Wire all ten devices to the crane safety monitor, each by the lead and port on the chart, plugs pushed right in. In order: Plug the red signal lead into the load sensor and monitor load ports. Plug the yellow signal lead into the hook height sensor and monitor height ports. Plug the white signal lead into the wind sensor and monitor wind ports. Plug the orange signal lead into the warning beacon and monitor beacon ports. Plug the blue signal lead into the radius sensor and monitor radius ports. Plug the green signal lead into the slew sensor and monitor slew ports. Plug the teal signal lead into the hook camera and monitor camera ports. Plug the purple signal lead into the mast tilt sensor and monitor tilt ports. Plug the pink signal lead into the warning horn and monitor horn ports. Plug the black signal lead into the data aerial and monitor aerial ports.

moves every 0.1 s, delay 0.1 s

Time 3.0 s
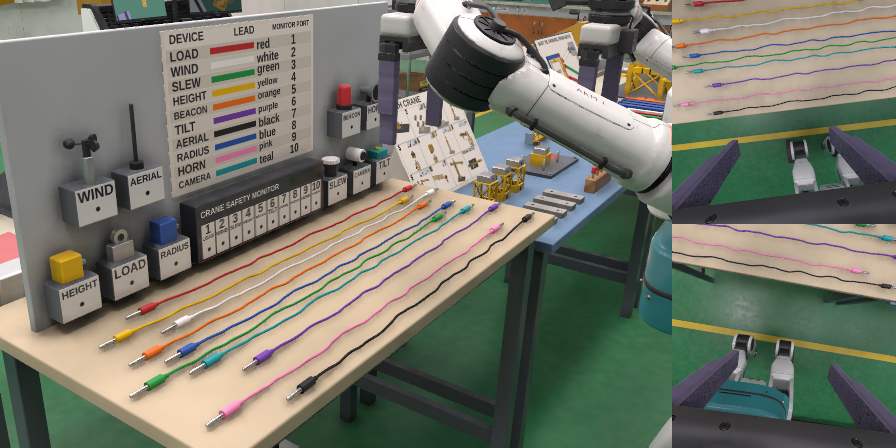C522 R610575545500600500557500582128e642542603 L531569514500600500557500582128e539532446

hold
B500500506
B500500520
B500500538
R499500499 L499500498 B500500551
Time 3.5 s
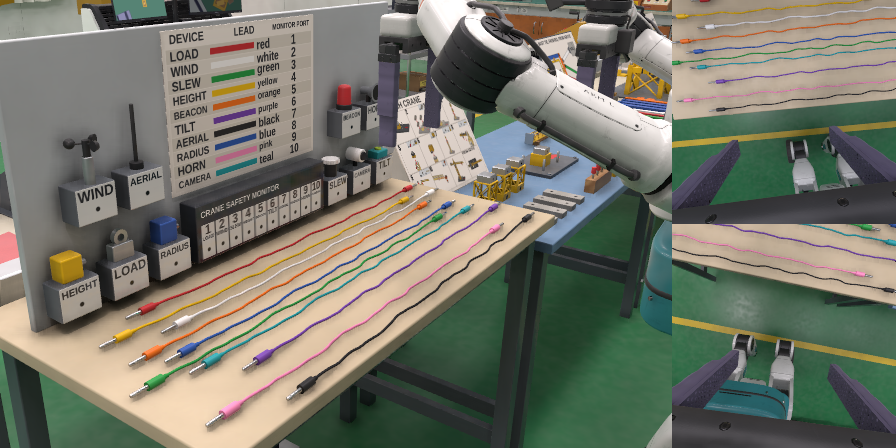C522 R607575542500600500552500585128e635542602 L529569506500600500552500585128e542532439

B500500556
B500500551
B500500538
B500500520
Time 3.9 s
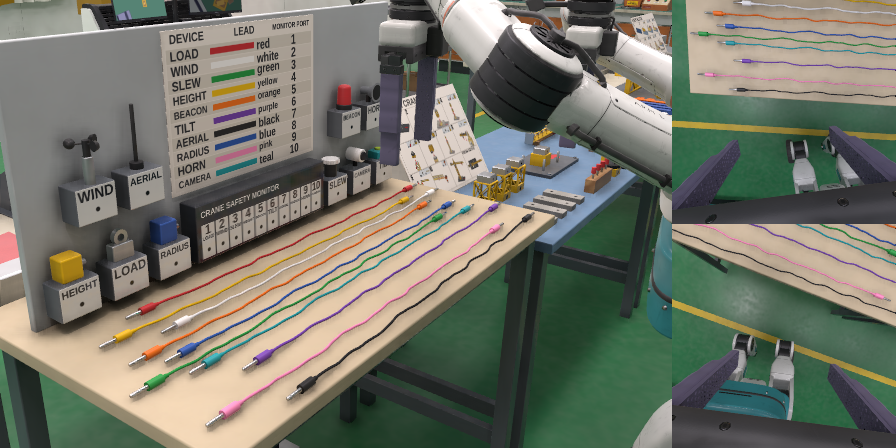C522 R598575534500600500539500592128e617542598 L527569487500600500539500592128e550532422

B504500505
R501500501 L500500502 B513500499
L499501502 B526500499
B539500500
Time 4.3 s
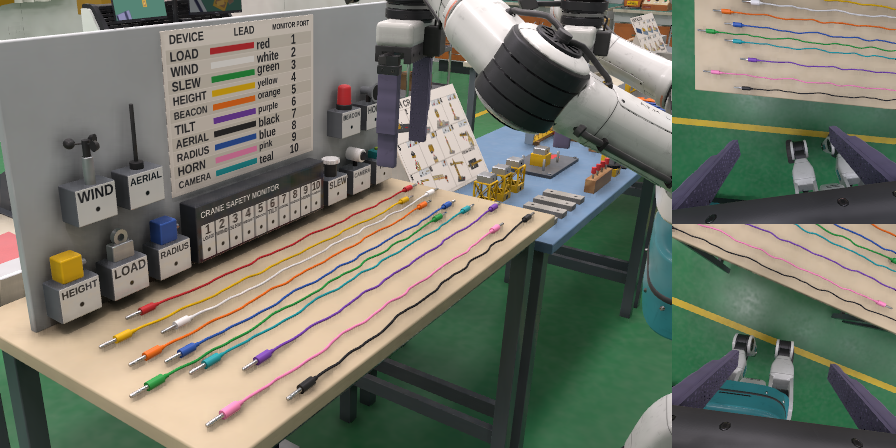C522 R595575535500600500538500592128e614542599 L524568487500600500538500593128e548532422

B549500500
B556500500
B560500500
B561500501
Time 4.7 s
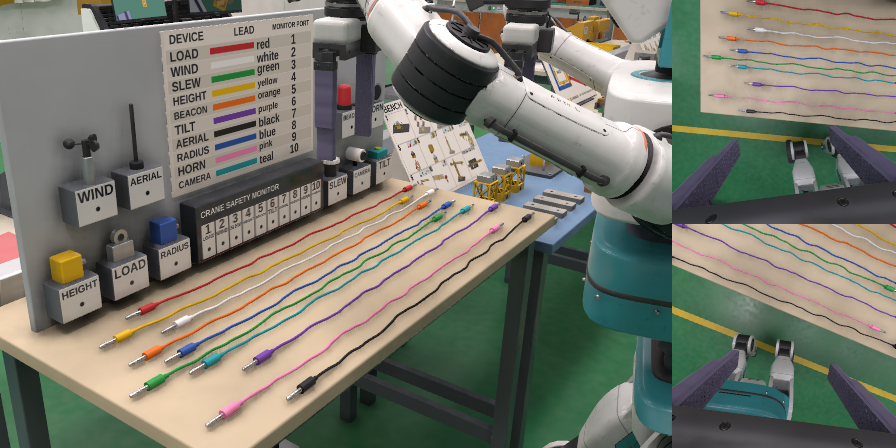C522 R570575545500600500538500592128e588542609 L499569497500600500538500593128e523532433

B558500501
B553500500
B545500500
B535500500
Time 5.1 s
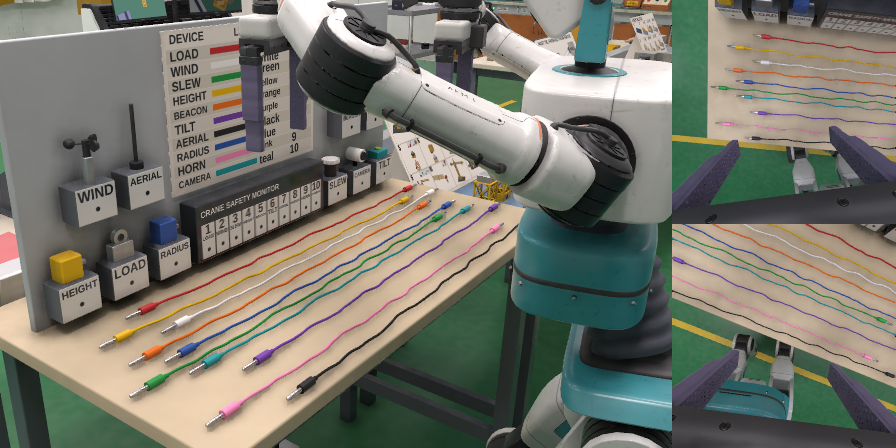C522 R548575554500600500538500593128e566542618 L477569506500600500538500593128e500532442

B523500500
B510500499
B501500492
B499500476
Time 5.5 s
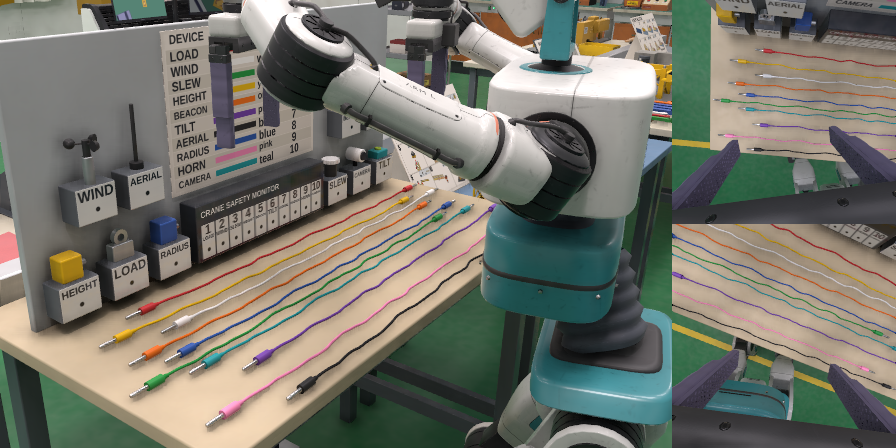C522 R542575557500600500538500592128e560542621 L471569509500600500538500592128e494532444

B499500459
B500500447
L500500502 B501500442
B501500446
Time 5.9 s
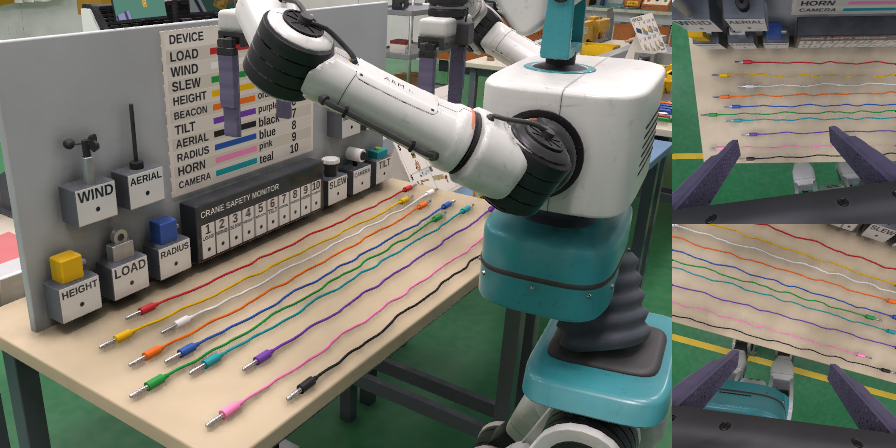C522 R550575563500600500550500586128e574542624 L473569526500600500550500587128e489532456

B500500458
R500500500 L500500499 B500500476
L500500498
R499500499 L499500498
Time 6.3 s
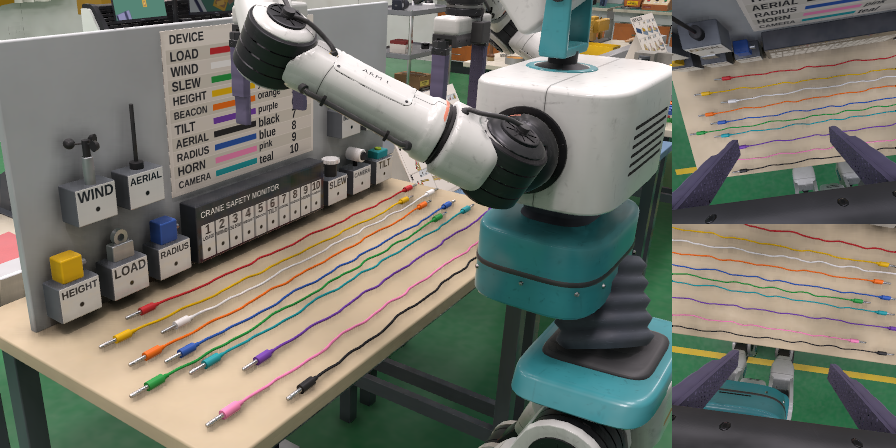C522 R557575569500600500559500580128e590542626 L477569540500600500559500580128e483532471

hold
hold
hold
R500498500 L500498500
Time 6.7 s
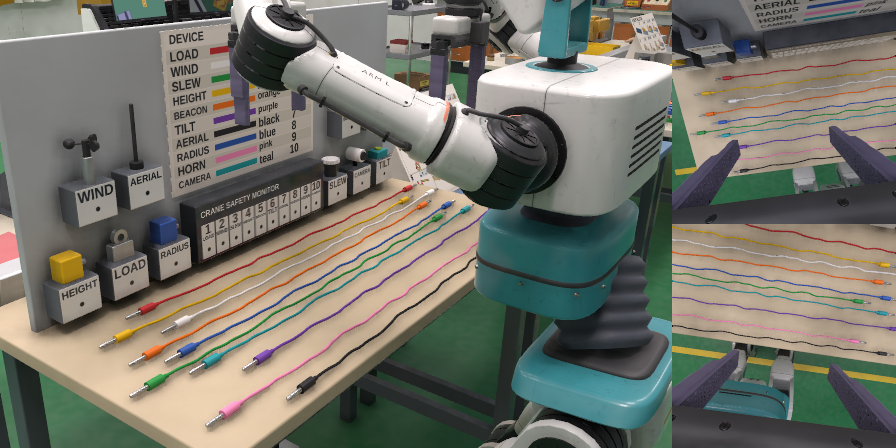C522 R556575568500600500559500581128e589542626 L476569539500600500559500581128e483532471

R500492500e500492500 L500492500e500492500
R500484500e500483500 L500484500e500483500
R500478500e500479500 L500478500e500479500
R500478500e500479500 L500479500e500479500
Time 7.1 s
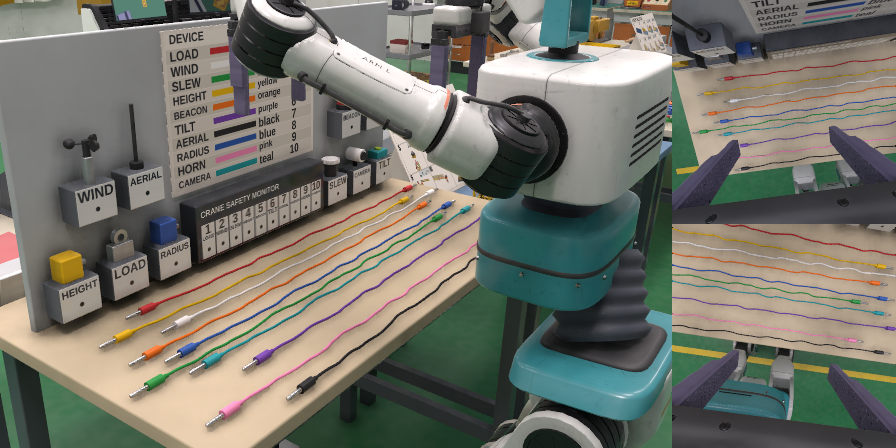C522 R556568568500600500559500581128e589535626 L476562539500600500559500581128e483525471

R500483500e500481501 L500483500e499481499
R500491500 L500490500e499489499
hold
R500500500
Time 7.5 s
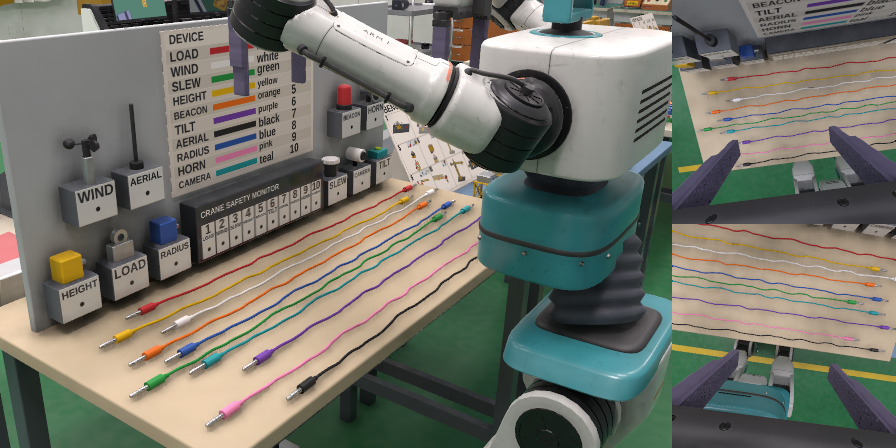C522 R556564568500600500559500581128e589530626 L476558539500600500559500581128e483520471

hold
hold
R500501502500501500460 L499501500500499500460
R499507512500504501460e516498507 L495508498501496500460e500499493
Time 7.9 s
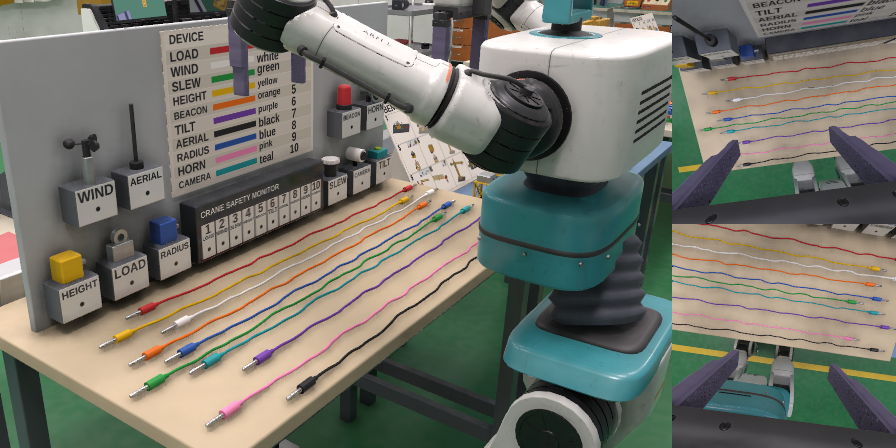C522 R556563568500600500559500581128e589530626 L476557539500600500559500581128e483520471

R498514524501509502460e533495513 L489516496502491501460e500498486
R498519534502512504500e544495515 L485521495502487501500e500498482
R498522540502514505500e548496514 L482525494503485501460e498502482
R498524543502516504460e545502512 L481527493503484502460e496508482
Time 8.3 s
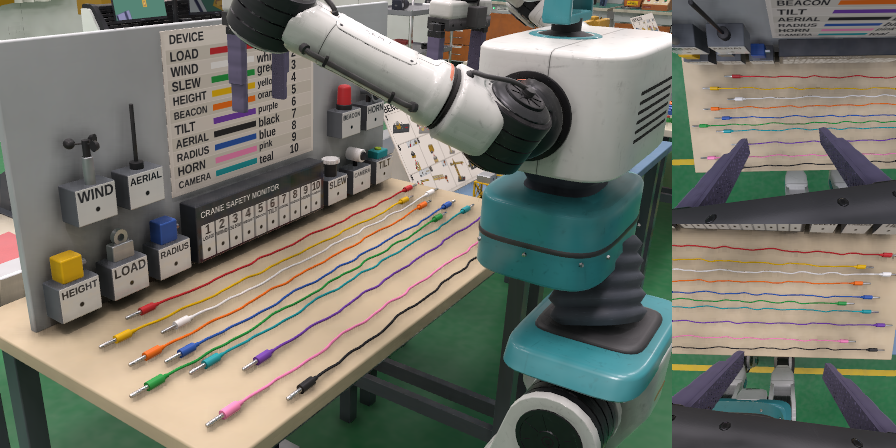C522 R555570580496600502570501571103e602529631 L471565537499600503546498589090e483520466

R498525544503517504460e536512510 L481528492503484502460
R498525544503516504460e529519509 L480528493503484502460
R498525544503516504468e526519507 L480528493503484502500
R498526544504517504500e524516505 L481528493502484502500
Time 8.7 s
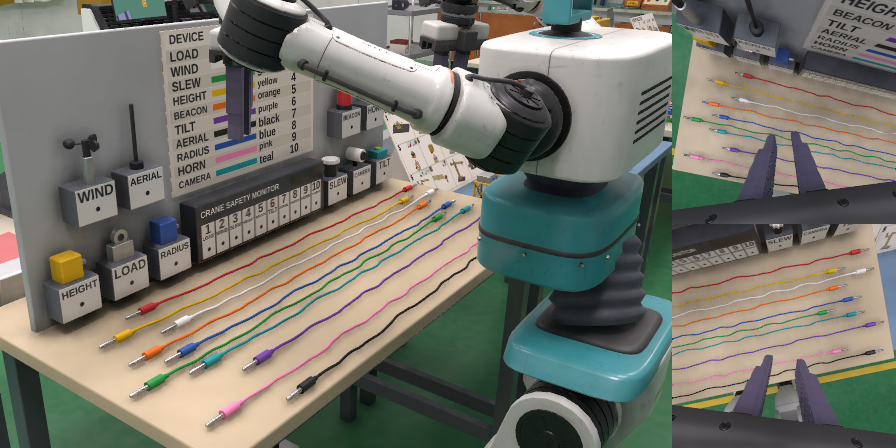C522 R554583602491599508587504548021e621536637 L461579534494600507519494598021e481526457

R498526544505517503500 L482528493502484503500
R498526544505517503500 L481528493502484503500
R498526545504517503500 L481528492502484503500
R498526545505517503500 L482528492502483503500
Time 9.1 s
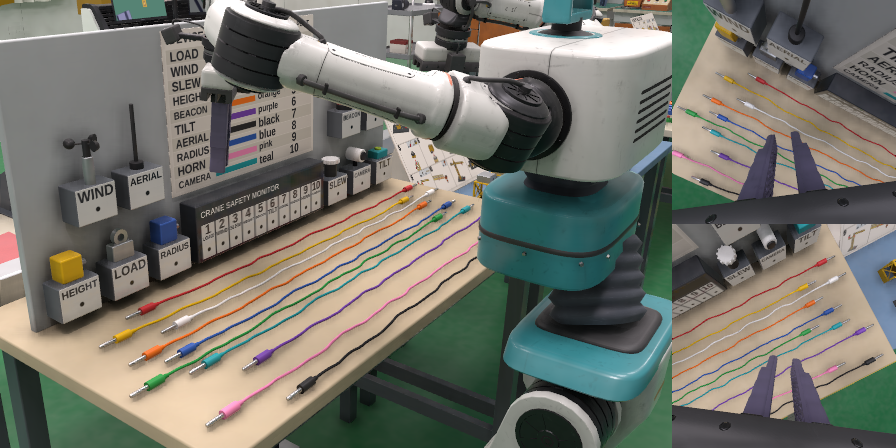C522 R554595622490598516597506524021e630542638 L453592530488599507494492600021e479531453

R498526544505517503500 L482528493502483503500
R497525544505517502500 L482528493502484503500
R497525544505517502500 L482528493501484503500
R498526543506517502500 L482528493501484504500
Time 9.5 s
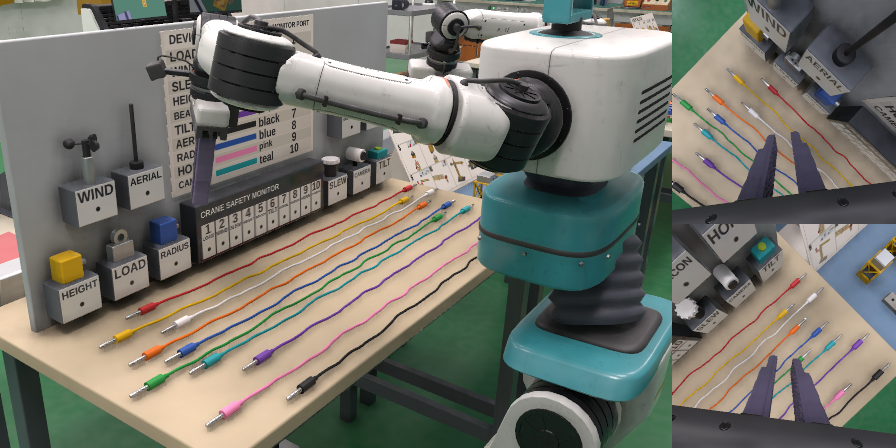C522 R553607642493596525600508499021e632547638 L445605527482598506469489595021e478536452

R498526544506517502500 L482527494501484504500
R497526543505517501500 L482527493501484503500
R497525543505517501500 L482527493501484503500
R496524543506517501500 L482527493500484504500
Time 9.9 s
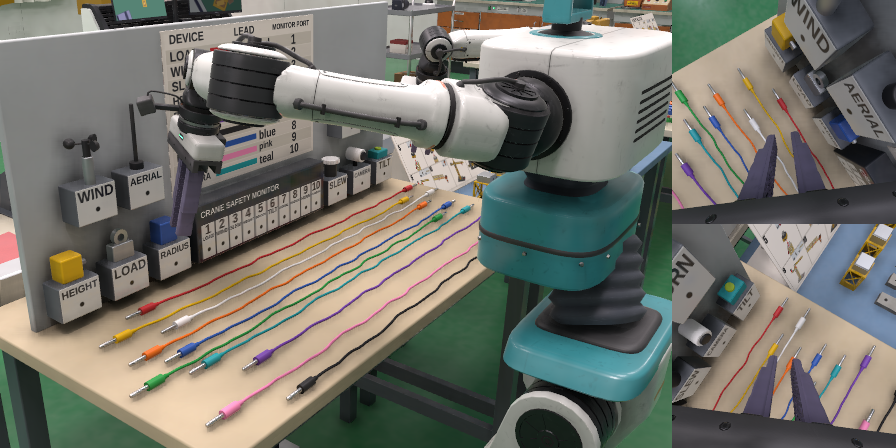C522 R552618661500594534596510473021e628552639 L436617524476597502447486584021e477541453

R496521542506517500500 L483526494500484504500
R497518540505516500500 L483523495500484504500
R496517538505515500500 L484522494500484503500
R496524530504513500500 L486527496500486503500
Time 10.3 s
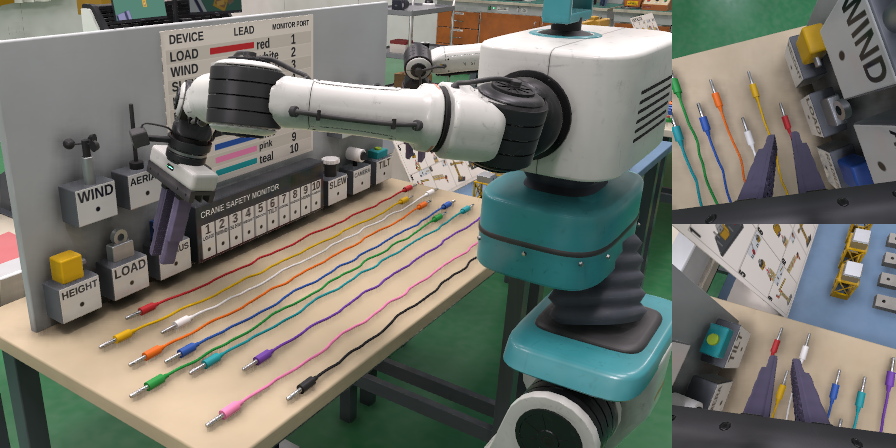C522 R552627680510591540586512451021e618555638 L429628522472596495429483568021e476545458

R495531520503510500500 L488532498499489503500
R495530511503507500500 L492530500499493502500
R496524504502504500500 L495522501500496501500
R497513500 L498511501501498501500
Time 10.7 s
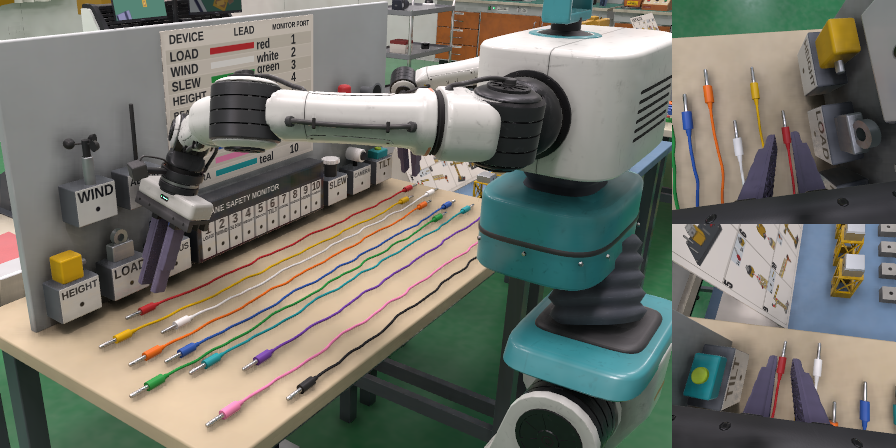C522 R550640686515590541580513442021e610561637 L425640521470595490421482559021e475552464

R498504499 L500503501
L501500500500500500500
hold
hold
hold
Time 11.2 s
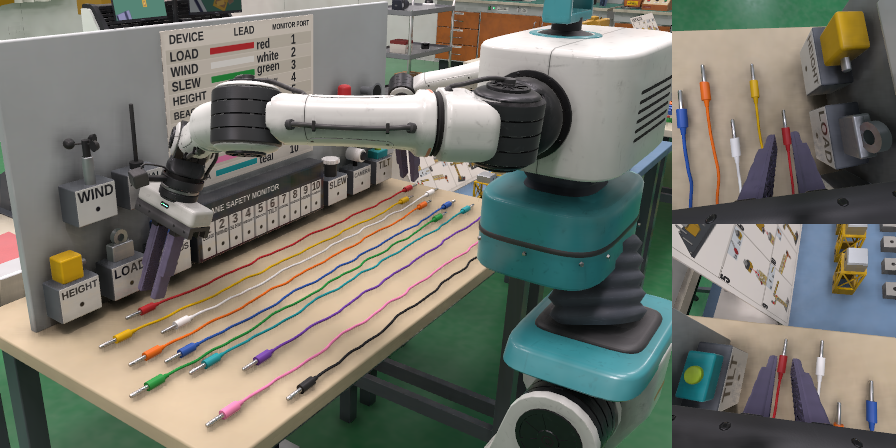C522 R550641686515590541580514442021e610562637 L425641521470595490421481558021e475552464

hold
R499500500
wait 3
R499508501501502501500 L498508501
R498516502 L496517502
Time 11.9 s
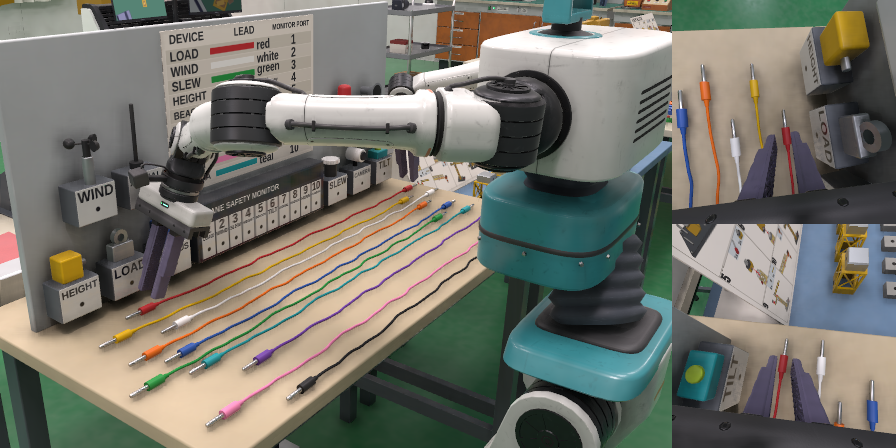C522 R550641686515590542580514441021e610562637 L425642521470595490421481558021e475552464

R498519502501501501500 L495519502
R498516501 L496515502
R499510501 L500509501499500501500
L501504499
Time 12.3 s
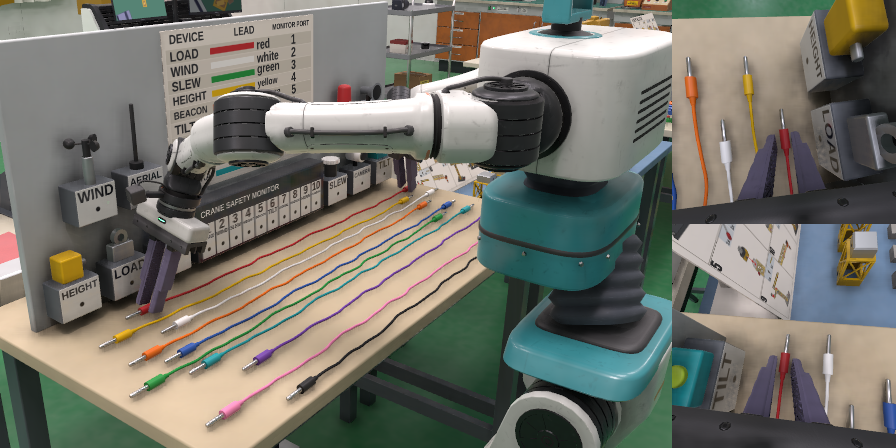C522 R549649686514589542579516440021e608565636 L423649522470595490421481558021e475556467

R500501500 L501502499499500501500
hold
hold
R500501500500501500480 L501503499500500500479
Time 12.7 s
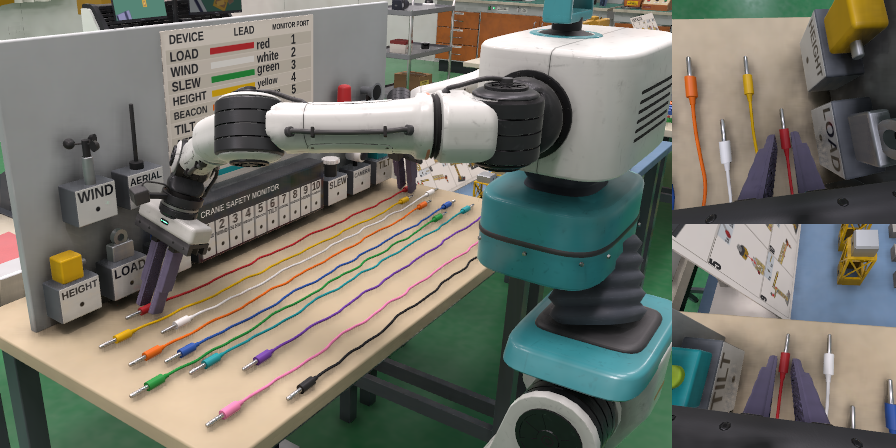C522 R549649686514589543579516440021e607565636 L423649522468594489421481559021e475556468

hold
hold
hold
hold
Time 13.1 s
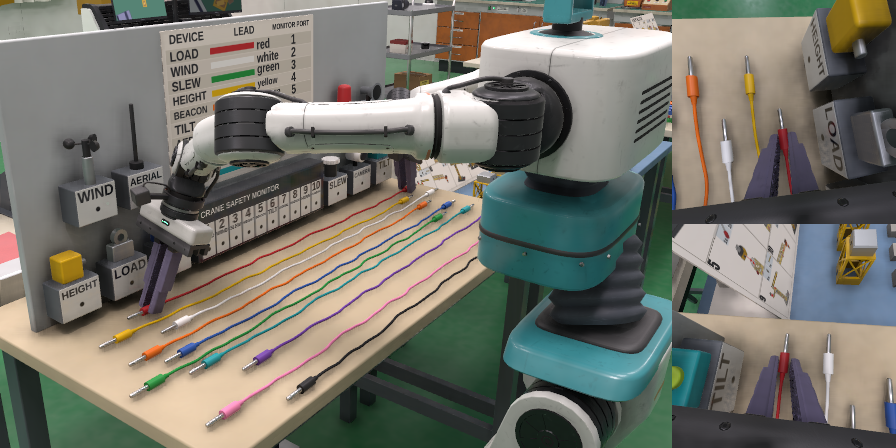C522 R549649686515589542578516440013e607566636 L424649522469594489421481559013e475556468

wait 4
R499501501
hold
hold
R501488499500498501500 L501492499500501500500
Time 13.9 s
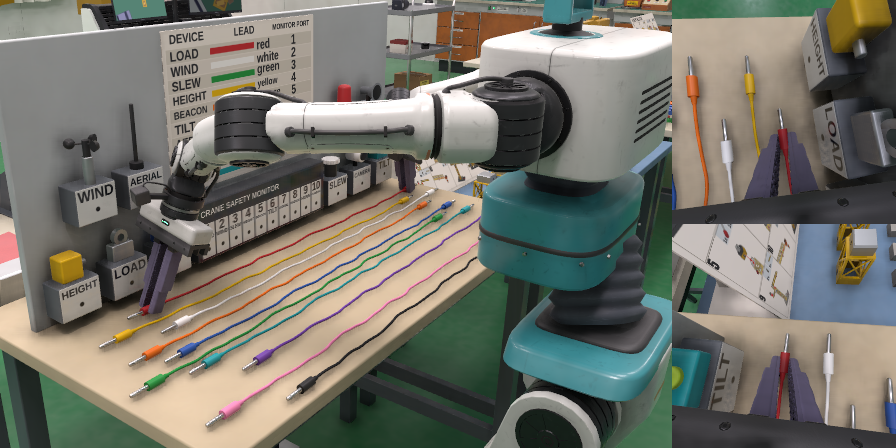C522 R549649686515589542578516439013e607566636 L424649522469594489421481559013e475556468

R502473497500496501500 L503482497500502499500
R500461491501495501500 L504472496500504499500
R495458485501493501500 L505469496499506499500
R487462478501492501500 L504472496499509499500
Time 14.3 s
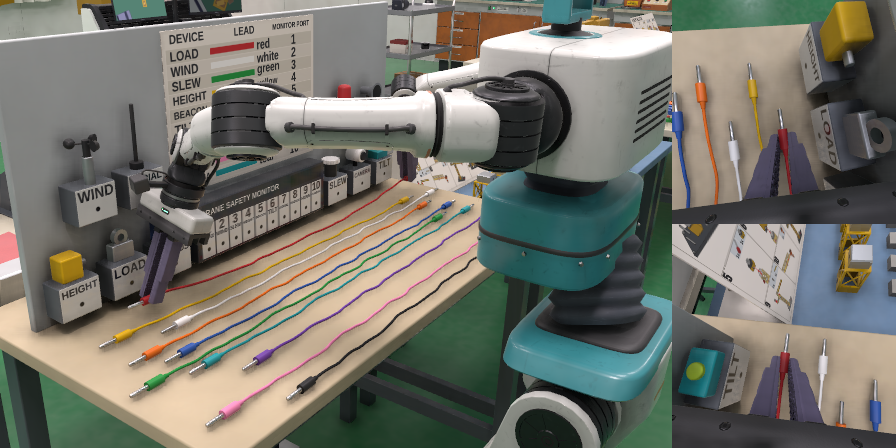C522 R549636683510589544582518445013e614559638 L425640521469594490424481563013e475551462

R480469471501491501500 L504477496499512499500
R474481464501488502500 L503480497499513499500e502488486
R471492459501486502500e492494499 L502481498498514499500e502488490
R470499458501486503500 L503483497498514498500
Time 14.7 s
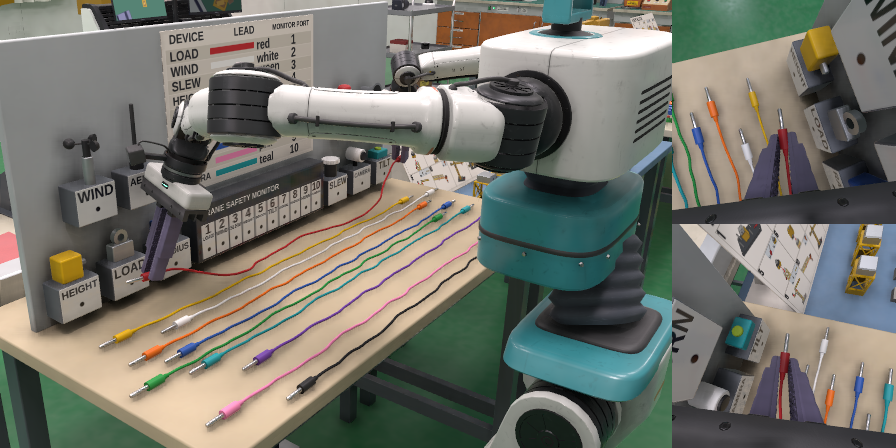C522 R539625669500588547589521460013e613555638 L427630519468595495437483576013e476545456

R469500457500486503500 L503487497498514498500
R469500456500486503500 L502492498499514499500
R469500457500486503500 L502497499499514499500
R469501457500486503500 L501499498498513499500
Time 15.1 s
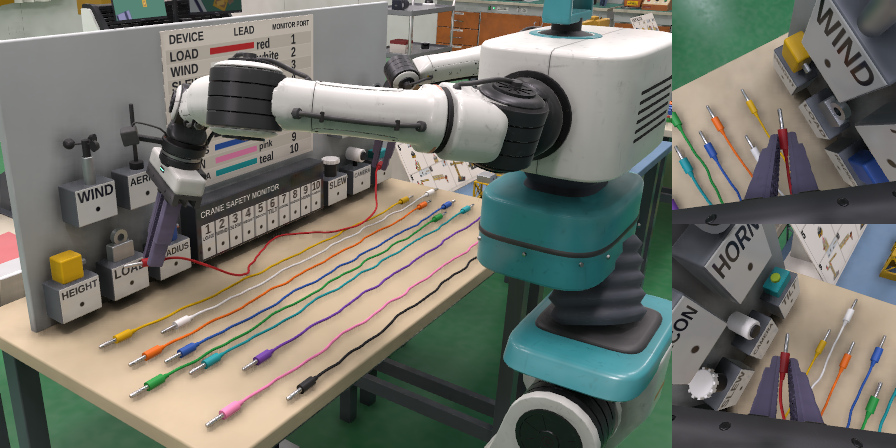C522 R527624653487588547594525478013e608555637 L428625518469595498453486587013e477544452

R469501456500485504500 L501500499498513499500
R469501456500485504500 L500500500499514500500
R469500456500486504500 L500500500499514500500
R468499456499486503500e476498491 L501500499498514500500
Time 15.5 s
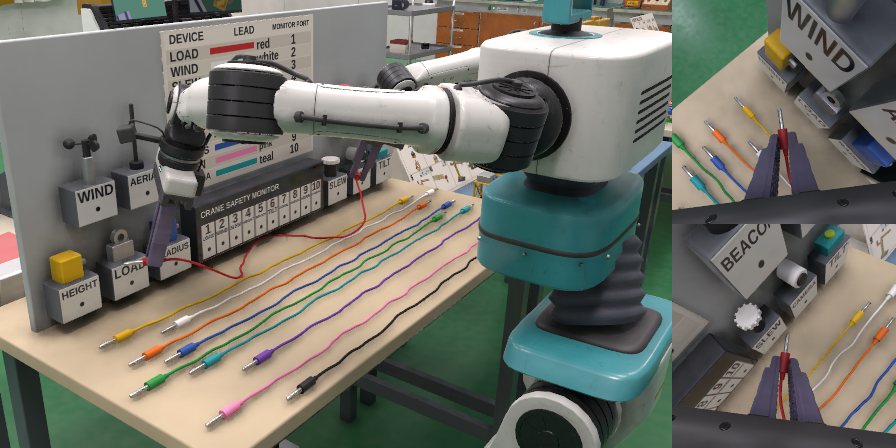C522 R513625633473586543595530500013e600557635 L428625518470595503472489595013e477544449

R468500456499485503500 L501501499498514500500
R468500456499485504500 L501500499498514500500
R469500456499485504500 L501500500498514499500
R469500456499485504500 L501500500499514500500
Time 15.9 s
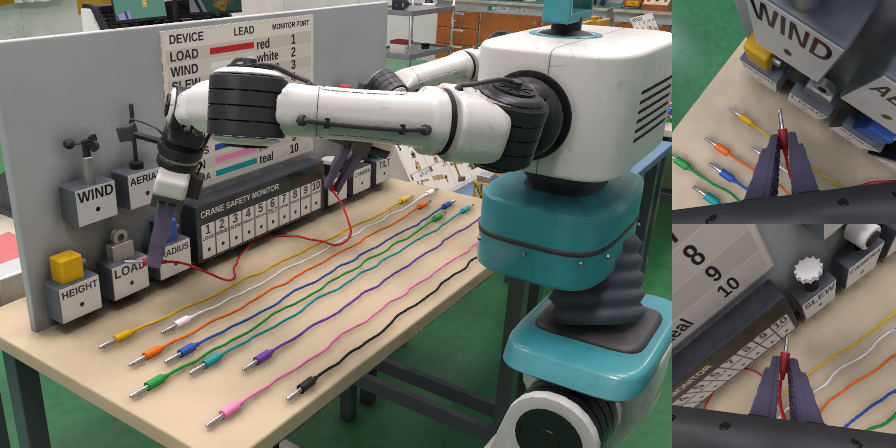C522 R499625613460585534592535520013e589557630 L429625517471596506493492599013e478545446

R469500455499486504500 L501500499499513500500
R469500455498486503500 L501500499498513500500
R469500456498485503500 L501500500498514500500
R468500456498485504500 L502502500498514500500
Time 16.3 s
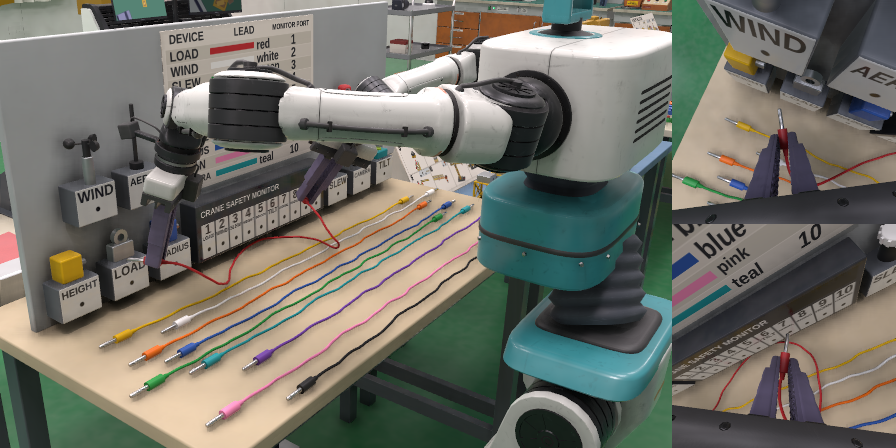C522 R483625591449583521582540541013e576559621 L429625517474596510517495598013e478545444

R468499455498485504500 L502504499498514500500
R469500455498486503500 L502509499499514501500
R470502456498486503500 L502514499499514501500
R472507459498486503500 L501517499498514501500e500502500
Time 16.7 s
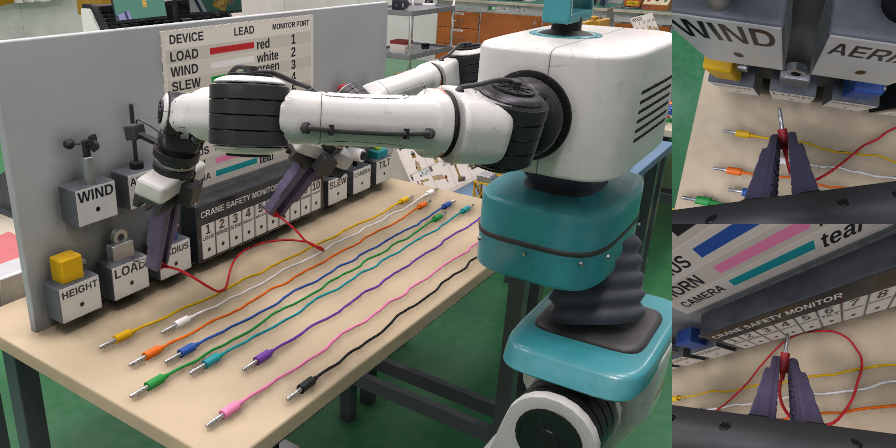C522 R469625571442581507569545557013e566562612 L430628517475596513538497592013e479547442

R474514464498487503500 L500518500498513501500
R477523473498490502500 L497518504499511501500
R480530484498492502500 L494518506499509500500
R482527496498493502500 L491515507500506500500
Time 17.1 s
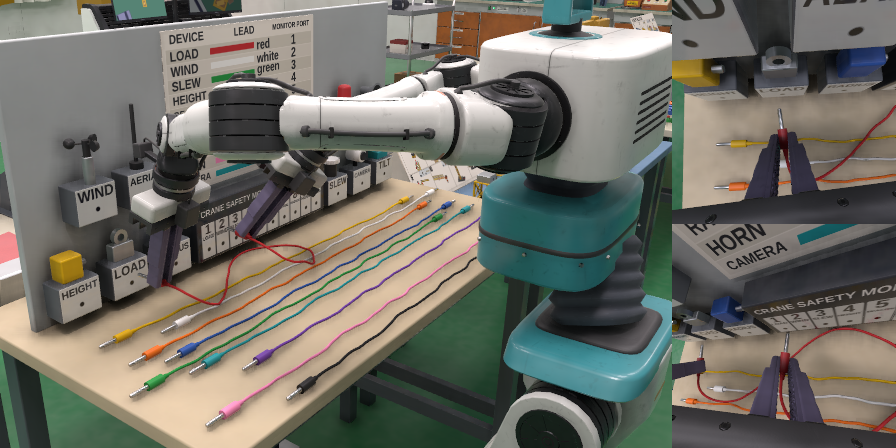C522 R458633556439579494556548567013e560568602 L429636518477596516555500583013e478549445

R486520505499495501500 L491511507500504501500
R493510506 L494506504
R498503502
R500500501
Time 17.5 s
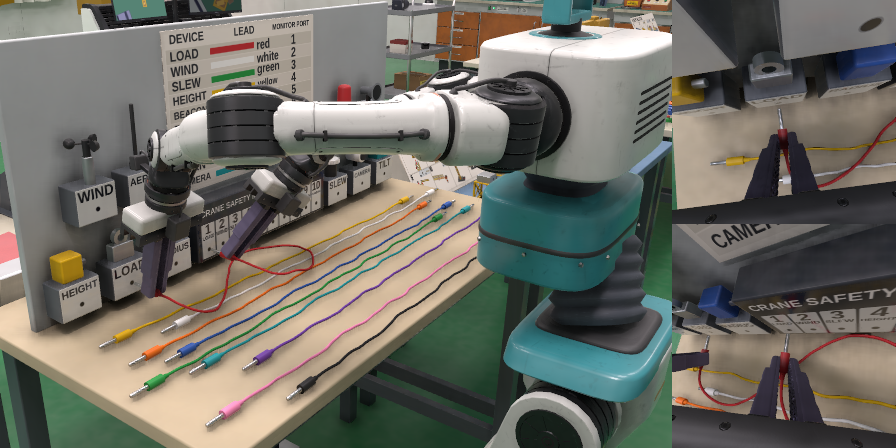C522 R453640557439578489552550570013e559572600 L426640520477596516559500580013e477551447

hold
hold
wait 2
R501500499
hold
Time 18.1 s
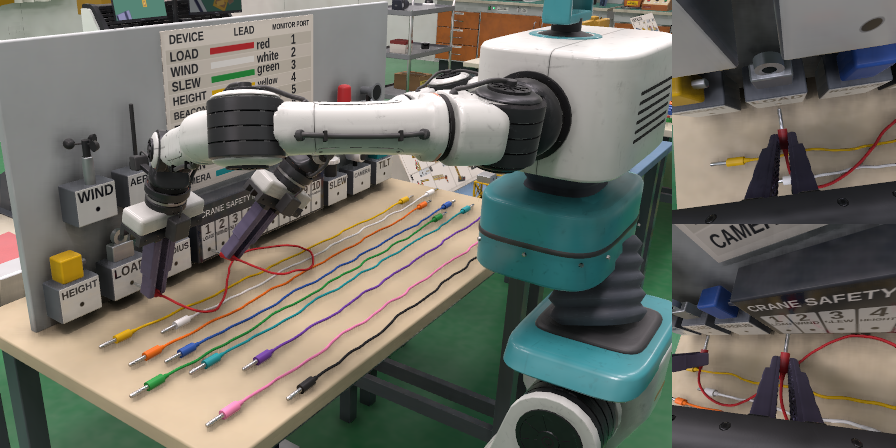C522 R453640557439578489552550570013e559572600 L426640520477596516559500581013e477551447

R500500500
hold
hold
R498500501 L498500502
R496500503 L496500504
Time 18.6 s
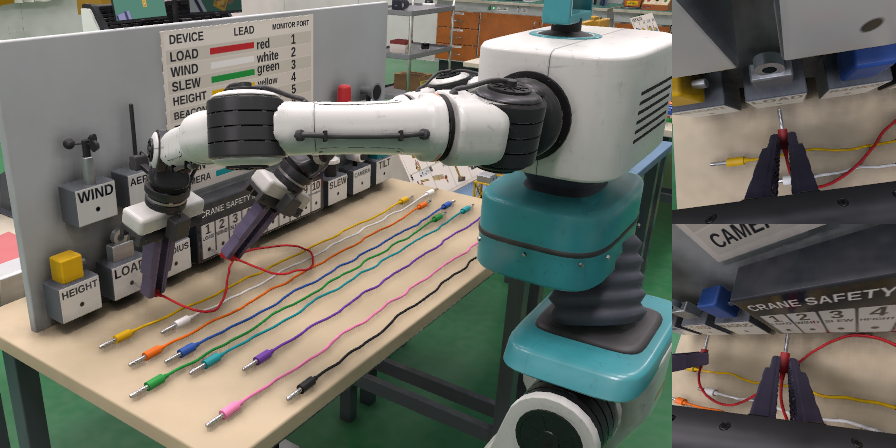C522 R453640557439578489552550570013e559572599 L426640520477596516559500581013e477551448

R493500505 L494500505
R493499506 L493500505
R496499504 L495500503
hold
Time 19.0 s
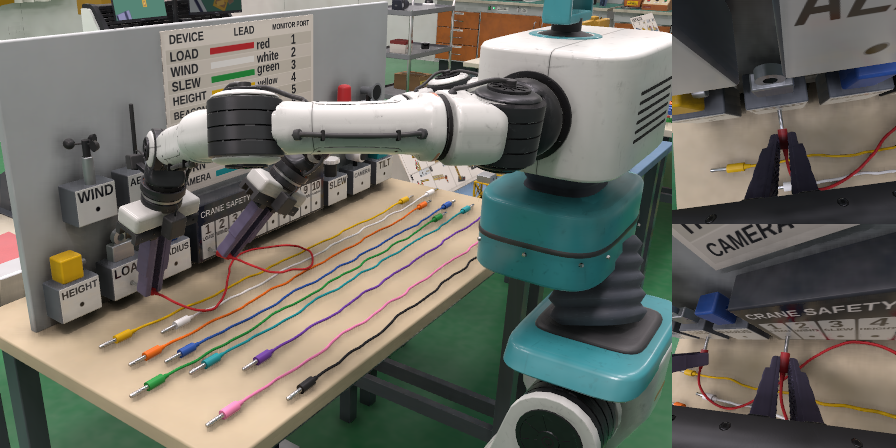C522 R451640559439579489552550570013e558572598 L424640522478596516559500581013e476552451

hold
L500499500
R498500501 L499499501
R493500505 L493499505
R488499509 L487499509
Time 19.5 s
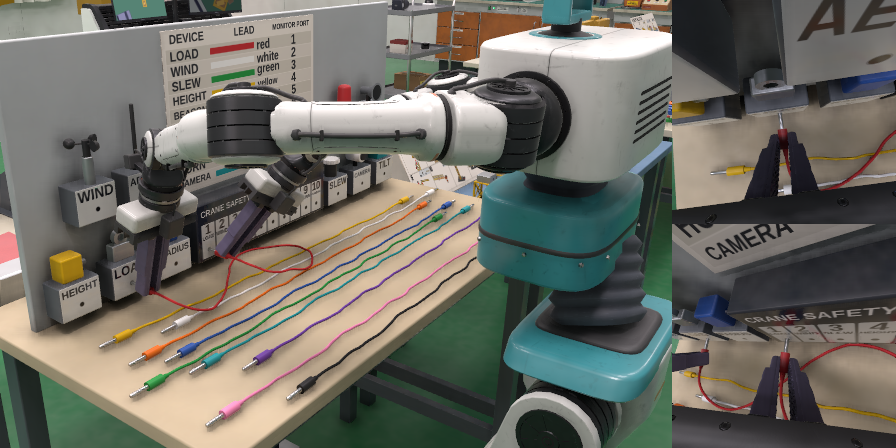C522 R450640560439579489552550569013e558572597 L423640523478596516559500580013e476552452

R484500512 L484499512
R483500513 L484499512
R485500512 L485499510
R490500508
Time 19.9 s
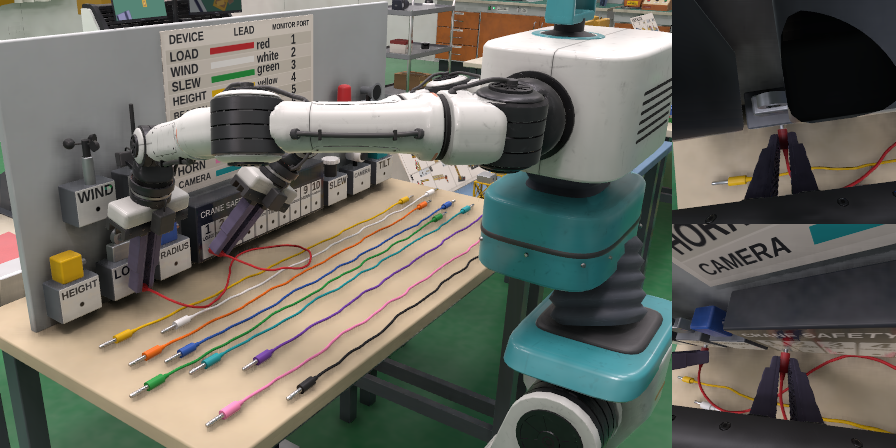C522 R446640563441580488552550570013e556572593 L419640526479597515559500580013e476554459

R491500507501501503500
hold
hold
R496499503501501502500 L497500502501500501500
R501500499500500500514 L501500499500500500514
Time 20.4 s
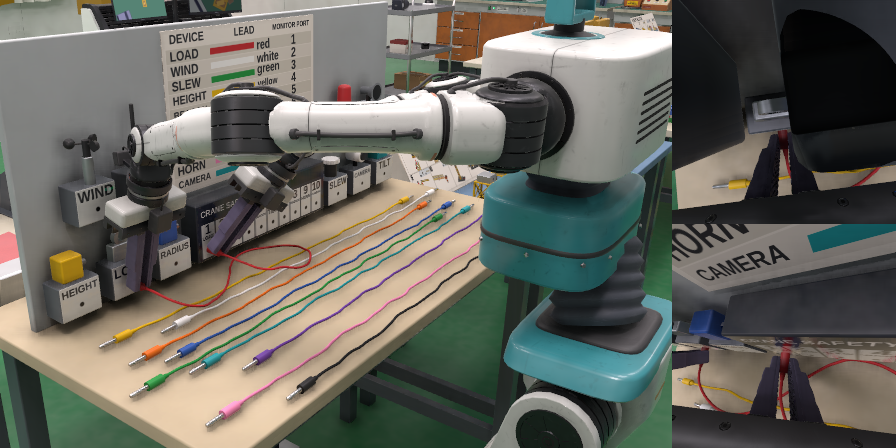C522 R446640563441580487552550570013e556572593 L419640526479597515560500580013e476554459

R502500499500500500508 L502500499500500500508
R501500499 L502500499
hold
hold
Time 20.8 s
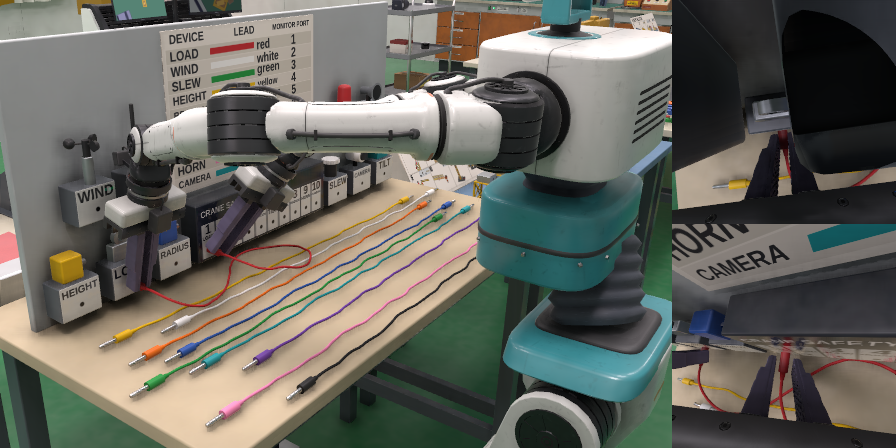C522 R446640563441580487552550570027e556572594 L419640526479597515560500580013e475553458

hold
hold
hold
R511489501 L504489497
R521477503500501500500 L508477493500498500500
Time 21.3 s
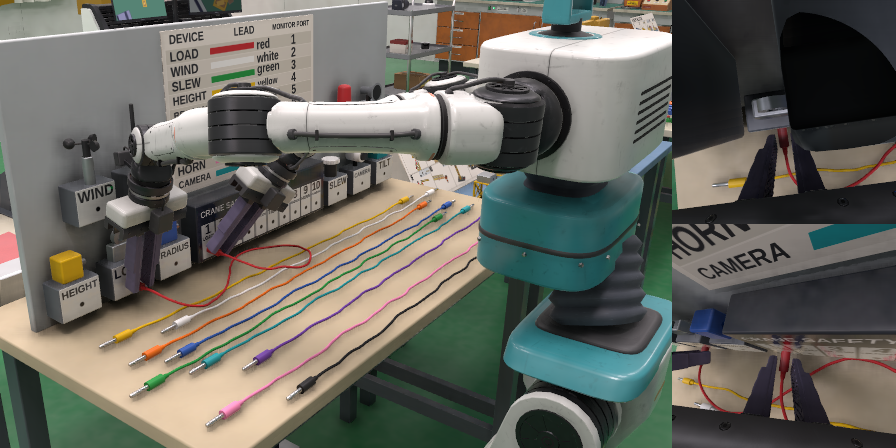C522 R446640562441579487552550570021e557572594 L419640525479597515560500580021e476553457

R526469511501504499500 L509472491500494501500
R528469519502508497500 L506475489500490500500
R530477529503512496500 L502480489500487500500
R534488537503516495500 L500485490500484500500
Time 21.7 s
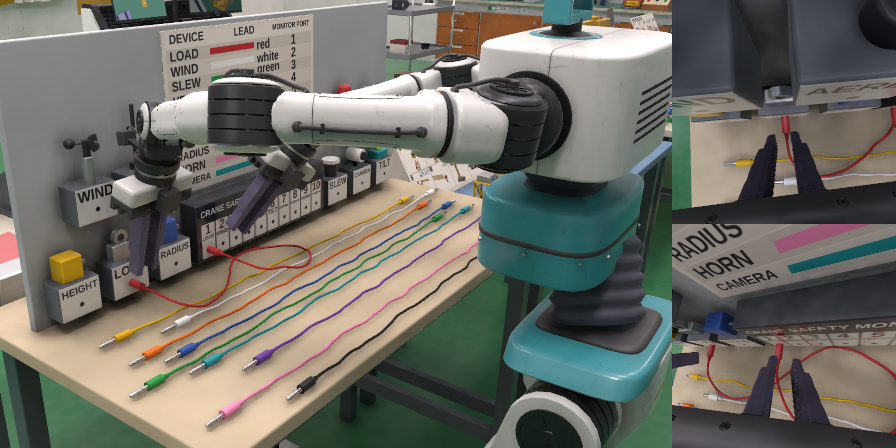C522 R459627569441581495559547566021e564562610 L422628521477596513550500587021e477547450

R537496542503518495500 L500492489500483501500e502492495
R538500544503518494500 L500497489500483501500e502492496
R538500544503518494500 L500499489500483501500
R538500543503518494500 L500500489500483501500
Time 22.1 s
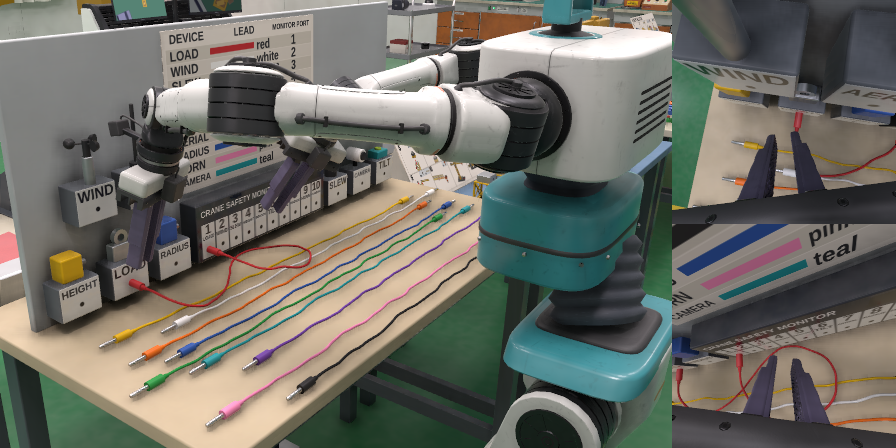C522 R475625587449585513578539549021e573557620 L422625516473596507526501597021e478544448

R538500543502518493500 L500501490500483501500
R538501543501519493500 L500500489500483501500
R539501544501519493500 L501500489500484500500
R539500543501518493500 L500500489500484501500
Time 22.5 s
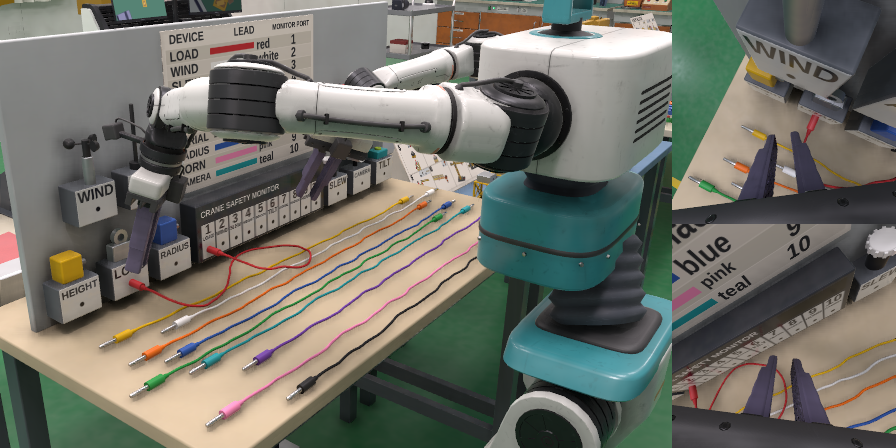C522 R490625603460588526590532530021e580555625 L422625512471596500503500600021e478544448

R538500543501518493500 L499500490500483501500
R538500542500518493500 L499500490500483501500
R538501542500519493500 L499500490500483501500
R538500542500519494500 L499500491500483501500
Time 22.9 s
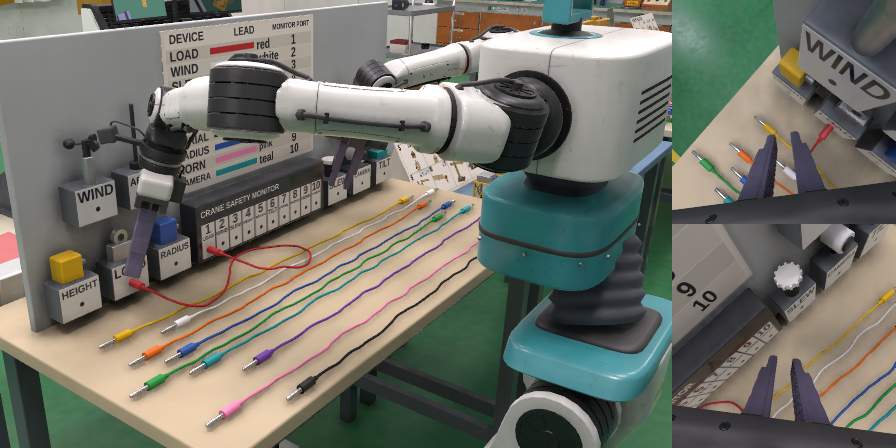C522 R509625625480591536598522500021e591553631 L422625507470595492474500597021e478543448

R538500542499518494500 L499500492499484501500
R537500541498518494500 L498501493499484501500
R537500541498518494500 L496503493499483501500
R537501541498518494500 L495506493499483501500
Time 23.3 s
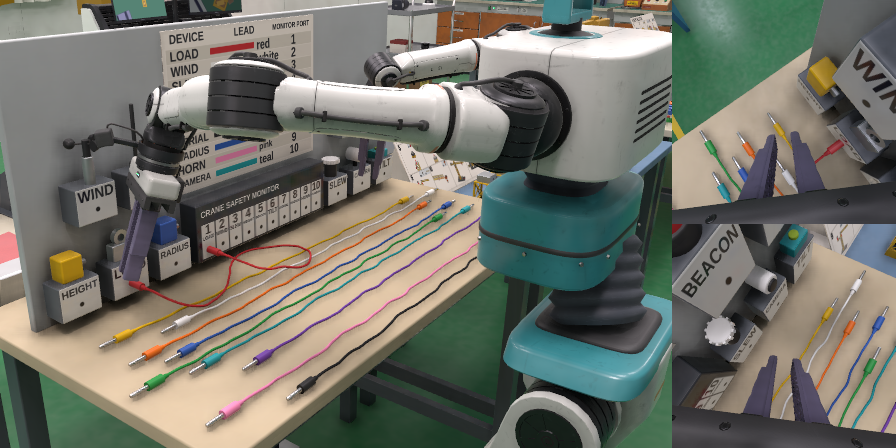C522 R524625641496593537596514476021e598553634 L422625504472595485453500588021e477544450

R535505539497517495500 L496512494500483501500
R533511536497516495500 L496519494500484501500
R526523528498513496500 L497524495499485500500e498509516
R519533520499510497500e499511500 L497526496499487500500e498511516
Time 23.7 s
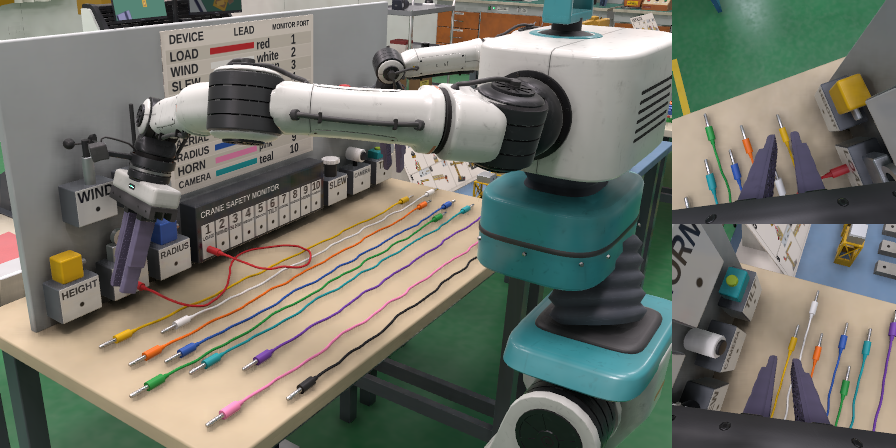C522 R541628660515594531586504449021e605556636 L420632500476594476429500571021e476548458

R510533511499507498500 L498524498500491501500e498511512
R503526503499505499500 L500521499500495501500
R501515500 L500512499500498500500
hold
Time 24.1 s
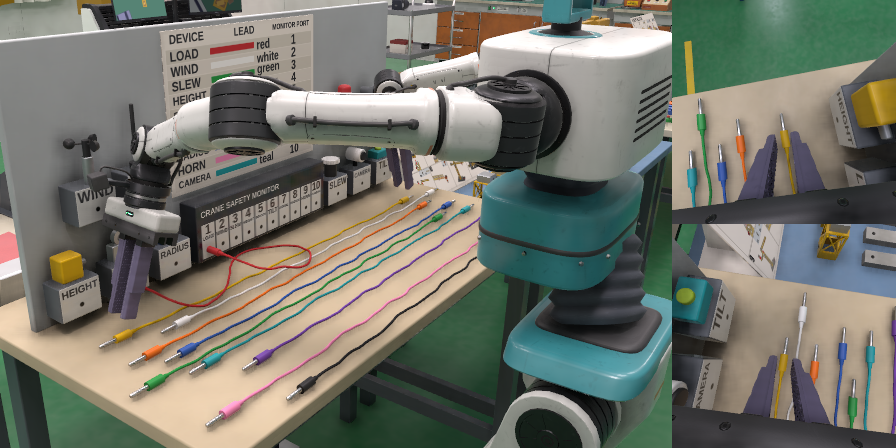C522 R545641664520594527580500440021e603559636 L419641499479594473421500562021e475551462

R500500500500500500500
hold
L500500500
hold
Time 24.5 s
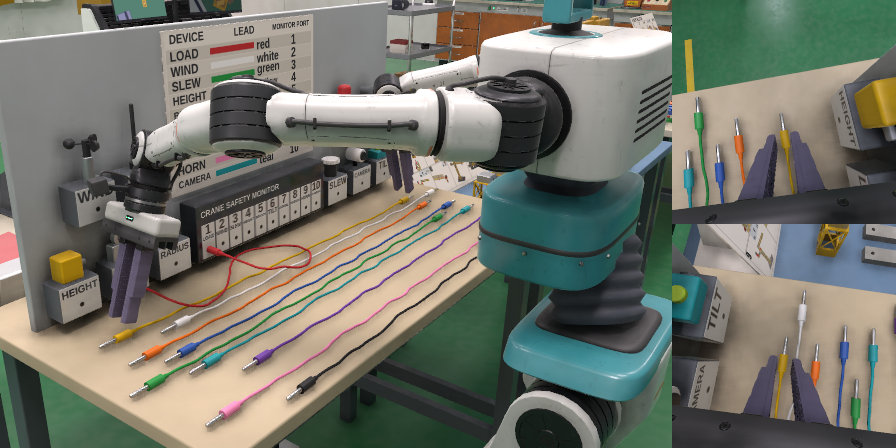C522 R545642664520594527580500440021e603560636 L419642499479594473421500562021e475552462

hold
R499508500 L500509500500499500500
R499517500 L500517500500498500500
R500520499 L500520501500498500500
R500517500 L500517501
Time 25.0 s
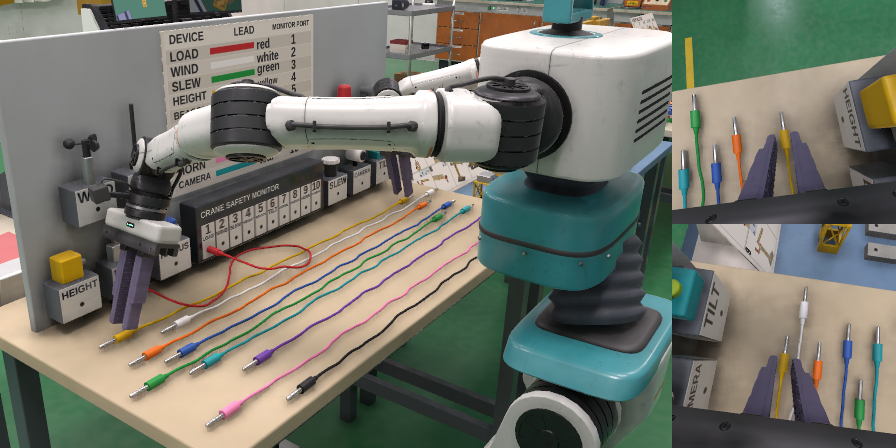C522 R545646664521594527580500440021e602561635 L419646499480594472420501560021e475554463

R500510500 L500509500
L500503500
hold
R500504501500500500479 L500502500500500500479
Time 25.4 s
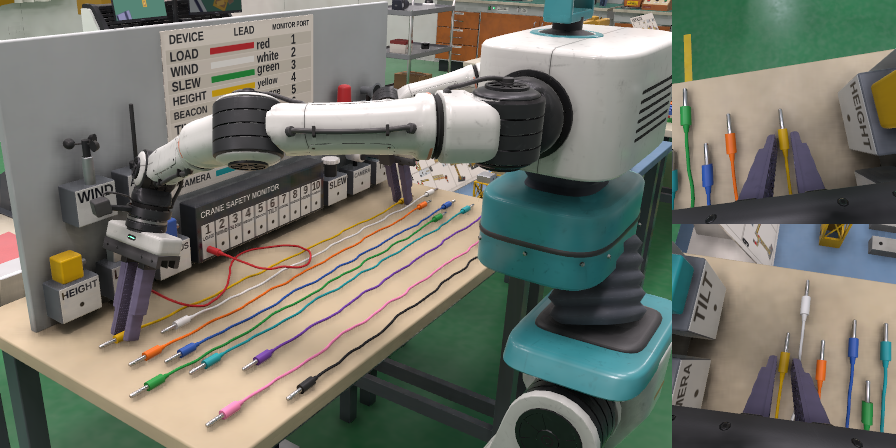C522 R545649664521594527580500440021e601563635 L419650500480594473420500560021e475556465

hold
hold
hold
hold
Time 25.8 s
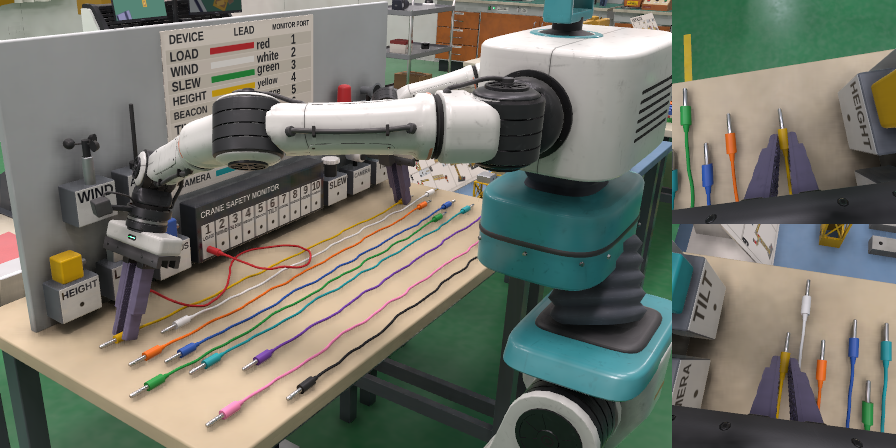C522 R544649664521594527580500440012e601563634 L419650500480594473420500560012e475556464

hold
R500489500500498500500 L499489500500502500500
R499474499500496501500 L499476500500504500500
R495460494501494501500 L499466500500506500500
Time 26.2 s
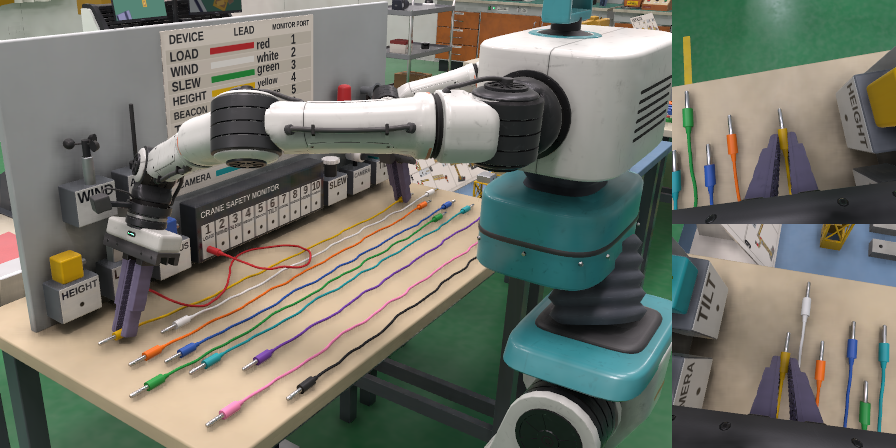C522 R544644663519594528582500442012e603561635 L419645500479594473422500562012e475553462

R490457488501492501500 L499465499500509500500
R484461481500489500500 L498469498500513500500
R479468474500487500500 L498474498499516500500
R475480468501485501500 L499477498499517500500
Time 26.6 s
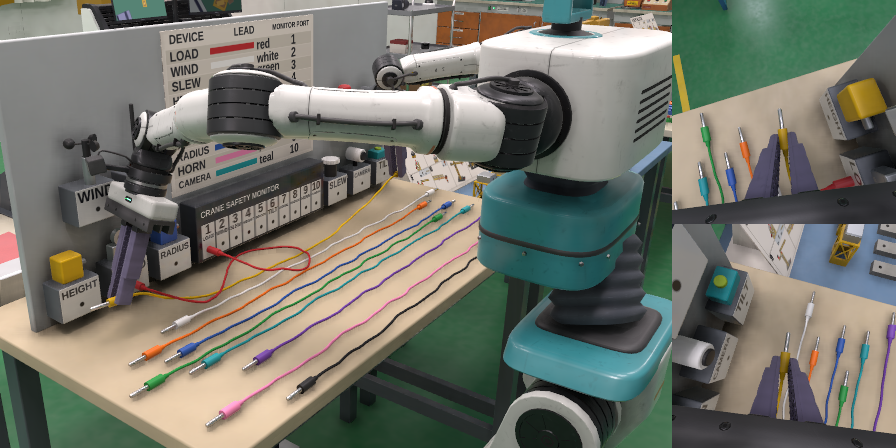C522 R537627655513594532590502457012e603553636 L418631499474594478435500576012e476546454

R472491465501483502500 L498480498500517499500
R471498464500482502500 L498487499500517499500
R470500464500482502500 L499495499500517500500
R470501463500482502500 L499499499500517500500
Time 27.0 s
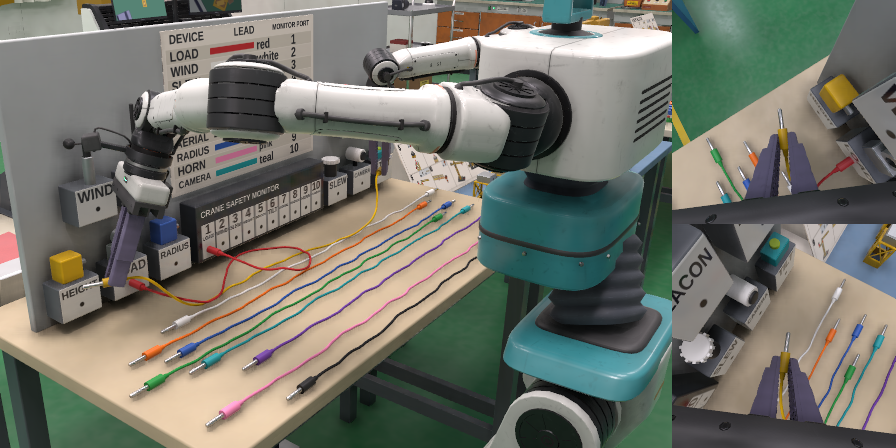C522 R526625641503594535598505479012e598552634 L418625499470594484454500589012e477544449

R471500463500482502500 L498500498500516500500
R471500463500482502500 L498500499500516500500
R470500463499482503500 L499500499500517500500
R470500463499482503500 L499500499500517500500
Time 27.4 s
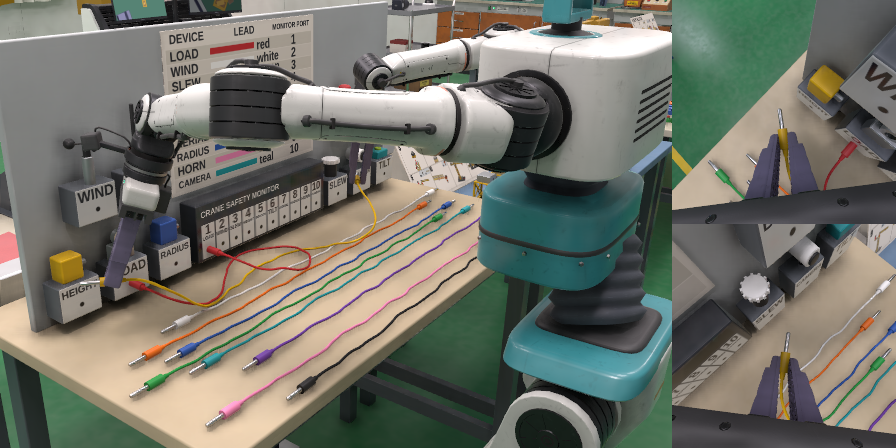C522 R513625625491594534599508507012e590553631 L417625498467594492479500598012e479544442

R471500463499482502500 L499499499500517500500e504498489
R471500462499482502500e478498486 L499500499500517500500
R470500462499482502500 L499500499500517500500
R470500463499482503500 L499500498500517500500
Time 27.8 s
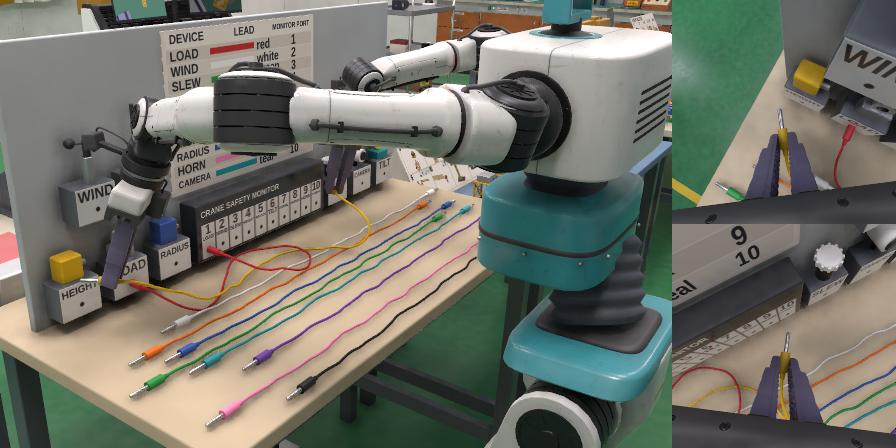C522 R498625606478594528592511537012e578553624 L417625497466594503509500600012e481544435

R471501463499482503500 L500501498500516499500
R471500462499481502500 L500505499500516499500
R471501462499482502500 L499510499500517500500
R472507464499483502500 L500517499500517500500
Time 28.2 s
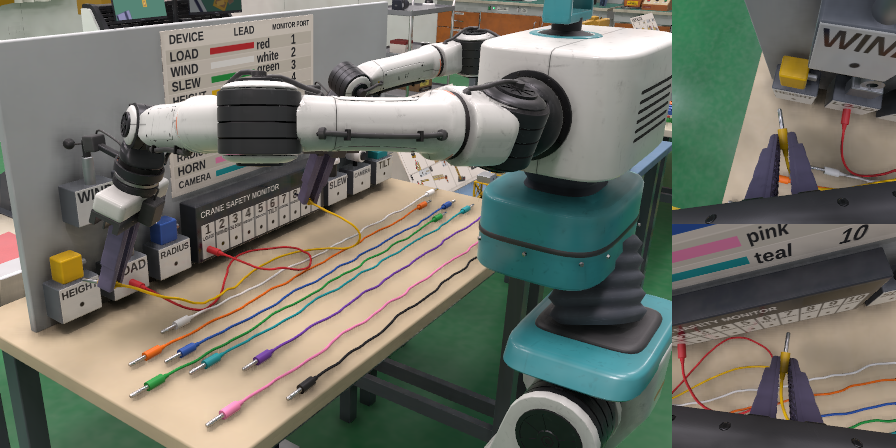C522 R485625589469593519578514561012e570554616 L416627497468594511534500594012e483546432

R474514467498484502500 L499520499500517500500
R477524475498486502500 L497522501500515500500
R479530484499489502500 L494522504501513500500
R482527496500492501500 L491519507500509500500
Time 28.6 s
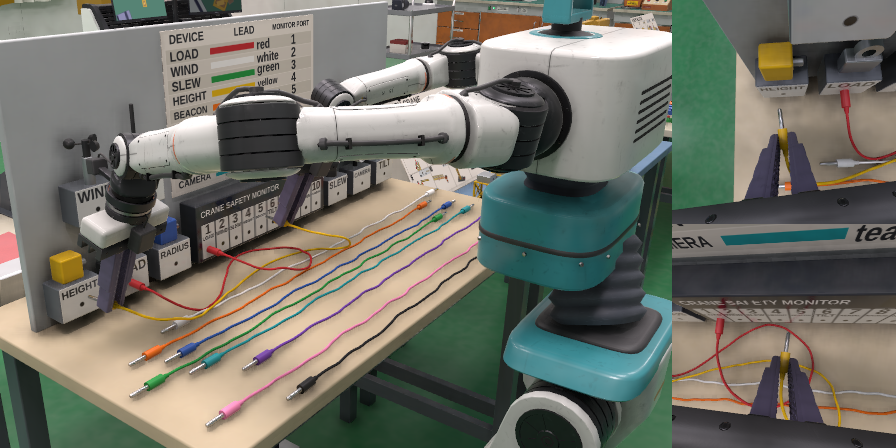C522 R475635578464593509563517576012e563561609 L415637497472594519555500583012e482550432

R485520505500494501500 L489515508500506501500
R488511508 L490508508
R491503507 L491502507
R492499506 L492499506
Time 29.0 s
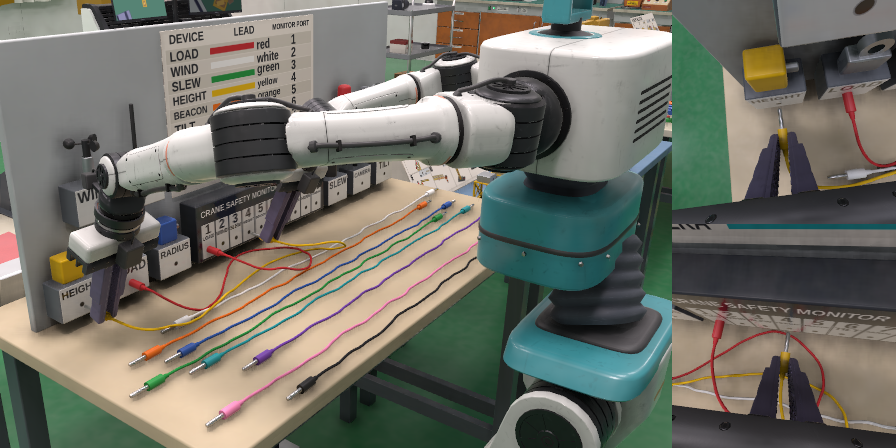C522 R469640580463592507558517579012e562564605 L410641501472594520559500580012e480553438

R493500506 L493500505
R495500504 L495500504
hold
L500500500
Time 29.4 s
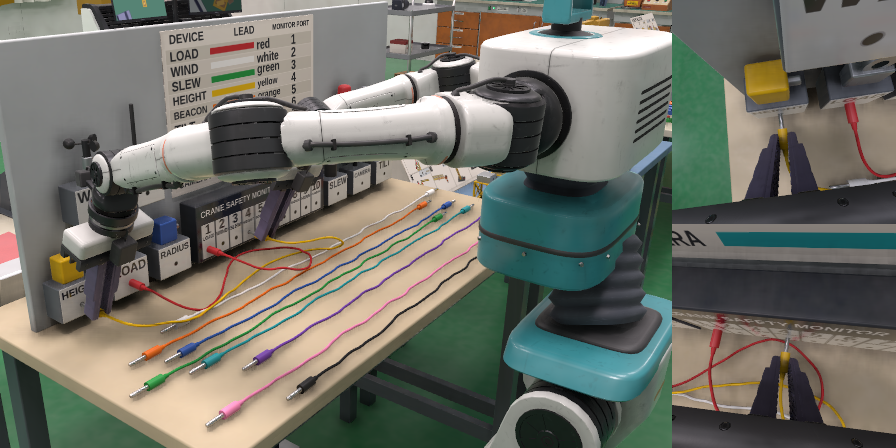C522 R467640582463592507559517579012e561564604 L408641502472594520559500581012e479553440

hold
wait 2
R494500504 L493500505
R488500509 L487500509
R486500510 L486500510500500500500
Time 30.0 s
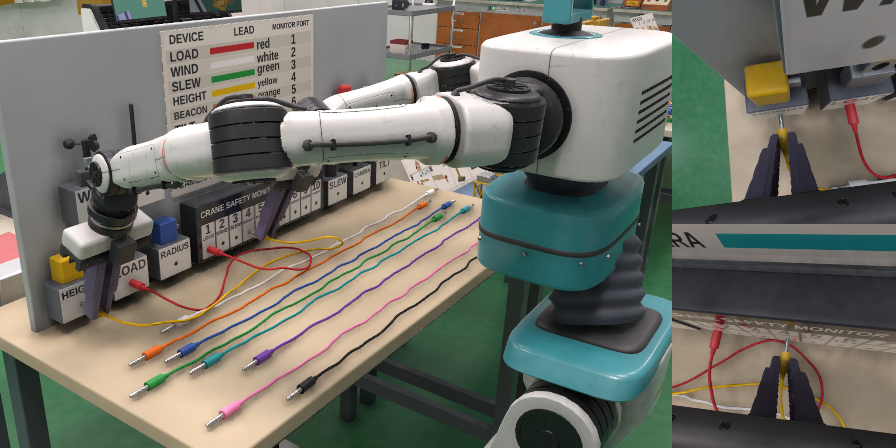C522 R466640583463593507559517579012e560565602 L407641503473594520559500580012e478554444

R487500509 L488500511
R485500511e498501495 L486499513e499518509
R487500509e497501495 L488500509e500523503
L492500505e500513501
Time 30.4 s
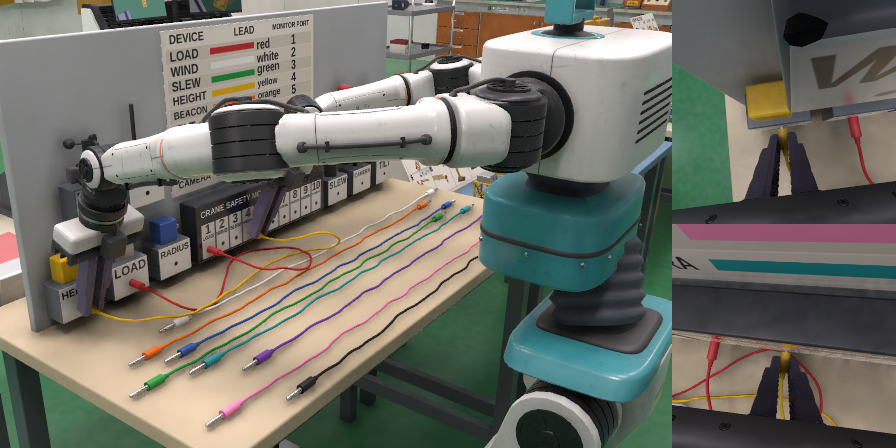C522 R463640585464593506559517579012e558565599 L404641506474595518559501581012e477560447

hold
hold
R492500506 L493500505
R496500503500500501500 L497500502501500501500
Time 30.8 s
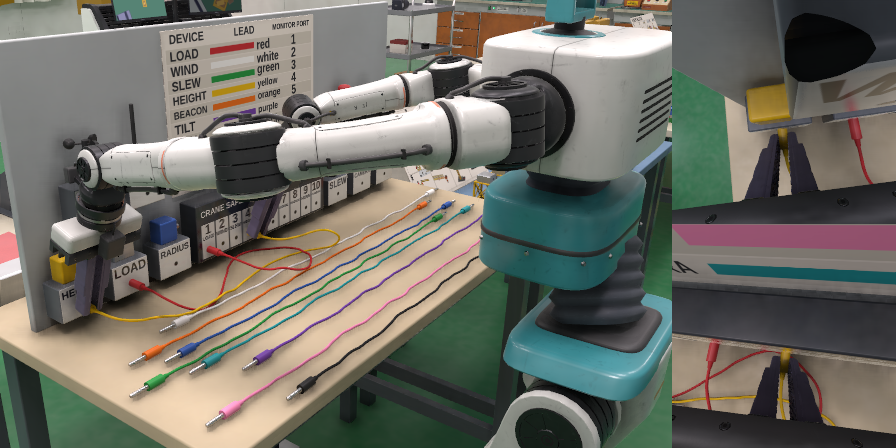C522 R463640585465593506559517579012e558565599 L404641506474595519559500580012e477560448

R501500499500500500514 L501500499500500500515
R502500499500500500509 L502500499500500500509
hold
L501500499
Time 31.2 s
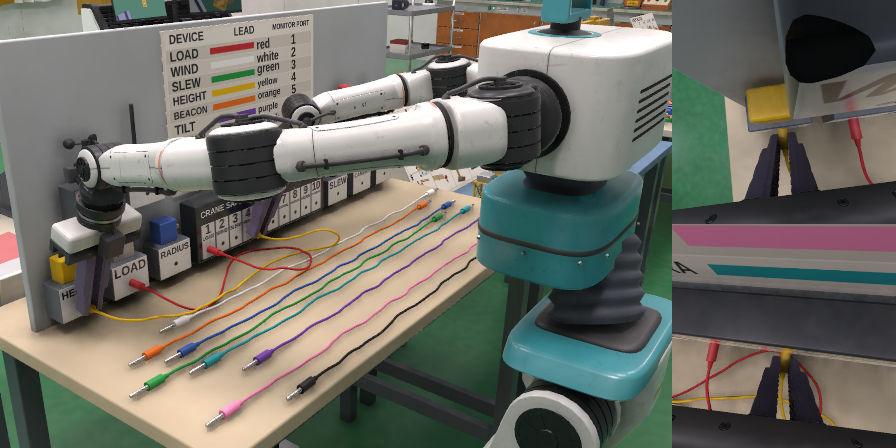C522 R463640585465594506559517579012e558565600 L404641506475595519559500580018e478560446

hold
hold
hold
hold
R507487498 L505490497
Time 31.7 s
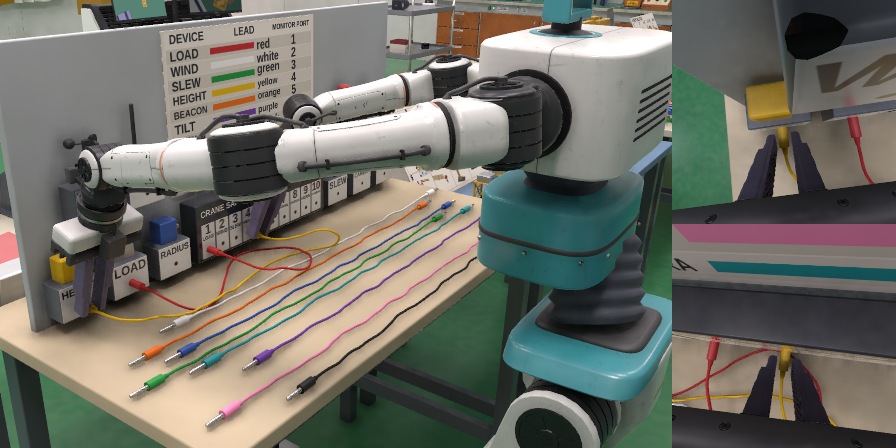C522 R463640585465594506559517579021e558565600 L404641505474595519559500580021e478560446

R515474498500502500500 L510480494500499500500
R521468507501505500500 L512474494500495500500
R526469517501509500500 L513474497500491500500
R531479528501513499500 L512478501500488500500
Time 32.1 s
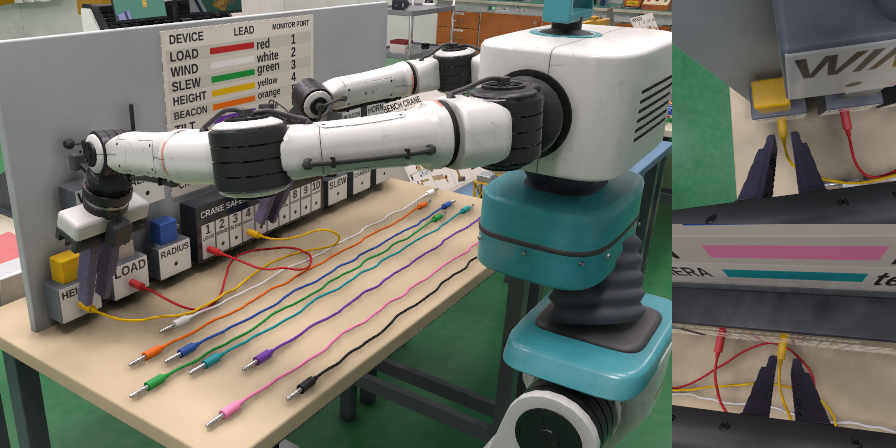C522 R469631585465593508562516577021e562559607 L408633503474595518557500582021e479557440

R536491536502516499500 L512482503500486500500
R538498540502517499500 L512489504500484500500
R538499541502518498500 L512495504500484500500
R539500540502518498500 L513499504500484500500
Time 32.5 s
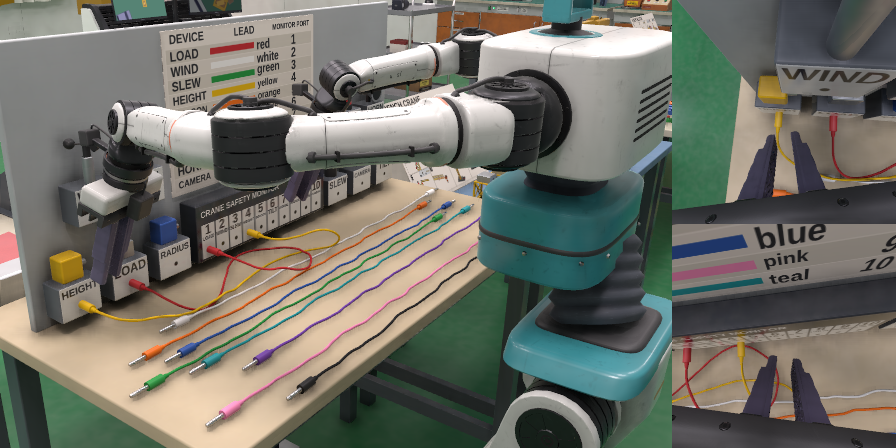C522 R486625602469593520580514559021e576553622 L414625504469594511535500594021e480553438

R539501540502518498500 L512500504500484500500
R539501540502518498500 L512500505500484500500
R538500540502518498500 L512500505500484500500
R538500540502518498500 L513500504500484500500
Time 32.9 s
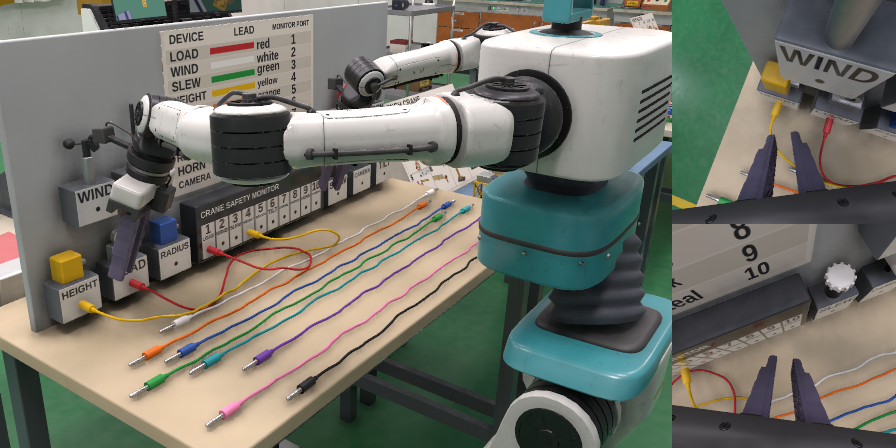C522 R504625620478593530593511535021e588552630 L420625506467594503511500599021e479553440

R539500539502518498500 L513500504500484500500
R540500539501518498500 L513500504500485500500e498495509
R539500540501518497500 L513500504500485500500
R539500539501518497500 L513500504500484500500
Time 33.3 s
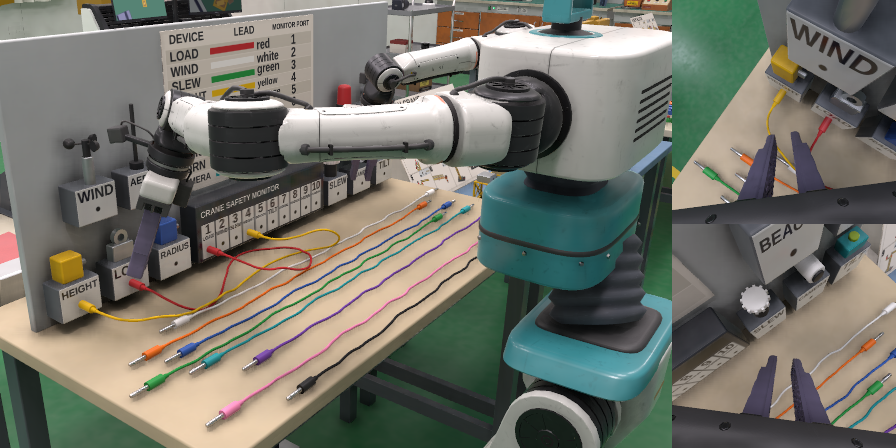C522 R519625635487592536599509512021e598551634 L424625508467594496489500599021e478552443

R539500539502518498500 L513501503500484500500
R539500539502518498500 L513501504500484500500
R539500539501518497500 L513501504500484500500
R538500538501518497500 L514504504500484500500
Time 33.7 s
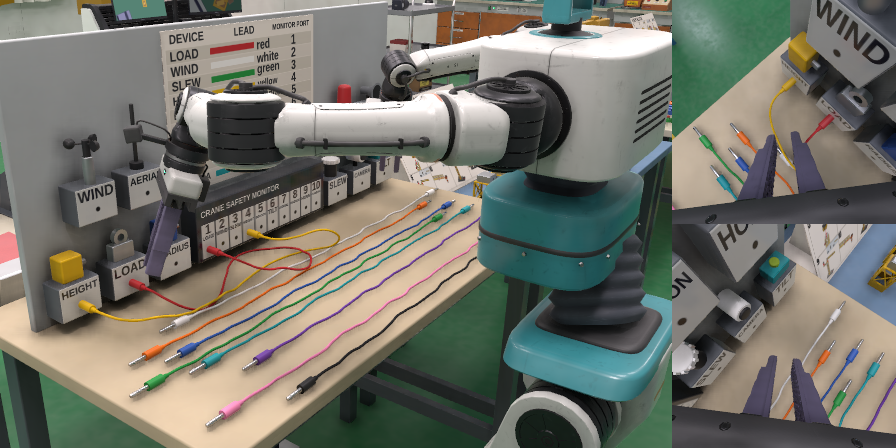C522 R538625655503592539598505481021e611552638 L431625510468594487462500593021e477551449

R538501538501518497500 L514507504500484500500
R537505537501517498500 L513513504500484500500
R534511534501516498500 L512519504500485500500
R527523526500513498500 L511524503500487500500
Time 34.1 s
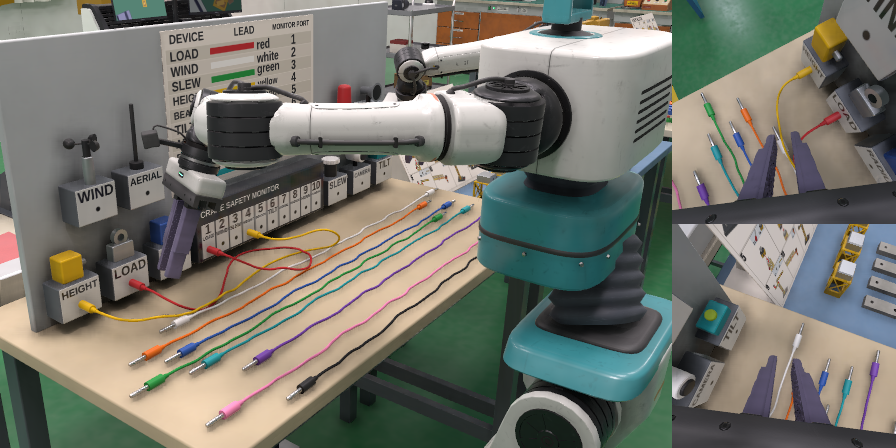C522 R555626672517591537589502455021e618553638 L437629512472594480441500580021e476554455

R518533518500510498500 L508526502500489500500
R510533510501507499500 L504524501500493500500
R503526503501505499500 L501520501500496500500
R500514500 L500511500
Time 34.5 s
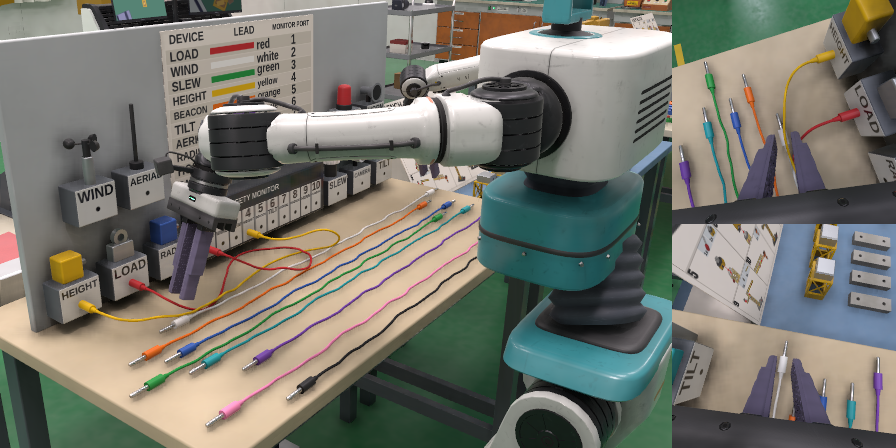C522 R562638678524591534582500443021e617558638 L440639512475594476430500572021e476558458

R500504500 L500503500
hold
L500500500
L500500499500499500500
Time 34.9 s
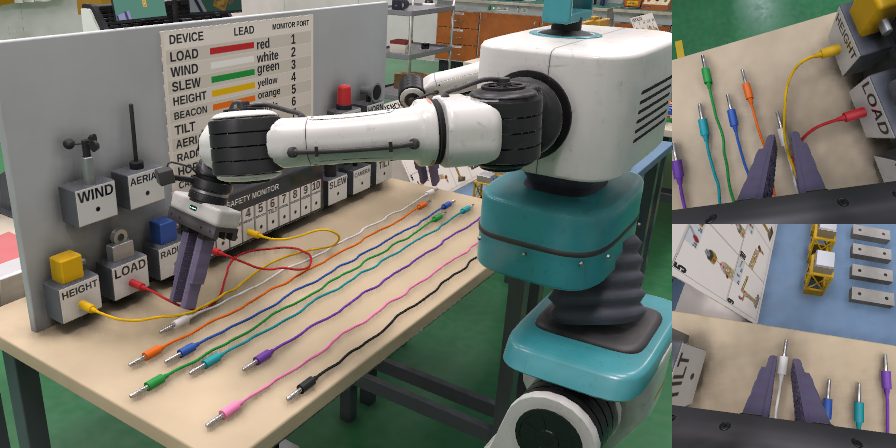C522 R562642678525591534581500442021e615559638 L440642512476594476429500570021e476559459

R500502500 L500500494500497500500
R500504500 L501499488500495500500
R500505500 L501499486500494500500
R500505500 L500501487500494500500
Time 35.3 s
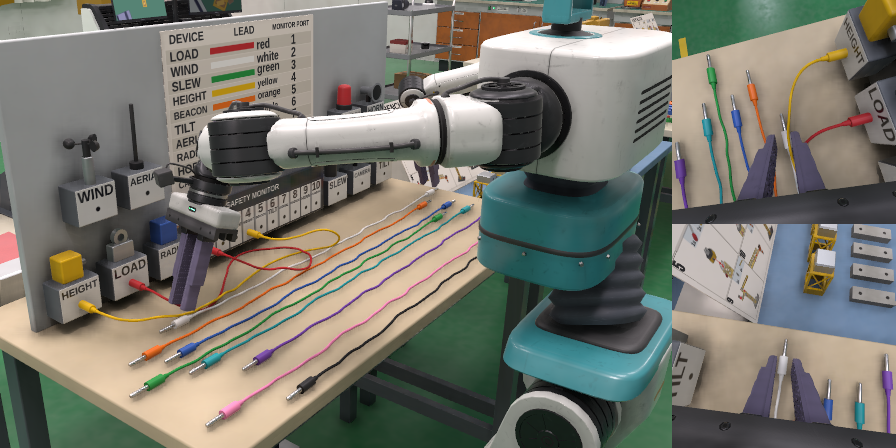C522 R562643678525591534581500442021e615560638 L440642509477594474425500566021e476559456

R500505500 L500504491500495499500
R500505500500499500500 L501508494500497499500
R500506500 L500510499
R500506499 L500509504
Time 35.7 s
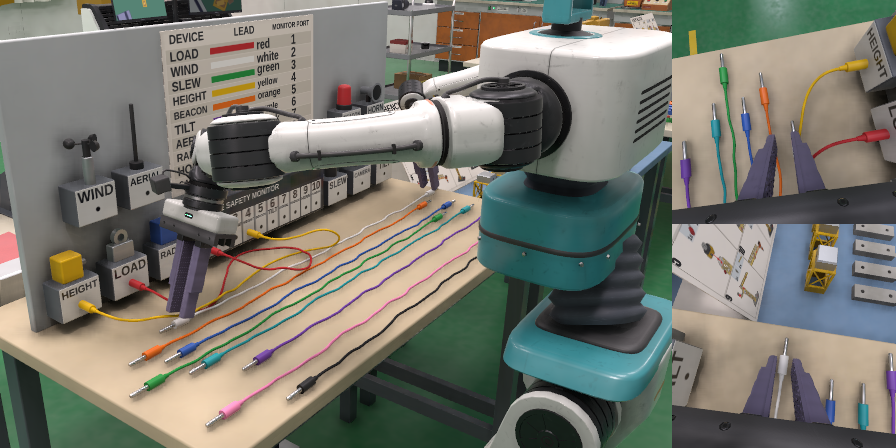C522 R562645678525591535582500442021e615561638 L440644505479594473421500562021e476560455

R500506500 L499505509
R500505500 L499502512
R500505500 L499503512
R500505500 L499505509
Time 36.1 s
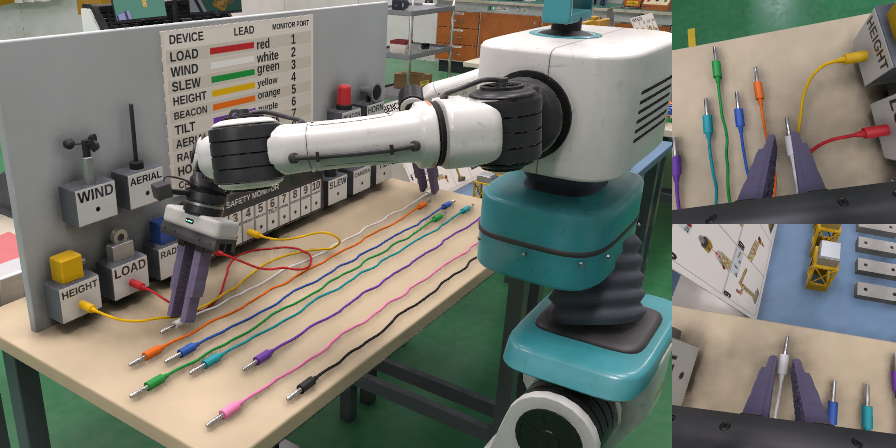C522 R562648678525591535582500442021e614562638 L440646510479594473421500562021e476562460

R500505500 L499509505
R500505500 L500511502
L500508500
R500502500
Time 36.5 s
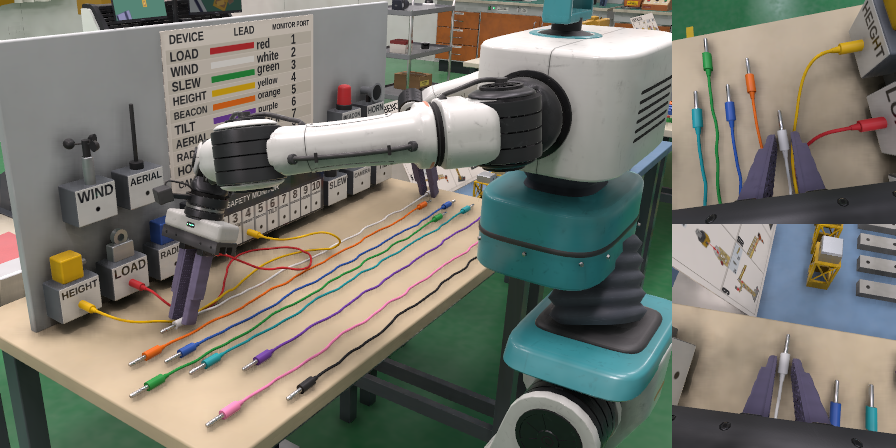C522 R562650678525591535582500442021e614563637 L440649511479594473421500561021e476563462

R500502500500500500479 L500505500500500500479
hold
hold
hold
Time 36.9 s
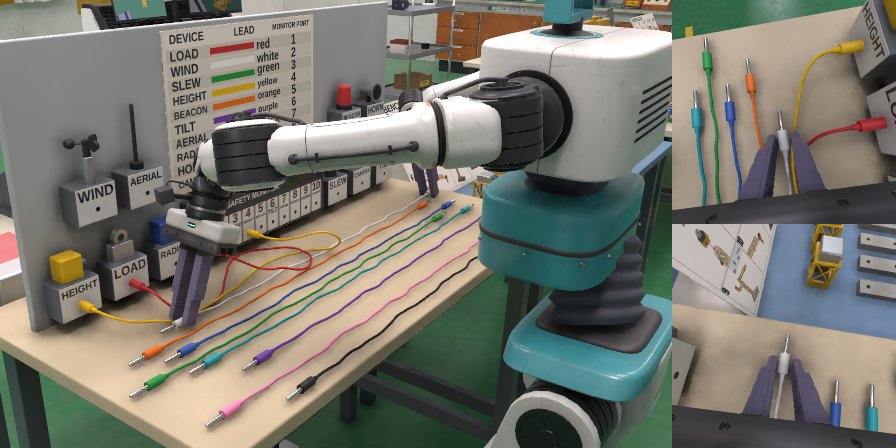C522 R562650678524590535582500442021e614563637 L440649511479594473421499561020e476563462

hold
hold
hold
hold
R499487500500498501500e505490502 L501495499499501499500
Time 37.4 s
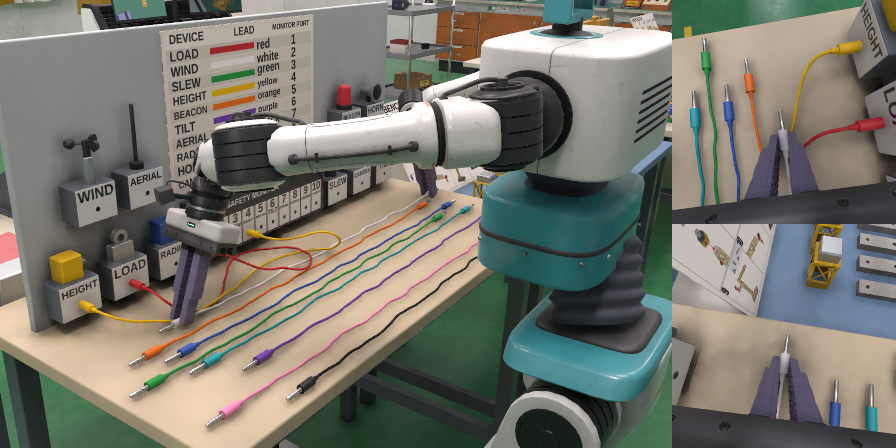C522 R562650678525590535582500442012e614563637 L439649512478594473421499561013e476563462

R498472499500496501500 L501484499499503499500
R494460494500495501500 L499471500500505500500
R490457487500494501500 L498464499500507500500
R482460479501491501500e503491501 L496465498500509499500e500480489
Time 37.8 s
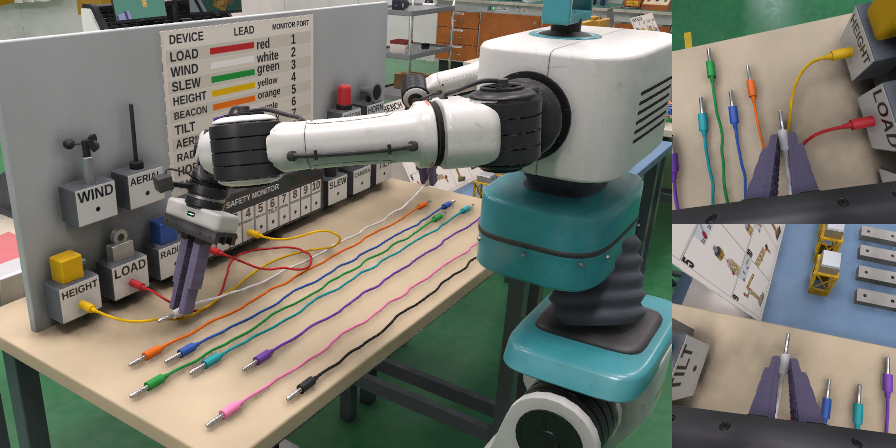C522 R561637676521591537585502448014e619555639 L439640512477594474425500566013e476558458

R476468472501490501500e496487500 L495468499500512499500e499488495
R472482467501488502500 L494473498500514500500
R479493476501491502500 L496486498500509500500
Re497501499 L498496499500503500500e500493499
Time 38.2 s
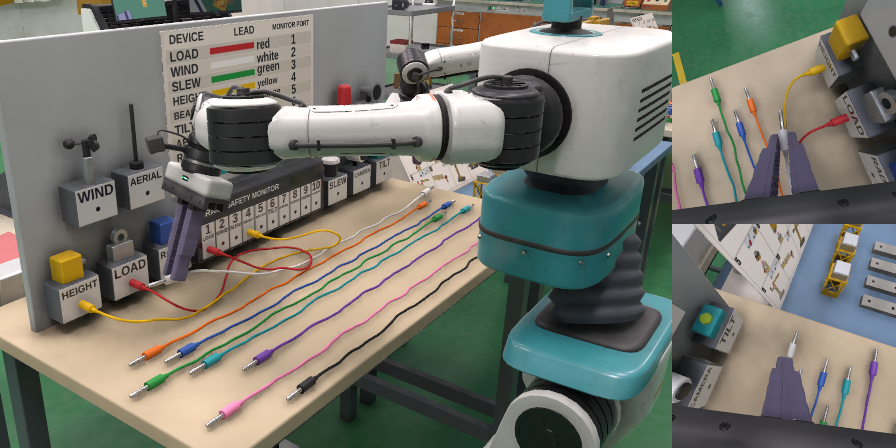C522 R551625665512591541592505461000e617552638 L437628511474594478437500577013e476554454

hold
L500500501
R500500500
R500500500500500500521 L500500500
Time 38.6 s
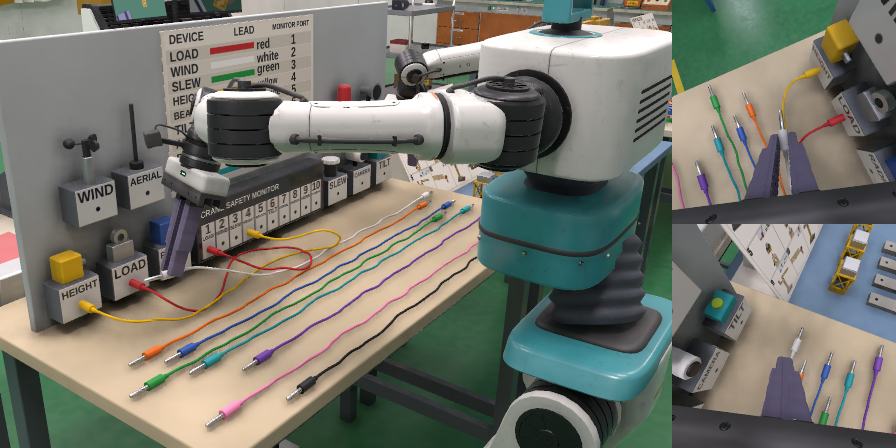C522 R549625663511590541593506463000e616552638 L437627511473594479439500579013e476552454

R503500504500502499500
R509500509499506499500
R513505513499510498500
R515514516499512498500
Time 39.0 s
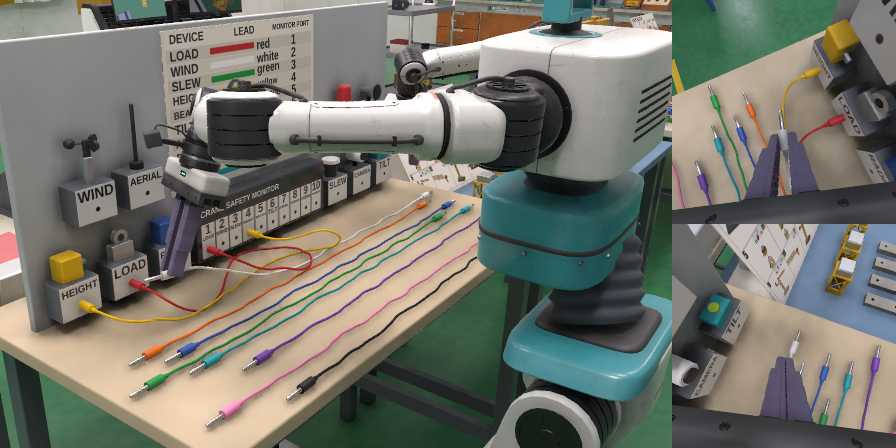C522 R552625666514591540590504457020e616552638 L437627511473594479439500579013e476552454

R514524515499511498500
R512531513499510498500
R508530509499507498500
R504525505500503499500
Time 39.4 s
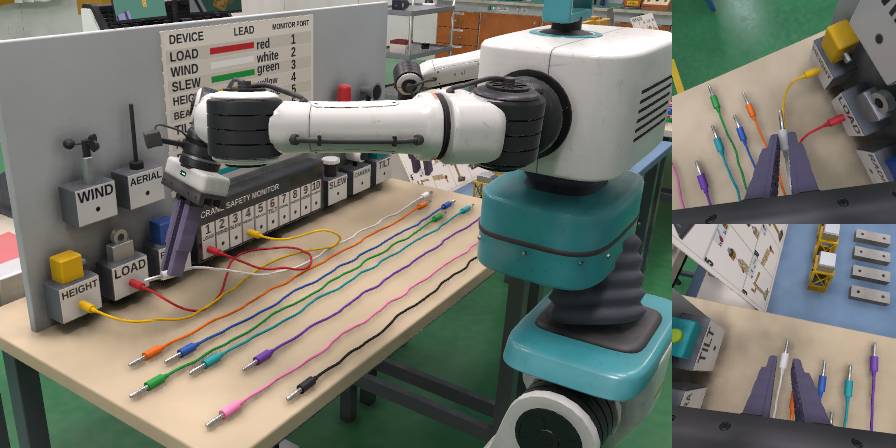C522 R558636672524591535582500443021e613557638 L437627511473594479439500579013e476552454

R501515502
R500506500
hold
hold
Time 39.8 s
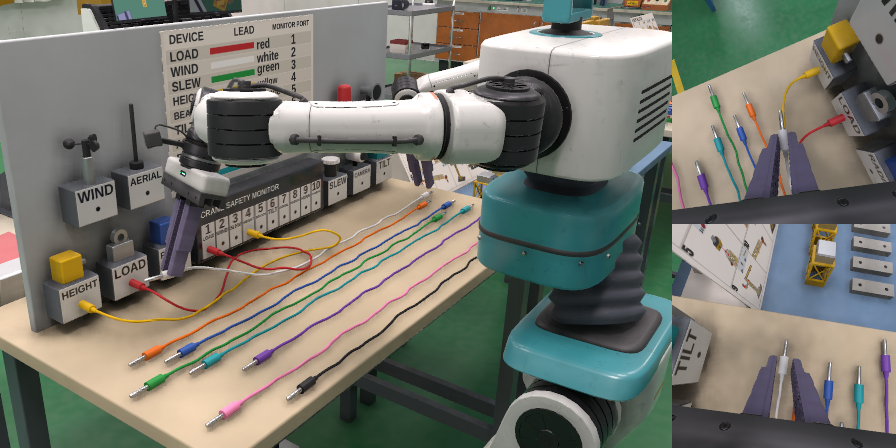C522 R558642673525590535581500442021e613559638 L437627511473594479439500579013e476552454

R501501500
R500508500
R500516499500498500500
R500519500
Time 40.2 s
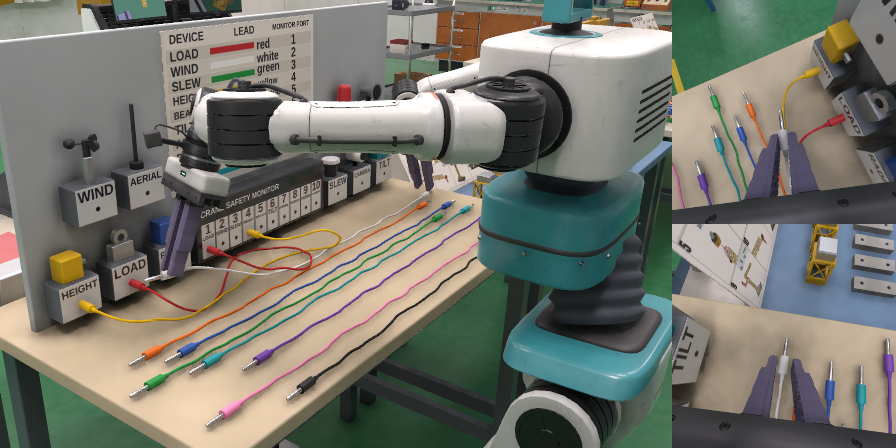C522 R558645673524590535582500443021e612561637 L437627511473594479439500579013e476552454

R500517500
R500510500
hold
hold
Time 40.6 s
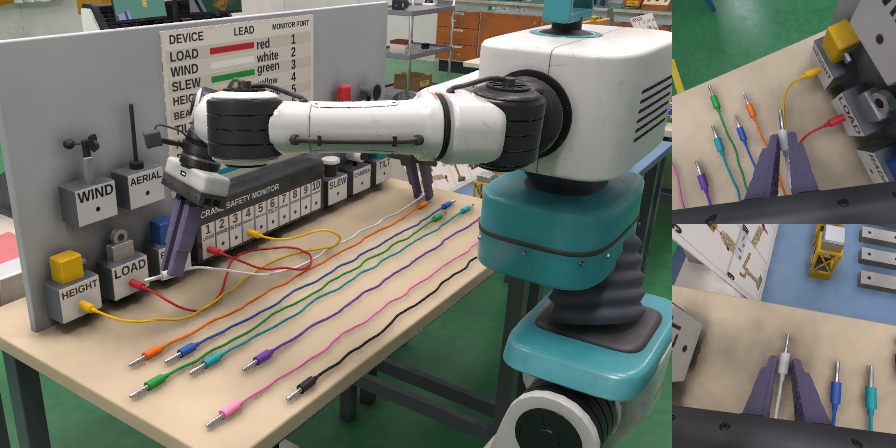C522 R558650673524590535582500443021e611562637 L437627511473594479439500579013e476552454

R500502500500500500479
hold
hold
hold
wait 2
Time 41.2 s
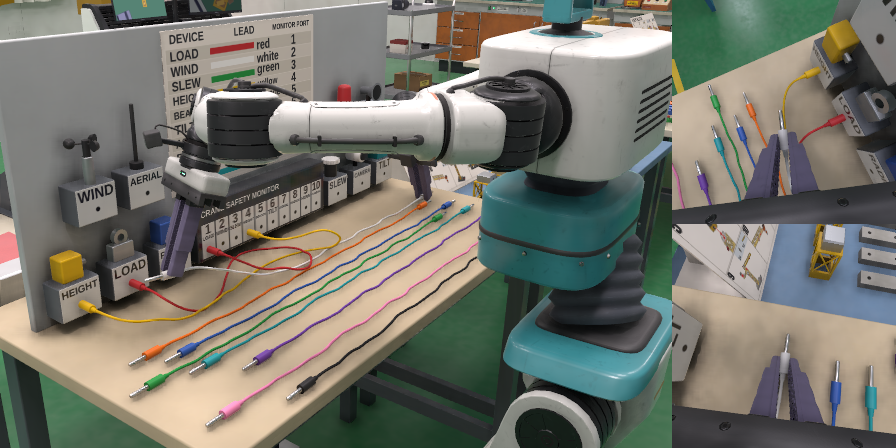C522 R558650673524590535582500443012e611562637 L437627511473594479439500579013e476552454

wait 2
R499488501500498501500 L499499500500503500500
R498473500500496501500 L499497500500506500500
R495461494500495501500 L498495499500508500500
R491458488500494501500 L496494499500510500500
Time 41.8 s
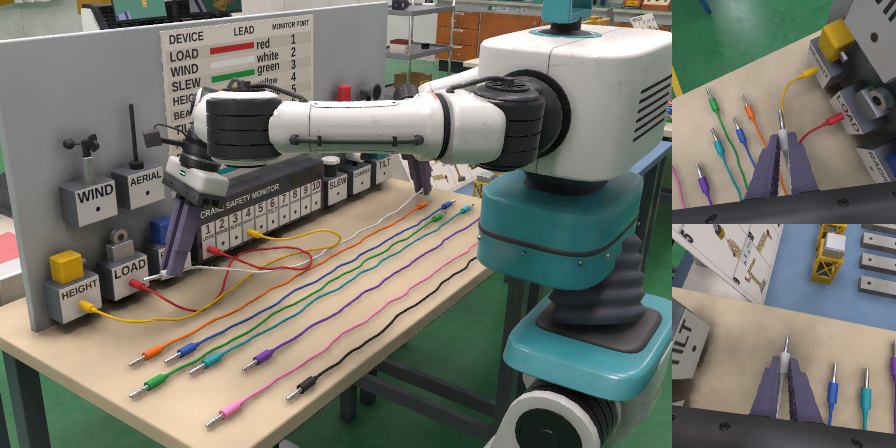C522 R558644673522591536584501446012e614560638 L437626511472594480442500582013e476552453

R484461481501492501500 L495493499500511500500
R478467475501490501500 L495493499500511500500
R473479468501488502500 L495492498500511500500
R469491463501487503500e485493498 L495492498500512500500e501498495
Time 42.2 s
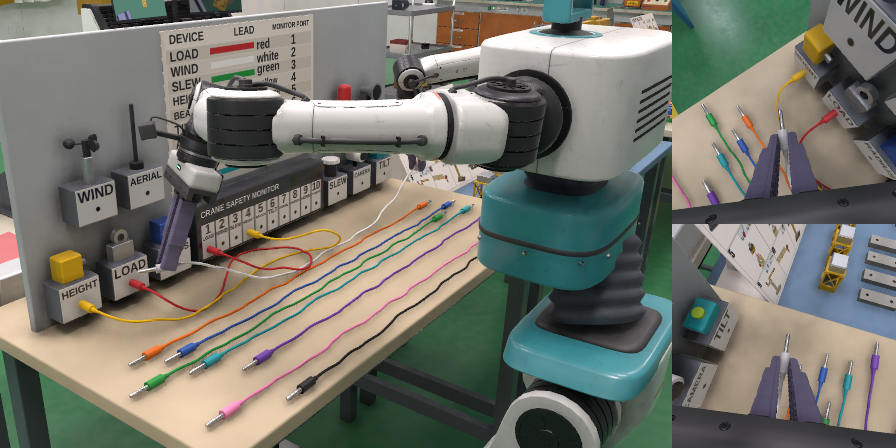C522 R551627665515590540590504457012e615553638 L435623510470594485456500590013e477551449

R467498462501486503500 L495492499500512500500e502498491
R466500461501485503500 L495492499500512500500e503496489
R466501460500485504500 L495492498500511500500
R466500459500485504500 L496492498500511500500
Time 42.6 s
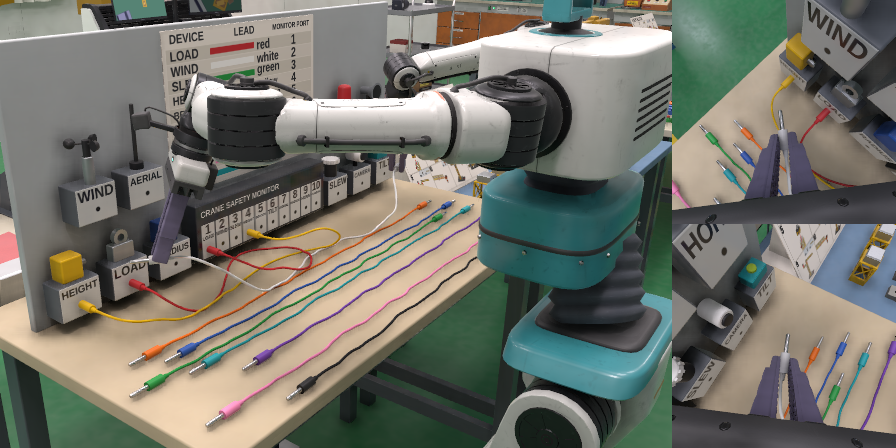C522 R535625645500590544598509481012e605552636 L432619509467594491476500597013e478549444

R466500459500485503500 L496492499500512500500
R465501459500485503500 L495492498500512500500
R465500460500485504500 L495492498500511500500
R466500460499485504500 L495492499500511500500
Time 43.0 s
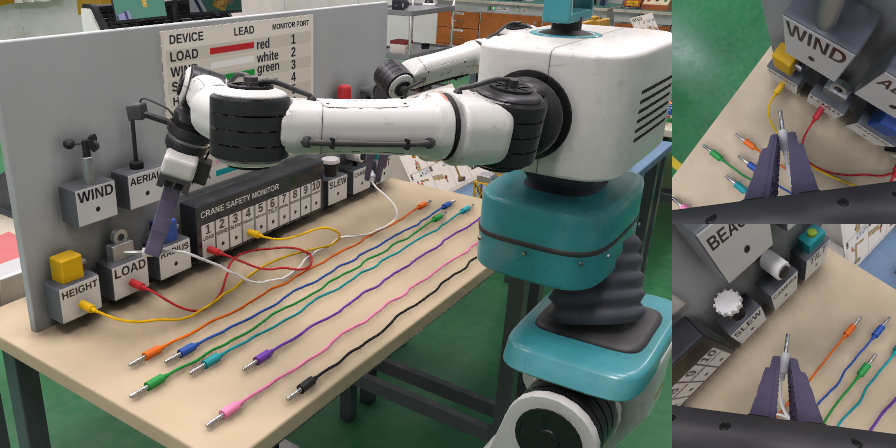C522 R519625627486589542599514504012e593553632 L430616509466594498494500600013e479548439

R466500459499484504500 L496492499500512500500
R465500459499484504500 L496492498500512500500
R465500459499485504500 L496492499500512500500
R466500459499485504500 L495491499500511500500
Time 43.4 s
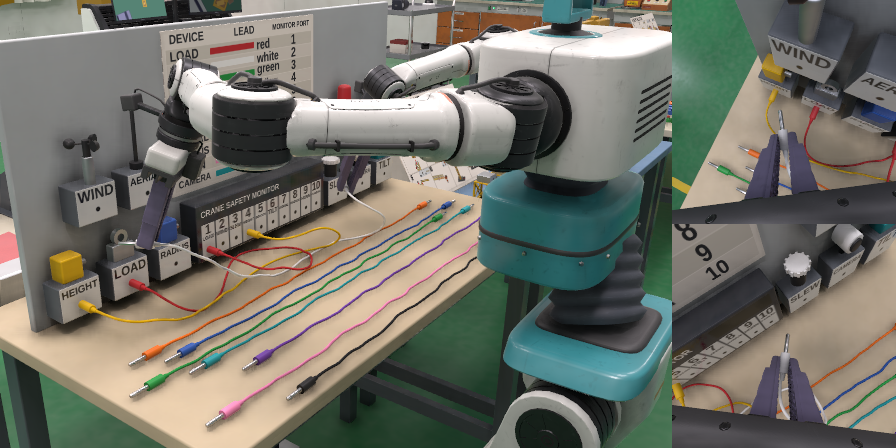C522 R506625611473589537595519524012e585553628 L429612508466594503510500600013e480548437

R466500459499485504500 L495491498500511500500
R465500459498485503500 L496492498500512500500
R465500458498484503500 L496492499501512500500
R465499458498484504500 L496492499500511500500
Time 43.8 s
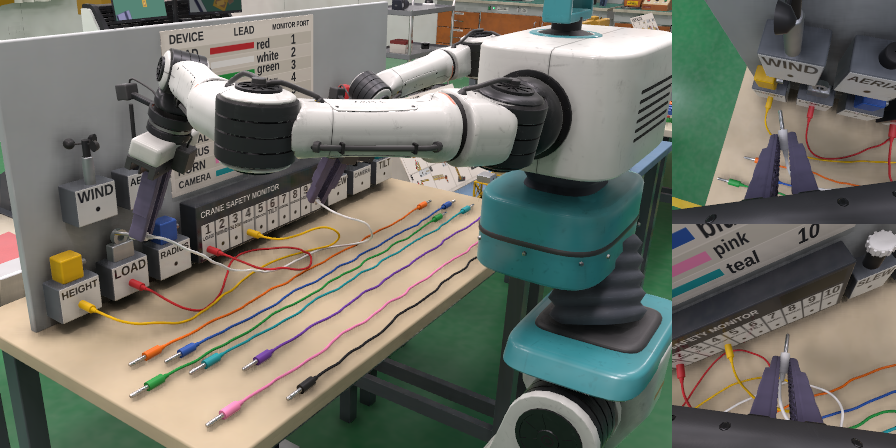C522 R490625593461588528586524545012e575555621 L427609508467594509528500596013e482547434

R466500459498485504500 L496492498500511500500
R467502459498485503500 L496492498500512500500
R468508461497486503500 L496492498500512500500
R470516466497487503500 L495492499500511500500
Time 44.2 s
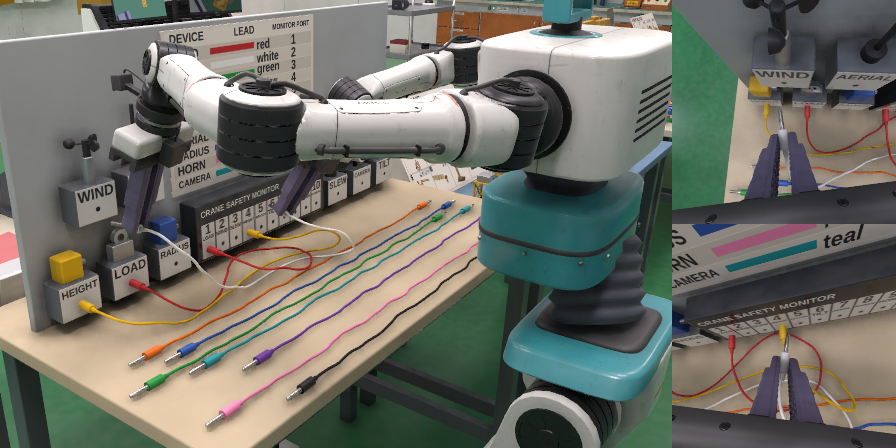C522 R475625574452587515572529563012e565557611 L425605507470594515545500589013e483547432

R474525475498489503500 L493494503500509500500
R478530485499491503500 L491497506500507500500
R482527497499493502500 L490499507500504500500
R486520506499495501500 L490500507500503501500
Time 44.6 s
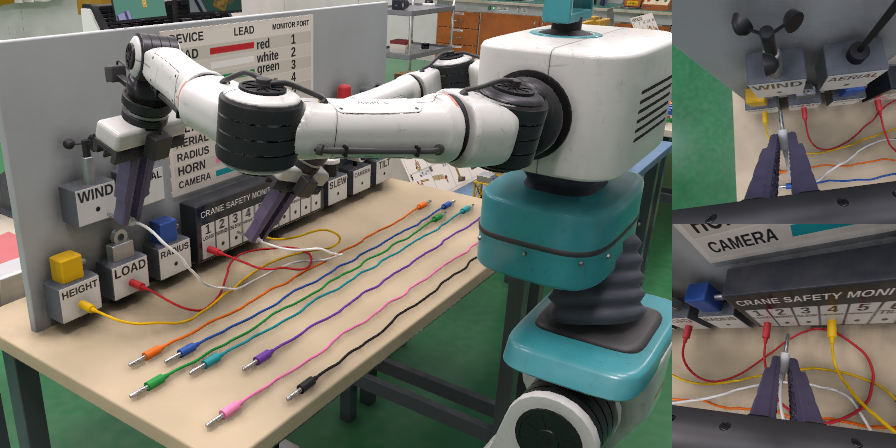C522 R462637562448585503558533574012e559566601 L421602508473594520558500582013e482547434

R489510509 L491500507
R491503507 L492500506
R492500506 L492500506
R493500506 L492500506
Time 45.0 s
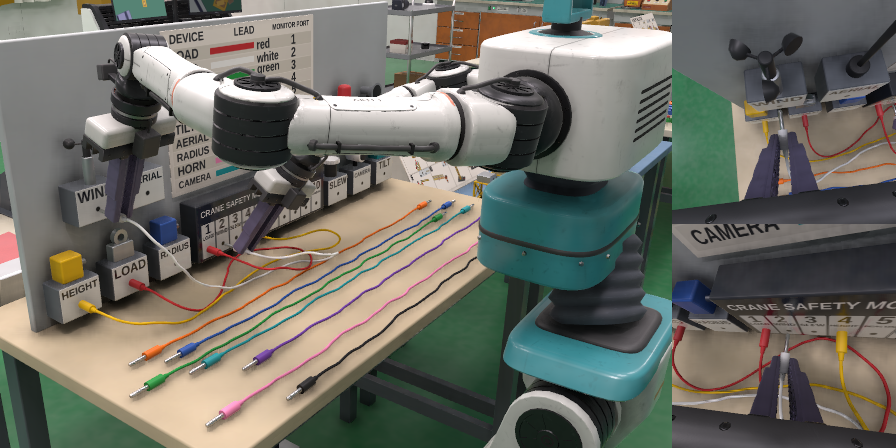C522 R458640565447585501556534576012e558568599 L418602511472594520560500580013e480547437

R496500504
hold
hold
hold
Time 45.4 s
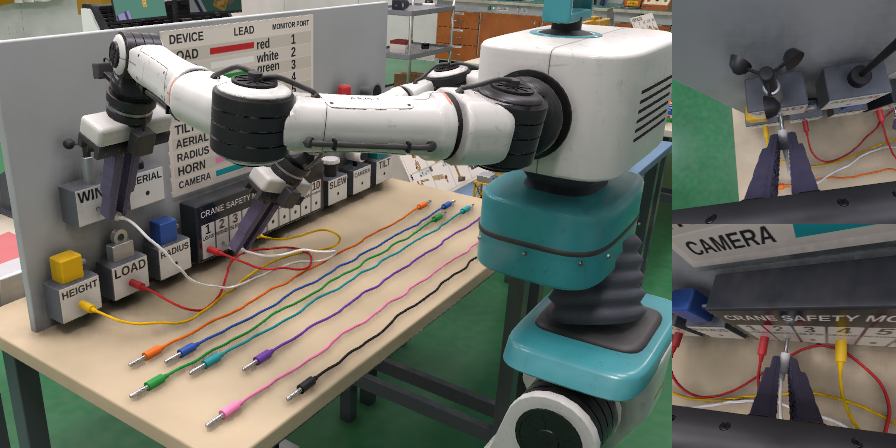C522 R456640567447585501556534576012e558568598 L416602512472594521559500580013e480547439

hold
hold
R493500505 L493500505
R487500510 L486500509
R484500512 L483500512e495494520
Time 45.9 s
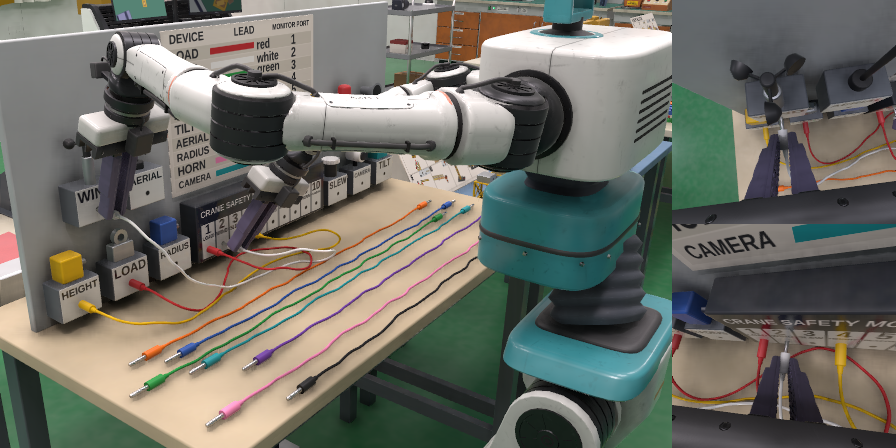C522 R454640568447585501556534576012e557568598 L414602514473594520560500580013e479547440

R483500512 L484500512e495496519
R485500511 L485500510e498499510
R490500507
hold
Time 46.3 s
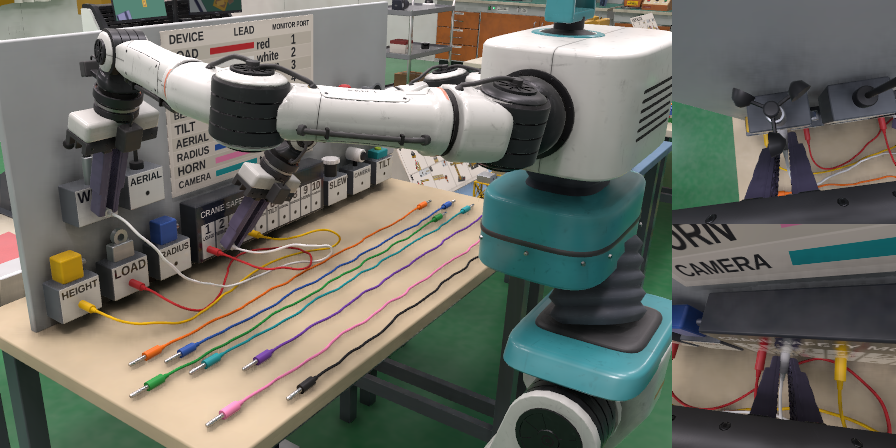C522 R451640570449586500556534575012e556569593 L411602516474595519559500580013e478545448

hold
R497500502500500501500 L497500502501500501500
R501500499500500500515 L501500499500500500514
R502500499500500500509 L502500498500500500508
hold
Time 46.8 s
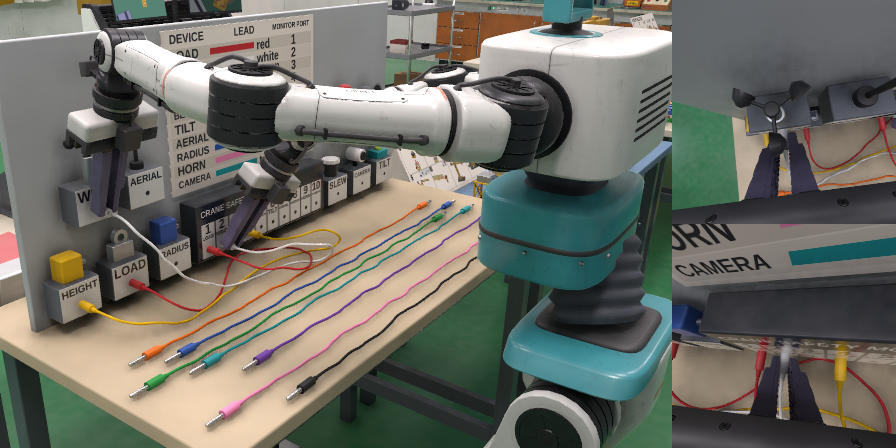C522 R451640570449586500556534575012e556568595 L411602516475595519559500580013e478545447

hold
R501500499
hold
hold
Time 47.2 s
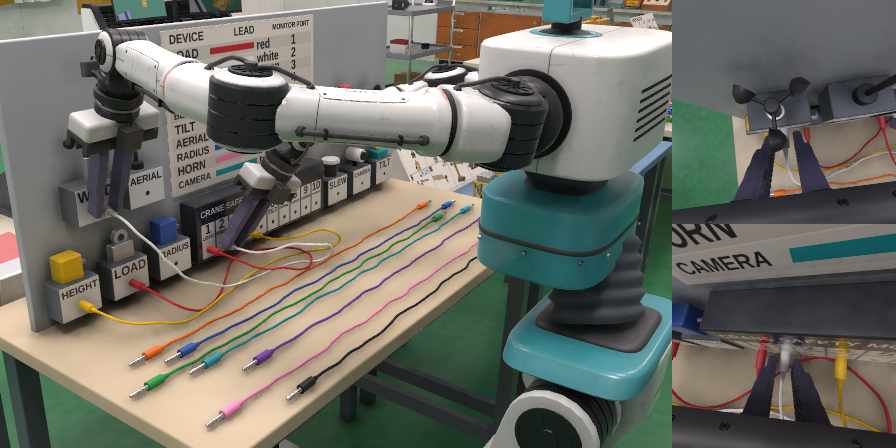C522 R452640570449586500556534575021e556568595 L411602515474595519559500580021e478545446

hold
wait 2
R509489499 L507489495
R518477499500501500500 L515479489
R523468505501504499500 L526480481500499500500
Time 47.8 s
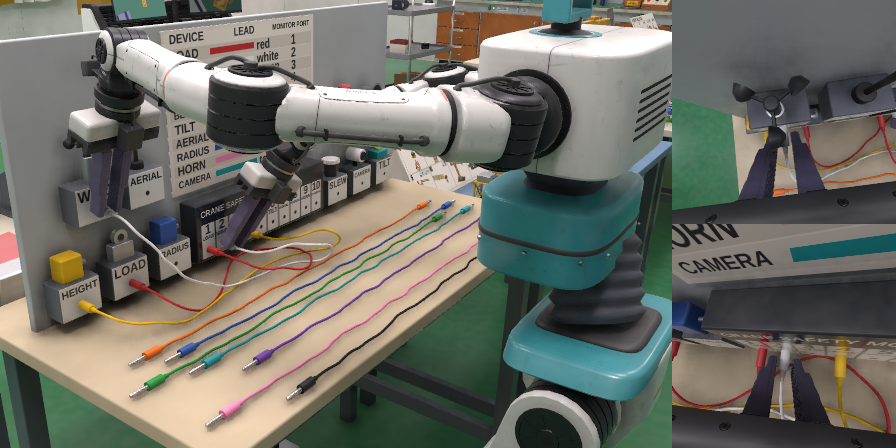C522 R454637570449586500556534575021e558565600 L413599514474595519559500580021e479544442

R524463511501507498500 L534490474500498500500
R525462518501509498500 L538499470500496500500
R527465523501511498500 L539505469500493499500
R531476528501514497500 L532510473500488499500
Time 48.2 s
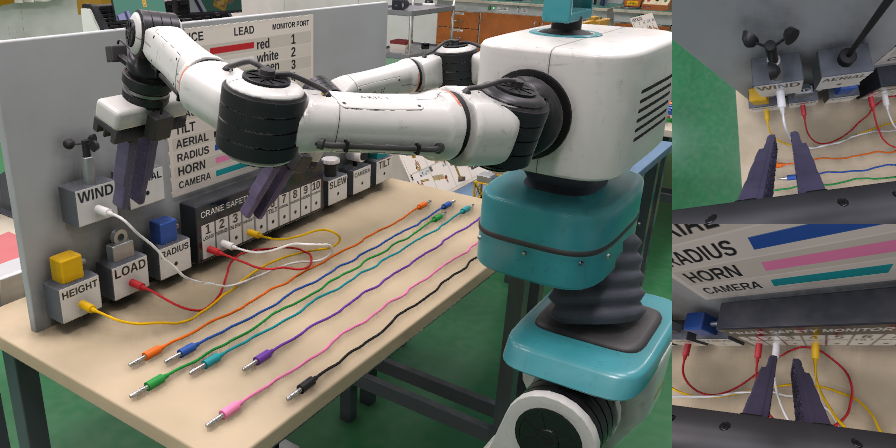C522 R465621575450586507565531569021e564555610 L428596502472594518555500583021e486546425

R535488532501516496500 L523514479500484499500
R538496535502517495500 L514517485500483499500
R540499537502518495500 L507518489500482499500
R540500537501518495500 L505518490500481499500
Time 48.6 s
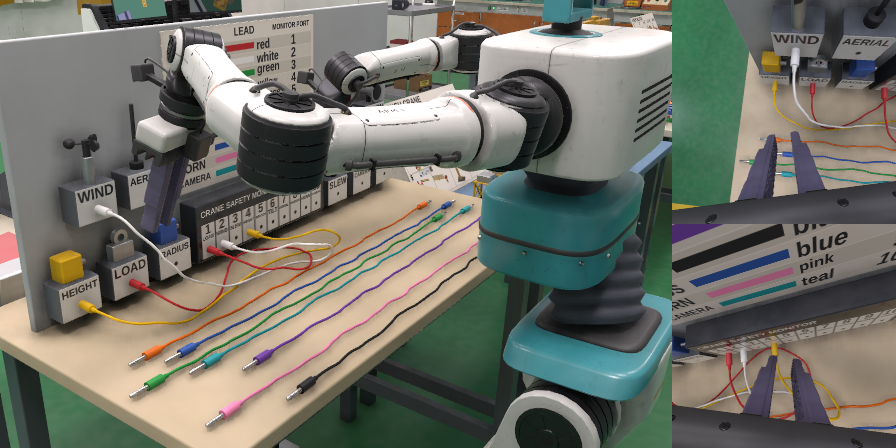C522 R481616590458588521581526552021e573550619 L437602494469594512534500594021e490548419

R540501536500518495500 L505517491500481500500
R541501536500518495500 L505517492499481500500
R541501536501518495500 L504517492500481500500
R540501536501518495500 L503517492500482500500
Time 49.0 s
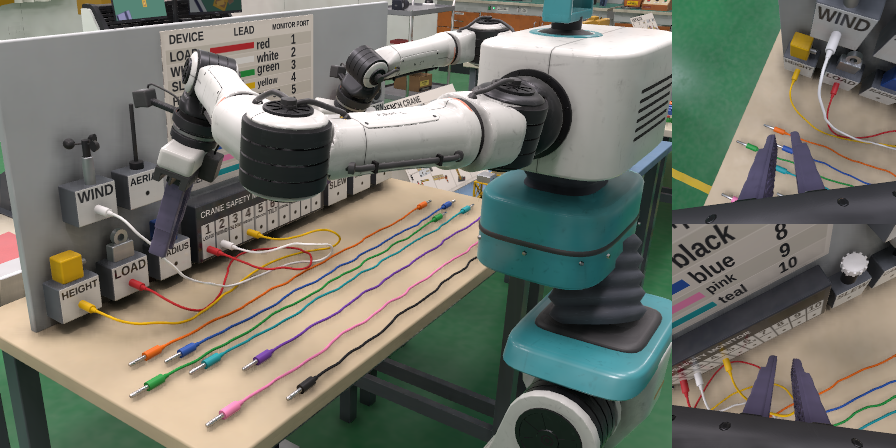C522 R499616606471590531594521528021e583548626 L439609490467594502505500600021e489550419

R540500536500518495500 L503516492500481500500e497499505
R539500536499518495500 L502512493500481500500
R539500535499518496500 L501507494500481500500
R540500534499518496500 L501504495500481500500
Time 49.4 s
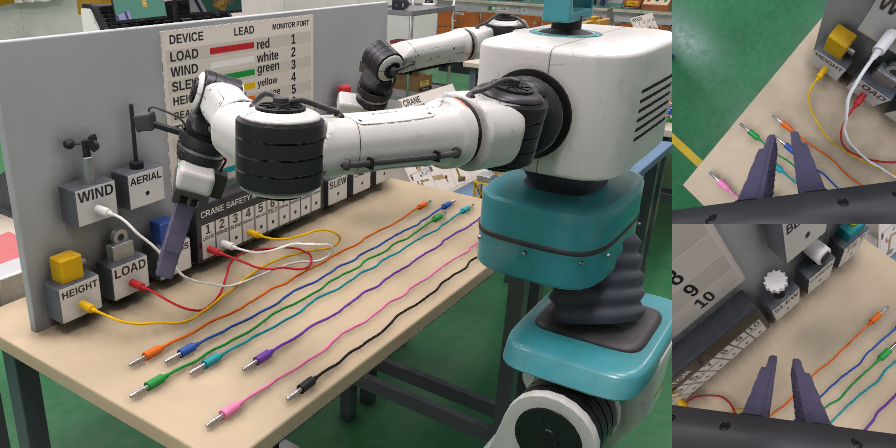C522 R516616622486592536599515501021e594548632 L440616486468594492476500597021e488550422

R540500535499517495500 L500501496500482500500
R539501535499517495500 L500502496499482500500
R539502534499518496500 L500505495499481500500
R538506533498517496500 L500516495500481501500
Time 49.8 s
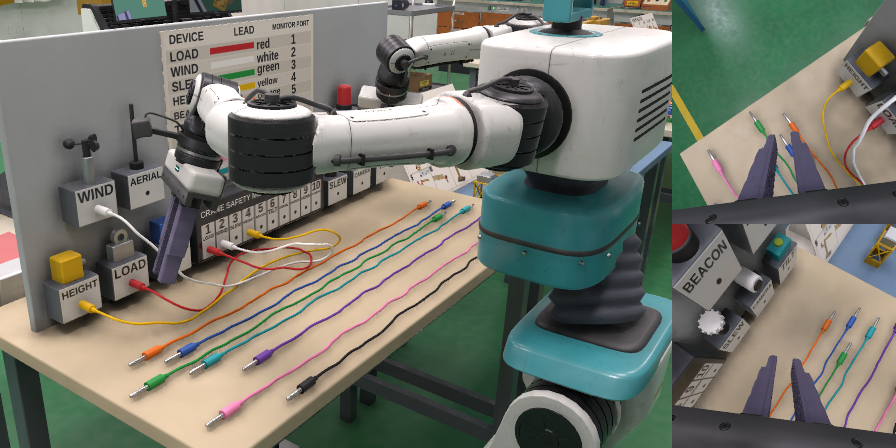C522 R532616635500593537597509478021e603548636 L441617485471594484452500588021e486550425

R535512531498516496500 L500527496500482501500
R530524527499514497500 L498534498500483500500
R525535522499511498500e512509502 L494535502500484500500
R521539518499510498500e508511501 L486529508500488500500e490506523
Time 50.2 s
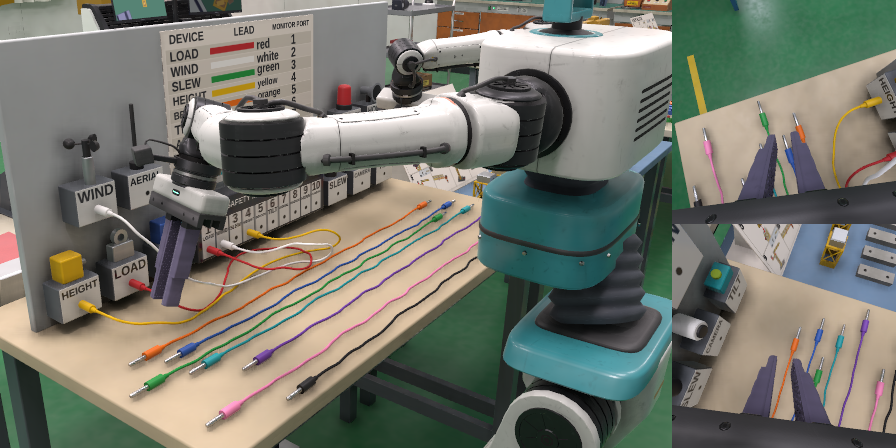C522 R547622649513594532589503455021e613551638 L440627483476594476429500571021e483553430

R516537515499509499500 L481522513500493500500
R509532508499507499500 L486520511500496501500
R503525502499505499500 L494521505500497501500
R500513499 L498513501
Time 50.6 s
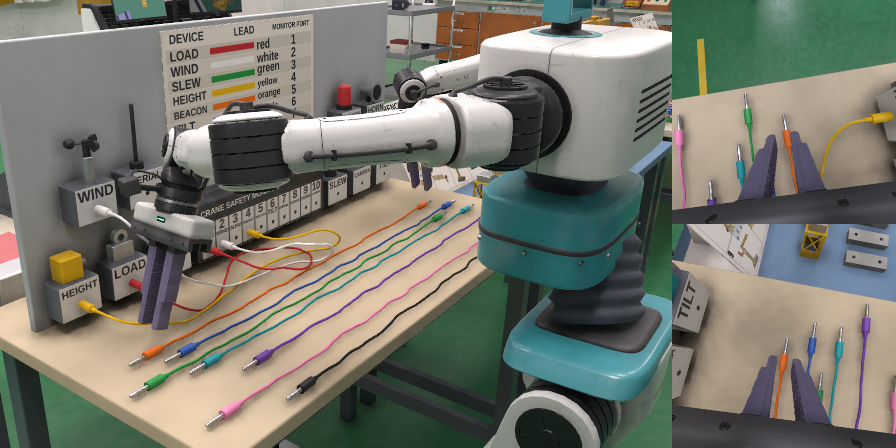C522 R555640655520594528582500442021e613557638 L434640487480594472420501560021e479557442

R500504500 L500504500501500500500
hold
hold
R500508500 L500508500
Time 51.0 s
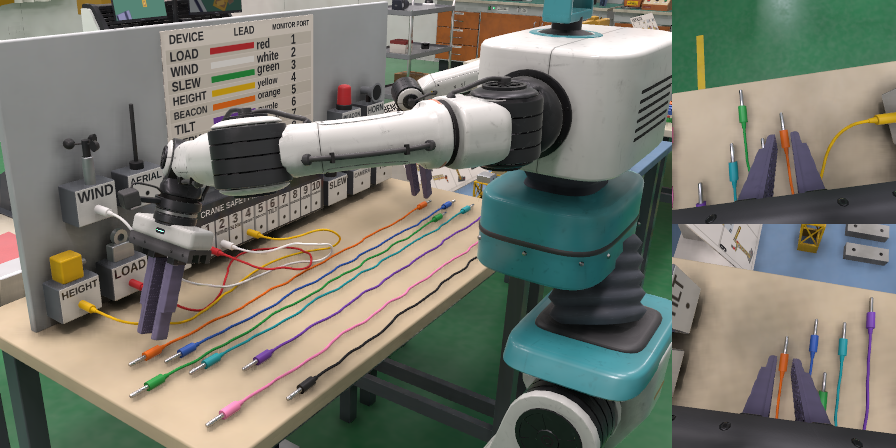C522 R555642655520594527581500441021e613558638 L434642487480594472419500559021e479557441

R500517500 L500517499
R500520500 L499520500
R500517499 L500517500
R500509500 L500509500
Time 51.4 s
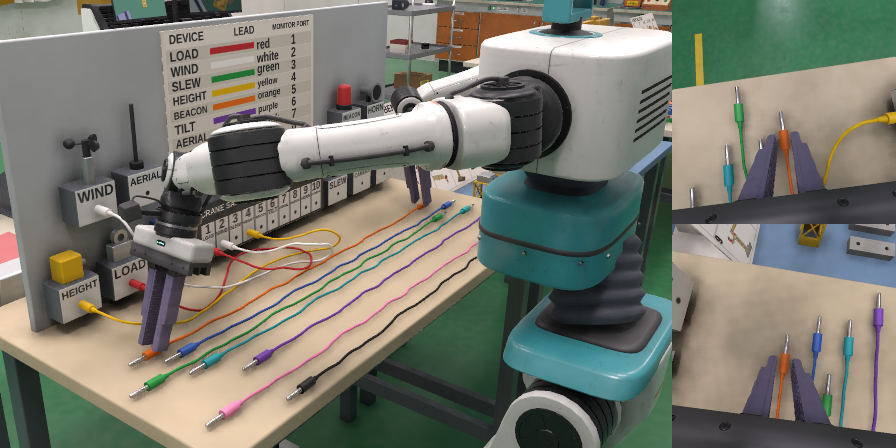C522 R555649655521594527581499441021e612561637 L433649487480594472419500559021e478560443

R500503500 L500503500
L500502500500499500500
R500502500500501500479 L500502500500499500479
hold
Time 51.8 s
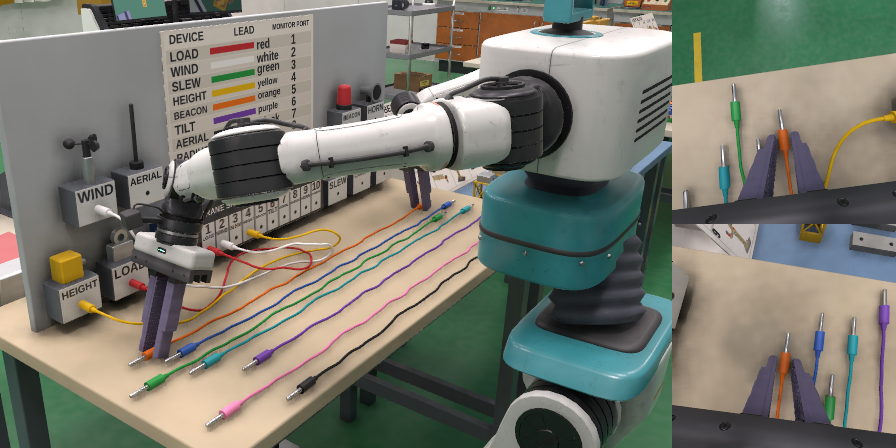C522 R555650655520594528581500441021e612561637 L433650487480594472419500558021e478560443

R500502500500500500500
hold
hold
hold
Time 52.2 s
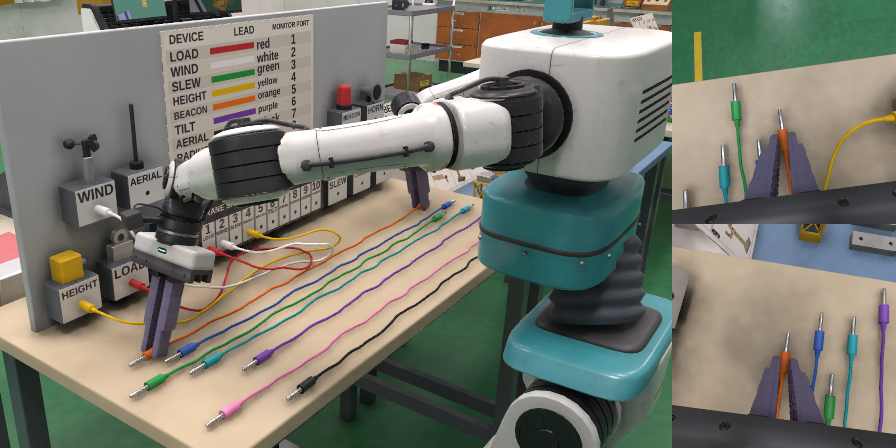C522 R555650655520594528581500441012e612561637 L434650487480594472419500558012e478560443

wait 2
R500490501500499500500 L500488500500502500500
R500478501500497500500 L502474498500504500500
R498467500500495500500 L511470492500503500500
R497463499500492500500 L520474488500503500500
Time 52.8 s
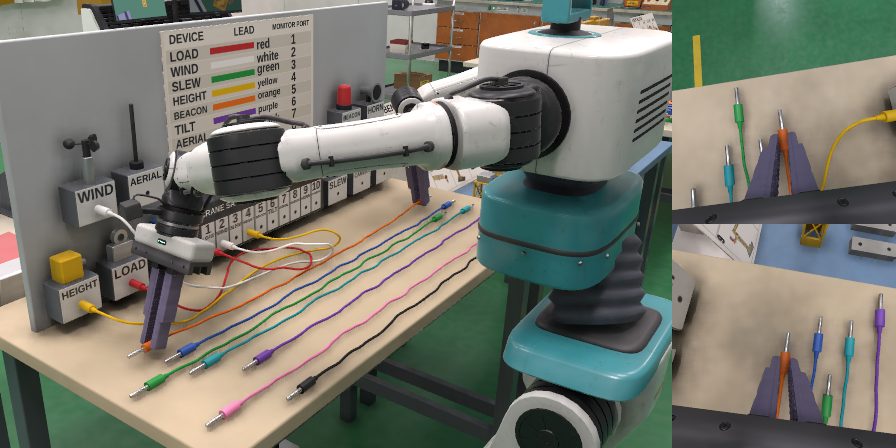C522 R555645655519594528582500443012e614559638 L434644487479594473421500561012e479558441

R494463499500488500500 L523474495500506500500
R491464498500486499500 L525471505499508499500
R491466498500485499500 L523465516499510499500
R490468498500485500500 L519462525499512499500e497485508
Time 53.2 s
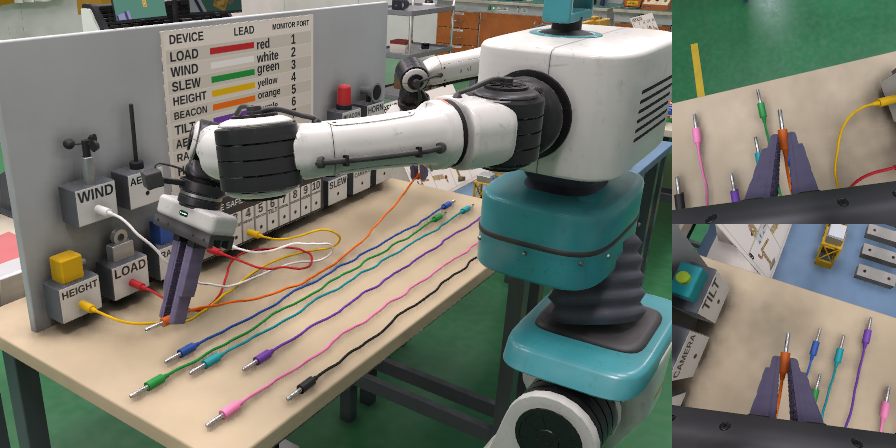C522 R551627654513594532592500460012e617552638 L445630486476594476428499569012e482553432

R490473498500485500500 L519466530499515499500
R490481498500484500500 L520474533500516500500
R490490498500484500500 L522486535500517500500
R490496498500485500500 L523495538500518500500
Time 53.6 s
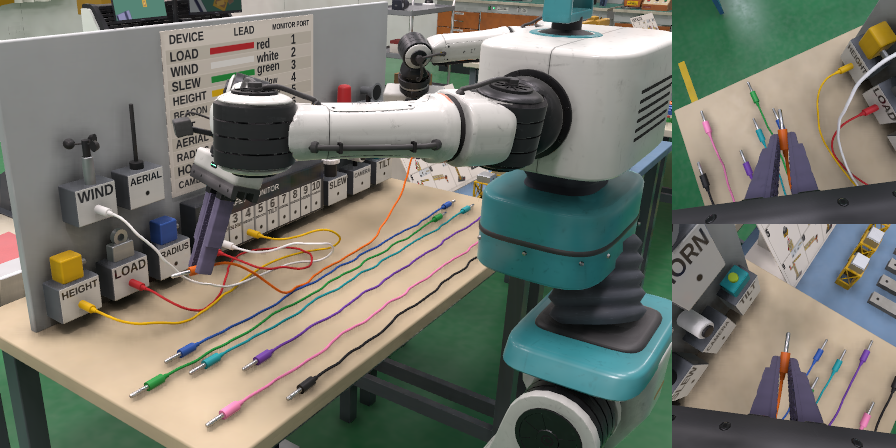C522 R547616653505594534599500484012e618548638 L454617500471594482445499584012e480548439

R489500498500485500500 L523500540500519499500
R490500497500484500500 L522500541500519499500
R490500497500484500500e503497500 L518500543500518500500e494495531
R490500497500485500500e503496500 L515500546501518500500
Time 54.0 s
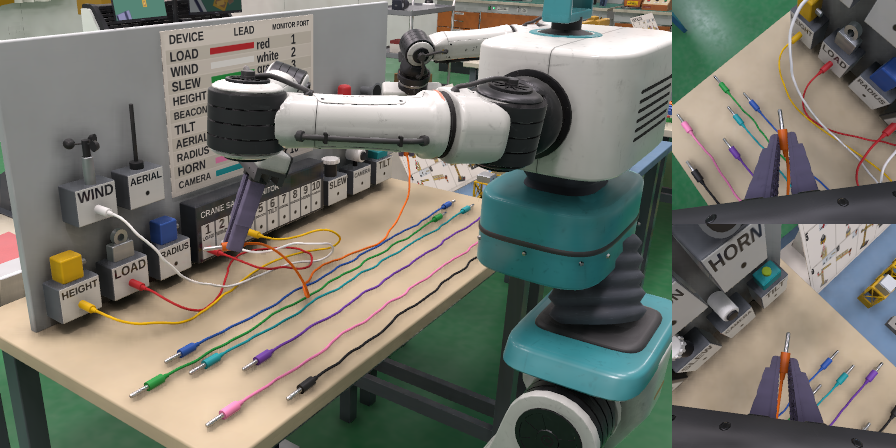C522 R543616652498594534600500505012e619548638 L463616515468594489468501595012e477548448

R490500497500485500500 L512500548501519500500
R490500497500484500500 L512501548500519500500
R490496497500484501500 L512500548501518500500
R490492497500485500500 L511499549501518500500
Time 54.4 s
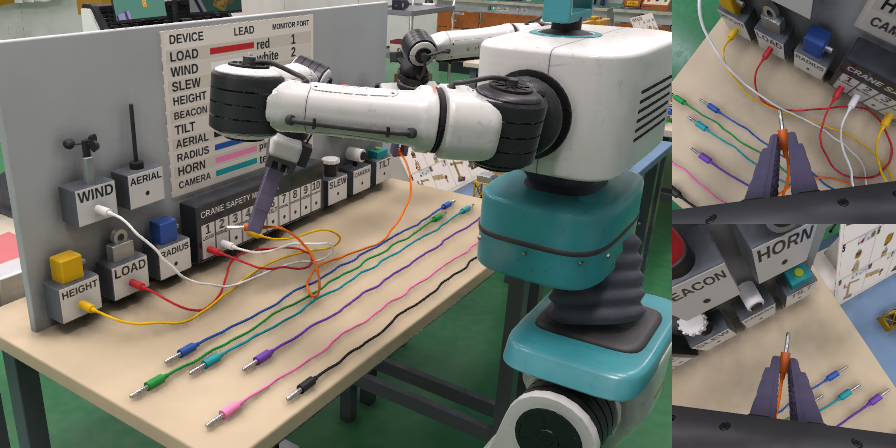C522 R538616651489594533595500532012e620547638 L469616539466594499500501600012e476546469

R490489496500485500500 L511500549501519500500
R490488496500484500500 L512502548501519500500
R490487497500484500500 L512507545501518500500
R490487497499485500500 L511515543501517500500
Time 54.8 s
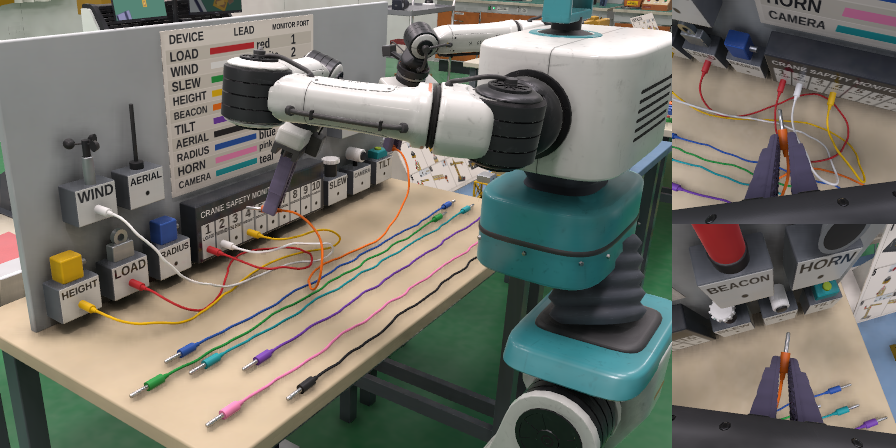C522 R534612649482594530586500551012e621546638 L474616558467594508525500597012e477547480

R490487496500485500500 L509526539500515500500
R490487497500485500500 L508535536500514500500
R490489499500486500500 L505538532501513500500
R488491501500487500500 L501536529502511500500
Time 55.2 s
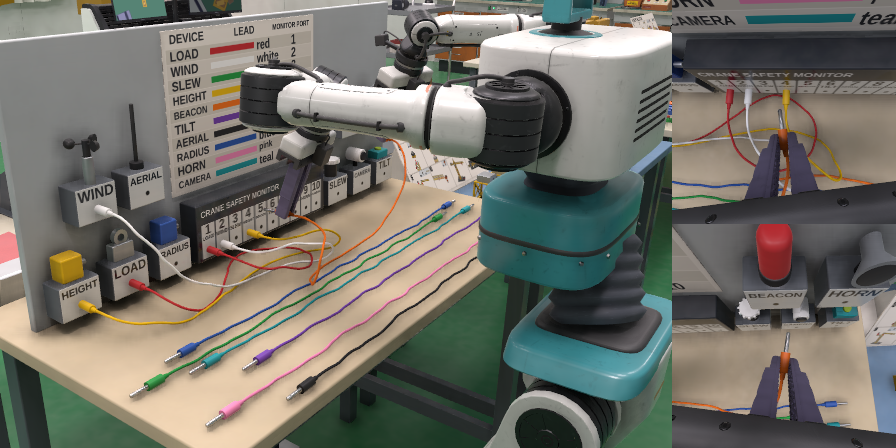C522 R529605648476594524569500572012e620545638 L479629578471594516550501587012e482555496

R486494504500490500500 L494529521501508500500
R486498508500494500500 L489520514501506501500
R489500508 L488511509
R491500506 L490504507
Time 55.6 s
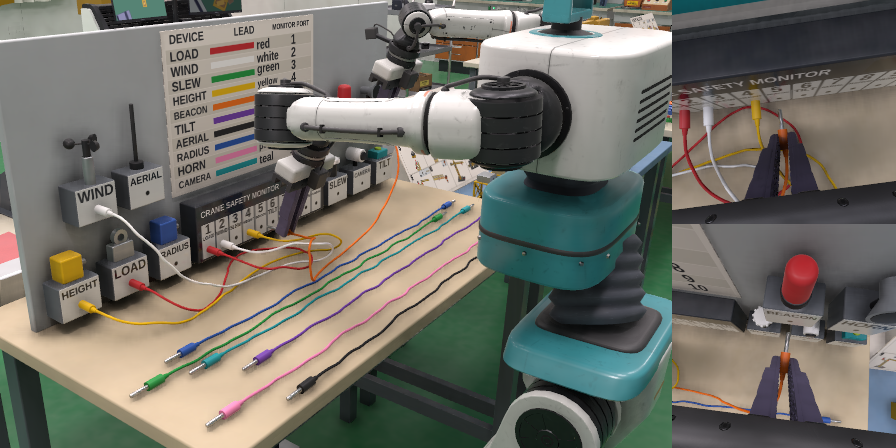C522 R523603650473594520559500580012e616545638 L476640587472594520559500580012e485561500

R492500506 L492500505500500500500
R492500506 L493499505
L495500504
R498500501
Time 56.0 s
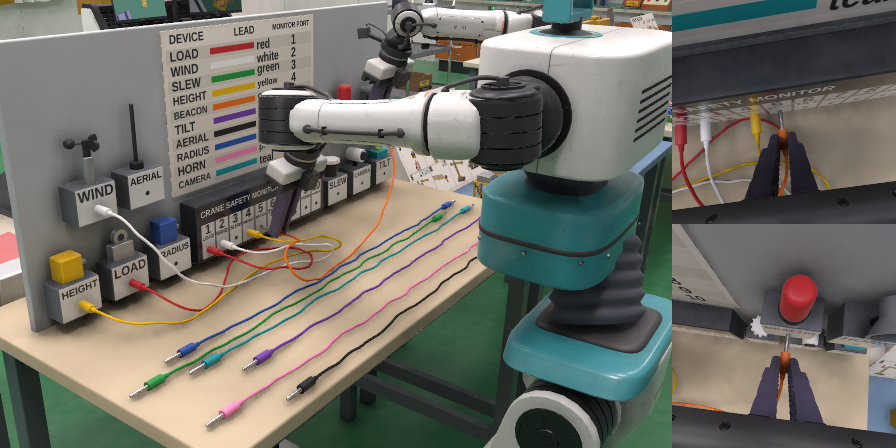C522 R520603653473594520560500580012e613545637 L472641589472594520560500580012e486561502

hold
hold
R493500505 L493500504
R487500509 L487500509
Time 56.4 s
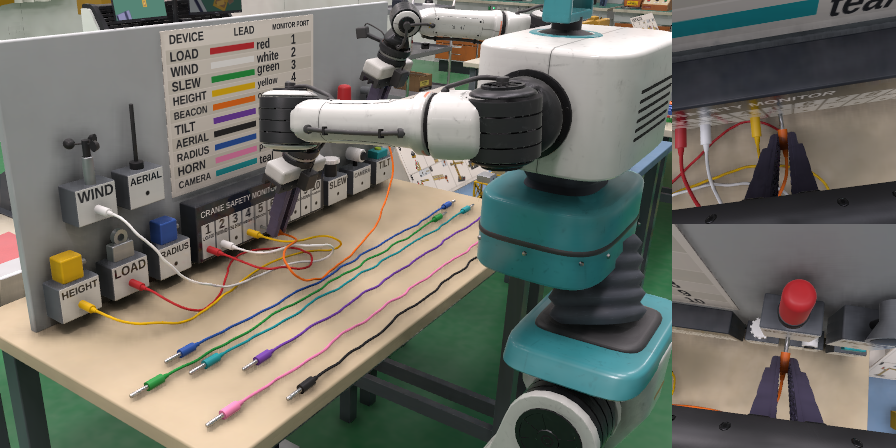C522 R519603654473594520560500580012e612545637 L471641590473594520560500580012e486561503

R484500511 L484500512
R483500512 L483500512
R485500510501499502500 L485500510
R491500506
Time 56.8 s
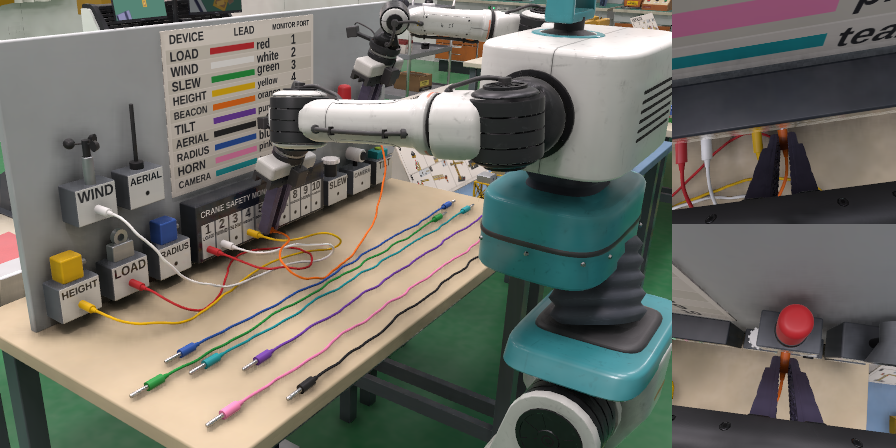C522 R515603656475595519560500580012e606545636 L468641593474595519559500580012e489562507

hold
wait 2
R496500502501500502500 L497500502501500501500
R501500499500500500514 L501500499500500500514
R501500499500500500509 L501500498500500500509
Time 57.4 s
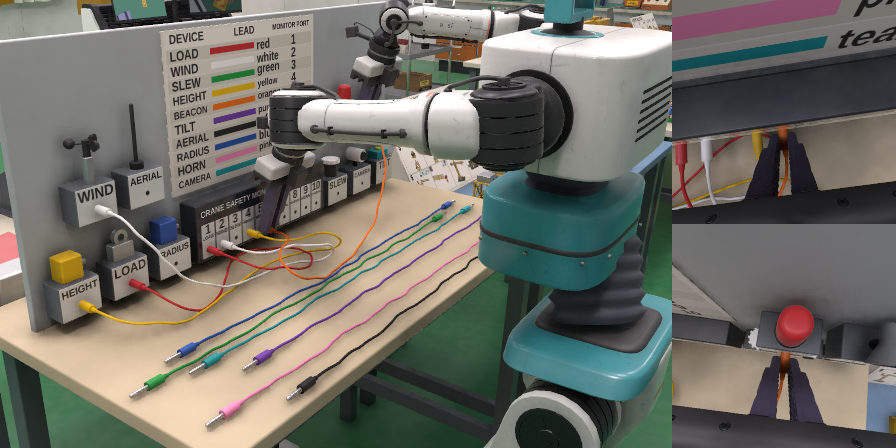C522 R515603656475595519559499580012e607545636 L468641593474595519559500580012e488562506

R501500499 L501500498
hold
hold
hold
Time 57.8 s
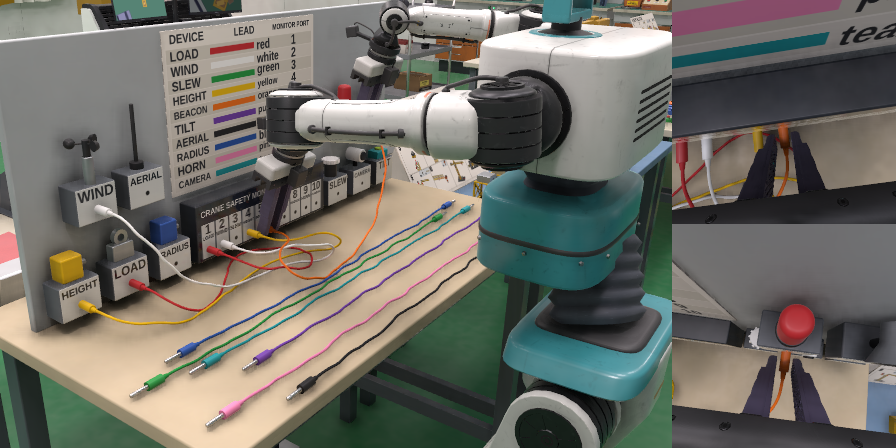C522 R516603656475595519559500580021e607545636 L468641592474595519559500580021e488562506

hold
hold
R506489495e506491500 L505489496
R514479489 L509477491500499500500
R524479482 L507468484500496500500
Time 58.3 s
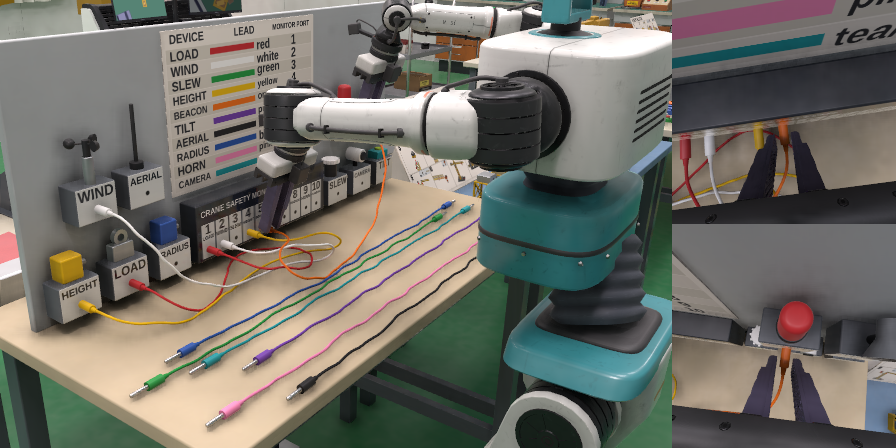C522 R519599654475595519559499580021e611542637 L470636590474595519559500581021e486559503

R532487477 L503465477500492500500
R537496475499501500500 L498465472500489500500
R540502474499504499500 L495467468499487499500
R537509480499509499500 L493475465499485499500
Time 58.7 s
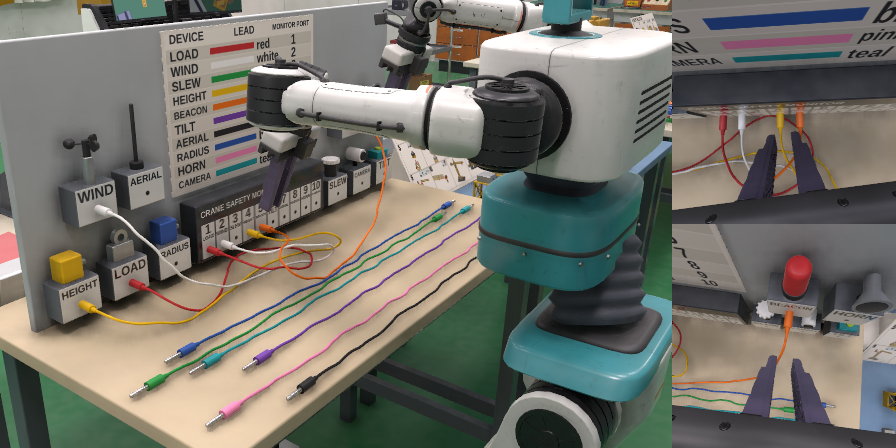C522 R534596643475595520562500579021e625542638 L470620578471594515546500589021e481550494

R532514489500513500500 L492485462500484500500
R525518497500516500500 L492494460500484500500
R520518501499517499500 L492499460499483500500
R518518503499518499500 L492501460499483500500
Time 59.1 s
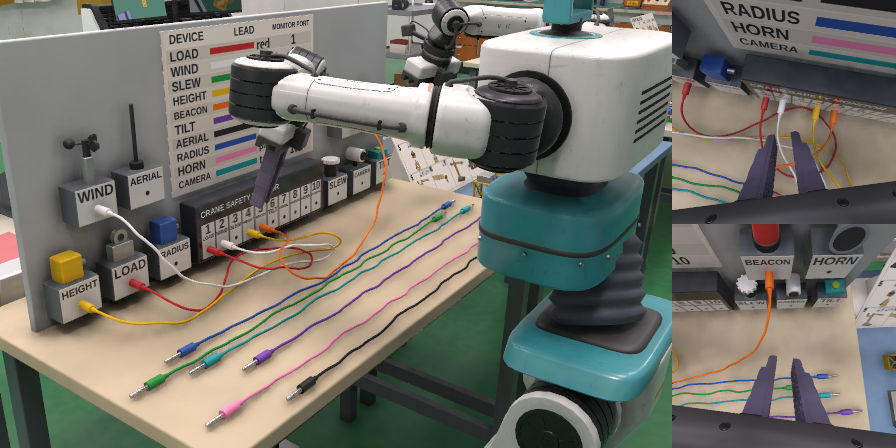C522 R545601640479594525576500565021e633544638 L467616563468594509526499597021e478548484

R517518505500518500500 L492500459499483500500
R515518506500518500500 L492500459499483500500
R513518506500518500500 L492500460500483499500e497497472
R511517508500518500500 L492501460500483499500e498497472
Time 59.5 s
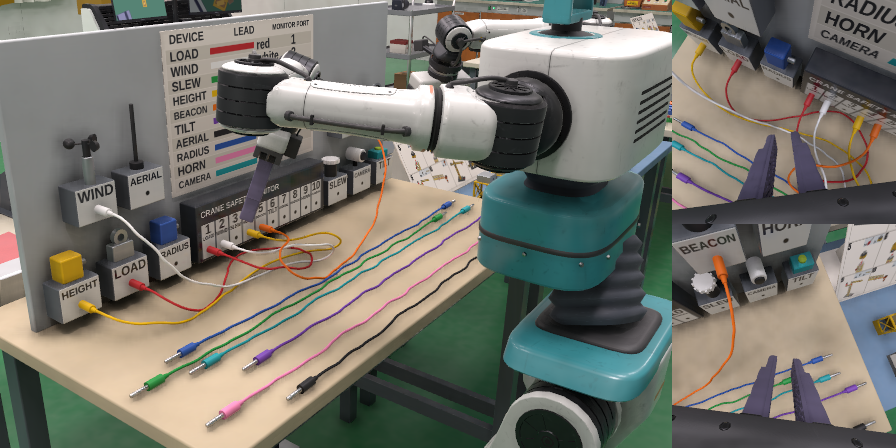C522 R553610643487595530592500538021e635547638 L463616543467594499496499600021e476547469

R510516508500517500500 L493501459499483500500
R510513508500517500500 L493501459499483500500
R510508509501518500500 L493500460499483500500
R510503508501518499500 L493500459499483500500
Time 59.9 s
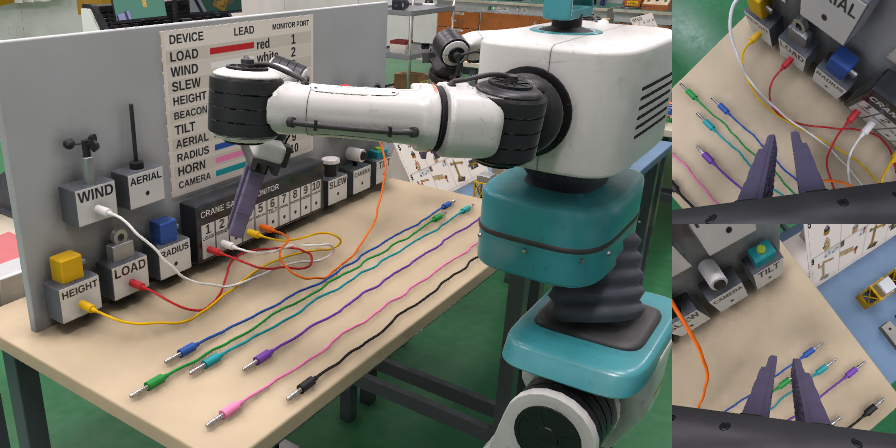C522 R557616646495594532599500515021e635548638 L460616527468594492474500596021e476547460

R510501508500517500500 L493500459499483500500
R510500508500517500500 L492500461500483500500
R511501508500518500500 L491503463500483500500
R510507508501518500500 L489512466499484500500
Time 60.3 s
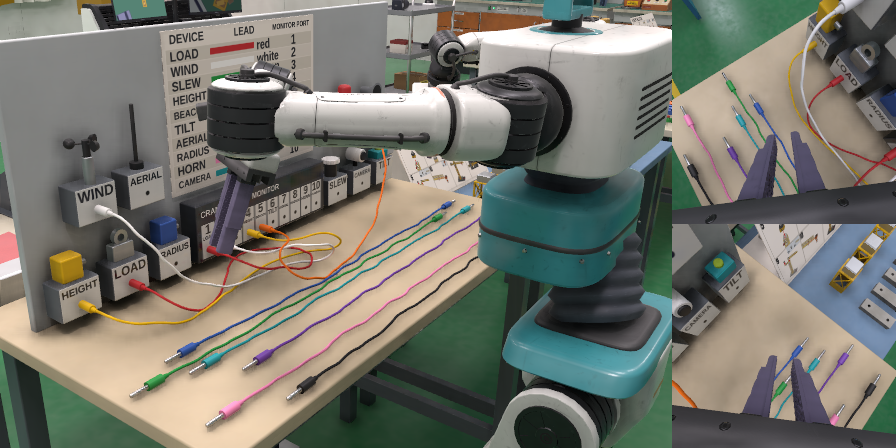C522 R561616650504594533599500488021e633549638 L456616509471594484449499586021e477548447

R511515508501518500500 L487522469499485500500
R510527508500517500500 L486531473499486500500
R509536507500517500500 L487537475500487500500
R510539507500517499500e492510501 L488536478500489501500
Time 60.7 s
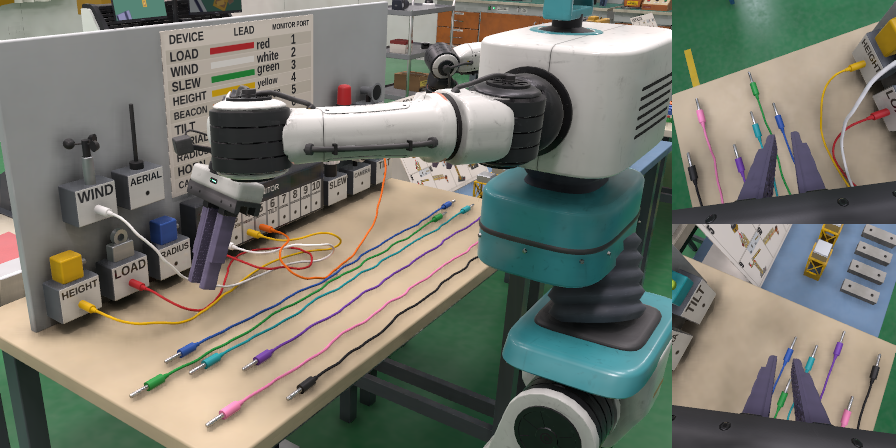C522 R566625653513594531592500461021e632551638 L451627496476594476431500572021e479552439

R509537506500516500500e492508501 L489532482500490501500e501508498
R506529504501512500500 L492525490500491500500
R503521501501509500500 L495517497500493500500
R501511501 L498510499
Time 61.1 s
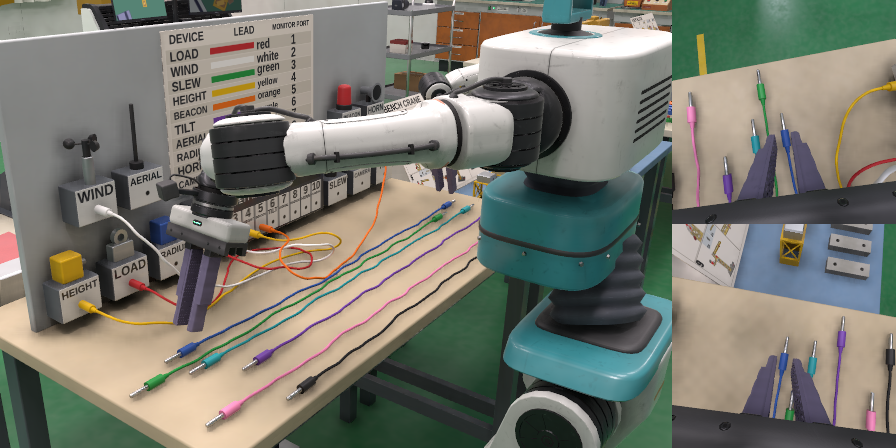C522 R569641656521594528580500440021e627556639 L446641489480594473420500560021e480556439

R500504500
hold
hold
R500508501 L500508501
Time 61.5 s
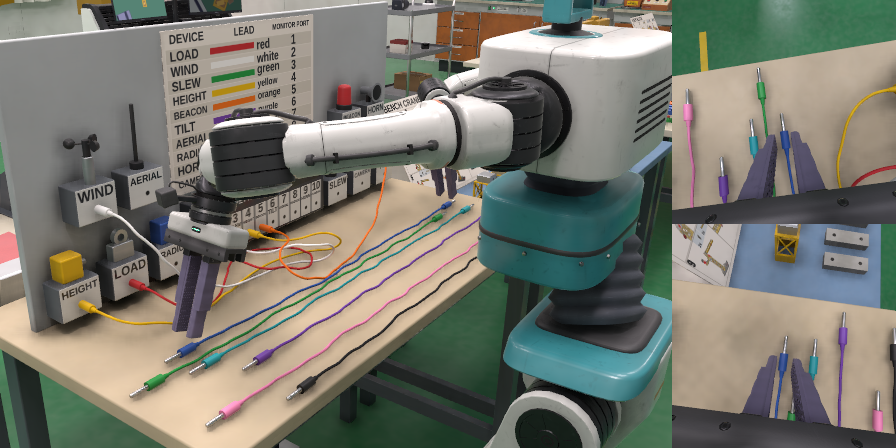C522 R570642656521594528580500440021e627556639 L446642489480594473420500560021e480557439

R500516501 L500516501
R500519500499499500500 L501519500
R500517499 L500517500
R500510500 L500510500
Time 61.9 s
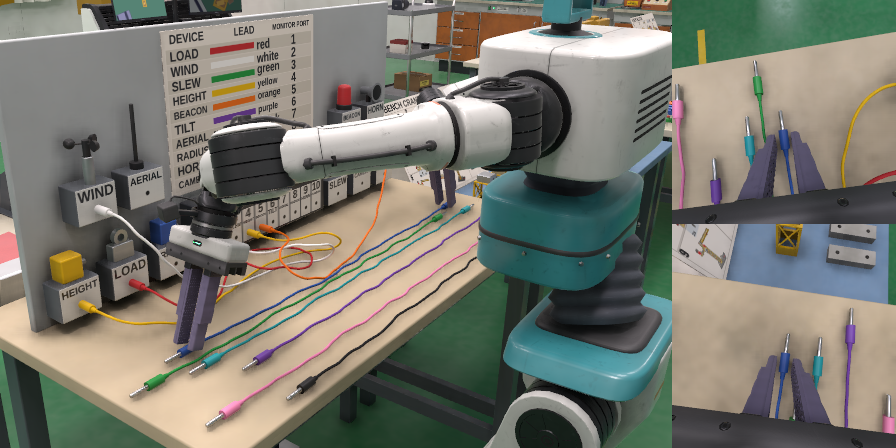C522 R569649656521594527580499440021e626559639 L446649490480594472420500560021e479559440

R500503500
hold
R500502500500500500479 L500502500500500500479
hold
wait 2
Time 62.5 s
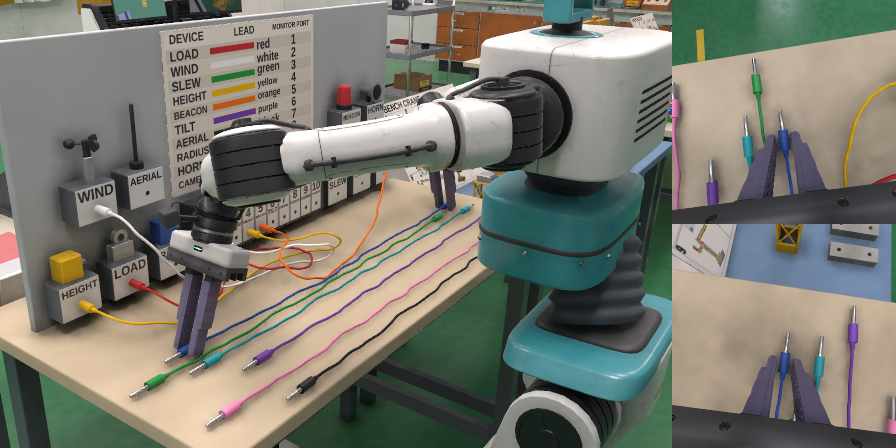C522 R570650656520594527580500440021e626559638 L446650489479594473420500560021e479560441

hold
hold
hold
hold
R499490500500498500500 L501490500500502500500
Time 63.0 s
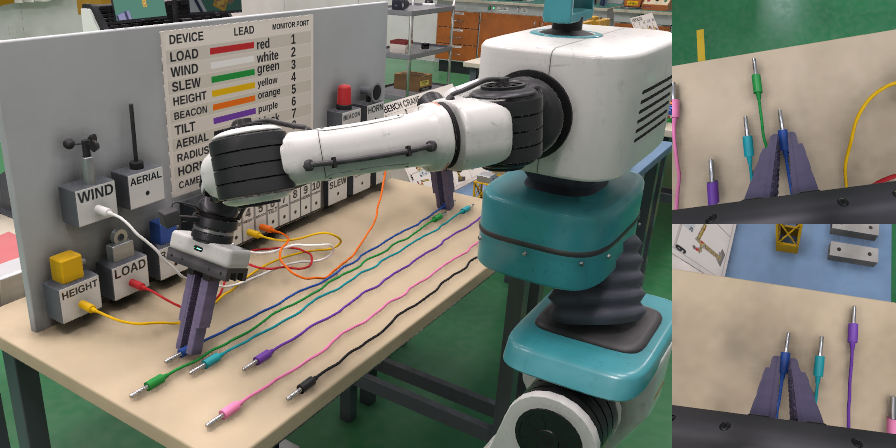C522 R570650656520594527580500440012e626559638 L446650489479594472420500560012e479560441

R498478498500495500500 L503478499500505500500
R495468492500492500500 L508472500500509500500
R491464485500489500500 L512474502500513500500
R488462481500487500500 L511474507500515500500
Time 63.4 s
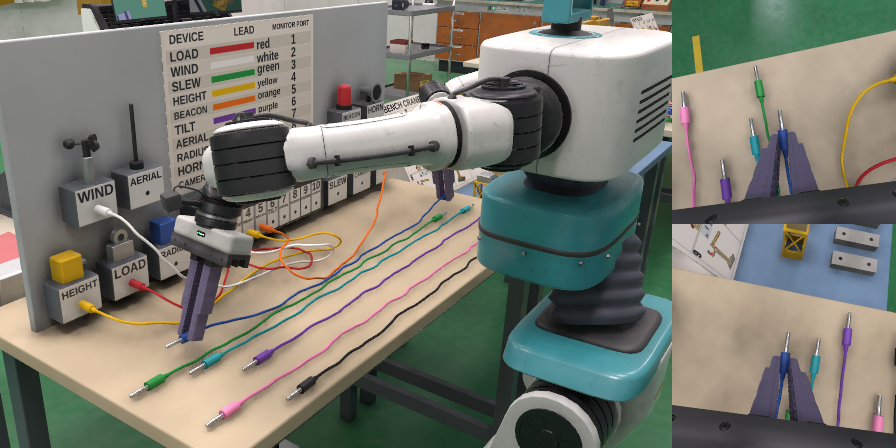C522 R568639653517594529586500449012e629555639 L449641490476594475427499568012e481556435

R487463479500487499500 L510472510500517499500
R486464479500487499500 L510472511499518499500
R486465478500486500500 L510473512499518500500
R485473476500486500500e492488500 L510473512500518500500
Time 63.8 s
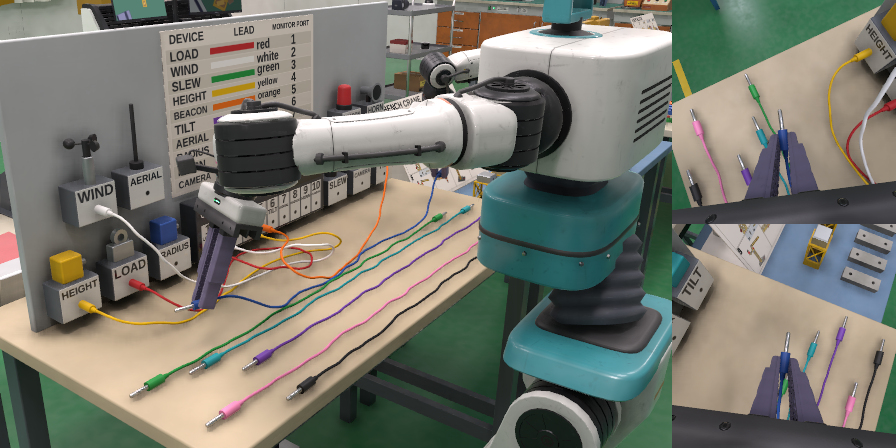C522 R562623644511594533595501468012e627550639 L454628494471594482448500585012e482552432

R484483475500486499500e487489500 L510473512500518500500
R484492475500485499500e487493500 L510478512500517500500
R484498474499484500500 L510484512500517500500
R483500474499484500500 L510491512500518499500
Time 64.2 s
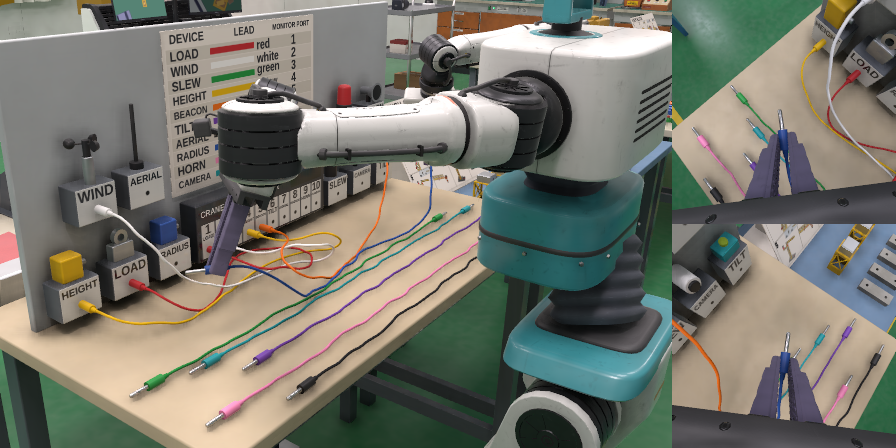C522 R555616633503594535600500490012e621547638 L458618499466594491473499596012e483549430

R483501474500484500500 L511498512500518499500e501497500
R483500473500484500500 L511503512500518500500e501497499
R483500473499484500500 L511507512500518500500
R483500473499485500500 L511513512500518500500
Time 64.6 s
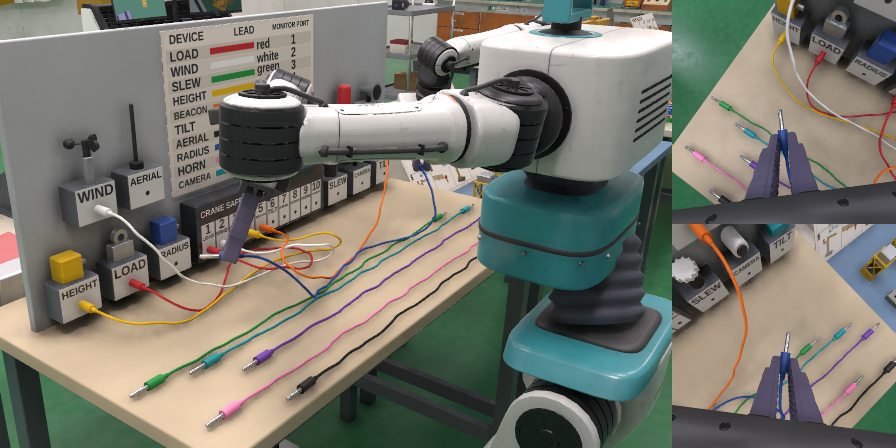C522 R547616621495594534599500515012e613546638 L463617505466594500501500600012e483548430

R483500473499484500500 L511519512500518500500
R482500475500484501500 L511521512501518500500
R478500478500485501500 L511522512501518500500
R469501485500485500500 L512522512500518499500
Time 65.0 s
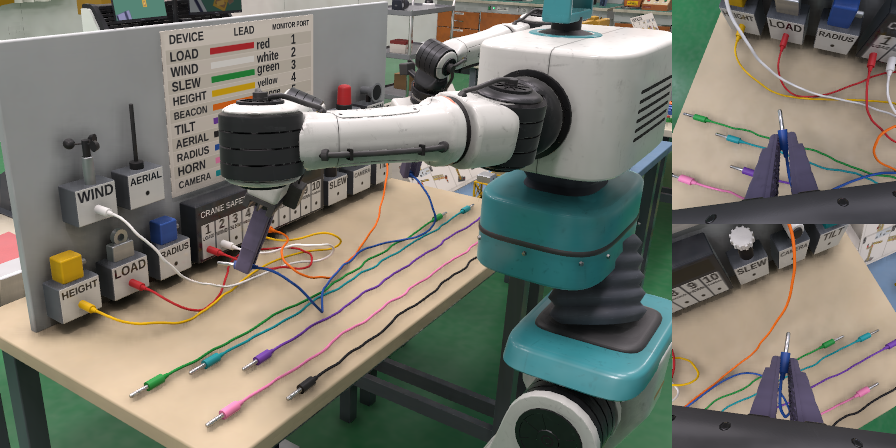C522 R540616611488594532593500536012e607546636 L467624510466594509525500597012e483551430

R461502493499485500500 L511521513500517499500
R458508497499486501500 L504519515500515500500
R459514499500487501500 L496515517500513500500
R460520499501488501500 L481508523501508500500
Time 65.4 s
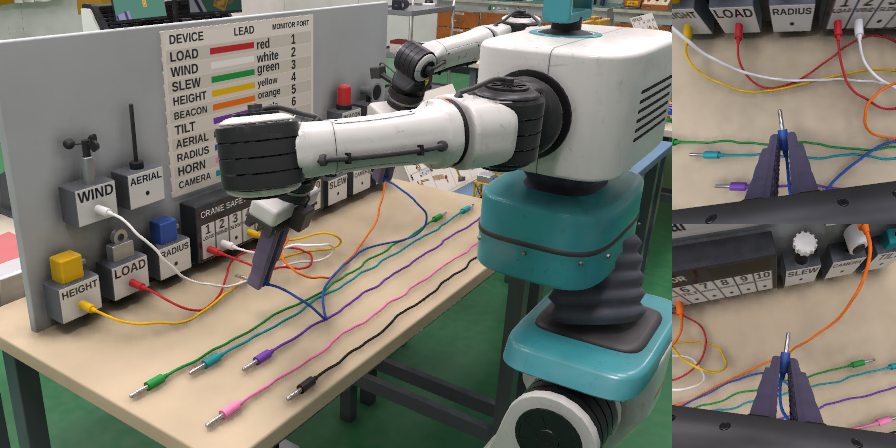C522 R522619606481594527581500558012e594548632 L471634517471594517552500586012e482554433

R462525500500488501500e478510490 L467503527e490497524
R463528500500488501500 L460501530
R464528500500489501500 L459500530
R466526502500490501500 L462502528500501501500
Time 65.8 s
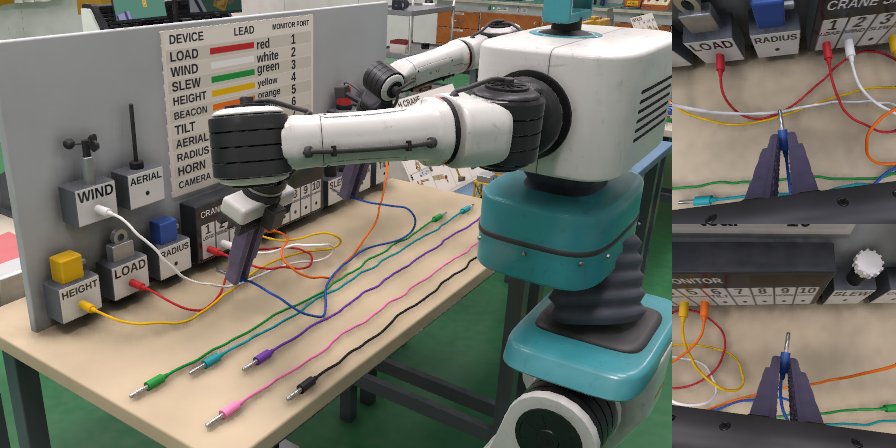C522 R505630606476594523570500572012e584554627 L456636529472594519555500583012e478554445

R470524505500491501500 L465505526500502501500
R479520507500493501500 L473510520501503501500
R486515508500496501500 L482513514501503500500
R489508508500498501500 L488508509500502500500
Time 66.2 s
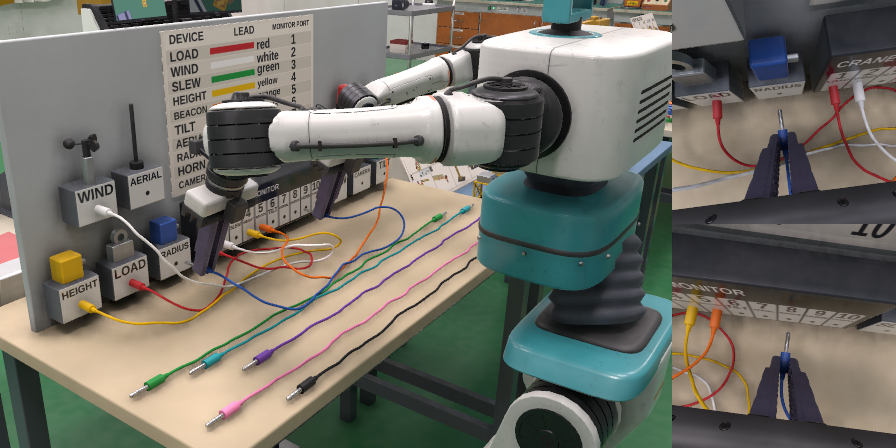C522 R494639608473594520560500580012e579559624 L443639539473594520558500581012e476557455

R491503507 L491502507
R492500507 L492500506
R493499506 L493500505
R496499503 L496500503
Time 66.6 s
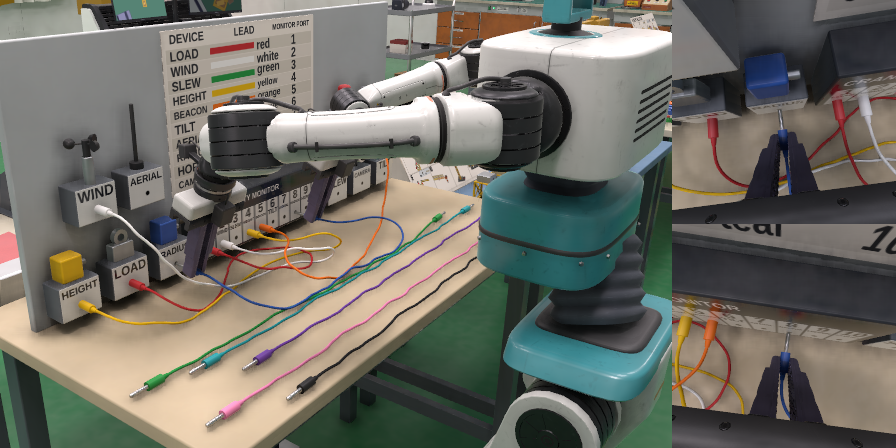C522 R490641611473594520559500580012e577560622 L439641542473594520559500580012e476557459

R498500501501500500500 L499500501500500501500
hold
L500500499
hold
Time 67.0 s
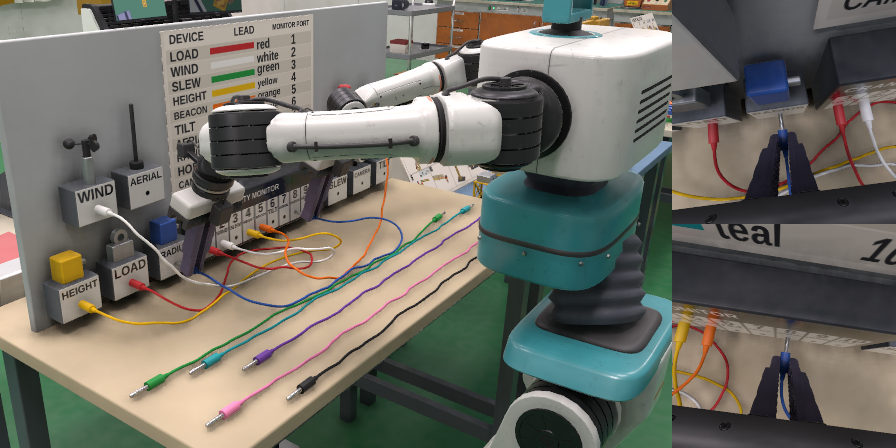C522 R489641611473594521559500580012e576560622 L438641543472594520560500580012e476557459

hold
R493500504 L493500505
R487500509 L486500510
R484500512 L484500512
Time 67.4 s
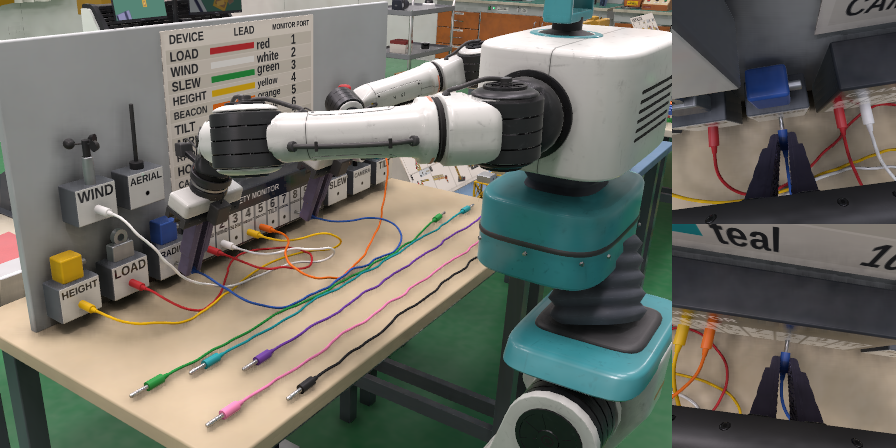C522 R487641613473594520560500580012e575560620 L436641544473594520559500580012e476558462

R483500512 L484500511
R485500510 L485500510
R491500506
hold
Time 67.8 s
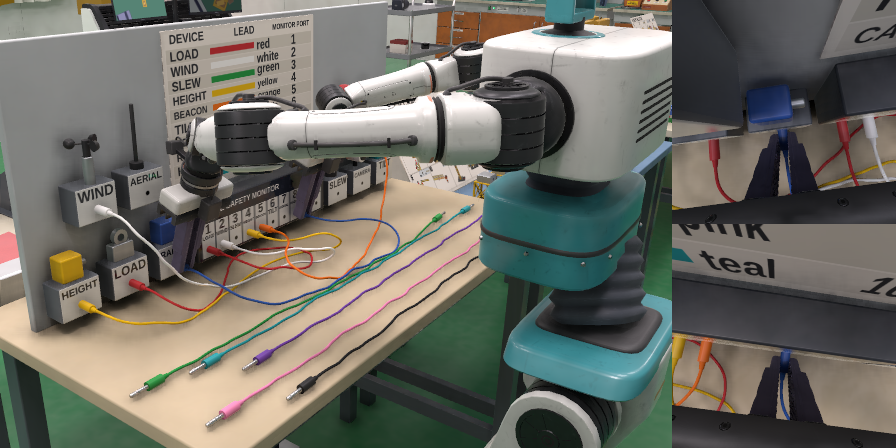C522 R485641615475595519560499580012e573561618 L433641546474595519559500580012e476558466

hold
R496500502500500502500 L497500502501500501500
R501500499500500500514 L501500499500500500515
R502500499500500500509 L502500498500500500509
hold
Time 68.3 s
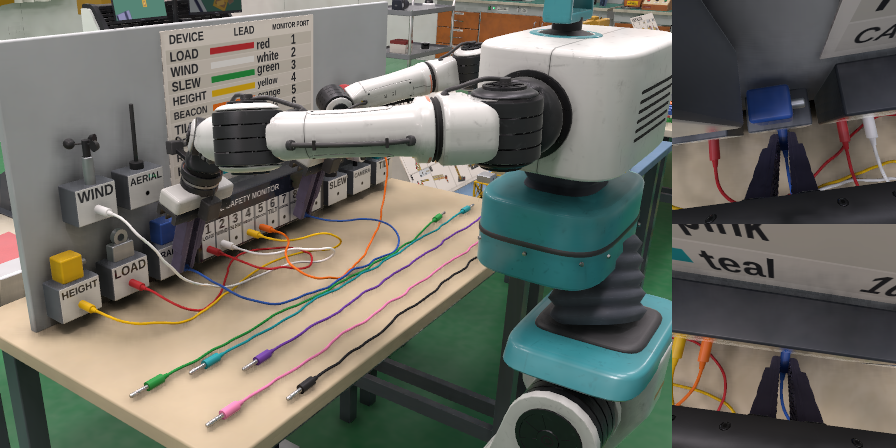C522 R485641615475595519560499580012e573560619 L433641546474595519559500580012e475558465

R501500499
hold
hold
hold
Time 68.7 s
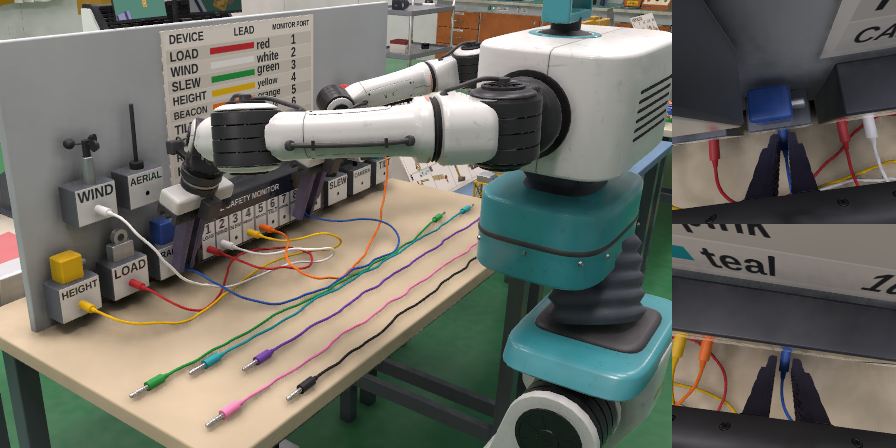C522 R485641614475595519560500580021e573560619 L433641546474595519559500580012e475558464

hold
hold
hold
hold
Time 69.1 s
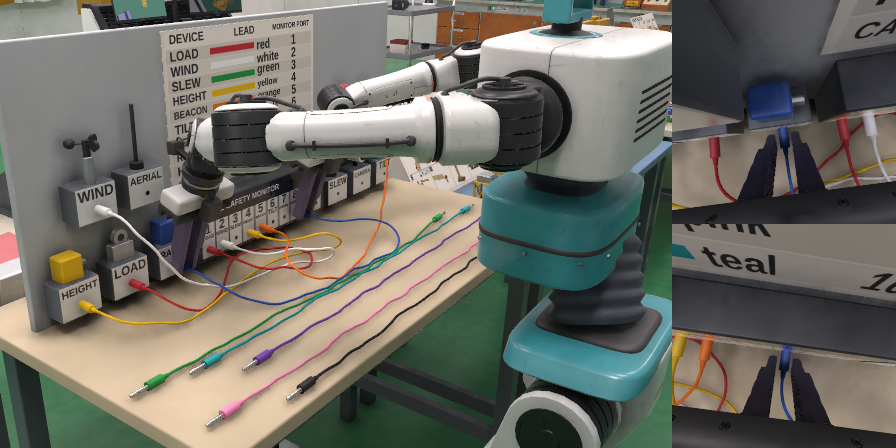C522 R485641614475595519560500580021e573560619 L434641546474595519559500580021e475558464

hold
R505490497 L506489496
R510481494500501500500 L514479490
R517473493500504500500 L524480482
R524471494500507500500 L533488476e502489469
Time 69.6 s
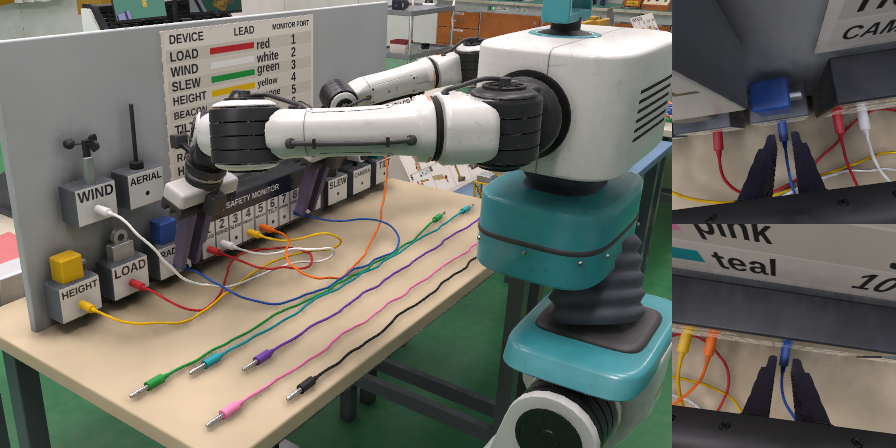C522 R487636613475595520560500580021e575558621 L437636544474595519559500580021e475556460

R529471498500510500500 L538494472e504492467
R532473500500513499500e510490508 L540498470e506496467
R534474500500514499500e517485510 L540500469
R535477500500514500500 L536498470499498499500
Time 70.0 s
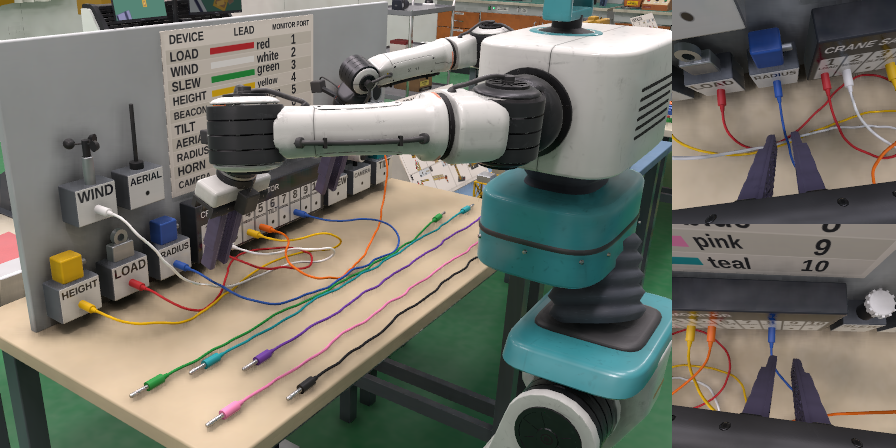C522 R499624612478595524571499570021e582551626 L453632532473594519559500580021e477552446

R536484501500515500500 L523488472499493499500
R537492501499515499500 L509478474500489499500
R537498501499515499500 L497472476500485499500
R536500500500516499500 L490470477499482499500
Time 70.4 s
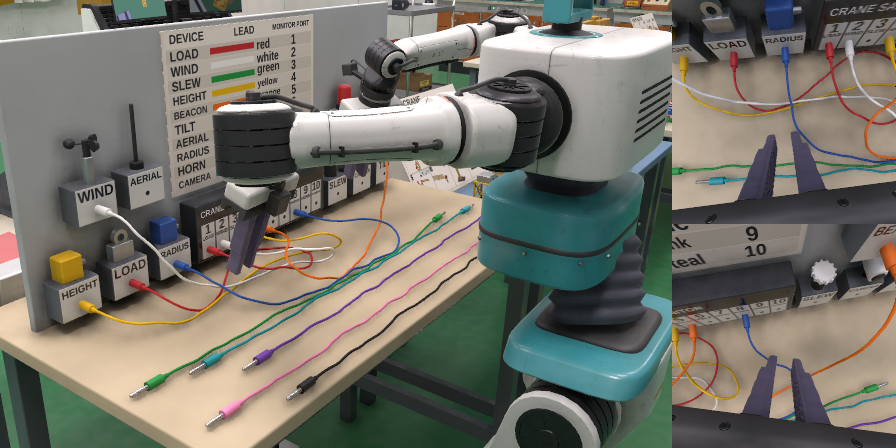C522 R517616612483595528586500551021e594546632 L463625518471594516549500587021e482550432

R535501502500516499500 L488476477499482500500
R533500503500515499500 L488485478500482500500
R530500505500515499500 L488494478500481500500
R526500507500515499500 L488498478500481500500e504497493
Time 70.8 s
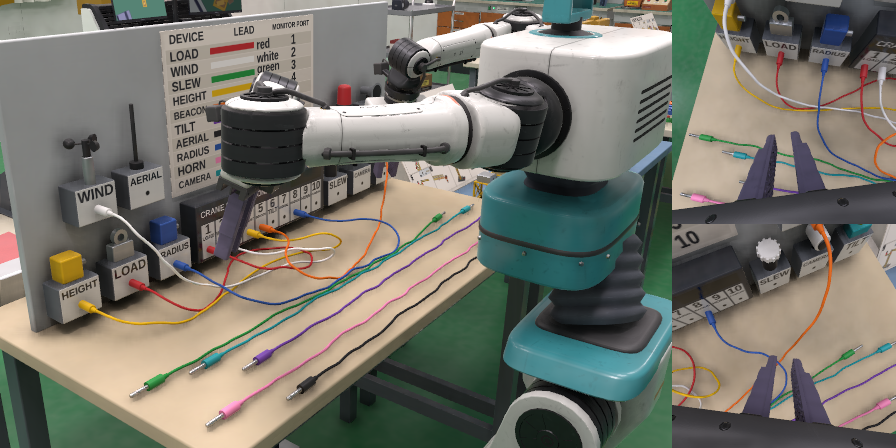C522 R532616613490594531596500529021e601546635 L458616508468594508523500597021e485549427

R523501510500515500500 L488500477499482500500
R521500512500516500500 L489500477499482500500
R519500513500516499500 L489500477500482501500
R518500513501515499500 L489500477500482501500
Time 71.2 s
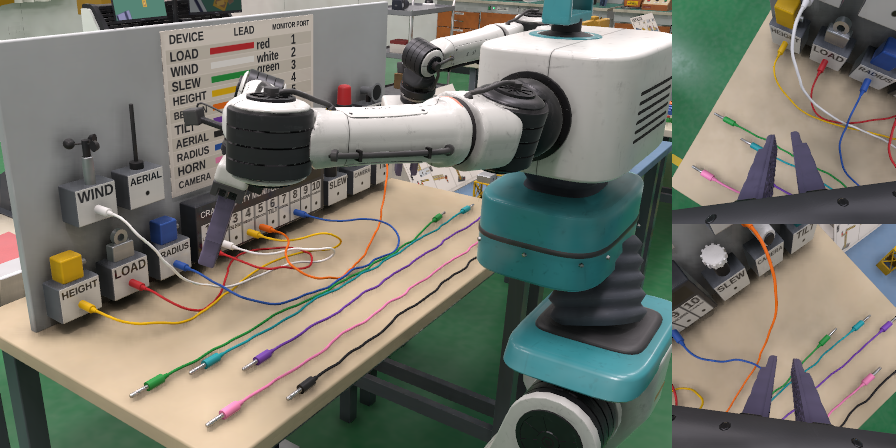C522 R542616617498594533600500505021e607546636 L453616498467594498494500600021e486549424

R517500513501515500500e510498502 L489501478500482500500
R518501513500515500500e512497502 L489500478499482500500
R518506513500515500500 L490500477499482500500
R518513513500515499500 L490502477500482500500
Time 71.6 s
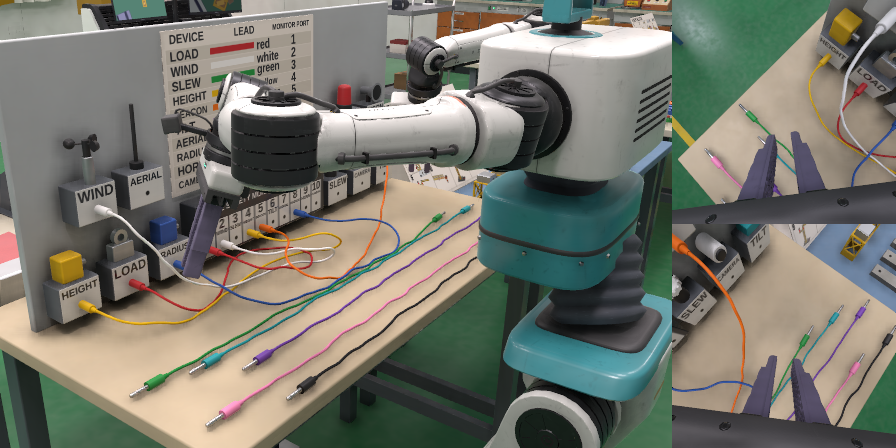C522 R549616622505594533599500485021e611546637 L449616489468594490470500595021e487549423

R518522513500515499500 L490508478500482501500
R517530513500515500500 L490516478499482501500
R517534513501515500500 L490527478499482500500
R516533512501514500500 L490536478500482500500
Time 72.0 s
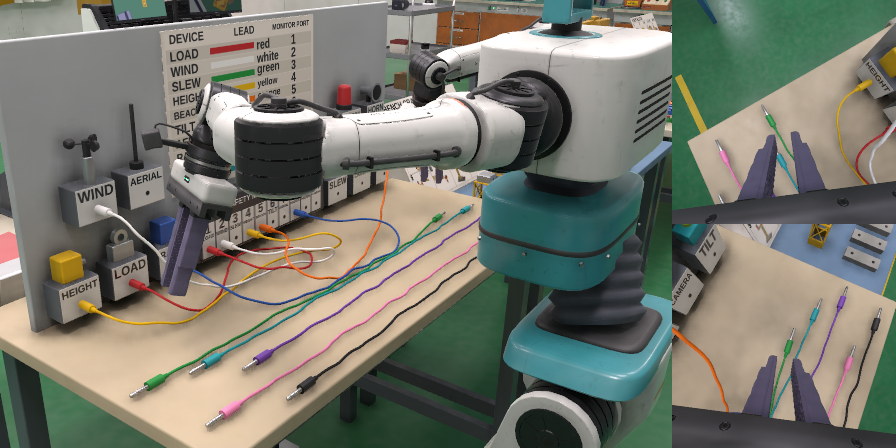C522 R558628629514594531591500459021e617552638 L444621478473594480442500581021e488551421

R511528512500512500500 L490538479500483501500
R505523512500510500500 L492536482500485501500
R500518508500507500500 L495530488500488501500
R498513504501505500500 L497521493500491501500
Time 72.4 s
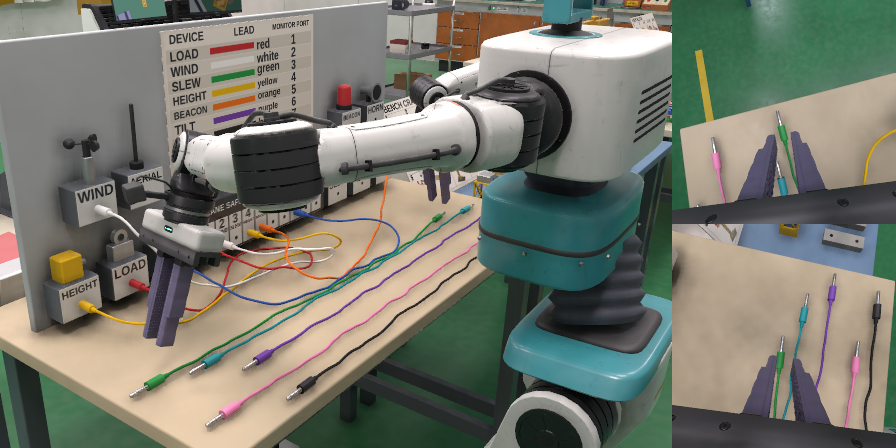C522 R562638634519594528583499445021e618556638 L440636469478594474425500566021e488554422

R498507501 L499511497500495500500
R499502500500501501500
hold
hold
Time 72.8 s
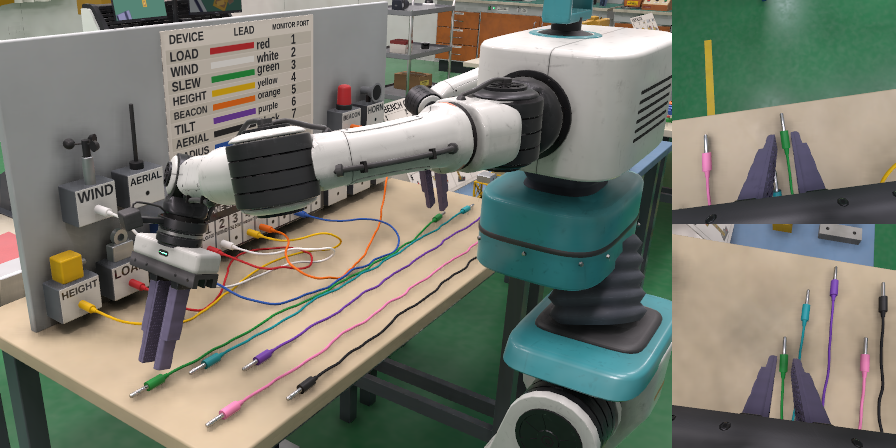C522 R561642635520594528581500441021e616558638 L439642468480594472419500559021e487556424

R500506499500496500500 L500508500
R500514499500492500500 L500517500e497502505
R500519500500493500500 L500520500e497501505
R500519500 L499516501
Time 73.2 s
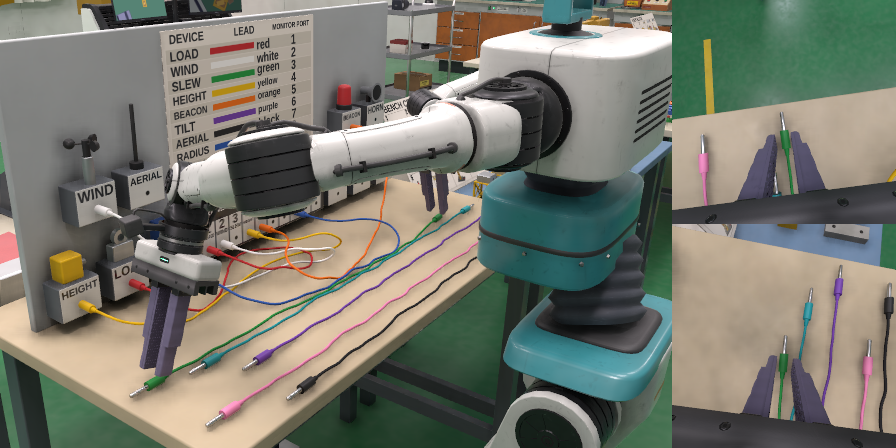C522 R561646634518594529585500447021e617559638 L439647468480594472419500559021e486556425

R500512500500499500500 L500509500
L500503500
hold
R500502500500500500479 L500502500500500500479
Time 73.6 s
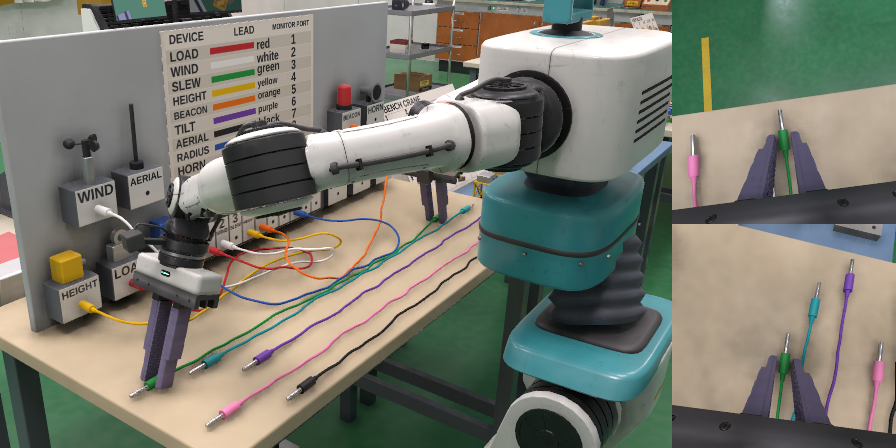C522 R561650634518594529586500448021e616561638 L439650468480594472419500559021e485557426

hold
hold
hold
hold
hold
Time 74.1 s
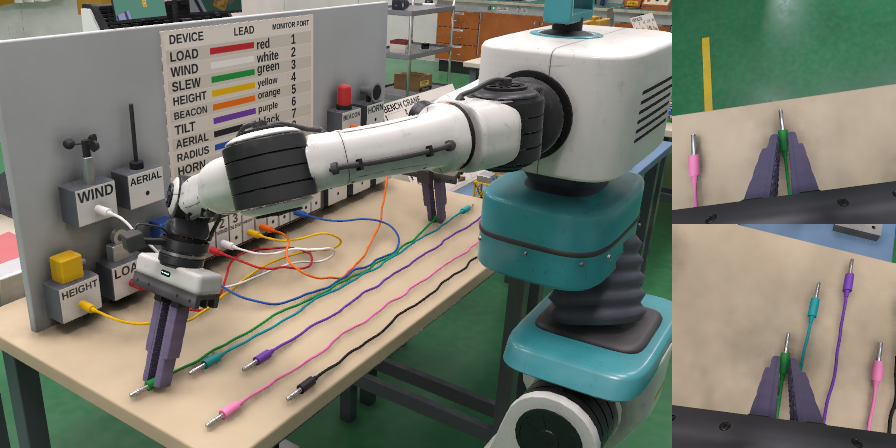C522 R562650634518594529586500448012e616561638 L439650468480594472419500559013e485557426

hold
hold
R501490499500498500500 L500490501500503500500
R504479496499495499500 L501478503500505500500
R508474492499492499500 L504468509500507500500
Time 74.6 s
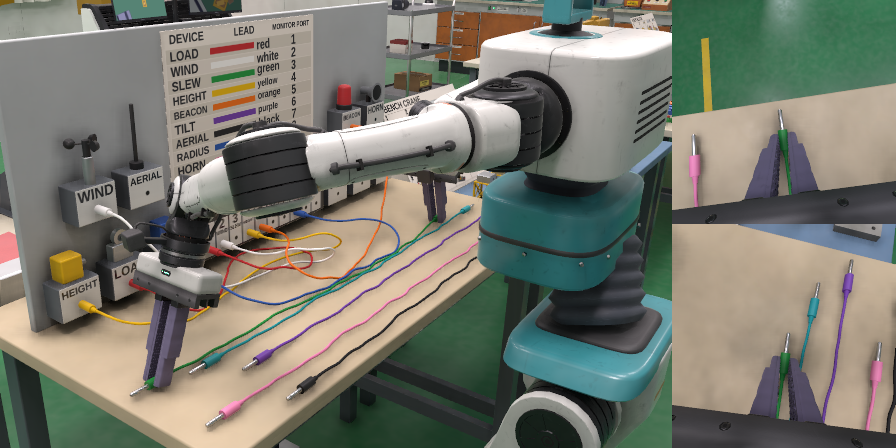C522 R562648634518594530586500449012e617560638 L439648468479594473420500561012e486557425

R509476489499490498500 L509464515500510500500
R503476490499487497500e504487501 L511462520500511500500
R497473491499484497500e499485501 L512463523500511499500
R495472492499482497500 L512464524500511499500
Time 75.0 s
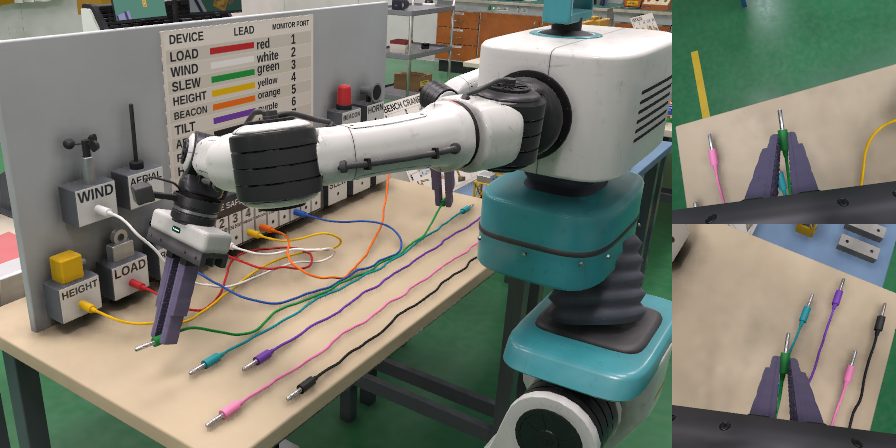C522 R564637630515594531593497464012e621555639 L442633474475594476430499571012e487553422

R495472492499482496500 L513466524500512500500
R495472492500482496500 L515473526499513500500
R494473492500482497500 L516483529499514500500
R494477492500482497500 L516492531500515500500
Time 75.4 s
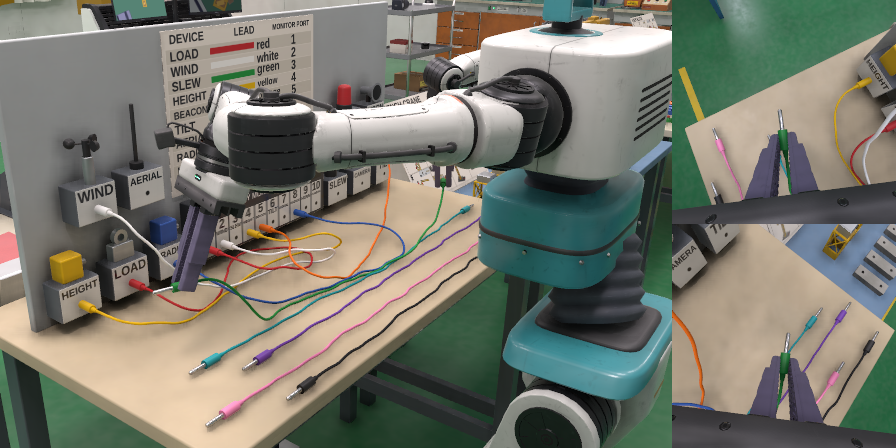C522 R562624626510594534599492491012e621549639 L449618485471594481444500583012e486549425

R495482492500482496500 L517498532500515499500
R494490492501482496500 L518501532500516499500
R494498492501482497500 L518501533501516500500
R495507491501482497500 L518500533501516500500e493495520
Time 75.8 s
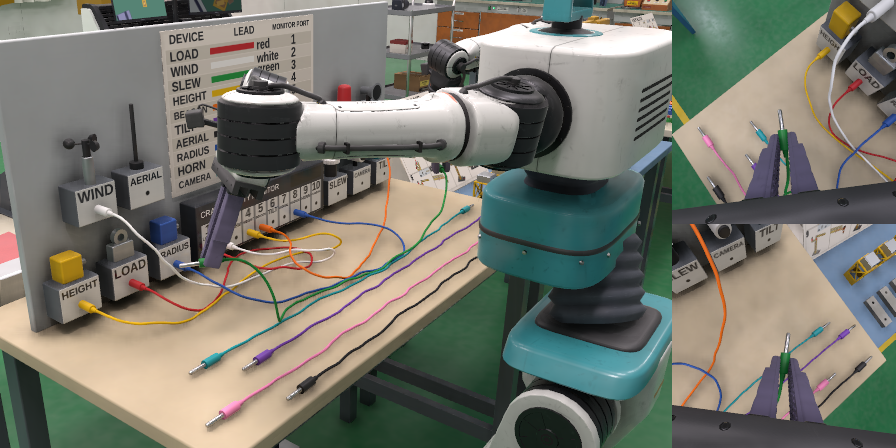C522 R559616622505593537596486523012e619546638 L457616501467594489469500595012e481548435

R495513491501482497500e494501499 L517499534500516500500e492494522
R495518491501482497500 L513500536500516500500e492496525
R495520491501482497500 L509501539500516499500
R495522491501482497500 L506501542501516499500
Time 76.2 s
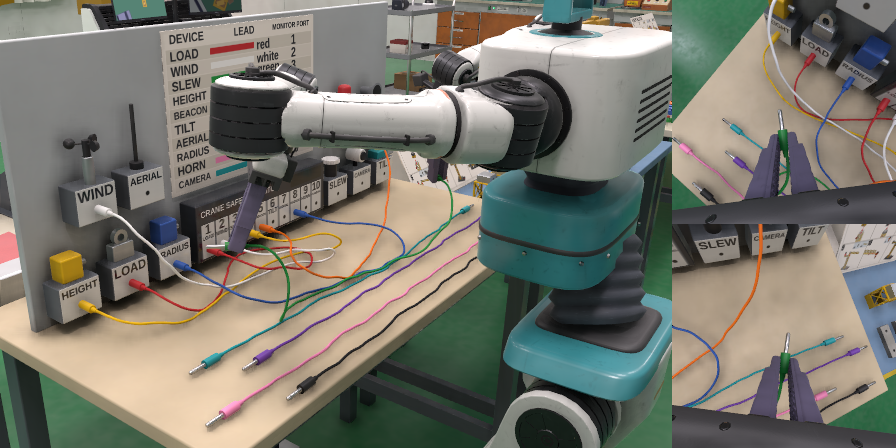C522 R557623618499592539586481548012e615547638 L464616517466594497493501600012e478546446

R494522491501482498500 L505500544501516500500
R494521491502482499500 L504499544501516500500
R493520494502483498500 L504500543501516500500
R483514504501488499500 L504502543501516500500
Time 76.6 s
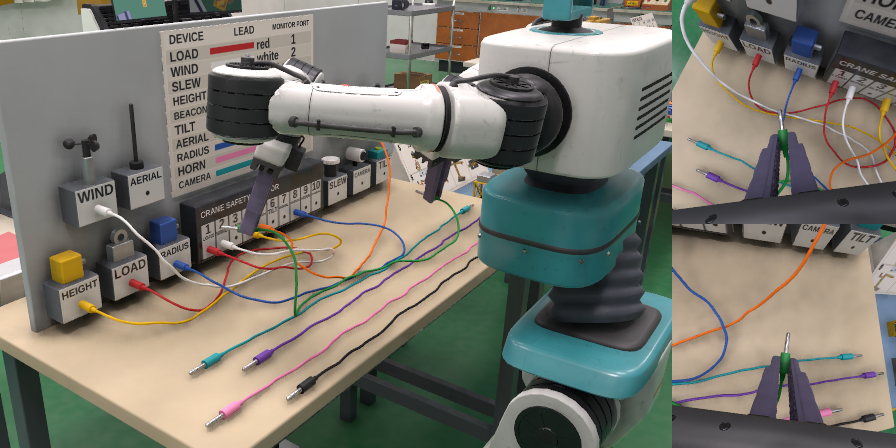C522 R555631615492591540571477567012e613550638 L466616534467594505515500599012e476546457

R472509515501493499500 L504506542500515501500
R464504524 L504515539500514501500
R460500529 L503525535501513500500
R458499531 L502531532501512500500
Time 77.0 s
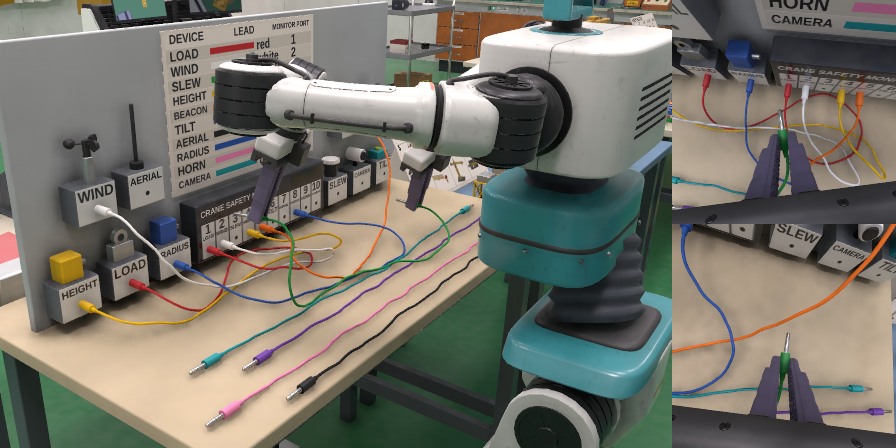C522 R541636622489591540561474575012e606551636 L468621554469594513540501592012e476549474

R458500531500499501500 L502533531501512500500e503515522
R460503529 L499531528501511500500e504513520
R463505526500498501500e479504493 L496528524501509500500
R472509520501497501500e483502494 L492522517501506500500
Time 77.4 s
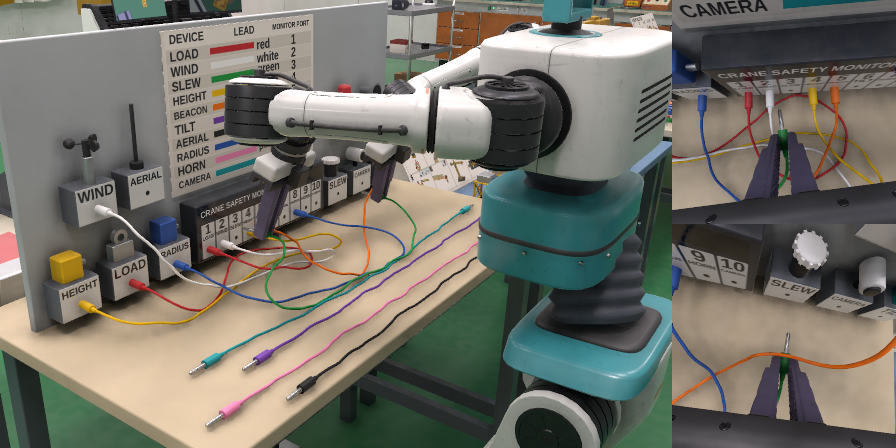C522 R523637635489591539560475576012e597553634 L468635568472594518555500584012e478555483

R481512514501497501500e488506495 L489516511501504501500e502505504
R487509510 L490509507e502508506
R490502507 L491502506500501500500
R492500505 L492500505
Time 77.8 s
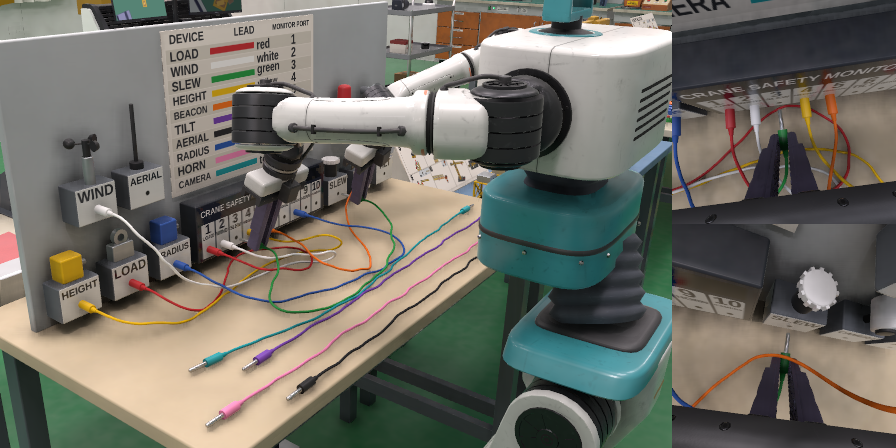C522 R515641642487591540558474578012e592555632 L464641573472594521559500581012e479559486

R493500505 L492499505
R496500503
R498500501500499500500 L498500501
L499500500
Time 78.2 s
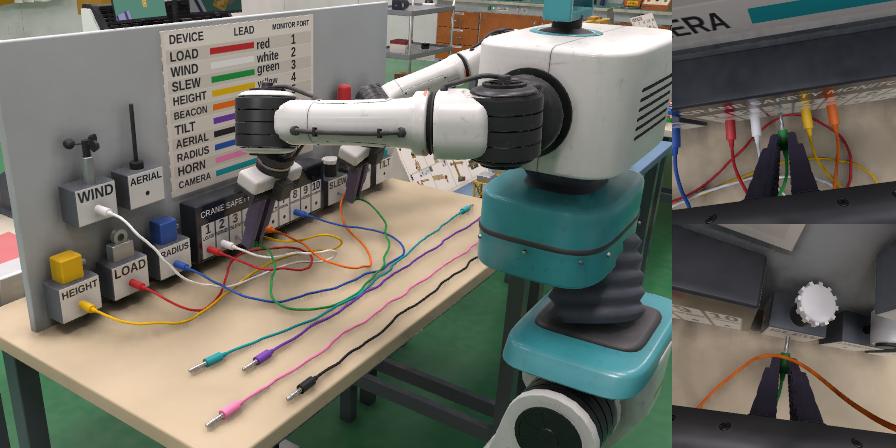C522 R513641643487591540558475577012e591555631 L461641574473594521560500580012e479559487

hold
R499500501 L499500501
R493500505 L493500505
R487500509 L487500509
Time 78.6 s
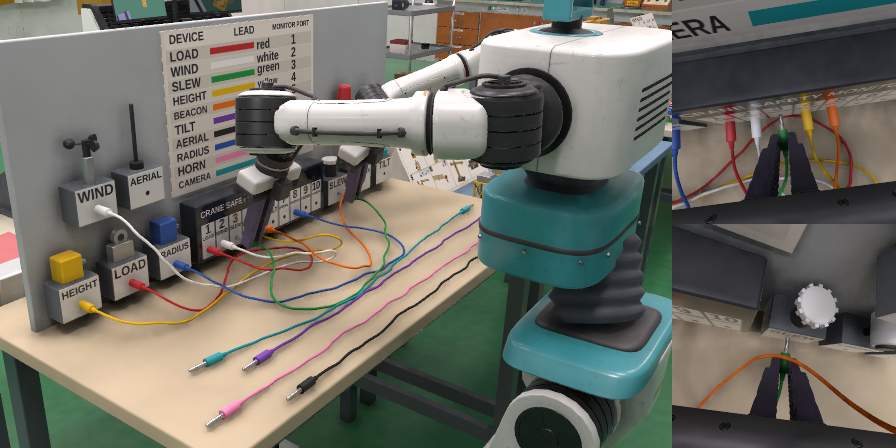C522 R512641644487591540557474578012e590555631 L460641575473594520560500580012e480559488

R484500511 L484500511
R483500511 L484500511
R485500510 L485500510
hold
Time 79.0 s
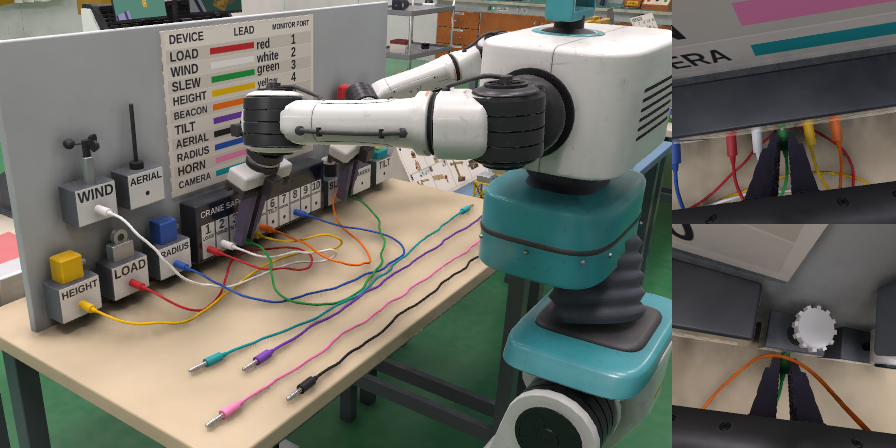C522 R508641647489592539557474578012e586556628 L457641578474595519560500580012e481560492

hold
R497500502501499501500 L497500502501500501500
R501500499500500500515 L501500499500500500515
R502500499500500500509 L502500498500500500509
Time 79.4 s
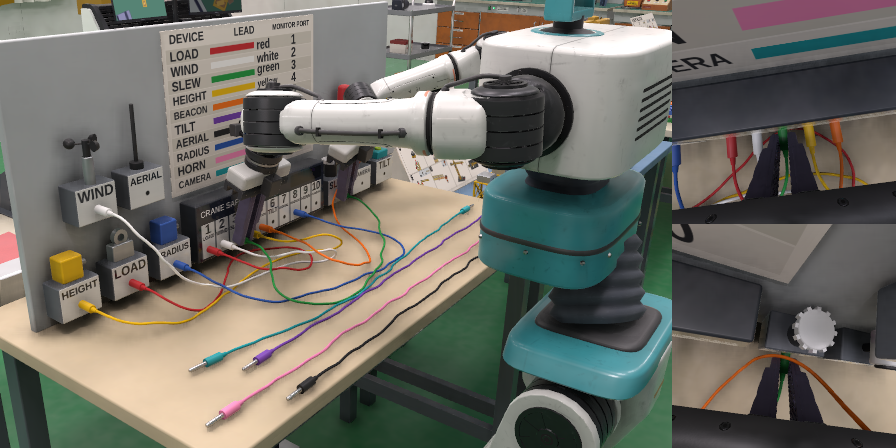C522 R508641647489592539557474578012e586556629 L457641578474595519560500580012e481560492

hold
hold
hold
R500500499
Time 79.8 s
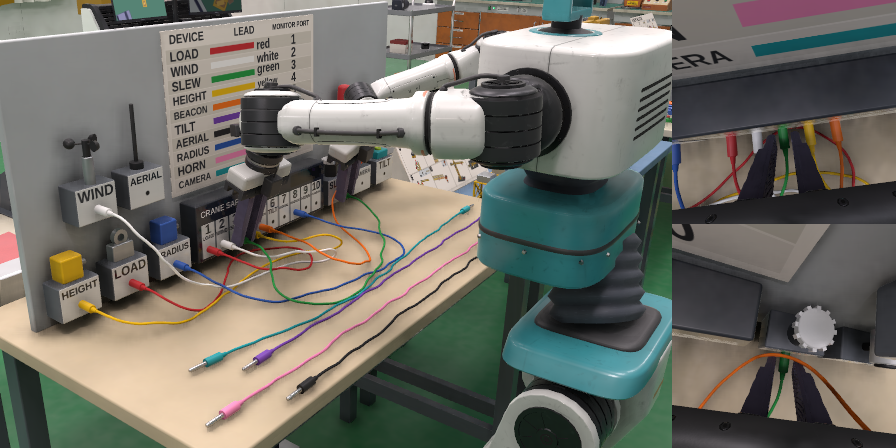C522 R508641647489591539557474578021e587556629 L457641577474595519560500580021e481560492

hold
R500500500
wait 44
R505489492 L504490497
R512479484 L508480492500499500500
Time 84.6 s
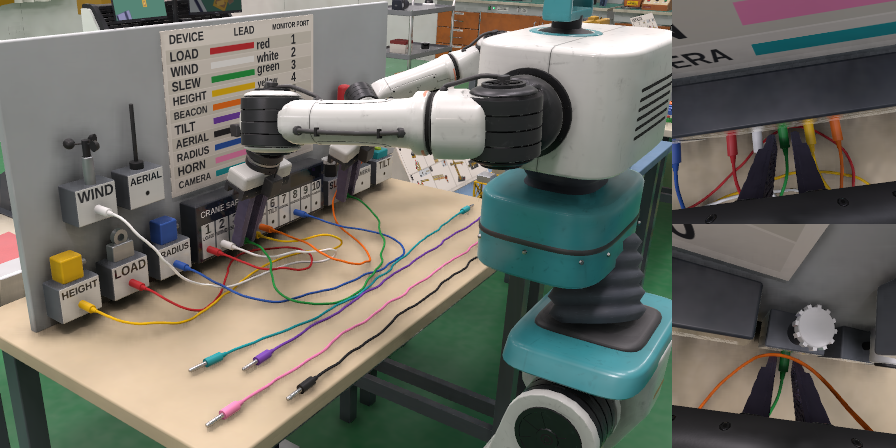C522 R509640646489592539557474578021e588555630 L457640577474595519560500580021e480559491

R522480477 L508472485500496500500
R533489472 L507469480500493500500
R539495470 L503466476500490501500
R542499469 L499467473501488501500
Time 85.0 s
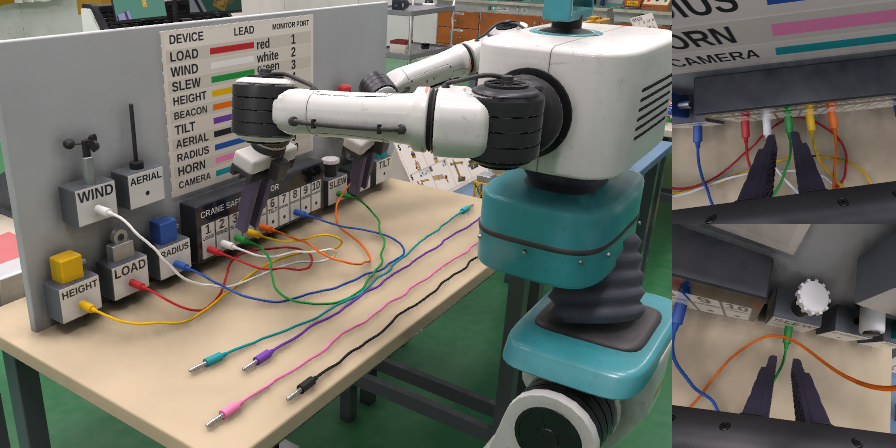C522 R520633635488591539557474578021e597550634 L460627570472594518553500585021e478551483

R544500469 L498472471501486501500
R543500470499501499500 L498480469500485501500
R539495476499504500500 L498489469500485502500
R534489485499507501500 L498497468500485502500
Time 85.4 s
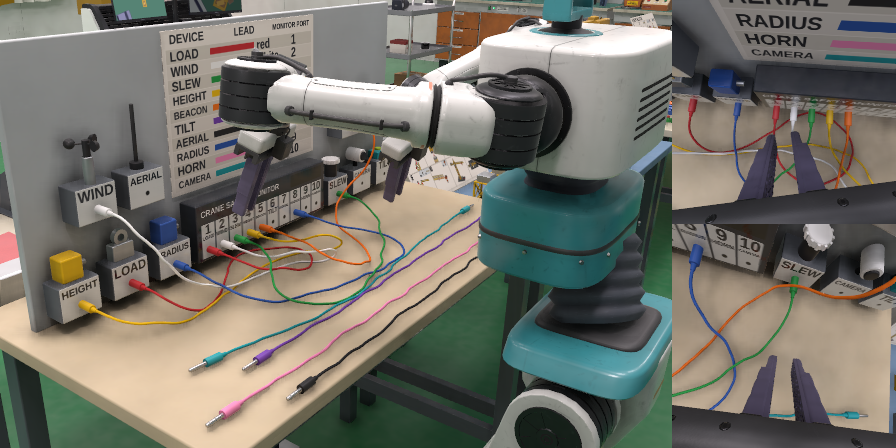C522 R537632623488591539557474578021e605550636 L460617558467594514537499593021e476546475

R526479498500512502500 L498500467500485501500
R519471509500516503500 L497500468500485501500
R516471514500518504500e518485501 L498500468499484502500
R515475515500519504500e516488500 L499500468499484502500e500497485
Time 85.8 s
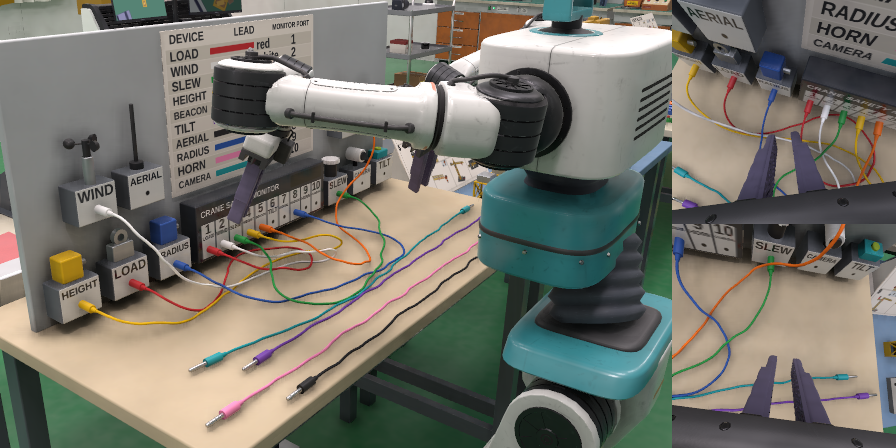C522 R549623621491591541571477567021e614547638 L459616544463593506514499599021e476546466

R515485516501519503500 L498500468499485502500e501495485
R515494515501518503500 L498500468499485502500e501497484
R515498515502518504500 L498500468499485501500e501501483
R515499515502519504500 L499500467499485501500
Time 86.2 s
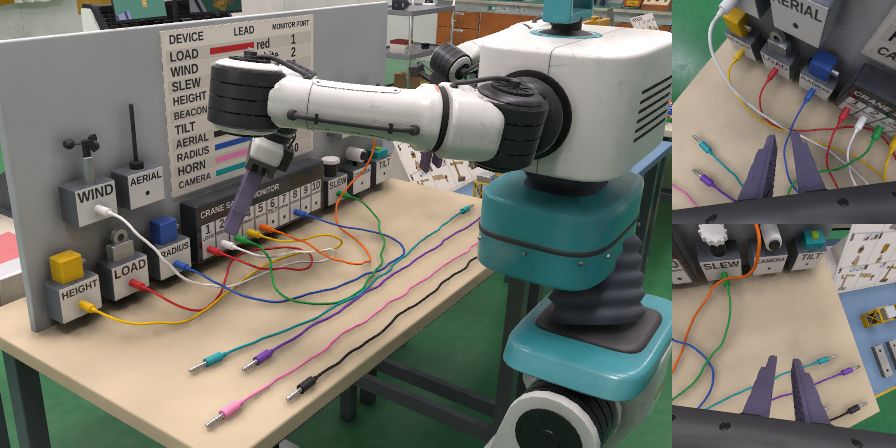C522 R555616628497590543588482544021e620544638 L458616530459591496490500600021e476544458

R516500514502519504500 L499500467499484502500
R516500514503518504500 L499500468499484502500
R515500513503518503500 L499500468499485502500
R515500513503518503500 L499500468499485501500
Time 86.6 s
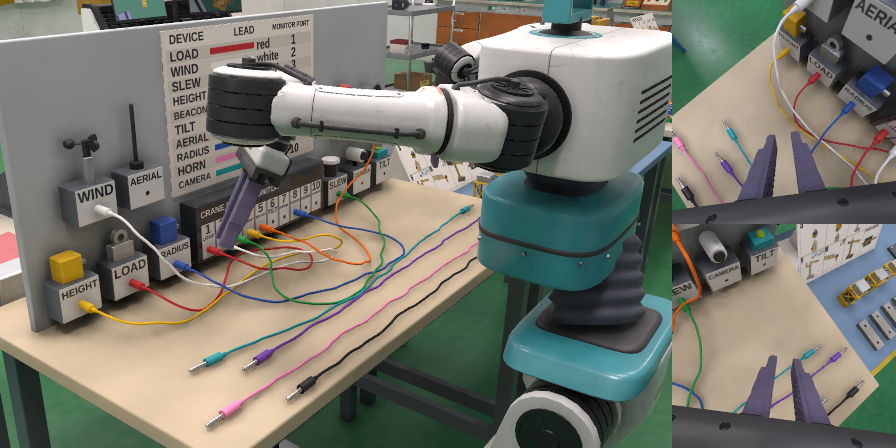C522 R562616634504589546598487516021e625545638 L458616515459590486467500594021e477545451

R515500513504518503500 L498502468499485501500
R516502513504518502500 L499505469498485502500
R515509513504518502500 L499515470498485502500
R515518514504518502500 L499525471499486501500
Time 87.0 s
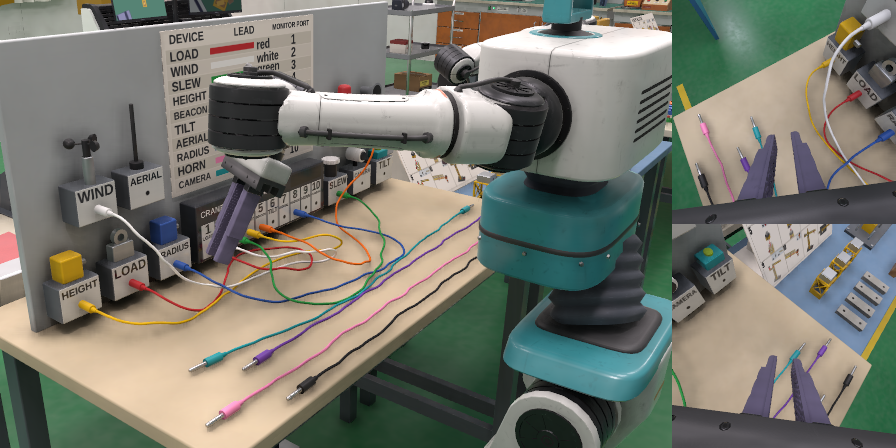C522 R569616640513587548599491488021e628547638 L457617501461589475446500584021e478547443

R515528513504518502500 L500532472499487501500
R515534512505518502500 L500534474499487501500
R514536511505517502500e493512501 L500533476499488501500
R512534510504516501500 L499530479499489501500
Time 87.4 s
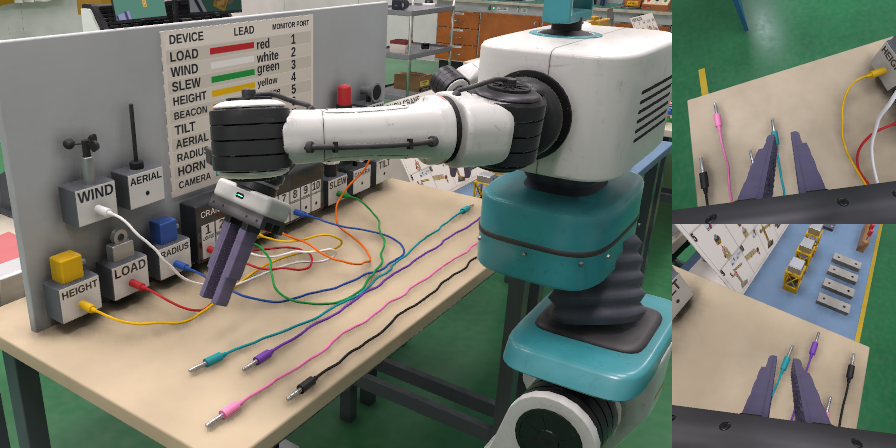C522 R577630646526584548590497457021e627553639 L457632487467588465428500569021e480554438

R508528507503513501500 L500524487499491501500
R504522504502510501500 L500517494499494501500
R502512501 L501509499500497500500
hold
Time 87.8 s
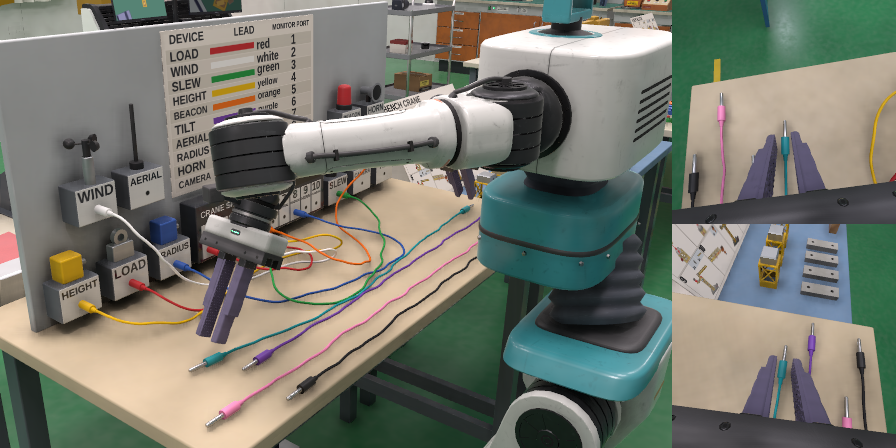C522 R580641649534582546581500441021e623557639 L457641482470586460420500560021e480557439

R500499499500500500500 L500499500500500500500
hold
R500501500 L500500500
R500505500 L501503501500503500500
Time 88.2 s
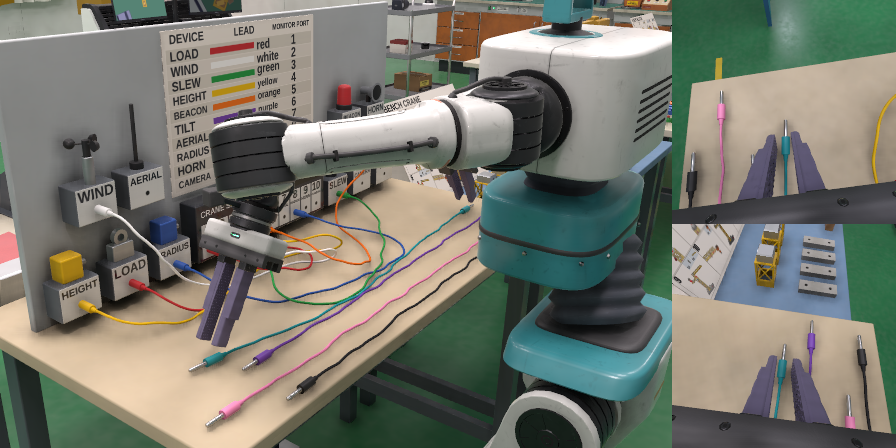C522 R580641649534582546580500441021e623557639 L457641482470587460420500559021e480557439

R500510500500501500500 L502507501500507500500e500498500
R499513500 L501511501500509500500
R499515500 L500512502500508500500
R500513500 L501515501500505500500
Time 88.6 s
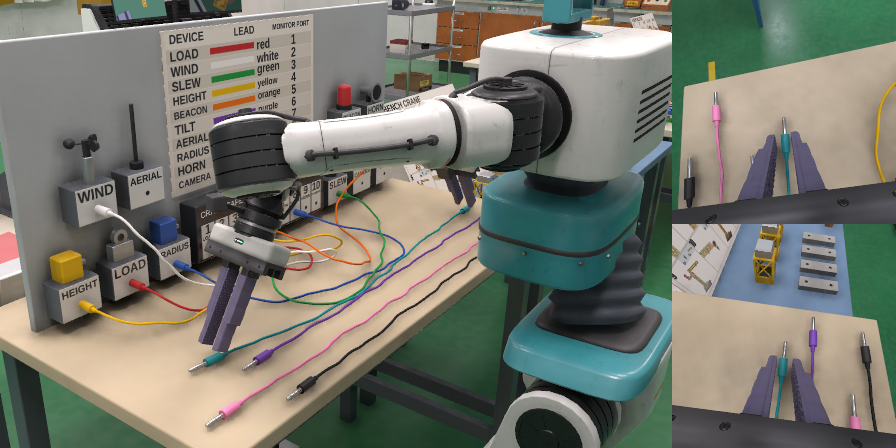C522 R580645649535582546580500440021e622559638 L457644483467587462425500566021e480557439

R500510500 L501515500
R500506499 L500509500
hold
hold
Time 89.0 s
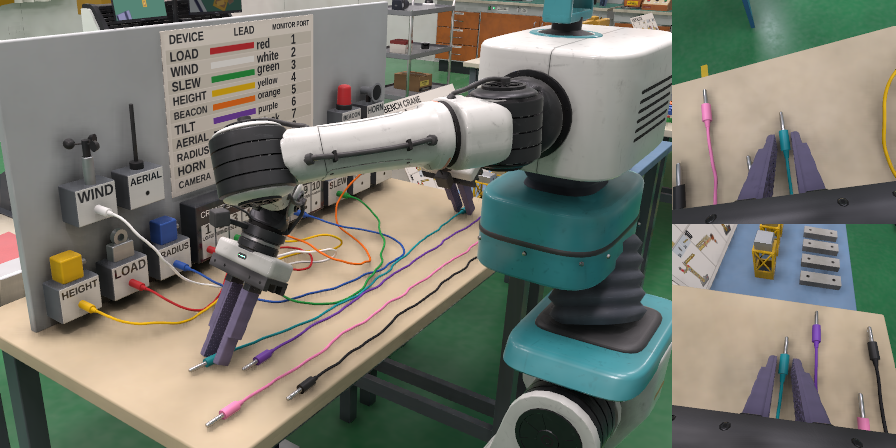C522 R580649649535582546580500440021e621561638 L457649483465586464428500569021e480559439

R500502499500500500479 L500502500500501500479
hold
hold
hold
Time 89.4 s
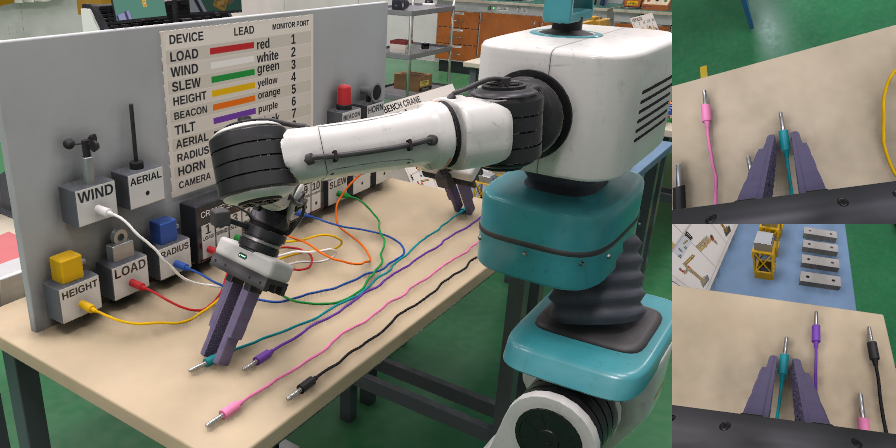C522 R580649649535581546580500440013e621561638 L457649483464586464429500570021e479559439

hold
R499502501
hold
hold
R499490501500497501500 L500487502501502500500
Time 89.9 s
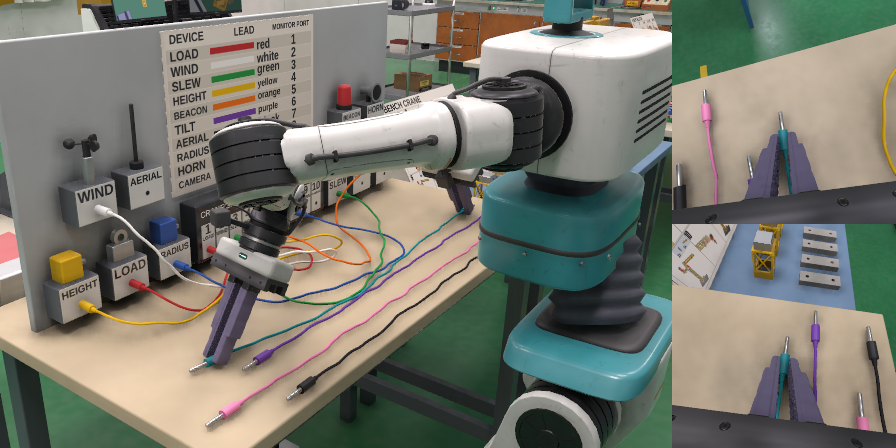C522 R580649649535582546580500440013e621561638 L458649483465586464429500570012e480559439

R498478501501494502500 L501472506501505500500
R496472499502491503500 L506461514501507501500
R494472498502487504500 L512457521501508502500
R493474498502485504500 L513456526501508502500
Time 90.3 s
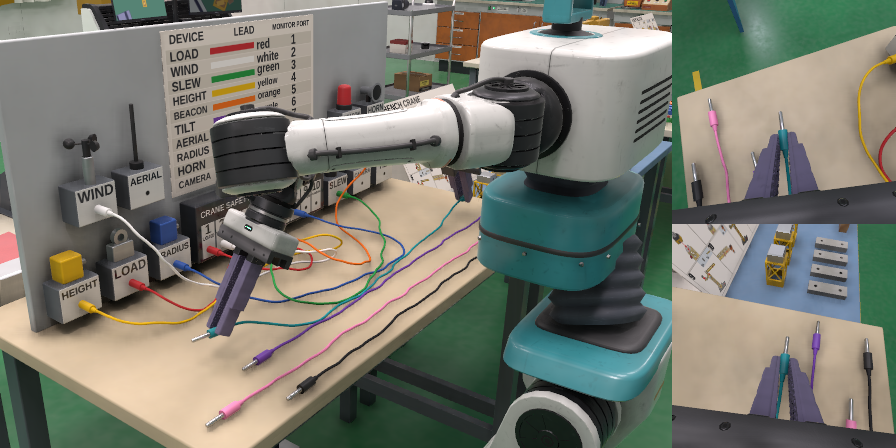C522 R578638648524582552588505452013e628556639 L460634489460587470436497577012e480554437

R492475498502485504500 L514458528501508501500
R491476498502485504500 L517463532502510501500
R492476498502484505500 L519470537502511501500e494483527
R492475498502484505500e527491495 L521483542502513501500
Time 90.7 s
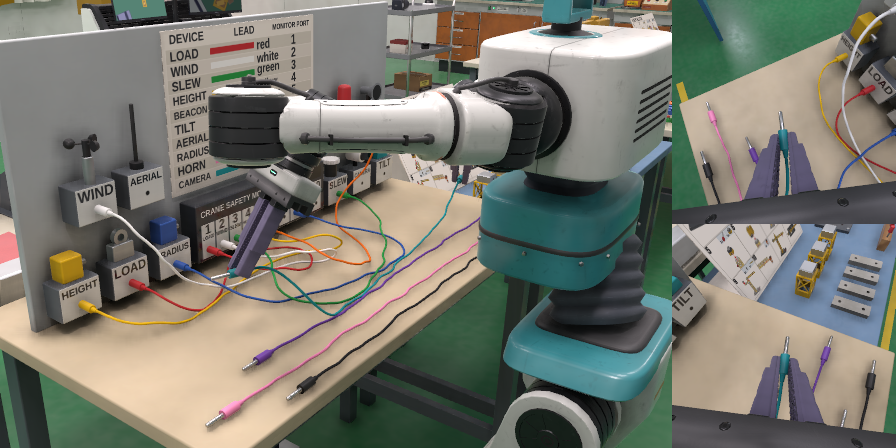C522 R575629647507581558595512472013e635553638 L467619501455586478447494585012e478549442

R492476498501484505500 L524494547503514502500
R491478498501484505500 L526499549504515502500
R491481498501485505500 L526500550504516501500
R491487498500485505500 L526500550504516500500
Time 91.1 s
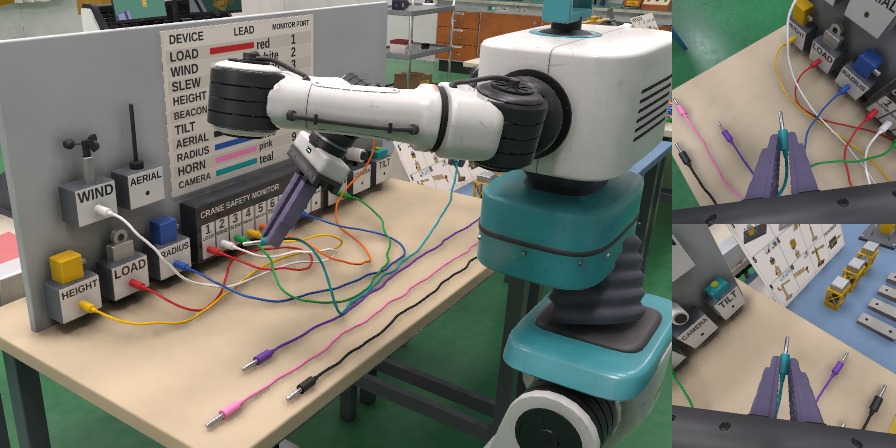C522 R571617646484580558598520499013e651551634 L479615524449586494470488595012e476545465

R491494497499484506500 L526501550504515500500
R492499497499484506500 L526501551505515501500
R492501498499484505500 L527500551505516501500
R491504497499484505500 L526500550504516500500
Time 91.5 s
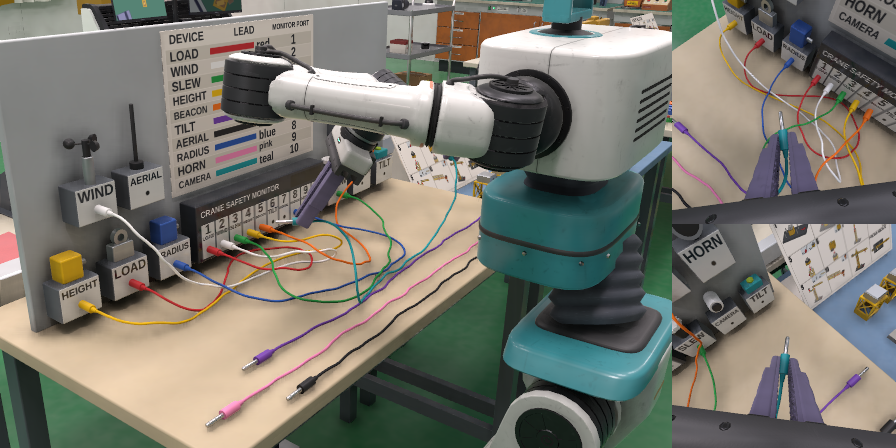C522 R567616645464578551593528522013e664553628 L491616547448585511493483598012e478546483

R491507497498484506500 L526500550504516499500
R492513497498484506500 L527500550505516499500
R492517497498484505500 L527500550505516499500
R491519497497484505500 L527500551504516499500
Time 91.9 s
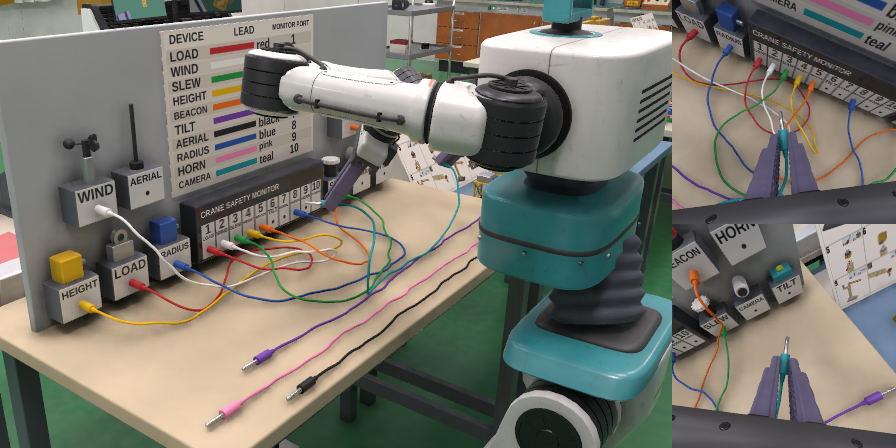C522 R563621644447576537582536544013e673555622 L503616569454584528516477596012e483547496

R491519497497484504500 L526500551504516499500
R492519496497484504500 L526502550505515499500
R492519496496484504500 L525506548505515499500
R490518498496485504500 L523517543504514499500
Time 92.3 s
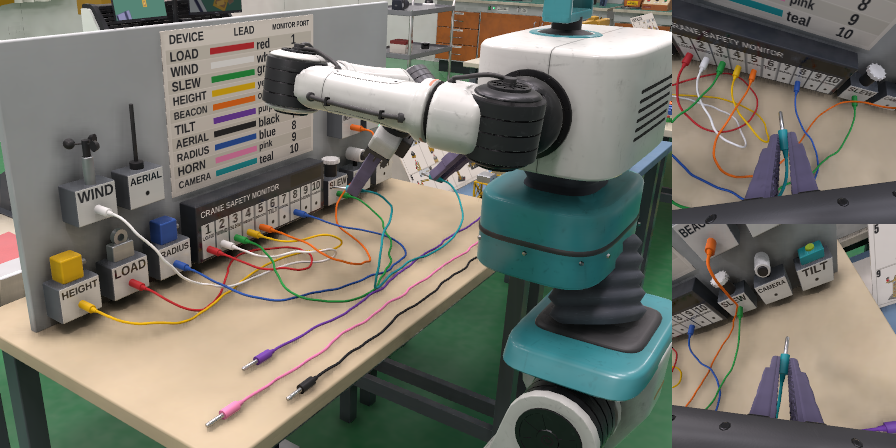C522 R559630642435574519567544560013e674555621 L515617591463583542538472588012e489549508

R487516501497486504500 L519529537503512498500
R479511510499490503500 L514537533503510498500
R471505519499495501500 L508537531503509499500
R465502524 L492527530502506499500
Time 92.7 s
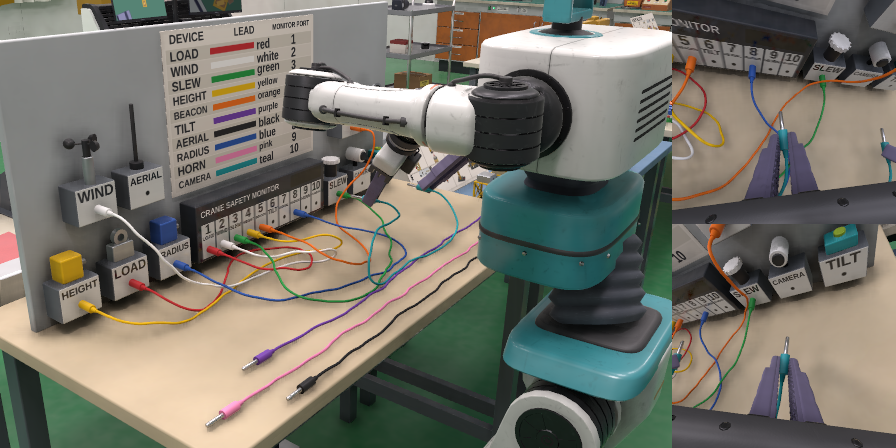C522 R550635647430571506555549568013e664555628 L521631607472582551551468580012e495559515

R463501527e461499520 L475515530501503499500
R465503526501499500500e461498517 L465508529501502500500
R470506523501498501500e464501513 L463508526501502500500
R478511518500498501500e472507508 L470511520501502500500
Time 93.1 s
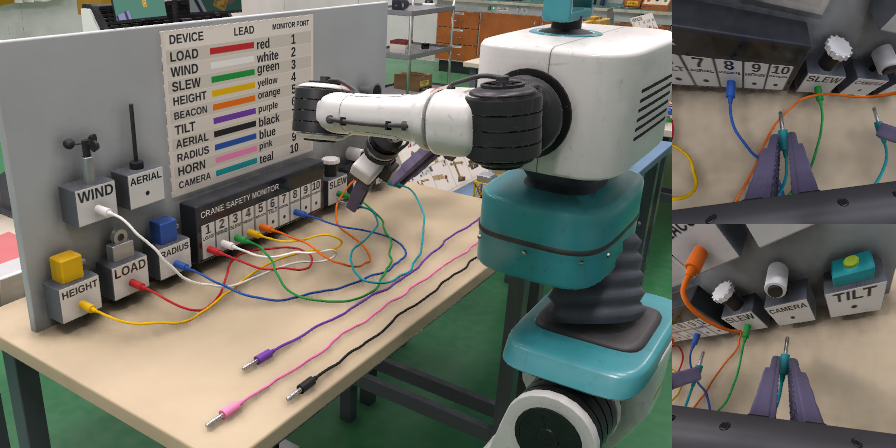C522 R536636656430571504554549568013e650555634 L511636619475581552554467578012e497562517

R485512513499497501500e479512505 L478513514501503500500
R489508508e488511502 L484509509
R492503506e493507501 L489503506
R493500506e493507501 L491499505
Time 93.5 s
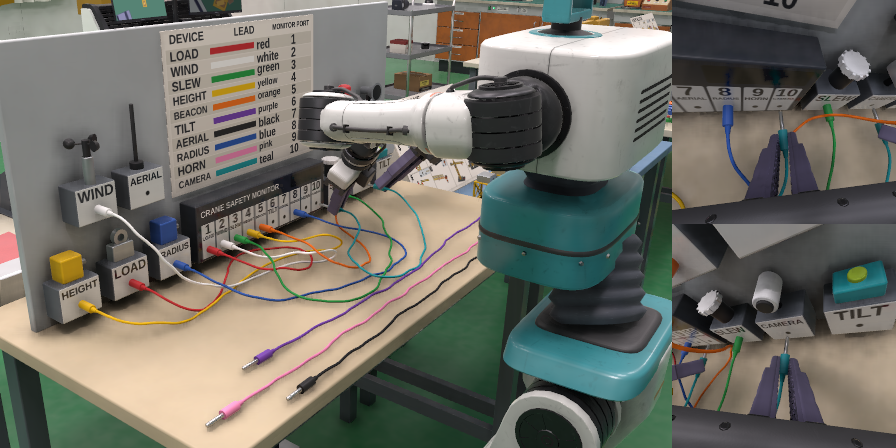C522 R529640662429570501551550570013e640560637 L502640625477581554556466575012e499566519

R493499506e493507501 L492500505
R495500503e497504500 L495500503
L498500501
hold
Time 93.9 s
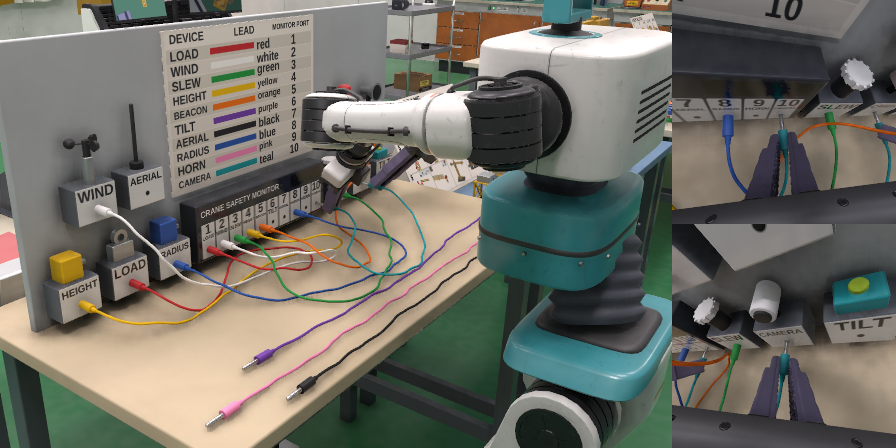C522 R527640663429570501551550570013e638562637 L500640627477581554556466575012e500566519

hold
R494500505e495507500 L493500505
R487499510e489514500 L486500510
R484499512e488517499 L484500511
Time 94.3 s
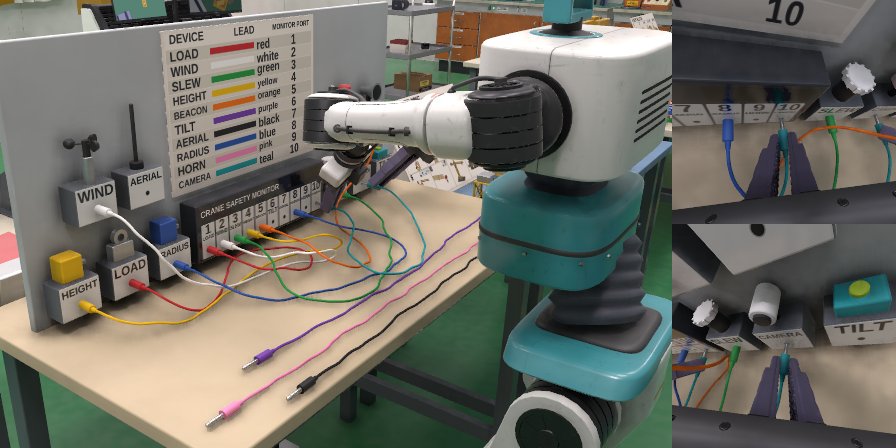C522 R525640665430571501551550570013e636565637 L497640628477581553556466576012e502566521

R484500512e488519498 L484500511
R486500511e492514498 L484500511
hold
hold
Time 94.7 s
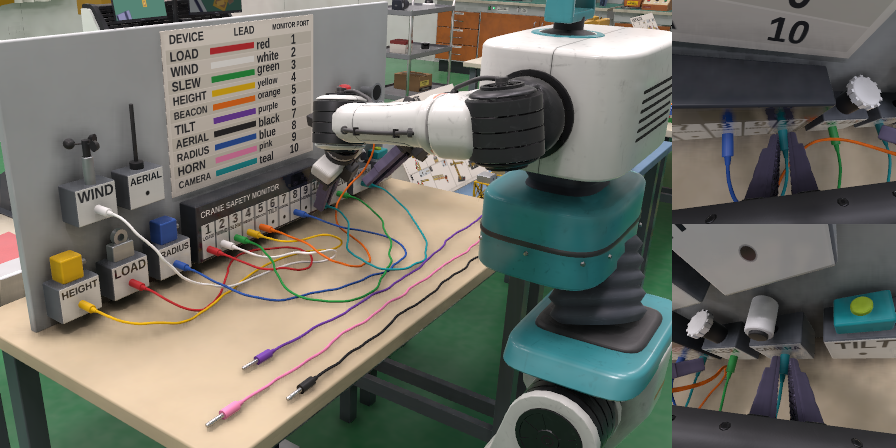C522 R522640667430571500551550570013e634570636 L495640630478582553556466576012e504567522

hold
R497500502501501501500 L497500502501500501500
R501500499500500500514 L501500499500500500515
R502500498500500500508 L501500498500500500509
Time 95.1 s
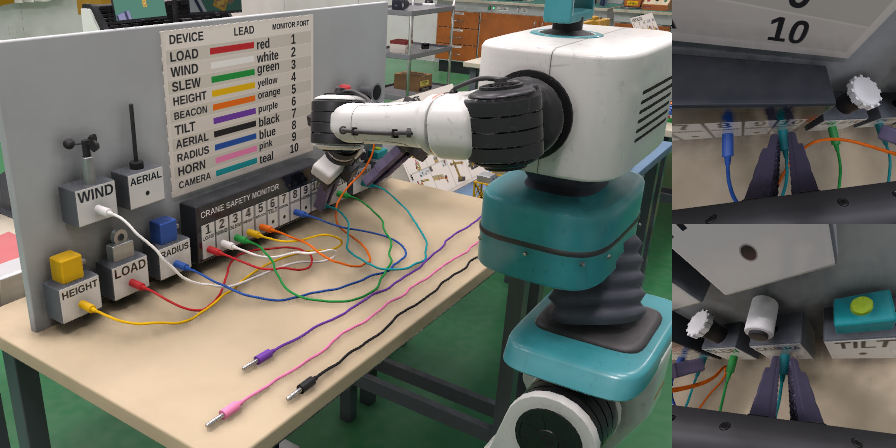C522 R522640667430571500551550570013e634570636 L495640630478582553556466576012e503567522

L501500498
hold
hold
hold
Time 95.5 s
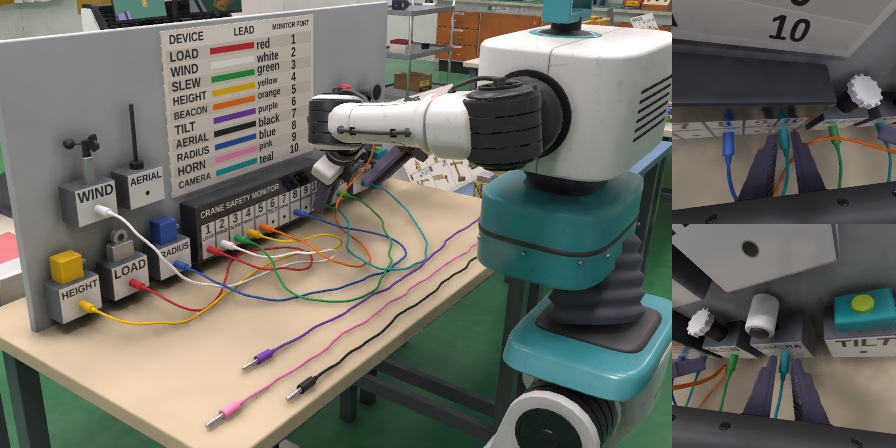C522 R523640666430571500551550570021e635570636 L495640630478582553556466576021e503567521

hold
hold
R507493499 L506491492
R515487498 L513482483
R522481497500502499500 L522483475
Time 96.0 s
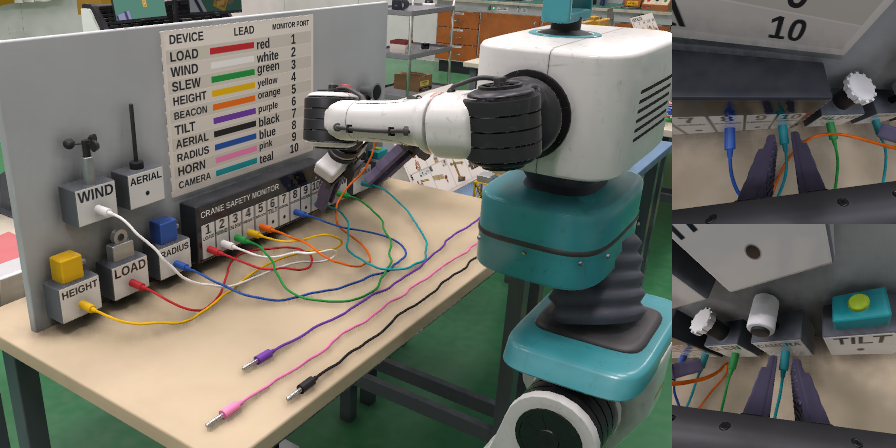C522 R526637666430571501551550570021e639568636 L498636626478582553556466576021e499563519

R524478496501505498500 L531489471
R523475496502509497500 L537494470
R522474496501511496500 L537496469499499500500
R522474496501512495500 L526488469498497500500
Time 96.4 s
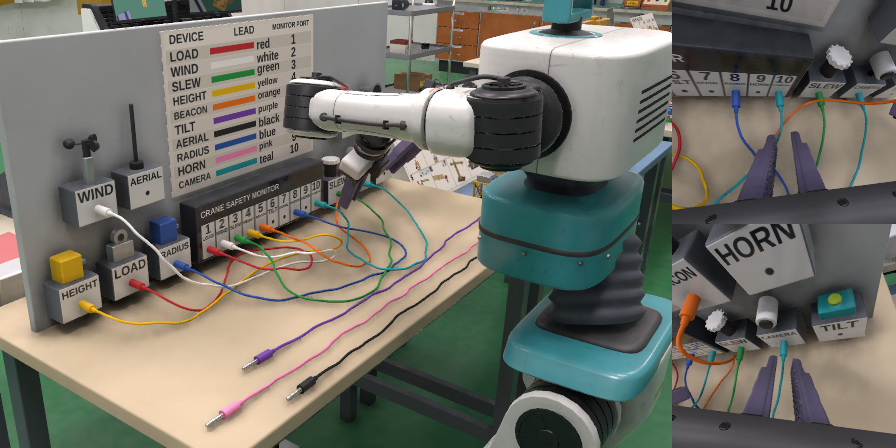C522 R536626664434574511562546564021e651560634 L513632613477582553556466576021e493559513

R522476496501513495500 L513478469498494500500
R521479496501513495500 L500469469498492500500
R521483496501513495500 L492466467497490500500
R521490496500513495500 L487474462496487499500
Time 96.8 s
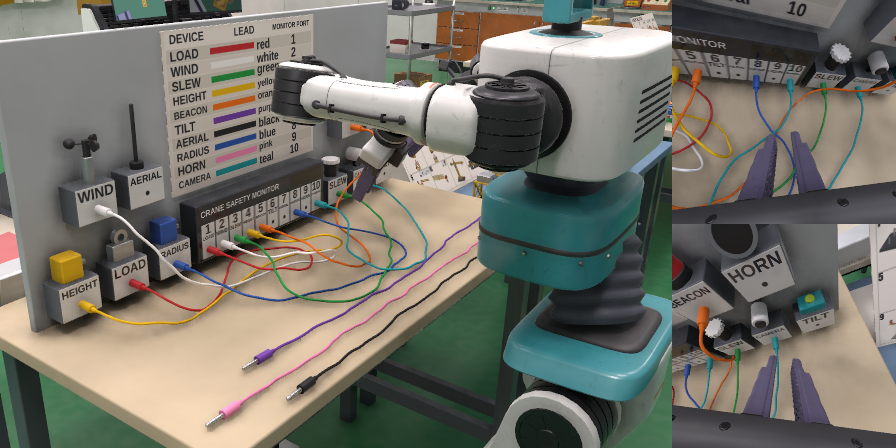C522 R545618663442578523575540553021e657557632 L515622601472583549548468581021e490553510

R521496497500513495500 L484485456495484499500
R521500497500513494500 L482494451495483500500
R521501496500513494500 L482499448494482500500
R520500496499513495500 L481501448494481499500
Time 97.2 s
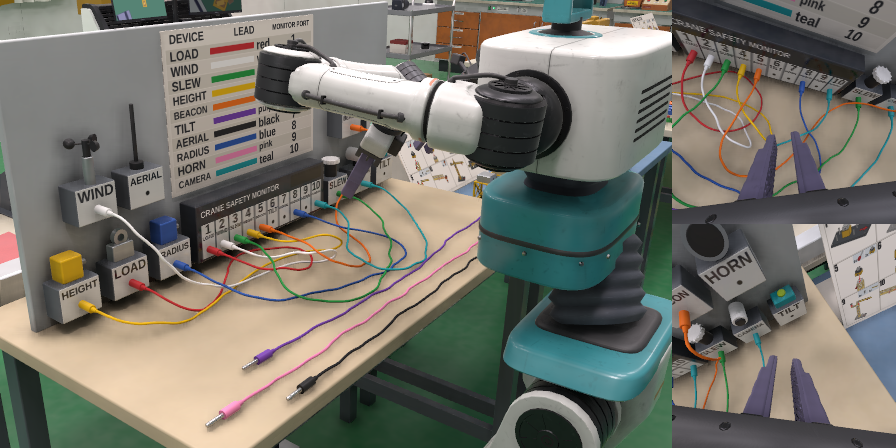C522 R556616661456582536588532534021e660555630 L507616578462586534524473593021e484546499

R521500497499513495500 L481501448495481499500
R521501496499513495500 L482501447495482499500
R521500496499513495500 L482501447495482498500
R521500496498513494500 L482500448495482498500
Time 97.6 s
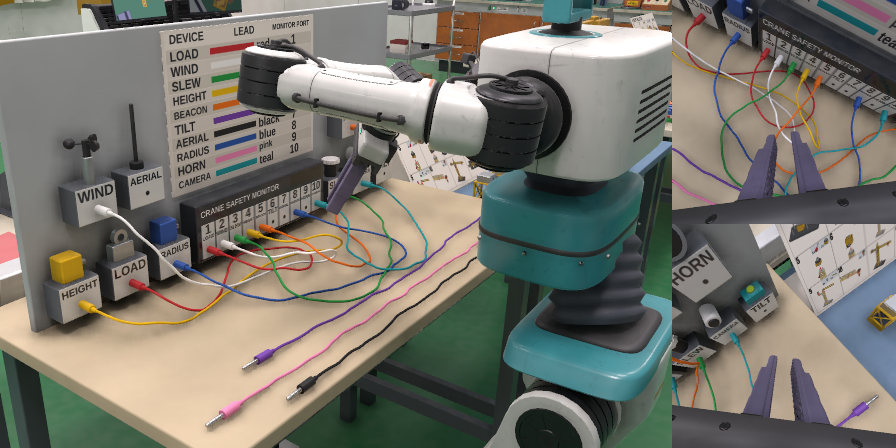C522 R565616659470586542595526515021e661555630 L499616555457588518497479598021e479545488

R521501496498514494500 L482500448495481498500
R520501496498514495500 L482501448495481497500
R520501496498513495500 L482501448496482497500
R521502496497513495500 L483500448496482497500e496497459
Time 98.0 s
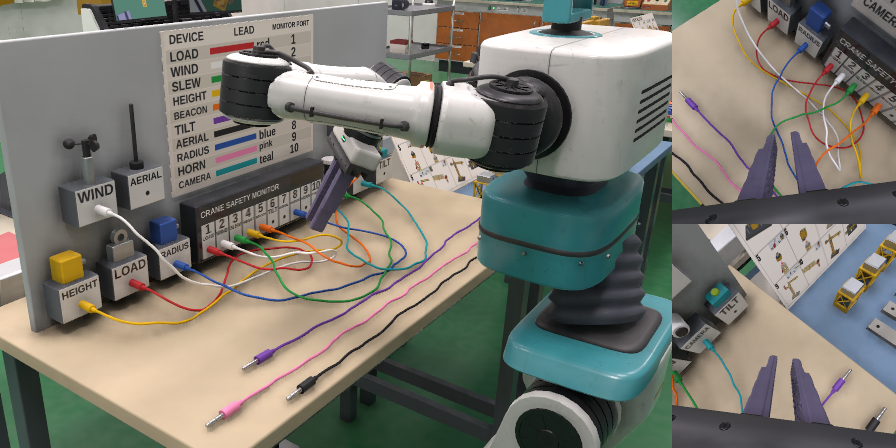C522 R574616658486589544598519493021e659555630 L491616533458591501470485594021e476545472

R521504496497513496500 L483500448496482497500
R521512496497513496500 L483501449496482496500
R521520496497513495500 L484502450497482496500
R521525496497513496500 L484507453497483497500
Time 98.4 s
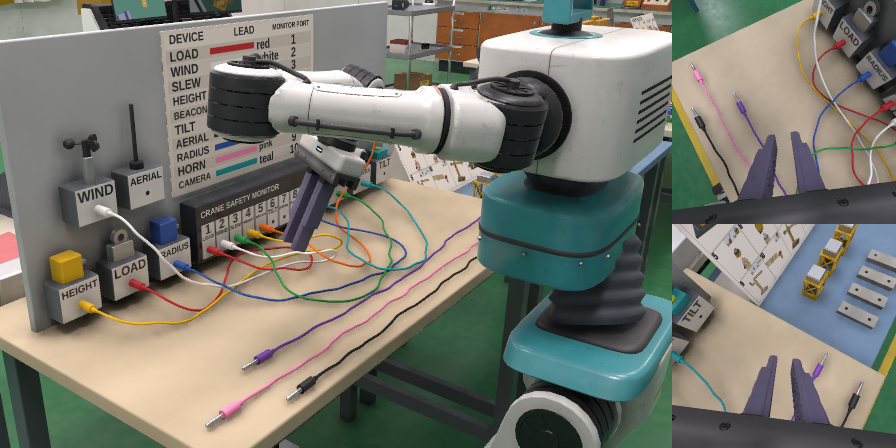C522 R584621656500591541596512473021e659556631 L484616510465593486445492583021e477546451

R521527496496513496500 L486514456497485497500
R521527496496513497500 L488526463498487497500
R520527495496513497500 L490537468498488498500
R518525496496512497500 L491539473499490498500
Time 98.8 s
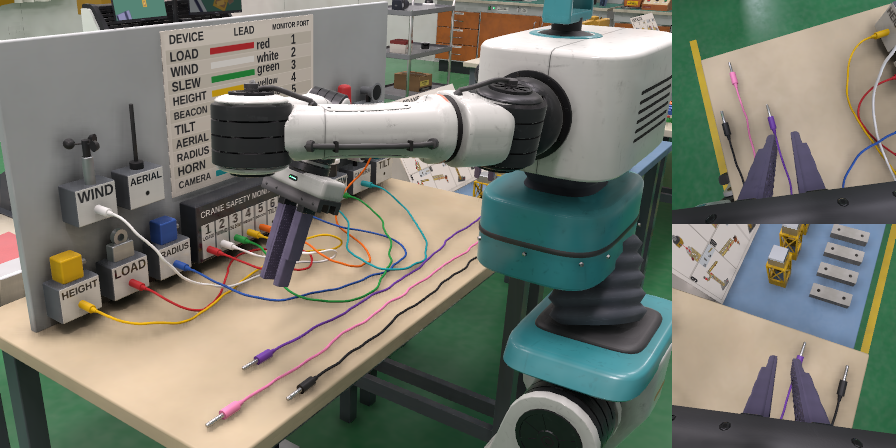C522 R592632654511593535590506456021e659557631 L479625494473594478430496571021e480550439

R514523497497511497500 L492537476499491498500e506509485
R509518498498508498500e495501502 L495530483499492498500e502507493
R504513499498506499500e495498503 L497522492500493499500
R501507500e498500501 L499512497
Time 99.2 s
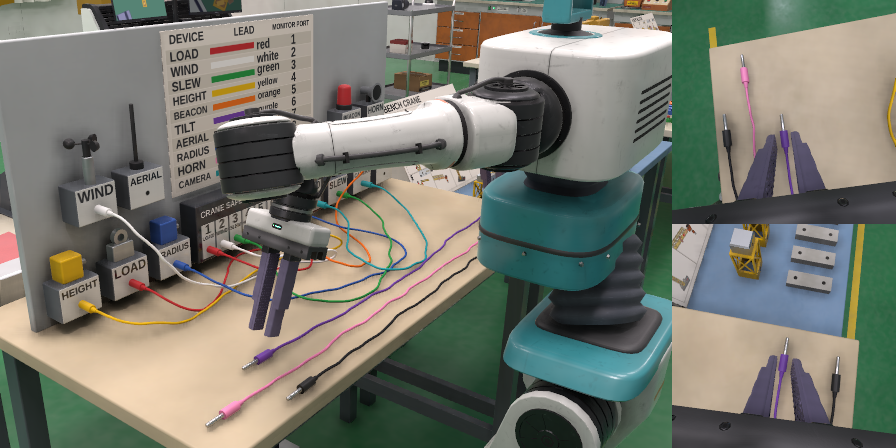C522 R597641653519594529582501443021e657559631 L476640485479594473421500561021e482555432

L500503500500499500500
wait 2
L500500500
hold
R500505500 L501504500500501500500
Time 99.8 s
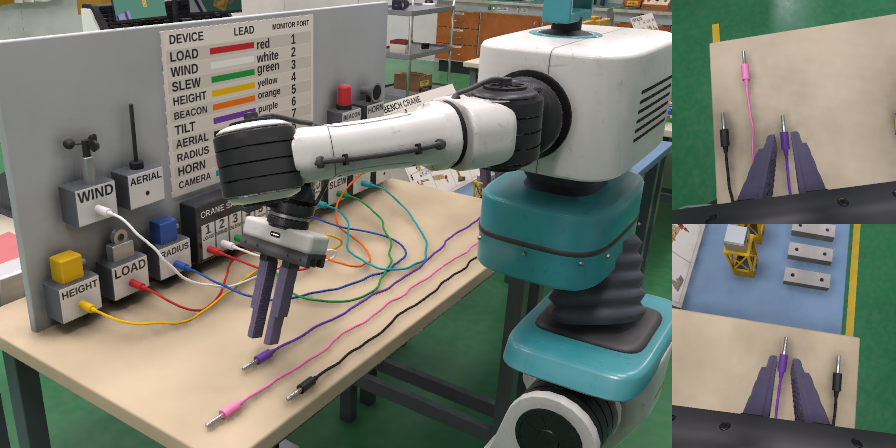C522 R597642653520594528581500442021e656559632 L476642485480594472419500559021e482556432

R499513500 L501512501500503500500
R499518500 L500518501500504500500
R499518500 L501519501500503500500
R500514499 L501514500
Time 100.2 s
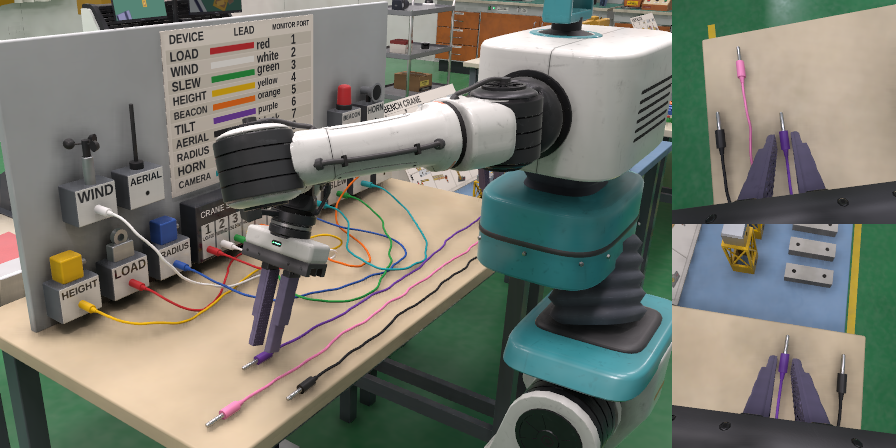C522 R597647653520594528581500442021e655560632 L476647485479594473422500562021e482558433

L500507500
R500502500
R500502500499500500480 L500502500500500499479
hold
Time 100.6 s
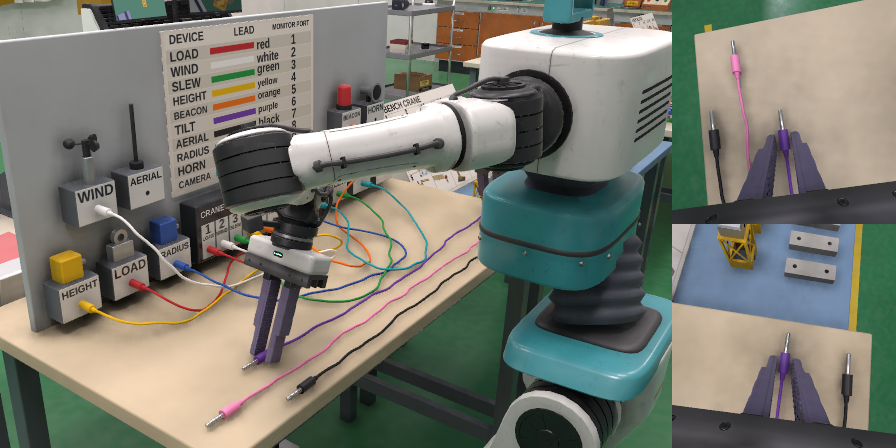C522 R597650653520594528581500442021e654561632 L476650485478594473422500563021e481559434

hold
L501502499500500500500
hold
hold
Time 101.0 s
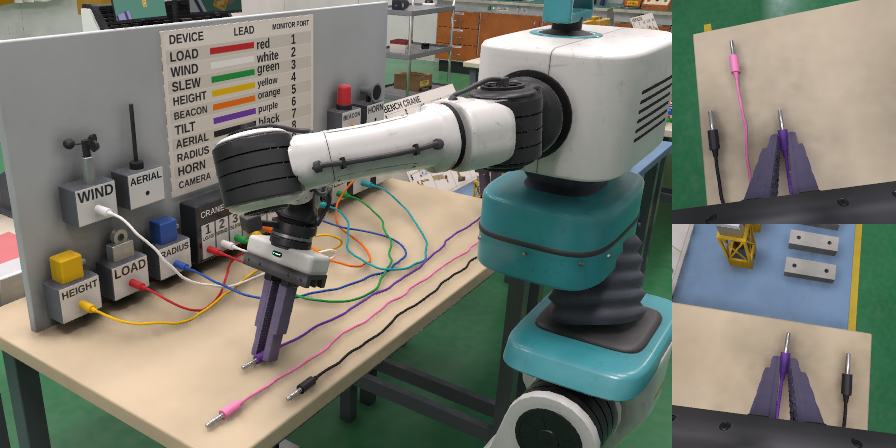C522 R597650653520594528581500441013e654561632 L476650486478594474422500563013e481559434

hold
hold
R499490501500498500500 L500488501500503499500
R497478502500494500500 L501474505500506499500
R493471504500490500500 L501464514500508500500
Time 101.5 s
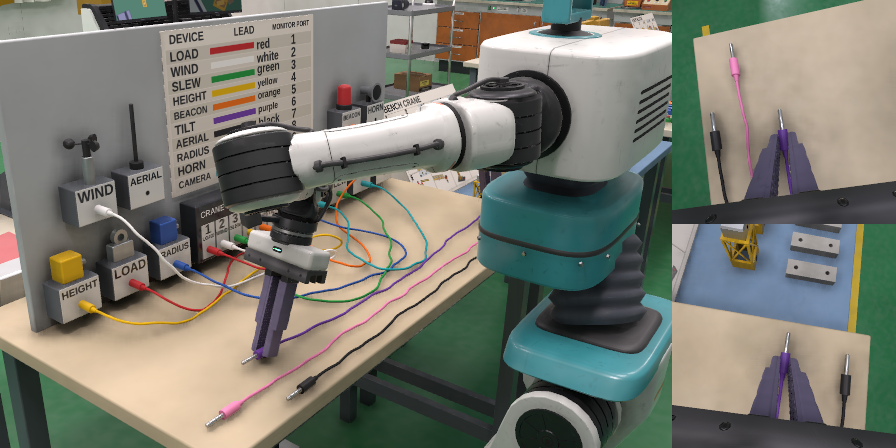C522 R597647653519594528583500444012e655560632 L476646486478594475425500566013e482559433

R488470507500487500500 L501460522499510500500
R484471510500485500500e499497500 L502458528499512500500e492482520
R482472511500484500500e497495502 L502459530500512500500e493480523
R482472510500484500500 L502462532500513500500
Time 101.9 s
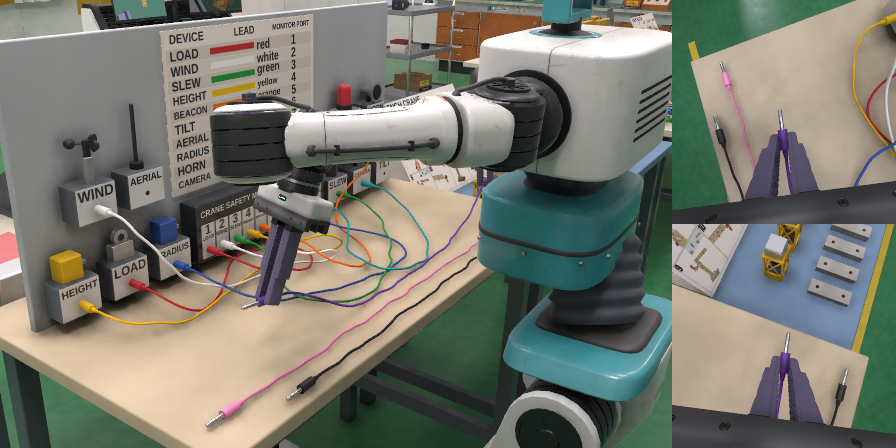C522 R591634656513594531593500462012e657558632 L477628496474594478436500577013e480552438

R482471510501484500500 L502468535500514500500
R482473510501484500500 L503480539500515500500
R481475510500484500500 L503491543500516500500
R481480510500484500500 L503497545500517500500
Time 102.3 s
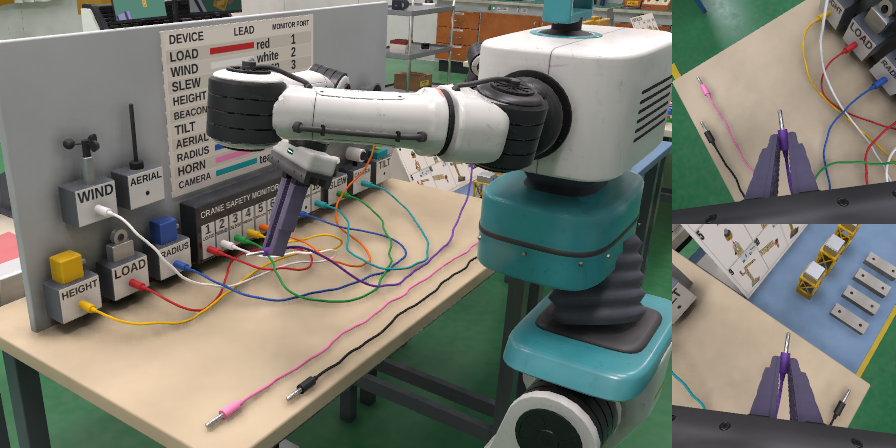C522 R583621661504594534599500486012e655556632 L478617513470594484455500589013e477546450

R482486511500484500500 L504500546501518500500
R482493510500483500500 L504500546501519500500
R481498510500483500500 L504500546501518500500
R481500510501484500500 L504500546501518500500e503497532
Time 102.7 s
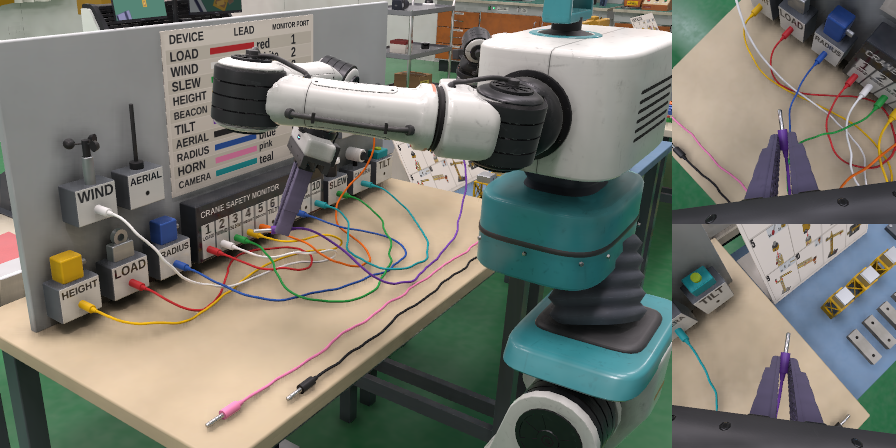C522 R575616665496594534599500512012e652555634 L480616533467594493481501598013e476545466

R481501509501484501500 L504500546501518501500e504497530
R482503509500484501500 L504500546501518501500e505500529
R483507509500484500500 L505501546501518500500e506502528
R482514509500484500500 L505500546501518500500e508501529
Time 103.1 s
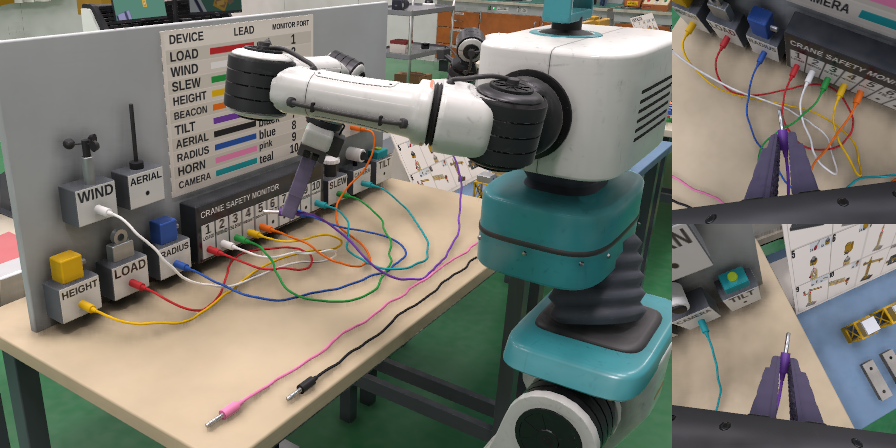C522 R566617670488594532593500536012e649556635 L482616554466594503509501600013e478544481

R481519509500483500500 L505501546501518500500
R482521509500483501500 L504508544501517500500
R482522509501484501500 L504517541501516500500
R482523509501484500500 L504527537501515500500
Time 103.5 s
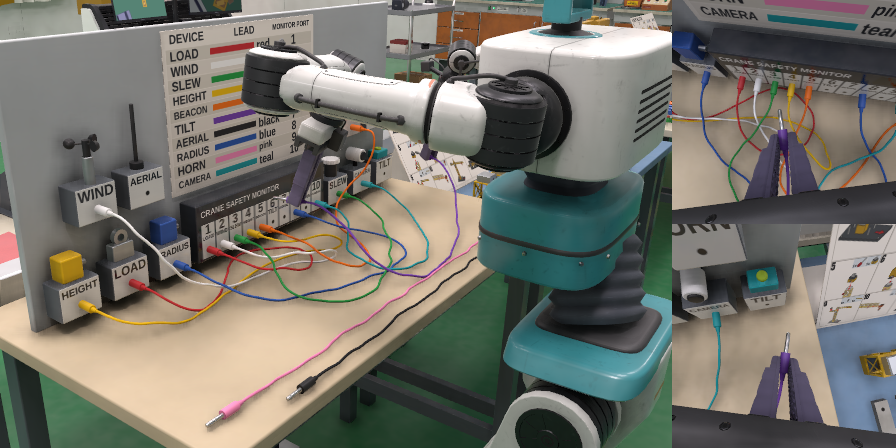C522 R557627674479594527579500561012e644559636 L484620576469594512538500593013e483547497

R482522509500484500500 L503535534501514500500
R482521509500486500500 L500538531501513500500
R483521510500488501500 L497535528501511501500
R485518510501491501500 L492528520501508500500
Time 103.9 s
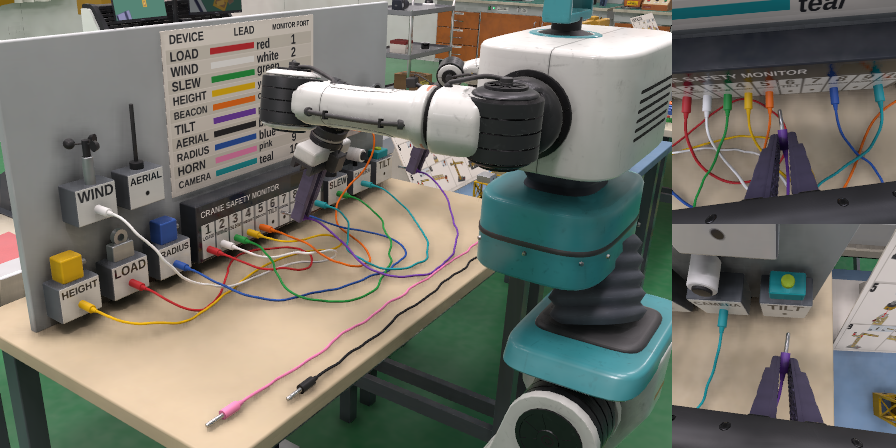C522 R549637678474594521563500577012e636563637 L484635590472594519555500583013e488557506

R487514509501495500500 L489520513500505500500
R489508507 L489510508500503500500
R491502506500499500500 L491503506
R492499506 L491500506
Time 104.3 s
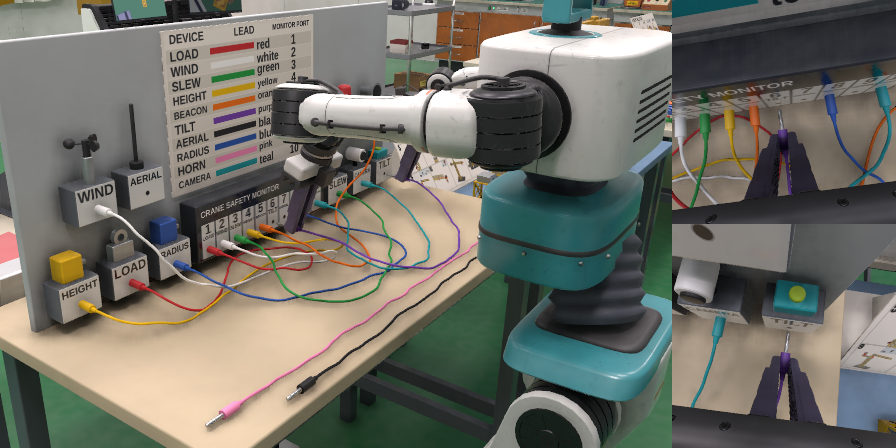C522 R544641682473594520559500581012e630565638 L480641595473594520560500580013e490560509

R492499505 L492500506
R495499504
R498500501
hold
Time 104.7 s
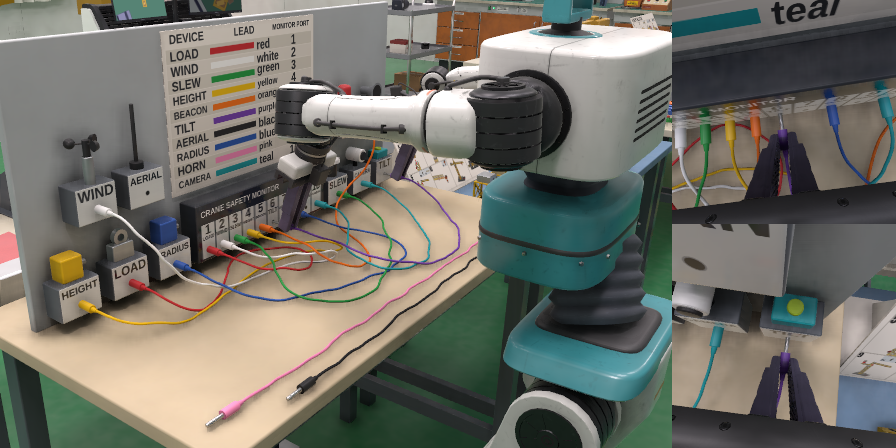C522 R542641683473594520559500581012e628565638 L478641597473594520560500580013e491561510

hold
R493500505 L493500505
R487500510 L486500510
R484499512 L483500511
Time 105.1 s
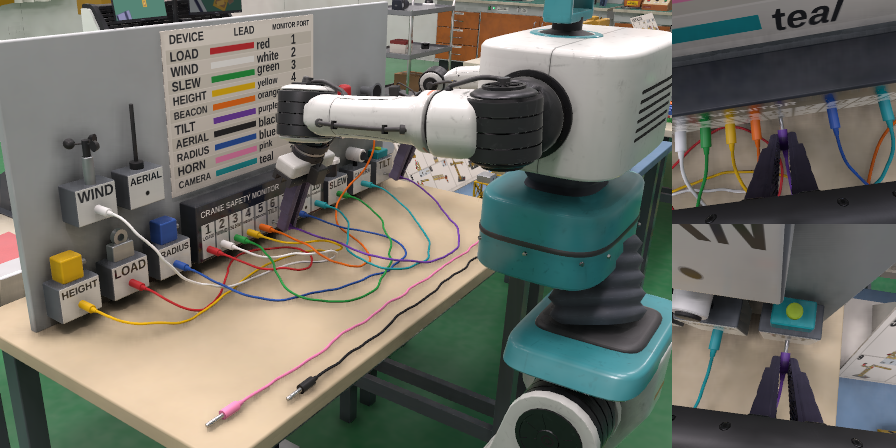C522 R541641685473594520559500581012e626566638 L476641598473594520560500580013e491561511

R483499512 L484500511
R485500511 L486500510
hold
L492500505502500502500
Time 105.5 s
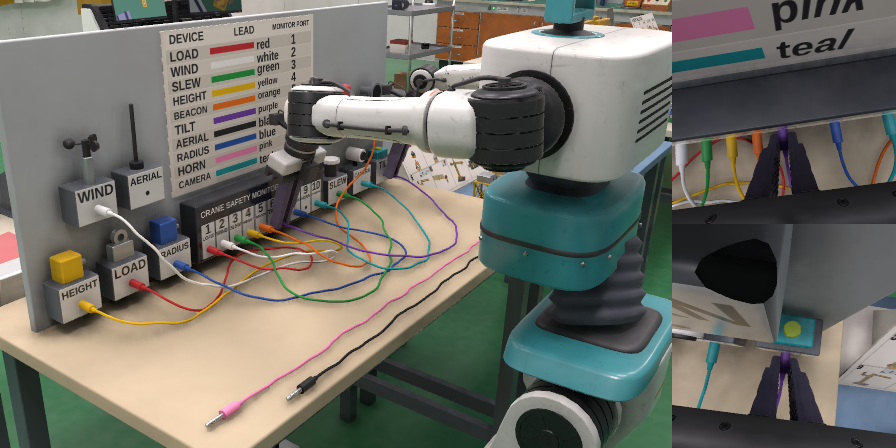C522 R538641687475595518559500581012e619566637 L473641600474595519560500580013e495562514

hold
R492500505 L493500504
R497500502501500501500e502496501 L497500502501500501500
R501500499500500500515 L501500499500500500515
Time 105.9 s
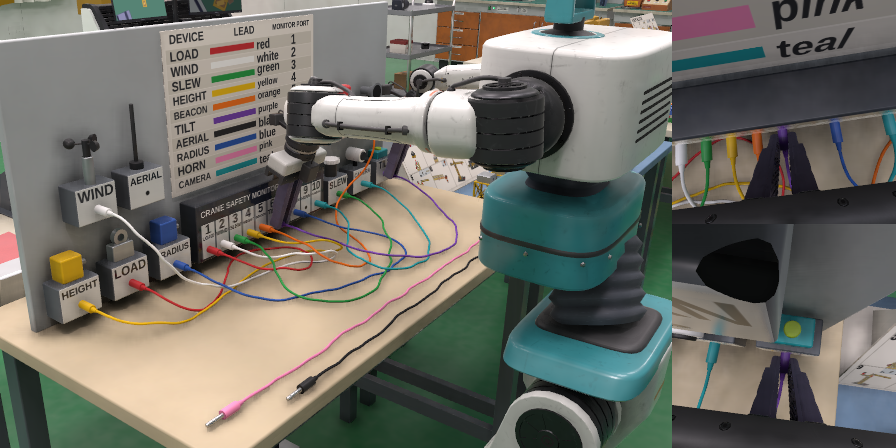C522 R538641687475595519559500581012e619566637 L473641600474595519560500580013e494562514

R502500499500500500509 L501500498499500500508
R501500499 L501500498
hold
hold
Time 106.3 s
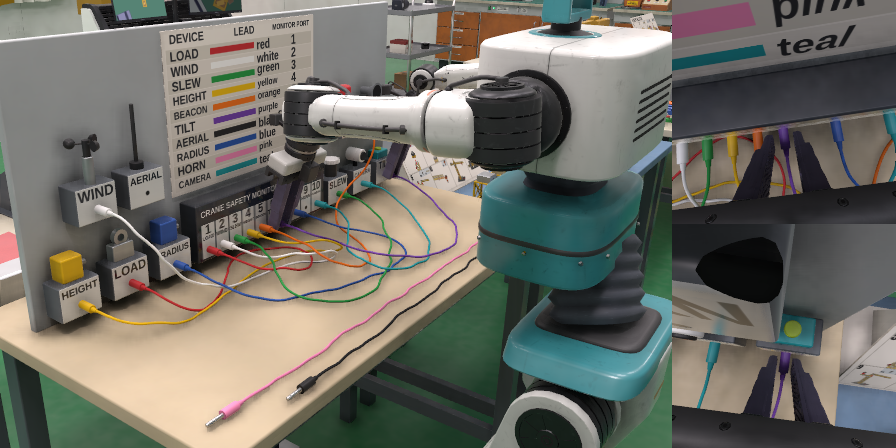C522 R538641686475595519559500581021e620565638 L473641600474595518560501580028e494562514

hold
hold
hold
R505491496 L505488495
R509481493500501500500 L510475490501499500500
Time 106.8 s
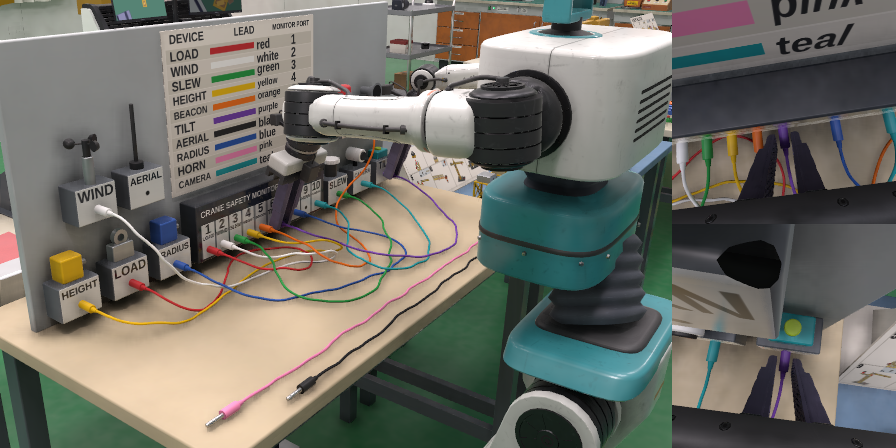C522 R538641686475595519559500581021e620565638 L473641600474595519560501580021e494562514

R513472489500504500500 L509465482501496500500
R515468485500507500500 L504462474500494500500
R516468481500510500500 L500463468500491500500
R516469479500513500500 L498467463500489500500
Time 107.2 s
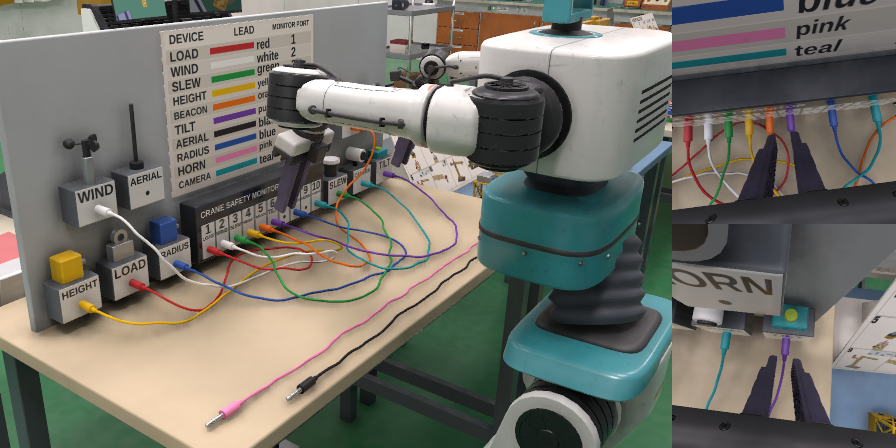C522 R544628681476595521565500576021e631559638 L477625590472594518554500584021e486550502

R516472479500515500500 L497478457499487500500
R516478479500515499500 L496489452499485500500
R516488478499515499500 L495496448500484500500
R516496478499515500500 L495500446500484500500
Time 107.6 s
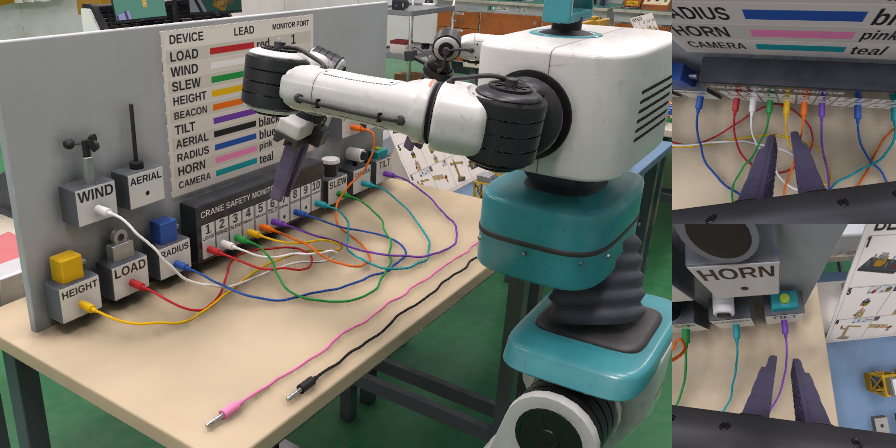C522 R551617672480594526579499561021e637556638 L475616574468594513538500592021e481546492

R517499479500515500500 L496501446499483500500
R517500479500515499500 L496501446499483501500
R517501478500515499500 L496501446499483501500
R516501478500515499500 L496501446499483500500
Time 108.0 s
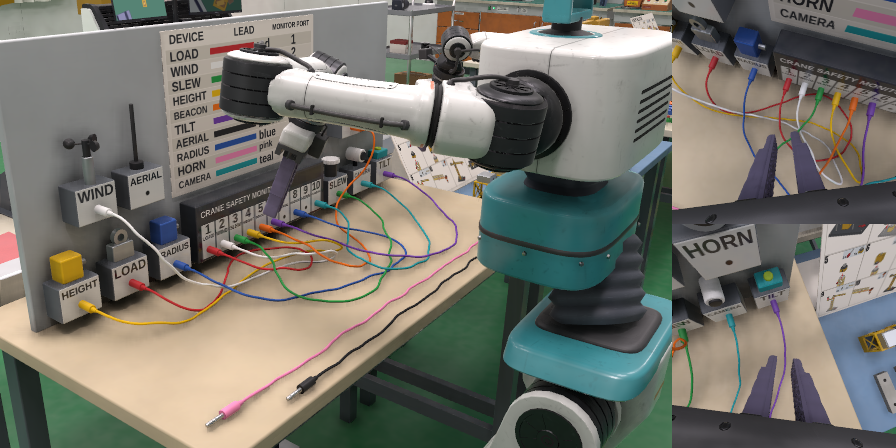C522 R558616663487594530591499541021e642556637 L474616550464593506515499599021e477545474

R517500478499515499500 L496500446499484500500
R517500479499515500500 L496500446499484501500
R517501478500515500500 L497501446499483501500
R517501478500515499500 L497501446499483501500
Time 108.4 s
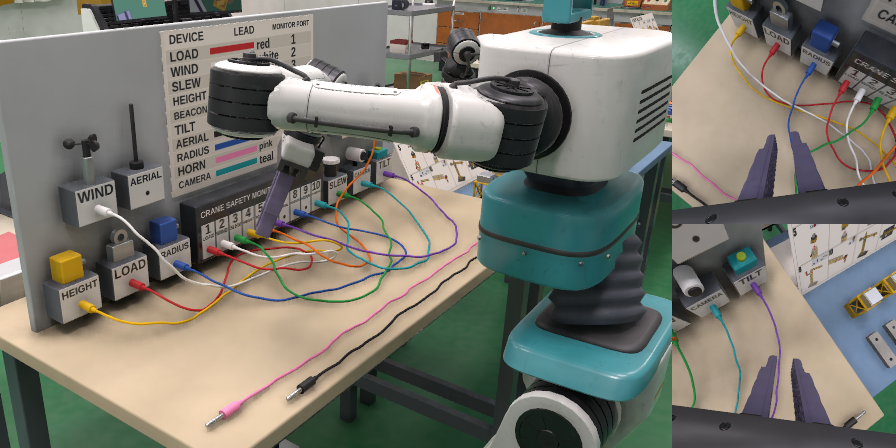C522 R565616653494594533598499519021e644556636 L472616526463593497490499600021e476545457

R517500478500515499500 L496501445499483500500e510499459
R517500478500515499500e499497500 L496500445499484500500e513502458
R517500478500515499500 L497500447499484501500e515504459
R516501477499515499500 L497501447498483501500
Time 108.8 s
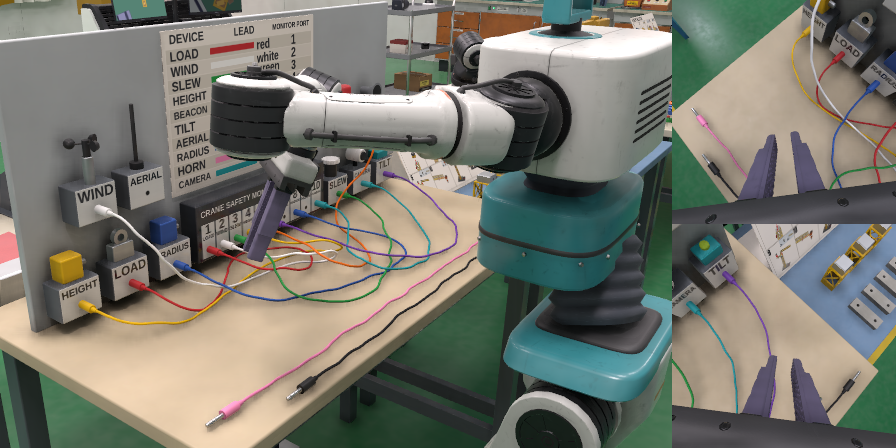C522 R574616642504594534600498493021e645555636 L470616499464592487463499593021e482546432

R516503477499514499500 L497500447498483501500
R516506478500514499500 L497501447499484501500
R516516478500515499500 L498507449499485501500
R516527478499515499500 L498516454498486500500
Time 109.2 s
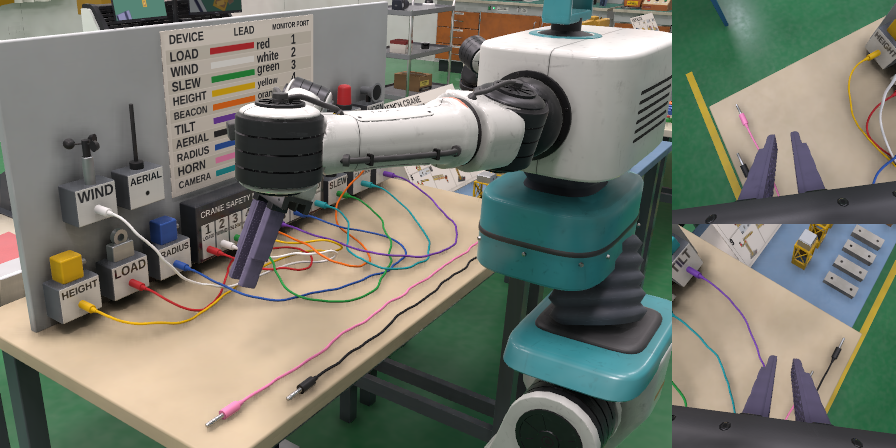C522 R581618632512594532596498471021e643557636 L469617476467592477441499581021e493551414

R516533479500514500500 L498527461498488500500
R515533480500513500500 L498535466499489501500
R514531481500513500500 L498538469500490501500
R511529484500512500500e495508500 L499536473499491501500
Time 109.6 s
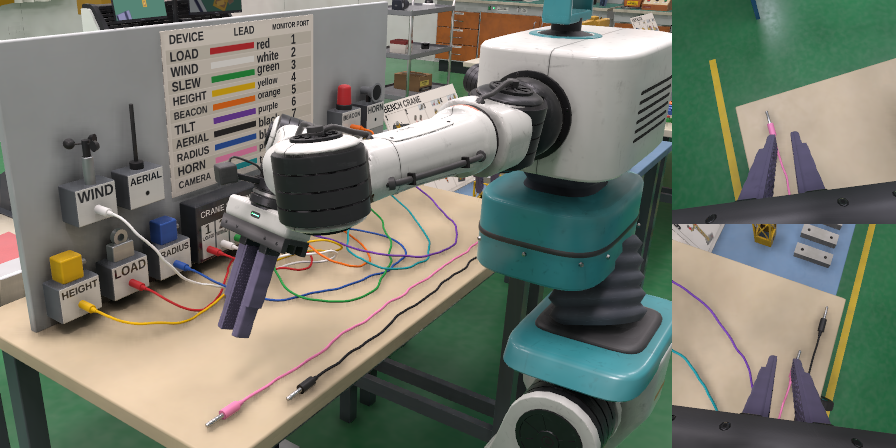C522 R588631624518594529588497454021e643561636 L468627460471591470428500570021e500554407

R507523490499509500500 L500530482499492500500
R504516495499506500500 L500522491500494500500
R502509498500504500500 L500511497500496501500
hold
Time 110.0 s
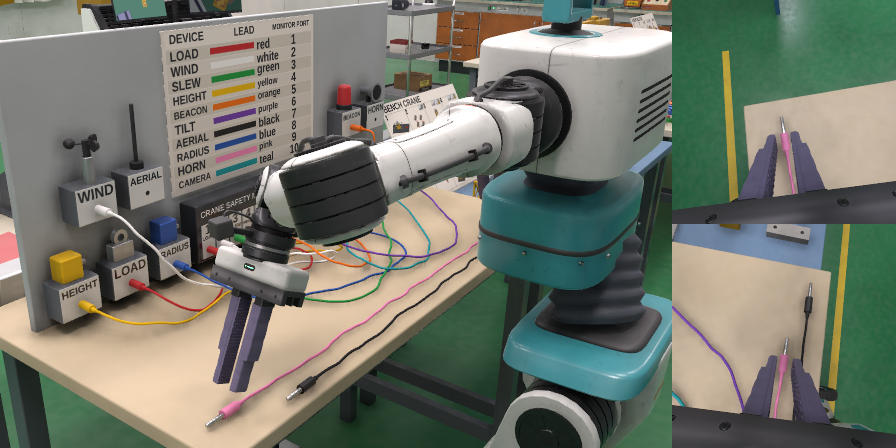C522 R591642619523594526580497441021e641565636 L468642451475591466420500560021e502555406

hold
hold
hold
R499508500 L500509501500502499500
R499517501 L500517501500504499500
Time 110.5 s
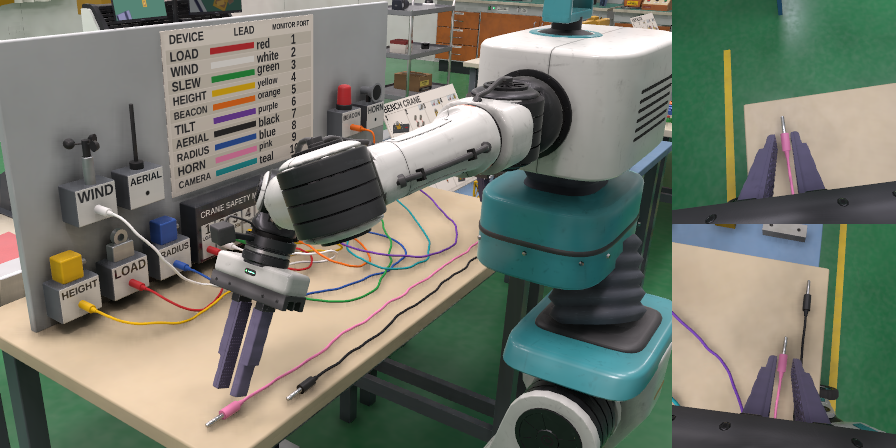C522 R591643619523594526580497440021e641565636 L468643452475591466420500560021e501555406

R499519501 L499519501500503500500
R500517500500499500500 L499517501
R500510499 L500510500
hold
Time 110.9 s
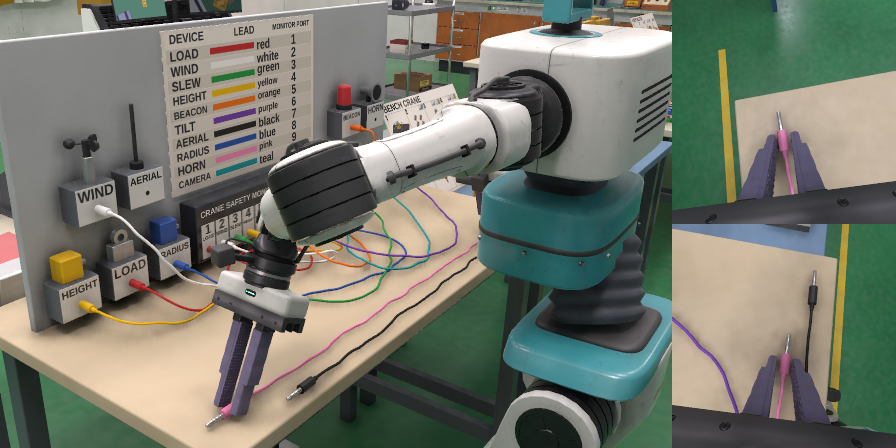C522 R591650619523594526580497440021e640567636 L468650452474591467422500562021e499556408

hold
R500502499499500500479 L501502500500500500479
hold
hold
hold
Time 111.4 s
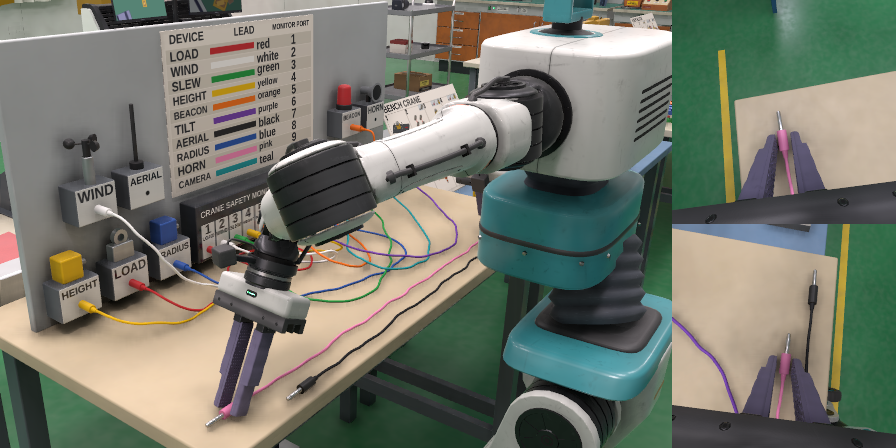C522 R591650619523594526580497440021e640568636 L468650452473590467422500562021e499556408

L500502499
hold
hold
hold
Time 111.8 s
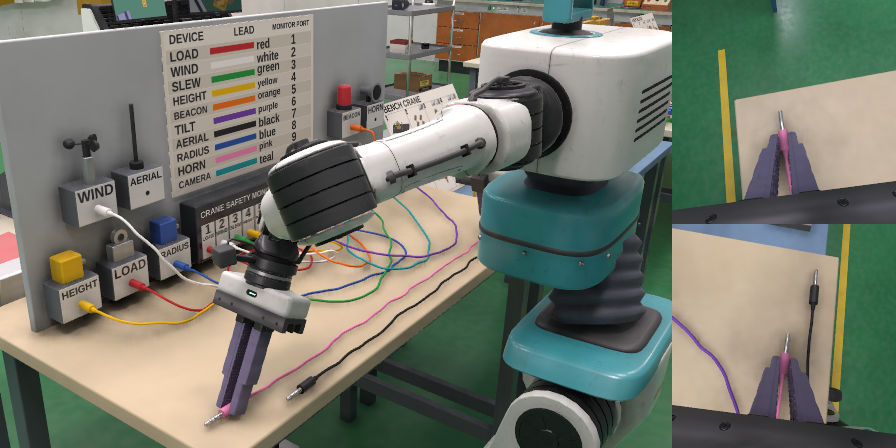C522 R591650619522594526580498440013e640568636 L468650452473590467422500562013e499556408

R501493499499498499500 L500488501501503500500
R500483500499496499500 L501474505501505500500
R497474504500494500500 L503463513501506501500
R493470508501492500500 L504459522500508501500
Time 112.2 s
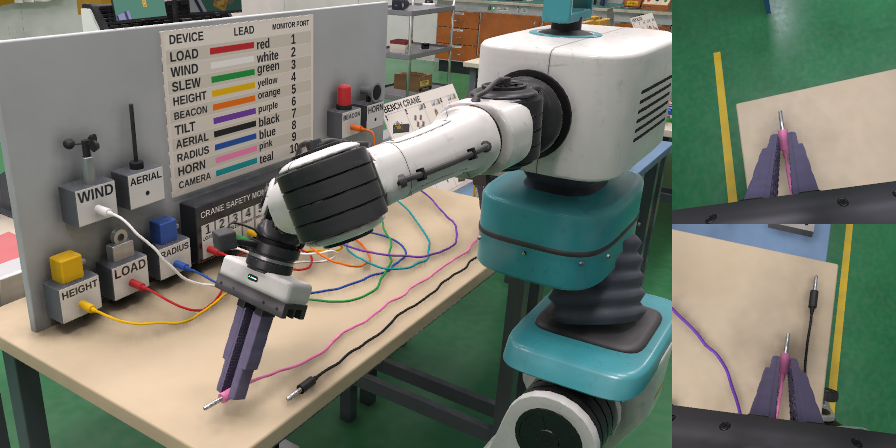C522 R591645619522594526583496444013e640566636 L468642454472591469425499566013e502556406

R490468511501491500500 L505459528500508501500
R488467513500490500500 L506460531500508501500
R488467513500489500500 L507462533501508501500
R488468513500489500500e501494501 L507467535501509501500e479488523
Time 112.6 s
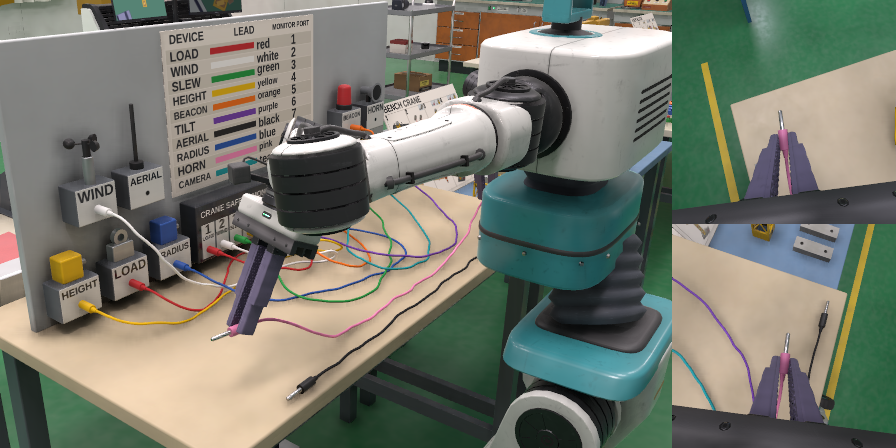C522 R585628625516594530591497459013e642560636 L471622468465590475435496576013e497553410

R487470514500489500500e500489501 L508480541501511501500
R487473514500488500500e500485501 L509491548501512501500
R486482515501488500500 L511498551502513500500
R486491515501488500500 L511500552503513500500
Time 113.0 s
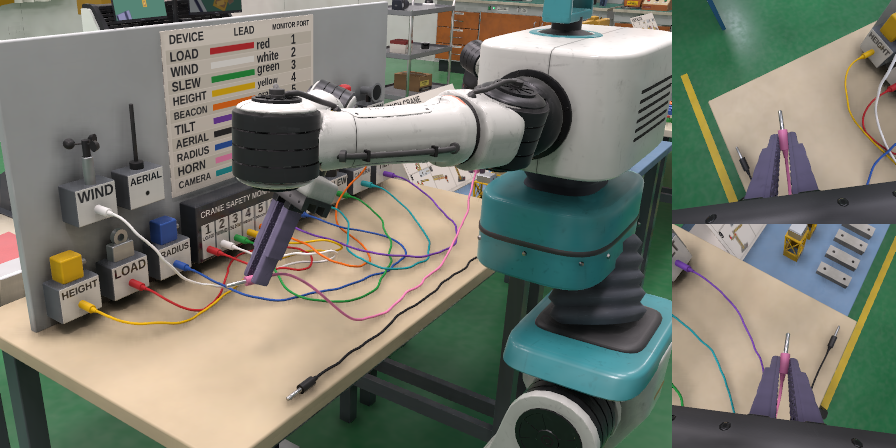C522 R580617630511594532597497474013e642556637 L475616486461590482448495585013e488548422

R485496515500487500500 L511500553503514501500
R484499515500487501500 L511500553503514501500
R485500516501487501500 L511501553503514501500
R486500516501487501500 L511501553503514500500
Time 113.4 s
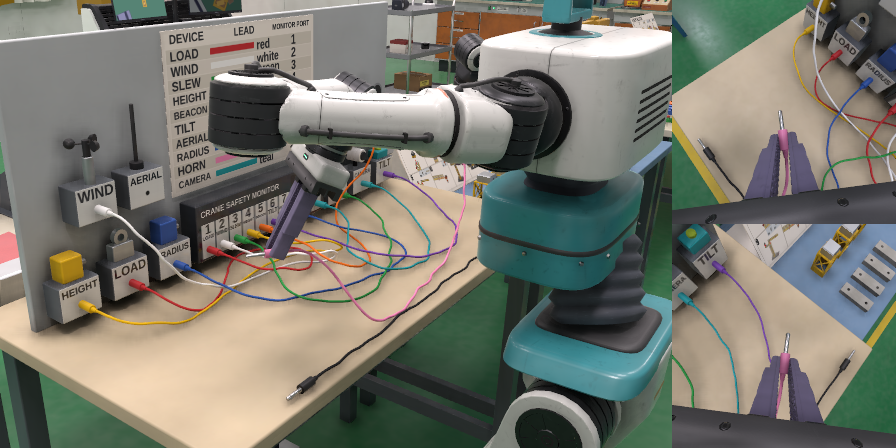C522 R573616638504594534600497496013e642555637 L480616512457590495469491595013e477545448

R485501515500487501500 L511500553503514500500
R485501515500487501500 L511499552503513500500
R485500515500487500500 L511500552503513500500e500497539
R486499515500487500500 L511500553503514500500e502497537
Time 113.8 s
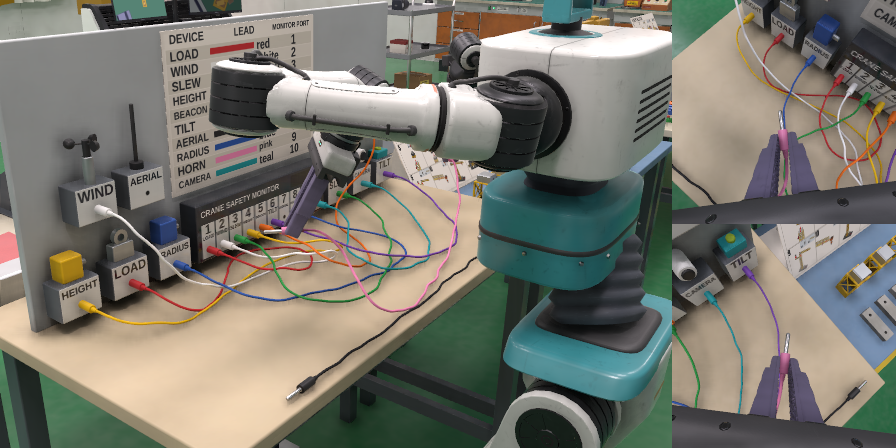C522 R567616644497594534599498514013e642556637 L484616533457590505487488598013e476545463

R485500514500487501500 L511500553503514500500e504500536
R485500514500487501500 L512500552503514500500e505501533
R485498515500487501500 L512500553504514500500
R485496515500487501500 L511500553504514500500
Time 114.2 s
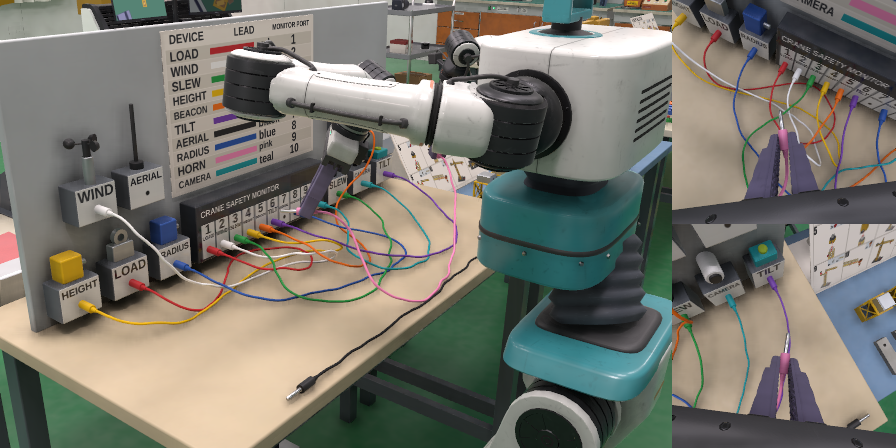C522 R560616650490594532594498533013e642555637 L490616556459590517508484598013e477545480

R485492514500487501500 L511499552503514500500
R485489514501487501500 L511499552503514499500
R485488514501487500500 L511500553503514499500
R486488514500487500500 L511502552503514499500
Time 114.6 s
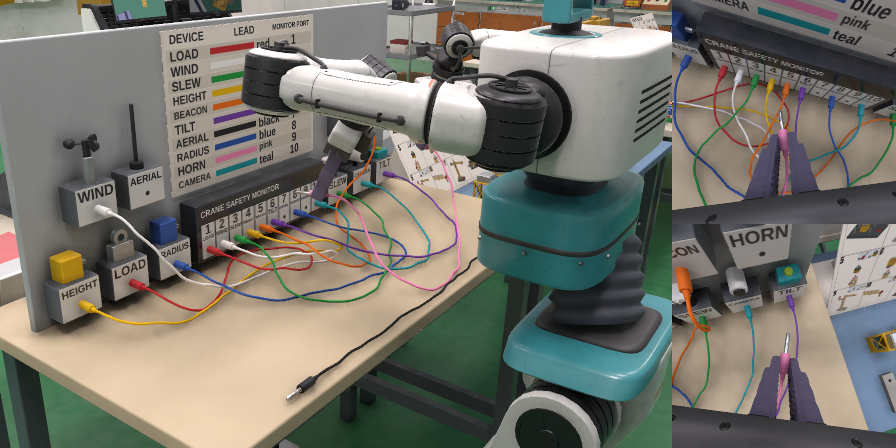C522 R554612657483594530586499552013e641555637 L495616580465589529528481594013e482546494

R486488515500487501500 L510508548503513500500
R486488514500487501500 L509515544503512500500
R485487514500487500500 L508527539503510499500
R485488514500488500500 L506536535503509499500
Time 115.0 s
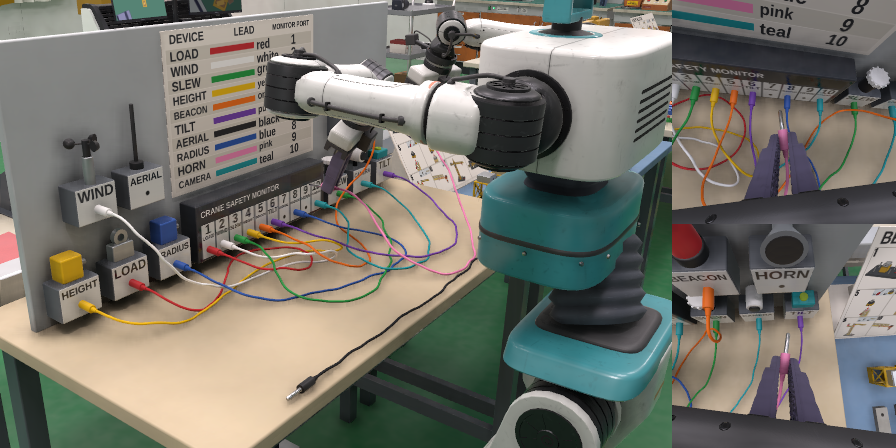C522 R546606664476594524571500570013e636554638 L500623603473588538546477586013e489553509

R485491513501489501500 L502538530502508500500
R485493513501491501500 L498535526502508500500
R486496511500494500500 L493527520502506499500
R488499509500496500500 L488520513501505499500
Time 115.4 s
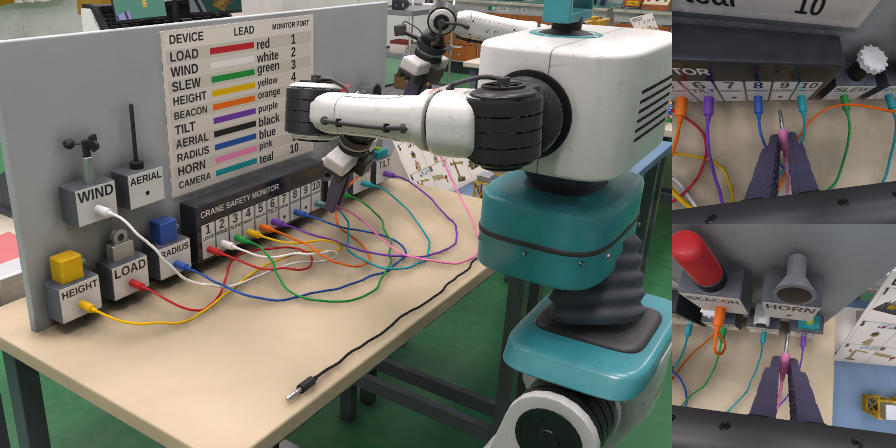C522 R541603669473594521562500579013e632553638 L501637614478588543555475580013e494561514

R490500507 L487511508
R492500506 L490504506
R492500506 L491500506
R492500506 L492499505
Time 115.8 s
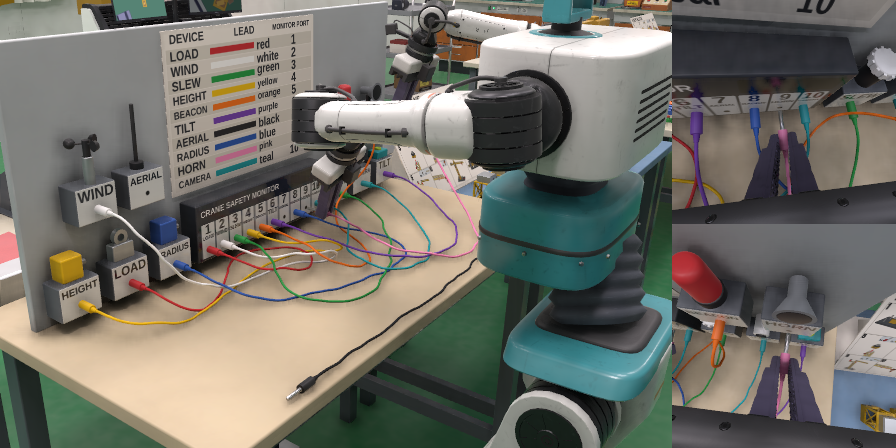C522 R536603672472594520560500580013e626553639 L495641618480588544557474578013e497565516

L496500503
L498500501
R500499500
hold
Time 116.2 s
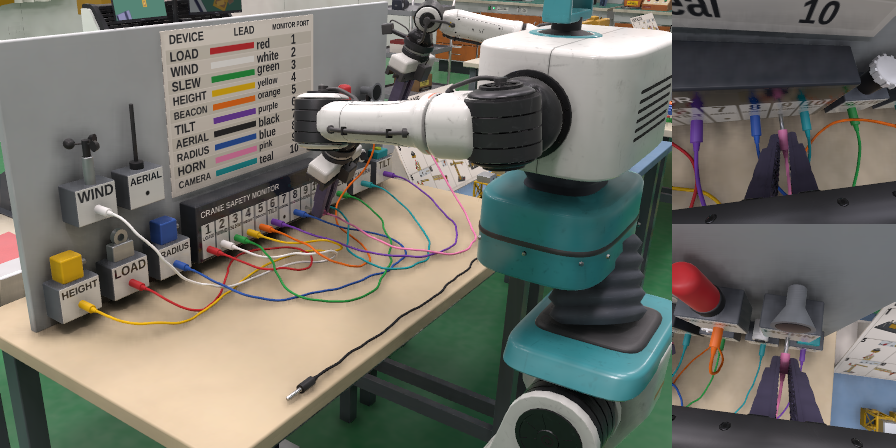C522 R535603673472594521560500580013e624553639 L494640619480588544557474578013e497565517

R499499501 L499500500
R493499505e492496499 L493500504
R487499509 L487500509
R484499512 L484500511
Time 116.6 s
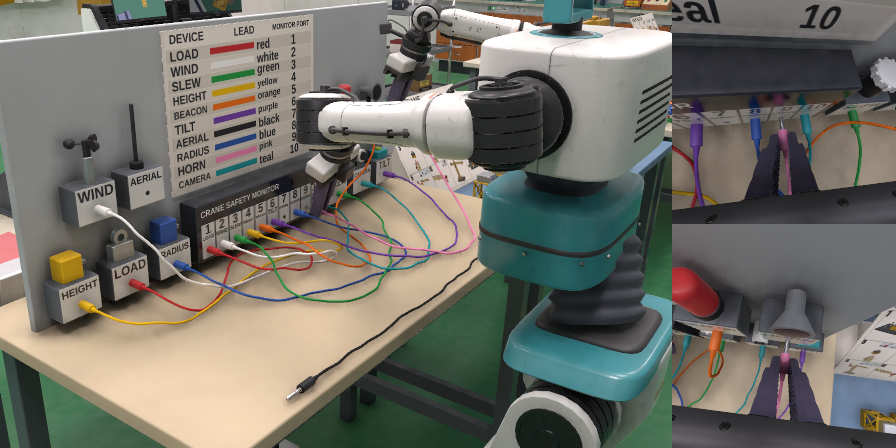C522 R533603674473594520560500580013e623553639 L493640620480588544557474578013e498565517

R484499512 L484500511
R486500510 L486500510
hold
hold
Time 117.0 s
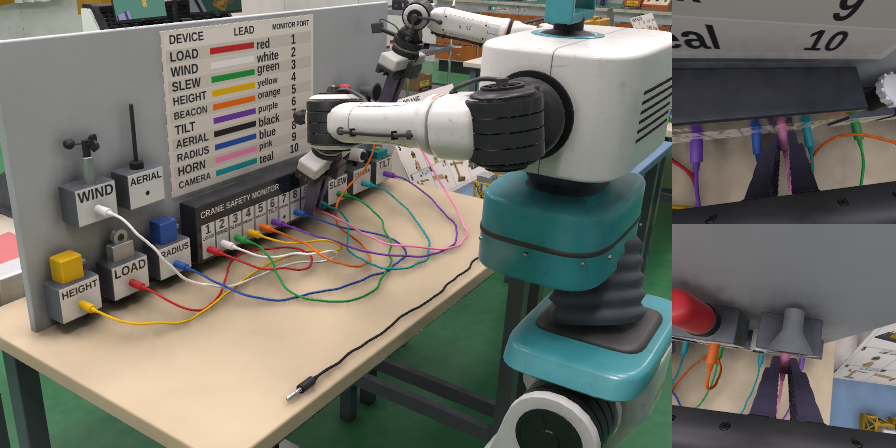C522 R530603677474595519560500580013e616552638 L489640623481588543557475578013e502566521

R497500502501500501500 L497500502501500501500
R501500499500500500514 L501500499500500500515
R502500499500500500508 L502500498500500500508
hold
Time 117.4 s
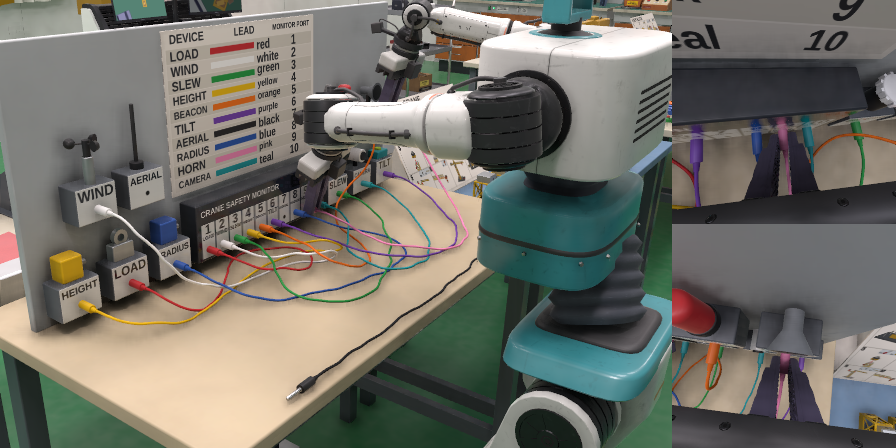C522 R530603677474595519560500580013e617552639 L489640623481588543557474578013e501566520

R501500499
hold
hold
hold
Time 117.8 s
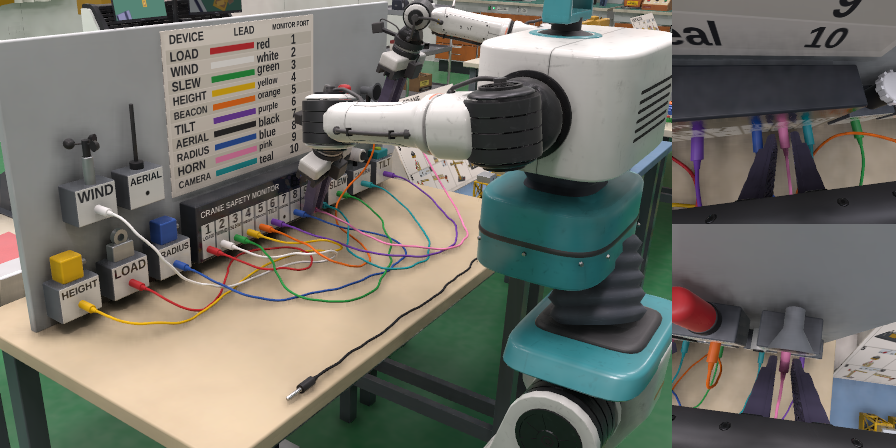C522 R530603676474595519560500580021e618552638 L490640622481588543557475578021e500566520

hold
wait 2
R506489496 L504489493
R513480490 L508476484500499500500
R522480483 L507466476499496500500
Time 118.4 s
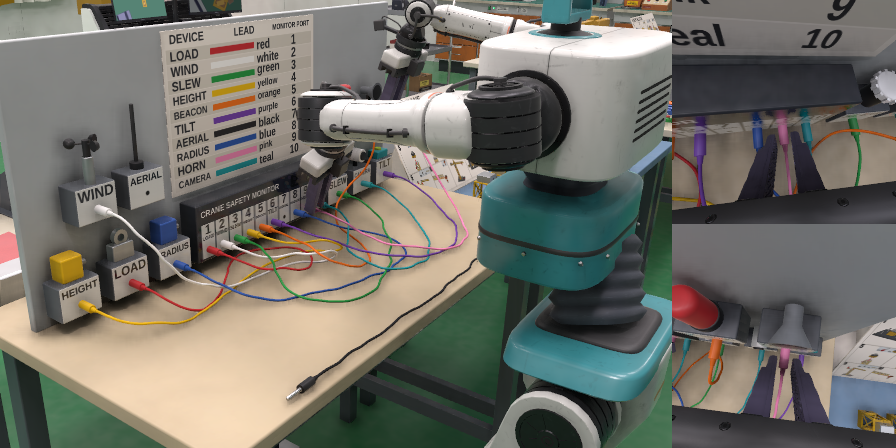C522 R532600675474595519560500580021e619551638 L491637620481588543557475578021e499564518

R530487478 L505463471498494500500
R535494475499501500500 L502463466497492500500
R538500473499502500500 L501466462496489500500
R538507475500506500500 L500476456496487500500
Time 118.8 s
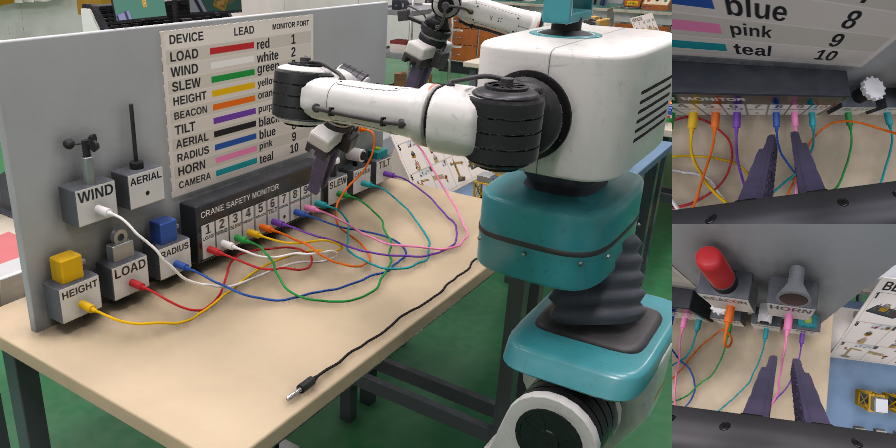C522 R546595665474594520561500580021e632550638 L493621607476589539549477584021e490554510

R535512479500511499500 L499488450495485500500
R530516485499514499500 L498496446495484500500
R526518489499516499500 L498500445495484499500
R525518491499517499500 L499501444494483499500
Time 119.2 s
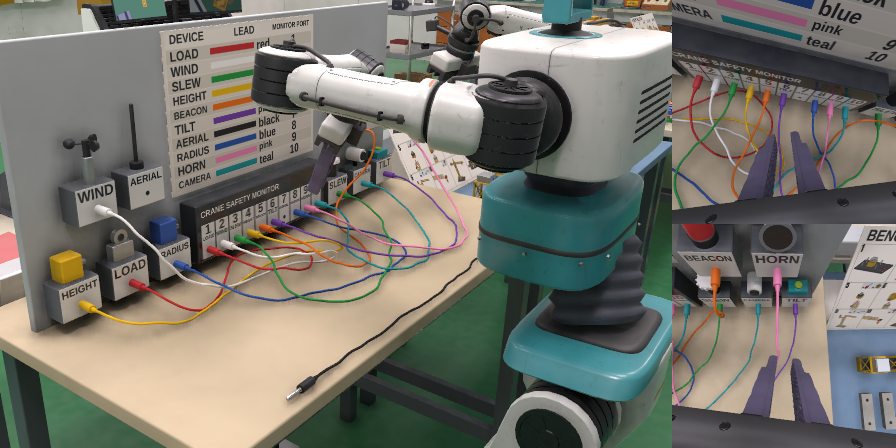C522 R562601657479594526576499565021e650552634 L492616582468591526526482595021e483546496

R524517491500517499500 L499501443494483499500
R523517491500517500500 L499501444495483499500
R523518491500517500500 L499501444495483498500
R524517492500517499500 L500501444494483498500
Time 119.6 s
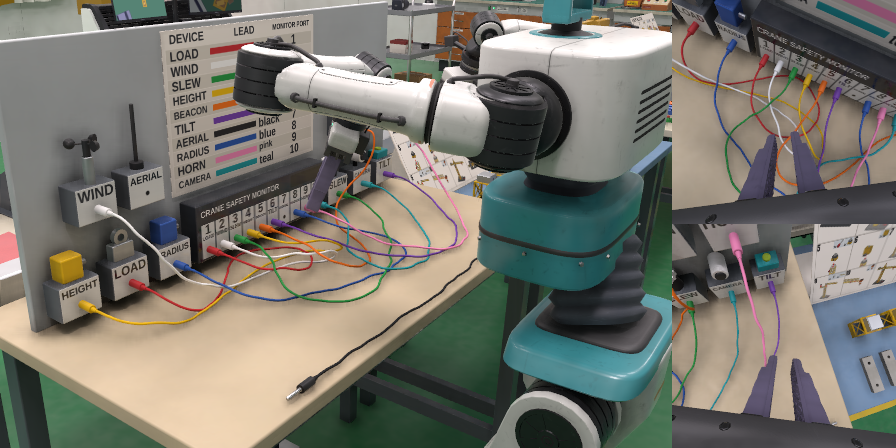C522 R572609653486594531590499543021e656554632 L492616557464593511501488599021e479544485

R524517491500517499500 L500501444494483498500
R524514491500517500500 L499501444495483498500
R524511491500517500500 L500500443495483497500
R524506490500517499500 L500500444495483497500
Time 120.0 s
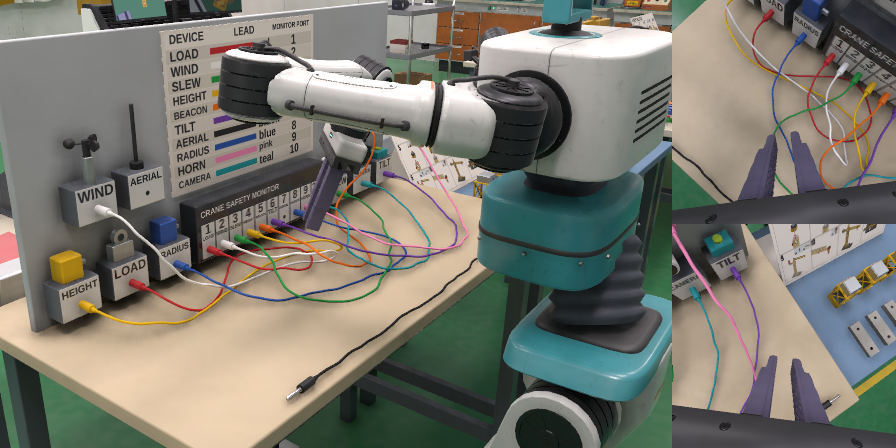C522 R583615649495594533598499517021e661554629 L492616532467594496476495597021e476544471

R524503490500517499500 L500500445496483497500e499498461
R523501491500517499500 L500501444496483497500
R524500491499517499500 L500501444496484497500
R523500490499517499500 L500500444496484496500
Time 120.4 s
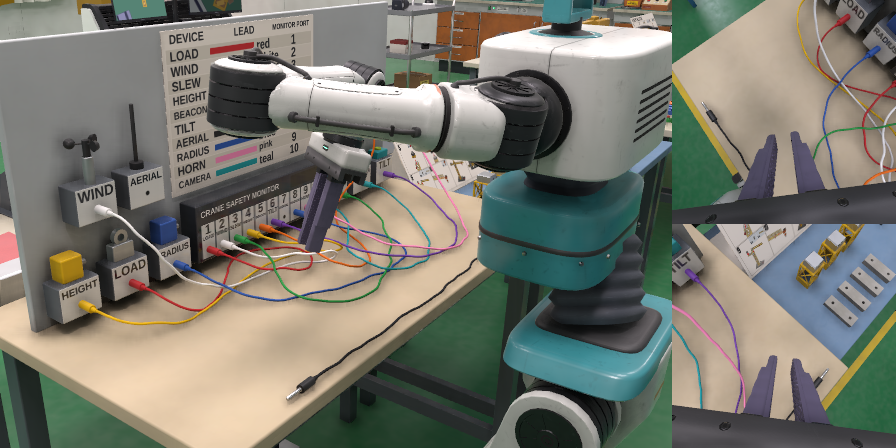C522 R594616644505594533600498491021e665553627 L492616508473595484452501588021e477545452

R523501490500517499500 L501501445496483496500
R523505490500517499500 L500507448496484496500
R523512491500516500500 L500514452497485496500
R521525492500515500500 L501525458497487497500
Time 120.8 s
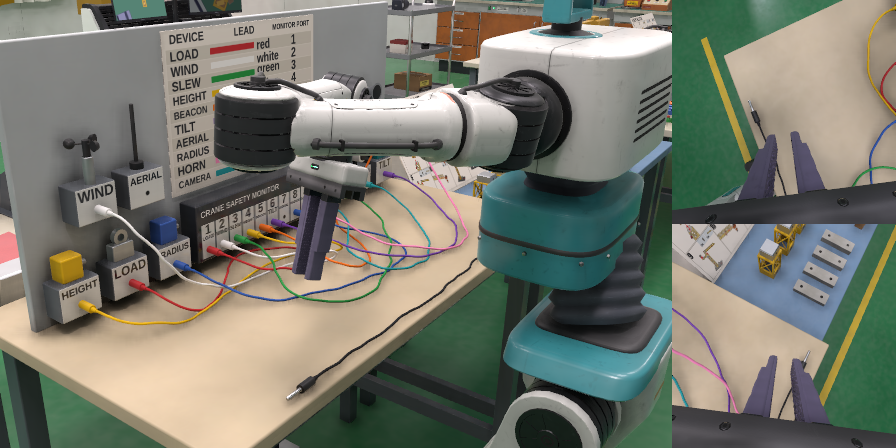C522 R604619640514594531594498466021e670553624 L492619485484596475433508574021e484549429

R519537492500514499500 L501535464498489498500
R517541493500512499500 L500539469498491498500
R514539493500511500500 L500537473499491498500
R510531495500510500500 L501529482499492498500
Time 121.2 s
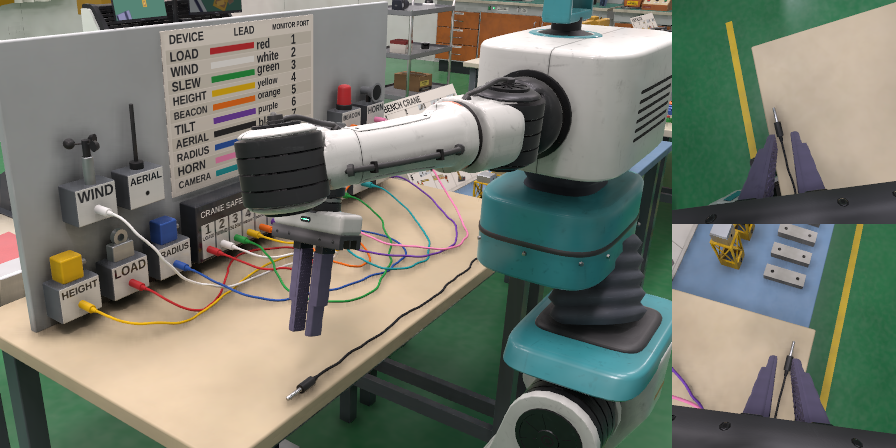C522 R612636637520594528585497448021e670553624 L492636470492595471423513562021e491555417

R505521497499507500500 L501521490499493499500
R502511499499504500500 L501512496500496499500
R500503500500501500500
R500500500
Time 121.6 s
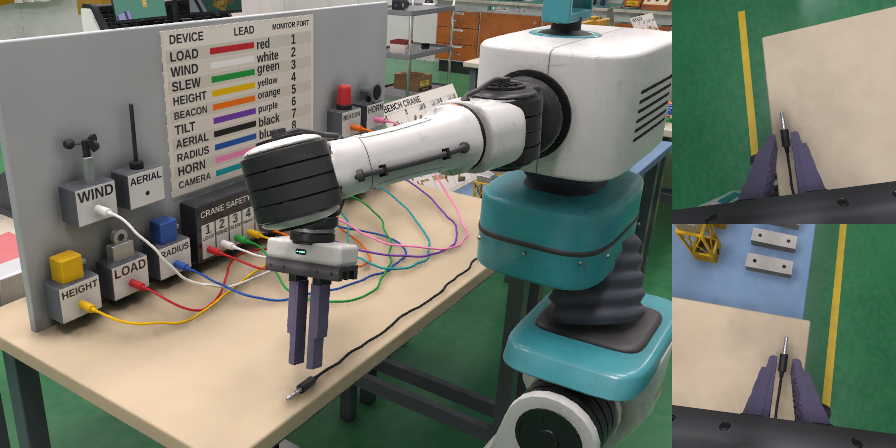C522 R613642636523594526581496442021e669554625 L493642468496595470419514557021e492556416

hold
hold
hold
R500508500 L501508500
R500517500 L501517500e496501505
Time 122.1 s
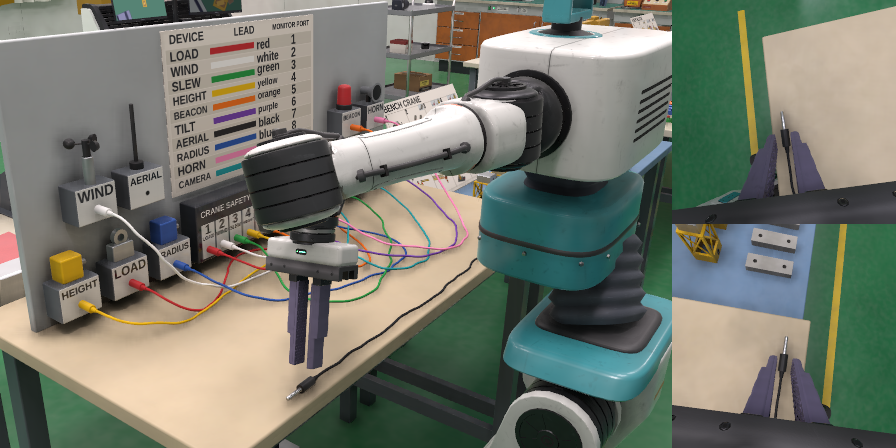C522 R613643636523594526581497442021e668555625 L493643468496595470419514557021e492557416

R500519499 L501519499
R500517500 L501517499
R500510500 L502510499500501500500
L500503500
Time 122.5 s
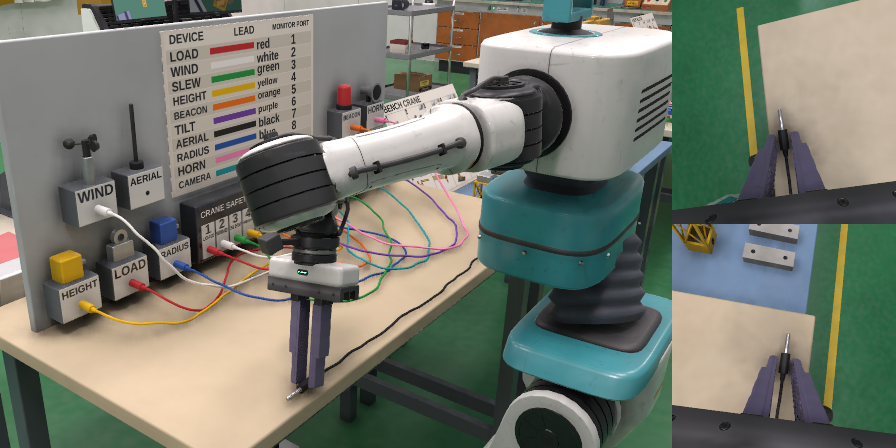C522 R613650636523594526581496442020e666556627 L493649467495595470419514557021e490558418

hold
R500502499500499500480 L501502500500500500480
hold
hold
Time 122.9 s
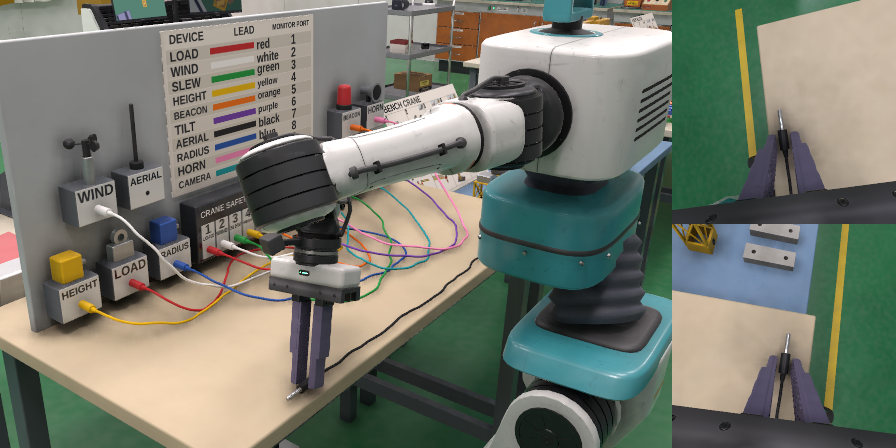C522 R613650636522594527582497442021e666556626 L493649467494595470419513557021e490558418

hold
hold
hold
hold
hold
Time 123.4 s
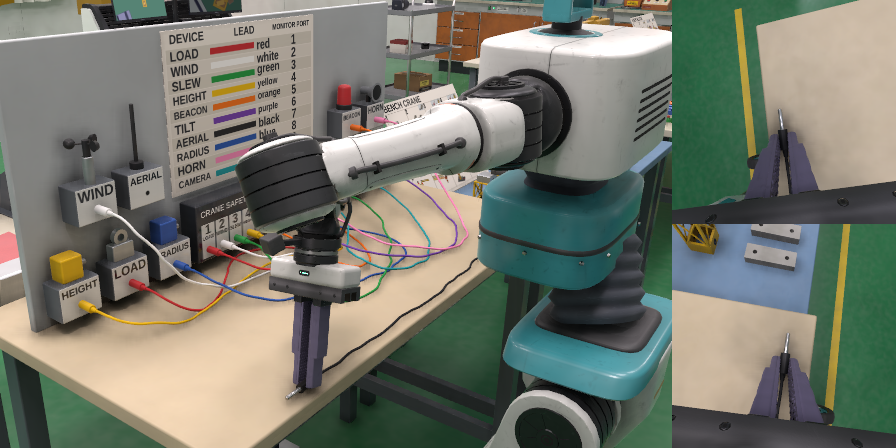C522 R613650636522594527582497443013e666556626 L493649468494595470419513557013e490558418

R499488499499497500500 L499490500500502499500
R496473498499494500500 L497477502500505499500
R488462495500492500500 L493466507500508501500
R480459491500491499500 L490461511500511501500
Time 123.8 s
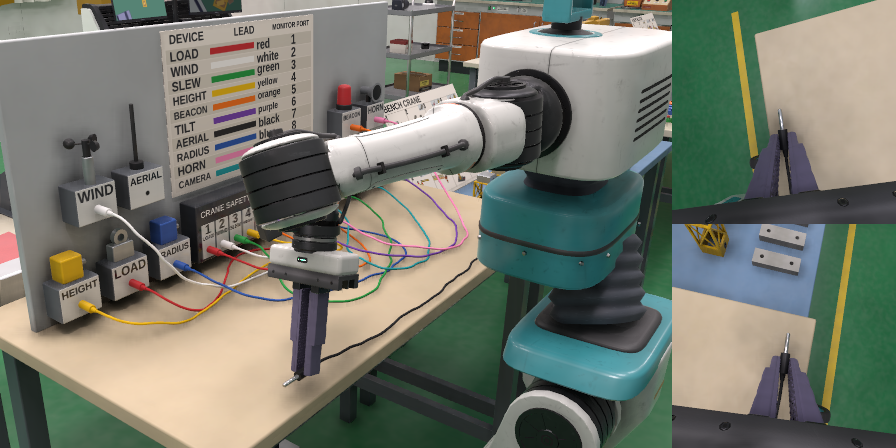C522 R611642635520594527585497448013e668554625 L492643468493595471422513562013e491557417

R475458489500490499500 L487459513500512500500
R472458489500489500500 L486458514501513501500
R469462488500488500500 L486461515501514501500
R465469486500487500500 L486466516500514501500
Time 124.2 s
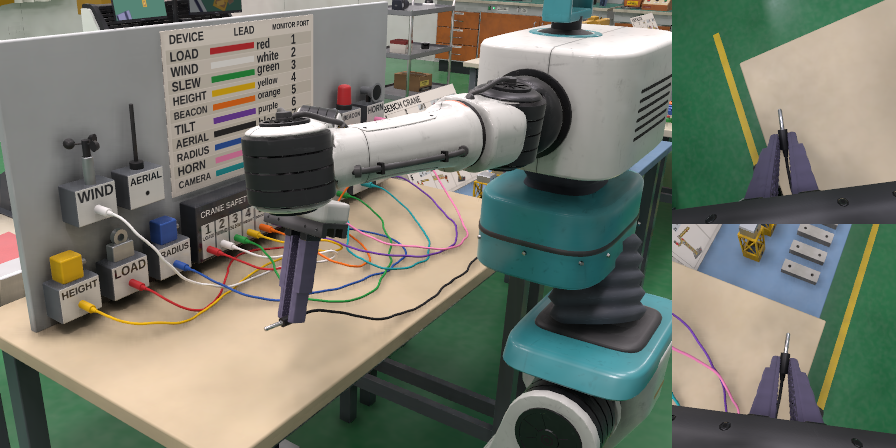C522 R600623631515594531593497462013e664555628 L487624474486596474436511576013e491552417

R459481484500485500500 L484478518500515501500
R455492482500483500500e450506517 L483490518501516501500
R452498480500482500500e449504515 L483497518501516501500
R452500480500482501500 L484500519502516501500e496495507
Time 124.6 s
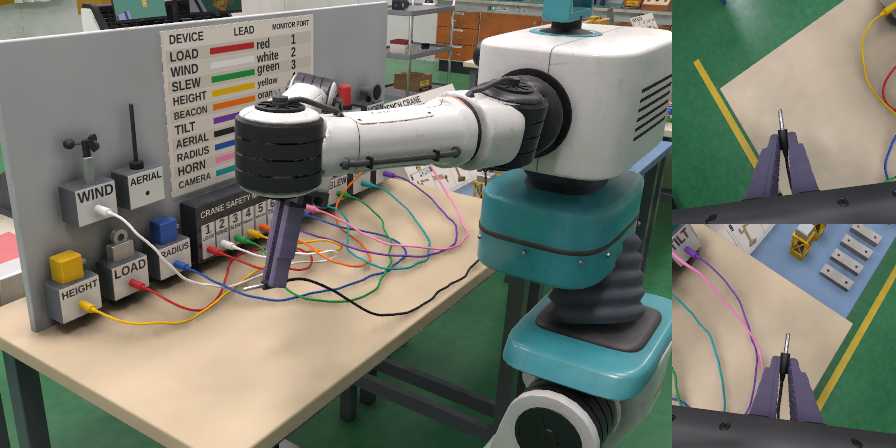C522 R582616623508594533599497485013e645557636 L480616482480596479455510589013e488550421

R452500480500482501500e450500505 L484500519502516501500
R451500480500482501500e453495503 L484500519502516501500
R451500480500482501500 L484501518502516500500
R450500481500482501500 L484500518501516500500
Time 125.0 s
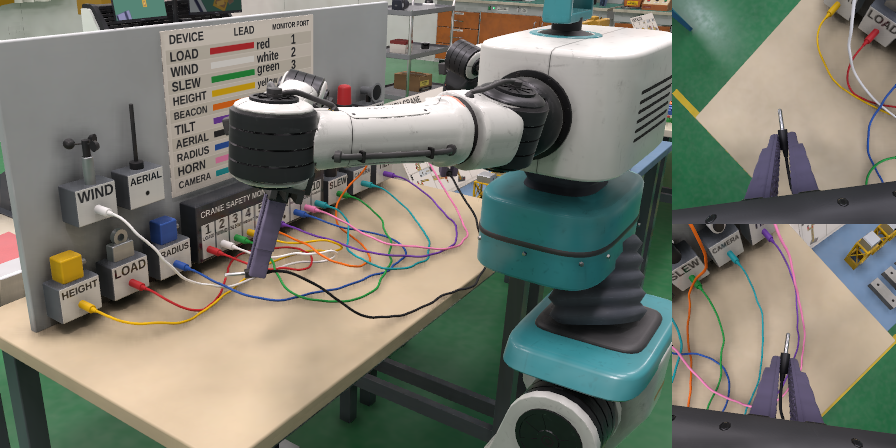C522 R560616614498594535599497513013e622557639 L473616491475596487478508597013e486548424

R450500482500482502500 L485499519502516500500
R450500483499482502500 L485499519502516501500
R449500485499482501500 L485497519502516501500
R448500488500483501500 L484494519502516500500
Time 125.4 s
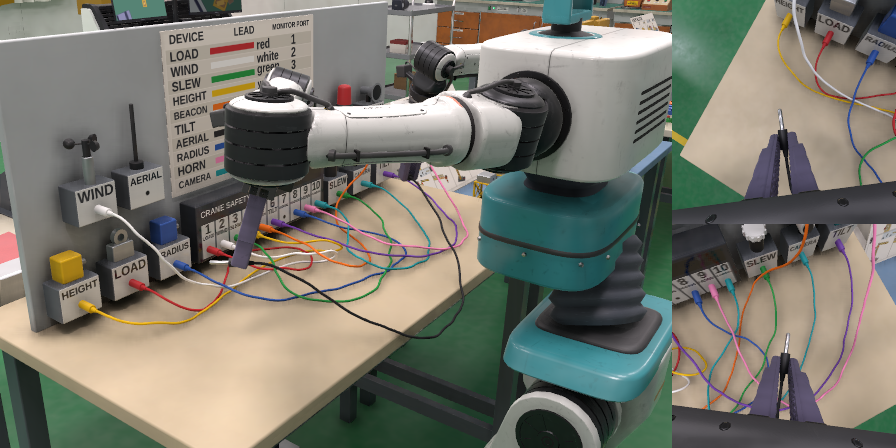C522 R535616606487594532590498543013e599557634 L465616500472596497506505600013e485548427

R448500490500484502500 L482490520502516500500
R448502492500485502500 L481487521501516500500
R451509493500486501500 L476485525501515500500e494491513
R455518493499486501500 L471486529502515500500
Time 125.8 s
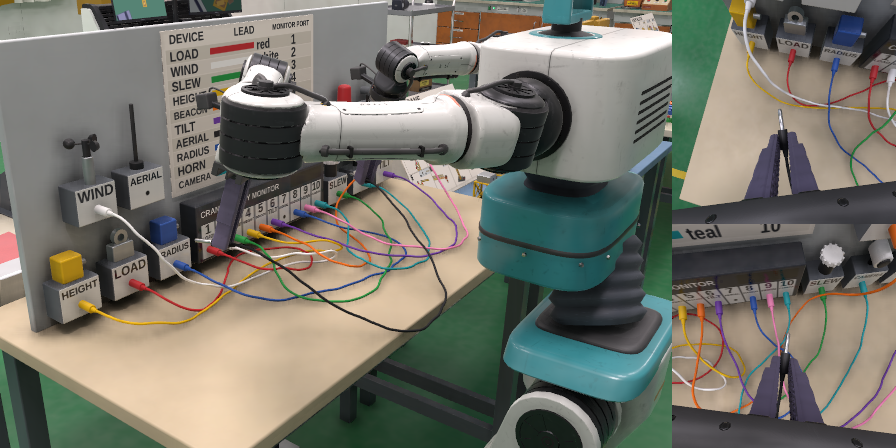C522 R512618601480594528578498563013e585557628 L456610510473596505530503595013e483546432

R459528494499488502500 L469486530502515500500
R463535495500489502500 L469487530501515500500
R466536497500490501500 L469488529501514500500
R470534500500491501500 L472490526502512500500
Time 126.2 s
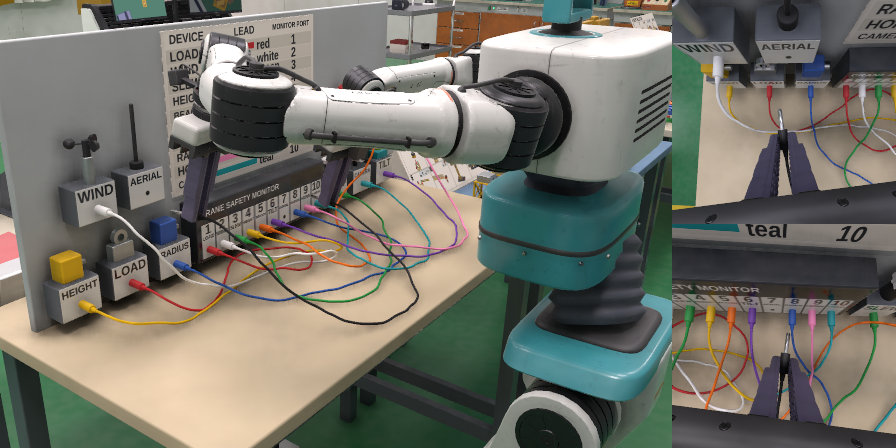C522 R495632599475594523566499575013e577564621 L442605523476596513551501586013e479544443

R476527505500493501500 L477494520502509500500
R483520509500495501500 L482498515501506501500
R488510509 L487499510500503501500
R491504507500499501500 L491499507
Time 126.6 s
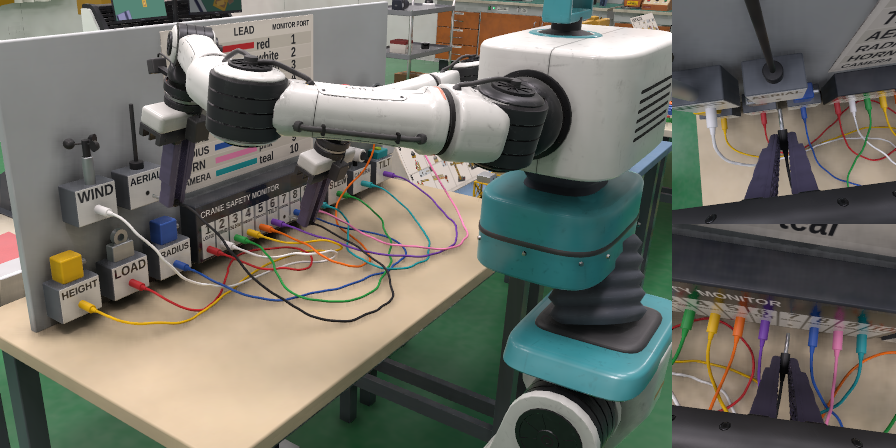C522 R487640601473594521560499580013e573567618 L434603530478596516559500581013e477544449

R492500506 L492500506
R493500506 L492500505
hold
hold
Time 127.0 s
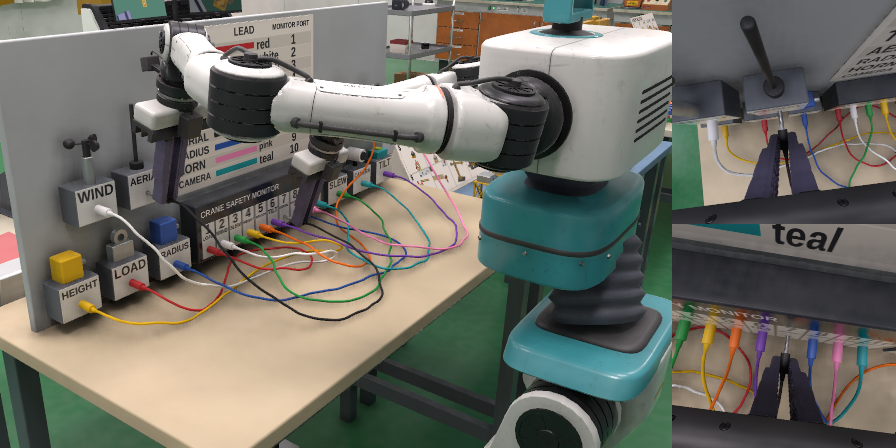C522 R484641604472594521559500580013e572568617 L431603532478596516559500580013e477544453

R499499500
hold
hold
hold
R493499505 L493500505
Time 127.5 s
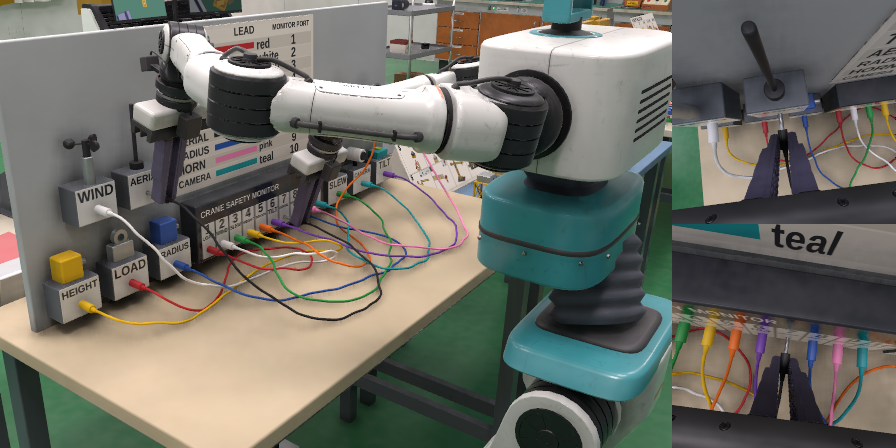C522 R483641604472594521559500580013e572568616 L431603532478596517559500580013e477544453

R487499510 L486500510
R483499512 L484500512
R483499512 L484501511
R486500510 L486501510
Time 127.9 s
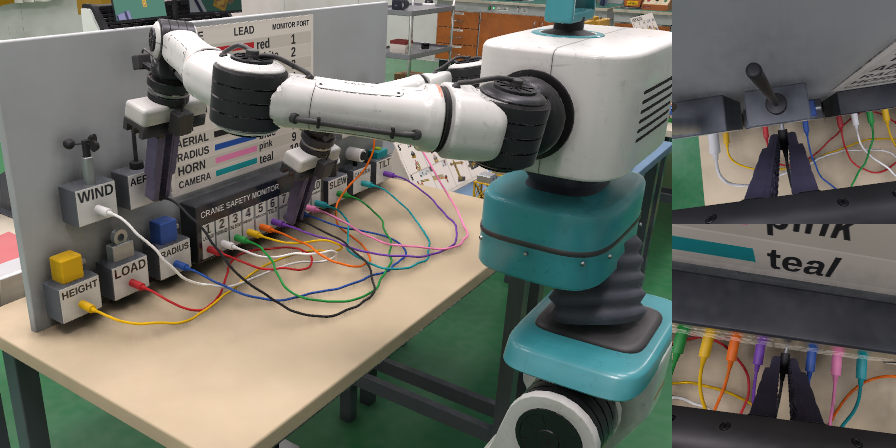C522 R480641607474594520560500580013e569568614 L427603535479597515559500580013e476544459

hold
hold
hold
R497500502501500501500 L497501501501500501500
R501500499500500500514 L501500499500500500514
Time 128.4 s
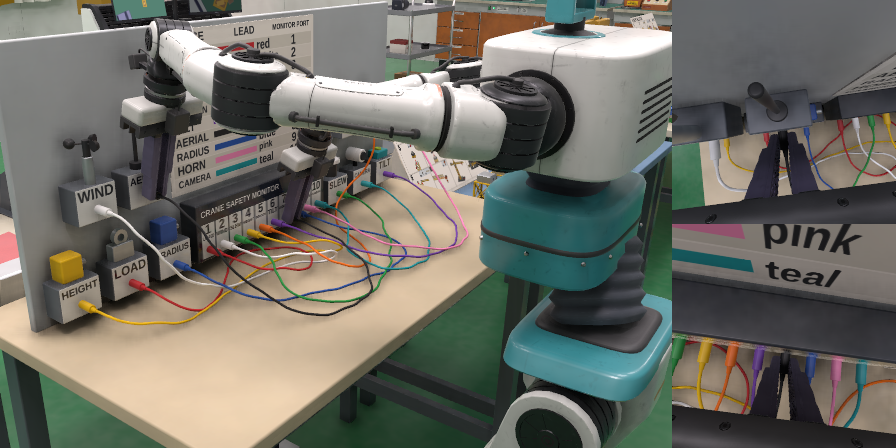C522 R479641607474594520560499580013e568568613 L426603536479597515559500580013e476544461

R502500499500500500508 L502500498500500500508
L502500498500500500500
L501500499
L501500499
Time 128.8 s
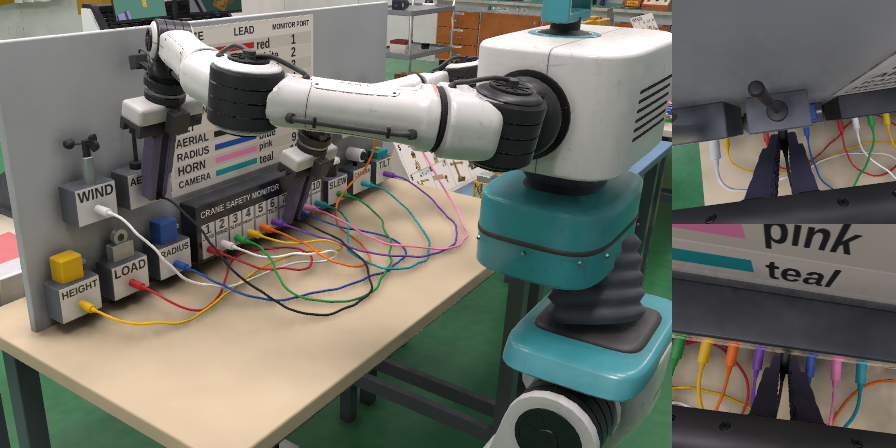C522 R479641607474594520560499580021e569567613 L426603536479597515559500580024e476544460

hold
R500500500
hold
hold
R506489495 L505489497
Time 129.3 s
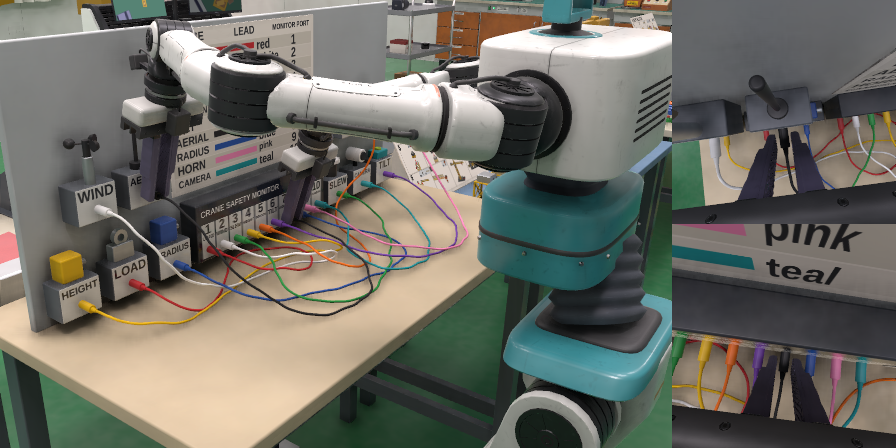C522 R479640607474594520560499580021e569567613 L426603535479597515559500580021e476544459

R513478490 L512479492e502488489
R522473484 L521478485e504488478
R529476479 L528483479
R534479475 L534489474
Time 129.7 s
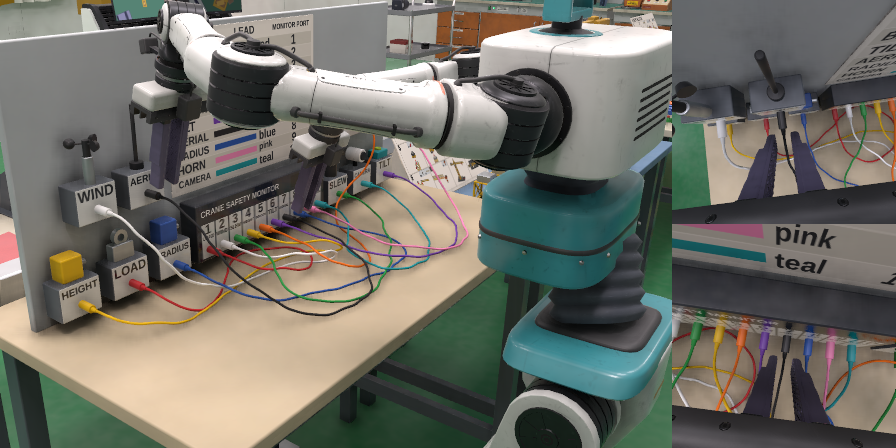C522 R488630600473594520559499580021e574562619 L435594529479597515560500580021e478540450

R537480473 L537492472
R538481472 L539494471
R537481473 L538495472
R536482474 L537495473
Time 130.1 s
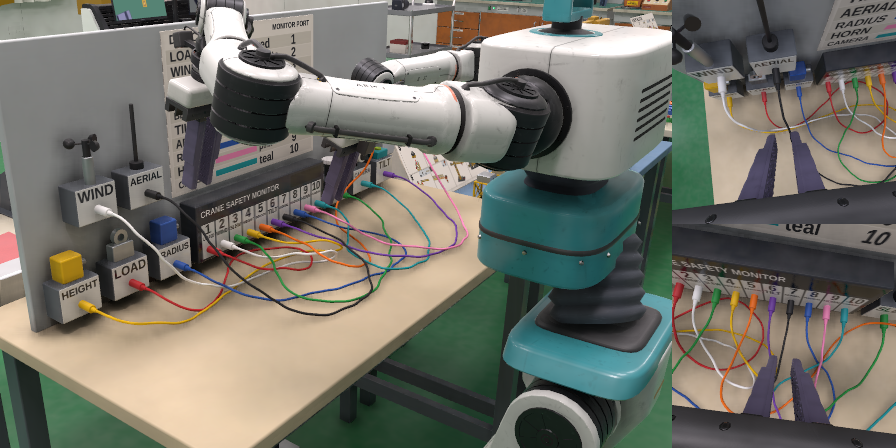C522 R503622590473594520559500580021e578559623 L450591518478596516560500580021e481540438

R533484475 L534496475
R527487480 L527496480
R520491486 L520498486
R510496493 L511499493
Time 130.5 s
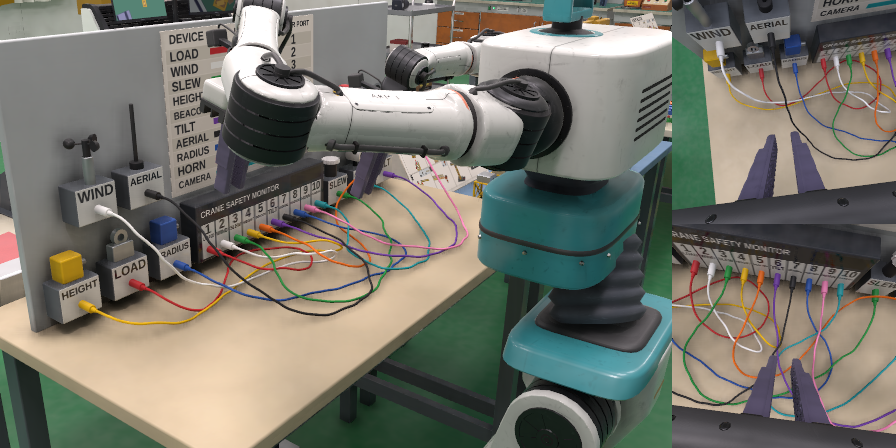C522 R517615579473594520559499580021e581555625 L464590508479596516559500580021e487542425

R503499498
hold
hold
L500500499
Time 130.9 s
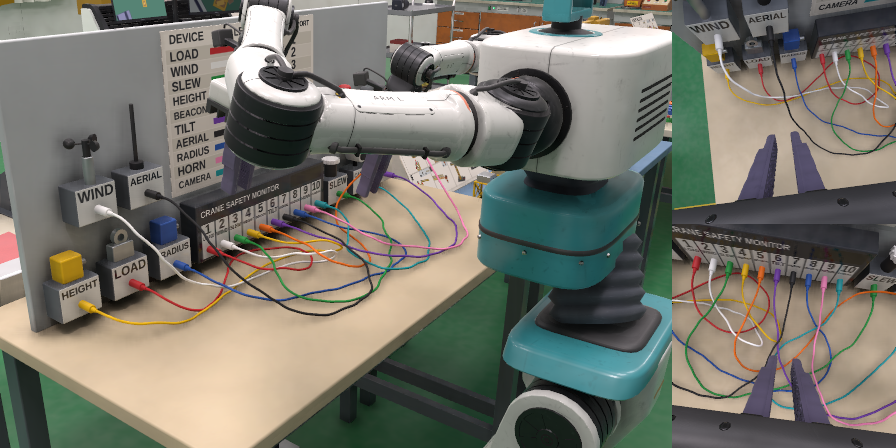C522 R518615579474594520560499580021e581555625 L465589507479597515560500580021e487542425

hold
hold
hold
hold
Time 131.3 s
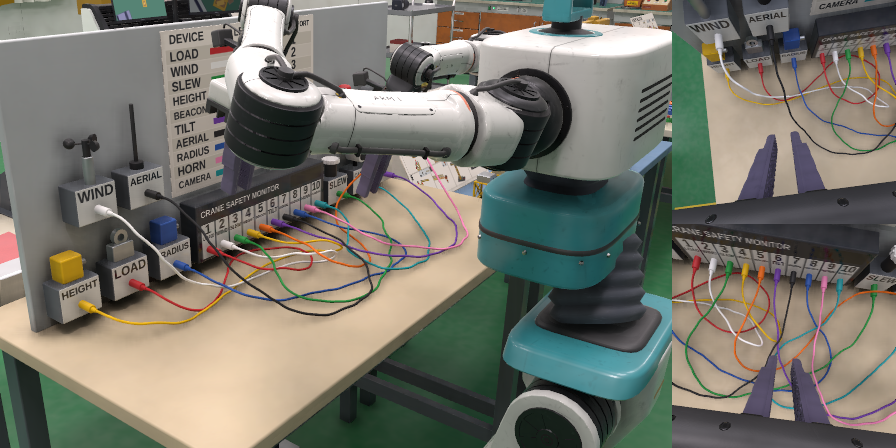C522 R518615579474594520560499580021e581555625 L465589507479597515560500580021e487542425

hold
hold
hold
hold
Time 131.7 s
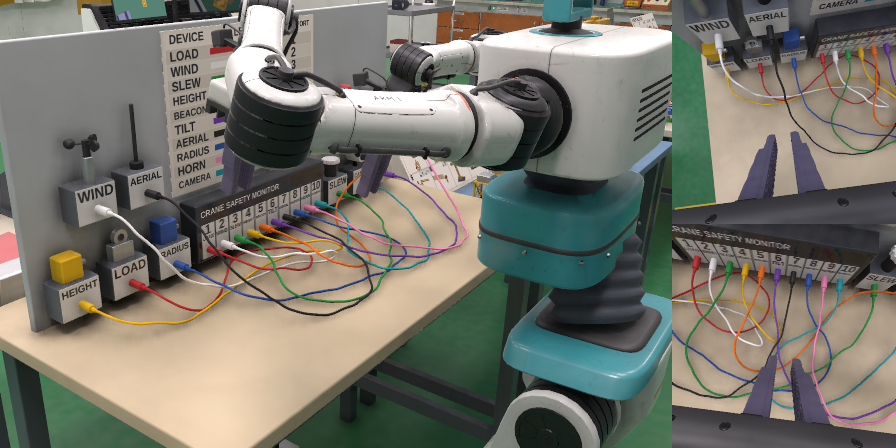C522 R518615579474594520560499580021e581555625 L465589507479597515560500580021e487542425

done
